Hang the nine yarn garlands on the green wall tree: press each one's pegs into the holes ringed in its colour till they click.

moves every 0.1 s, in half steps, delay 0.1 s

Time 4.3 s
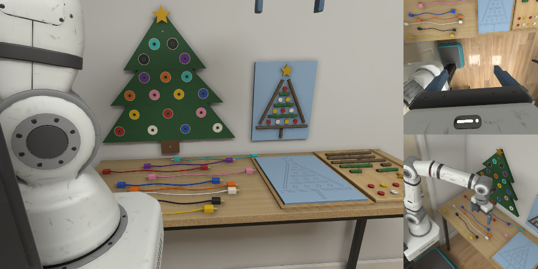C518 R542481380501600500600499506110e462424333

hold
R500502500
R500512500e500512500
R500524500e500524500
R500534500e500538500
R500542500e500542500
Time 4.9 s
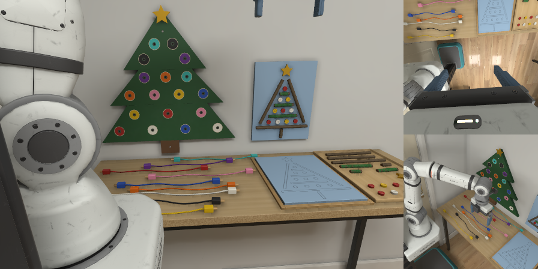C518 R542485380501600500600499506110e462428333

R500552500e500544500
R500552500e500542500
R500548500e500542500
R500544500e500542500
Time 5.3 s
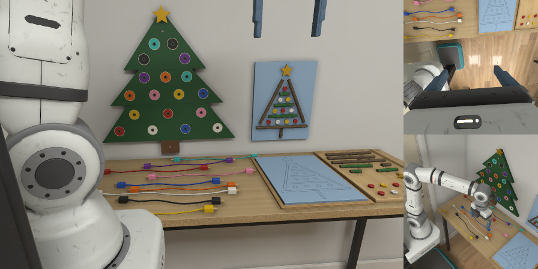C518 R542494380501600500600499506110e462435333

R500540500e500542500
R500540500e500542500
R500540500e500542500
R500542500e500542500
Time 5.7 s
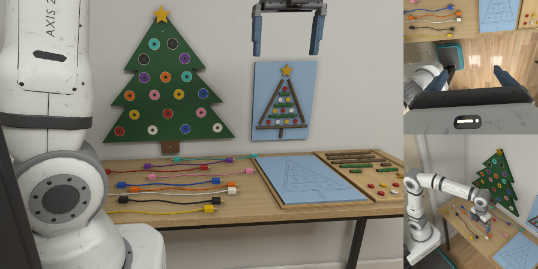C518 R542504380501600500600499506110e462445333

R500540500e500542500
R500542500e500542500
R500542500e500542500
R500542500e500542500
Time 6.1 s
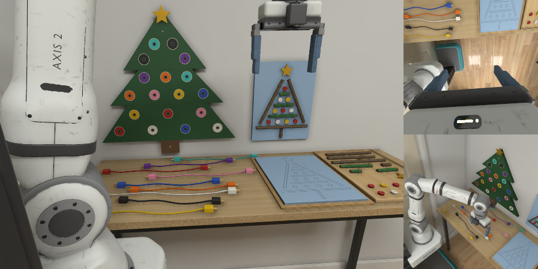C518 R542511380501600500600499506110e462452333

R500540500e500542500
R500540500e500542500
R500540500e500542500
R500540500e500542500
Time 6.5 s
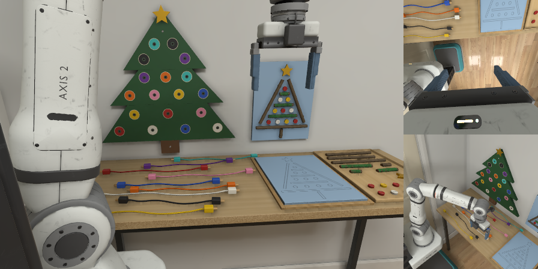C518 R542521380501600500600499506110e462463333

R500540500e500542500
R500534500e500542500
R500524500e500536500
Re500520500
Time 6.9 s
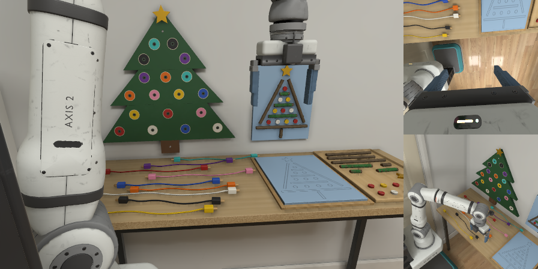C518 R542528380501600500600499506110e462469333

hold
hold
hold
hold
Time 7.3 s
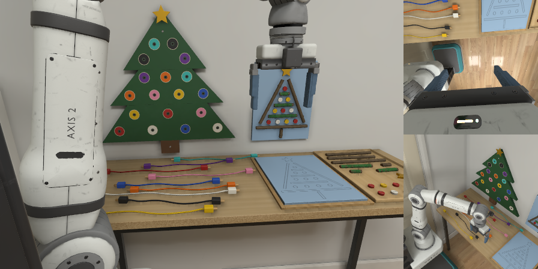C518 R542529380501600500600499506110e462472333

R494516522502504499460
R488530549503508497460
R479546578509516494460
R476558595512524491460
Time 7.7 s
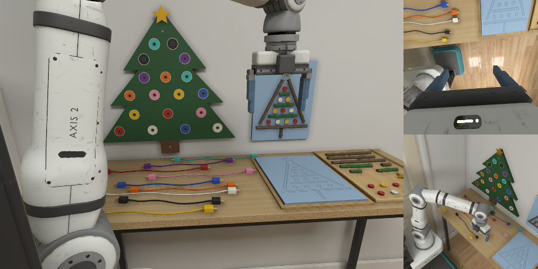C518 R540535389503600503600497500097e462472335

R472564607517532487460
R472568613519540485460
R472566613522546482460
R472566613526548481464
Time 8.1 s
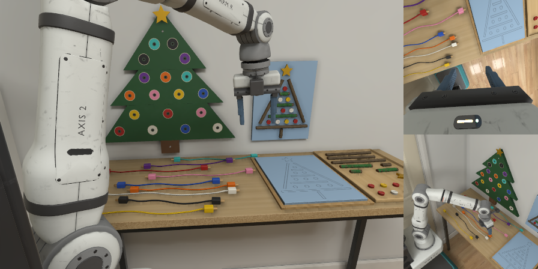C518 R535546409513598512597490477065e461472338

R473564609526548481500
R474560604526548481500
R477556595525544483500
R479552586523542484500
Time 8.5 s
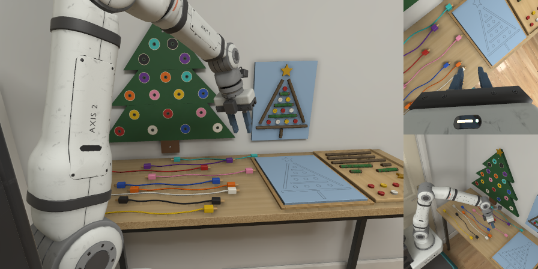C518 R529561433534592521579485441034e462474347

R482548579521538484500
R480546580521536484500
R480546580521536486500
R480548582521538486500
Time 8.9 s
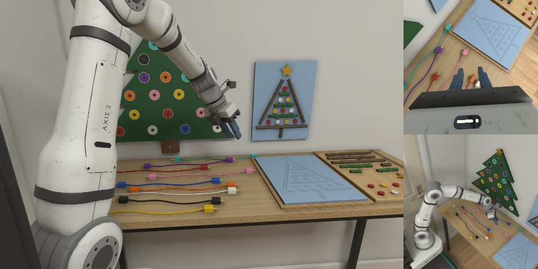C518 R525570449549584522559487420034e463478361

R478552591521540486500
R477558601521540484500
R475564608521538484500
R477568608519534487500
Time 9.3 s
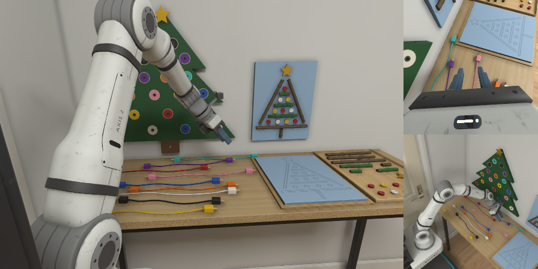C518 R521582470563576518534494406034e463490382

R491570589516528490500
R505572567511520493500
R517560539507510496500
R520544520
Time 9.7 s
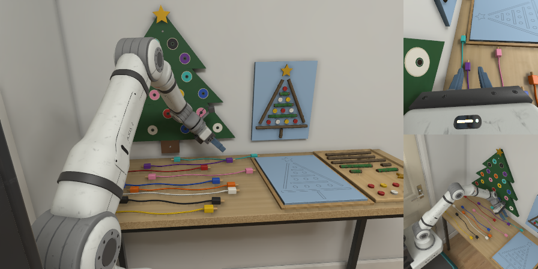C518 R520597485569571513519500402034e463506399

R519526508502500499500
R511518503
R504510501
hold
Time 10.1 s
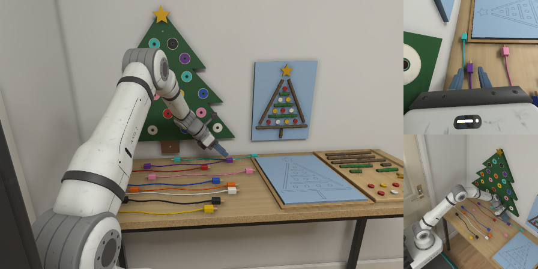C518 R523601486570570514519501402034e465509402

hold
hold
R511518503500500494493
R520534507501502489500
R522538506502502491500
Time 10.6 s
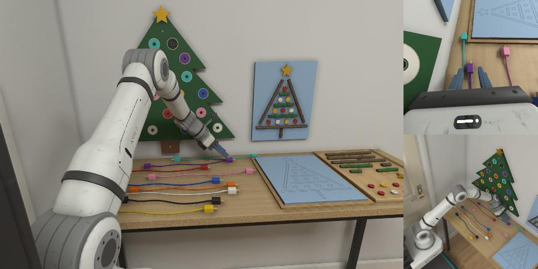C518 R524603486571569514519501402034e466512404

R516524504
hold
R502504501
hold
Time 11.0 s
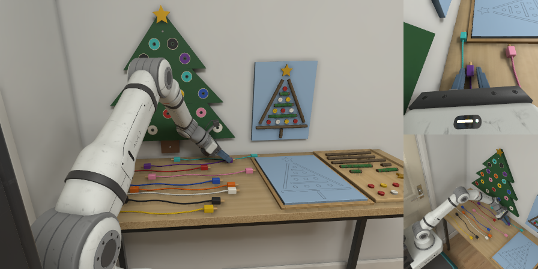C518 R527608487573567514518501402027e467514405

R500498500500500500473
hold
hold
hold
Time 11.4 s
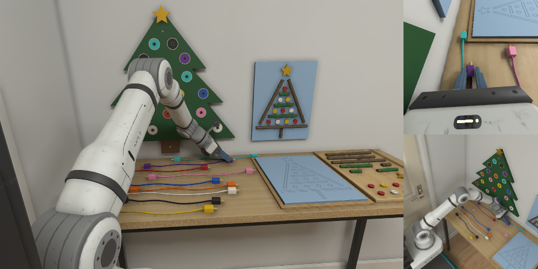C518 R527608487573567514518501402017e467514405

hold
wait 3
R502478483
R501454465
R489428451497498505500
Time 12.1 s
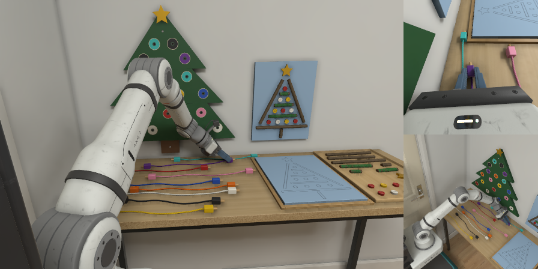C518 R527605485573566514518501402017e466510402

R475416451495494512500
R449408462492488519500
R425408476492480525500
R406410488492472531500
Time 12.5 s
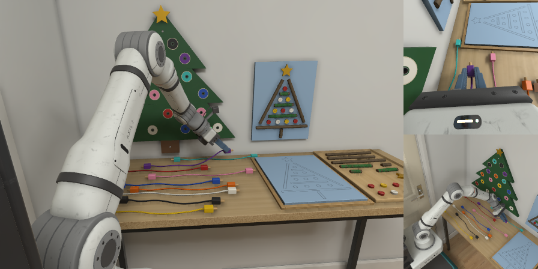C518 R522590477568572516523500403017e464498392

R399410494493466535500
R397410494498458538500
R398410496502452541500
R399410494510446539500
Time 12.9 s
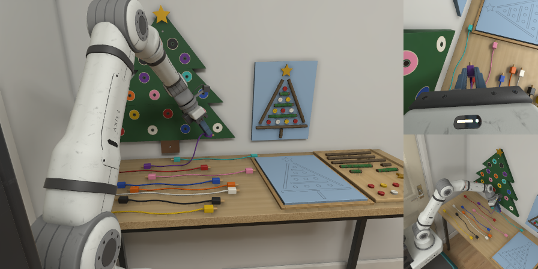C518 R502572475545585526545503411017e458485376

R400410496516444535500
R397410494523442531500
R398408496528442528500
R398408496534444520500
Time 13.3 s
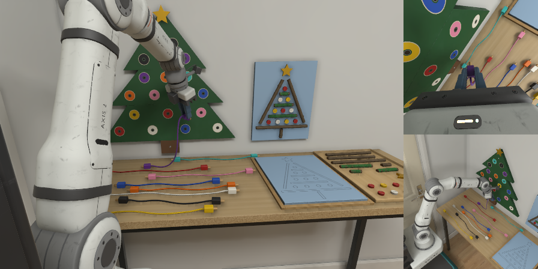C518 R479551473506588548574528439017e455476356

R398408496539448515500
R397410494540454512500
R400410496539458508500
R411420509535466505500
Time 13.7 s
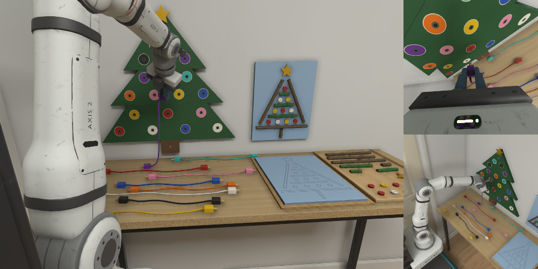C518 R461535472481574565585545473017e452473345

R426436526528472503500
R449458551521480501500
R470476566515488500500
R486490564
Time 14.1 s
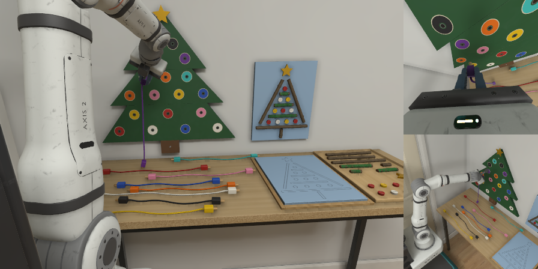C518 R446521477466560573587549500017e450472344

R494498549
R498498532
R499500521
R501498510
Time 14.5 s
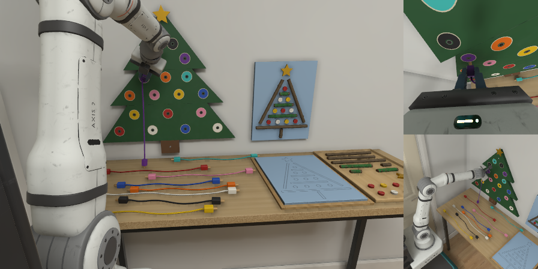C518 R444520488464557574587549504017e451474353

hold
hold
hold
hold
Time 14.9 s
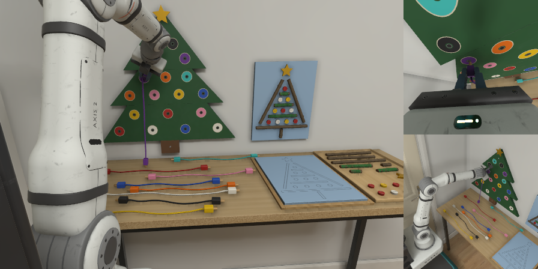C518 R444520489464557574587549504017e451475354

hold
hold
hold
hold
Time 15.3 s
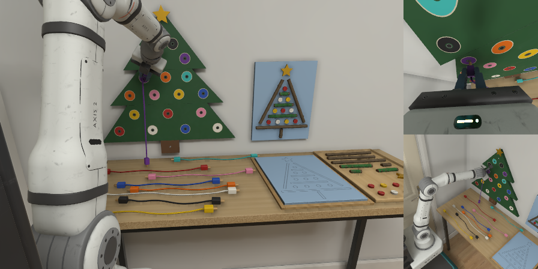C518 R444520489464557574587549503017e451475354

hold
hold
hold
hold
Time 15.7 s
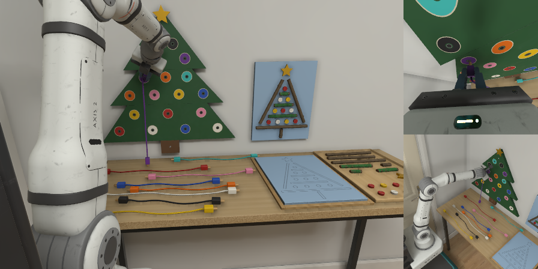C518 R444520489464557574587549503017e451475354

hold
hold
hold
hold
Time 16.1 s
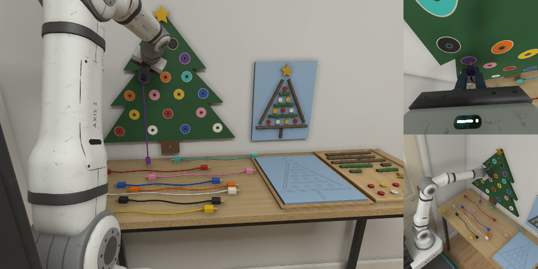C518 R444520489464557574587549503017e451475354

R497500503502498501500
R493500506
R494500508
R496498509
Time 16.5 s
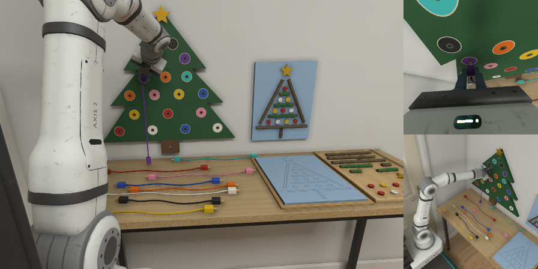C518 R443520490463556574586550505017e451475355

R499498511
R499500511
R499500511
R499500511
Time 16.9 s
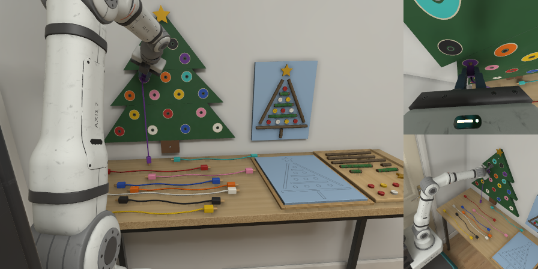C518 R443520491463556574586550505017e452476356

hold
hold
hold
hold
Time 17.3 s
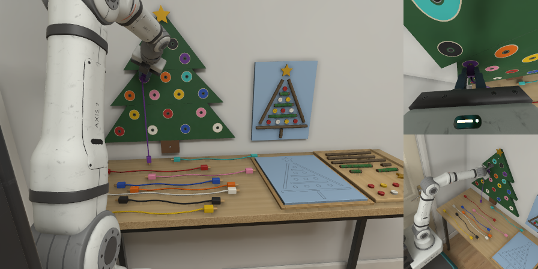C518 R443520492463557574587550505017e452476357

R499502511
R496502518
R496504524
R495506528
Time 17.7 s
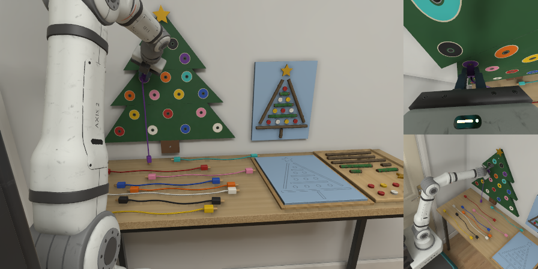C518 R443520492463557574587550505017e452476358

R494506531
R494508524
hold
hold
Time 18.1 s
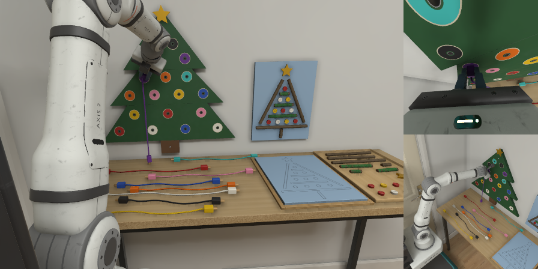C518 R443520493463557573587550505017e452477360

hold
R495506514
R497502505
R498500501
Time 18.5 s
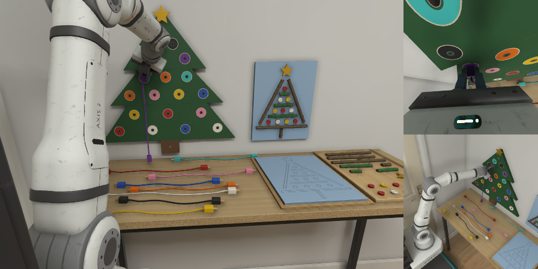C518 R443520493463557573587550505017e452476359

R499500496
hold
hold
hold
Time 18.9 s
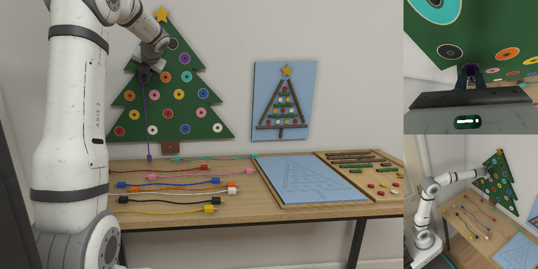C518 R443520493464556574587550505017e452476358

hold
hold
hold
R499498496500500500517
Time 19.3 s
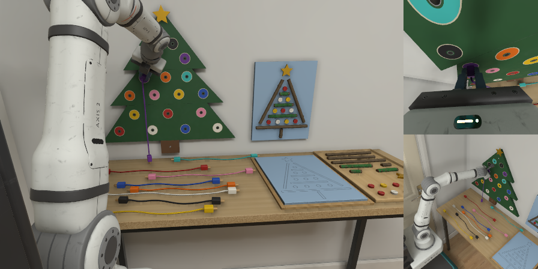C518 R443520493464556574587550505017e452476358

hold
hold
hold
hold
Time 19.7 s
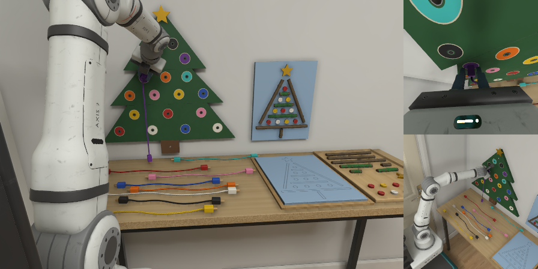C518 R443520493464556574587550505030e452476358

hold
R503498495500500500508
R508490475
R516480452499500502500
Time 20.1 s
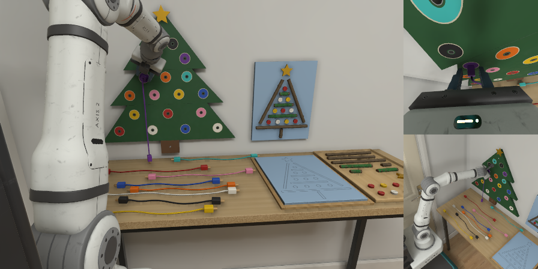C518 R443520492464556574587550505042e452475356

R522478434496508509500
R522494434493518520500
R513526449486526533500
R508554467478530543500
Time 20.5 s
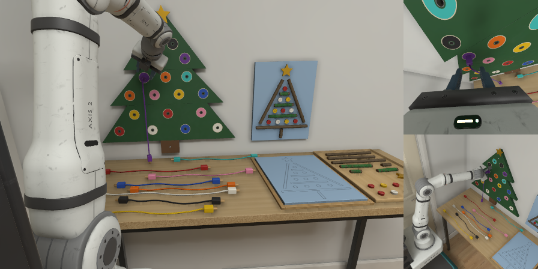C518 R447517480464555576581558496042e451472344

R502572485474532550500
R499572490473536555500
R498570492473538555500
R500566492473540555500
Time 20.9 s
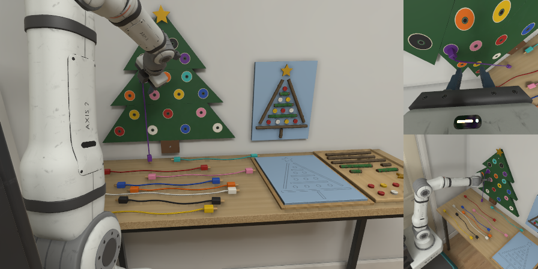C518 R447531476462555575551580467042e451473345

R498564492473542555500
R500560492473542555500
R498558494473542555500
R500558494473542555500
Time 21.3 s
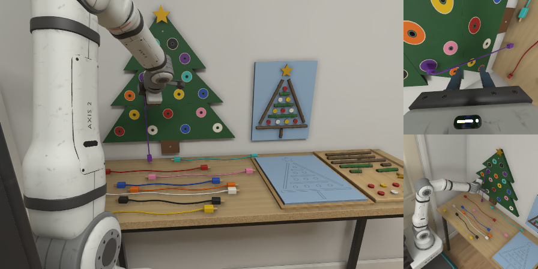C518 R447544475463554576504582443042e452473348

R498558494473544555500
R498556492473544553500
R498558494472544551500
R498560494474546550500
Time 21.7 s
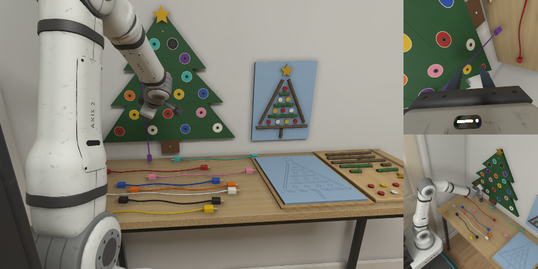C518 R447556473465554576456562436042e452474352

R498560494474546550500
R500562492472546551500
R500566492472548549500
R498568492471548547500
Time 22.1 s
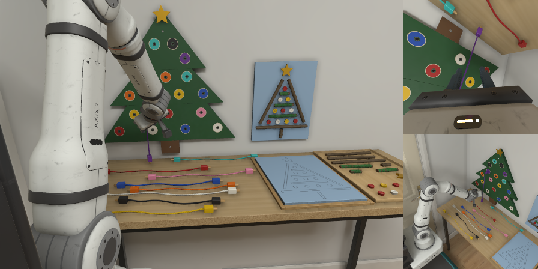C518 R447567472470557577422532446042e452476356

R498574492471548547500
R499580496471548545500
R494588510471546541500
R490586523476540535500
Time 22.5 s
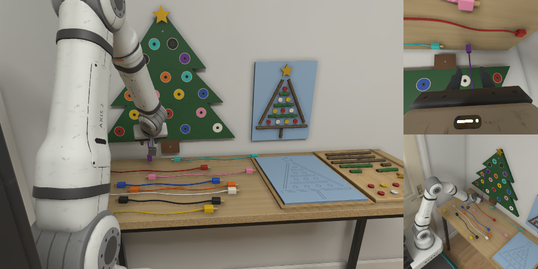C518 R446585471476564573403489478042e452480367

R490568534485524523500
R494544533494510510500
R495524526
R496512518
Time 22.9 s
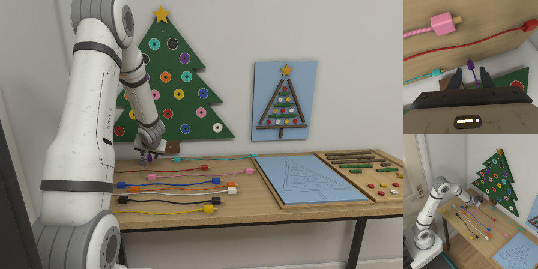C518 R445597477478567571404474495042e452485377

R499504511
hold
hold
hold
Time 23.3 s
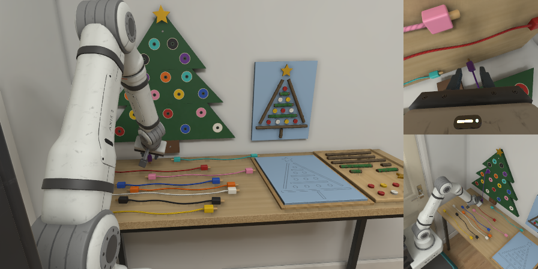C518 R444599480478567571404474495042e452487380

R497506511505498488496
R494514522513496478500
R490522532514496474500
R492520533511496479500
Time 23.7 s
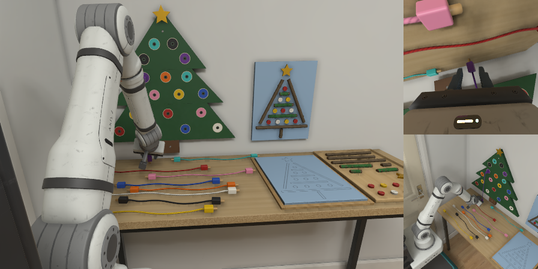C518 R443601483483565574402484492038e451488382

R495516528507498488500
R497512519
R499506511
hold
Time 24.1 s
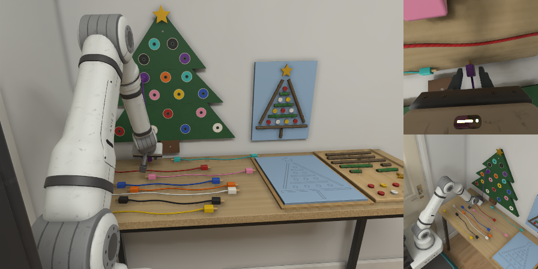C518 R442604488487563576401492490038e449492387

hold
R499498498500500500462
hold
hold
R502500499
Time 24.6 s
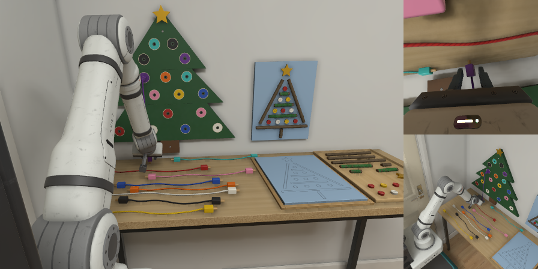C518 R442604488487563576401492490031e449492387

hold
hold
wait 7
R501498498
R514484484
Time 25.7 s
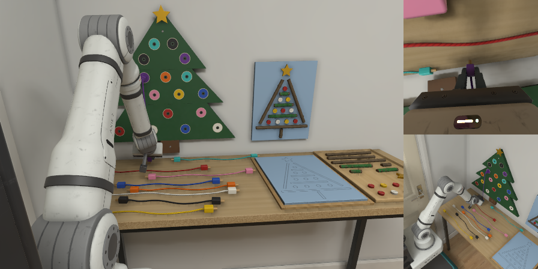C518 R442604488487563576401492490017e449492387

R528464466504498499500
R545436451515494496500
R555416448527490491500
R556396460540488485500
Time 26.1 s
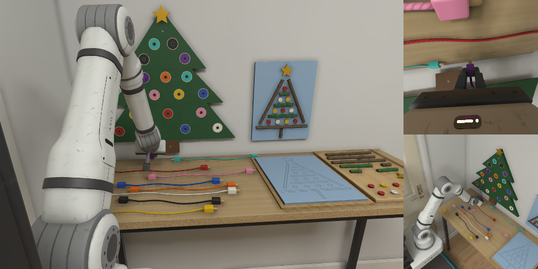C518 R449595480486558580401495487017e453485376

R550380478549484481500
R545374490556482479500
R544372495560480478500
R542374495564480477500
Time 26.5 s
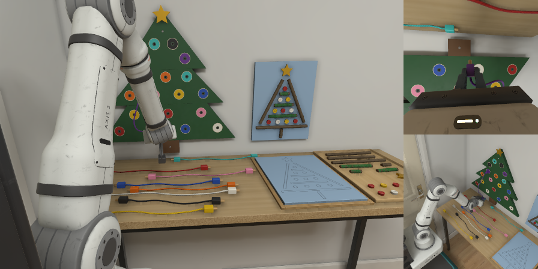C518 R458574476483534592403512478017e456480366

R541376498566478476500
R541378498567478478500
R543378497567478478500
R542376495566478476500
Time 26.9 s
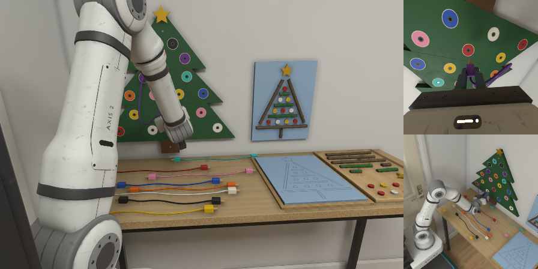C518 R467548475471495596411539475017e462479363

R544374495566478476500
R545372496561480480500
R543374499555482481500
R536390509543486484500
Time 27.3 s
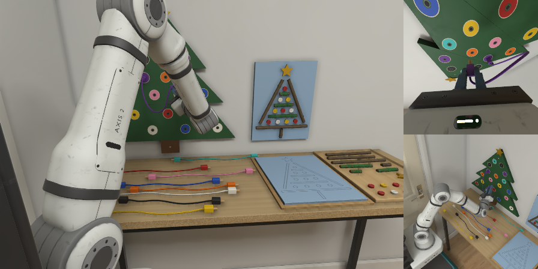C518 R477519473452458577424564487017e471483367

R529410525532490489500
R519440549519494495500
R509466566512496497500
R502488564506498498500
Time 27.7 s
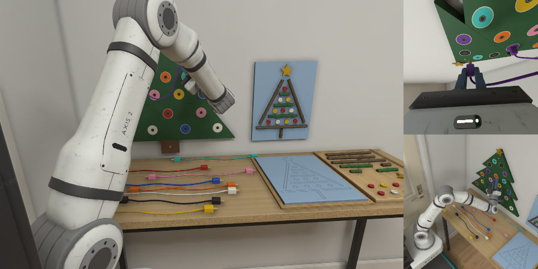C518 R482504478444448565430571496017e474486371

R501496549
R498498532
R497500521
hold
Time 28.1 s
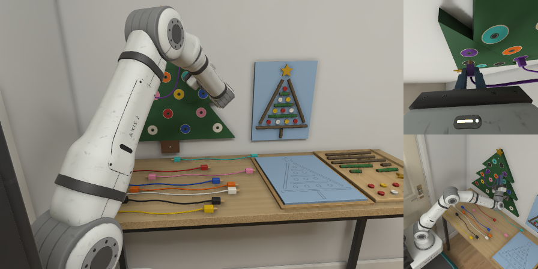C518 R482502488443447562430571497017e476491378

R501500504
hold
hold
R502502508
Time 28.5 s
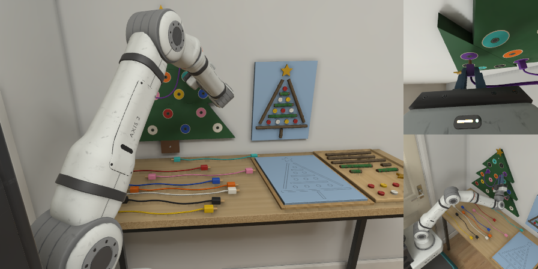C518 R482502490443447563430571497017e476492379

R504504514501500502500
R504504515
R501502512
R499498511
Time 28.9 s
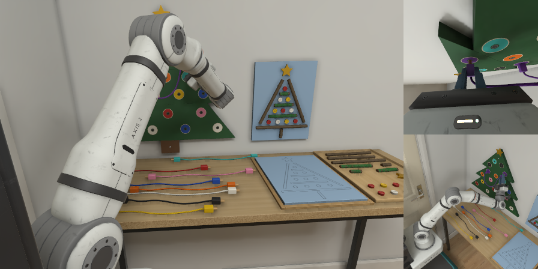C518 R482503492443446562429571497017e477493381

R499500513
R499500513
R500502508
hold
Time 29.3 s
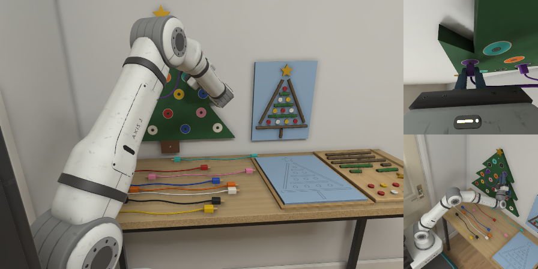C518 R482502494443446562429571497017e477494382

hold
R500502508
R499500513
R498498517
R495498522
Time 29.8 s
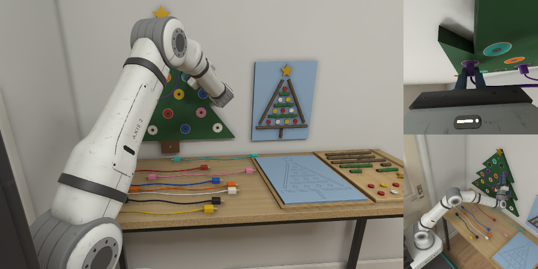C518 R482502495443446562430571497017e477495383

R495496522
R494496524
R493494527
R493494527
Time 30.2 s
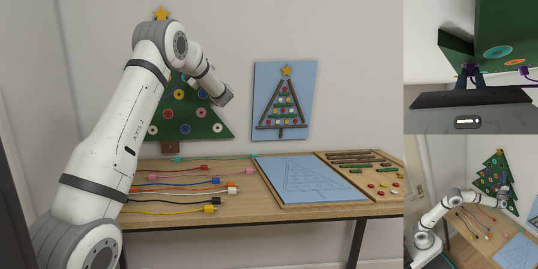C518 R482502496443446561430571497017e477496384

hold
hold
R495496514
R498498507
R500500500
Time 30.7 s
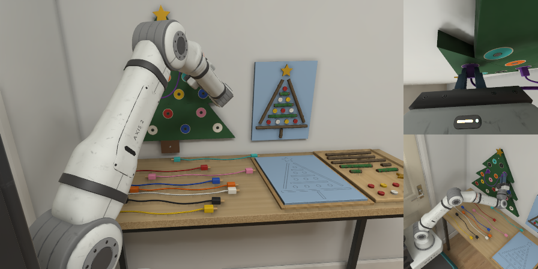C518 R482502496443446562429571497017e477496384

R501500498
hold
R501500496
hold
hold
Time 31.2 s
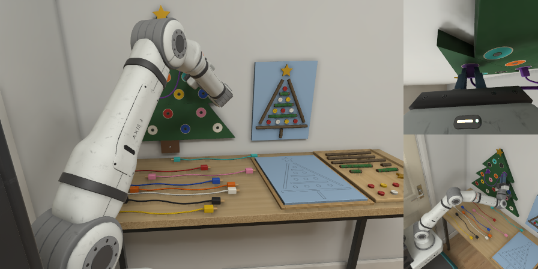C518 R482502496444446563429571497017e477495383

R501500496500500500517
hold
hold
hold
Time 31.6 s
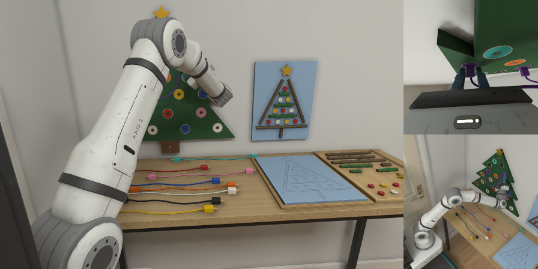C518 R482502495444446563429571497031e477495383

R500500500
R500500500
R510508491500500500507
R524522473
R544540449
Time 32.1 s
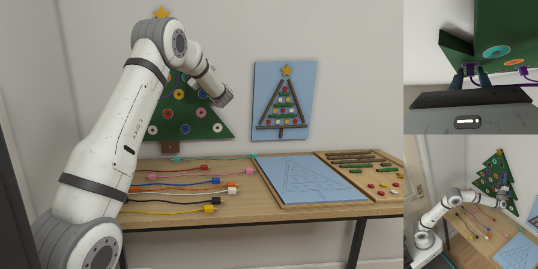C518 R484504493444446563429571497039e478495383

R560554430498504499500
R558554414494512491500
R541536398491522480500
R519524398489528468500
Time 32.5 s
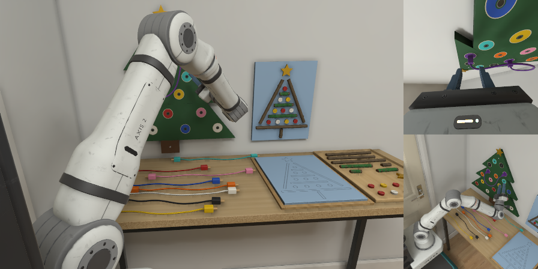C518 R495514477446452570434575500041e482490373

R506528412491526459500
R496548447494520452500
R489570482496512445500
R486582510498506436500
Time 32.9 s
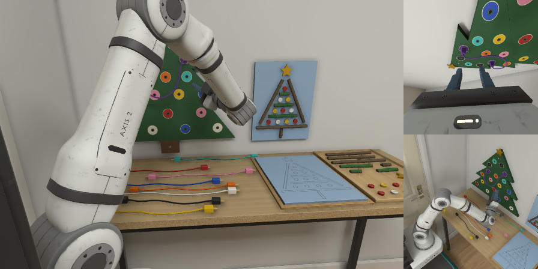C518 R495522464447470579457590505041e479483362

R485586523502500429500
R486582524505494426500
R486580524509490425500
R488576524512488427500
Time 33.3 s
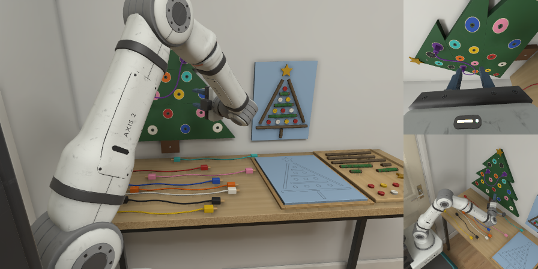C518 R492541469437501578512599508041e481485365

R488574524514484426500
R488570524514480428500
R487570522517476429500
R487570522517472431500
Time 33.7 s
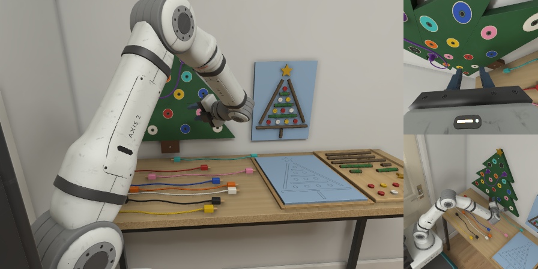C518 R489556474434527570557579523041e482488370

R487572522518470433500
R486574524518466435500
R481574524519464437500
R478578526519460439500
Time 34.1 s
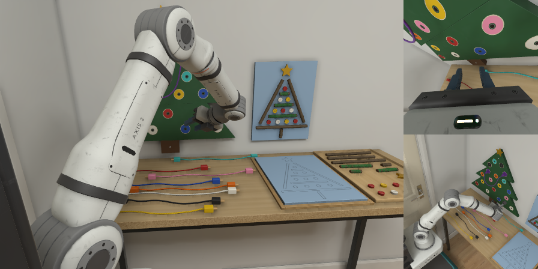C518 R486571479437549560577542547041e481492377

R474584528517456440500
R471590532517454446500
R464594534512456453500
R465586530510466466500
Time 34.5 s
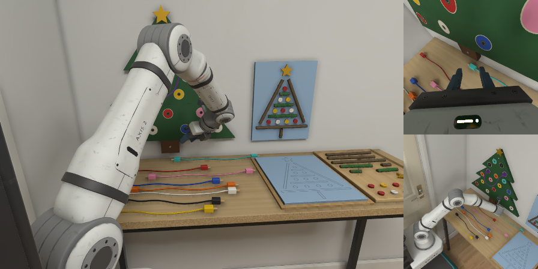C518 R480590485442567547567506574041e479500388

R471564522506480482500
R481542513
R488526509
R493514506
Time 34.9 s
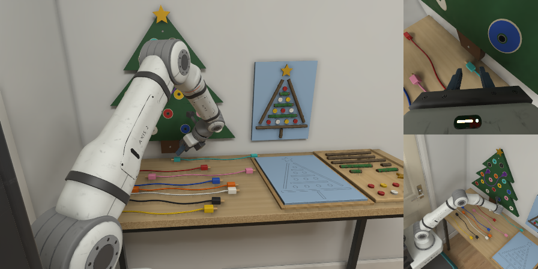C518 R476600489444570543560499580041e478505394

R497504503500500500500
R498500501
hold
hold
R487520507
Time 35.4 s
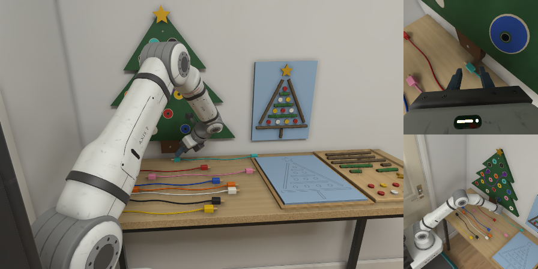C518 R475601490444570543560499580041e478506394

R477540514498498499500
R475546517
R485532512
R492516500
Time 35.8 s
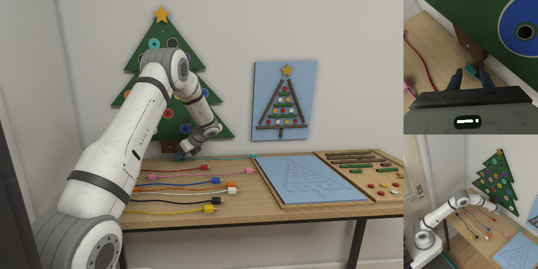C518 R471608492444571542560500580041e477510399

R497506488
R501500479
R502498475
R502498477
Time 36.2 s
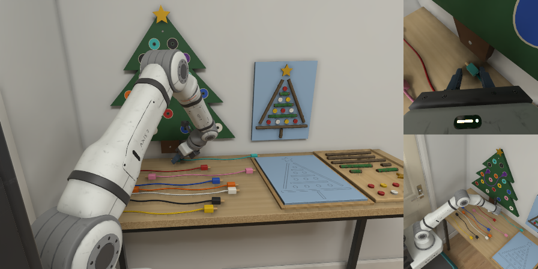C518 R471609490444571542560500580041e477509398

R503496481
R509484485500498500500
R514470492500496500500
R515464502500488500500
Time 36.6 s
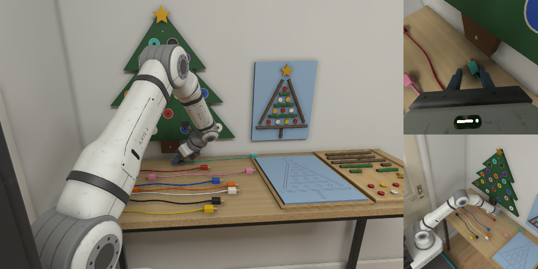C518 R472607486443571542559499581041e477506395

R510468508500480500500
R507480511500480500500
R504486509500486500500
R502492506
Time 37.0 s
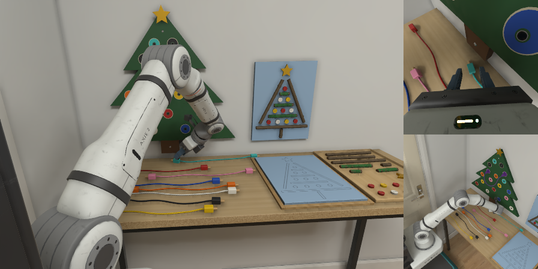C518 R474602488439571535549499587041e479508396

hold
hold
hold
R490514503500498500495
R483528507
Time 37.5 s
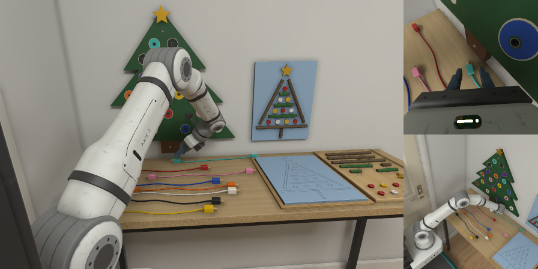C518 R474601488439571534548499588041e479508397

R480534509
R484528508
R488520503
R492514502
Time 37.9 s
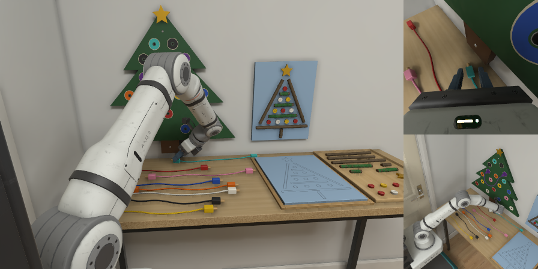C518 R471607490438571533547499588036e478512400

R496506501
hold
hold
R500500500500500500464
hold
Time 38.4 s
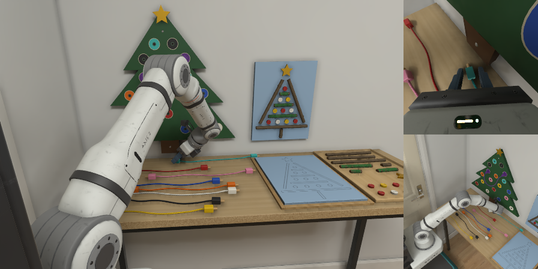C518 R469609490438571533547499588036e478512400

hold
hold
hold
hold
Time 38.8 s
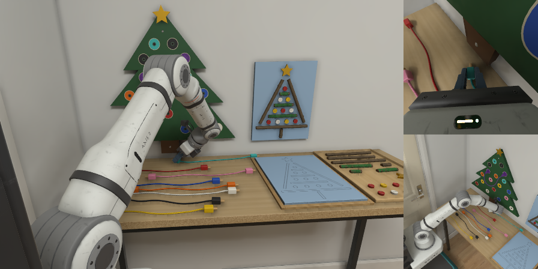C518 R469609490438571533547499588017e478512400

hold
hold
R501482479
R503464456
R502436435500506500500
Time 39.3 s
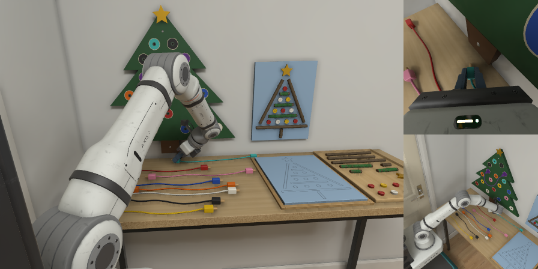C518 R470607488438571533547499588017e478511399

R498418430500512500500
R494396446500518500500
R489380468498522501500
R484372488498528501500
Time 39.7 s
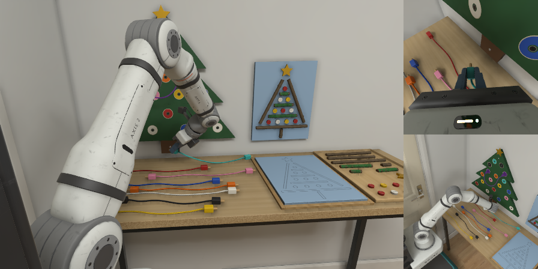C518 R469585475443571541558499582017e472491381

R481368492500532500500
R484366494500538500500
R484366494501540502500
R482368494501540502500
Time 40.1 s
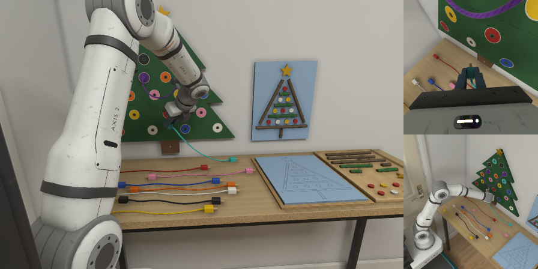C518 R465558474455571554577500564017e461479362

R482368496500542500500
R482366496500542500500
R484366496500542500500
R484366496502540501500
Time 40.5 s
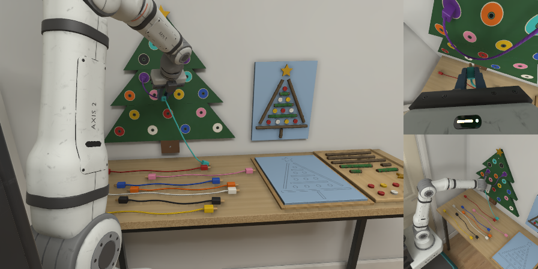C518 R462534473470571564591500542017e455474350

R484368496502540501500
R482368496501536502500
R483370498500532500500
R487388512500524500500
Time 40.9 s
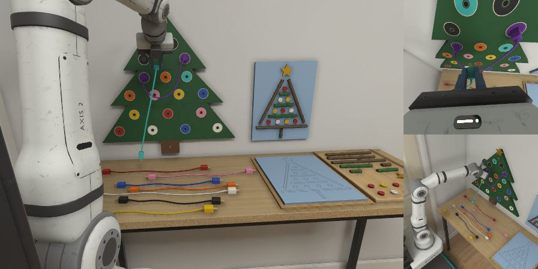C518 R458503472490570571599500515017e449471339

R488410526500518500500
R491444552501512502500
R493468566501508502500
R496488563
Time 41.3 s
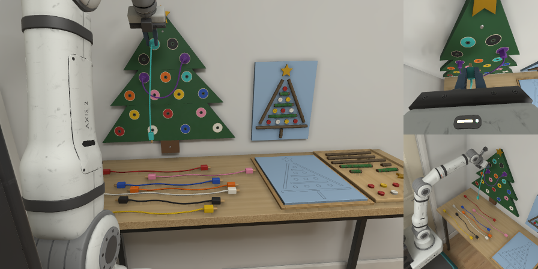C518 R456489480496570571600500505017e449473349

R498496548
R498498532
R499500521
hold
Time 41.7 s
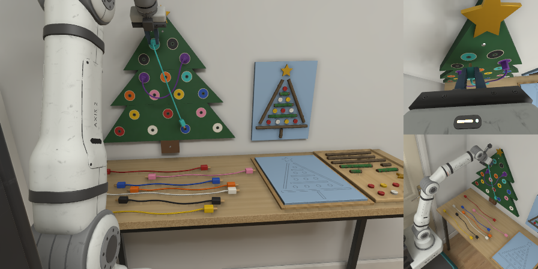C518 R456489488496570572600501504017e450476357

R501500502
hold
hold
hold
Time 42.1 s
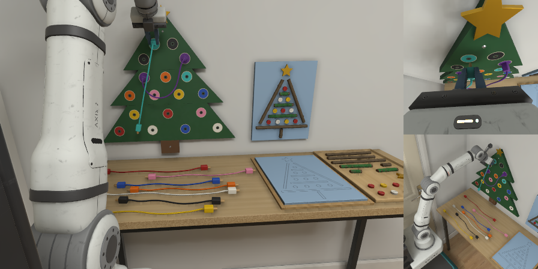C518 R456489489496570572600501504017e450476358

hold
hold
hold
hold
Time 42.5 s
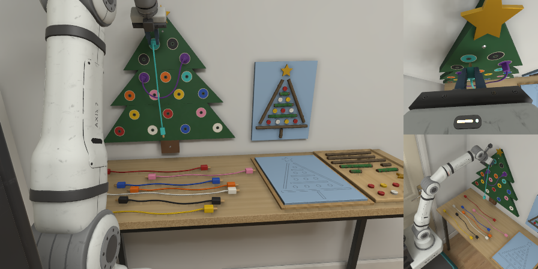C518 R456489489496570572600501504017e450476358

hold
hold
hold
hold
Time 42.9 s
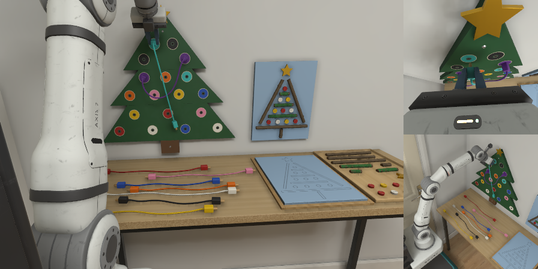C518 R456489489496570572600501504017e450476358

hold
hold
hold
hold
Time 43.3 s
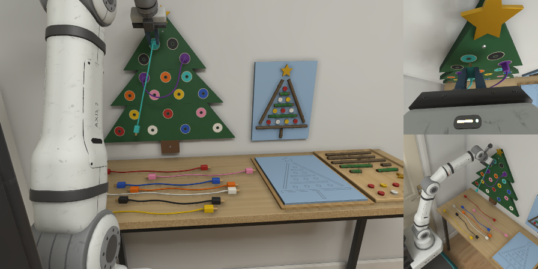C518 R456489489496570572600501504017e450476358

R497500505499500498500
R495498512
R493500514
R497500513
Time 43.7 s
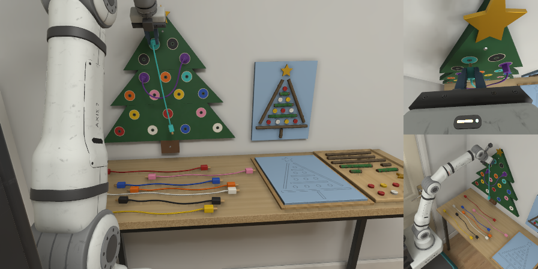C518 R455489490497570571600500504017e450477360

R499500511
R499500511
R500500508
R499498504
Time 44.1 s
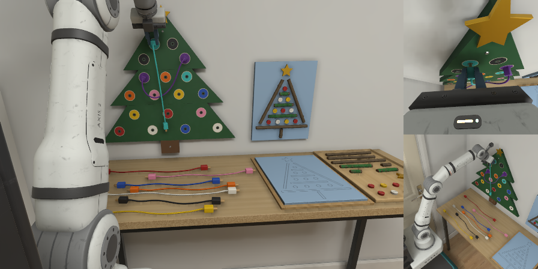C518 R455489492497570571600500504017e450478362

hold
hold
R499498504
R501500510
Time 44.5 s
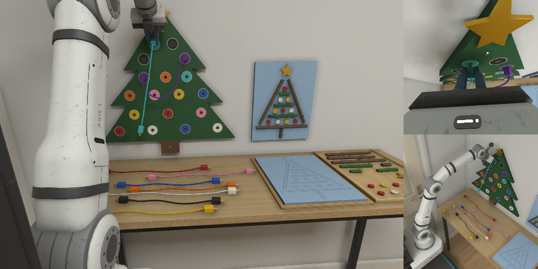C518 R455489492497571571600500504017e450478363

R500502516
R500504523
R498504525
R499504519
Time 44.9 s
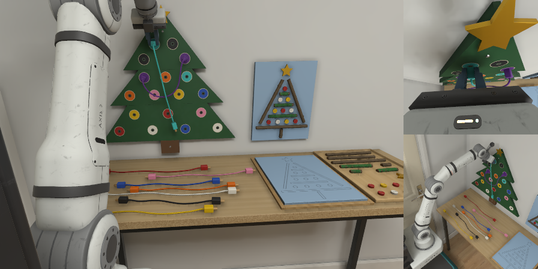C518 R454489494497571571600500505017e450479366

R499506521
hold
hold
hold
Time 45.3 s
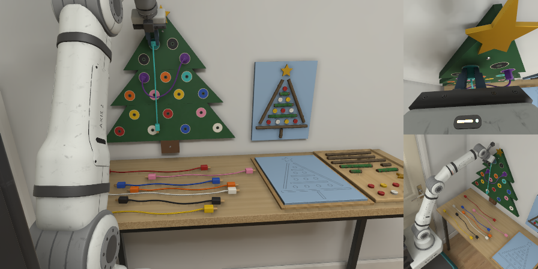C518 R454489495497570571600500505017e450480367

R501504510
R500502506
R501500502
R499498498
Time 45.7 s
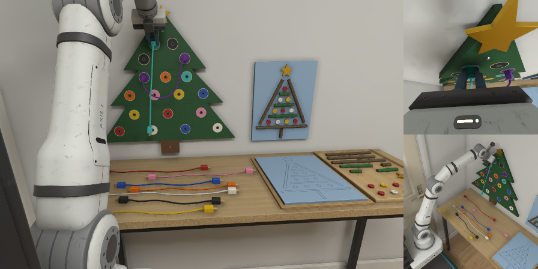C518 R454489495497570571600500505017e450479366

hold
hold
hold
hold
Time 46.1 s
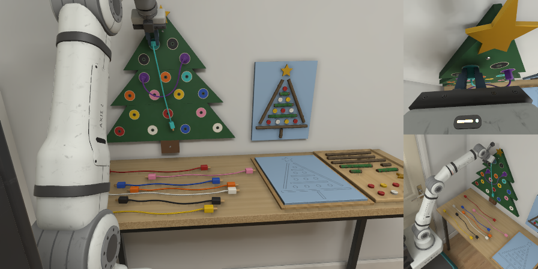C518 R454489495497570571600500504017e450479366

hold
hold
hold
hold
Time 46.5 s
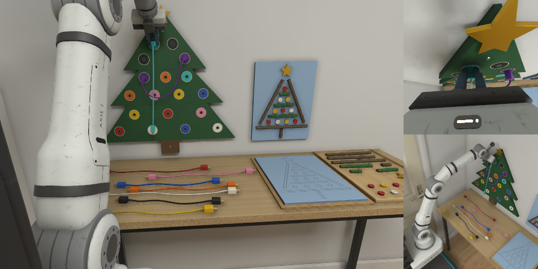C518 R454489495497570571600500504017e450479366

hold
hold
hold
hold
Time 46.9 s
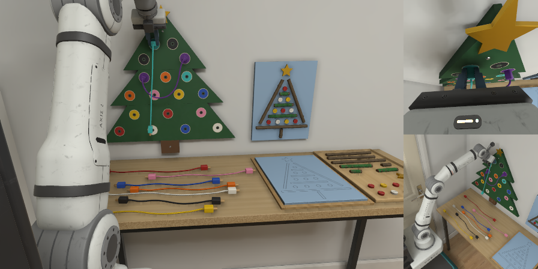C518 R454489495497570571600500504017e450479366

hold
R499498498500500500517
hold
hold
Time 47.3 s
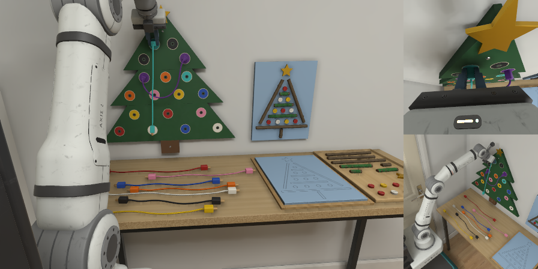C518 R454489495497570571600500504018e450479366

hold
hold
hold
R502496491500500500504
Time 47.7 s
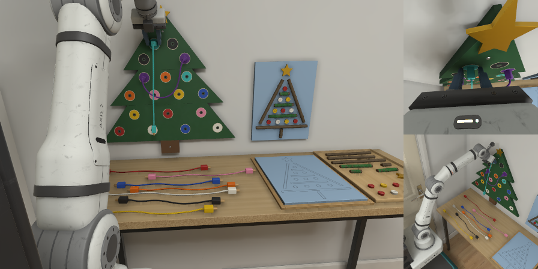C518 R454489495497570571600500504034e450479366

R503484470
R503472448501502502500
R503472433501510512500
R504492435500520523500
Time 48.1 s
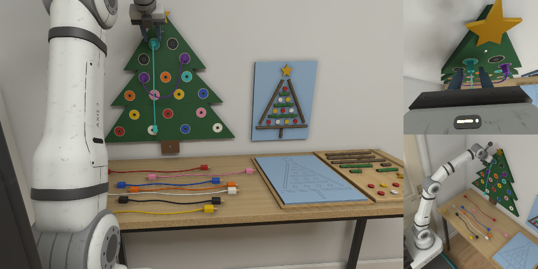C518 R455485486497570572600503502038e450476357

R504524453496528532500
R503552470492536539500
R502568485490542548500
R501568489491546552500
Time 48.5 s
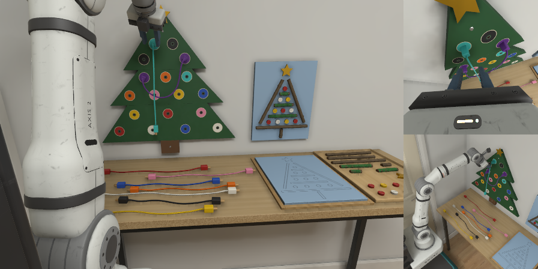C518 R455494479494571570593530477038e449473348

R502564491491548554500
R502560493491550554500
R502558493491552554500
R502556491493552553500
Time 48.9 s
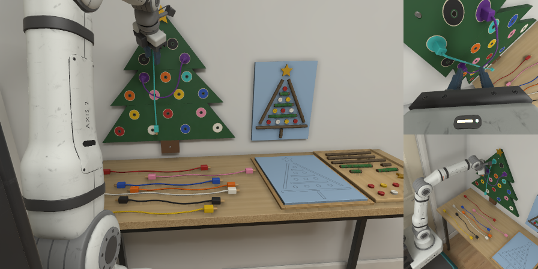C518 R456506477491572569562558447038e450472345

R502554491493550552500
R500552492493550552500
R500550494493552552500
R500550494493552552500
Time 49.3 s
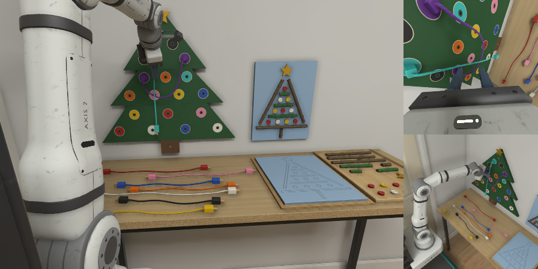C518 R456518476489571569514570430038e450472343

R502550493491552552500
R502552493491552552500
R502552493491554552500
R500552492492554550500
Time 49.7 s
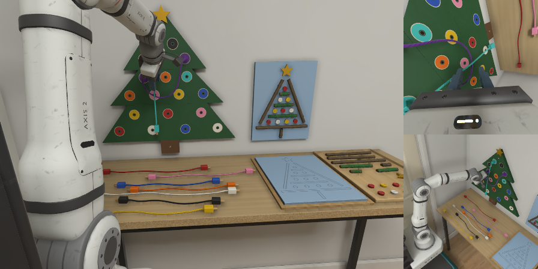C518 R456527475488571569468563429038e450472343

R502554491492554550500
R500556494490552550500
R502558493490552550500
R502562493490554548500
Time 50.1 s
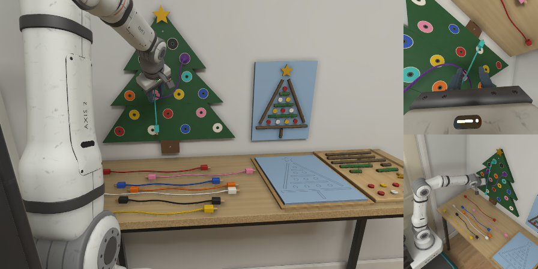C518 R456540473489571569421536450038e450472344

R502566491488556549500
R499572498488554547500
R499580513487550545500
R498580525489542536500
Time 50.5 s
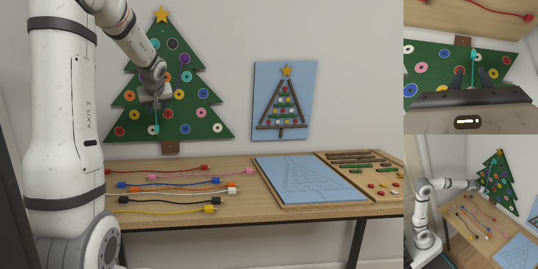C518 R457555473490573567401502483038e451474350

R498562532492526523500
R496540530496512509500
R496522524
R498514515
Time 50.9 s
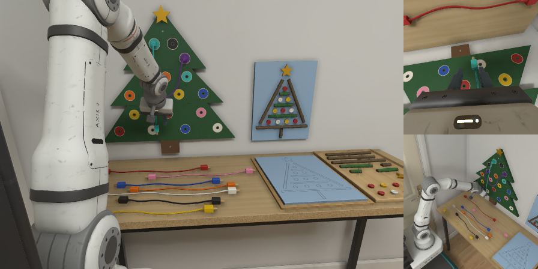C518 R456564479491575566400491496038e451476358

R500504508
hold
R500498500
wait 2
R494506502503500510505
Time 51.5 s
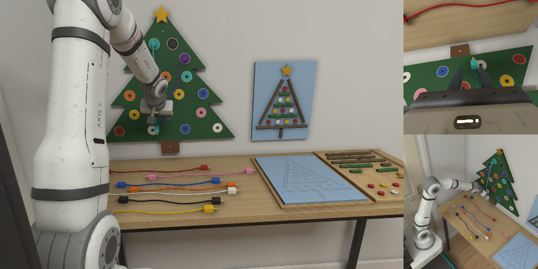C518 R456565480491575566400492496038e451477360

R491512506507500517500
R490514509508500523500
R490512511508500523500
R491514515507500517500
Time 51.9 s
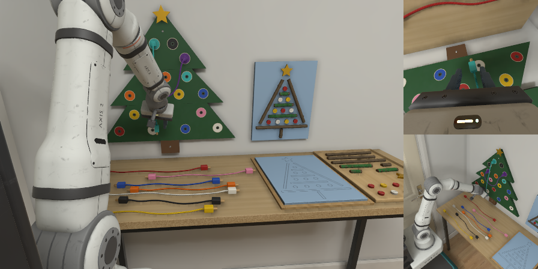C518 R455567481484571568402482495043e453478362

R491518521504500509500
R493514520
R495508514
R498502507
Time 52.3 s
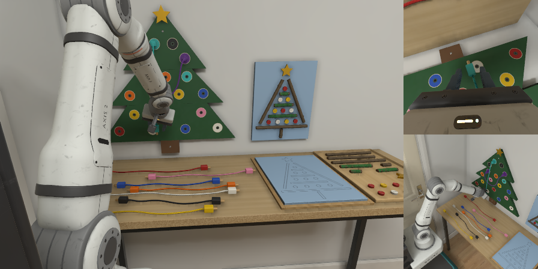C518 R453571485478568570403474495043e454480367

hold
hold
R500500500500500500460
R500500500500500500460
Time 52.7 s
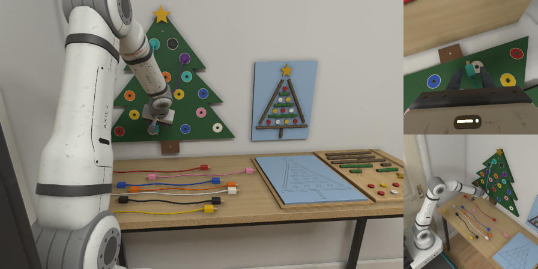C518 R453571486478567571403474495043e454480368

R500500500500500500460
R502498499500500500466
hold
R500500500
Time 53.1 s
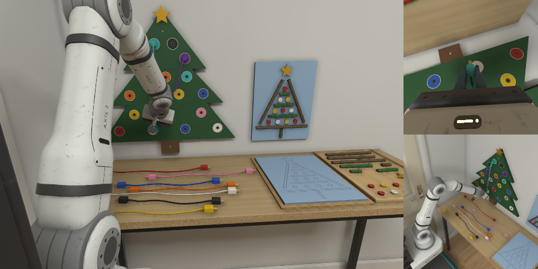C518 R453571486478567570403474495017e454480368

hold
hold
hold
hold
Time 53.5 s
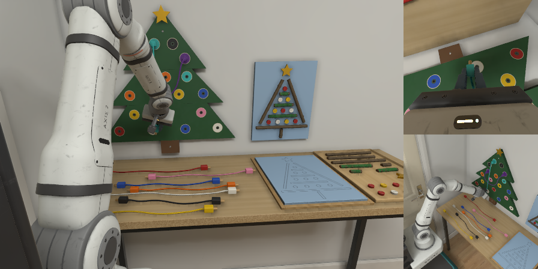C518 R453571486478567571403474495017e454480368

hold
hold
hold
hold
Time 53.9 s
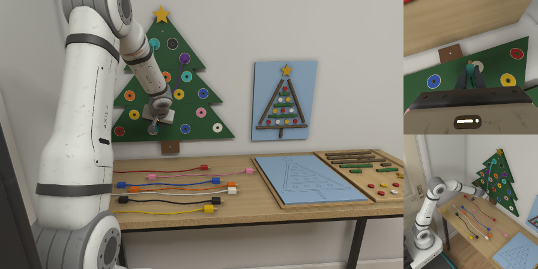C518 R453571486478567570403474495017e454480368

hold
hold
R516482481
R532464463504496501500
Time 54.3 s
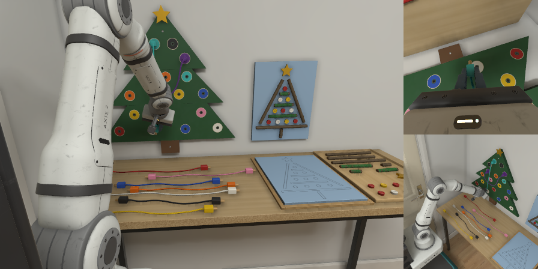C518 R453571486478568570403474495017e454480368

R549440450515482500500
R555430450527466499500
R555426465541458498500
R548426479553456496500
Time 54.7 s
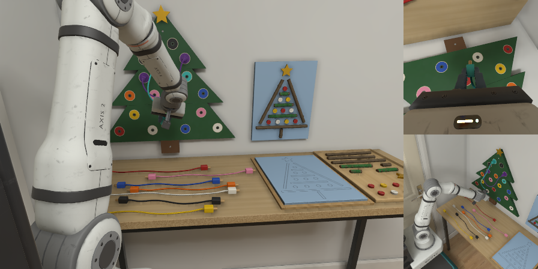C518 R464557475464555575407478472017e458476356

R539430492562460492500
R536434497568468490500
R532440498569476488500
R531444500571482485500
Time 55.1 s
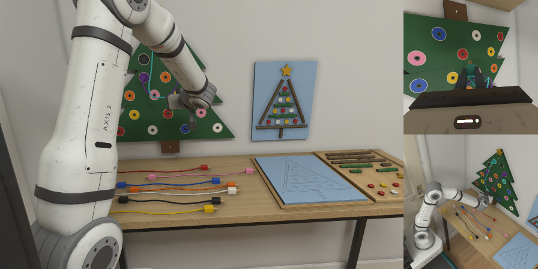C518 R471544474449526582415500447017e464477357

R531446498573490485500
R529448499575496484500
R529448499572502483500
R530448503572508481500
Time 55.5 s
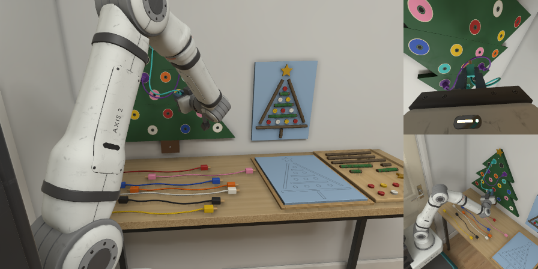C518 R477533473445490583421537452017e470480362

R530446511571512479500
R527450524569512480500
R519460547561510482500
R511474563550506485500
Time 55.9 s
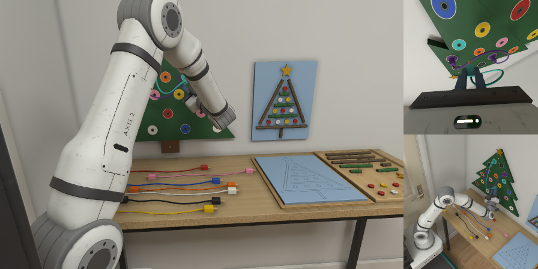C518 R483522476447459574426565483017e476486370

R502488564529504492500
R499496552510502497500
R499498533
R497500521
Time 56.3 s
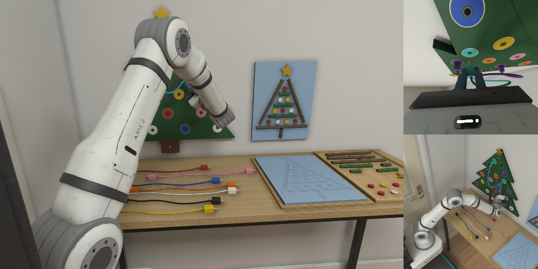C518 R484520488446449567430571497017e479495382

R499500511
hold
R500500500
hold
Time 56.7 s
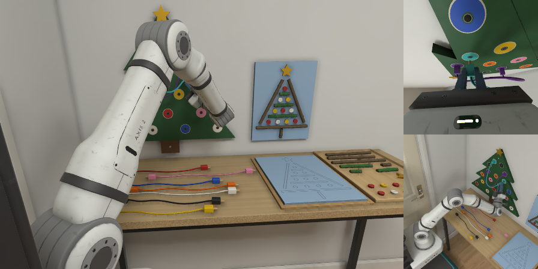C518 R484520490446450568430571497017e479496383

hold
hold
R501502504
R500504508
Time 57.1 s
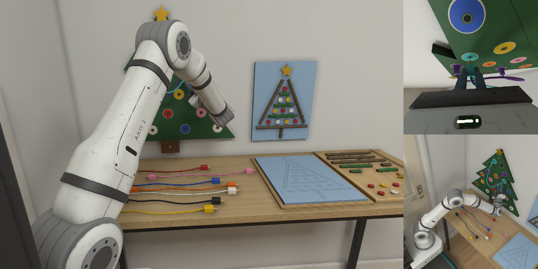C518 R484520490446450568430571497017e479496384

R499504513
R499500513
R499498511
R501498510
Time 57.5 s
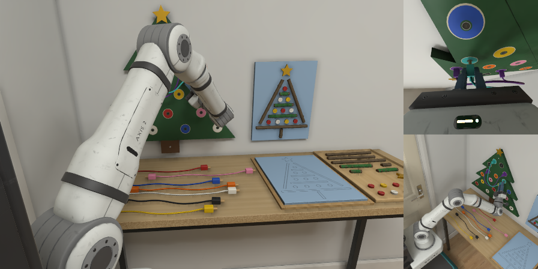C518 R484520493446450567430571497017e479497385

R500500508
R500502508
hold
hold
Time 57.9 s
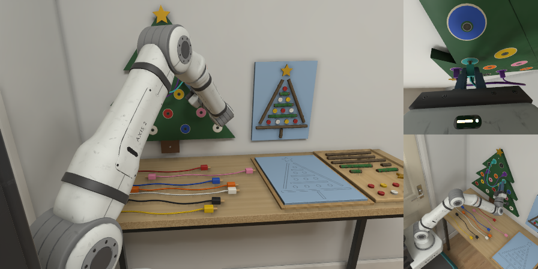C518 R484520493446449567430571497017e480498386

hold
hold
R499500513
R497500519
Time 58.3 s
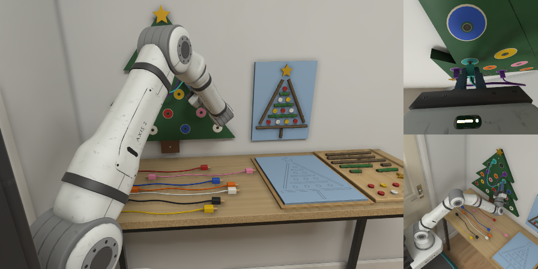C518 R484520493446449567430571497017e480498386

R495498522
R494498524
R493496527
R492496525
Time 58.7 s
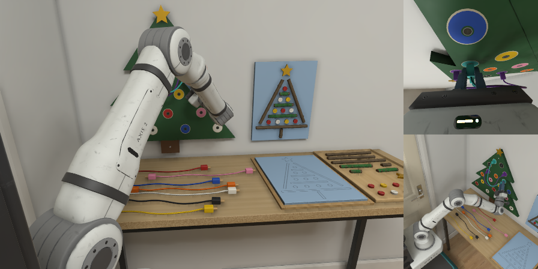C518 R483520496446449567430571497017e480499387

hold
R493496520
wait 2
R495496512
R497498505
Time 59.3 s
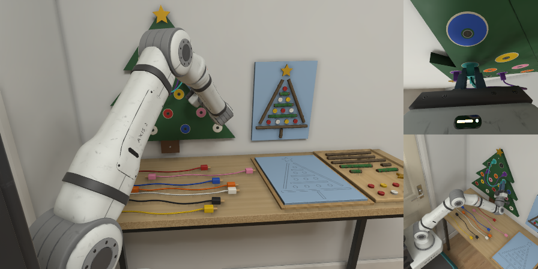C518 R483520496445449567430571497017e480500387

R498500501
R499500496
hold
hold
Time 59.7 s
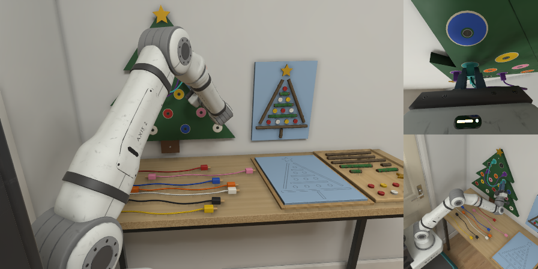C518 R483520496446450568430571497017e479499387

R499502496500500500517
hold
hold
hold
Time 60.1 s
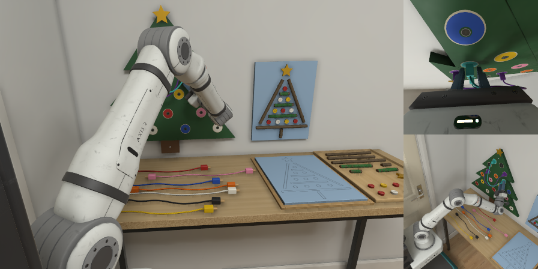C518 R483520495446450568430571497034e479499386

R503500497
R516512481
R531528461
R550544437498502501500
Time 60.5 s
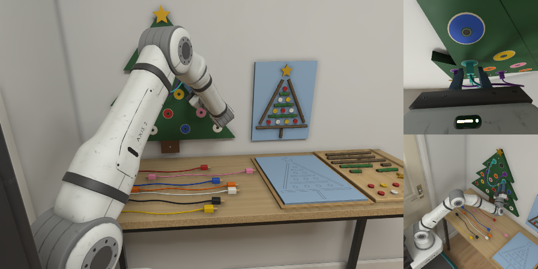C518 R486523491446450568430571497034e481498385

R557552419496504499500
R549542402492512492500
R530528395489520482500
R502518398488520472500
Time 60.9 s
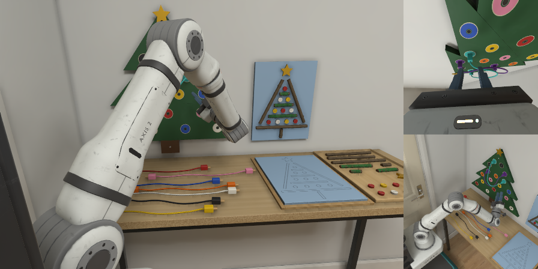C518 R496532473450456575433574499034e485493375

R481520414491514467500
R455534446496506460500
R433546474498498453500
R418556495503488441500
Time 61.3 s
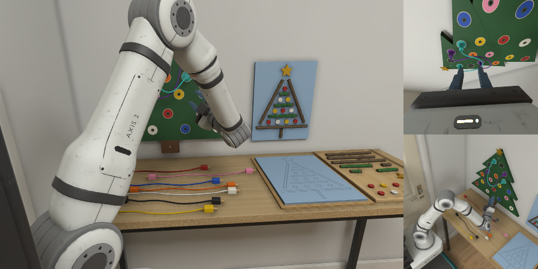C518 R488539460445474579456590499034e481485365

R414560502509482433500
R419558505515478432500
R423554506518476433500
R427550507522474434500
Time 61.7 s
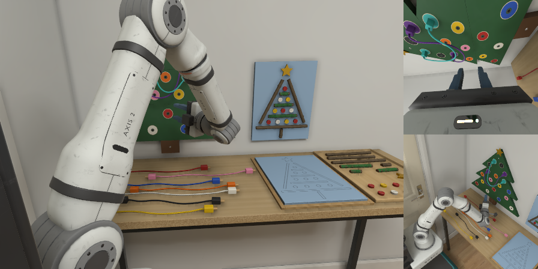C518 R471551461428497569501600505034e477485368

R431548506525472438500
R433548505528468441500
R435546505530466442500
R437544504531464444500
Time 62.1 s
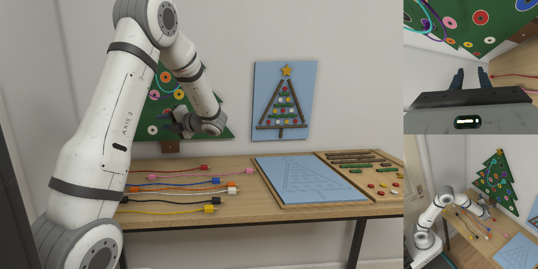C518 R457561463418519554539587529034e473486371

R437544504533462446500
R437544504534460450500
R437544504535458452500
R437544504533454454500
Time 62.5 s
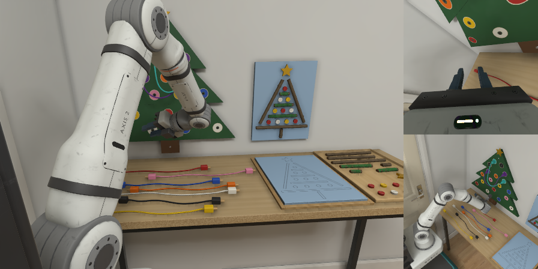C518 R444570464416540537554558560034e467487376

R435546505534452458500
R431550506535450462500
R427552505536450464500
R423556506536448464500
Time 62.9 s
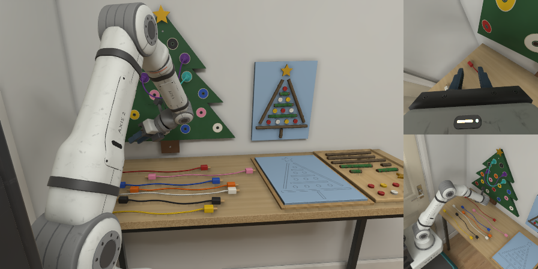C518 R430580465420557520540525588034e460489382

R419560507533446469500
R421566504526448474500
R429570504520456480500
R447560502511472489500
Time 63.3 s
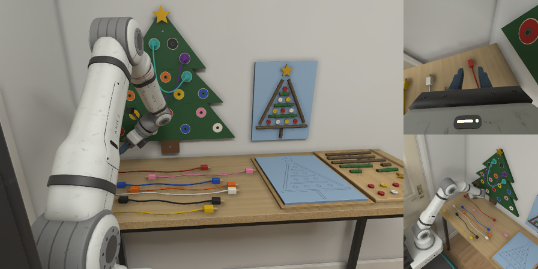C518 R414593466428569504507502600034e452495391

R463544501505488495500
R479528499
R487516499
R496508499
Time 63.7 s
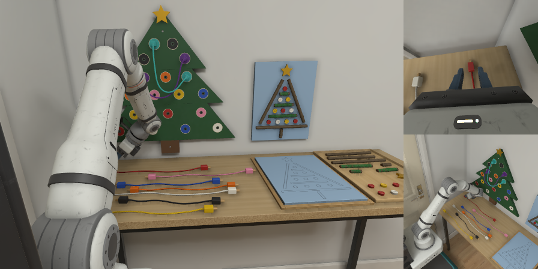C518 R408600466430571502502499600034e448499394

hold
R500500500
hold
R498502501
R490516501501502502500
R479530499
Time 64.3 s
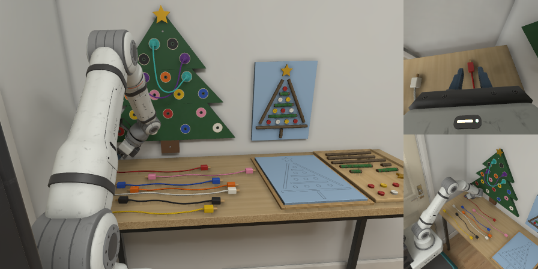C518 R408601467429571502502499600034e448499395

R475534500501502502500
R480528501
R485520500
R492514500
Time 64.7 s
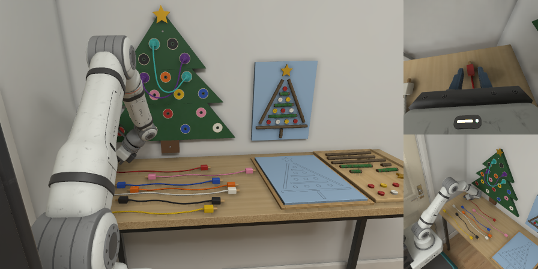C518 R404607467429570503503499600034e446502398

R496506499
R498502501
hold
R500500500498500501466
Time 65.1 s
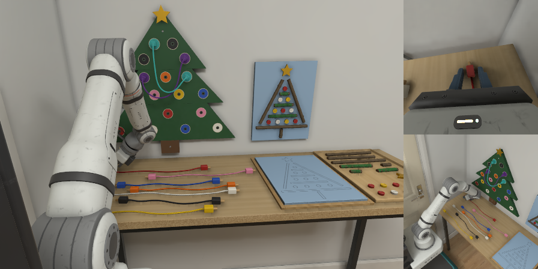C518 R402609467429570503503499600034e446503399

hold
R500500500500500500500
hold
hold
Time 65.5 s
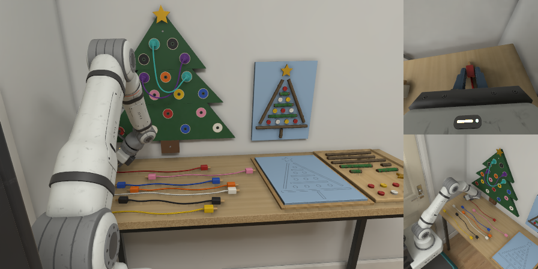C518 R402609467428570503503500600017e446503399

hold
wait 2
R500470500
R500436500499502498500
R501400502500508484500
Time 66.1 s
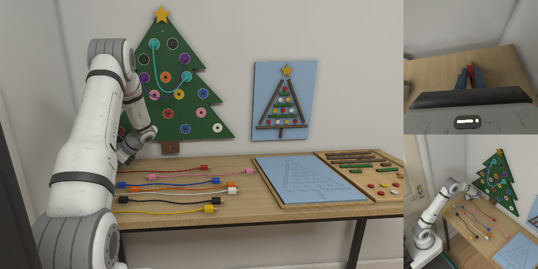C518 R402608467428570503503500600017e446502398

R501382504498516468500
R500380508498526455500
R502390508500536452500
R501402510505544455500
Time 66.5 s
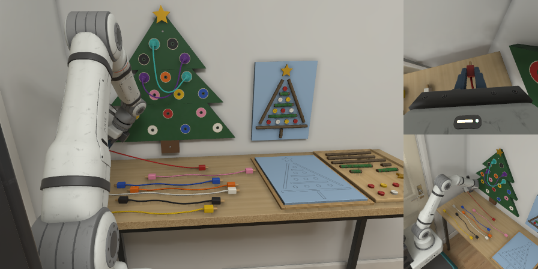C518 R402583468448585511517498598018e441486379

R501410510511550462500
R501416510517554469500
R501420510521554476500
R502422508526554483500
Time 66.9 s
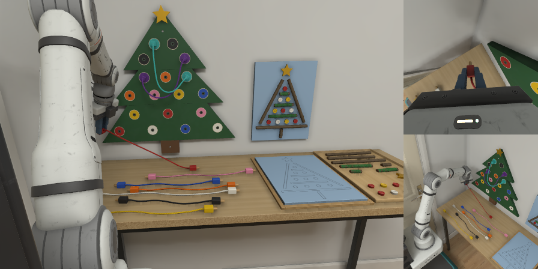C518 R402566470475592529544485588017e437480368

R502424508532554489500
R504424507537552499500
R506432509536546505500
R512460507531538506500
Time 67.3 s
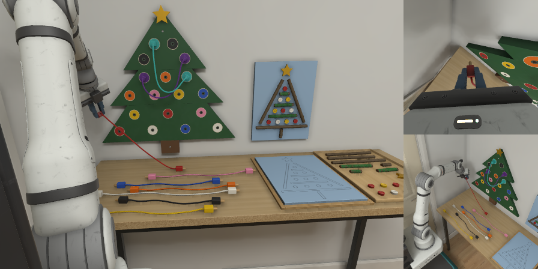C518 R403548471498583556574463556017e436475353

R518494504520530505500
R521534501516530506500
R522562496515532509500
R519584495514530513500
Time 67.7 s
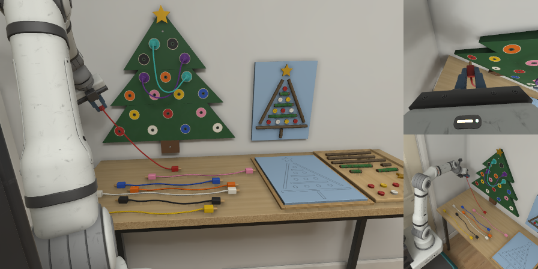C518 R406547472508574566584460535017e436475352

R519592495512528515500
R521596503511524518500
R519592516509522518500
R513568542507518517500
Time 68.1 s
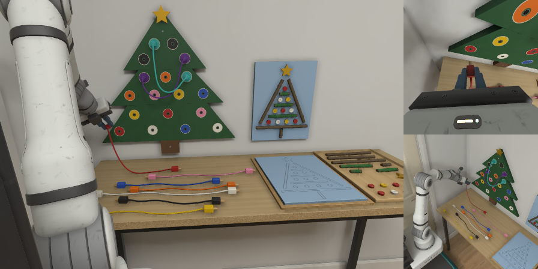C518 R410568472514569571594468513017e432478360

R506542562507512513500
R502518564506506507500
R499506552
R497496536
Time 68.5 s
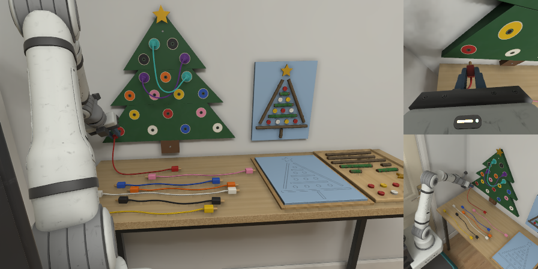C518 R412576482515568572597474504017e430482369

R498498523
R501498510
R501498504
hold
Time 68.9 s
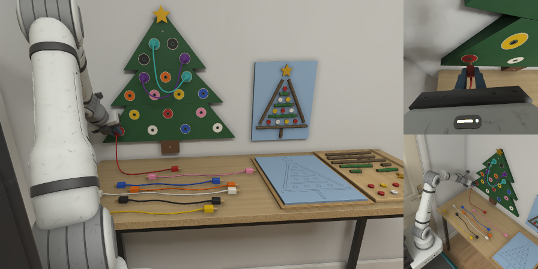C518 R411576488515567572597475504017e429484373

hold
hold
R499500502
R498500507498502501500
R497500511
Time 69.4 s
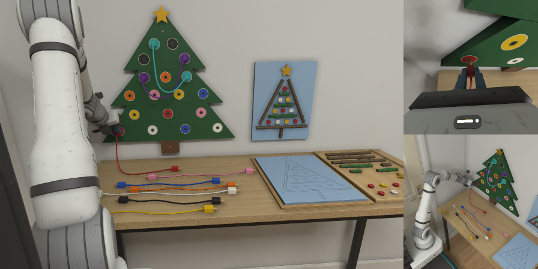C518 R411576488515567572597475504017e429484373

R497500511
R499498511
R501500510
hold
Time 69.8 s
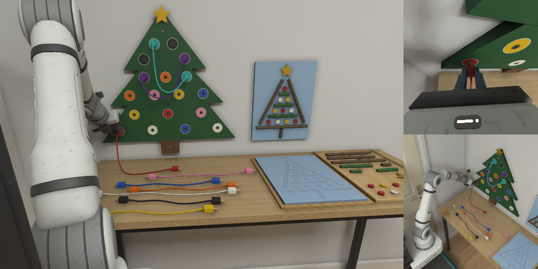C518 R411576490515568572597475504017e429486375

R500500508
hold
R502500508
hold
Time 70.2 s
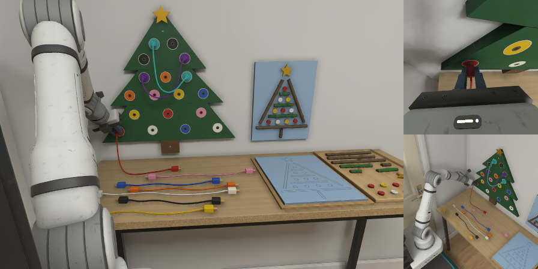C518 R411576491515568572597475504017e429486375

hold
R501500510
R500502516
R502504522502500499500
R503506526
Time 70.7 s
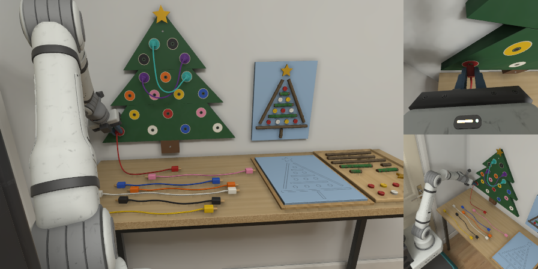C518 R410576491515568571597475504017e429487376

R502508524
R502508524
hold
hold
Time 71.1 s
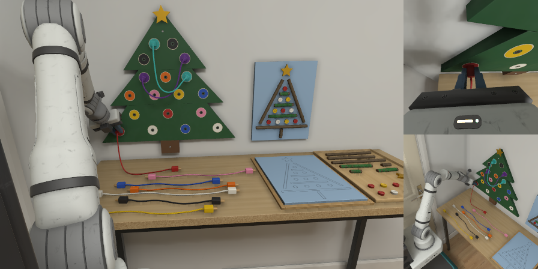C518 R411576492515568571597475504017e428487377

hold
hold
R502504514
R502502506
R500502500
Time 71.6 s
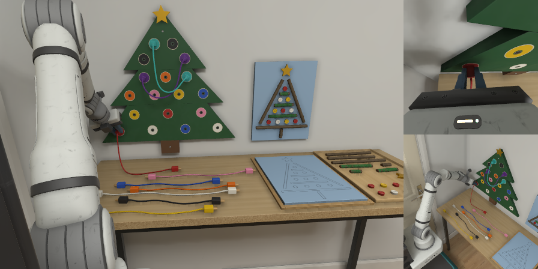C518 R411576492515568571597475504017e429487377

R501500496
hold
hold
R501498496500500500517
hold
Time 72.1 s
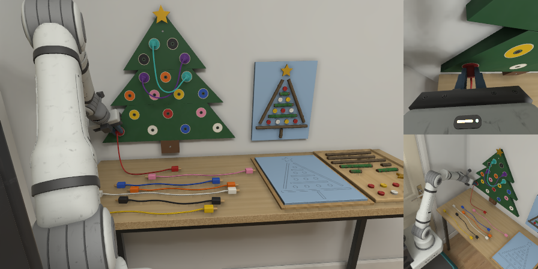C518 R411576492515568572597475504017e429487376

hold
hold
hold
hold
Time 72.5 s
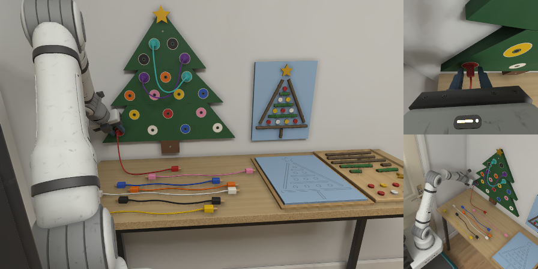C518 R411576492515568572597475504034e429486376

R499498496
R498486476
R496474453500502500500
R504466435501510502500
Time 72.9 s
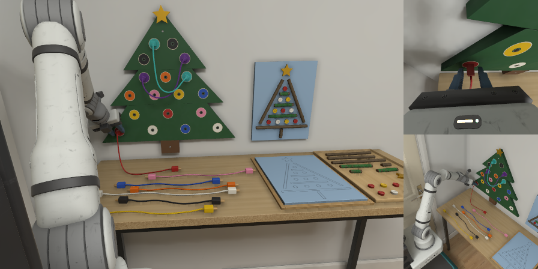C518 R410575489515568572597475504034e429484372

R517474431503522503500
R541494446503536505500
R565514464506548507500
R577532480506560509500
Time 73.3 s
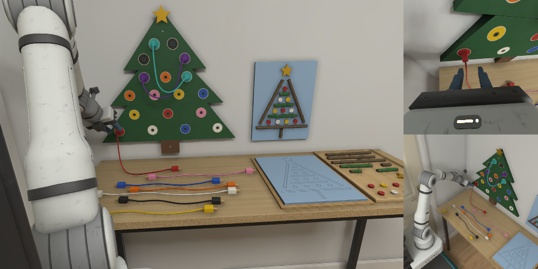C518 R416571477526567570596478485034e430480365

R581536485508570508500
R579536487509574510500
R579536485509574510500
R577534486509572510500
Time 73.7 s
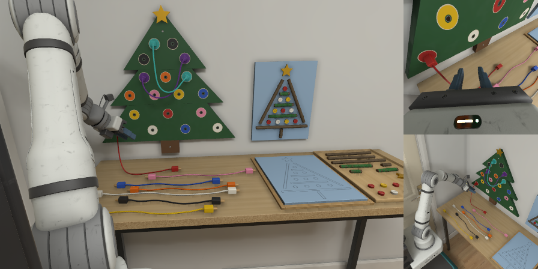C518 R432578473552566554579487440034e429485373

R575534486509572510500
R581538487509574510500
R585542486509572510500
R584552488506564509500
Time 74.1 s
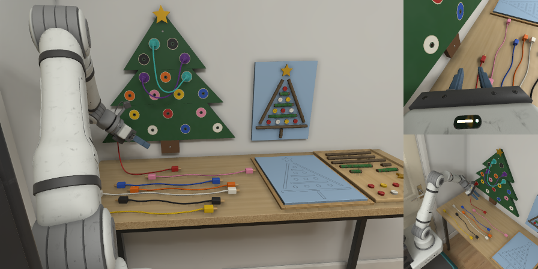C518 R449586470568568526539496408034e430492385

R578558490506552507500
R561554494503532505500
R541542498502514501500
R523528500
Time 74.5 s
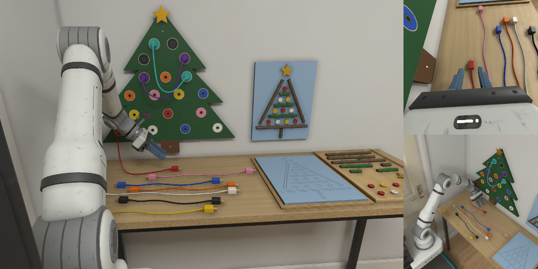C518 R463597469570571506508501400034e435498393

R513520501
hold
hold
R500498500
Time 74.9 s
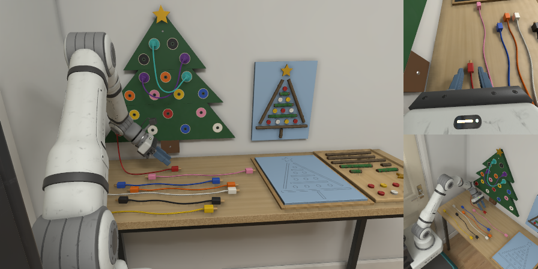C518 R465601469571571506508501400034e436500395

hold
R502502499
R511516501501502502500
R519530503501504504500
R522534505
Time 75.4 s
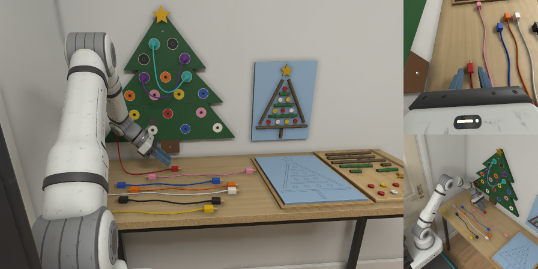C518 R467603469570571506507501400034e437501396

R517530502500502500500
R513522501
R511514501
R506506500
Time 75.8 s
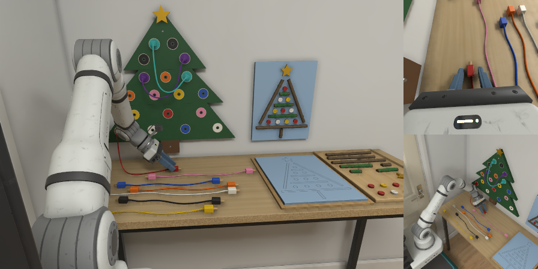C518 R470608469570571505506501400034e438503398

R502502499
hold
R498500499500500500466
hold
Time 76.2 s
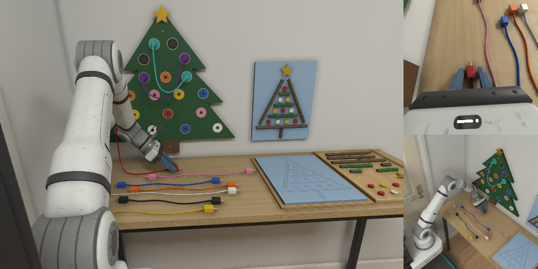C518 R471609470570571505506501400034e438504399

hold
hold
hold
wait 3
R500472500
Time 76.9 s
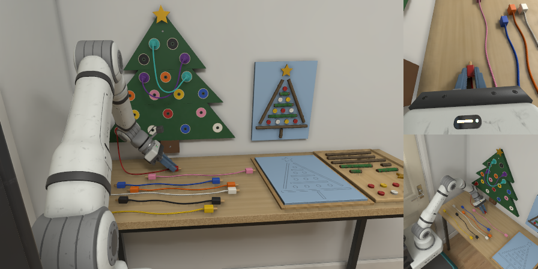C518 R471609469570571505506501400017e438504399

R500444500500496500500
R498418501494476493500
R496410501488456487500
R493414504485440481500
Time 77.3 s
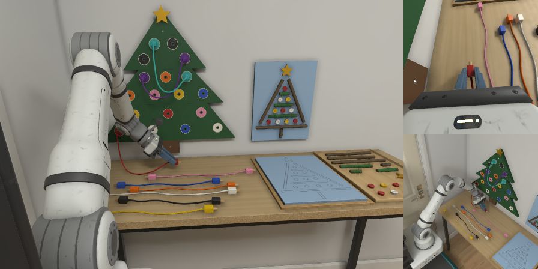C518 R470597470571570511517498401017e438495390

R493424504485434481500
R491436504484432479500
R488442503484434479500
R488444503482434480500
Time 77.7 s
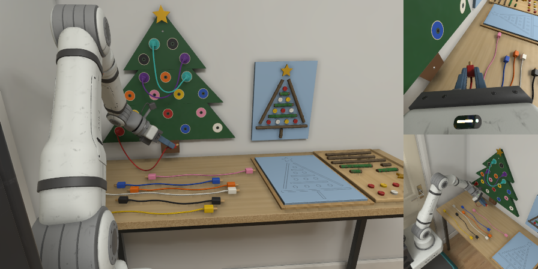C518 R469583470570563533553485417017e439487380

R491444504483434482500
R493442504483432482500
R491442506484432479500
R491440519484434479500
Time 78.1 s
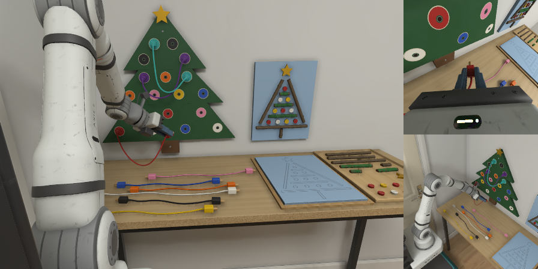C518 R467572471557560557582467453017e442479365

R488442532485436481500
R490454554488448485500
R491468569491464490500
R495486566495480495500
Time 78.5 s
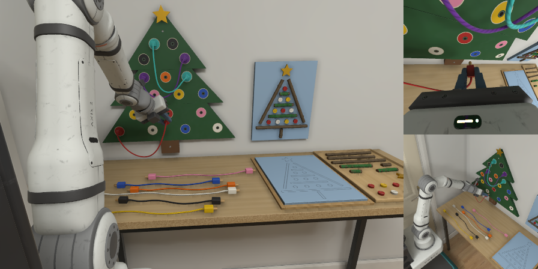C518 R465560477536560571588453495017e446476357

R497494550
R500498531
R499500521
hold
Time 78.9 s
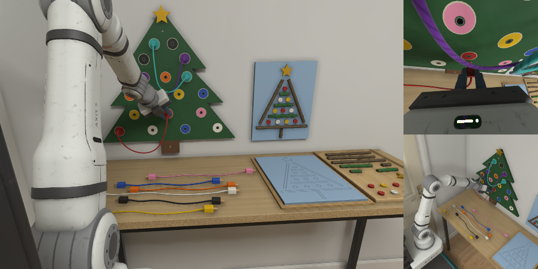C518 R464558488531561573587451504017e447478364

hold
R500498500
hold
R500500500
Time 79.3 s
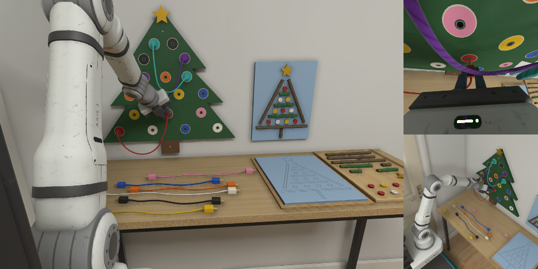C518 R464558490531561573587451504017e447479365

hold
R500500500
R499500504499500498500
R496500509
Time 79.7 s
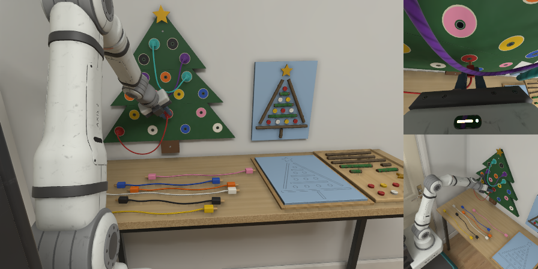C518 R464558490531561573587451504017e447479365

R497500511
R499500511
R499500511
R499500511
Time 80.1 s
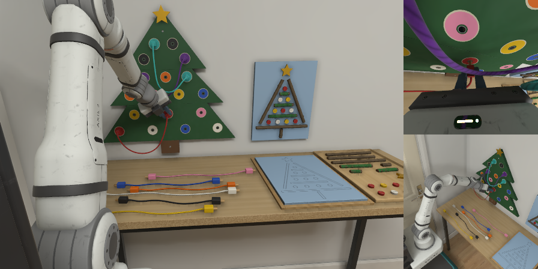C518 R463559492532561573586450504017e446480367

R498500509
R501500510500500500500
hold
R500500506
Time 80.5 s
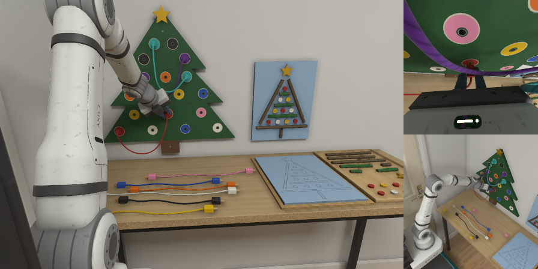C518 R463559493532561572586450504017e446480368

hold
hold
hold
R501502510
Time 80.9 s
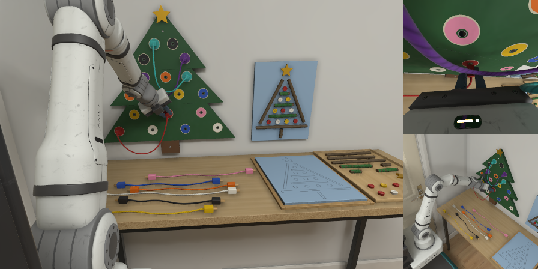C518 R463559493532561572586450504017e446480368

R500504516
R502504522
R503506526
R503508528
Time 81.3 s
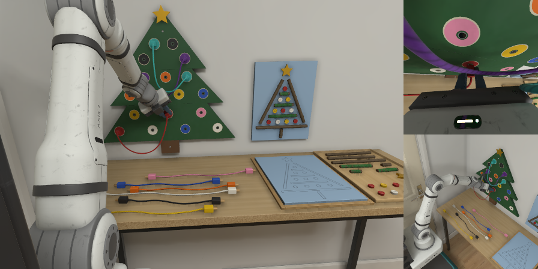C518 R463558494532561572586450504017e446481369

R504508522
R504508522
hold
hold
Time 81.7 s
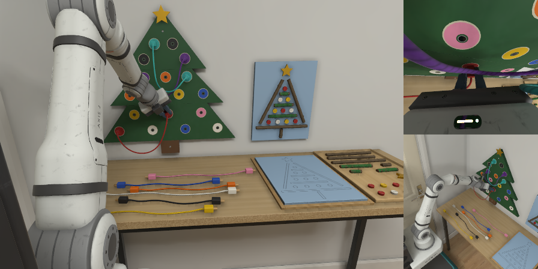C518 R463559495533561572587450503017e446481370

R502506514
R502504506
R500502500
R499500496
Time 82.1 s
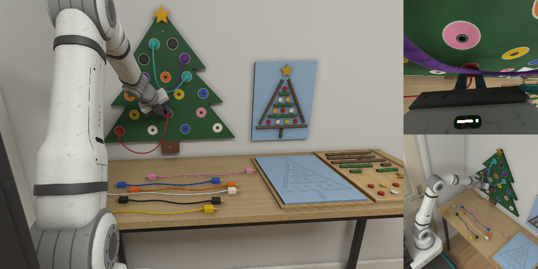C518 R463559495533561572586450503017e446481370

hold
hold
hold
R499500496500500500517
hold
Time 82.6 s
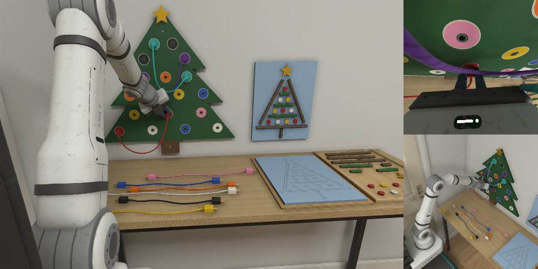C518 R463559495532561573586450503017e446481369

hold
hold
hold
hold
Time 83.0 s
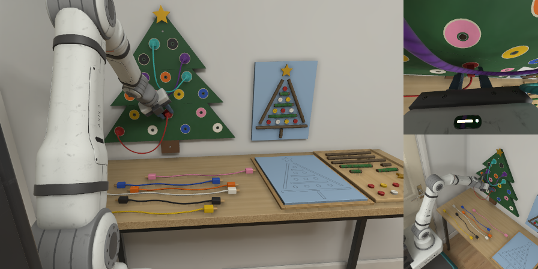C518 R463559494532561573586450503034e446481369

R498496494
R492482477
R482466455
R477452428501506502500
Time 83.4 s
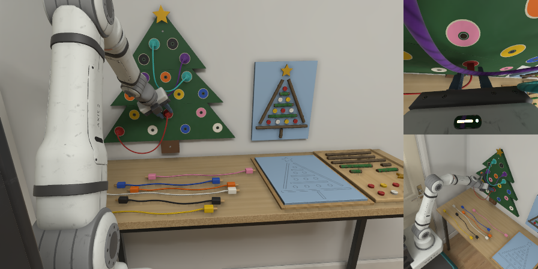C518 R462557492532561573586450503034e446480367

R480454410503514503500
R494472400506522507500
R514498405506528509500
R543520427509534510500
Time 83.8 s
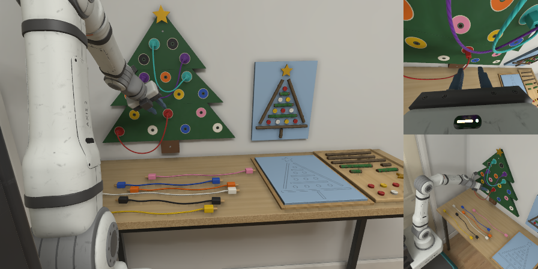C518 R460549471539560570588454490034e445473347

R566536452509540510500
R590550474512550513500
R607560488515558517500
R614566495515564519500
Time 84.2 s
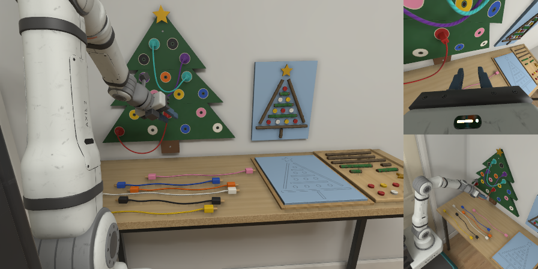C518 R477559464556559559583465457034e446474351

R614564495517566518500
R614564493518568520500
R616564492518568520500
R616564492517568518500
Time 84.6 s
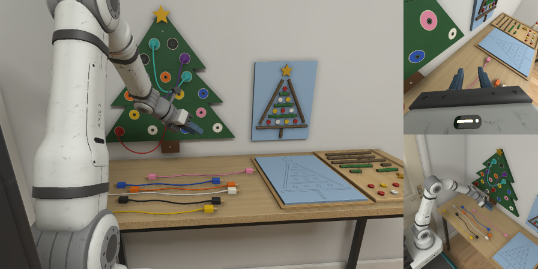C518 R501572463570562536557483420034e452480368

R616566492515564517500
R616568494515556517500
R612568495514548515500
R598568497511538510500
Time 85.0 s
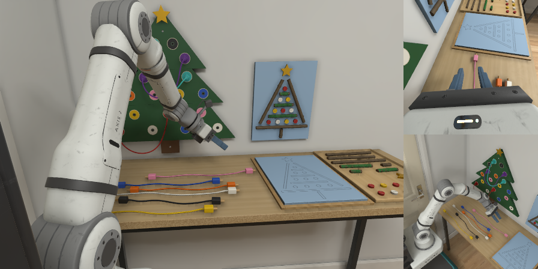C518 R522585461572568515524496403034e460487379

R580566497506528507500
R556556500503514503500
R535540499
R518526499500500500500
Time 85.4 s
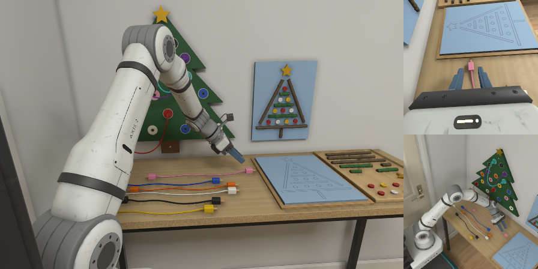C518 R537598461571570505507500400034e470497389

R511516501
hold
hold
R500498500
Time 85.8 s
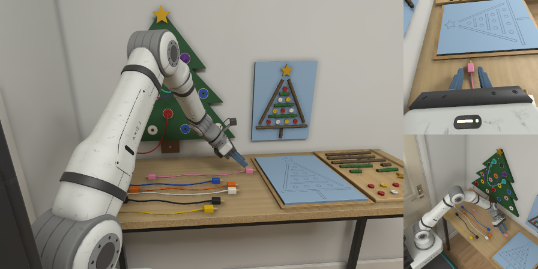C518 R539601461571570505507500400034e472500391

hold
R502504501
R511518501502500501500
R517530502
R521534503
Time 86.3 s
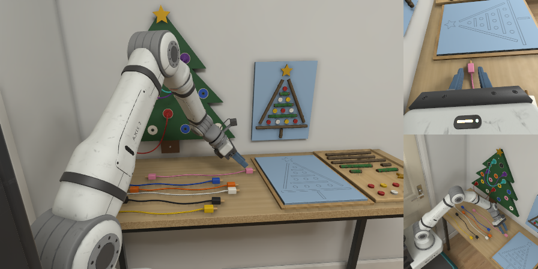C518 R540602461571571506507501400034e473500391

R517528502
R513520501
R508514500
hold
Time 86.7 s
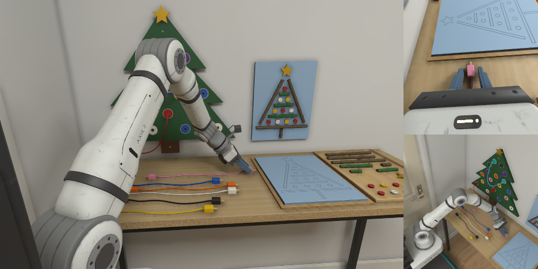C518 R543608462570571506507501400034e476504394

hold
R500498500500500500466
R500500500
hold
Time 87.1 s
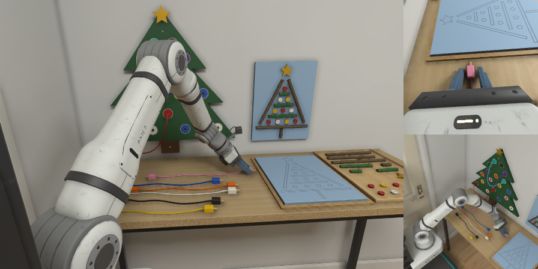C518 R544609462570571506508501400033e476505394

hold
hold
hold
hold
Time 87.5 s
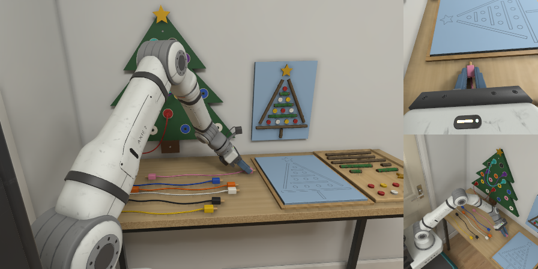C518 R544609462570571506507501400017e476505394

hold
R500472500
R498442501501498502500
R494406502502492506500
R488390503499484511500
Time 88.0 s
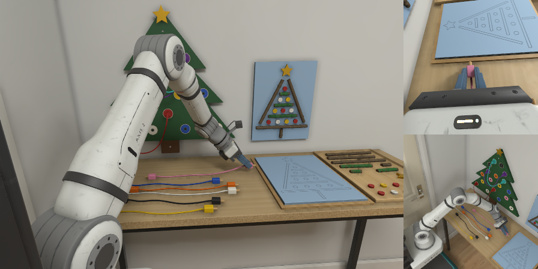C518 R543598462569572508510502400017e474499389

R483380505496474516500
R477382506495466520500
R477392506497458521500
R477402508499454519500
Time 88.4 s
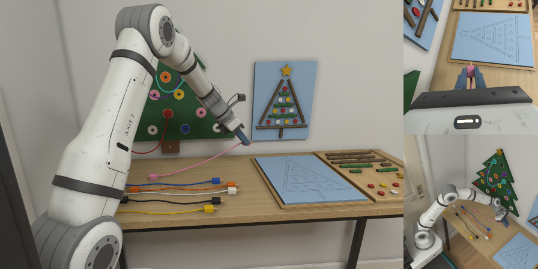C518 R539575463556580521532502405017e471487375

R481410505502452514500
R479414508504450509500
R477416506509448504500
R473420509511448501500
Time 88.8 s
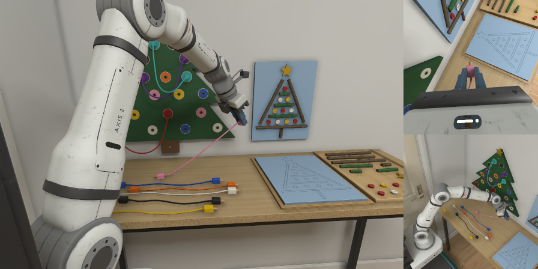C518 R536558464542583537558507419017e469482366

R461430510512446497500
R446444516513444493500
R430470518512442491500
R419500521510442491500
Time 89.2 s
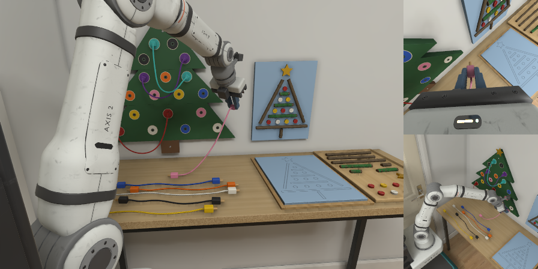C518 R525545467524577559587510452017e465477355

R415530522506444492500
R412548525506446490500
R416554535506452490500
R423552547508458490500
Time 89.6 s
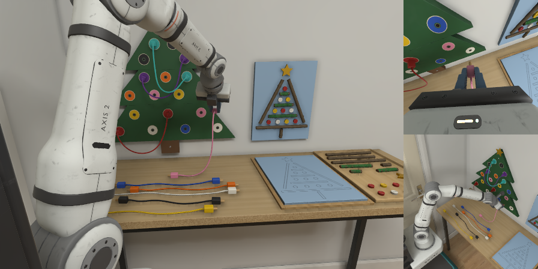C518 R509551472507573568599505484017e463476354

R447536564508468492500
R467520573507478494500
R486508566505488497500
R494502549
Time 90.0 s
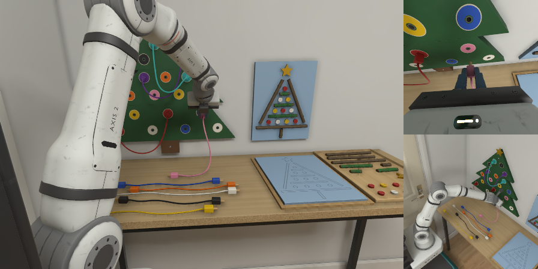C518 R499558485497570571600500504017e465480364

R498498532
R499498521
hold
hold
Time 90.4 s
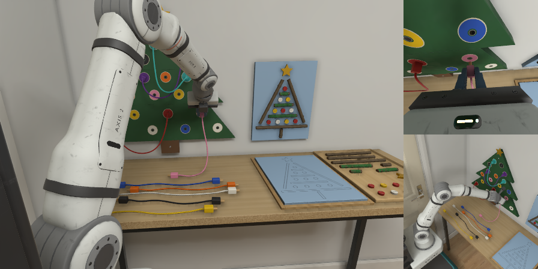C518 R499558491497569572600500505017e467483369

hold
R500500500
hold
hold
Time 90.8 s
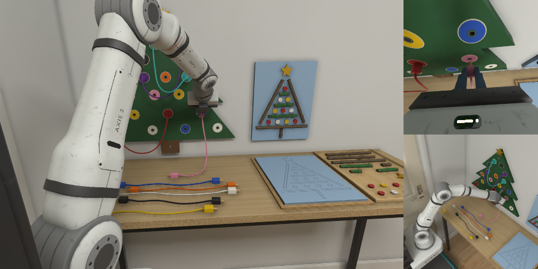C518 R499558491497569572600500505017e467483370

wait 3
R499500504498500501500
R498498509
R499500511
R499500511
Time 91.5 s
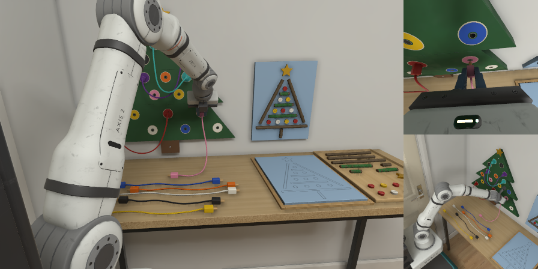C518 R499558493497570571600500505017e467484371

R499500511
R501498510
R500498508
R500498508
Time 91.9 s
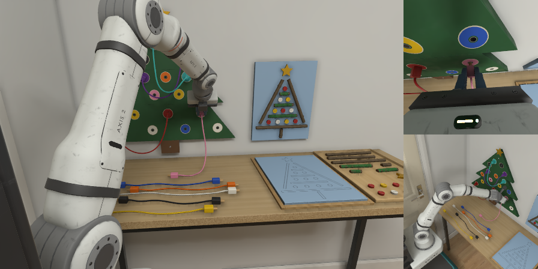C518 R499558494497570571600500505017e467484372

R500500508
hold
R500500506
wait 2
R499502513
R499504519
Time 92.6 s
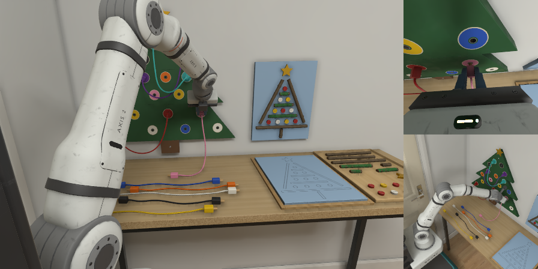C518 R499558494497570571600500505017e467485373

R498506523
R498508525
R499508527502502499500
R497510530
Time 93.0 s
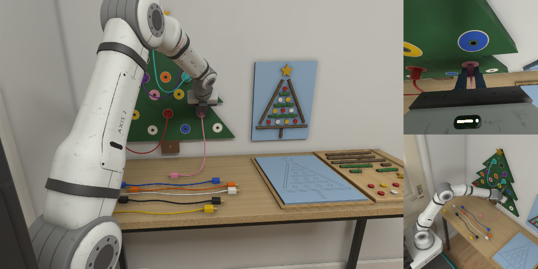C518 R499558495497571571600500505017e467486374

hold
hold
hold
R499506513
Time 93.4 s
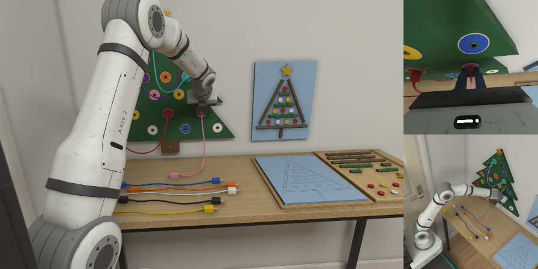C518 R498558497497571571600500504017e467486375

R500504506
R501502502
R499500498
hold
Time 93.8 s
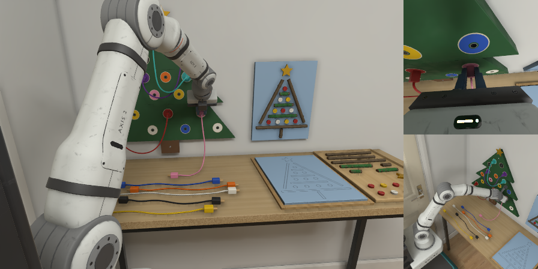C518 R499558497497570571600500504017e467485374

hold
R499500498500500500517
hold
hold
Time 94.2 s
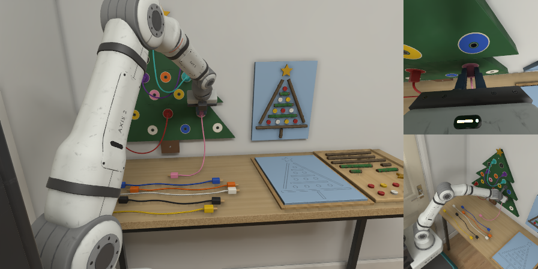C518 R498558496497570571600500504023e467485374

R501498498
hold
hold
R499498496
R500486477
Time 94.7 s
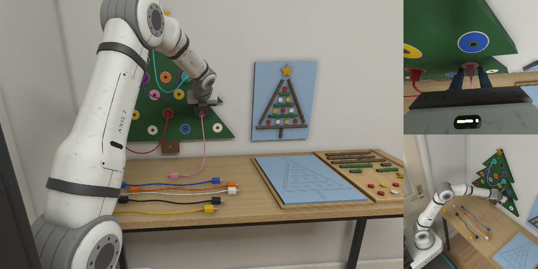C518 R499558496497570571600500504034e467485373

R500472454500498500500
R499468432500488500500
R496480422500476500500
R487512429498460501500
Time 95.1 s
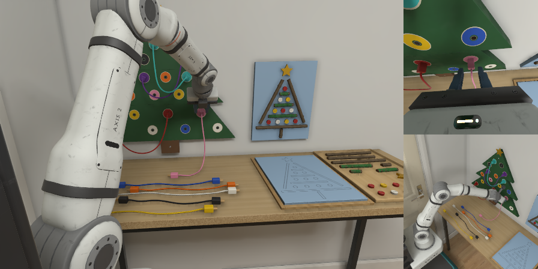C518 R498554486494570571600500509034e466480363

R480540439498448501500
R475562451500438500500
R474566455500432500500
R474566457500428500500
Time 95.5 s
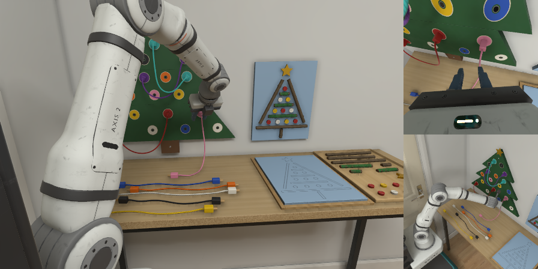C518 R494562474468570564589499545034e471482365

R475562459500426500500
R475562459500426500500
R475564459498428501500
R472570458498428501500
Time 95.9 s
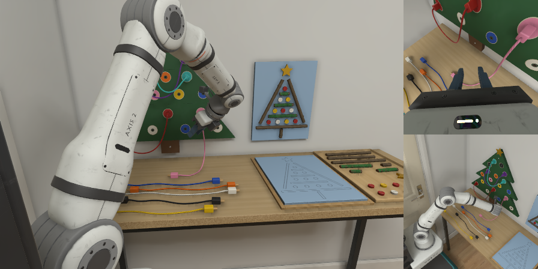C518 R489575465441571539555499584034e480490375

R470574458498430501500
R463578462500438500500
R461578469500448500500
R466564480500468500500
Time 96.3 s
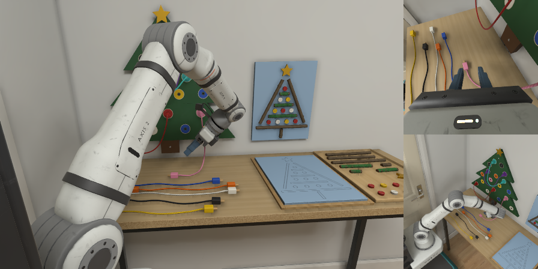C518 R483589458430571511515500599034e483498384

R473548491
R482530496500498500500
R487518499
hold
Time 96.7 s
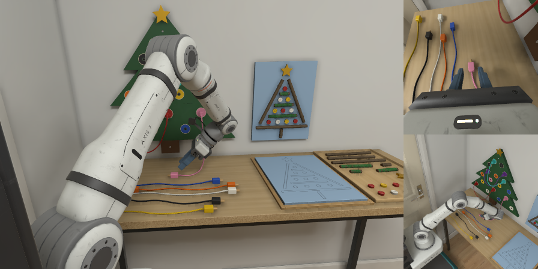C518 R477600455429571501501500600034e483503390

R498502499
hold
hold
R490516501
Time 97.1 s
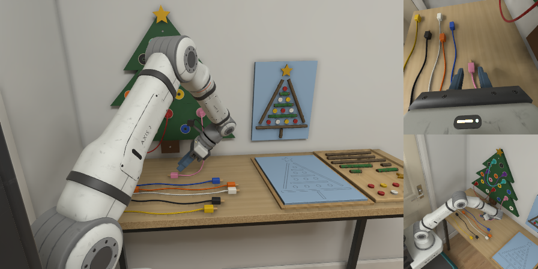C518 R476601455429571501501500600034e482503390

R482532501500498500500
R477538500
R481532499
R485522500
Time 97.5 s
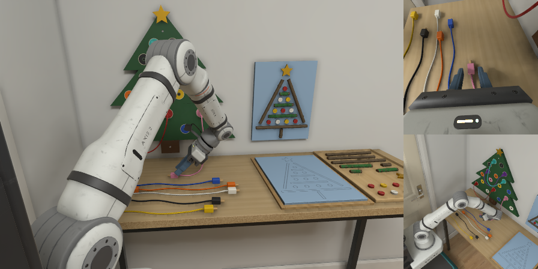C518 R473607455429571500500500600034e482505392

R490514501
R494508502
R498502499
hold
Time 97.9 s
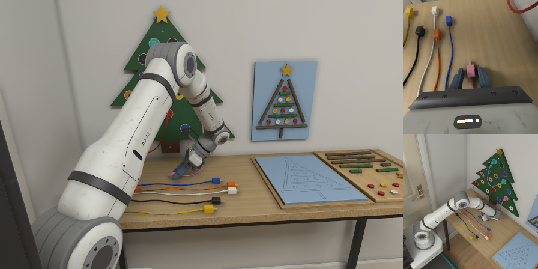C518 R471609455429571500500500600034e481506393

R500498500500500500466
hold
R500500500
hold
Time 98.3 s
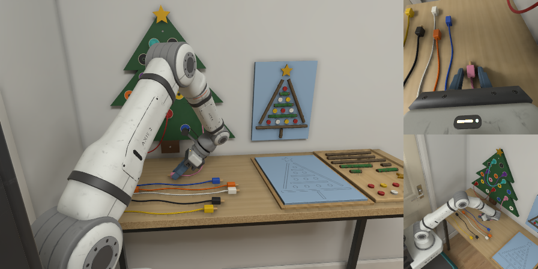C518 R471609455429571500500500600030e481506393

hold
hold
hold
hold
R500472500
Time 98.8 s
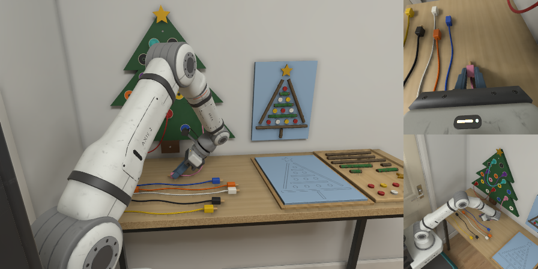C518 R471609455429571500500500600017e481506393

R500442500500504500500
R500408500499520502500
R500392500495540505500
R495388503492556508500
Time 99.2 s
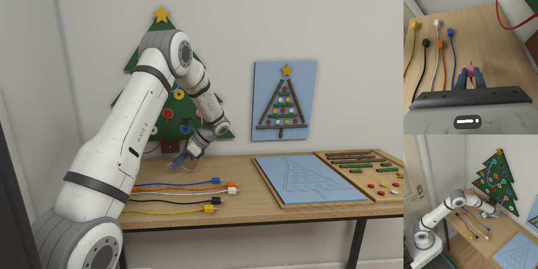C518 R471593456429570509514501599017e478496384

R486398508490566511500
R477414514490570511500
R470424520490570509500
R465430524490570509500
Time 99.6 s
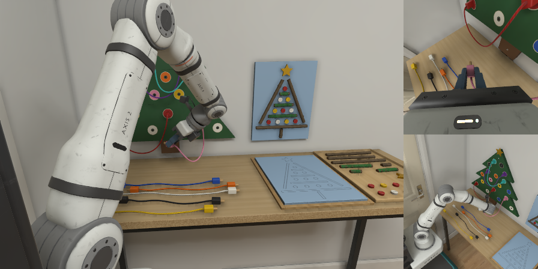C518 R467574458436567538558510581017e469483368

R462432527490570509500
R460432527490572509500
R458430530490570509500
R458432530492564508500
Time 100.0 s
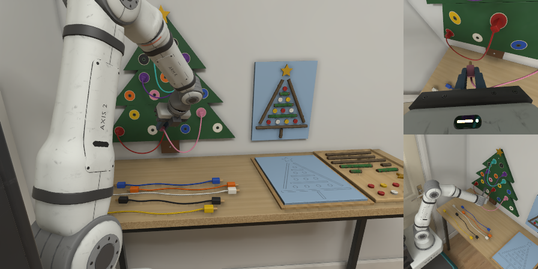C518 R459560464457567561589520542017e457475352

R461434531492556508500
R465440538493546506500
R469448547495536505500
R478466551499522502500
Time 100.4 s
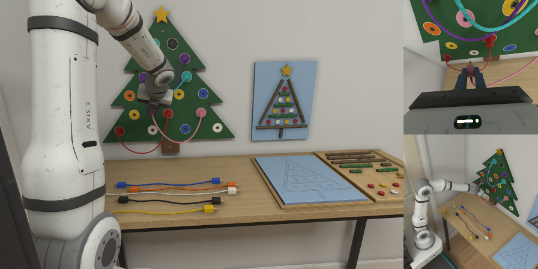C518 R452549470474568569596525512017e451473346

R486480549
R494492549501502502500
R496496549
R502492545
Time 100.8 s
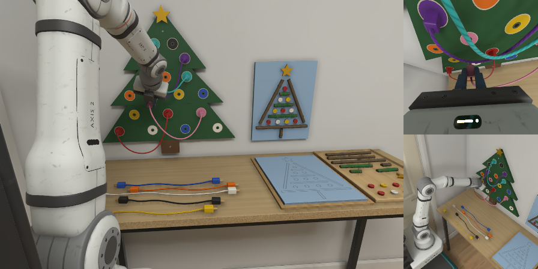C518 R449545481478568570596526505017e451474351

R506480538500500500500
R511472524
R511470511
R508478508
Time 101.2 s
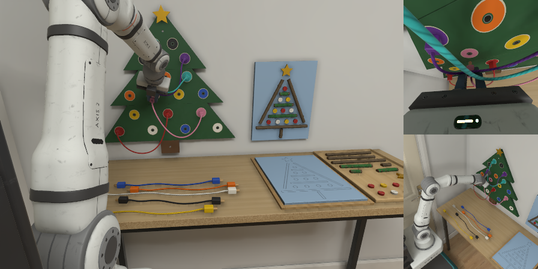C518 R450541488478568570596526505017e451476357

R505488511
R501498510
hold
hold
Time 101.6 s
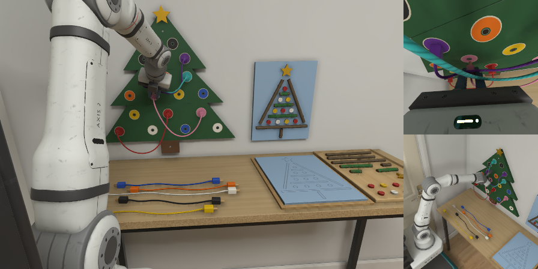C518 R451539489478568570596526505017e452476359

hold
hold
R500498500
hold
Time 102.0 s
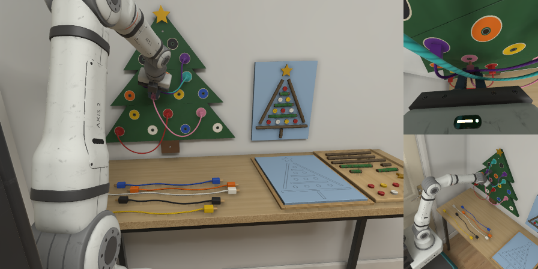C518 R451539489478568570596526505017e452476359

hold
R499498504
R498498509499500498500
R497500511
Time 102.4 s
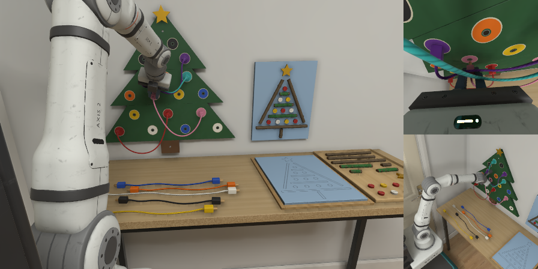C518 R451539490479568570597526505017e452477359

R497500511
R499500511
R500500508
R500500508
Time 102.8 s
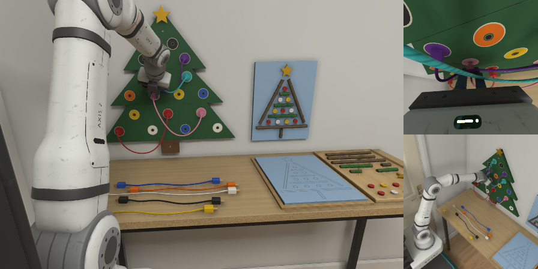C518 R451539492479568570597525505017e452477361

R501500510
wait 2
R500500506
R499500511
R498502517
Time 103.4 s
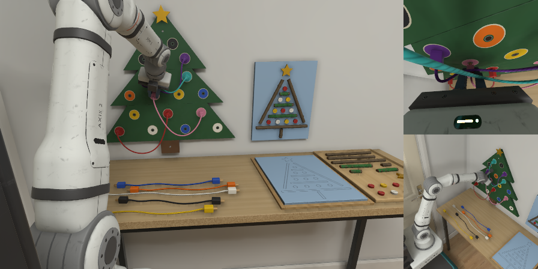C518 R451539492479569570597525505017e452478362

R497504521
R498504523
R497506528
R496508530
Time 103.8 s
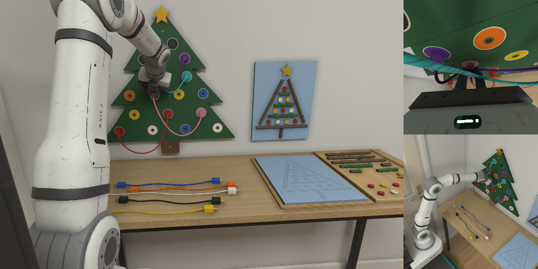C518 R451539493478569569597525505017e452478364

hold
hold
R497508521502502501500
R497506519
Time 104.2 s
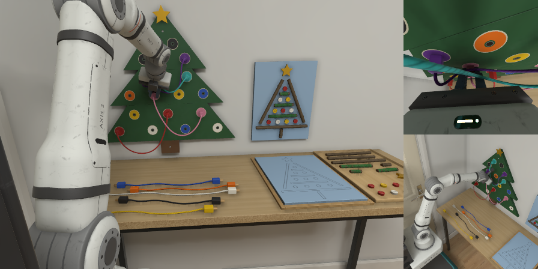C518 R451539494478569569597525505017e452479364

R497504513
R500502506
R500500500
R499500498
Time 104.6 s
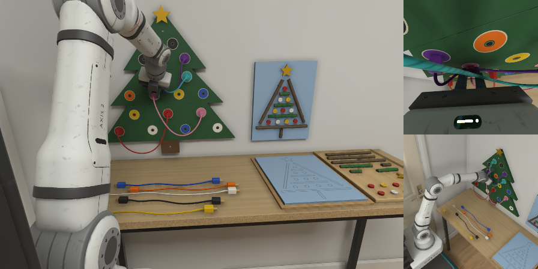C518 R451539494478569569597526505017e452478363

R501498496
hold
hold
R501498498500500500517
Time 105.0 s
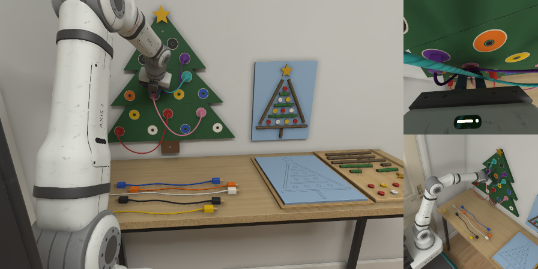C518 R451539494478568570597526505017e452478363

hold
hold
hold
R499500498
hold
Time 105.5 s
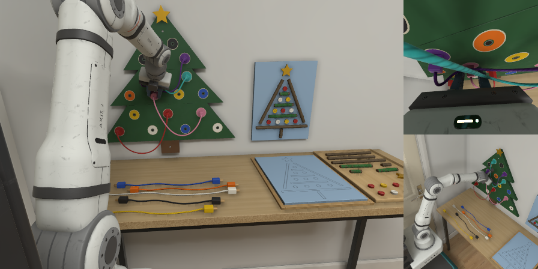C518 R451538494478568570597526505034e452478363

R501496496
R506478478
R513458457
R519436433
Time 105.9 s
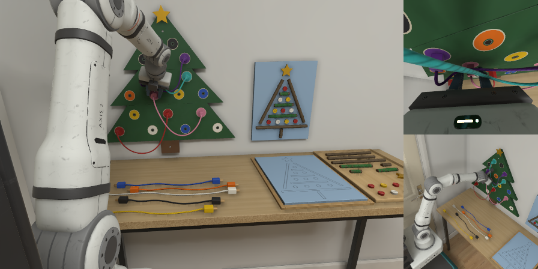C518 R451537492478568570597526505034e452477361

R523428415502496499500
R521442399501484498500
R513466391503472497497
R503500396505460495500
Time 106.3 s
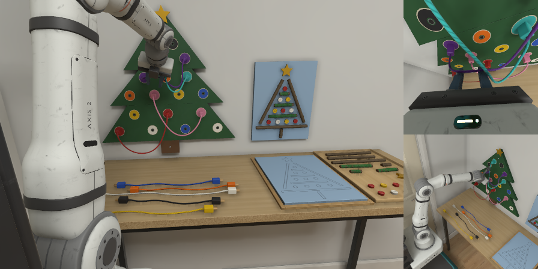C518 R456524473474567569596524512034e451472340

R494530406505454495500
R484564430507446494500
R475590451507440494500
R470608466508434492500
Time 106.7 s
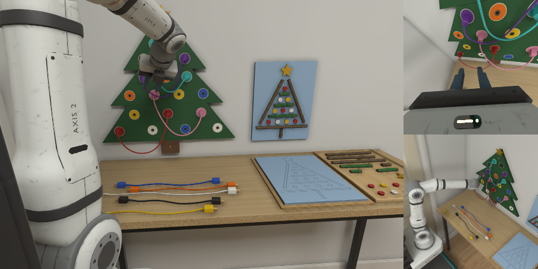C518 R454529457458566562590520539031e450471334

R470612471508430492500
R470612473508428492500
R470612473510428491500
R468614473510428491500
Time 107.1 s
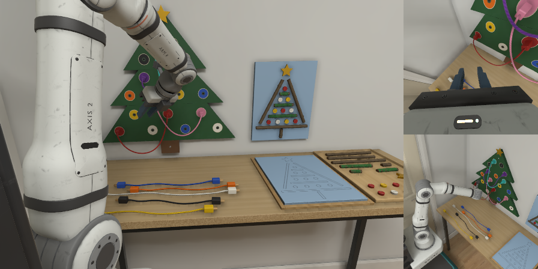C518 R448554450435567537557511582031e457475352

R465618470510428491500
R463622470508432492500
R463622470507440494500
R461612477507454494500
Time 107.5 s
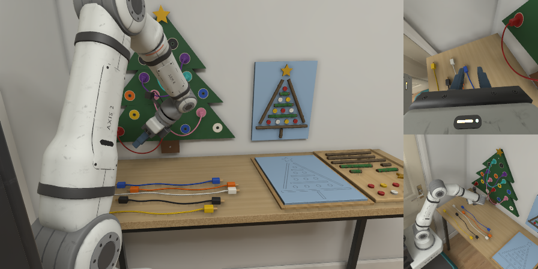C518 R441576444428569510517503599031e461481367

R462596483505468495500
R468570488503482497500
R475548492
R482528496
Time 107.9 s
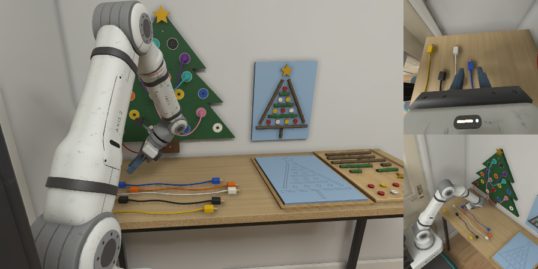C518 R433597441430571494491499600031e460489382

R489518499500500500500
R496508501
hold
hold
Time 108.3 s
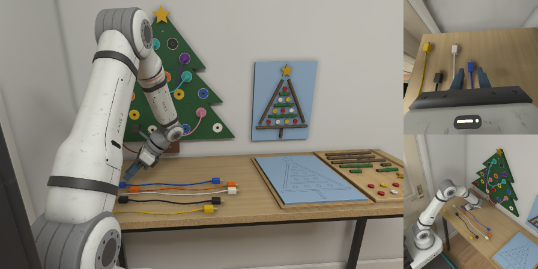C518 R431601440430571494490500600031e460490383

hold
hold
hold
hold
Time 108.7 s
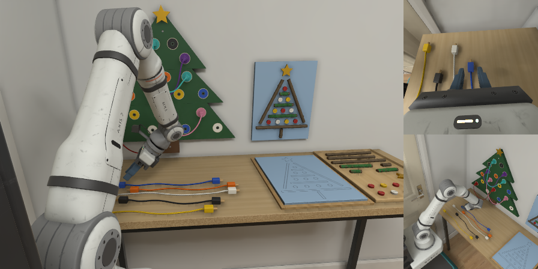C518 R431601440430571494491499600031e460490383

hold
hold
hold
hold
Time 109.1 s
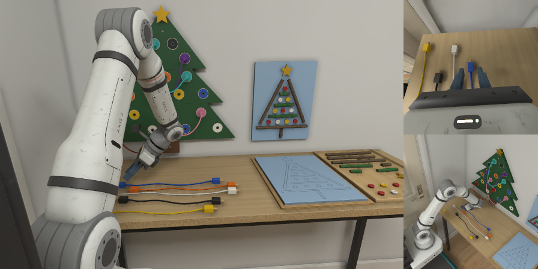C518 R431601440430571494491499600031e460490383

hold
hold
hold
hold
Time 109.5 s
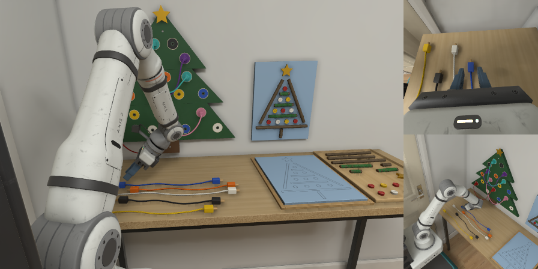C518 R431601440430571494491499600031e460490383

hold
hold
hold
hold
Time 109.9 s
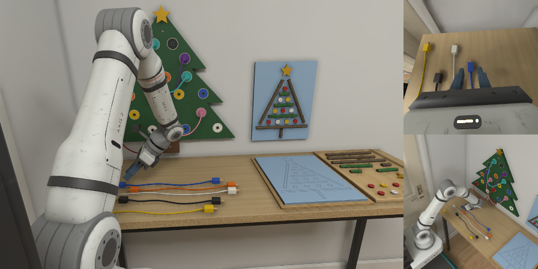C518 R431601440430571494491499600031e460490383

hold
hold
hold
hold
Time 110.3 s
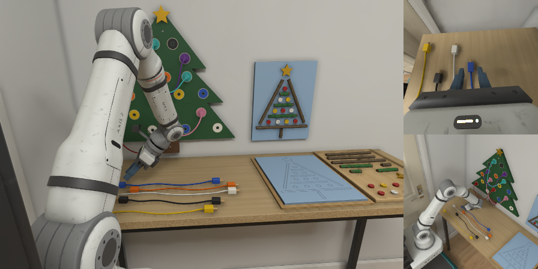C518 R431601440430571494491499600031e460490383

R489516497500502500500
R478530495500504500500
R476536494
R481530497500502500500
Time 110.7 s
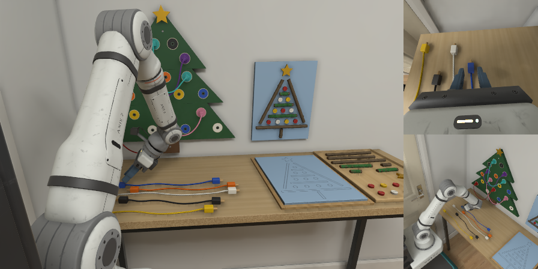C518 R429604440430571495492500600031e459491384

R487522499
R490514501
R496508499
R498502499
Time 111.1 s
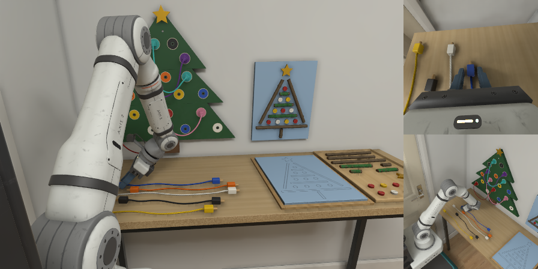C518 R426609440430571495493500600031e458493387

hold
R500498500500500500469
hold
hold
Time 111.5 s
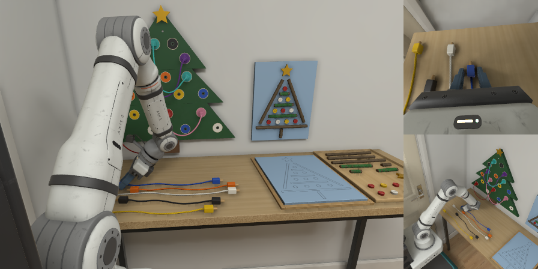C518 R426609440430571495493500600023e458493387

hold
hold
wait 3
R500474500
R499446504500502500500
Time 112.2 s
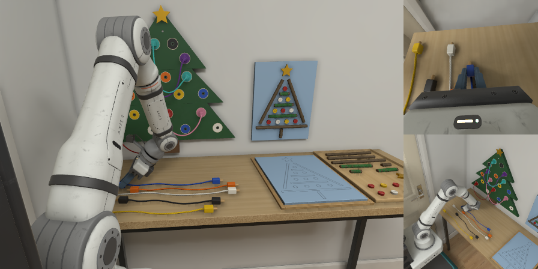C518 R426609440430571495493500600017e458492386

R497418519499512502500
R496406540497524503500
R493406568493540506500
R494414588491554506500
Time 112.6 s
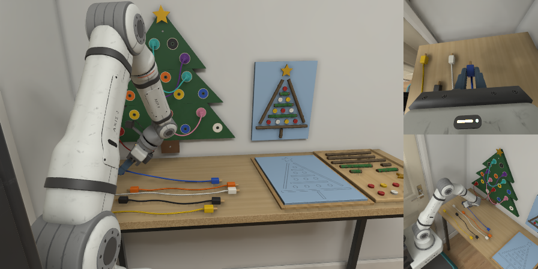C518 R425592445429570502505501600018e456486377

R503424598492564508500
R520430592492568508500
R547442577492570508500
R572458560492570508500
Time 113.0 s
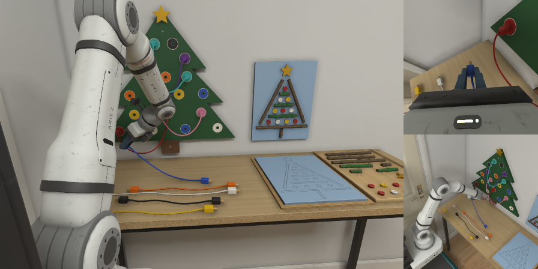C518 R427577464432567530547509588017e455482371

R591476538492570508500
R605490522491570506500
R614498509489570507500
R621504503489570507500
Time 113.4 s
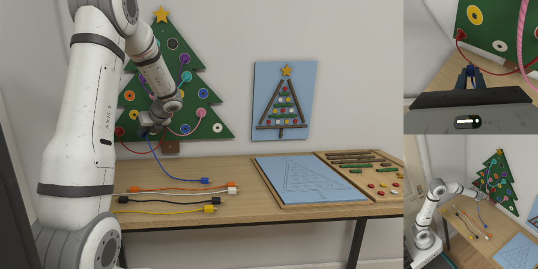C518 R444572471447566553579517559017e457480366

R625506502491564506500
R623506505493556506500
R605504520495542503500
R577504533496526501500
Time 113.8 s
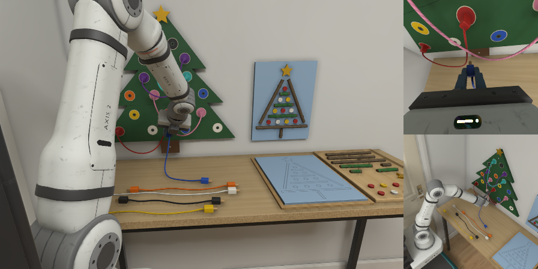C518 R469573472471567568595524517017e460478361

R545504546498512501500
R523502548
R507500550
R500500548
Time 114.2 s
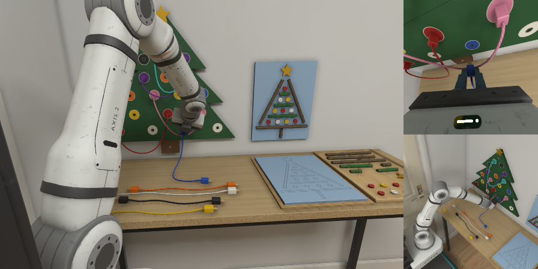C518 R480574480478568570597526505017e464481367

R501510541
R506514530
R506512521
R504506515
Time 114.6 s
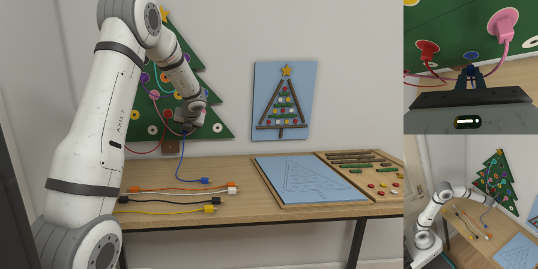C518 R481576489478568570597526505017e466486375

R501500510
hold
hold
hold
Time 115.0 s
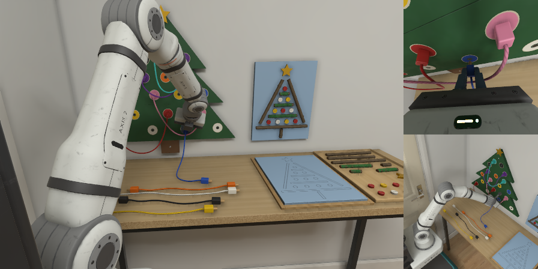C518 R481576491478568570597526505017e466486376

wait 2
R499502504500502500500
R498502509
R497502511
R499500511
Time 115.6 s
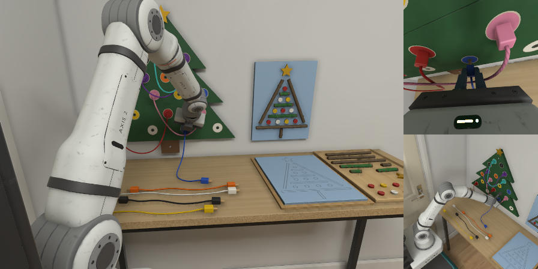C518 R481576492479568570597526504017e466487377

R499500511
R498500509
R499500511
hold
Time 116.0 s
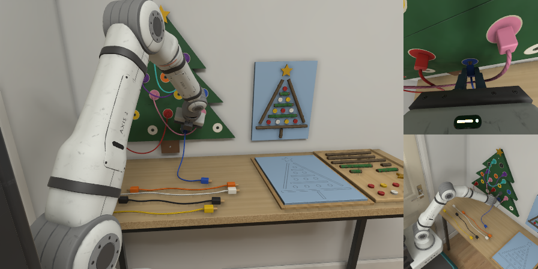C518 R481576493479568570597526504017e466488377

R499502511500500500500
hold
hold
R499502511
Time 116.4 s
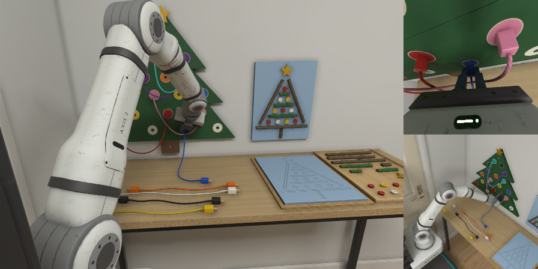C518 R481576494479568570597526504017e466488378

R498504517
R497506521
R496508524
R497508521
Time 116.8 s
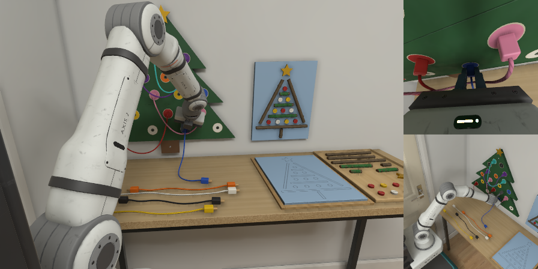C518 R481576495479569570597526504017e467489379

R496510524
hold
hold
hold
R497506513
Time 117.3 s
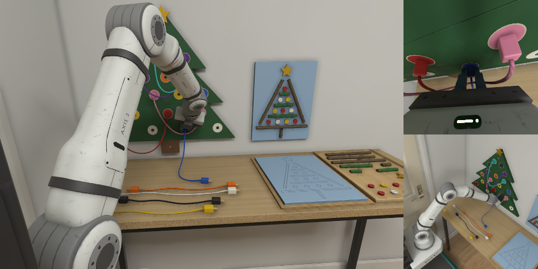C518 R481576496479569569597526504017e467489380

R497504505
R498502501
R499500496
hold
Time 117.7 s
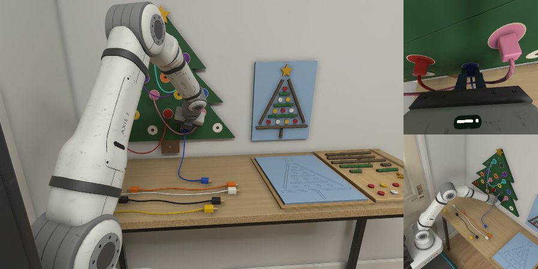C518 R481576496479568570597525504017e466489379

hold
R499500496500500500517
hold
hold
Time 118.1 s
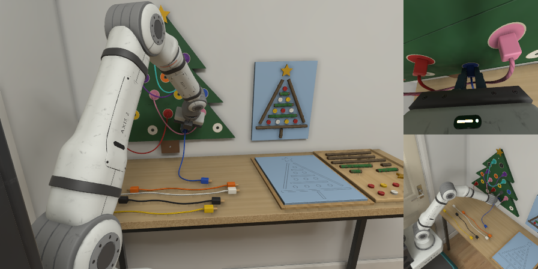C518 R481576495479568570597525504026e466488379

hold
R503498495
R507480480
R514458459
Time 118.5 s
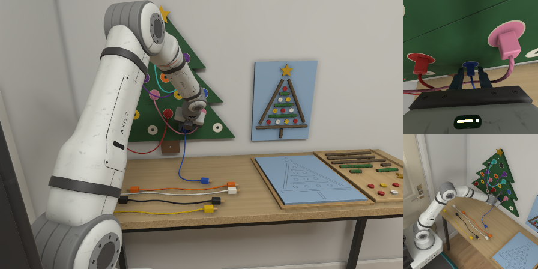C518 R481576494479568570597525504034e466488378

R519434433499502502500
R523426415495506505500
R520440410483518513500
R513464416470530520500
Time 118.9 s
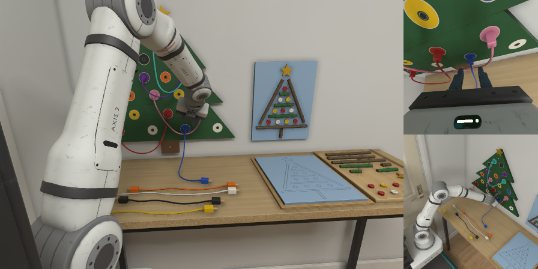C518 R486562478480571568595530497034e464479362

R508488428462540522500
R505500434458544519500
R503510441457548516500
R503518450457550511500
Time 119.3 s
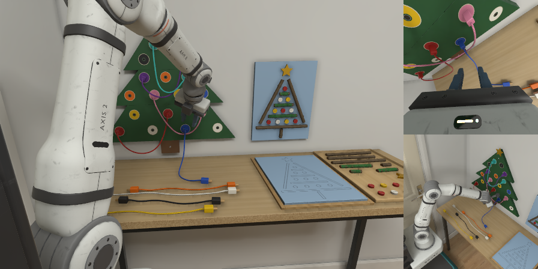C518 R487560465486583554586537466034e461476355

R503528456460552504500
R504534462462554498500
R503538470464556491500
R504540476467556484500
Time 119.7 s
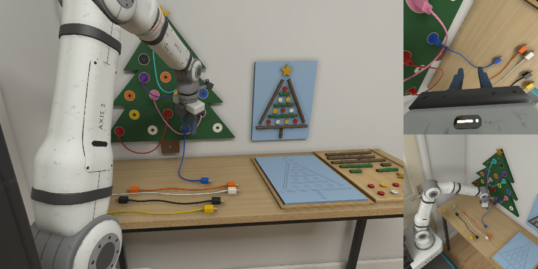C518 R487567456502596529562522424034e458476357

R503544481472558479500
R503546481478558473500
R505546480484556465500
R505548478489554459500
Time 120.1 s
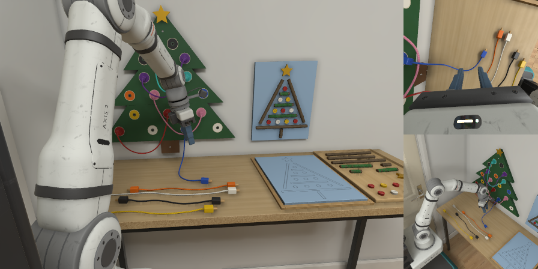C518 R488576452524597510533501405034e456479363

R507552480496550453500
R509556479501546448500
R515564479507542447500
R522570480511534449500
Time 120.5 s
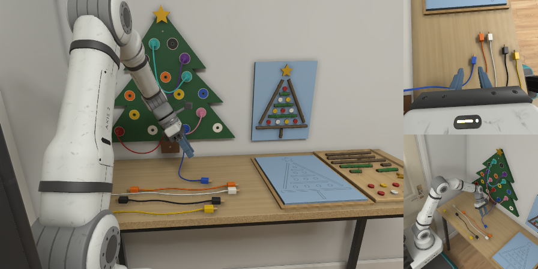C518 R489589447558581492494495400034e451486378

R525564485509522464500
R524550489504510482500
R519532493
R513520494
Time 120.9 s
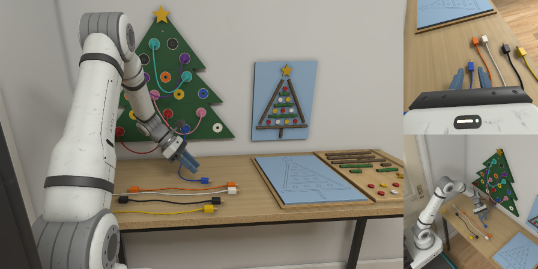C518 R494600445570570488483500401034e450492387

R506510498
hold
hold
hold
R512516499502502501500
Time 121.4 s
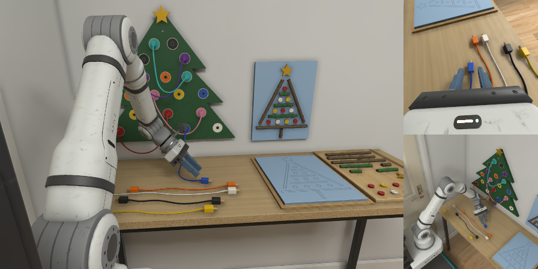C518 R495601445570571488483500401034e451492387

R522532498503502503500
R526538495
R520530497
R514522496
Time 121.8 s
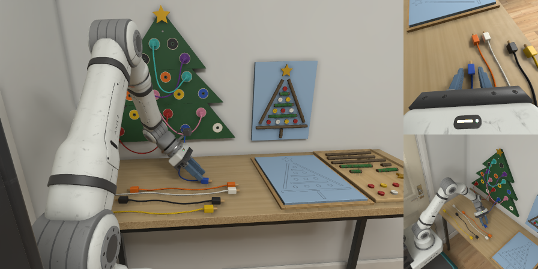C518 R499607444569572488482501402034e453495390

R510516499
hold
hold
hold
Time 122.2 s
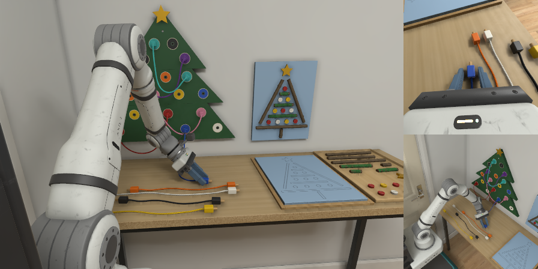C518 R501610444569572489482501402034e454496391

R500500500500502500466
hold
hold
hold
hold
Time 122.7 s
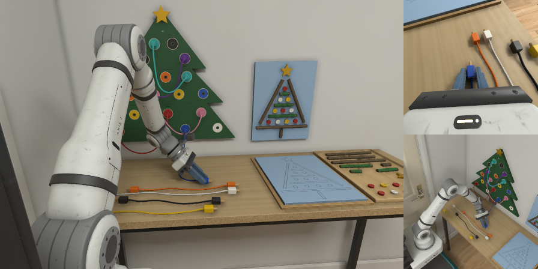C518 R501610444569572488481501402018e454496392

hold
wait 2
R500472500
R501440502501496504500
R501408510500488516500
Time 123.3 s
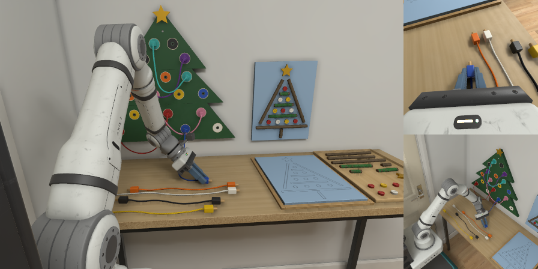C518 R501608444569572488481501402017e454496391

R502394522496476530500
R502398532493464537500
R501414535494456539500
R501428537497448536500
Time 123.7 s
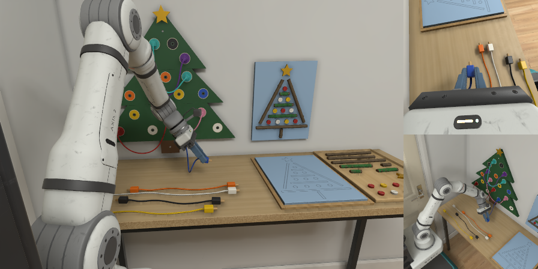C518 R501586449554584498501497400017e456483373

R503432536500442533500
R502436532503438528500
R500438531508436523500
R500442531513434517500
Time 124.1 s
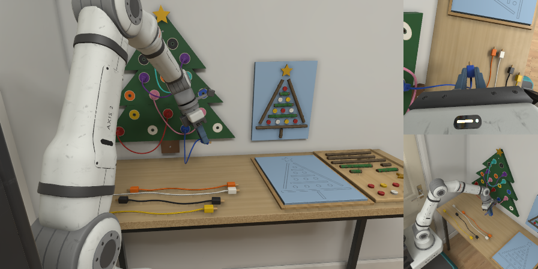C518 R501572456531594516541502409017e459479364

R500440533517434510500
R502440532519434503500
R500438531524434498500
R500436533528434490500
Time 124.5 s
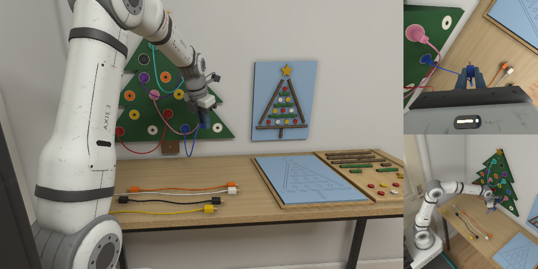C518 R501561462515592535573513433017e461477359

R501434535531436484500
R502430545533438477500
R501430558537442474500
R499444575532452473500
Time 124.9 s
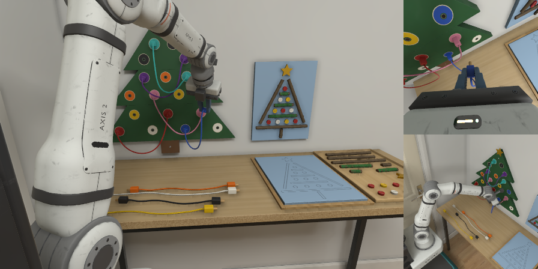C518 R502545471502580560597512481017e462476354

R498462587525462477500
R496480580515478486500
R497492559
R497498536
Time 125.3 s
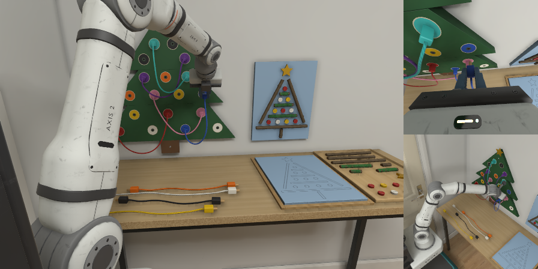C518 R502539486497570571600500504017e464479361

R498500523
hold
hold
hold
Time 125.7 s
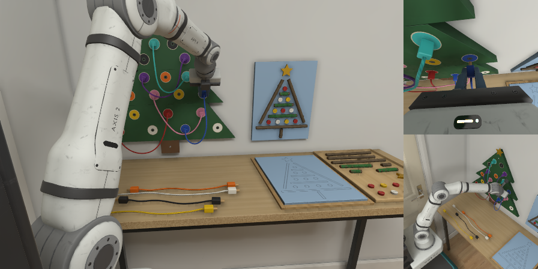C518 R501538491497570572600500504017e465481365

hold
hold
R500500500
hold
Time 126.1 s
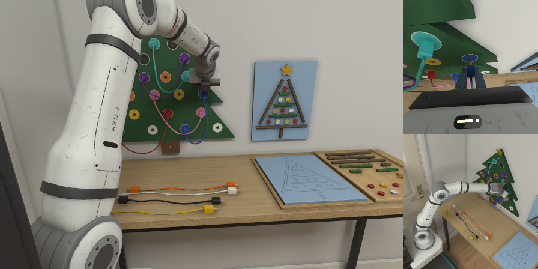C518 R501538491497570572600500504017e465481365

hold
hold
hold
hold
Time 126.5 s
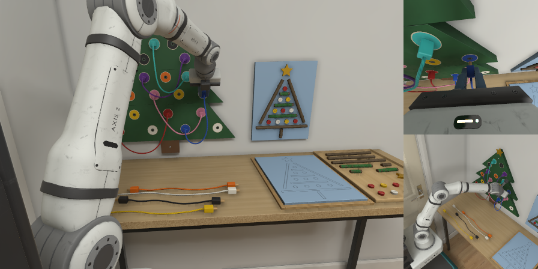C518 R501538491497570572600500504017e465481365

hold
hold
hold
hold
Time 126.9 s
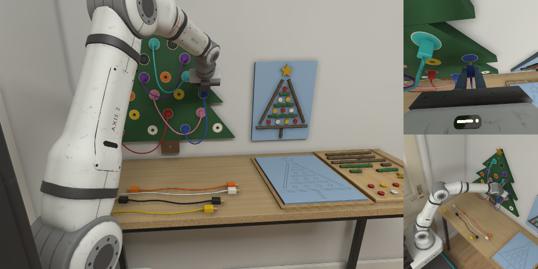C518 R501538491497570572600500504017e465481365

hold
R500502506
R499502511500498500500
R500502515
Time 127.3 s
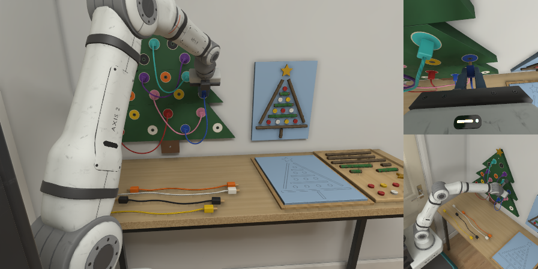C518 R501539492497570572600500504017e466481366

R499500513
R499500511
R498500509
R500500508
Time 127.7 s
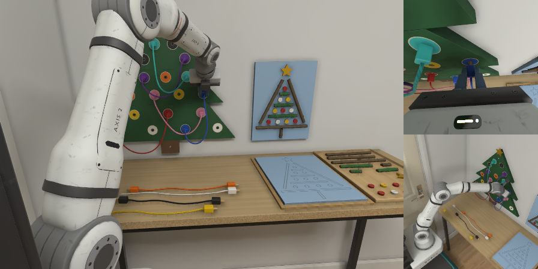C518 R501539494497570571600500505017e466482368

R500500508
hold
hold
R499500513
R499502519
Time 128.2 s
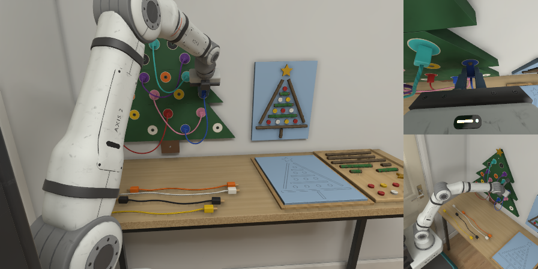C518 R501539495497570571600500505017e466483369

R500504523
R498506525
R499508527
R500510523
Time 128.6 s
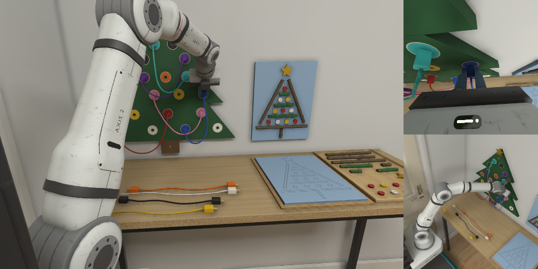C518 R501539497497570571600500505017e467484371

hold
hold
R499506513
R500504506
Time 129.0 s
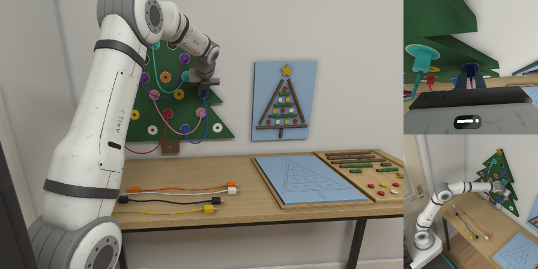C518 R501539497497571571600500505017e467484371

R501502502
R501500498
hold
hold
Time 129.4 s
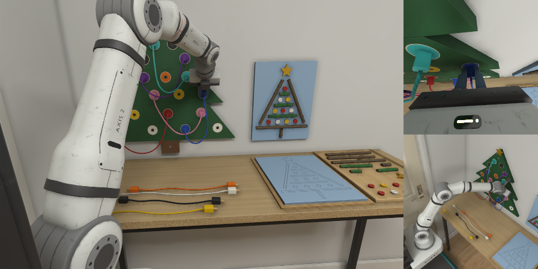C518 R501539497497570571600500505017e467483370

hold
hold
hold
hold
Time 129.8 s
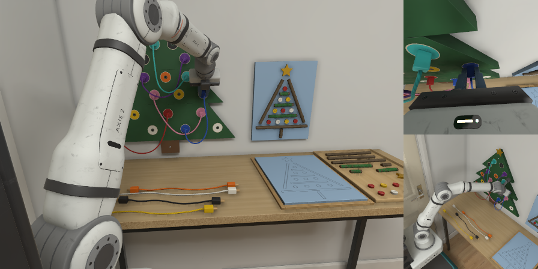C518 R501539497497570572600500505017e467483370

R501500496
R501500496500502500517
hold
hold
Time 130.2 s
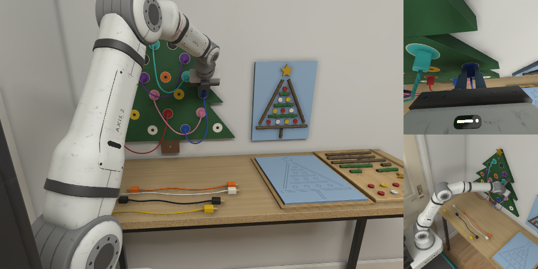C518 R501539497497570572600500505017e467483370

hold
R500498500
hold
hold
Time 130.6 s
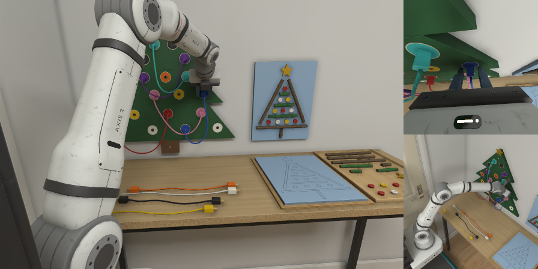C518 R501539496497570572600500504034e467483370

R500486485
R501468467
R498454447500496500500
R493456436500492500500
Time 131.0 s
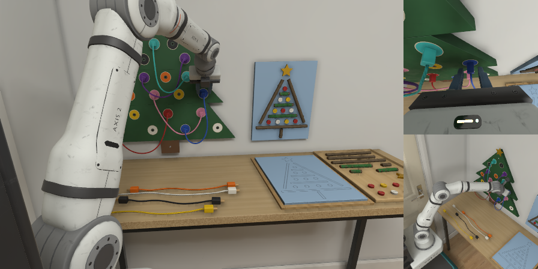C518 R501535492497570572600500504034e466482367

R483482434500488500500
R469512438500482500500
R453548438498468501500
R441574435498454501500
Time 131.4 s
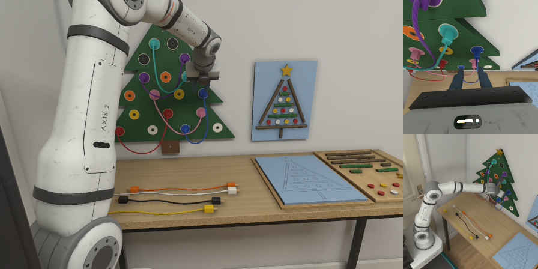C518 R495535477487570570598499519034e462476354

R434584431500442500500
R432588431500434500500
R432586431500428500500
R435584432498426501500
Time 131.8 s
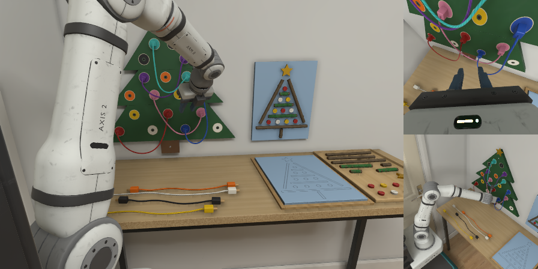C518 R483550465462570561584499554034e463476353

R435582434498426501500
R437584434498426501500
R435586432500428500500
R432586429500428500500
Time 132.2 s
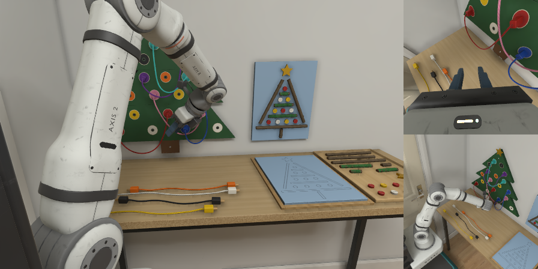C518 R468570450435570529541499591034e468480363

R432588429499434498500
R432590431498440499500
R435586441498452501500
R441582456500464500500
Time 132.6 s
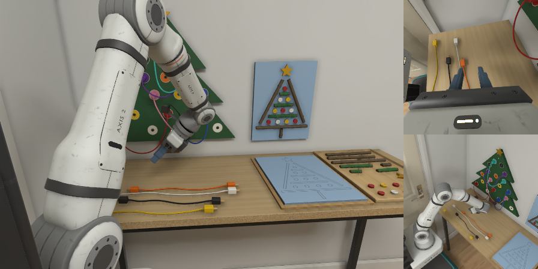C518 R455586437430571502503499600034e468484370

R454568473500478500500
R467550484
R480532493
R487520497
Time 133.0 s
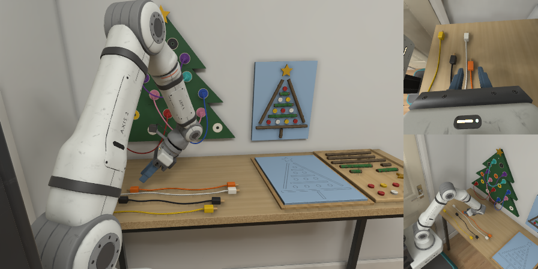C518 R446599432430571493489500599034e467488378

R492512500
hold
hold
hold
hold
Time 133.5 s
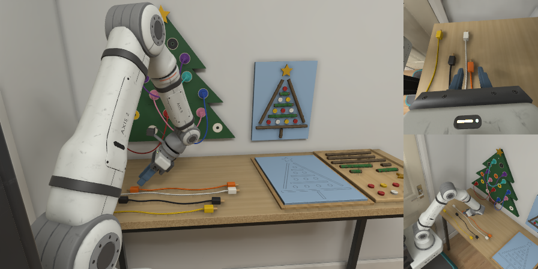C518 R445601432430571493489500599034e466489379

R489512497500500500491
R478524494500502500500
R474528495
R480524495
R487518497
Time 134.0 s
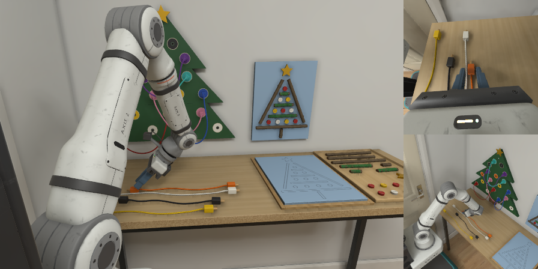C518 R441605431430571493490500600025e465490381

R491512498
R496506499
hold
hold
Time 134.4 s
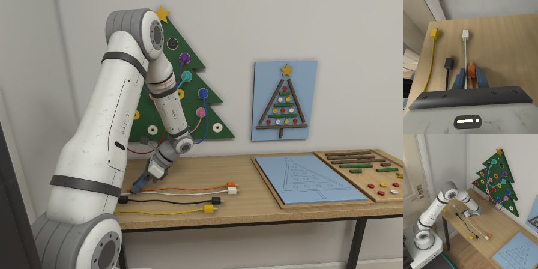C518 R439608431430571493490500600025e465491383

R500500500500500500475
hold
hold
hold
hold
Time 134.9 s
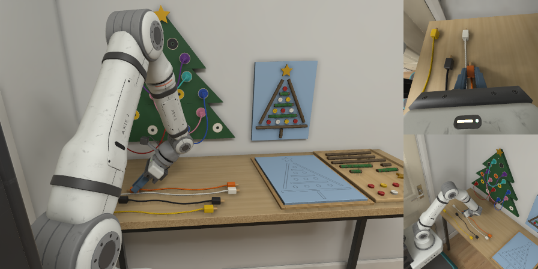C518 R439608431430571493490500600017e465491383

hold
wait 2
R501470502
R503436503500504500500
R511400511497514503500
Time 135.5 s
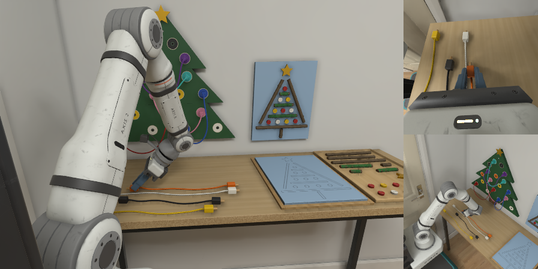C518 R440602431430571494491500600017e464488379

R521382523491528506500
R531372539489542511500
R538372548485554514500
R543374553482564517500
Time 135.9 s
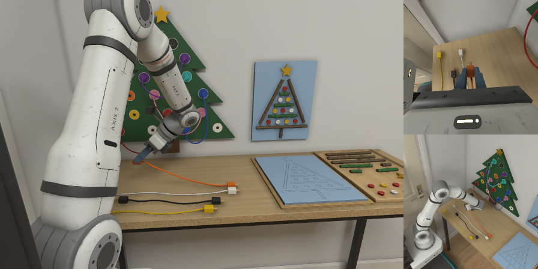C518 R445577438426566509519507598017e463480365

R543378553480570518500
R540382549480572518500
R538384550480574518500
R540386549480574518500
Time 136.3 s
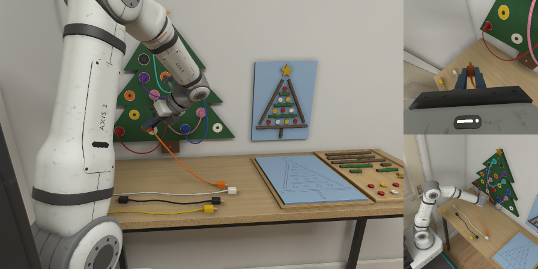C518 R454552448430560537561525575017e460475351

R540384549482572517500
R541384553482570517500
R539388560482566517500
R528410575485558514500
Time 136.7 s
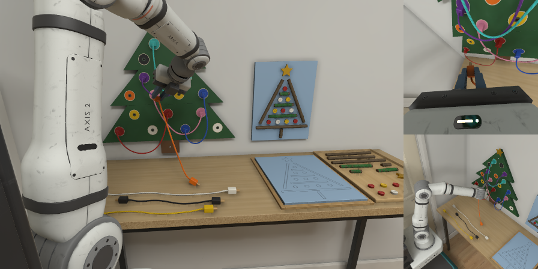C518 R462529459447559561585542533017e455472342

R518438590489546511500
R507470606492536508500
R499490608494526508500
R496500588497514505500
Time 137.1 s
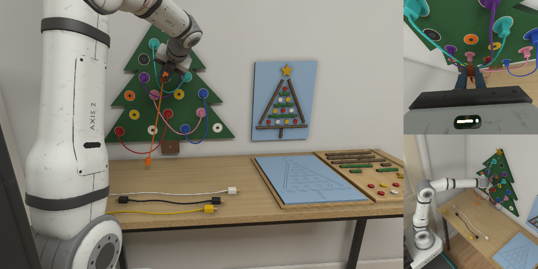C518 R465520477460561569587548508017e456473348

R498502563
R500500537
R498500523
hold
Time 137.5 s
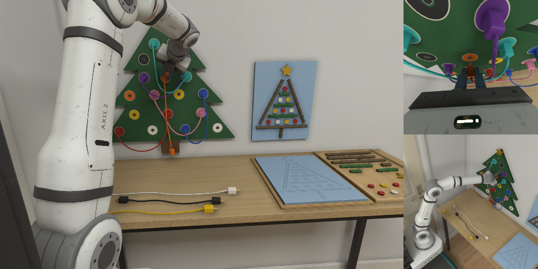C518 R464520489461561570587550505017e458477360

hold
R500500500
R500500500
hold
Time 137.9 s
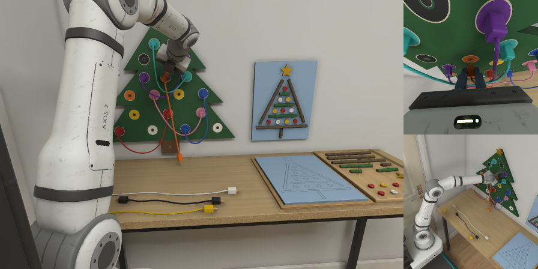C518 R464520490461560570587550505017e459478360

hold
hold
hold
hold
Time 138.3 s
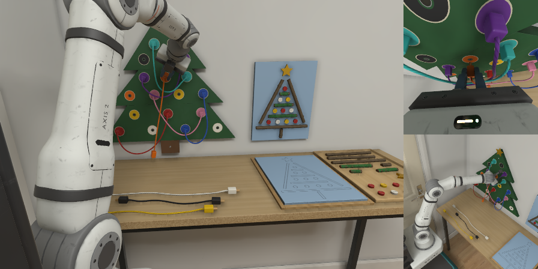C518 R464520490461560570587550505017e459478360

hold
hold
hold
hold
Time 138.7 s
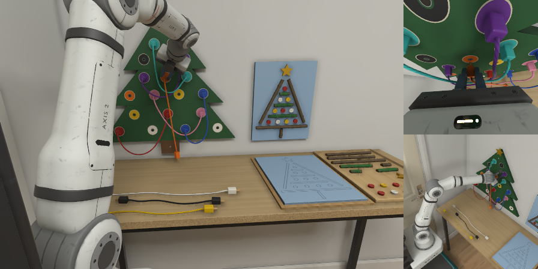C518 R464520490461560570587550505017e459478360

hold
hold
hold
hold
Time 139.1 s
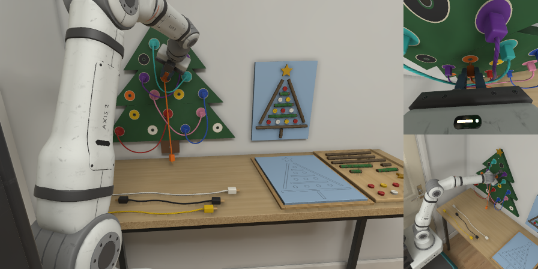C518 R464520490461560570587550505017e459478360

R501500504
R500500508498502501500
R499500513
R499500513
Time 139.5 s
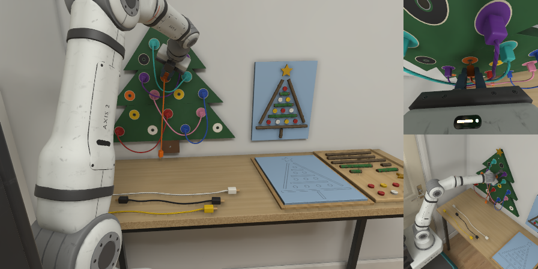C518 R464520491462561569587550504017e459478361

R501500510
R501500510
R500500508
R498500509
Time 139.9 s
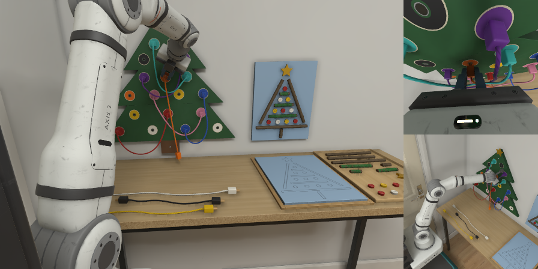C518 R464520492462561569586550504017e459479363

hold
R500500506502500499500
hold
hold
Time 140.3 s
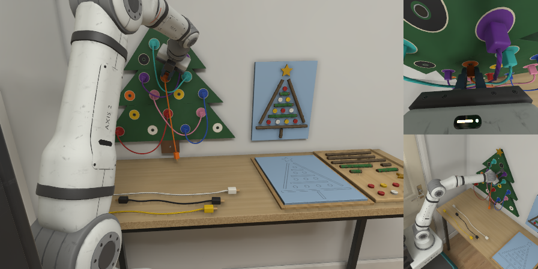C518 R464520493462561569587550504017e459479364

hold
R499502511
R498502517
R497504521
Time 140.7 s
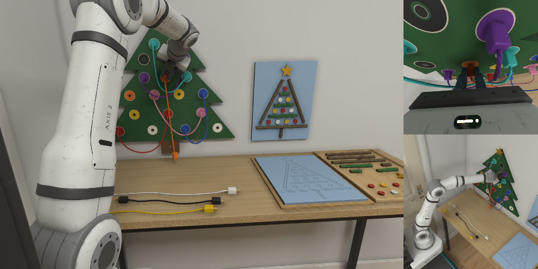C518 R464520493461561569587550504017e459479364

R496506526
R496508524
R495508522
R496508524
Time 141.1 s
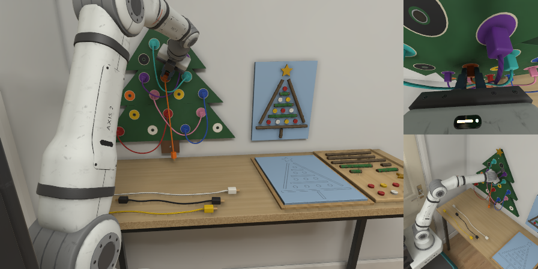C518 R464520495461561569587550504017e460480366

hold
hold
hold
R498506515
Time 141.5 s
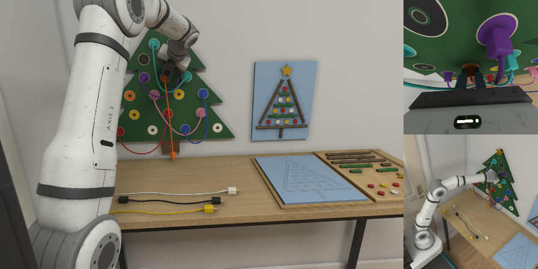C518 R464520495461562568587550504017e460480366

R500504506
R500502500
R501500498
hold
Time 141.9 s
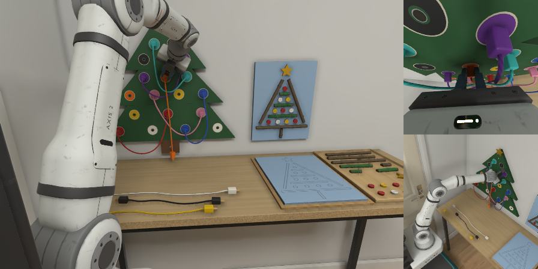C518 R464520495461561569586550504017e459480365

hold
R501500498499500498517
hold
hold
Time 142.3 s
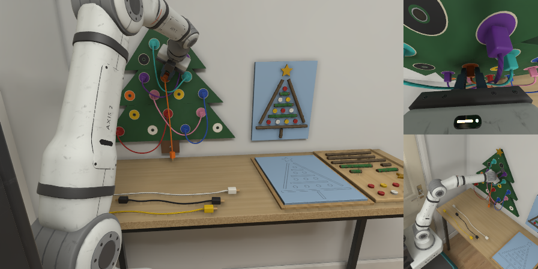C518 R464520494462561569587550504024e459480365

hold
hold
hold
R505490488
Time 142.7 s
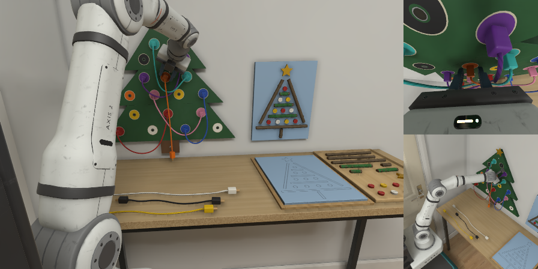C518 R464520494462561569587549504034e459479365

R517472469
R529452445501502502503
R540436423501504504500
R540438407501514512500
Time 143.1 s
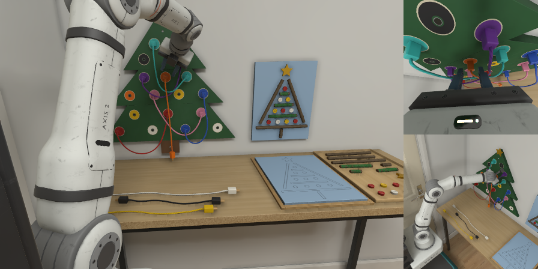C518 R468514487462561570586550504037e459477359

R530456393501526529500
R516486395499536542500
R505516410496538549500
R498544438491538554500
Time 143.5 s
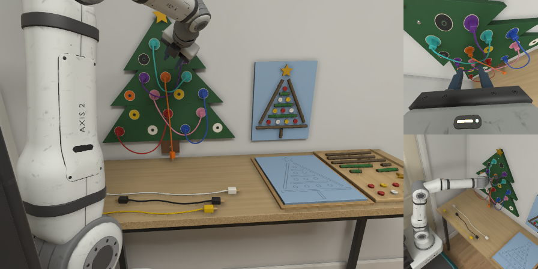C518 R473508463464551578569571486037e452471335

R494566469486538557500
R492578494485536560500
R491582506485536562500
R492580510485538562500
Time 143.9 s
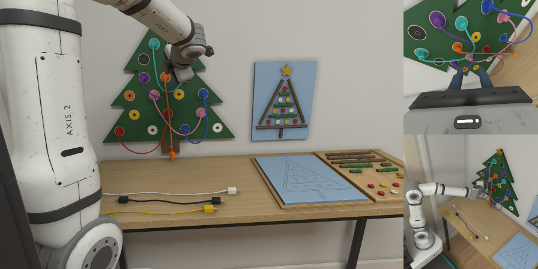C518 R472522460466543584527590465037e451471332

R492578510483540560500
R492576510481540561500
R492576510480540559500
R492578510480540557500
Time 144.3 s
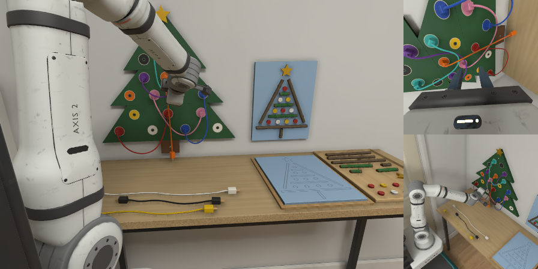C518 R470539462472540587476585453037e452471336

R490578511480542557500
R490580511480544557500
R490582511477544556500
R490588511475546554500
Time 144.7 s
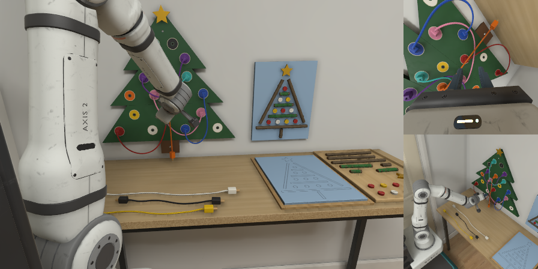C518 R468555465482543588431559457037e454472344

R491590513474546552500
R491598513474546550500
R490608515472548549500
R488610526472544545500
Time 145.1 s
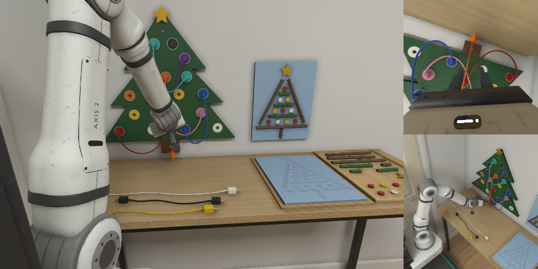C518 R467576467493555583405521478037e455476356

R488604540476536535500
R494584547484524525500
R495556545493512512500
R497528534499504504500
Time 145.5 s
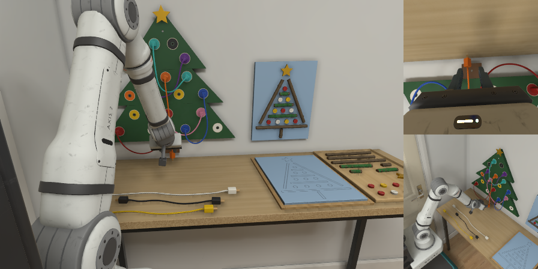C518 R465594476496564577400500495037e456483373

R500512523500502500500
R501506512
R500502506
hold
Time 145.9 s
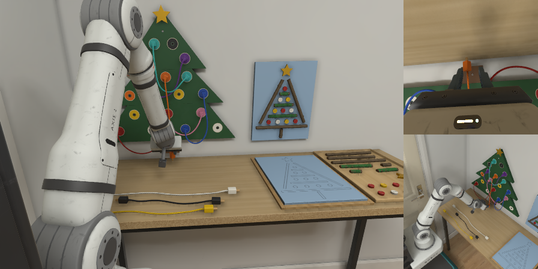C518 R464596480497564577400500496037e456486377

R501500502
hold
hold
hold
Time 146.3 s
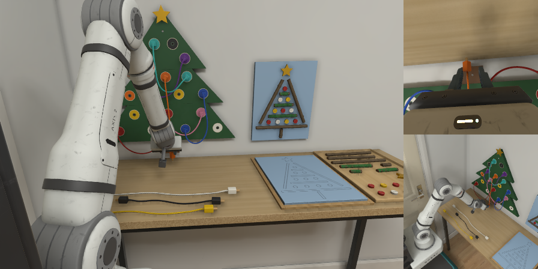C518 R465596480497564577400500496037e456486377

R504498499498488499500
R510498497496478499500
R514498496494472500500
R510498497494470500500
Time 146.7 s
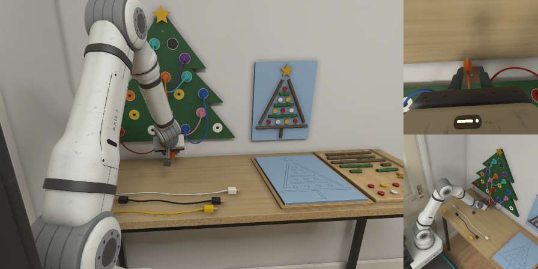C518 R466595480488566574401501484037e459486377

R509498496491466498500
R513498494491466498500
R515500494493474498500
R513502494496486499500
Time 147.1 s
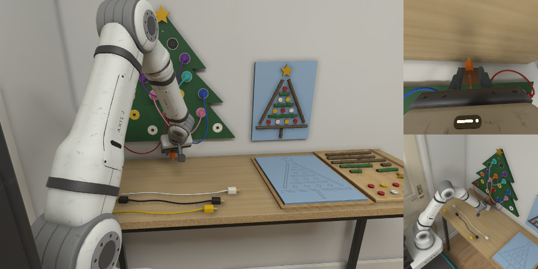C518 R469595479474570567407501463037e464487378

R509500496
R504498499500498500500
hold
hold
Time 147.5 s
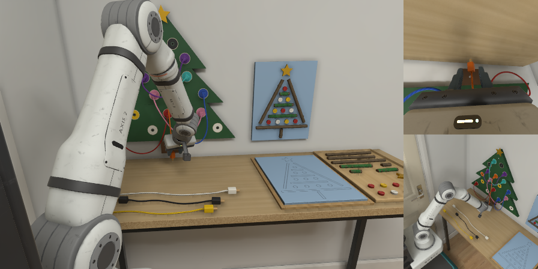C518 R470595478472570565408500460037e465488378

hold
R493510514500498500500
R486520526500496500500
R485526531500496500500
R488520526
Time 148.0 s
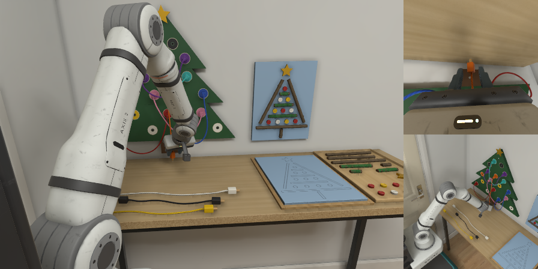C518 R468598482471570565409500459037e465491382

R491512519
R493508514
hold
hold
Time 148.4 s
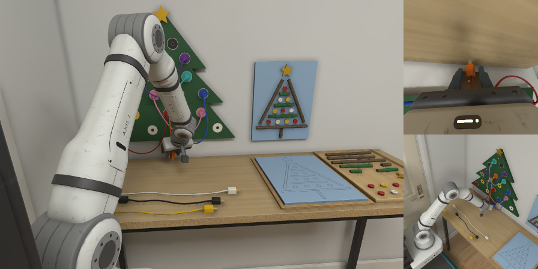C518 R467600486471570565409500458037e465493385

R500500500
R500500500500500500463
hold
hold
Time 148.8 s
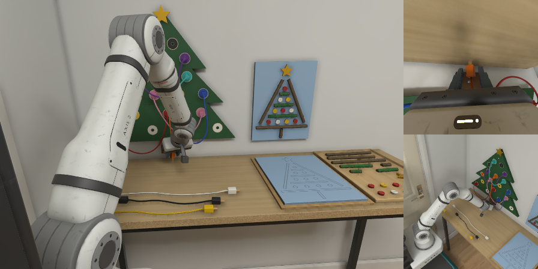C518 R467601486471570565409500458030e465493385

hold
hold
hold
hold
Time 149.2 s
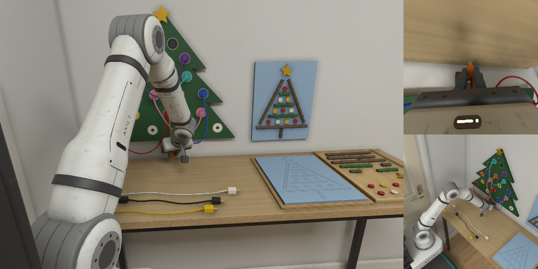C518 R467601486471570565409500458017e465493385

hold
hold
hold
R487484483502500499500
R474468463506498498500
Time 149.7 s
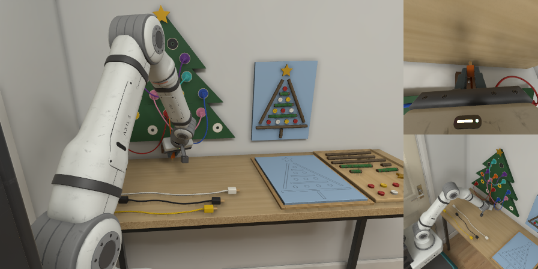C518 R466600485471570565409501458017e465492384

R460448451518496497500
R456442452530494496500
R452434461542490495500
R451428472552488493500
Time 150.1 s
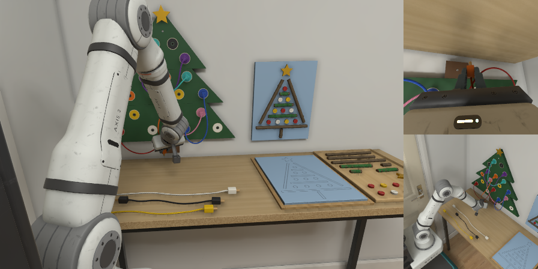C518 R458590476470560574410509456017e461485375

R450422484561488490500
R452418492568488490500
R453416496570486490500
R455418495572486489500
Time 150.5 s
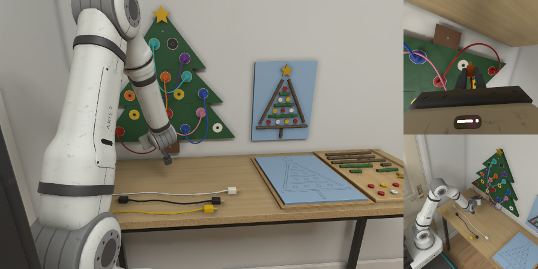C518 R447572473465522591417537459017e457481369

R453418494572486489500
R451420494572486489500
R447414495572484489500
R445410496570484490500
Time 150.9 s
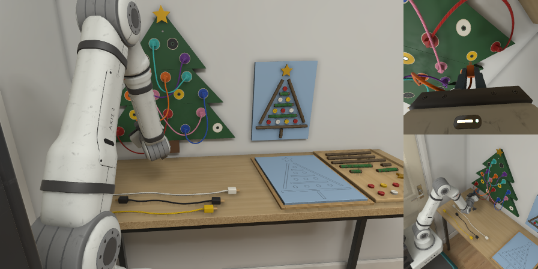C518 R438557471458485589423559474017e456484374

R446414506562486492500
R452426523550488495500
R465450548536490495500
R479470563522494496500
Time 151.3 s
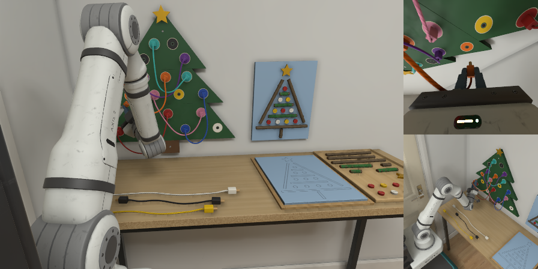C518 R428541474449454573428570493017e453488381

R489488561510496499500
R494496547
R498500532500500500500
R499500521
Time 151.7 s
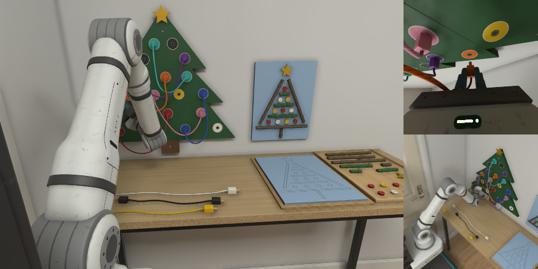C518 R426538486447450568429571497017e453494389

hold
hold
hold
hold
hold
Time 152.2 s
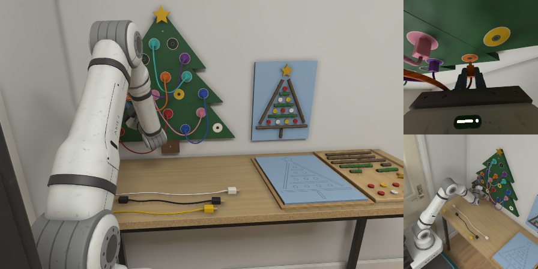C518 R426539487447450568429571497017e453495390

R501500504
R500500508
R501500510
R499500511
R499500511
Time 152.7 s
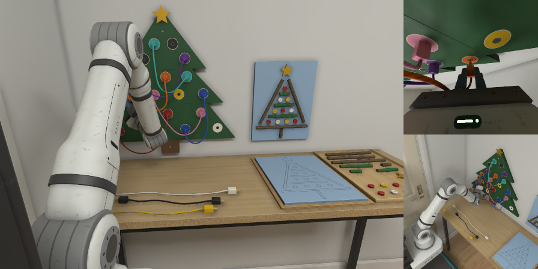C518 R426539489447450568429571497017e453496391

R499500511
R500500508
hold
hold
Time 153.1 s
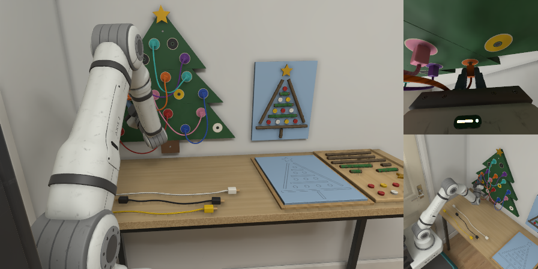C518 R426539490447450568429571497017e453496392

R499500511
R498498517
R497496521
R495496522
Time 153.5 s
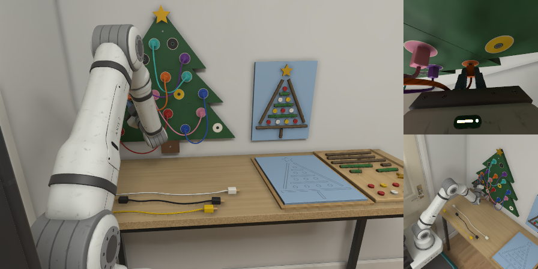C518 R426538492447450568429571497017e453497392

R494494522
R493494520
R494494518
hold
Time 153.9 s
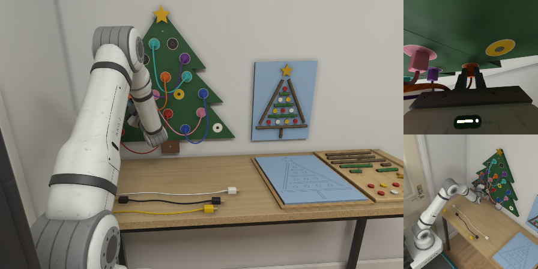C518 R426538493447450568429571497017e452497393

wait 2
R497496511
R498498507
R501498502
R501500498
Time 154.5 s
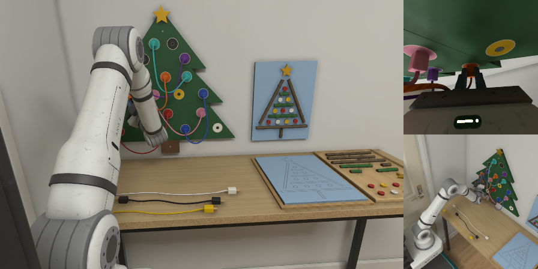C518 R426538493446450568429571497017e453497393

hold
hold
R501500498500500500517
hold
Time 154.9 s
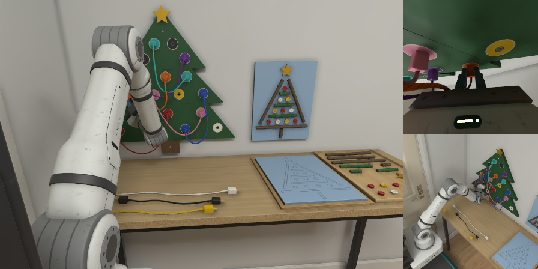C518 R426538493447450568429571497017e452497393

hold
hold
hold
hold
R503502495
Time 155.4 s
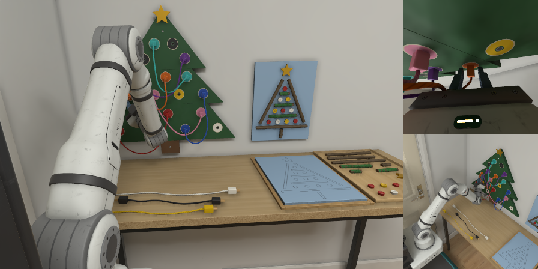C518 R426539493447450568429571497034e453497393

R515514479
R533528460496500501500
R554542438484492500500
R570550421469482502500
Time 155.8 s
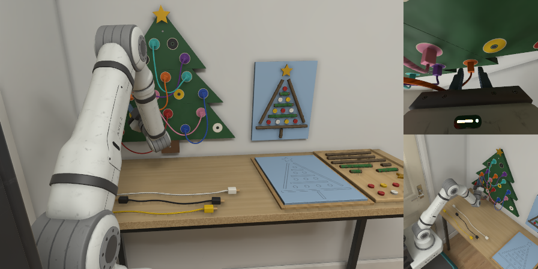C518 R430543487447451569429571495034e454497392

R581552416455470502500
R583548422444460500500
R579540430440456493500
R574536435438456485500
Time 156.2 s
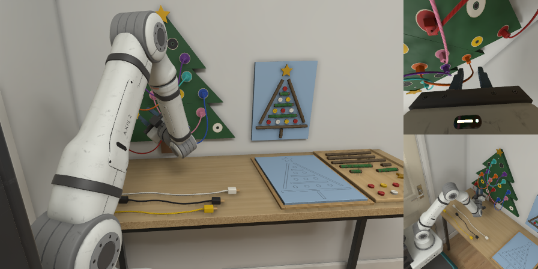C518 R448554469429478566437560452034e470491380

R567534441438460477500
R562532446438466469500
R558528452440472460500
R554526455443478455500
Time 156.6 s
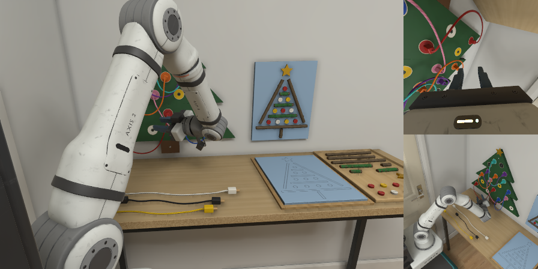C518 R461560458414520547463541416034e476486371

R550526456445484450500
R547526459448490445500
R545524459452494442500
R545524459453498440500
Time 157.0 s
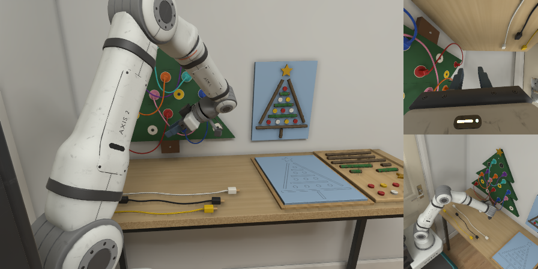C518 R470565450424559528480520404034e473483366

R547524459455502438500
R545524459458506435500
R547524459464508433500
R549524458469508430500
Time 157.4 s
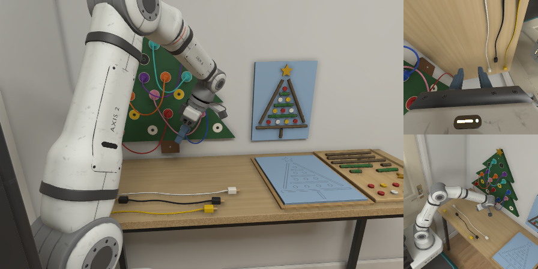C518 R481570441464593504479496402034e465479361

R550526456473508429500
R552528453477508428500
R557530448483506426500
R562532444486502425500
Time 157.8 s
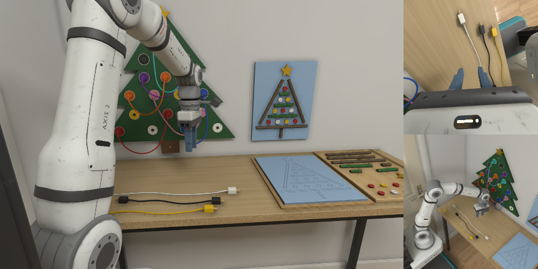C518 R492576431513599489470493405034e458477359

R568534437493498425500
R573540433496494431500
R567546433497490443500
R553554441497488457500
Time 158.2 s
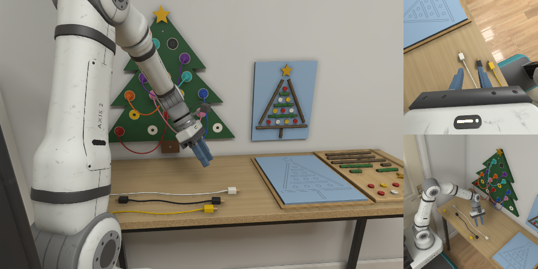C518 R507583419557581487472504404034e455476357

R522564457495484472500
R491568473492478484500
R472558489489478490500
R468544496492482494500
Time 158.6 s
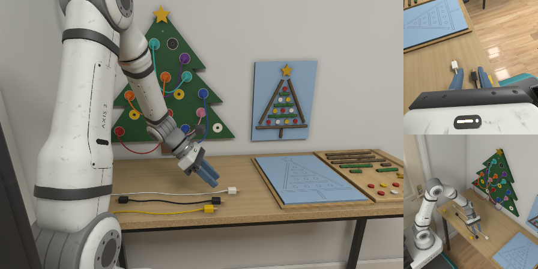C518 R507596413570571492486503401034e455479364

R477530500496490499500
R485518500498496501500
R494508500
R496504499
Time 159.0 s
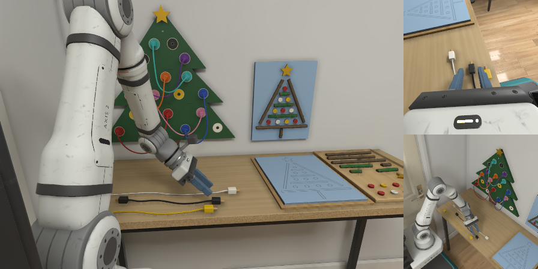C518 R504600413571571494490501400034e454480368

hold
hold
hold
R508516498500498500500
R517532495501496502500
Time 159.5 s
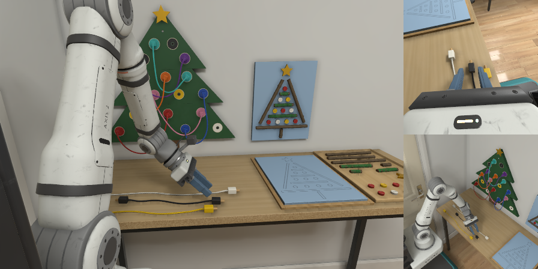C518 R503601413571571494490501400034e454480368

R521538494
R518530497
R512522499
R508516500
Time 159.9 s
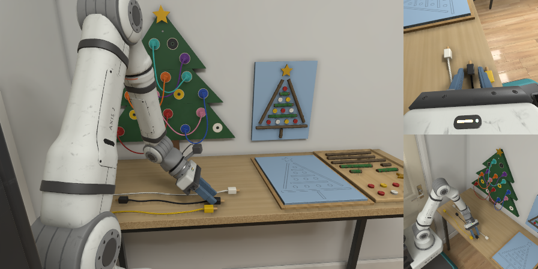C518 R507608412570571495492501400034e457483373

hold
R502502499
hold
R500500500500500500466
hold
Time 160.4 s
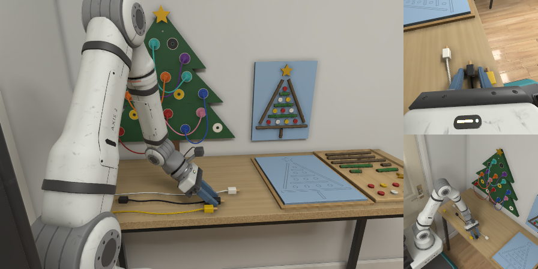C518 R508610412570571495492501400034e458484375

hold
hold
hold
hold
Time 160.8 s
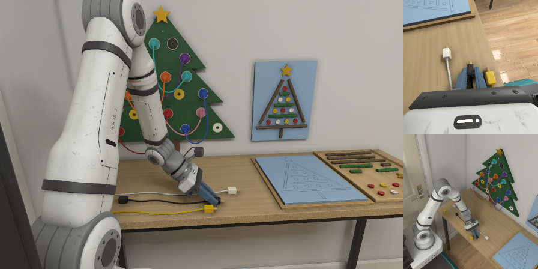C518 R508610412570571495492501400017e458484375

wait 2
R500470500
R496440501500498500500
R477410506500492500500
R454398512500484500500
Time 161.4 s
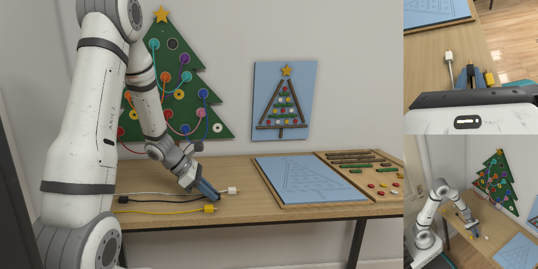C518 R507602412570571496493501400017e455479365

R427396519500474500500
R409404524500466500500
R402410528500458500500
R400410528500454500500
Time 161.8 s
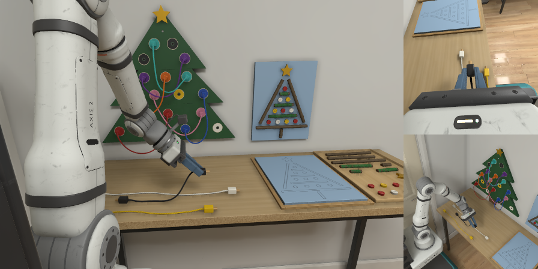C518 R491581417569571510513501401017e447472343

R398410529500450500500
R397410531500446500500
R399410533500442500500
R401408534500440500500
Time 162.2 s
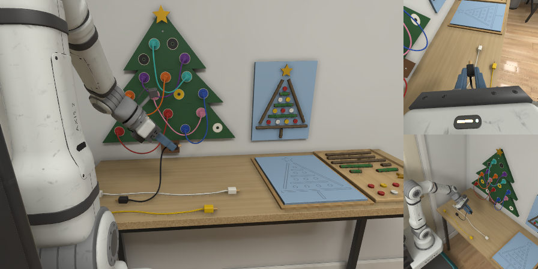C518 R470562423562571534548501412017e447470323

R410406544500438500500
R420402556500438500500
R436400571500440500500
R449402582500442500500
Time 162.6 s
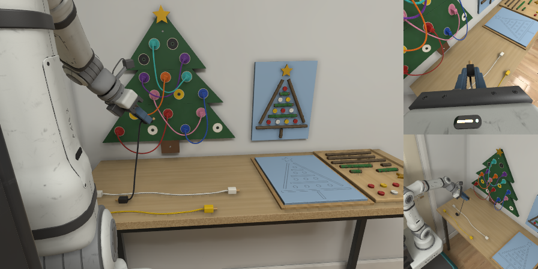C518 R453542432542571557580501440017e450471313

R468410589500446500500
R482414589502450499500
R489416592502454499500
R490414594502458499500
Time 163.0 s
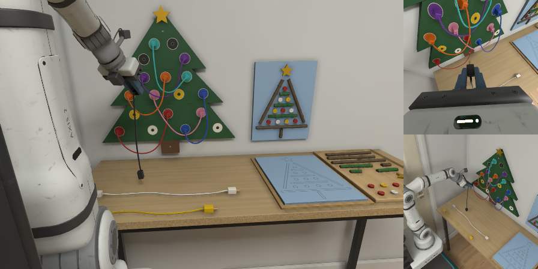C518 R447523450518571568596501473017e448470320

R488416603500462500500
R489422608500464500500
R490444610502472499500
R493468605502482499500
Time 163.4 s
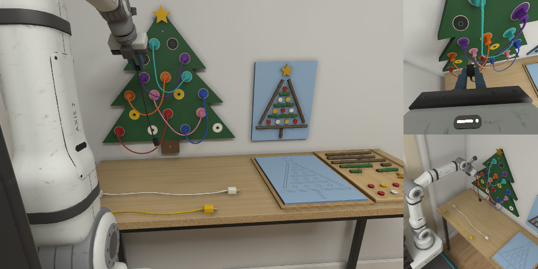C518 R445507471500571571600501499017e447471340

R495486582
R496496557
R499498533502500499500
R499500521
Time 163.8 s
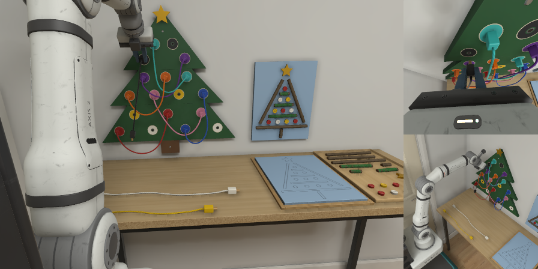C518 R444504487497571571600500504017e447475353

R501500510
hold
hold
hold
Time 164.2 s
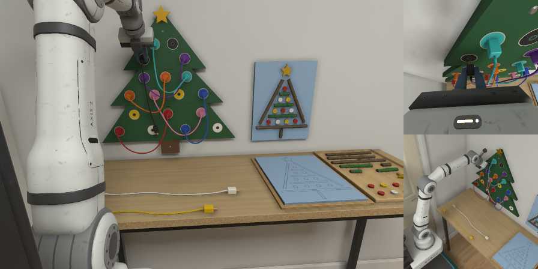C518 R444504489497570571600500504017e447475355

hold
hold
hold
hold
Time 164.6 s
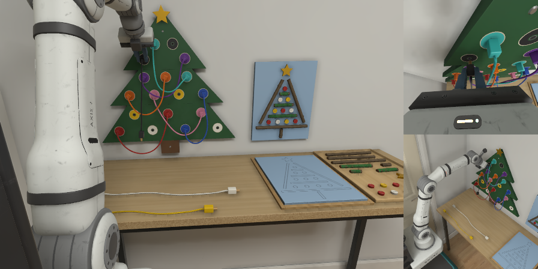C518 R444504489497570571600500504017e447475355

hold
hold
hold
hold
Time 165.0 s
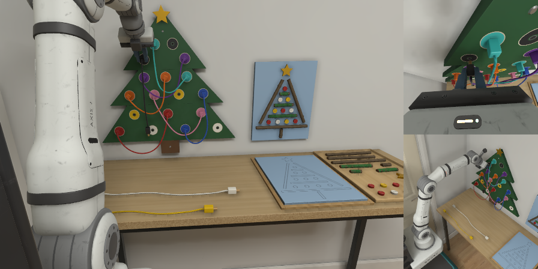C518 R444504489497570571600500504017e447475355

hold
hold
hold
hold
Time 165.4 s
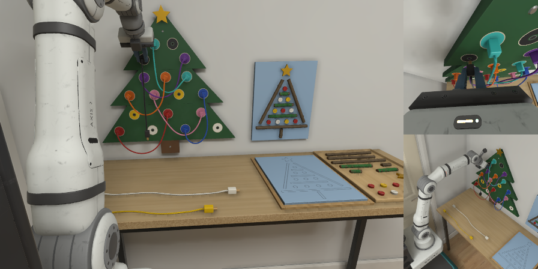C518 R444504489497570571600500504017e447475354

R497500505
R496498507500498500500
R497498511
R499498511
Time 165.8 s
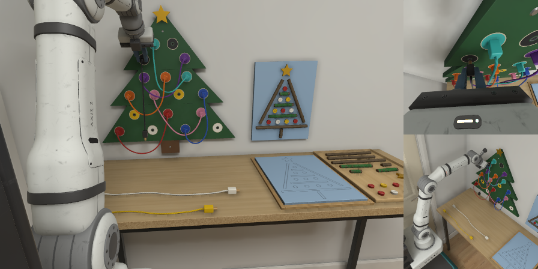C518 R443504489496570571600500505017e447475355

R501500510
R501500510
R499500511
hold
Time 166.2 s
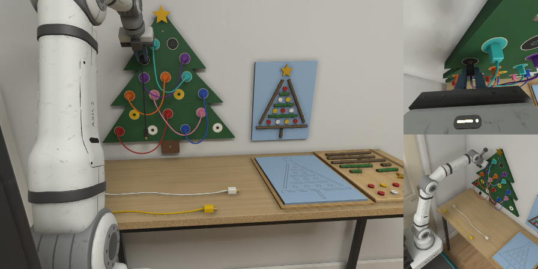C518 R443504491496571571600500505017e447476358

R499502504
R499502504
hold
hold
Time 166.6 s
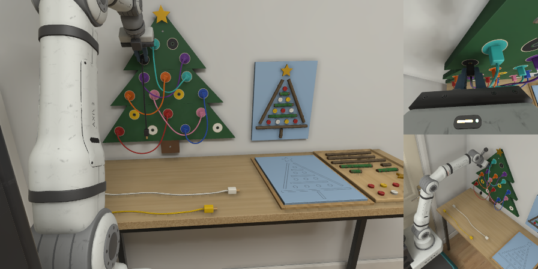C518 R443504492496570571600500505017e447476358

hold
R499502511
R498504517
R497506521
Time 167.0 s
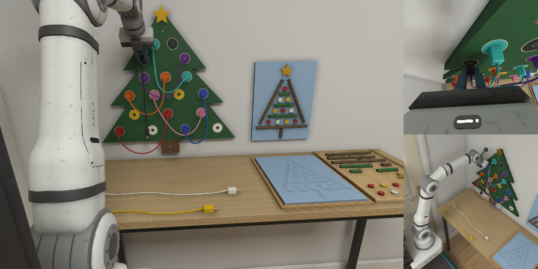C518 R443504492496571571600500505017e447476359

R498508525
R497508521
R498510523
R498510525
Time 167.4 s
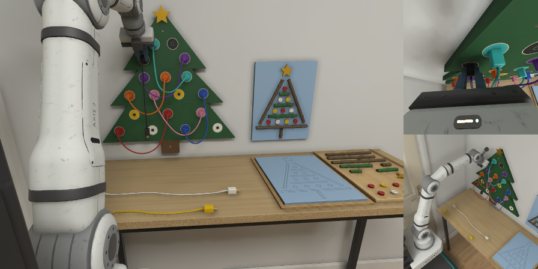C518 R443504493496571571600500505017e447477361

hold
hold
R498508515
R500504506
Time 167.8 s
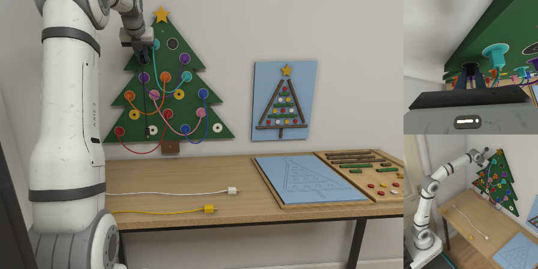C518 R443504493497571570600500505017e447477361

R498502501
R499502498
R499500496
hold
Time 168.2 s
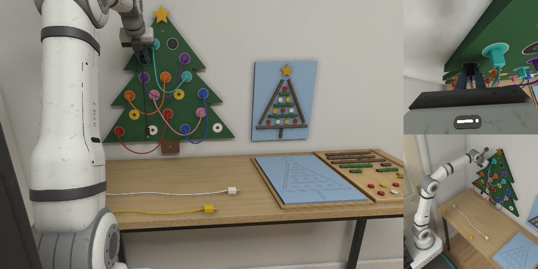C518 R443504493496570571600500505017e447476359

hold
R499500496500500500517
hold
hold
hold
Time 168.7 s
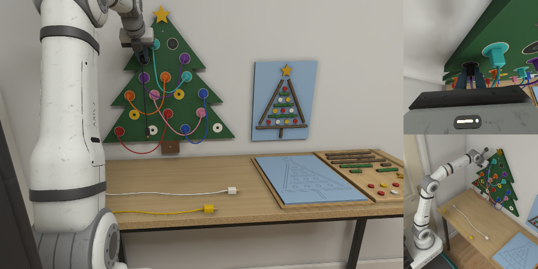C518 R443504493497570572600500505020e447476359

hold
hold
R501488489500500500510
R503470470
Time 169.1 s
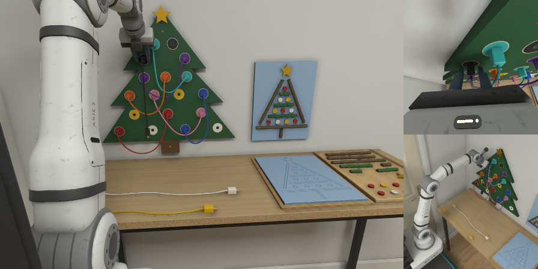C518 R443504493496570571600500505034e447476359

R503450441502496491500
R504444414505486478500
R504458404506476461500
R504486406504468445500
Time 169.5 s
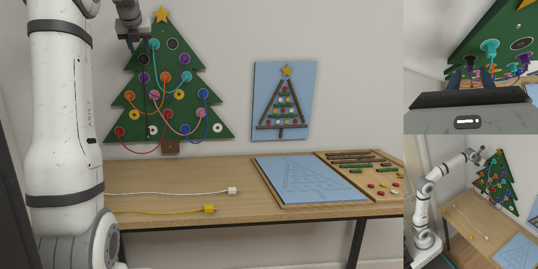C518 R444494479499569573599490511044e447472343

R503518425500462438500
R501542448495460435500
R499556471493458436500
R497560488491458436500
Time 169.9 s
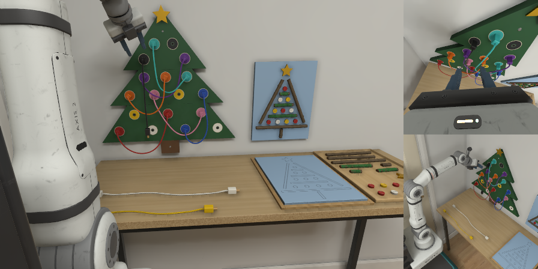C518 R444497466508567574583454532044e447471331

R498560499490458439500
R497558503490458439500
R495556505488458439500
R497554505488456439500
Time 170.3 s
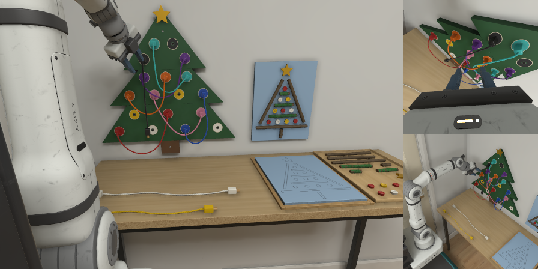C518 R444510465516566573542428556044e446470330

R499552504489456441500
R497552503489456441500
R497552503487454441500
R497554503487454441500
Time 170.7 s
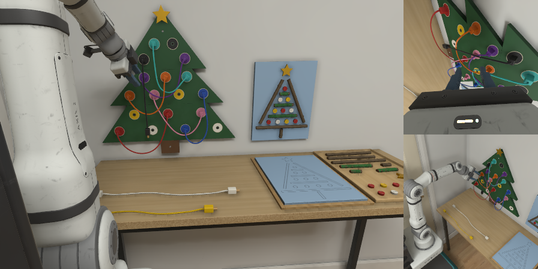C518 R443521466522564574490426567044e446471332

R499554502487454441500
R497552503485454442500
R497554505485454444500
R497556505483452444500
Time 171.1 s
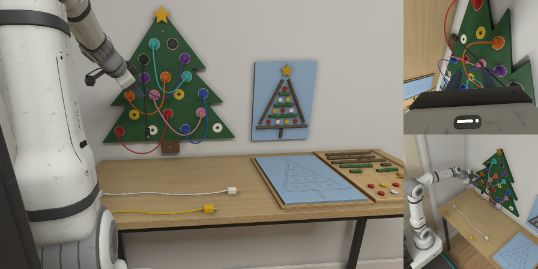C518 R442533467524562575436453560044e445471336

R497560503483452444500
R497560503481452445500
R495566505481452445500
R496570507480450447500
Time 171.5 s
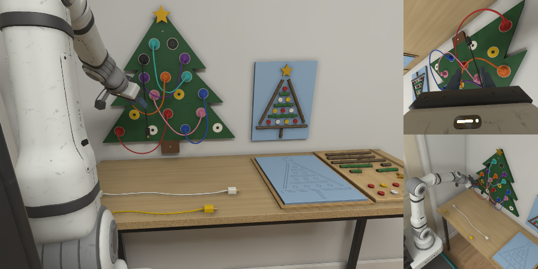C518 R441544468523562575409486540044e444471339

R498576517480450449500
R501582529479454454500
R502574541482466463500
R503554543491480480500
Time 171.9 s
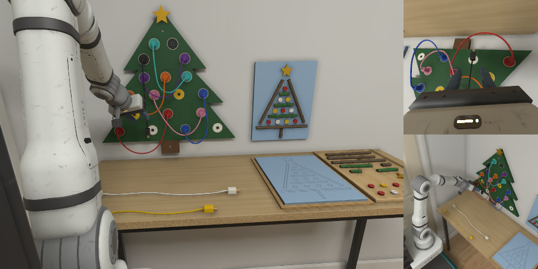C518 R441562472520565573404528502044e442475353

R504532532496492493500
R506516521
R502508514
hold
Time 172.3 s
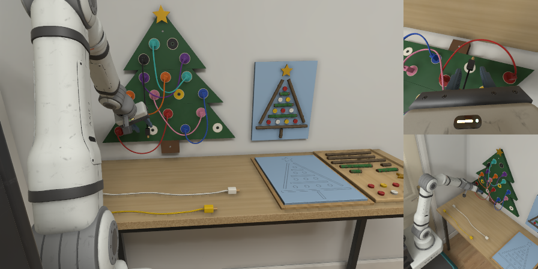C518 R442568478520566572406534495044e442477360

R501500502
R500498500
hold
hold
R502498491503520520500
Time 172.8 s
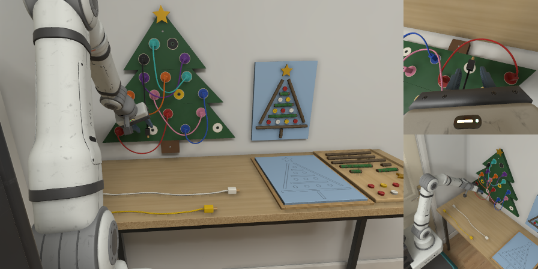C518 R442568479520566572406534495044e442477361

R504498482507540542500
R505496478508550554500
R503498481508552554500
R502498485508552554500
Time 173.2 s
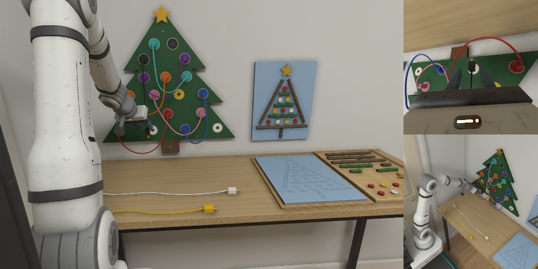C518 R443568475520569569404500527044e442476358

R502498485507552552500
R505498486507552552500
R503498487507552552500
R501498487507554552500
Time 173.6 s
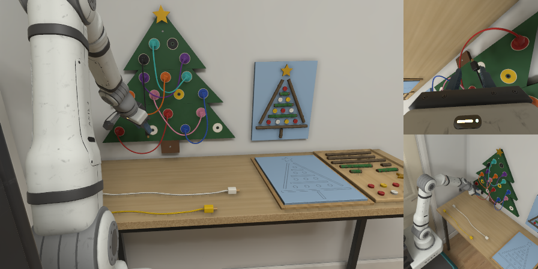C518 R443568473518572567422469555044e443475356

R501498489507554552500
R503498489505554550500
R503498489505552550500
R501498489505554550500
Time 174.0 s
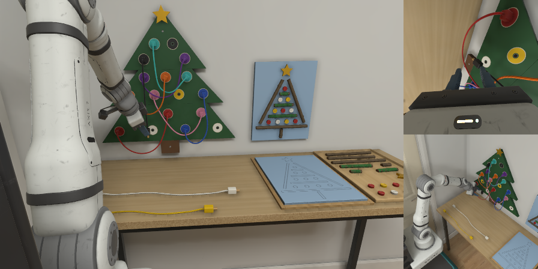C518 R444567471516576564465444575044e444475354

R501500489505554550500
R502500491505554550500
R504498491505554548500
R502498491505554548500
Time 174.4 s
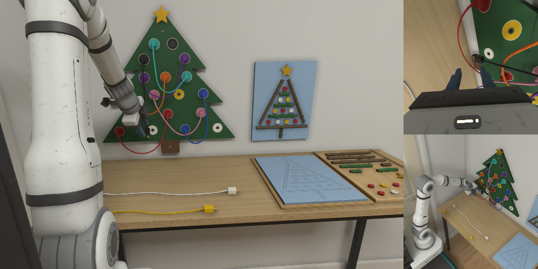C518 R444567469512578561517438576044e444474353

R502498491503556549500
R501498489503556549500
R502496491503556549500
R502498491503554549500
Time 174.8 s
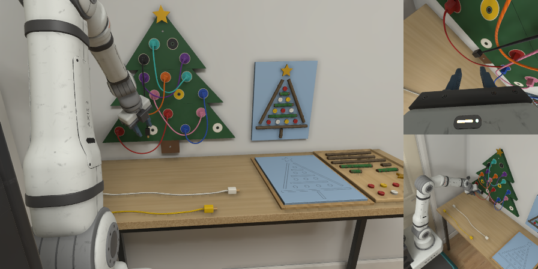C518 R444566467507580559570453555044e445474351

R502498491501554549500
R502498491500556548500
R502498491500556548500
R502498491500556548500
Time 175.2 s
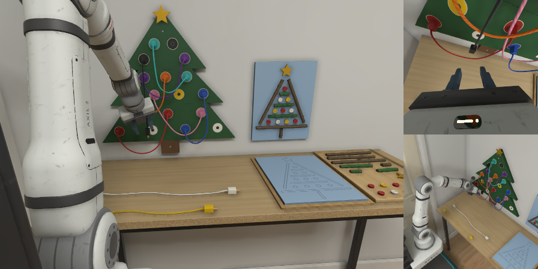C518 R445566465502582558596483520044e446473349

R502496491501556549500
R502496491498556548500
R504498493498556548500
R504498493496556549500
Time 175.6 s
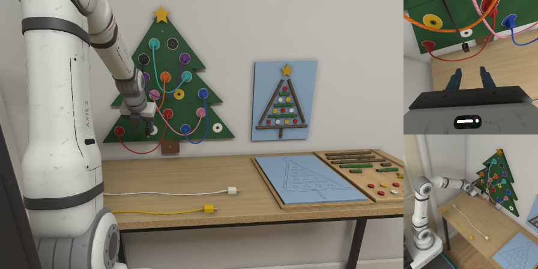C518 R445566463497582558596518480044e447473348

R502496493496556549500
R502496493496556549500
R504496493496556549500
R505496495496554549500
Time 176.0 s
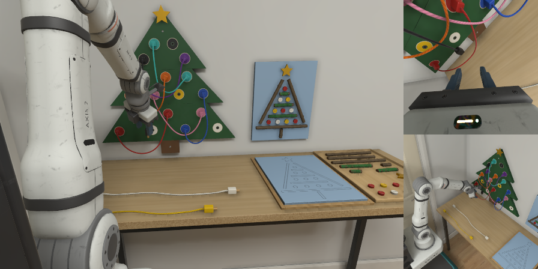C518 R446565462491581558569547445044e448473346

R503494497496554549500
R504494499496556549500
R504494501494556549500
R505496505494554549500
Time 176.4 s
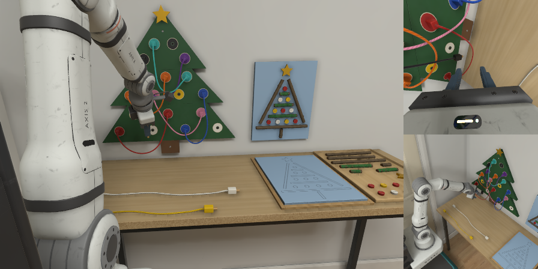C518 R447564461487579560530561427044e448472345

R504496507492554550500
R502498508492554550500
R503496510492552550500
R503498510493552552500
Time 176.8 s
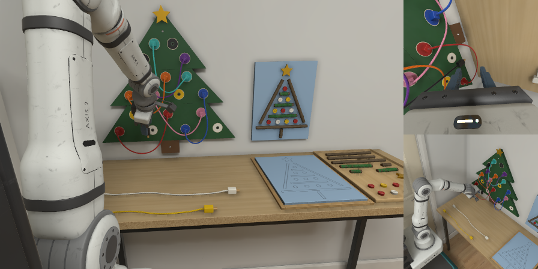C518 R448563463483576562477558422044e449473346

R501498510493552552500
R499500511491552552500
R499502513489552553500
R499502513489550553500
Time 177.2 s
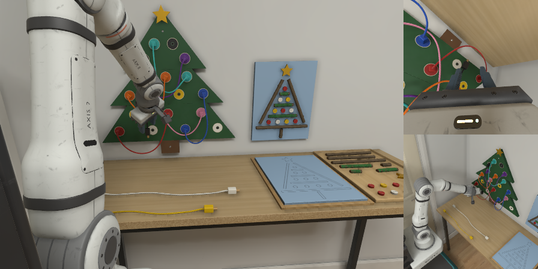C518 R448563465478572565427533439044e450473348

R499502513489550553500
R499504513489550553500
R500506515489550553500
R498506515487550553500
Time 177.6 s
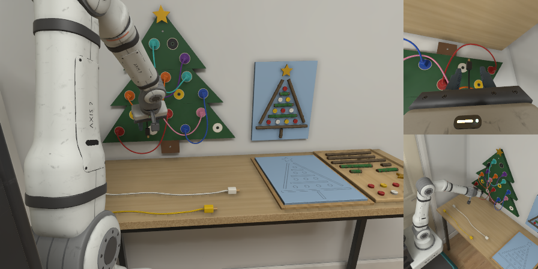C518 R448564468475569568406501465044e451474350

R496508518487546551500
R495512526489534538500
R494516533494520524500
R493514529
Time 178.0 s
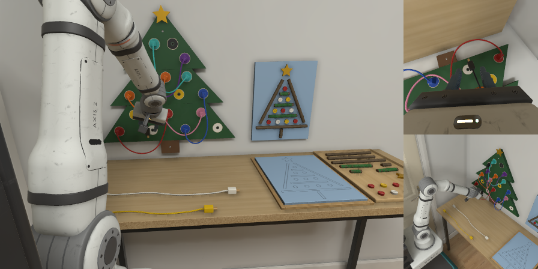C518 R447567473473566570406467495044e452475356

R494510518501502502500
R496504507
R499502504
R501500502
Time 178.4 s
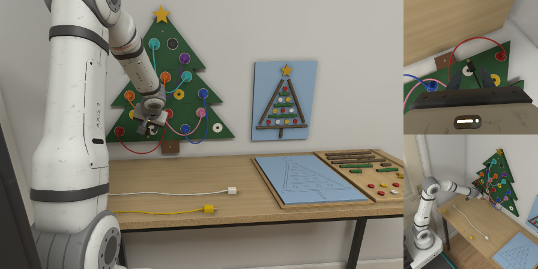C518 R446568476473566570406466496044e452476359

hold
hold
R493508514
R489518530501500502500
R488524534
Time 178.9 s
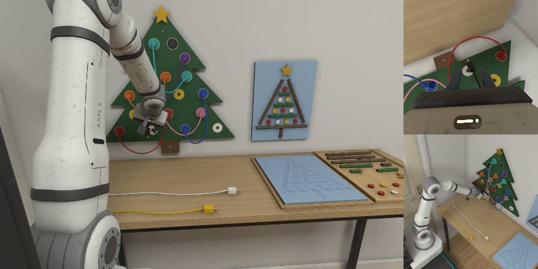C518 R445569478473566570406466495044e452477360

R491518529
R493510520500500500500
R495508514
R500504506
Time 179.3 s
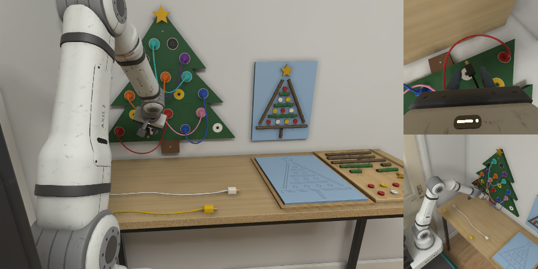C518 R443573484473566570406466496044e452480367

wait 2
R500500500500500500460
R500500500500500500460
R500500500500500500460
R500500500500500500460
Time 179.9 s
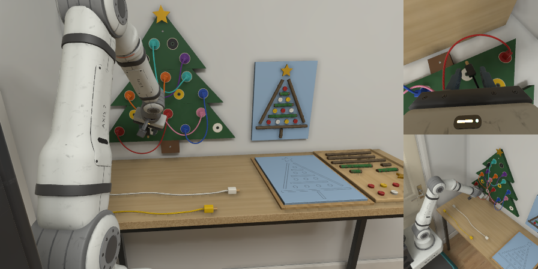C518 R444573484473566570406466495037e452480368

R500500500500500500467
hold
hold
hold
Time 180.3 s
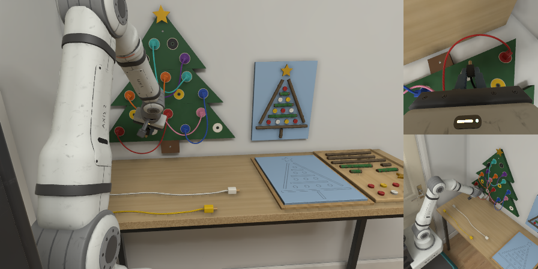C518 R444573484473566570406466495017e452480368

hold
hold
hold
hold
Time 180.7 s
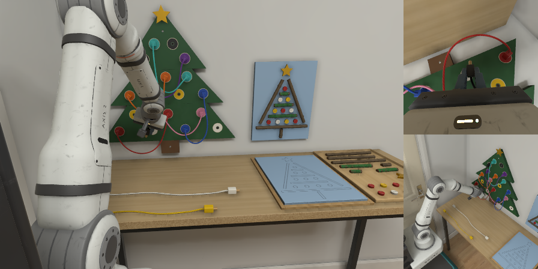C518 R444573484473566570406466495017e452480368

hold
hold
hold
hold
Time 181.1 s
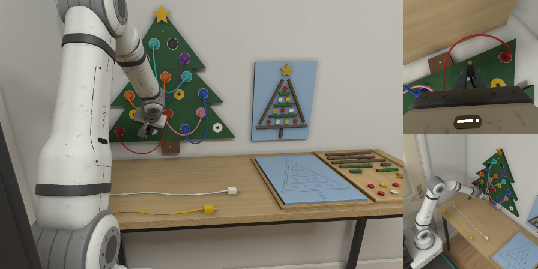C518 R444573484473566570406466495017e452480368

hold
R514484482502500499500
R528466466506500498500
R543442451517498493500
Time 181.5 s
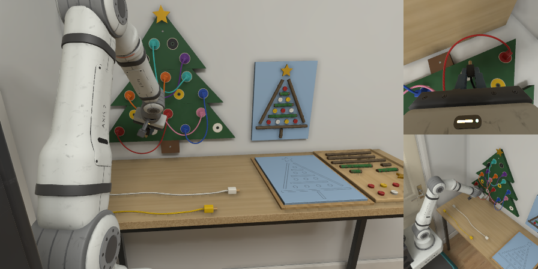C518 R444573483473566570406466495017e452480366

R547430452528498488500
R542420464538496486500
R534416479543496484500
R527412493549496483500
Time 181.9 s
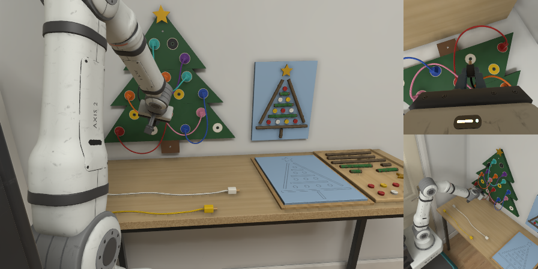C518 R453559474475554581404473488017e453474352

R527408499555496479500
R527404501560496478500
R529402501566496476500
R529400501570494475500
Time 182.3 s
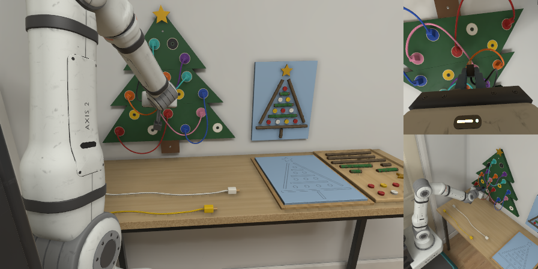C518 R459540472478524595402493479017e452472344

R529400499570494475500
R527398501570494475500
R527394501570494475500
R529390501568494476500
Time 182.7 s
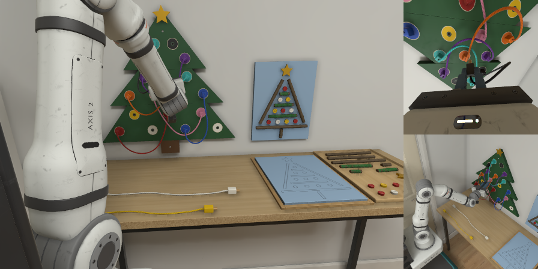C518 R464520472475481595405521479017e455473347

R529386501566494476500
R526394512555494479500
R520412530542494485500
R512442553528496490500
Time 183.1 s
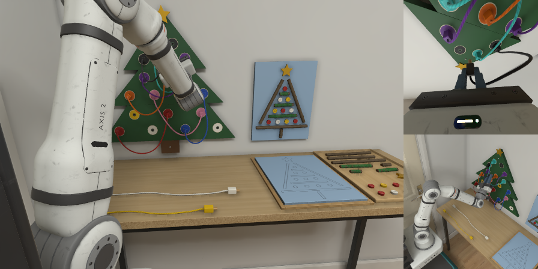C518 R471495473465445576412546492017e462477358

R503468567519498495500
R498488563
R498496548
R497498530
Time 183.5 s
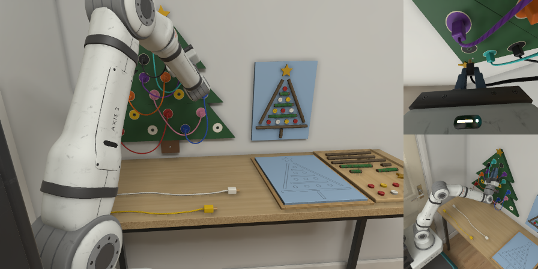C518 R472489485461438568413550496017e464482368

R497500521
hold
R501500502
hold
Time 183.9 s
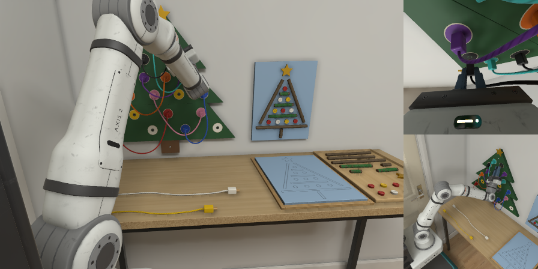C518 R472488489462438569413550496017e465483371

hold
hold
hold
hold
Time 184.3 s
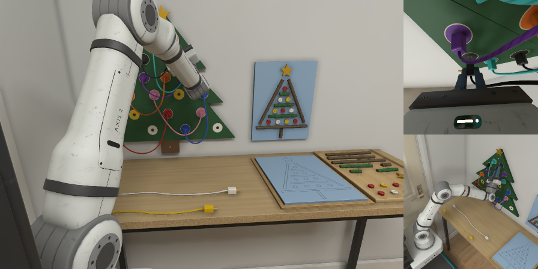C518 R472489489462438569413550496017e465483371

hold
R499500504499500498500
R497500511
R497500513
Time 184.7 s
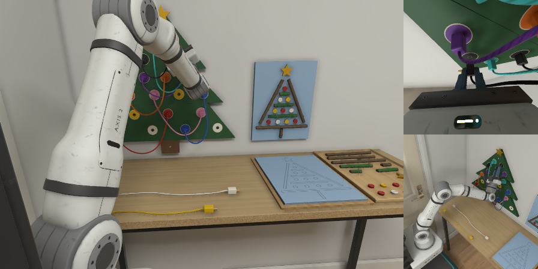C518 R472489489461439569413550496017e465484371

R499500513
R501498510
R499498511
R500498515
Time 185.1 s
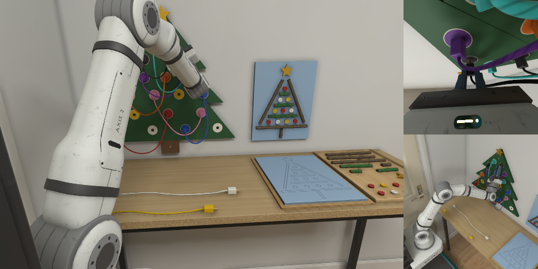C518 R471489491461439569414550495017e465485373

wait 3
R498500515
hold
R498500517
R497500521
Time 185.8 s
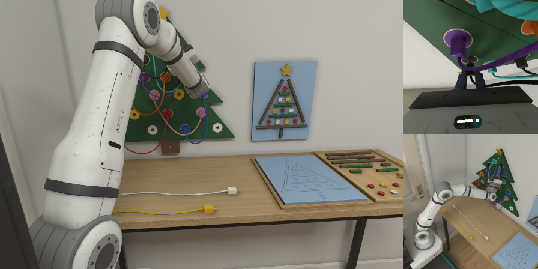C518 R471489491461439568414550496017e465485373

hold
hold
hold
hold
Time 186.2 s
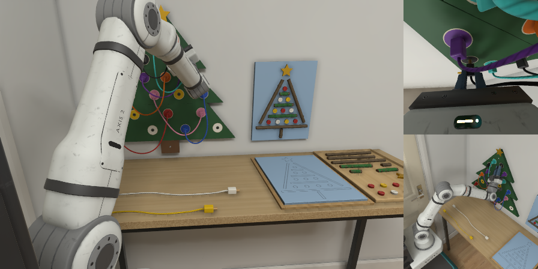C518 R471488492460438568414550495017e465485374

R500502508
R501500498
R502500491
R501496487
hold
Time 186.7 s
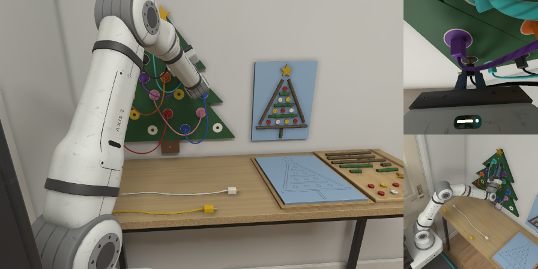C518 R472489491461439569414550496017e465484371

R499498498
R500500506
R499498511
R497500513
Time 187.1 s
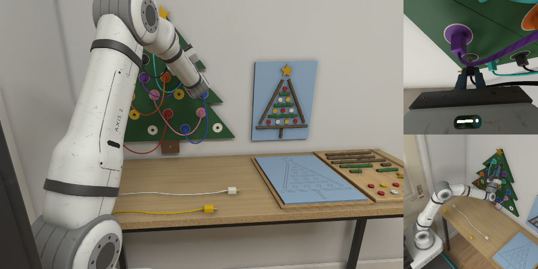C518 R471488491461439569414550496017e465484372

R499500511
R500500508
R500500508
R500502508
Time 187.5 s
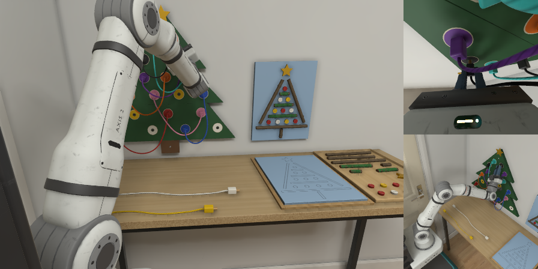C518 R471488492461438568414550496017e465485373

hold
hold
hold
hold
R499500511
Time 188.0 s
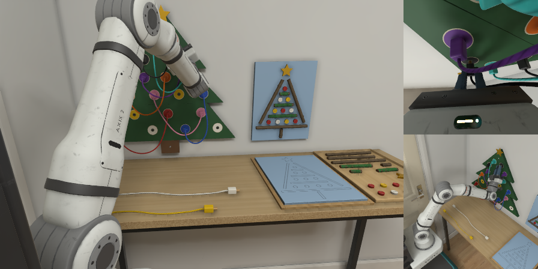C518 R471488492461438568414550496017e465485373

R496498518
R497496521
R496494524
R495494528
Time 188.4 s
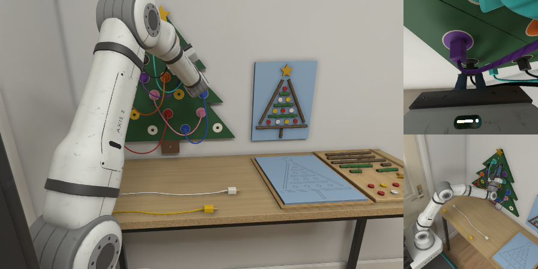C518 R471488493461439568414550495017e465485374

R496494530500502500500
R495494526
hold
hold
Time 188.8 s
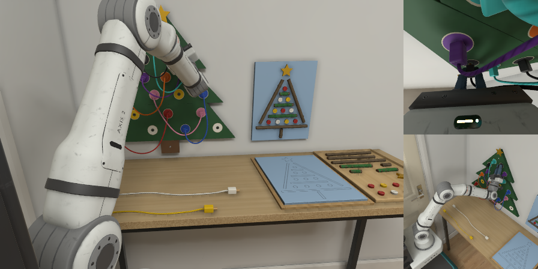C518 R471487494460438568414550496017e465486375

hold
R496496516
R498498507
R498498501
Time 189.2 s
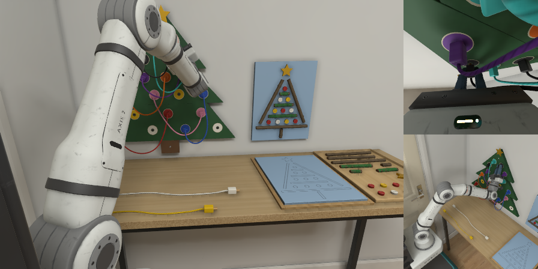C518 R471487494461438568414550496017e465486375

R499500498
R499500496
hold
hold
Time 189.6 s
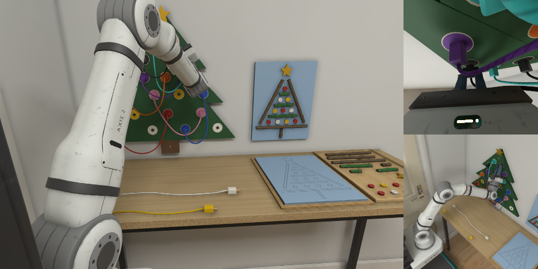C518 R471487494461438568414550496017e465485374

hold
hold
hold
hold
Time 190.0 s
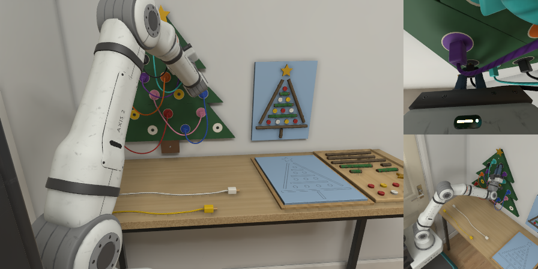C518 R471487494461438568414550496017e465485374

R499500496499500498517
hold
hold
hold
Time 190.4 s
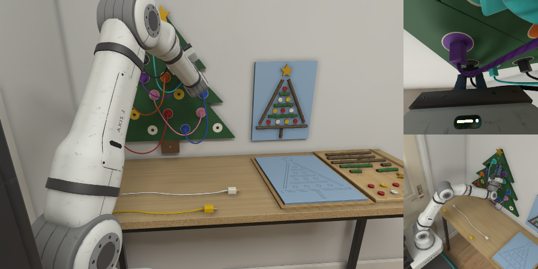C518 R471487494461438568414551496023e465485374

hold
hold
R506506490
R516522473
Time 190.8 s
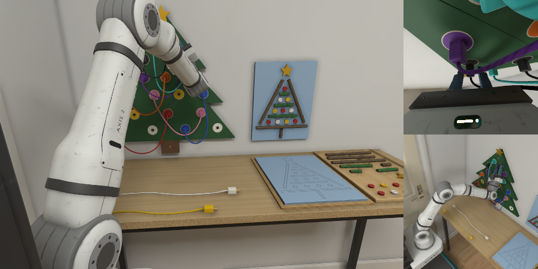C518 R471488494461439568414551496034e465485374

R528542451498500501500
R539560430498502501500
R541560411497508495500
R533546396491518482500
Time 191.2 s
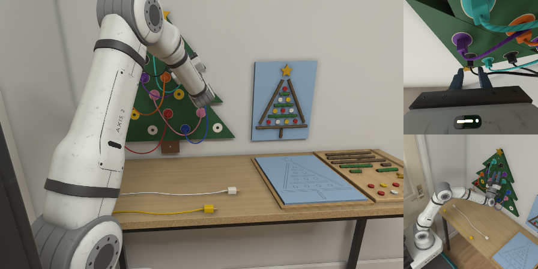C518 R478499480462440570414552497034e468483368

R516530390489526468500
R497526393491526457500
R478540411493522448500
R461560432493516442500
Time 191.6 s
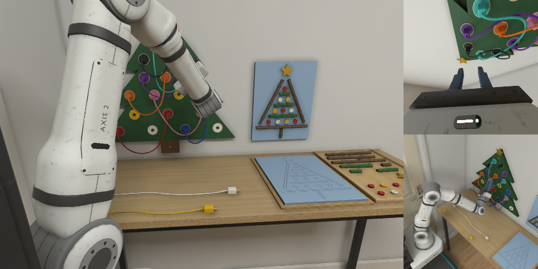C518 R478506459461456581432573507034e462475349

R450576451495510435500
R445584465496504431500
R447582471500500428500
R449576472503494427500
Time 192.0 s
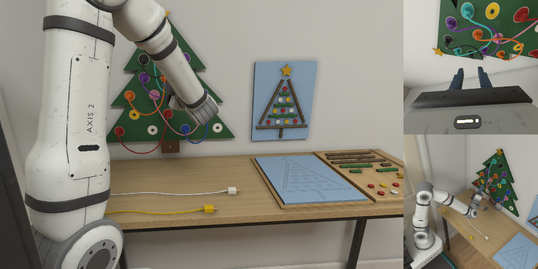C518 R468522450450480584474596508034e459473343

R452572473507488426500
R454570475510484427500
R457568476513482430500
R457566476515478432500
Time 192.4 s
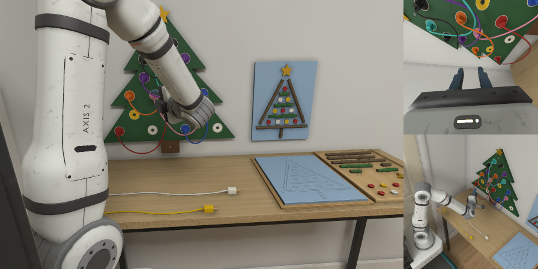C518 R459535446439501579518598513034e458472341

R457564478516474434500
R459562478518470435500
R459562478519466439500
R459562478520462443500
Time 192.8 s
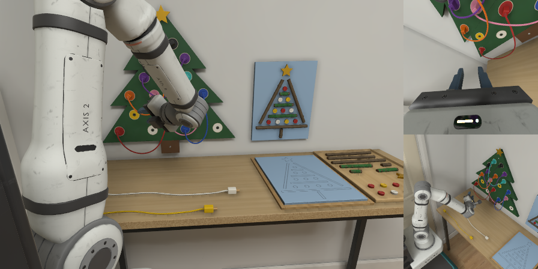C518 R449550441430526566559573534034e457472342

R459562478523458444500
R459562478523454446500
R458564476524452450500
R458566476523450453500
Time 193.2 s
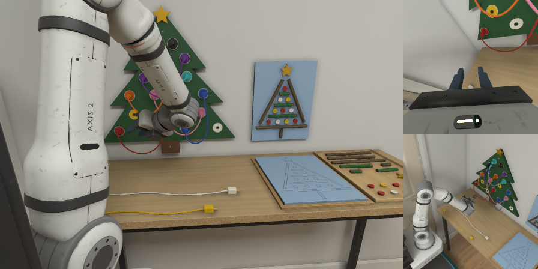C518 R441563436425544549565541564034e457473346

R457568476524446457500
R454568475523444461500
R452574473521440463500
R449578472520438468500
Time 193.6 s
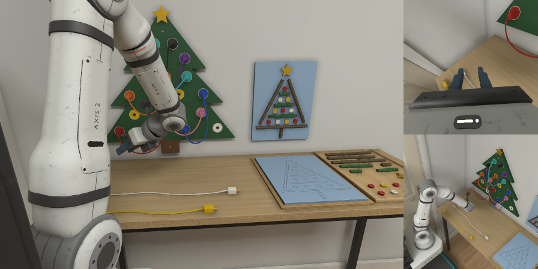C518 R431578431425561527542511590034e456475354

R445584473516438473500
R444586477509444481500
R450578484505456486500
R463560491502474493500
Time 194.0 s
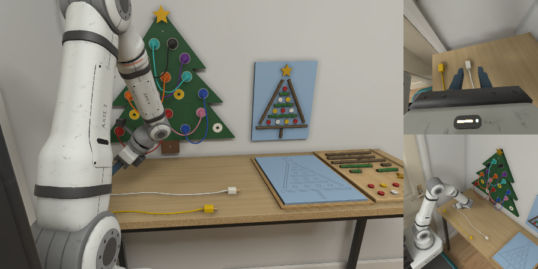C518 R420595427429570503504500600034e454480368

R476538496501490498500
R485522498
R491512498
R496506501
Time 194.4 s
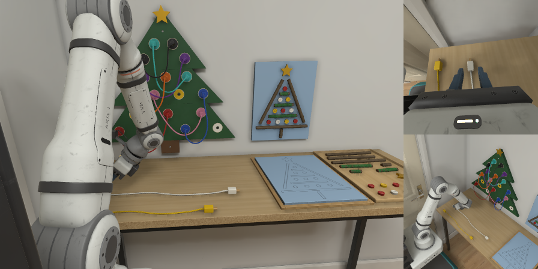C518 R416601426430571500499499600034e452483373

R498502501
hold
hold
hold
R489514499501498502500
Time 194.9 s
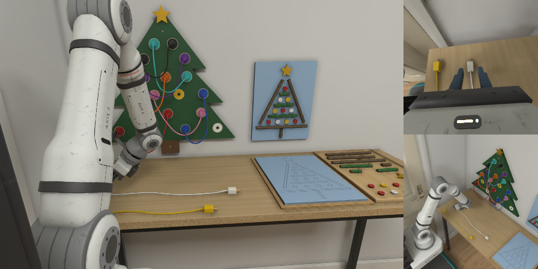C518 R416601426430571500500499600034e452483373

R479528497499498502500
R475534498
R479528499501500502500
R487522497
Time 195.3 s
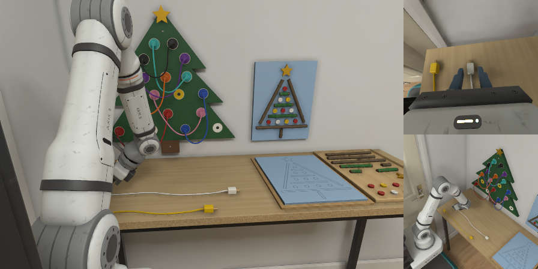C518 R413606426429570499499500600034e451485378

R491514498
R496506499
hold
R500500500
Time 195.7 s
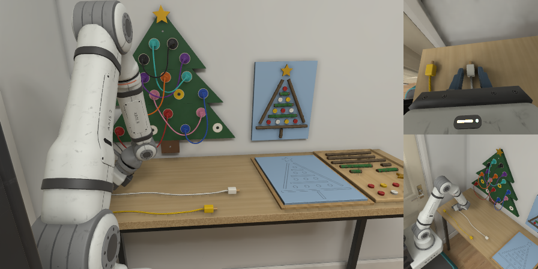C518 R410609426429570499499499600034e450487380

R500500500500500500466
hold
hold
hold
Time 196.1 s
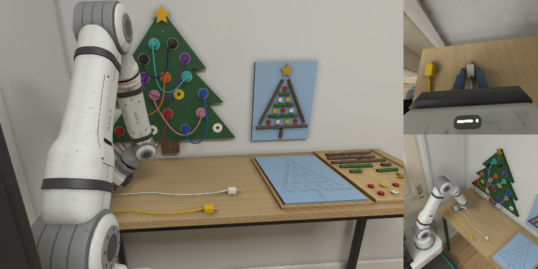C518 R410609426429570499499499600019e450487380

hold
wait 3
R500472500
R500444506499500498500
R494432522501498489500
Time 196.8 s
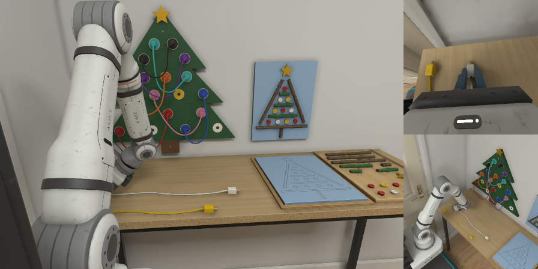C518 R410606426429570499499499600017e450485376

R487442543503496479500
R479462570500498467500
R477480587495502456500
R476492591494512448500
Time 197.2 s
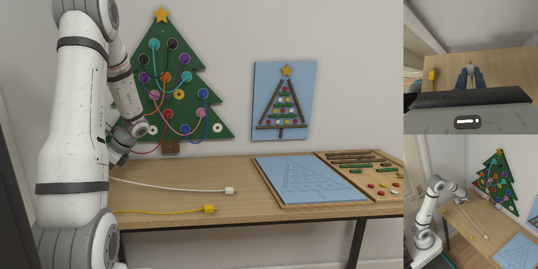C518 R407595436442581498497500600017e444483372

R477496585498520447500
R481496577507528448500
R484496574514534453500
R492492572522538457500
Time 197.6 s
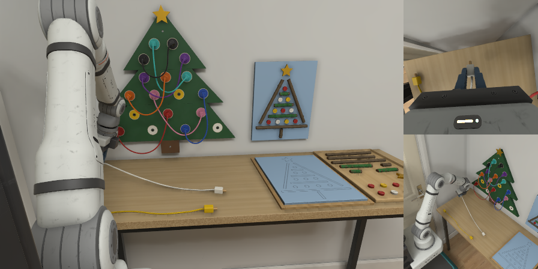C518 R403594454475597505512498599017e434486376

R503488567525542462500
R520486561531546469500
R535482553535546474500
R548478539538546480500
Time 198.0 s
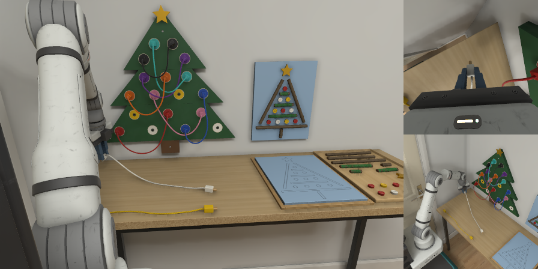C518 R405592467504597526538475589017e428487377

R557476526540546485500
R564476514539542492500
R568476507541540498500
R571476502540536504500
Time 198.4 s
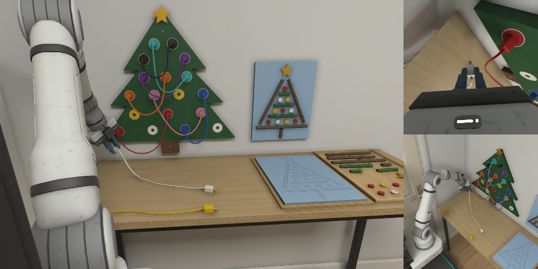C518 R414588472522587544556452567017e429485374

R574474499541534508500
R578472496539532515500
R581470499538532519500
R583470509537530523500
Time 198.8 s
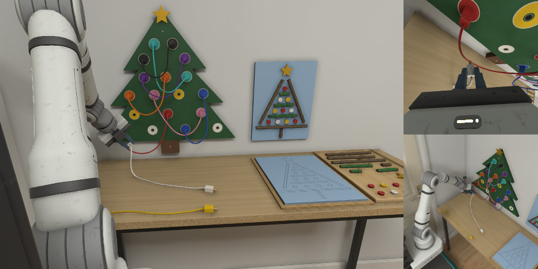C518 R431582472530572562574441532017e435480366

R578472523533526522500
R558478547525518518500
R534486566520512513500
R513496565512508507500
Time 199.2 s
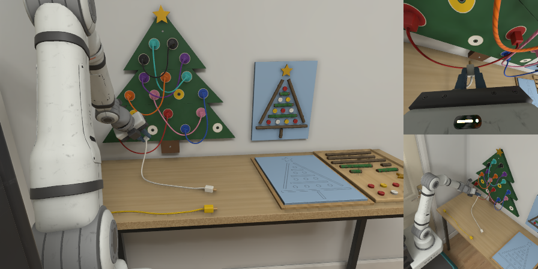C518 R445577479531563571585449508017e440480368

R503498551
R499496533
R499498521
R499498511
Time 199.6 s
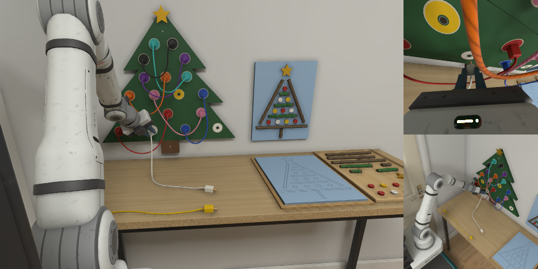C518 R446577488532561573587450504017e439483373

hold
hold
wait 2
R499500504
R498498509
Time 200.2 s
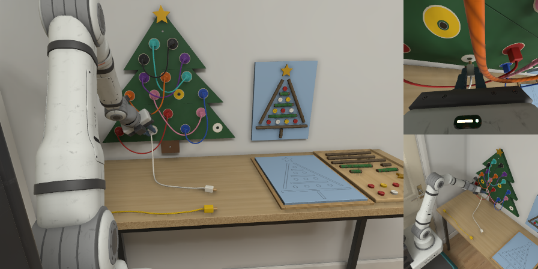C518 R446576489532561573587450504017e439484374

R497500511
R499498511
R499498511
R501498510
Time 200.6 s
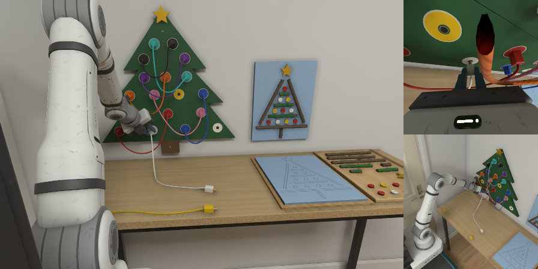C518 R446576491532561573587450504017e439484375

R501500510
R501500510
hold
hold
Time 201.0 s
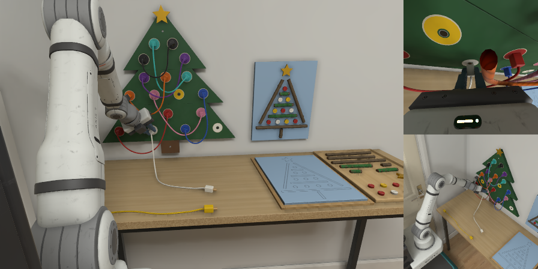C518 R446576492532561573587450504017e439485376

hold
R501502512
R501502518
R500504525
R501506527
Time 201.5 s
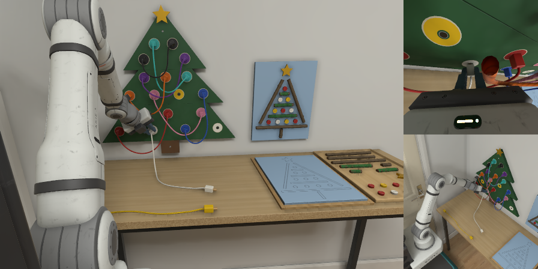C518 R446576493532561572587450504017e439486377

R502508524
R503508526
hold
R502508524502498501500
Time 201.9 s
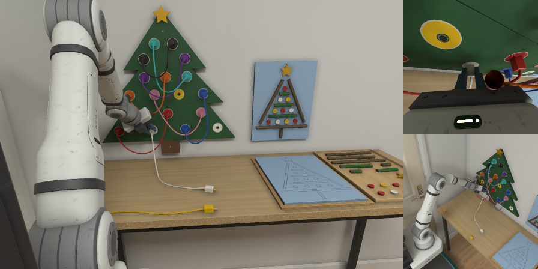C518 R446576494532561572587450504017e439486378

hold
hold
hold
R502506514
R500504506
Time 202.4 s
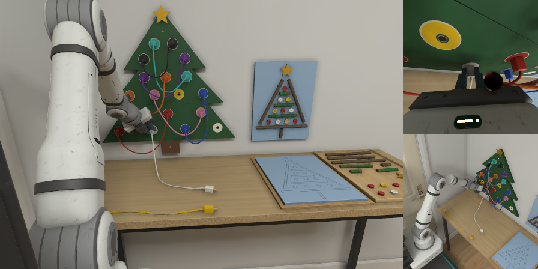C518 R446576494532561572587450504017e439486378

R500502500
R499500498
R499500496
hold
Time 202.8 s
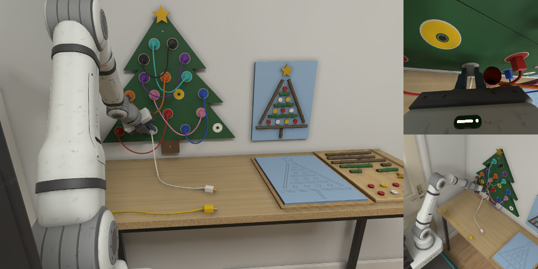C518 R446576494531561573587450504017e439485377

hold
R499500496500500500517
hold
hold
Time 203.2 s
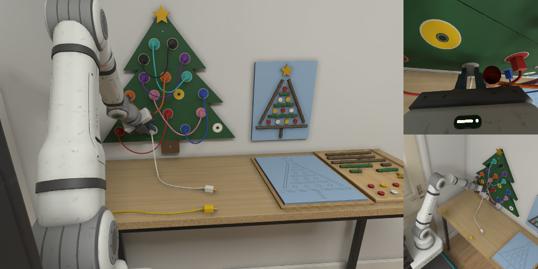C518 R446577494531561573587450504020e439485377

hold
R498496486500502500500
R496490462501506502500
R502484429505518503500
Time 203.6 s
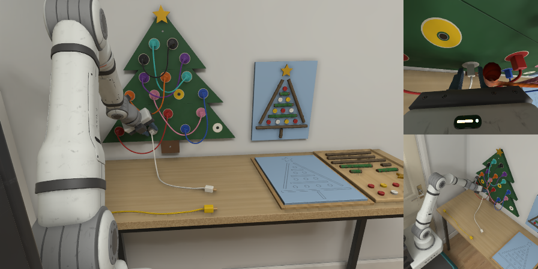C518 R445576492532561573587450503034e439484374

R514484405510536508500
R531496399513554511500
R549510411516564512500
R561520426516570512500
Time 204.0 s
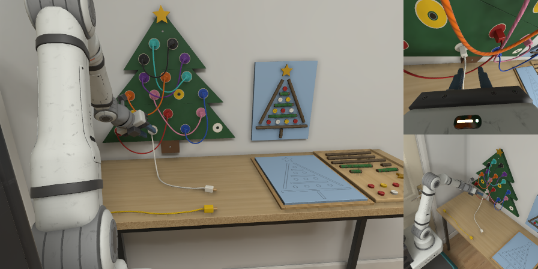C518 R448574476545558568587455481034e438480366

R566524437518572514500
R563524442518572514500
R562524446518572514500
R561524449516570514500
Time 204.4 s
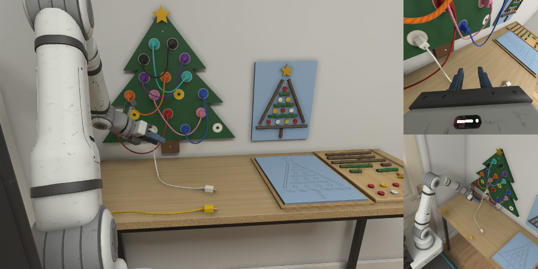C518 R462579460570557544567471431034e437482370

R563524448516570514500
R562524446516570514500
R564524444518570514500
R567526441518570512500
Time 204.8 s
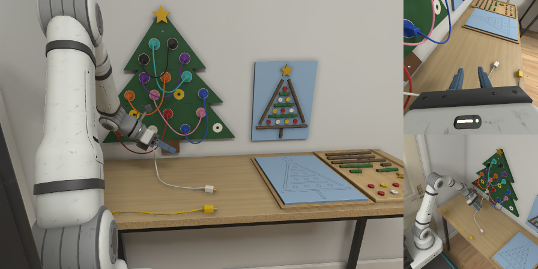C518 R475584450578561513527486405034e440484375

R572528437516570512500
R575538439516564512500
R574550443513554511500
R561552457508538508500
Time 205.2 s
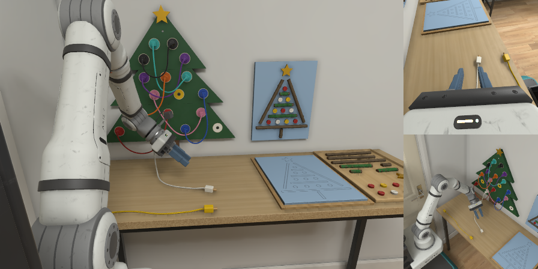C518 R490591437571568485481498402034e449487380

R545546474505518505500
R526534487502506501500
R514520492
R508512498
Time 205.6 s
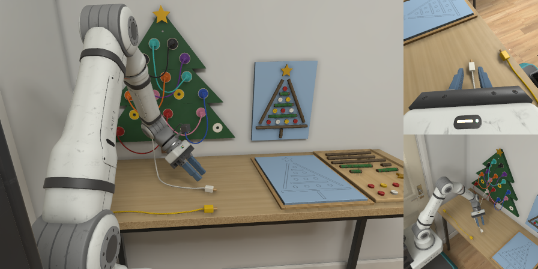C518 R498600432567571478468501405034e453489383

R504506499
hold
hold
hold
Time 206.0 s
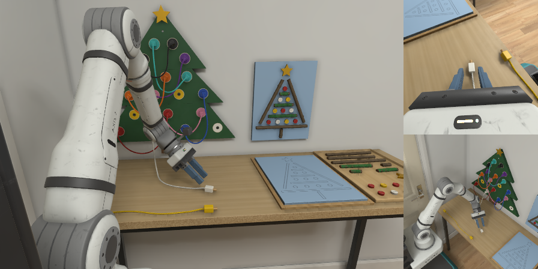C518 R499601432567571478468500405034e453490383

R509514496
R516530492500502500500
R520536491
R517530493
R511520495
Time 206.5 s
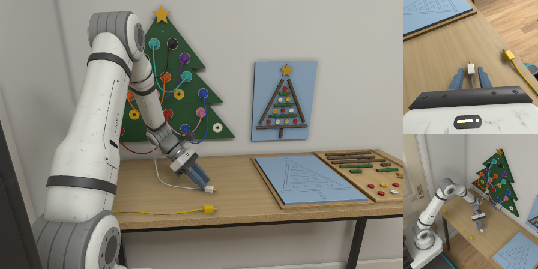C518 R502607430567571477467500405034e456492387

R507514496
hold
R502502499
hold
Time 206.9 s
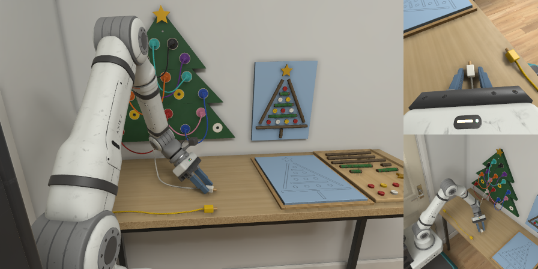C518 R503609430567571477467500405034e456493388

R500500500500502500466
hold
hold
hold
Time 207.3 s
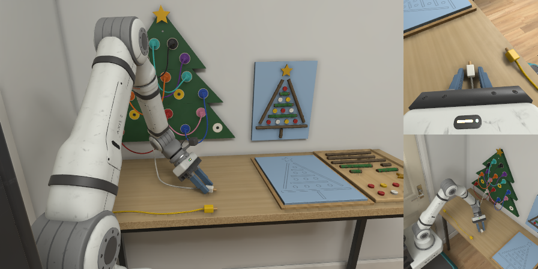C518 R503609430567571477467500406025e456493388

hold
hold
hold
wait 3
R500472500
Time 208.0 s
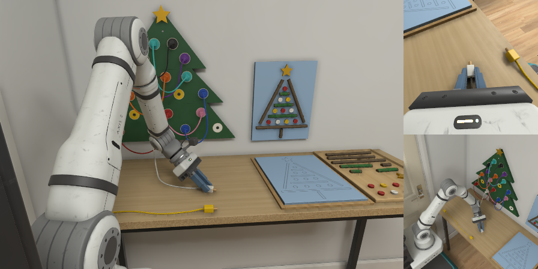C518 R503609430567571477467500406017e456493388

R503444503501498504500
R507426519501490518500
R511428534498482538500
R512442546496472549500
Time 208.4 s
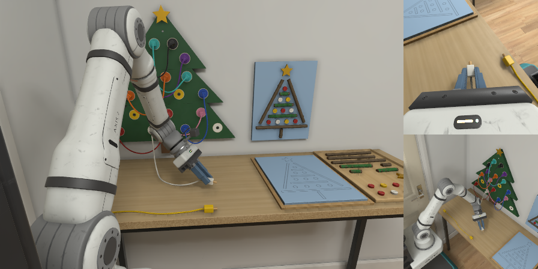C518 R504600431564574479469499405017e456488381

R513460548499464550500
R515474550502456547500
R515480548505450542500
R514482544510446537500
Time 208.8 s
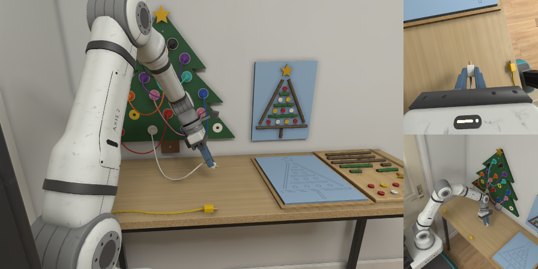C518 R507590442536593493499492400017e463484372

R511482541513444534500
R511482541518442528500
R511484541520442522500
R510484539524442514500
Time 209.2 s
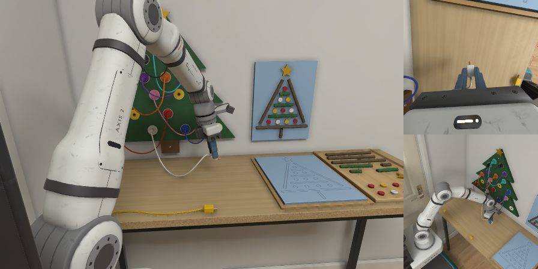C518 R510587450516598510534504406017e467483370

R510484539527442509500
R512482538532442502500
R511484541532444496500
R511482541532446489500
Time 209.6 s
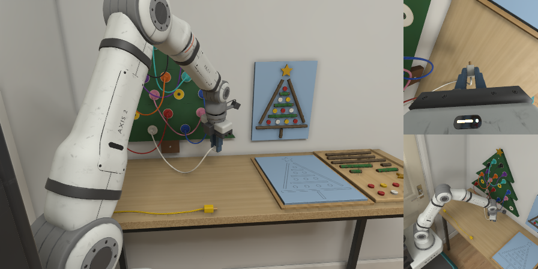C518 R512583459500594534571524434017e472483367

R511482543533448485500
R512482544534450479500
R511482549534452472500
R510482555533454469500
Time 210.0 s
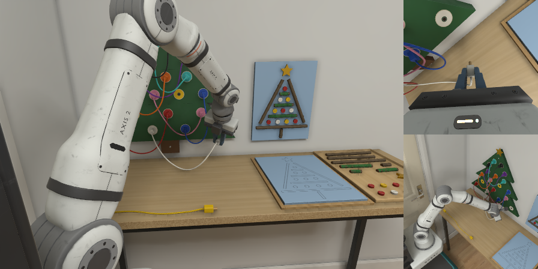C518 R514580466495586552590526465017e474484367

R508484562532458465500
R505488573528464466500
R501492581521470470500
R500496570514482482500
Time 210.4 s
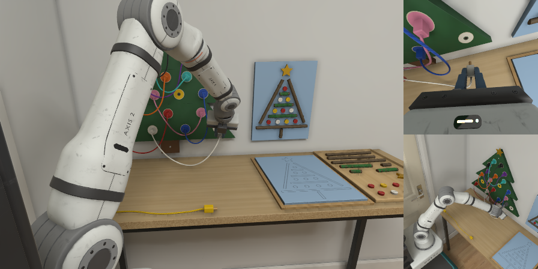C518 R516577479496574567600508497017e476487371

R499498552
R499498533
R499498521
R499500511
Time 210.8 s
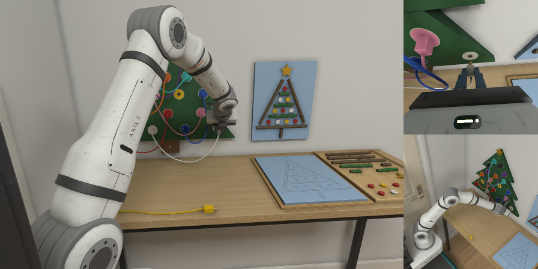C518 R516576491497570571600500505017e478491378

R499498502
hold
hold
hold
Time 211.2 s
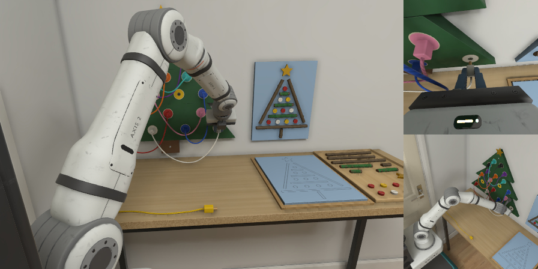C518 R516576492497570572600500505017e478492378

hold
hold
hold
hold
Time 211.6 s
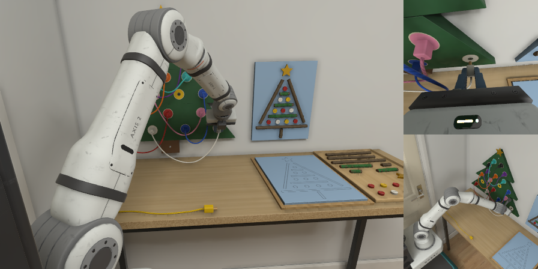C518 R516576492497570571600500505017e478492378

R501500504
R502498508498500499500
R501500512
R499500513
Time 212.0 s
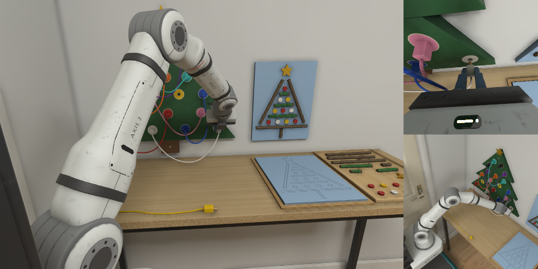C518 R516576493497571571600499505017e478492379

R499500511
R500498508
R500498508
R500500508
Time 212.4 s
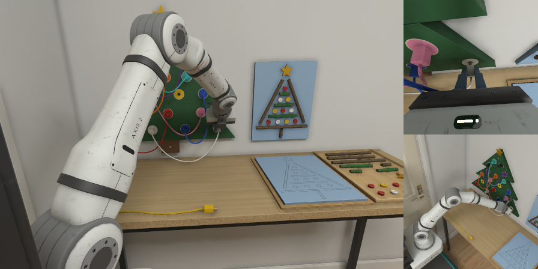C518 R516576495497571570600499505017e478493380

hold
hold
hold
R501502510
R500502516
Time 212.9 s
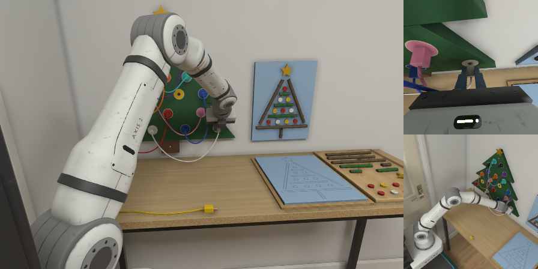C518 R516576495497571570600499505017e478493381

R499504521
R498506525502502499500
R499508527
R500508523
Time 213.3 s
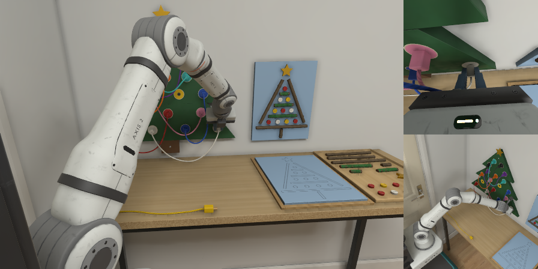C518 R516576497497571570600499505017e478495382

R500508523
hold
hold
hold
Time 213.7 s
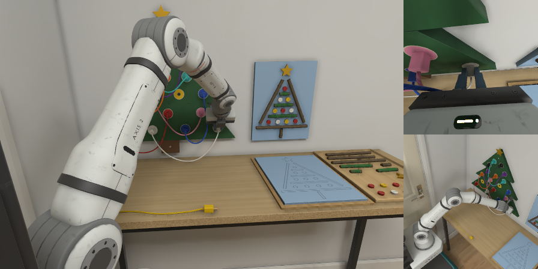C518 R516576497497571570600499504017e478495382

R500506515
R500502506
R500500500
R501500496
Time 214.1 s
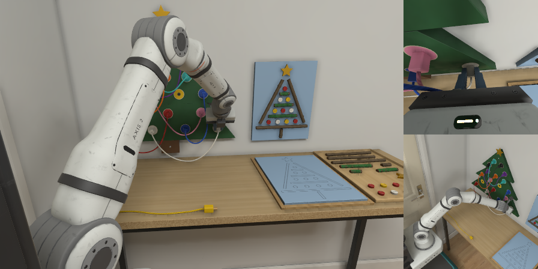C518 R516576497498571570600499504017e478494382

hold
R501498496
hold
hold
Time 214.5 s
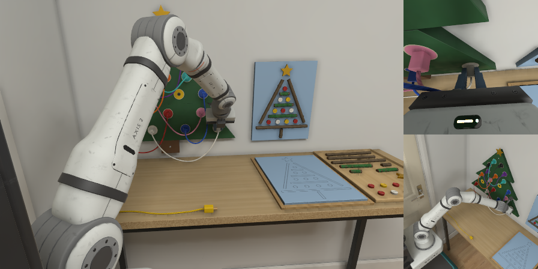C518 R516576497498570571600499504017e478494382

hold
hold
hold
R501498496500500500517
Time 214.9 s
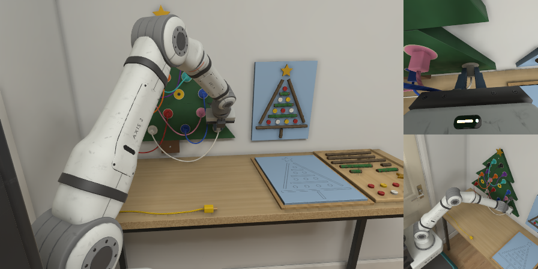C518 R516576497498570571600499504017e478494382

hold
hold
hold
R501496496500500500507
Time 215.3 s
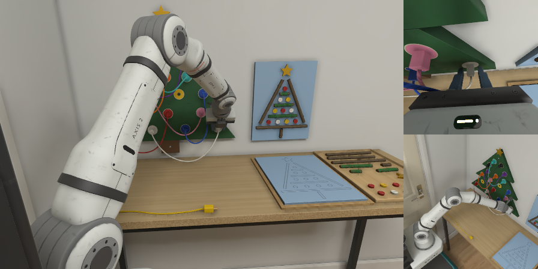C518 R516576497498570571600499504034e478494381

R501478479
R501460456500498500500
R502444429500494500500
R503446408500488500500
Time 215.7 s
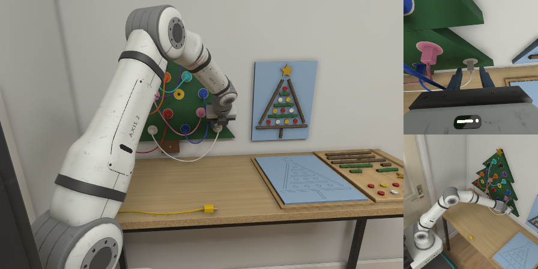C518 R516569488497570571600499506041e476488374

R497466393500480500500
R483492389500472500500
R455512398498464501500
R426520408498458501500
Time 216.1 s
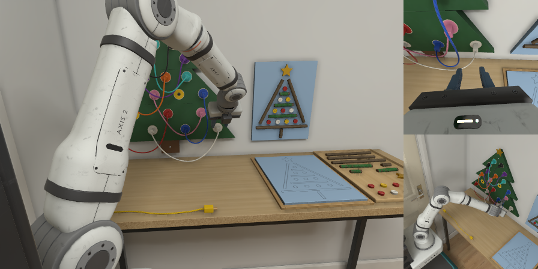C518 R513566467484570569597499524041e473481360

R404526418498450501500
R393530423501444502500
R387532426499438502500
R386532427498436501500
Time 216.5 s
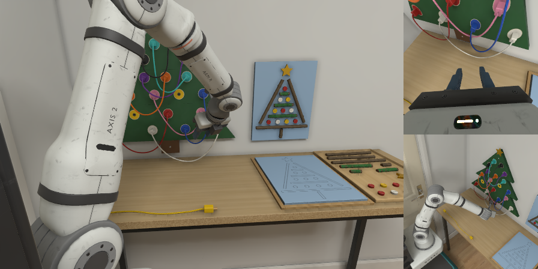C518 R495570453463570561585499553041e470478355

R385532425498434501500
R385532425500432500500
R387532424500432500500
R385532425498432501500
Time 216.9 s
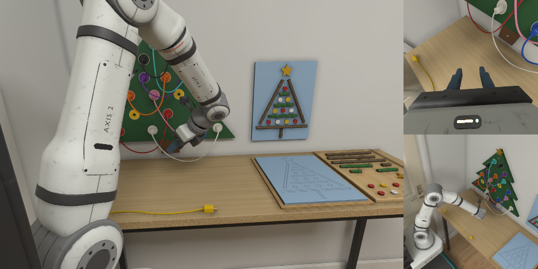C518 R471577438441571538553499585041e467477355

R385530425498434501500
R387532424498436501500
R387532424498440501500
R387532426498446501500
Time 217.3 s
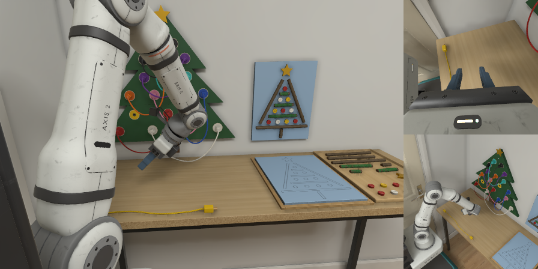C518 R448583423430571508510499599041e462477357

R387532426500452500500
R392534427500458500500
R403544439501466502500
R419552453499476502500
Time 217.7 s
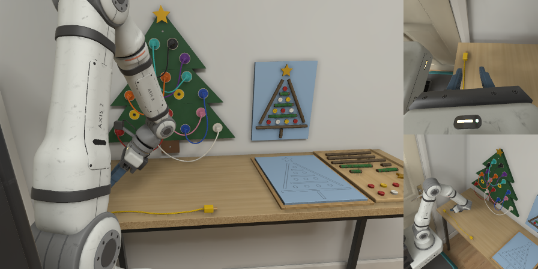C518 R426590408432572485478499598041e455477358

R442550470498486501500
R462538483
R481524492
R491516496
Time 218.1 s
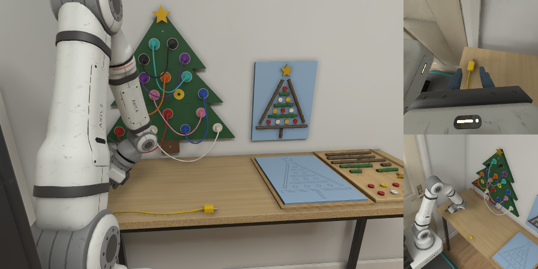C518 R415599403433571479470500595041e450479365

R495510497
hold
R498500501
hold
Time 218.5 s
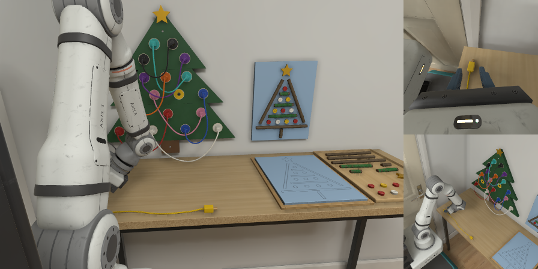C518 R414601402433571479470500595041e450480367

hold
hold
R491516496502498501500
R480532493
R476536494501498502500
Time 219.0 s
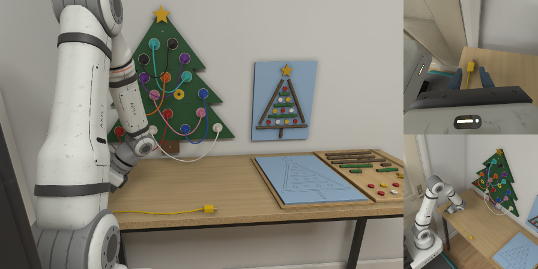C518 R413602402433571479469499595041e450480368

R480530495
R486520495
R491514496
hold
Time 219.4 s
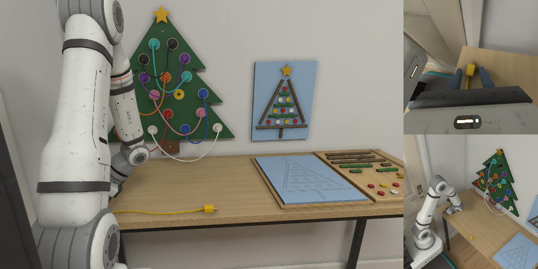C518 R408609401432570479469499595041e448483374

hold
R500500500
R500500500502500499460
hold
hold
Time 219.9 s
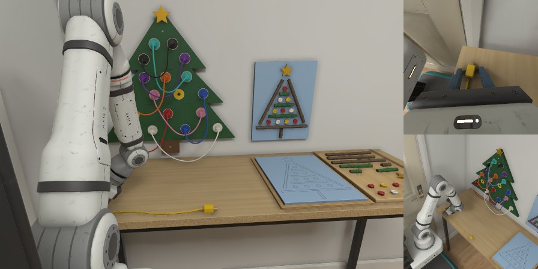C518 R408609401432571479469498595041e448483374

hold
hold
hold
hold
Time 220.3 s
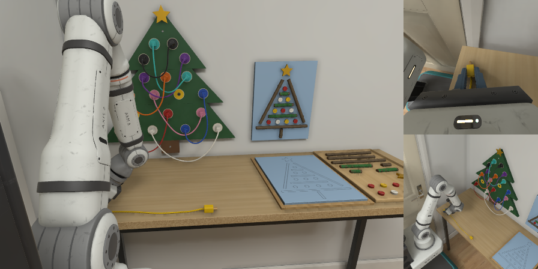C518 R408609401432571479469498595017e448483374

hold
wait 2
R500472500
R499440504502500499500
R498408523511498489500
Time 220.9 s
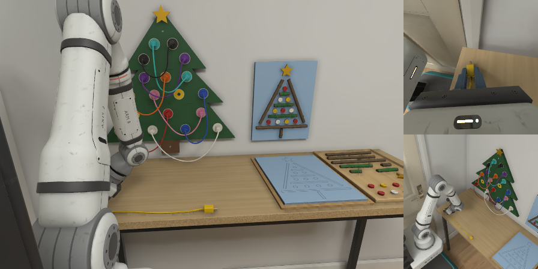C518 R408604401433571480469498595017e447480368

R495394545521500476500
R490390571524506465500
R488398588520514459500
R489406598517524456500
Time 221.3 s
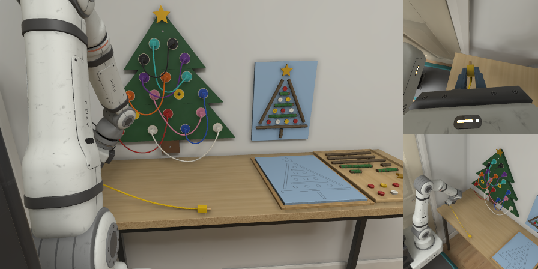C518 R407584412447584491470491595017e445474350

R490412594517536456500
R491416585523544461500
R490420581527550468500
R491424577529554476500
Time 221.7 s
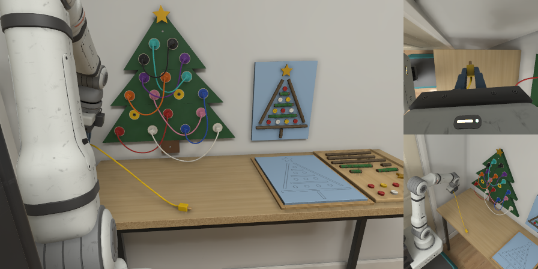C518 R405564432477596517495482598017e442472340

R491428575533558483500
R493428574537558490500
R493428574539558498500
R493428574541556506500
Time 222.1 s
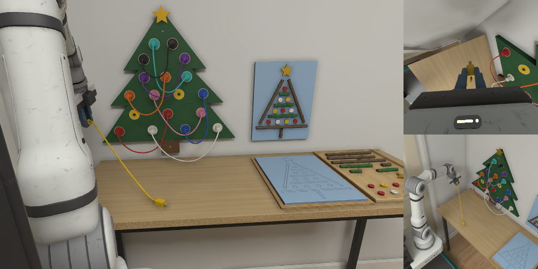C518 R403549448497589545531458585017e441472339

R495430574544554511500
R504438578544552517500
R518452578541550520500
R538486566532546518500
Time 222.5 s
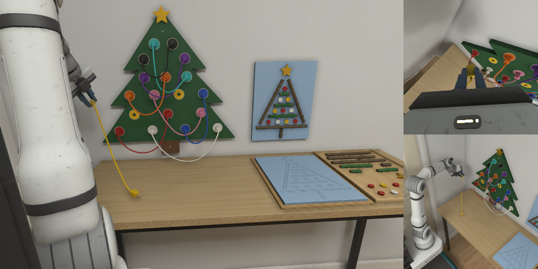C518 R404536463510573568563443553017e438472342

R554516548524542514500
R573556526520540513500
R587580514516542514500
R585588515512538513500
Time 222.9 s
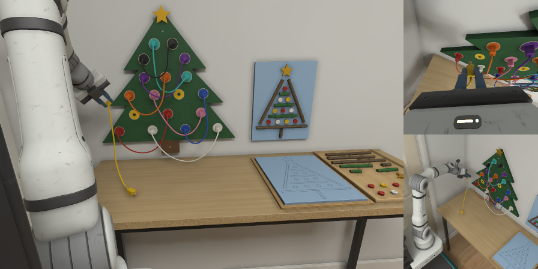C518 R417546470523564573580445523017e437474348

R573578524509530512500
R552556546509522510500
R529532565508516508500
R509514566
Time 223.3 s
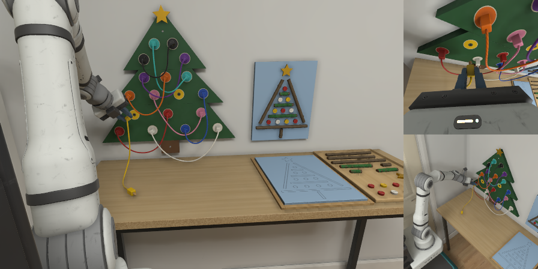C518 R429558479531562572586450505017e436477359

R501504551502504501500
R499496533
R498496523
hold
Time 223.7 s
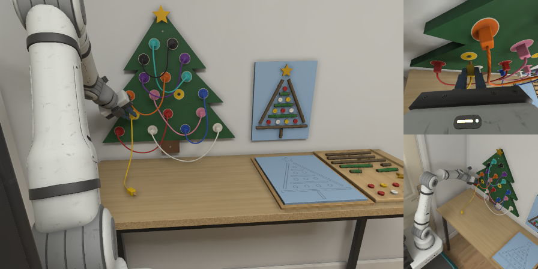C518 R429558487532561572587450503017e434480366

hold
hold
R500500500
hold
hold
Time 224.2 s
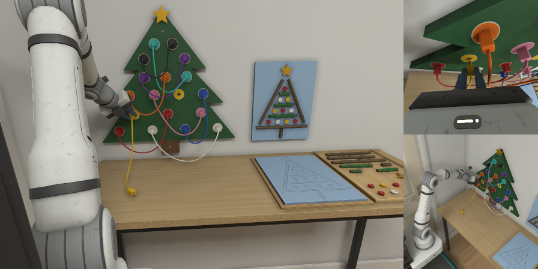C518 R429558488532561572587450503017e434480366

R499500504
R498502509500498500500
R499502511
R499500511
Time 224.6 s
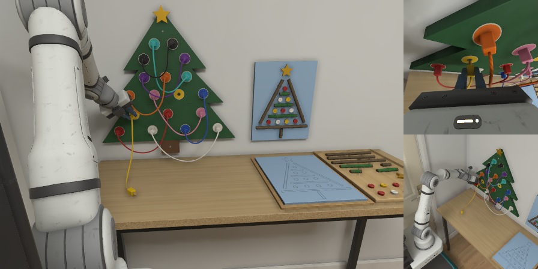C518 R428559489532561573587450504017e434481367

R499500511
R499500511
R501500510
R501500510
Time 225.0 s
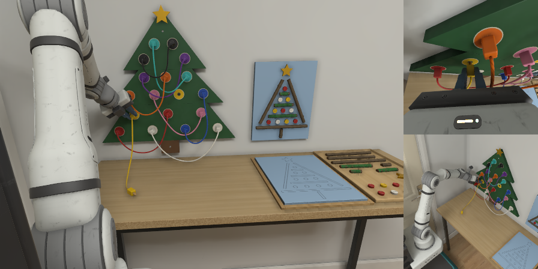C518 R428559491532561572587450504017e434481368

R500500508
hold
hold
R501502510
R500504516
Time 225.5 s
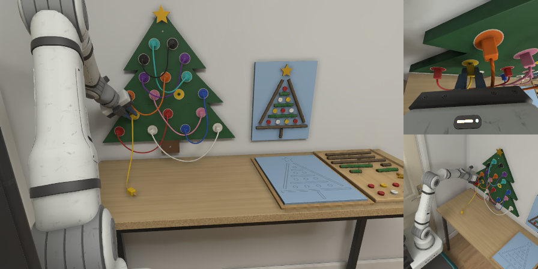C518 R428559491532561572587450504017e434482369

R502504522
R503506526
R503508528
R504508524
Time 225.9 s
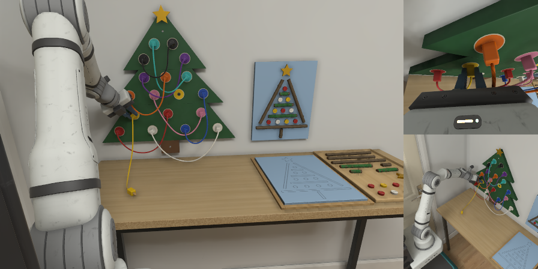C518 R428559493532562572587450504017e433483371

R504508524502500499500
hold
hold
hold
R502506514
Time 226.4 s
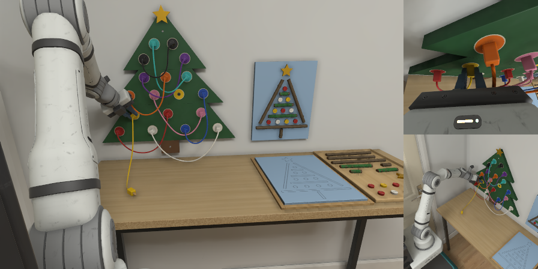C518 R428559493532562572587450504017e433483371

R502504506
R501502502
R499500498
hold
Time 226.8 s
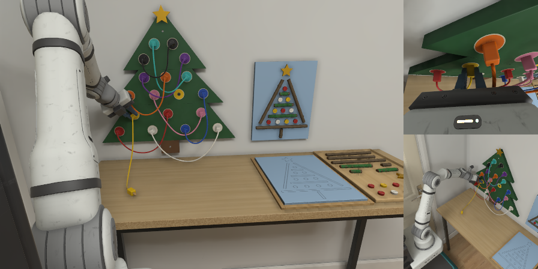C518 R428559493532561573587450504017e434482370

R499500496
hold
hold
R499500496500500500517
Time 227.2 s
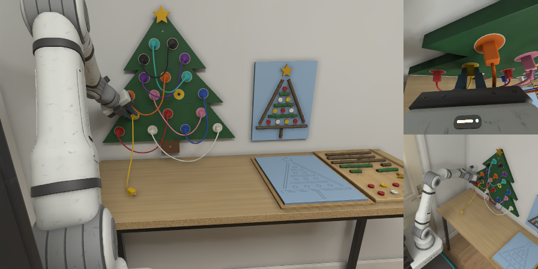C518 R428559493532561573587450504017e434482370

hold
hold
hold
hold
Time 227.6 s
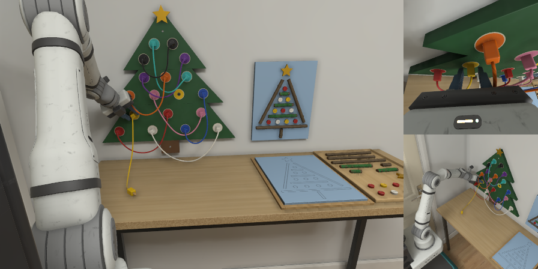C518 R428559492532561573587450504034e434482370

hold
R497490490
R488474470
R477454444
R467436422501502502500
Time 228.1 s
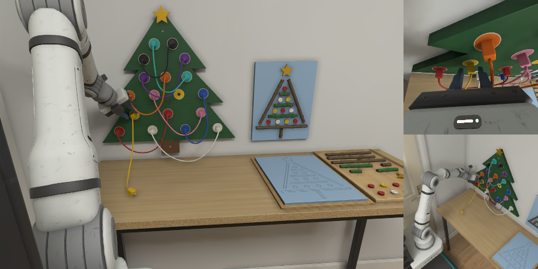C518 R426554487532561573587450504034e434479364

R471438406503512512500
R481456397505528528500
R492482399506544540500
R501502409505554542500
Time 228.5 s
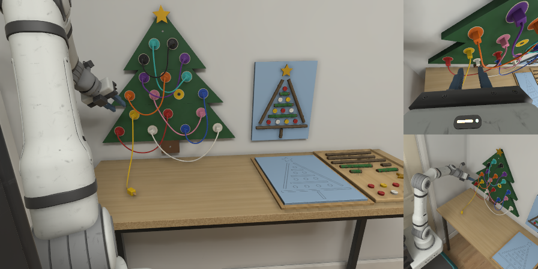C518 R421545469533563571592461491034e436474351

R507520424502562541500
R508536438501566537500
R510546452500568533500
R509552464499568529500
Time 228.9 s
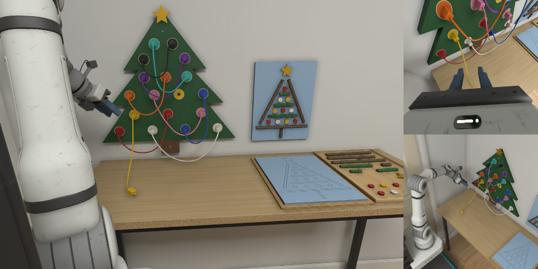C518 R422550454542571556586488451034e437473344

R511554472498570525500
R510556477499570521500
R508554477500570516500
R509552479502572514500
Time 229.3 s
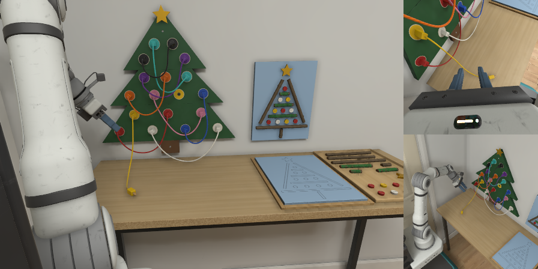C518 R425562448552580529548501412034e432476355

R511554479501572510500
R511556479502572506500
R510556477500574500500
R510558475497574497500
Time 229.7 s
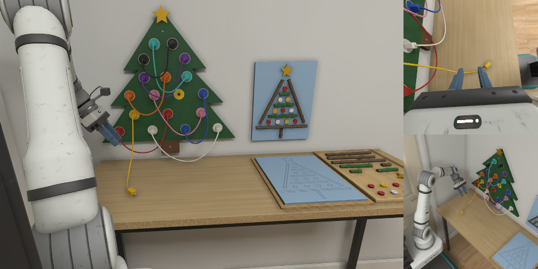C518 R426572444556583505504503400034e429480364

R512562474496572493500
R514566474495570489500
R517570471492568484500
R522576467487562481500
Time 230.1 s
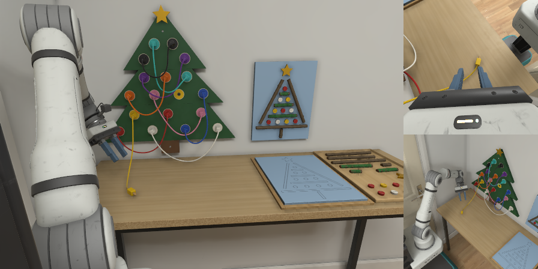C518 R429587438554578469449501414034e425492383

R523572469488548485500
R520556474492526492500
R516536481497510497500
R510522489
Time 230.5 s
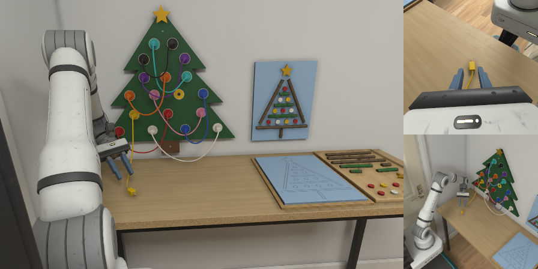C518 R433599433551571452431501428034e426499391

R505514495
R503506497
hold
R500500500
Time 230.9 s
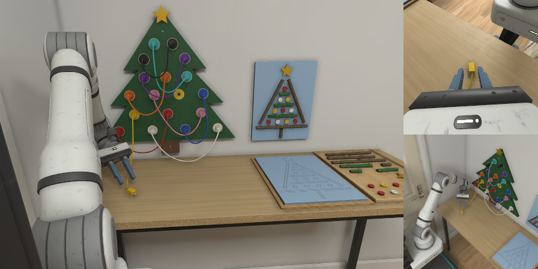C518 R434601432551571452431501428034e426499392

hold
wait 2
R506514492
R512530484
R514534482
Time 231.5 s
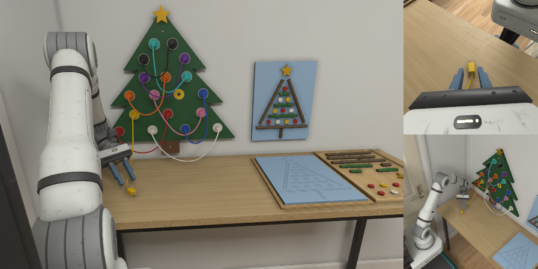C518 R435604430551571452431501428034e426500393

R513528486
R510520489
R507514494
R503508497
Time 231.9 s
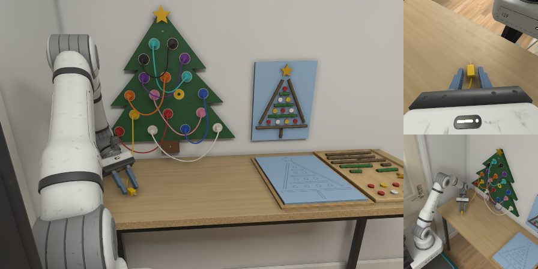C518 R437609428551571452431501428034e426501394

hold
hold
R500498500500498500466
hold
hold
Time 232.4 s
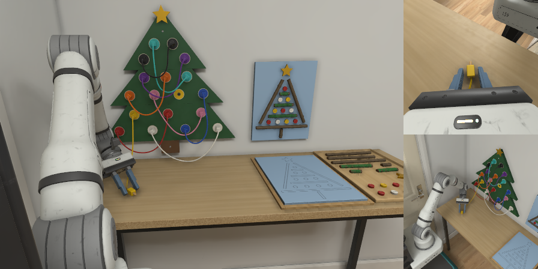C518 R438609428551571452431501427027e426501394

hold
hold
hold
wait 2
R500472500
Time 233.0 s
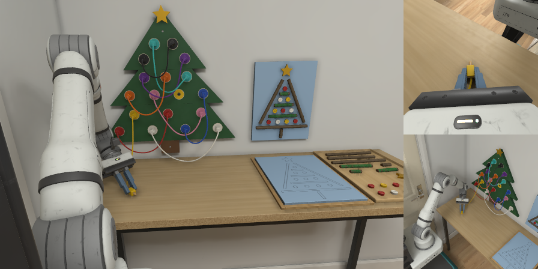C518 R438609428551571452431501427017e426501394

R503440503501496504500
R516412514508480516500
R529402530516460529500
R540408541516442531500
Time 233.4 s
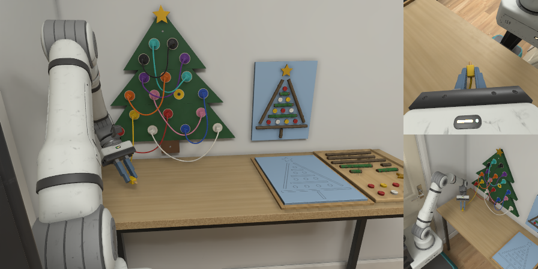C518 R441594431549579464442498418017e431490382

R543426545513432527500
R541442547509428520500
R538446544506426515500
R535450540504424509500
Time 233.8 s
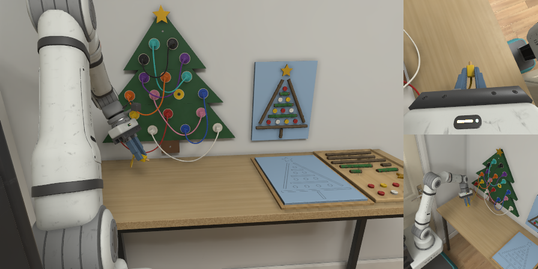C518 R449580440546589494489499401017e438480366

R535452538505424503500
R534454536503424497500
R532454535502424493500
R533454537503424487500
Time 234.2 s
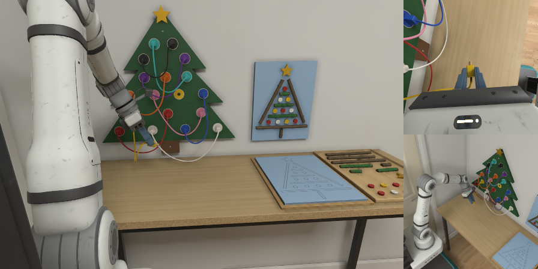C518 R455572447543588518536501407017e442476357

R533454537504426482500
R533454537502428477500
R534456536501430473500
R535452538502430468500
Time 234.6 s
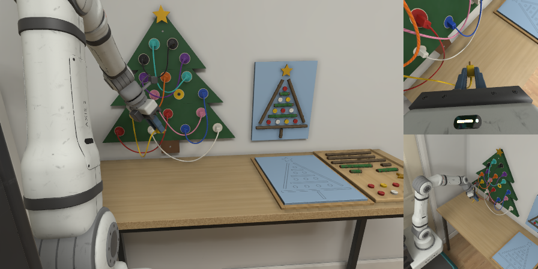C518 R463561456539581544581492442017e446473346

R538448542503432466500
R540444543504434462500
R542442549505438457500
R543440561507444455500
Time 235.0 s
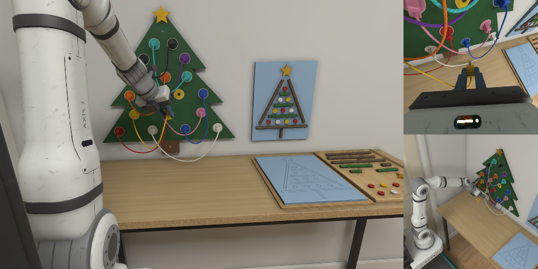C518 R470551463534572561594473479017e447472343

R540444572506452459500
R529460571505470472500
R515476564505486486500
R503490557
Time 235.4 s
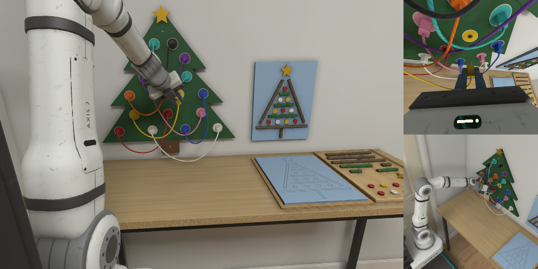C518 R477541478532561573587450504017e450473349

R499496552
R493490543
R490484534
R492486525
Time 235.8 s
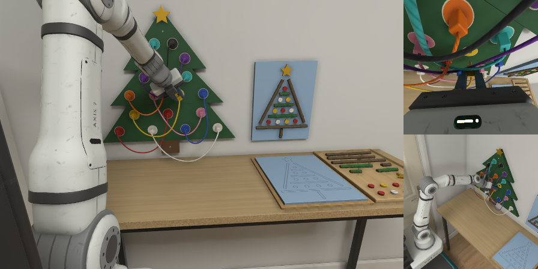C518 R477540487532560573586450504017e450475355

R496492518
R499498511
hold
hold
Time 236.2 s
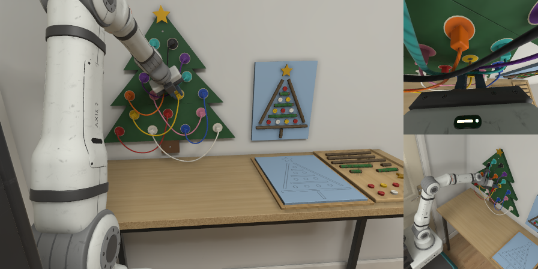C518 R476538490532560573586450504017e450476358

hold
hold
hold
hold
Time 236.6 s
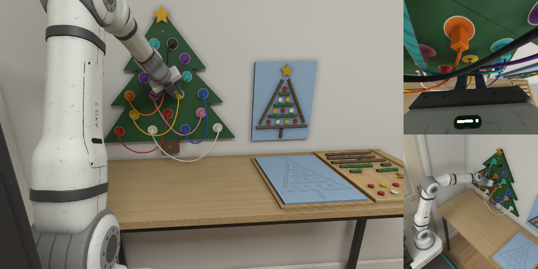C518 R476538490532560573586450504017e450476358

hold
hold
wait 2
R501498504
R500498506
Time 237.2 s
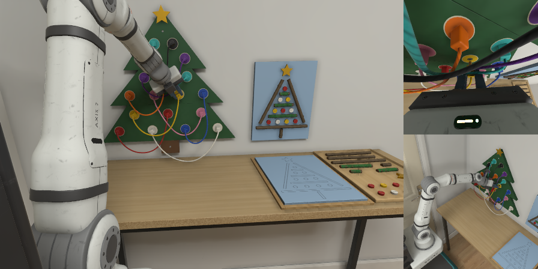C518 R476538490532560573586450504017e450476359

R499500511
R499500511
R499500511
R501500510
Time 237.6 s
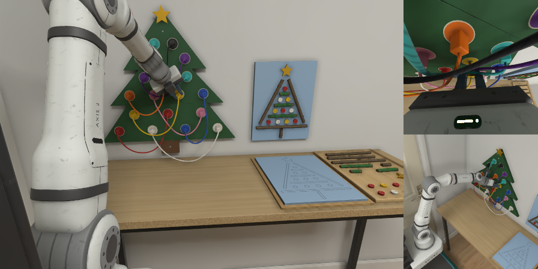C518 R476538492532560573586450504017e450477361

R500500508
R500498508
hold
hold
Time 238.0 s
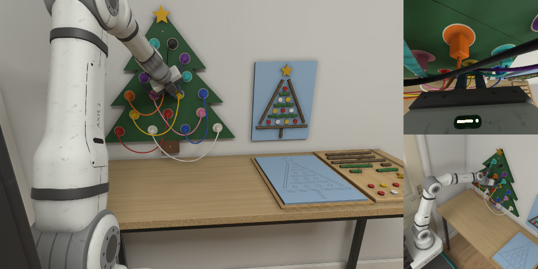C518 R476538494532561573586450504017e450477362

hold
R499498504
R501500510
R500502516
R501502520
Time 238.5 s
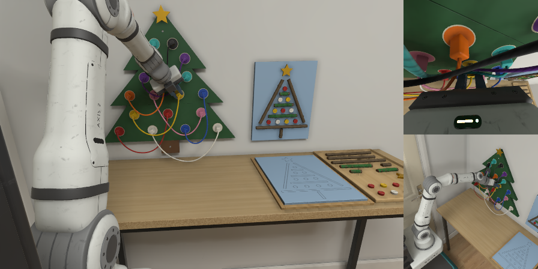C518 R476538494532561573586450504017e450478362

R502504524
R502506522
R504506522
hold
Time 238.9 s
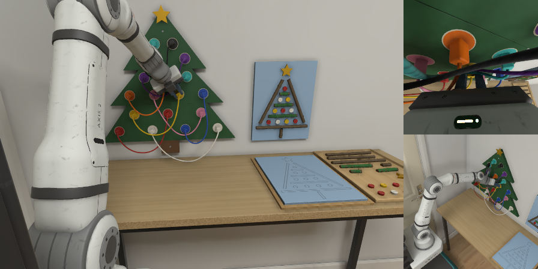C518 R476538495532561573587450504017e450478364

hold
R502504514
R502500506
R500500500
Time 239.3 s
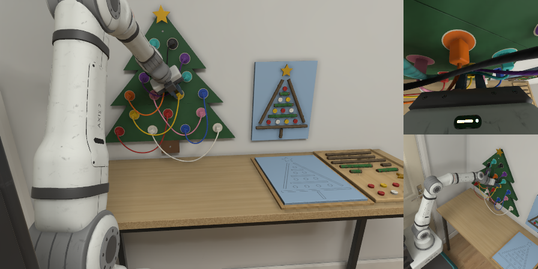C518 R476538495532561573587450504017e450478364

R499498496
hold
R499498496500500500500
hold
hold
R499498496500500500517
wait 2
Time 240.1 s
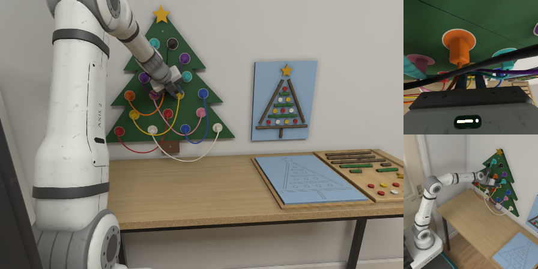C518 R476538495532560573587450504017e450478363

hold
hold
hold
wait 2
R499496496
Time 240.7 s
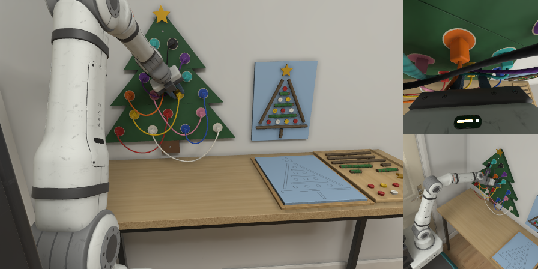C518 R476538495532560573587450504033e450478362

R492482479
R483464459
R472446433
R467436414500500500503
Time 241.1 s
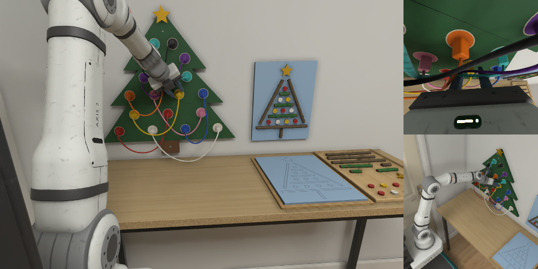C518 R473533489532560573586450504034e449475354

R475446397
R487466388
R505492379
R518510373498500501523
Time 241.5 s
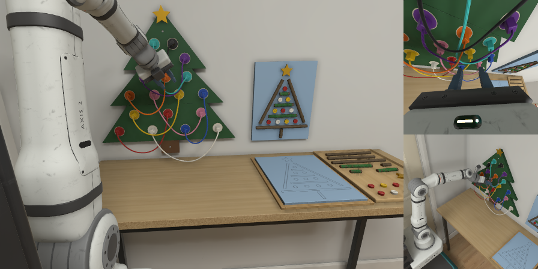C518 R469524468532560573586450503037e447471330

R533522382
R538530401
R535528429
R527520452
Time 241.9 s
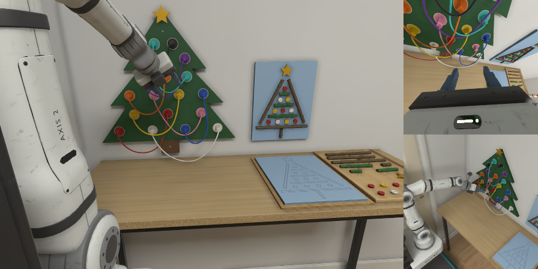C518 R474528447532560573586450504060e446471314

R514510476
hold
R500500500
hold
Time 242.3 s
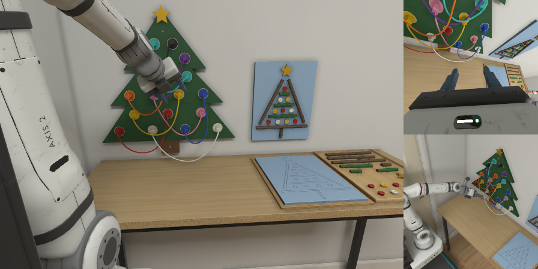C518 R478530441532560573586450504060e444472309

hold
hold
hold
hold
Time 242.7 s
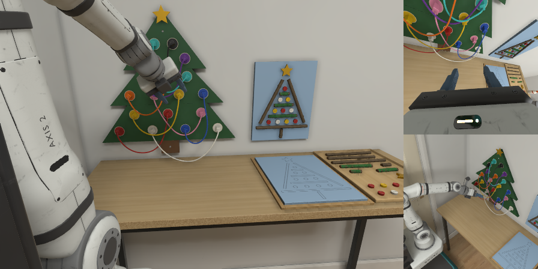C518 R478530441532561573586450504060e444472309

hold
hold
hold
hold
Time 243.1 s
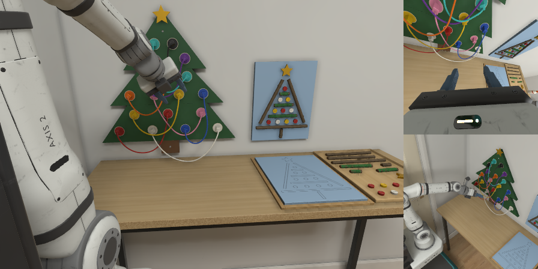C518 R478530441532561573586450504060e444472309

hold
hold
hold
R496478516500500500472
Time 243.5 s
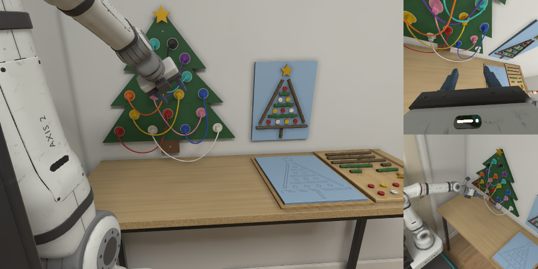C518 R478530441532561573586450504060e444472309

R488452534
R482426557
R477408568
R473396577
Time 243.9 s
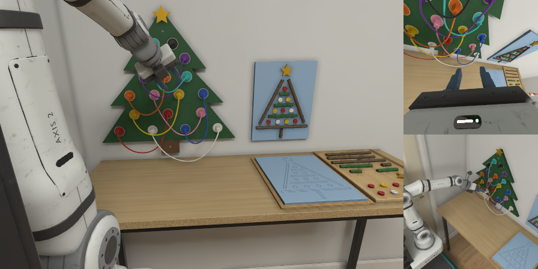C518 R475519449532561573586450504038e445471313

R473392579
R473392579
R473390579
R473392579
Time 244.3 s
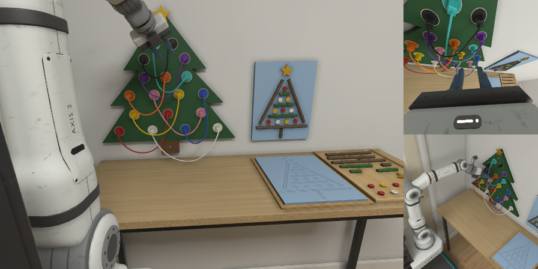C518 R469494467532561572587450504032e447471332

R475400579
R486428574
R498460569
R509492556
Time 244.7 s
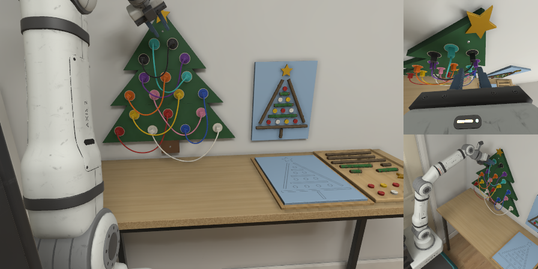C518 R466479482532561573587450504032e447474351

R515512542
R515516525
R510512514
R503508505
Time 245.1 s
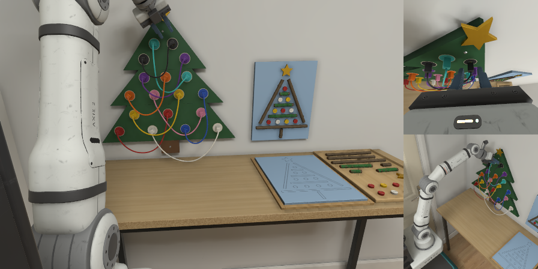C518 R468482488532561573586450504032e448476357

R502504501
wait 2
R500500500
hold
R501502502
R507514511
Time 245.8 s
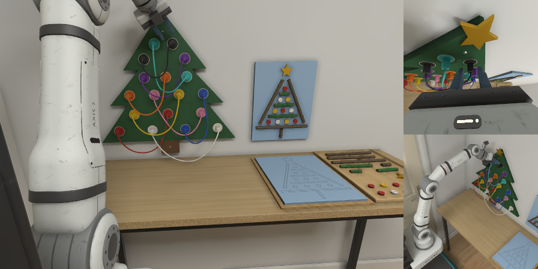C518 R468482488532561573586450504032e448476357

R514526521
R517530525
R513526519501500502500
R507518513
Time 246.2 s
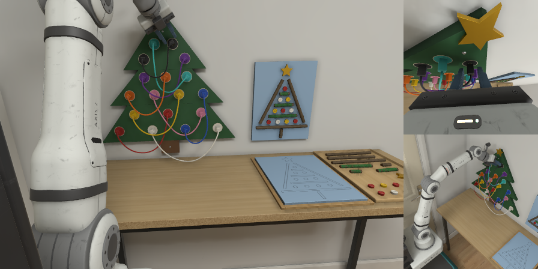C518 R471487492532561573587450504032e449477360

R506512509
R503506505
hold
hold
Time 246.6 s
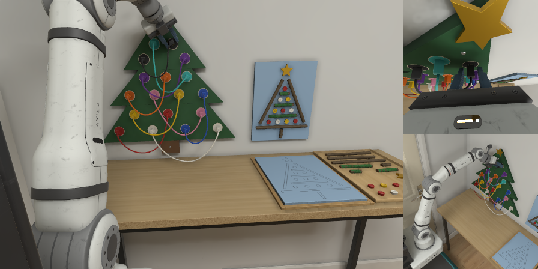C518 R472490494531561573587451504032e449477361

R500500500500500500468
hold
hold
hold
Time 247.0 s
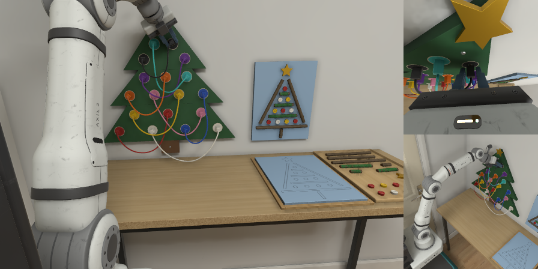C518 R472490494531561573587451504018e449477361

hold
hold
R501500502
R500500508
R502502514
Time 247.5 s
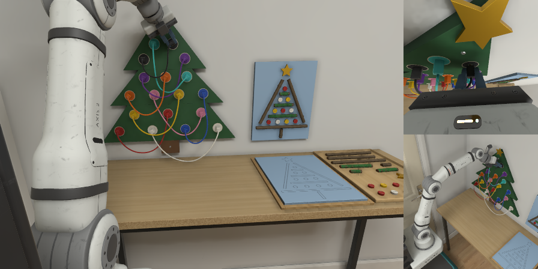C518 R472490494531561573587451504017e449477361

R501502520
R502504524
R503504526
R503506528
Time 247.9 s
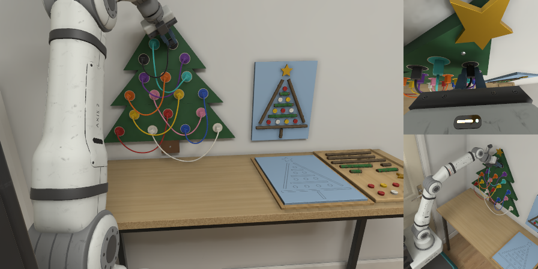C518 R472490494532562572587451504017e449478363

hold
R502504522
R501502512
R502502508
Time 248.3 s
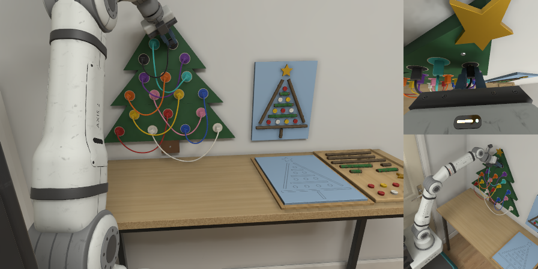C518 R472490494532562572587451504017e449478364

hold
hold
R500500508502500499517
hold
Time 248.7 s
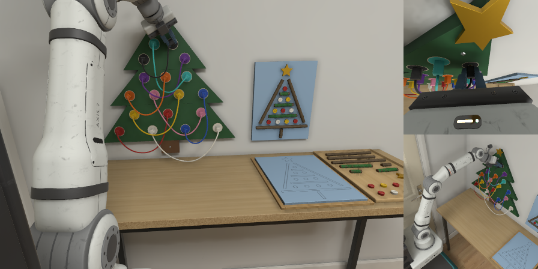C518 R472490495531561573587451504019e449478362

R502502506
hold
R498496494
R491484482
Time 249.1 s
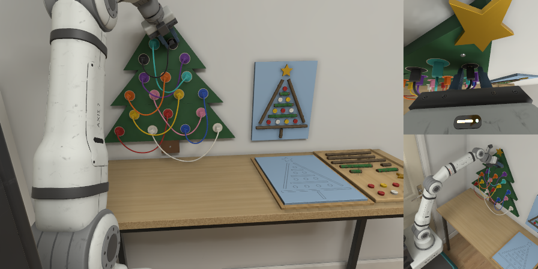C518 R472490495532561573587451503034e449478363

R484470463
R478460442
R478468431500500500503
R485494429
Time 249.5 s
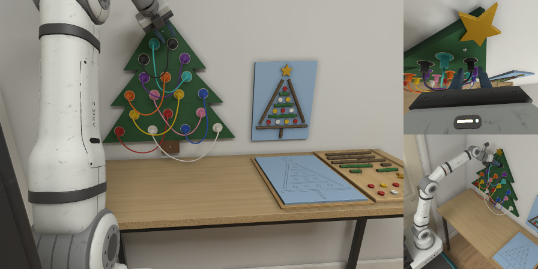C518 R468483485532560573587451503034e448474353

R498524430
R508558428
R513578422500500500523
R515590417
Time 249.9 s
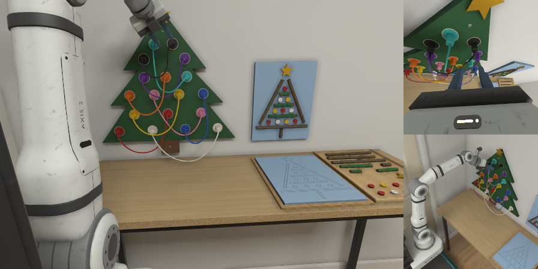C518 R469493470532560573587450503045e447471335

R517594415
R517596415
R515594415
R514586422
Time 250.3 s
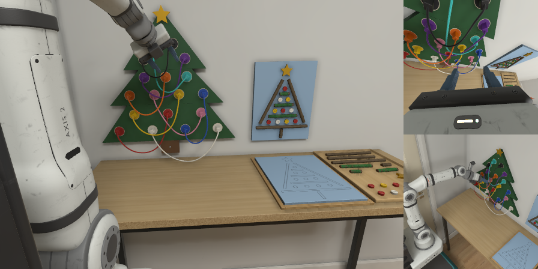C518 R472512453532560574587450503060e446471317

R511576433
R510558450
R505540465
R504520482
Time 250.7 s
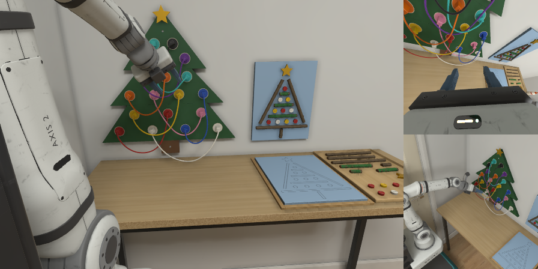C518 R474525442532560574587450503060e445472308

R502508493
hold
hold
R494476518498500501472
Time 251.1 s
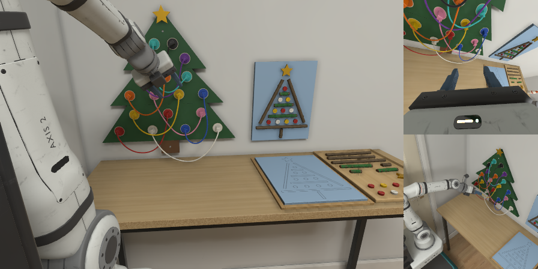C518 R474526441532560573587450503060e445472307

R489452538498502499500
R483428560496502499500
R481410575496502499500
R479396584494502500500
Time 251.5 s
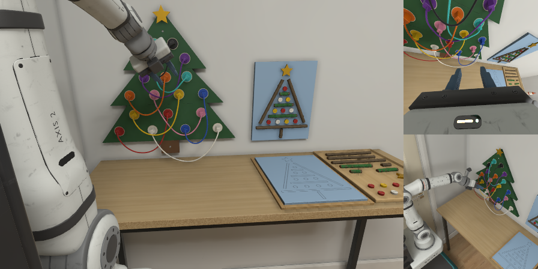C518 R471513451533562571587450504035e447471317

R475394587493502498500
R475394585493502498500
R478398582493502498500
R480404580496502499500
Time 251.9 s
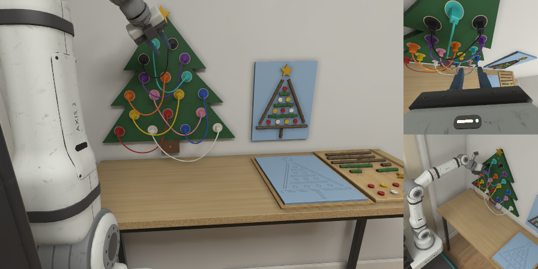C518 R467491469535566567586449505032e447471338

R483414575496502499500
R492438570498502499500
R503464565
R514494554
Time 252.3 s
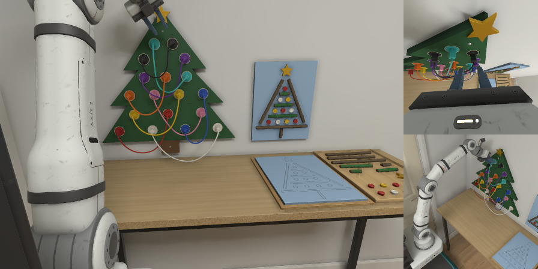C518 R465478483536568564586449506032e446477361

R518514539
R514520523500500500500
R509514512
R506508507
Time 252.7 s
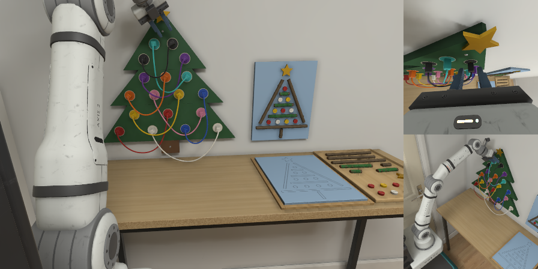C518 R467481489536568564586449506032e447479366

hold
hold
hold
R508516506
R516530514502500499500
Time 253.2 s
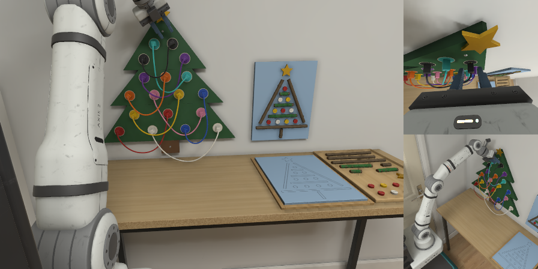C518 R468482490536567565586449505032e447479366

R520534520
R517528516
R511520511
R508512508
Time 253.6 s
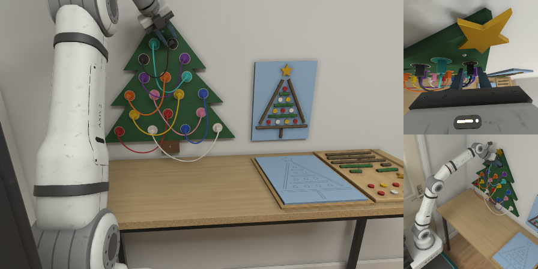C518 R471488493536567565586449505032e448480367

R503506503
hold
hold
R499498498500500500468
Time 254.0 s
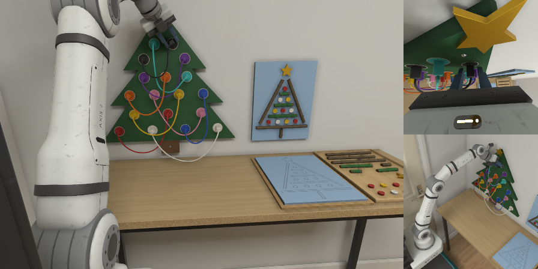C518 R472490494536567565586449505032e448480367

hold
hold
hold
hold
hold
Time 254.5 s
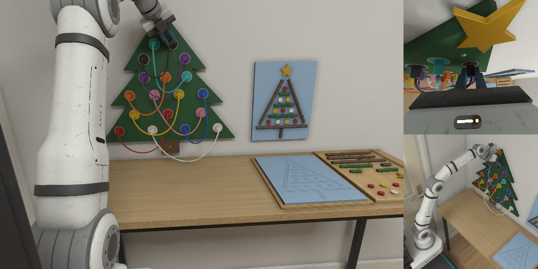C518 R472489494536567565586449505017e448480367

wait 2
R502500499504498499500
R501502498510498499500
R501502498513496501500
R501502496511496501500
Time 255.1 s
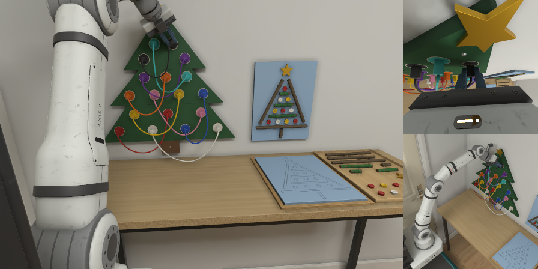C518 R472490494535565568586448504017e448479365

R501500496506496500500
R501500496506498498500
R500500500
R501500502
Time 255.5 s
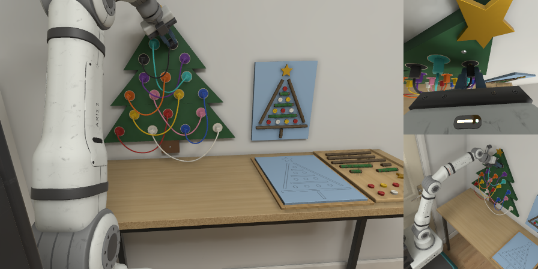C518 R472490494533559573585448503017e449477360

R500500508
R501502512
R501504518
R502504524
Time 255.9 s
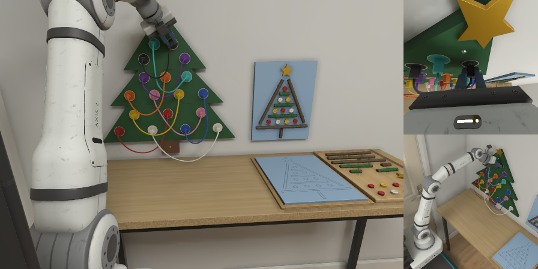C518 R472490494534560572585448503017e449478362

R503506528
R503508528
hold
R504508522
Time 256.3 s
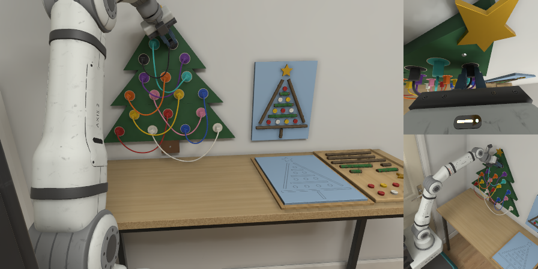C518 R472490495534560572585448503017e449478364

hold
hold
R503506520
R504504514
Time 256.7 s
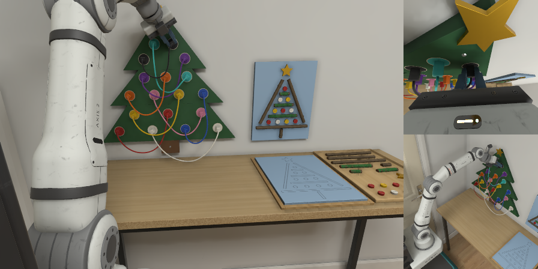C518 R472490495534561572585448503017e449478364

R502502508
R501502502
R501500498
hold
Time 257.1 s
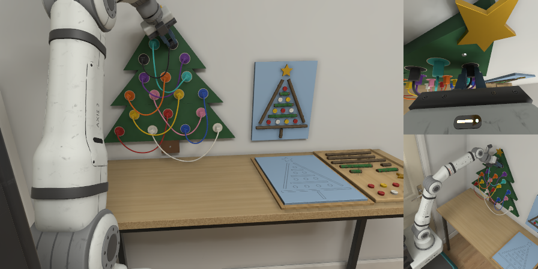C518 R472490495534560573585448503017e449478362

hold
R501500498501500502517
hold
R499498498
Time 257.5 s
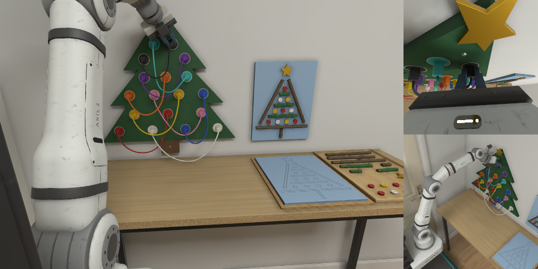C518 R472490495533560573586449503025e449477362

hold
R497496497
R490482478
R481466453
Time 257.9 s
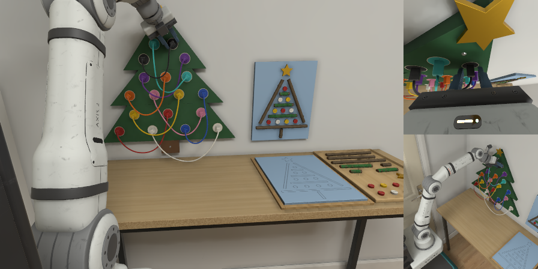C518 R472490495533560573586449503034e449477361

R476462432
R480476423500500500503
R492512422
R503550418
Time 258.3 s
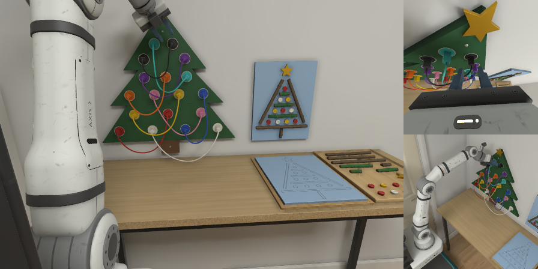C518 R468484483533559573586449503034e447474350

R512584414
R517602409498500501523
R520608404
R520608404
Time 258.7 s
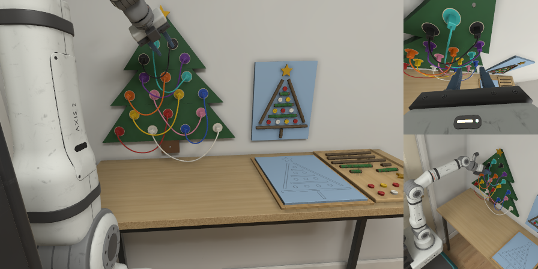C518 R470501463533559573586449503050e447470324

R517604409
R515594417
R512574435
R509550456
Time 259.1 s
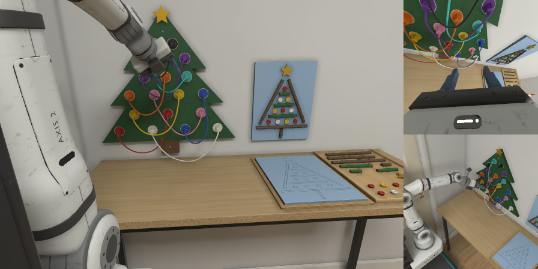C518 R474521445533559573586449503060e445472309

R505526478
hold
hold
hold
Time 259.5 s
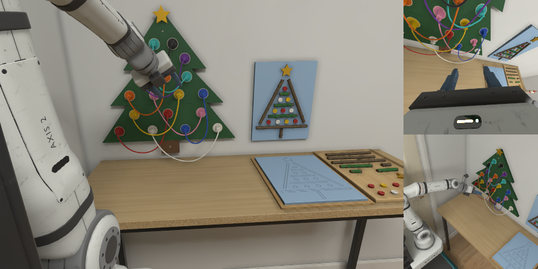C518 R474526440533560573586449503060e445472307

R500500500
hold
hold
hold
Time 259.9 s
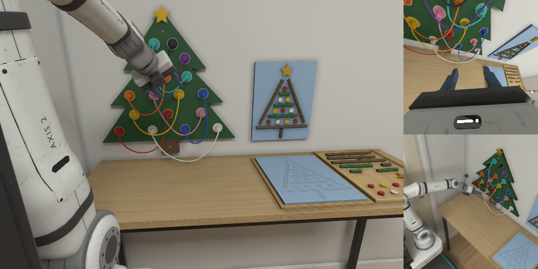C518 R474526440533560573586449503060e445472307

hold
hold
hold
hold
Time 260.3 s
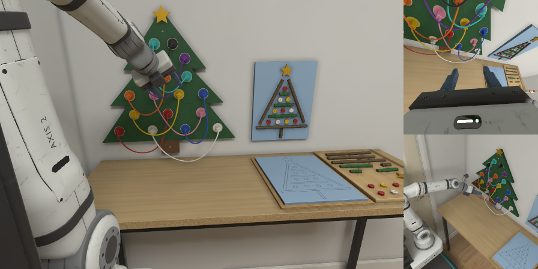C518 R474526441533560573586449503060e445472307

done
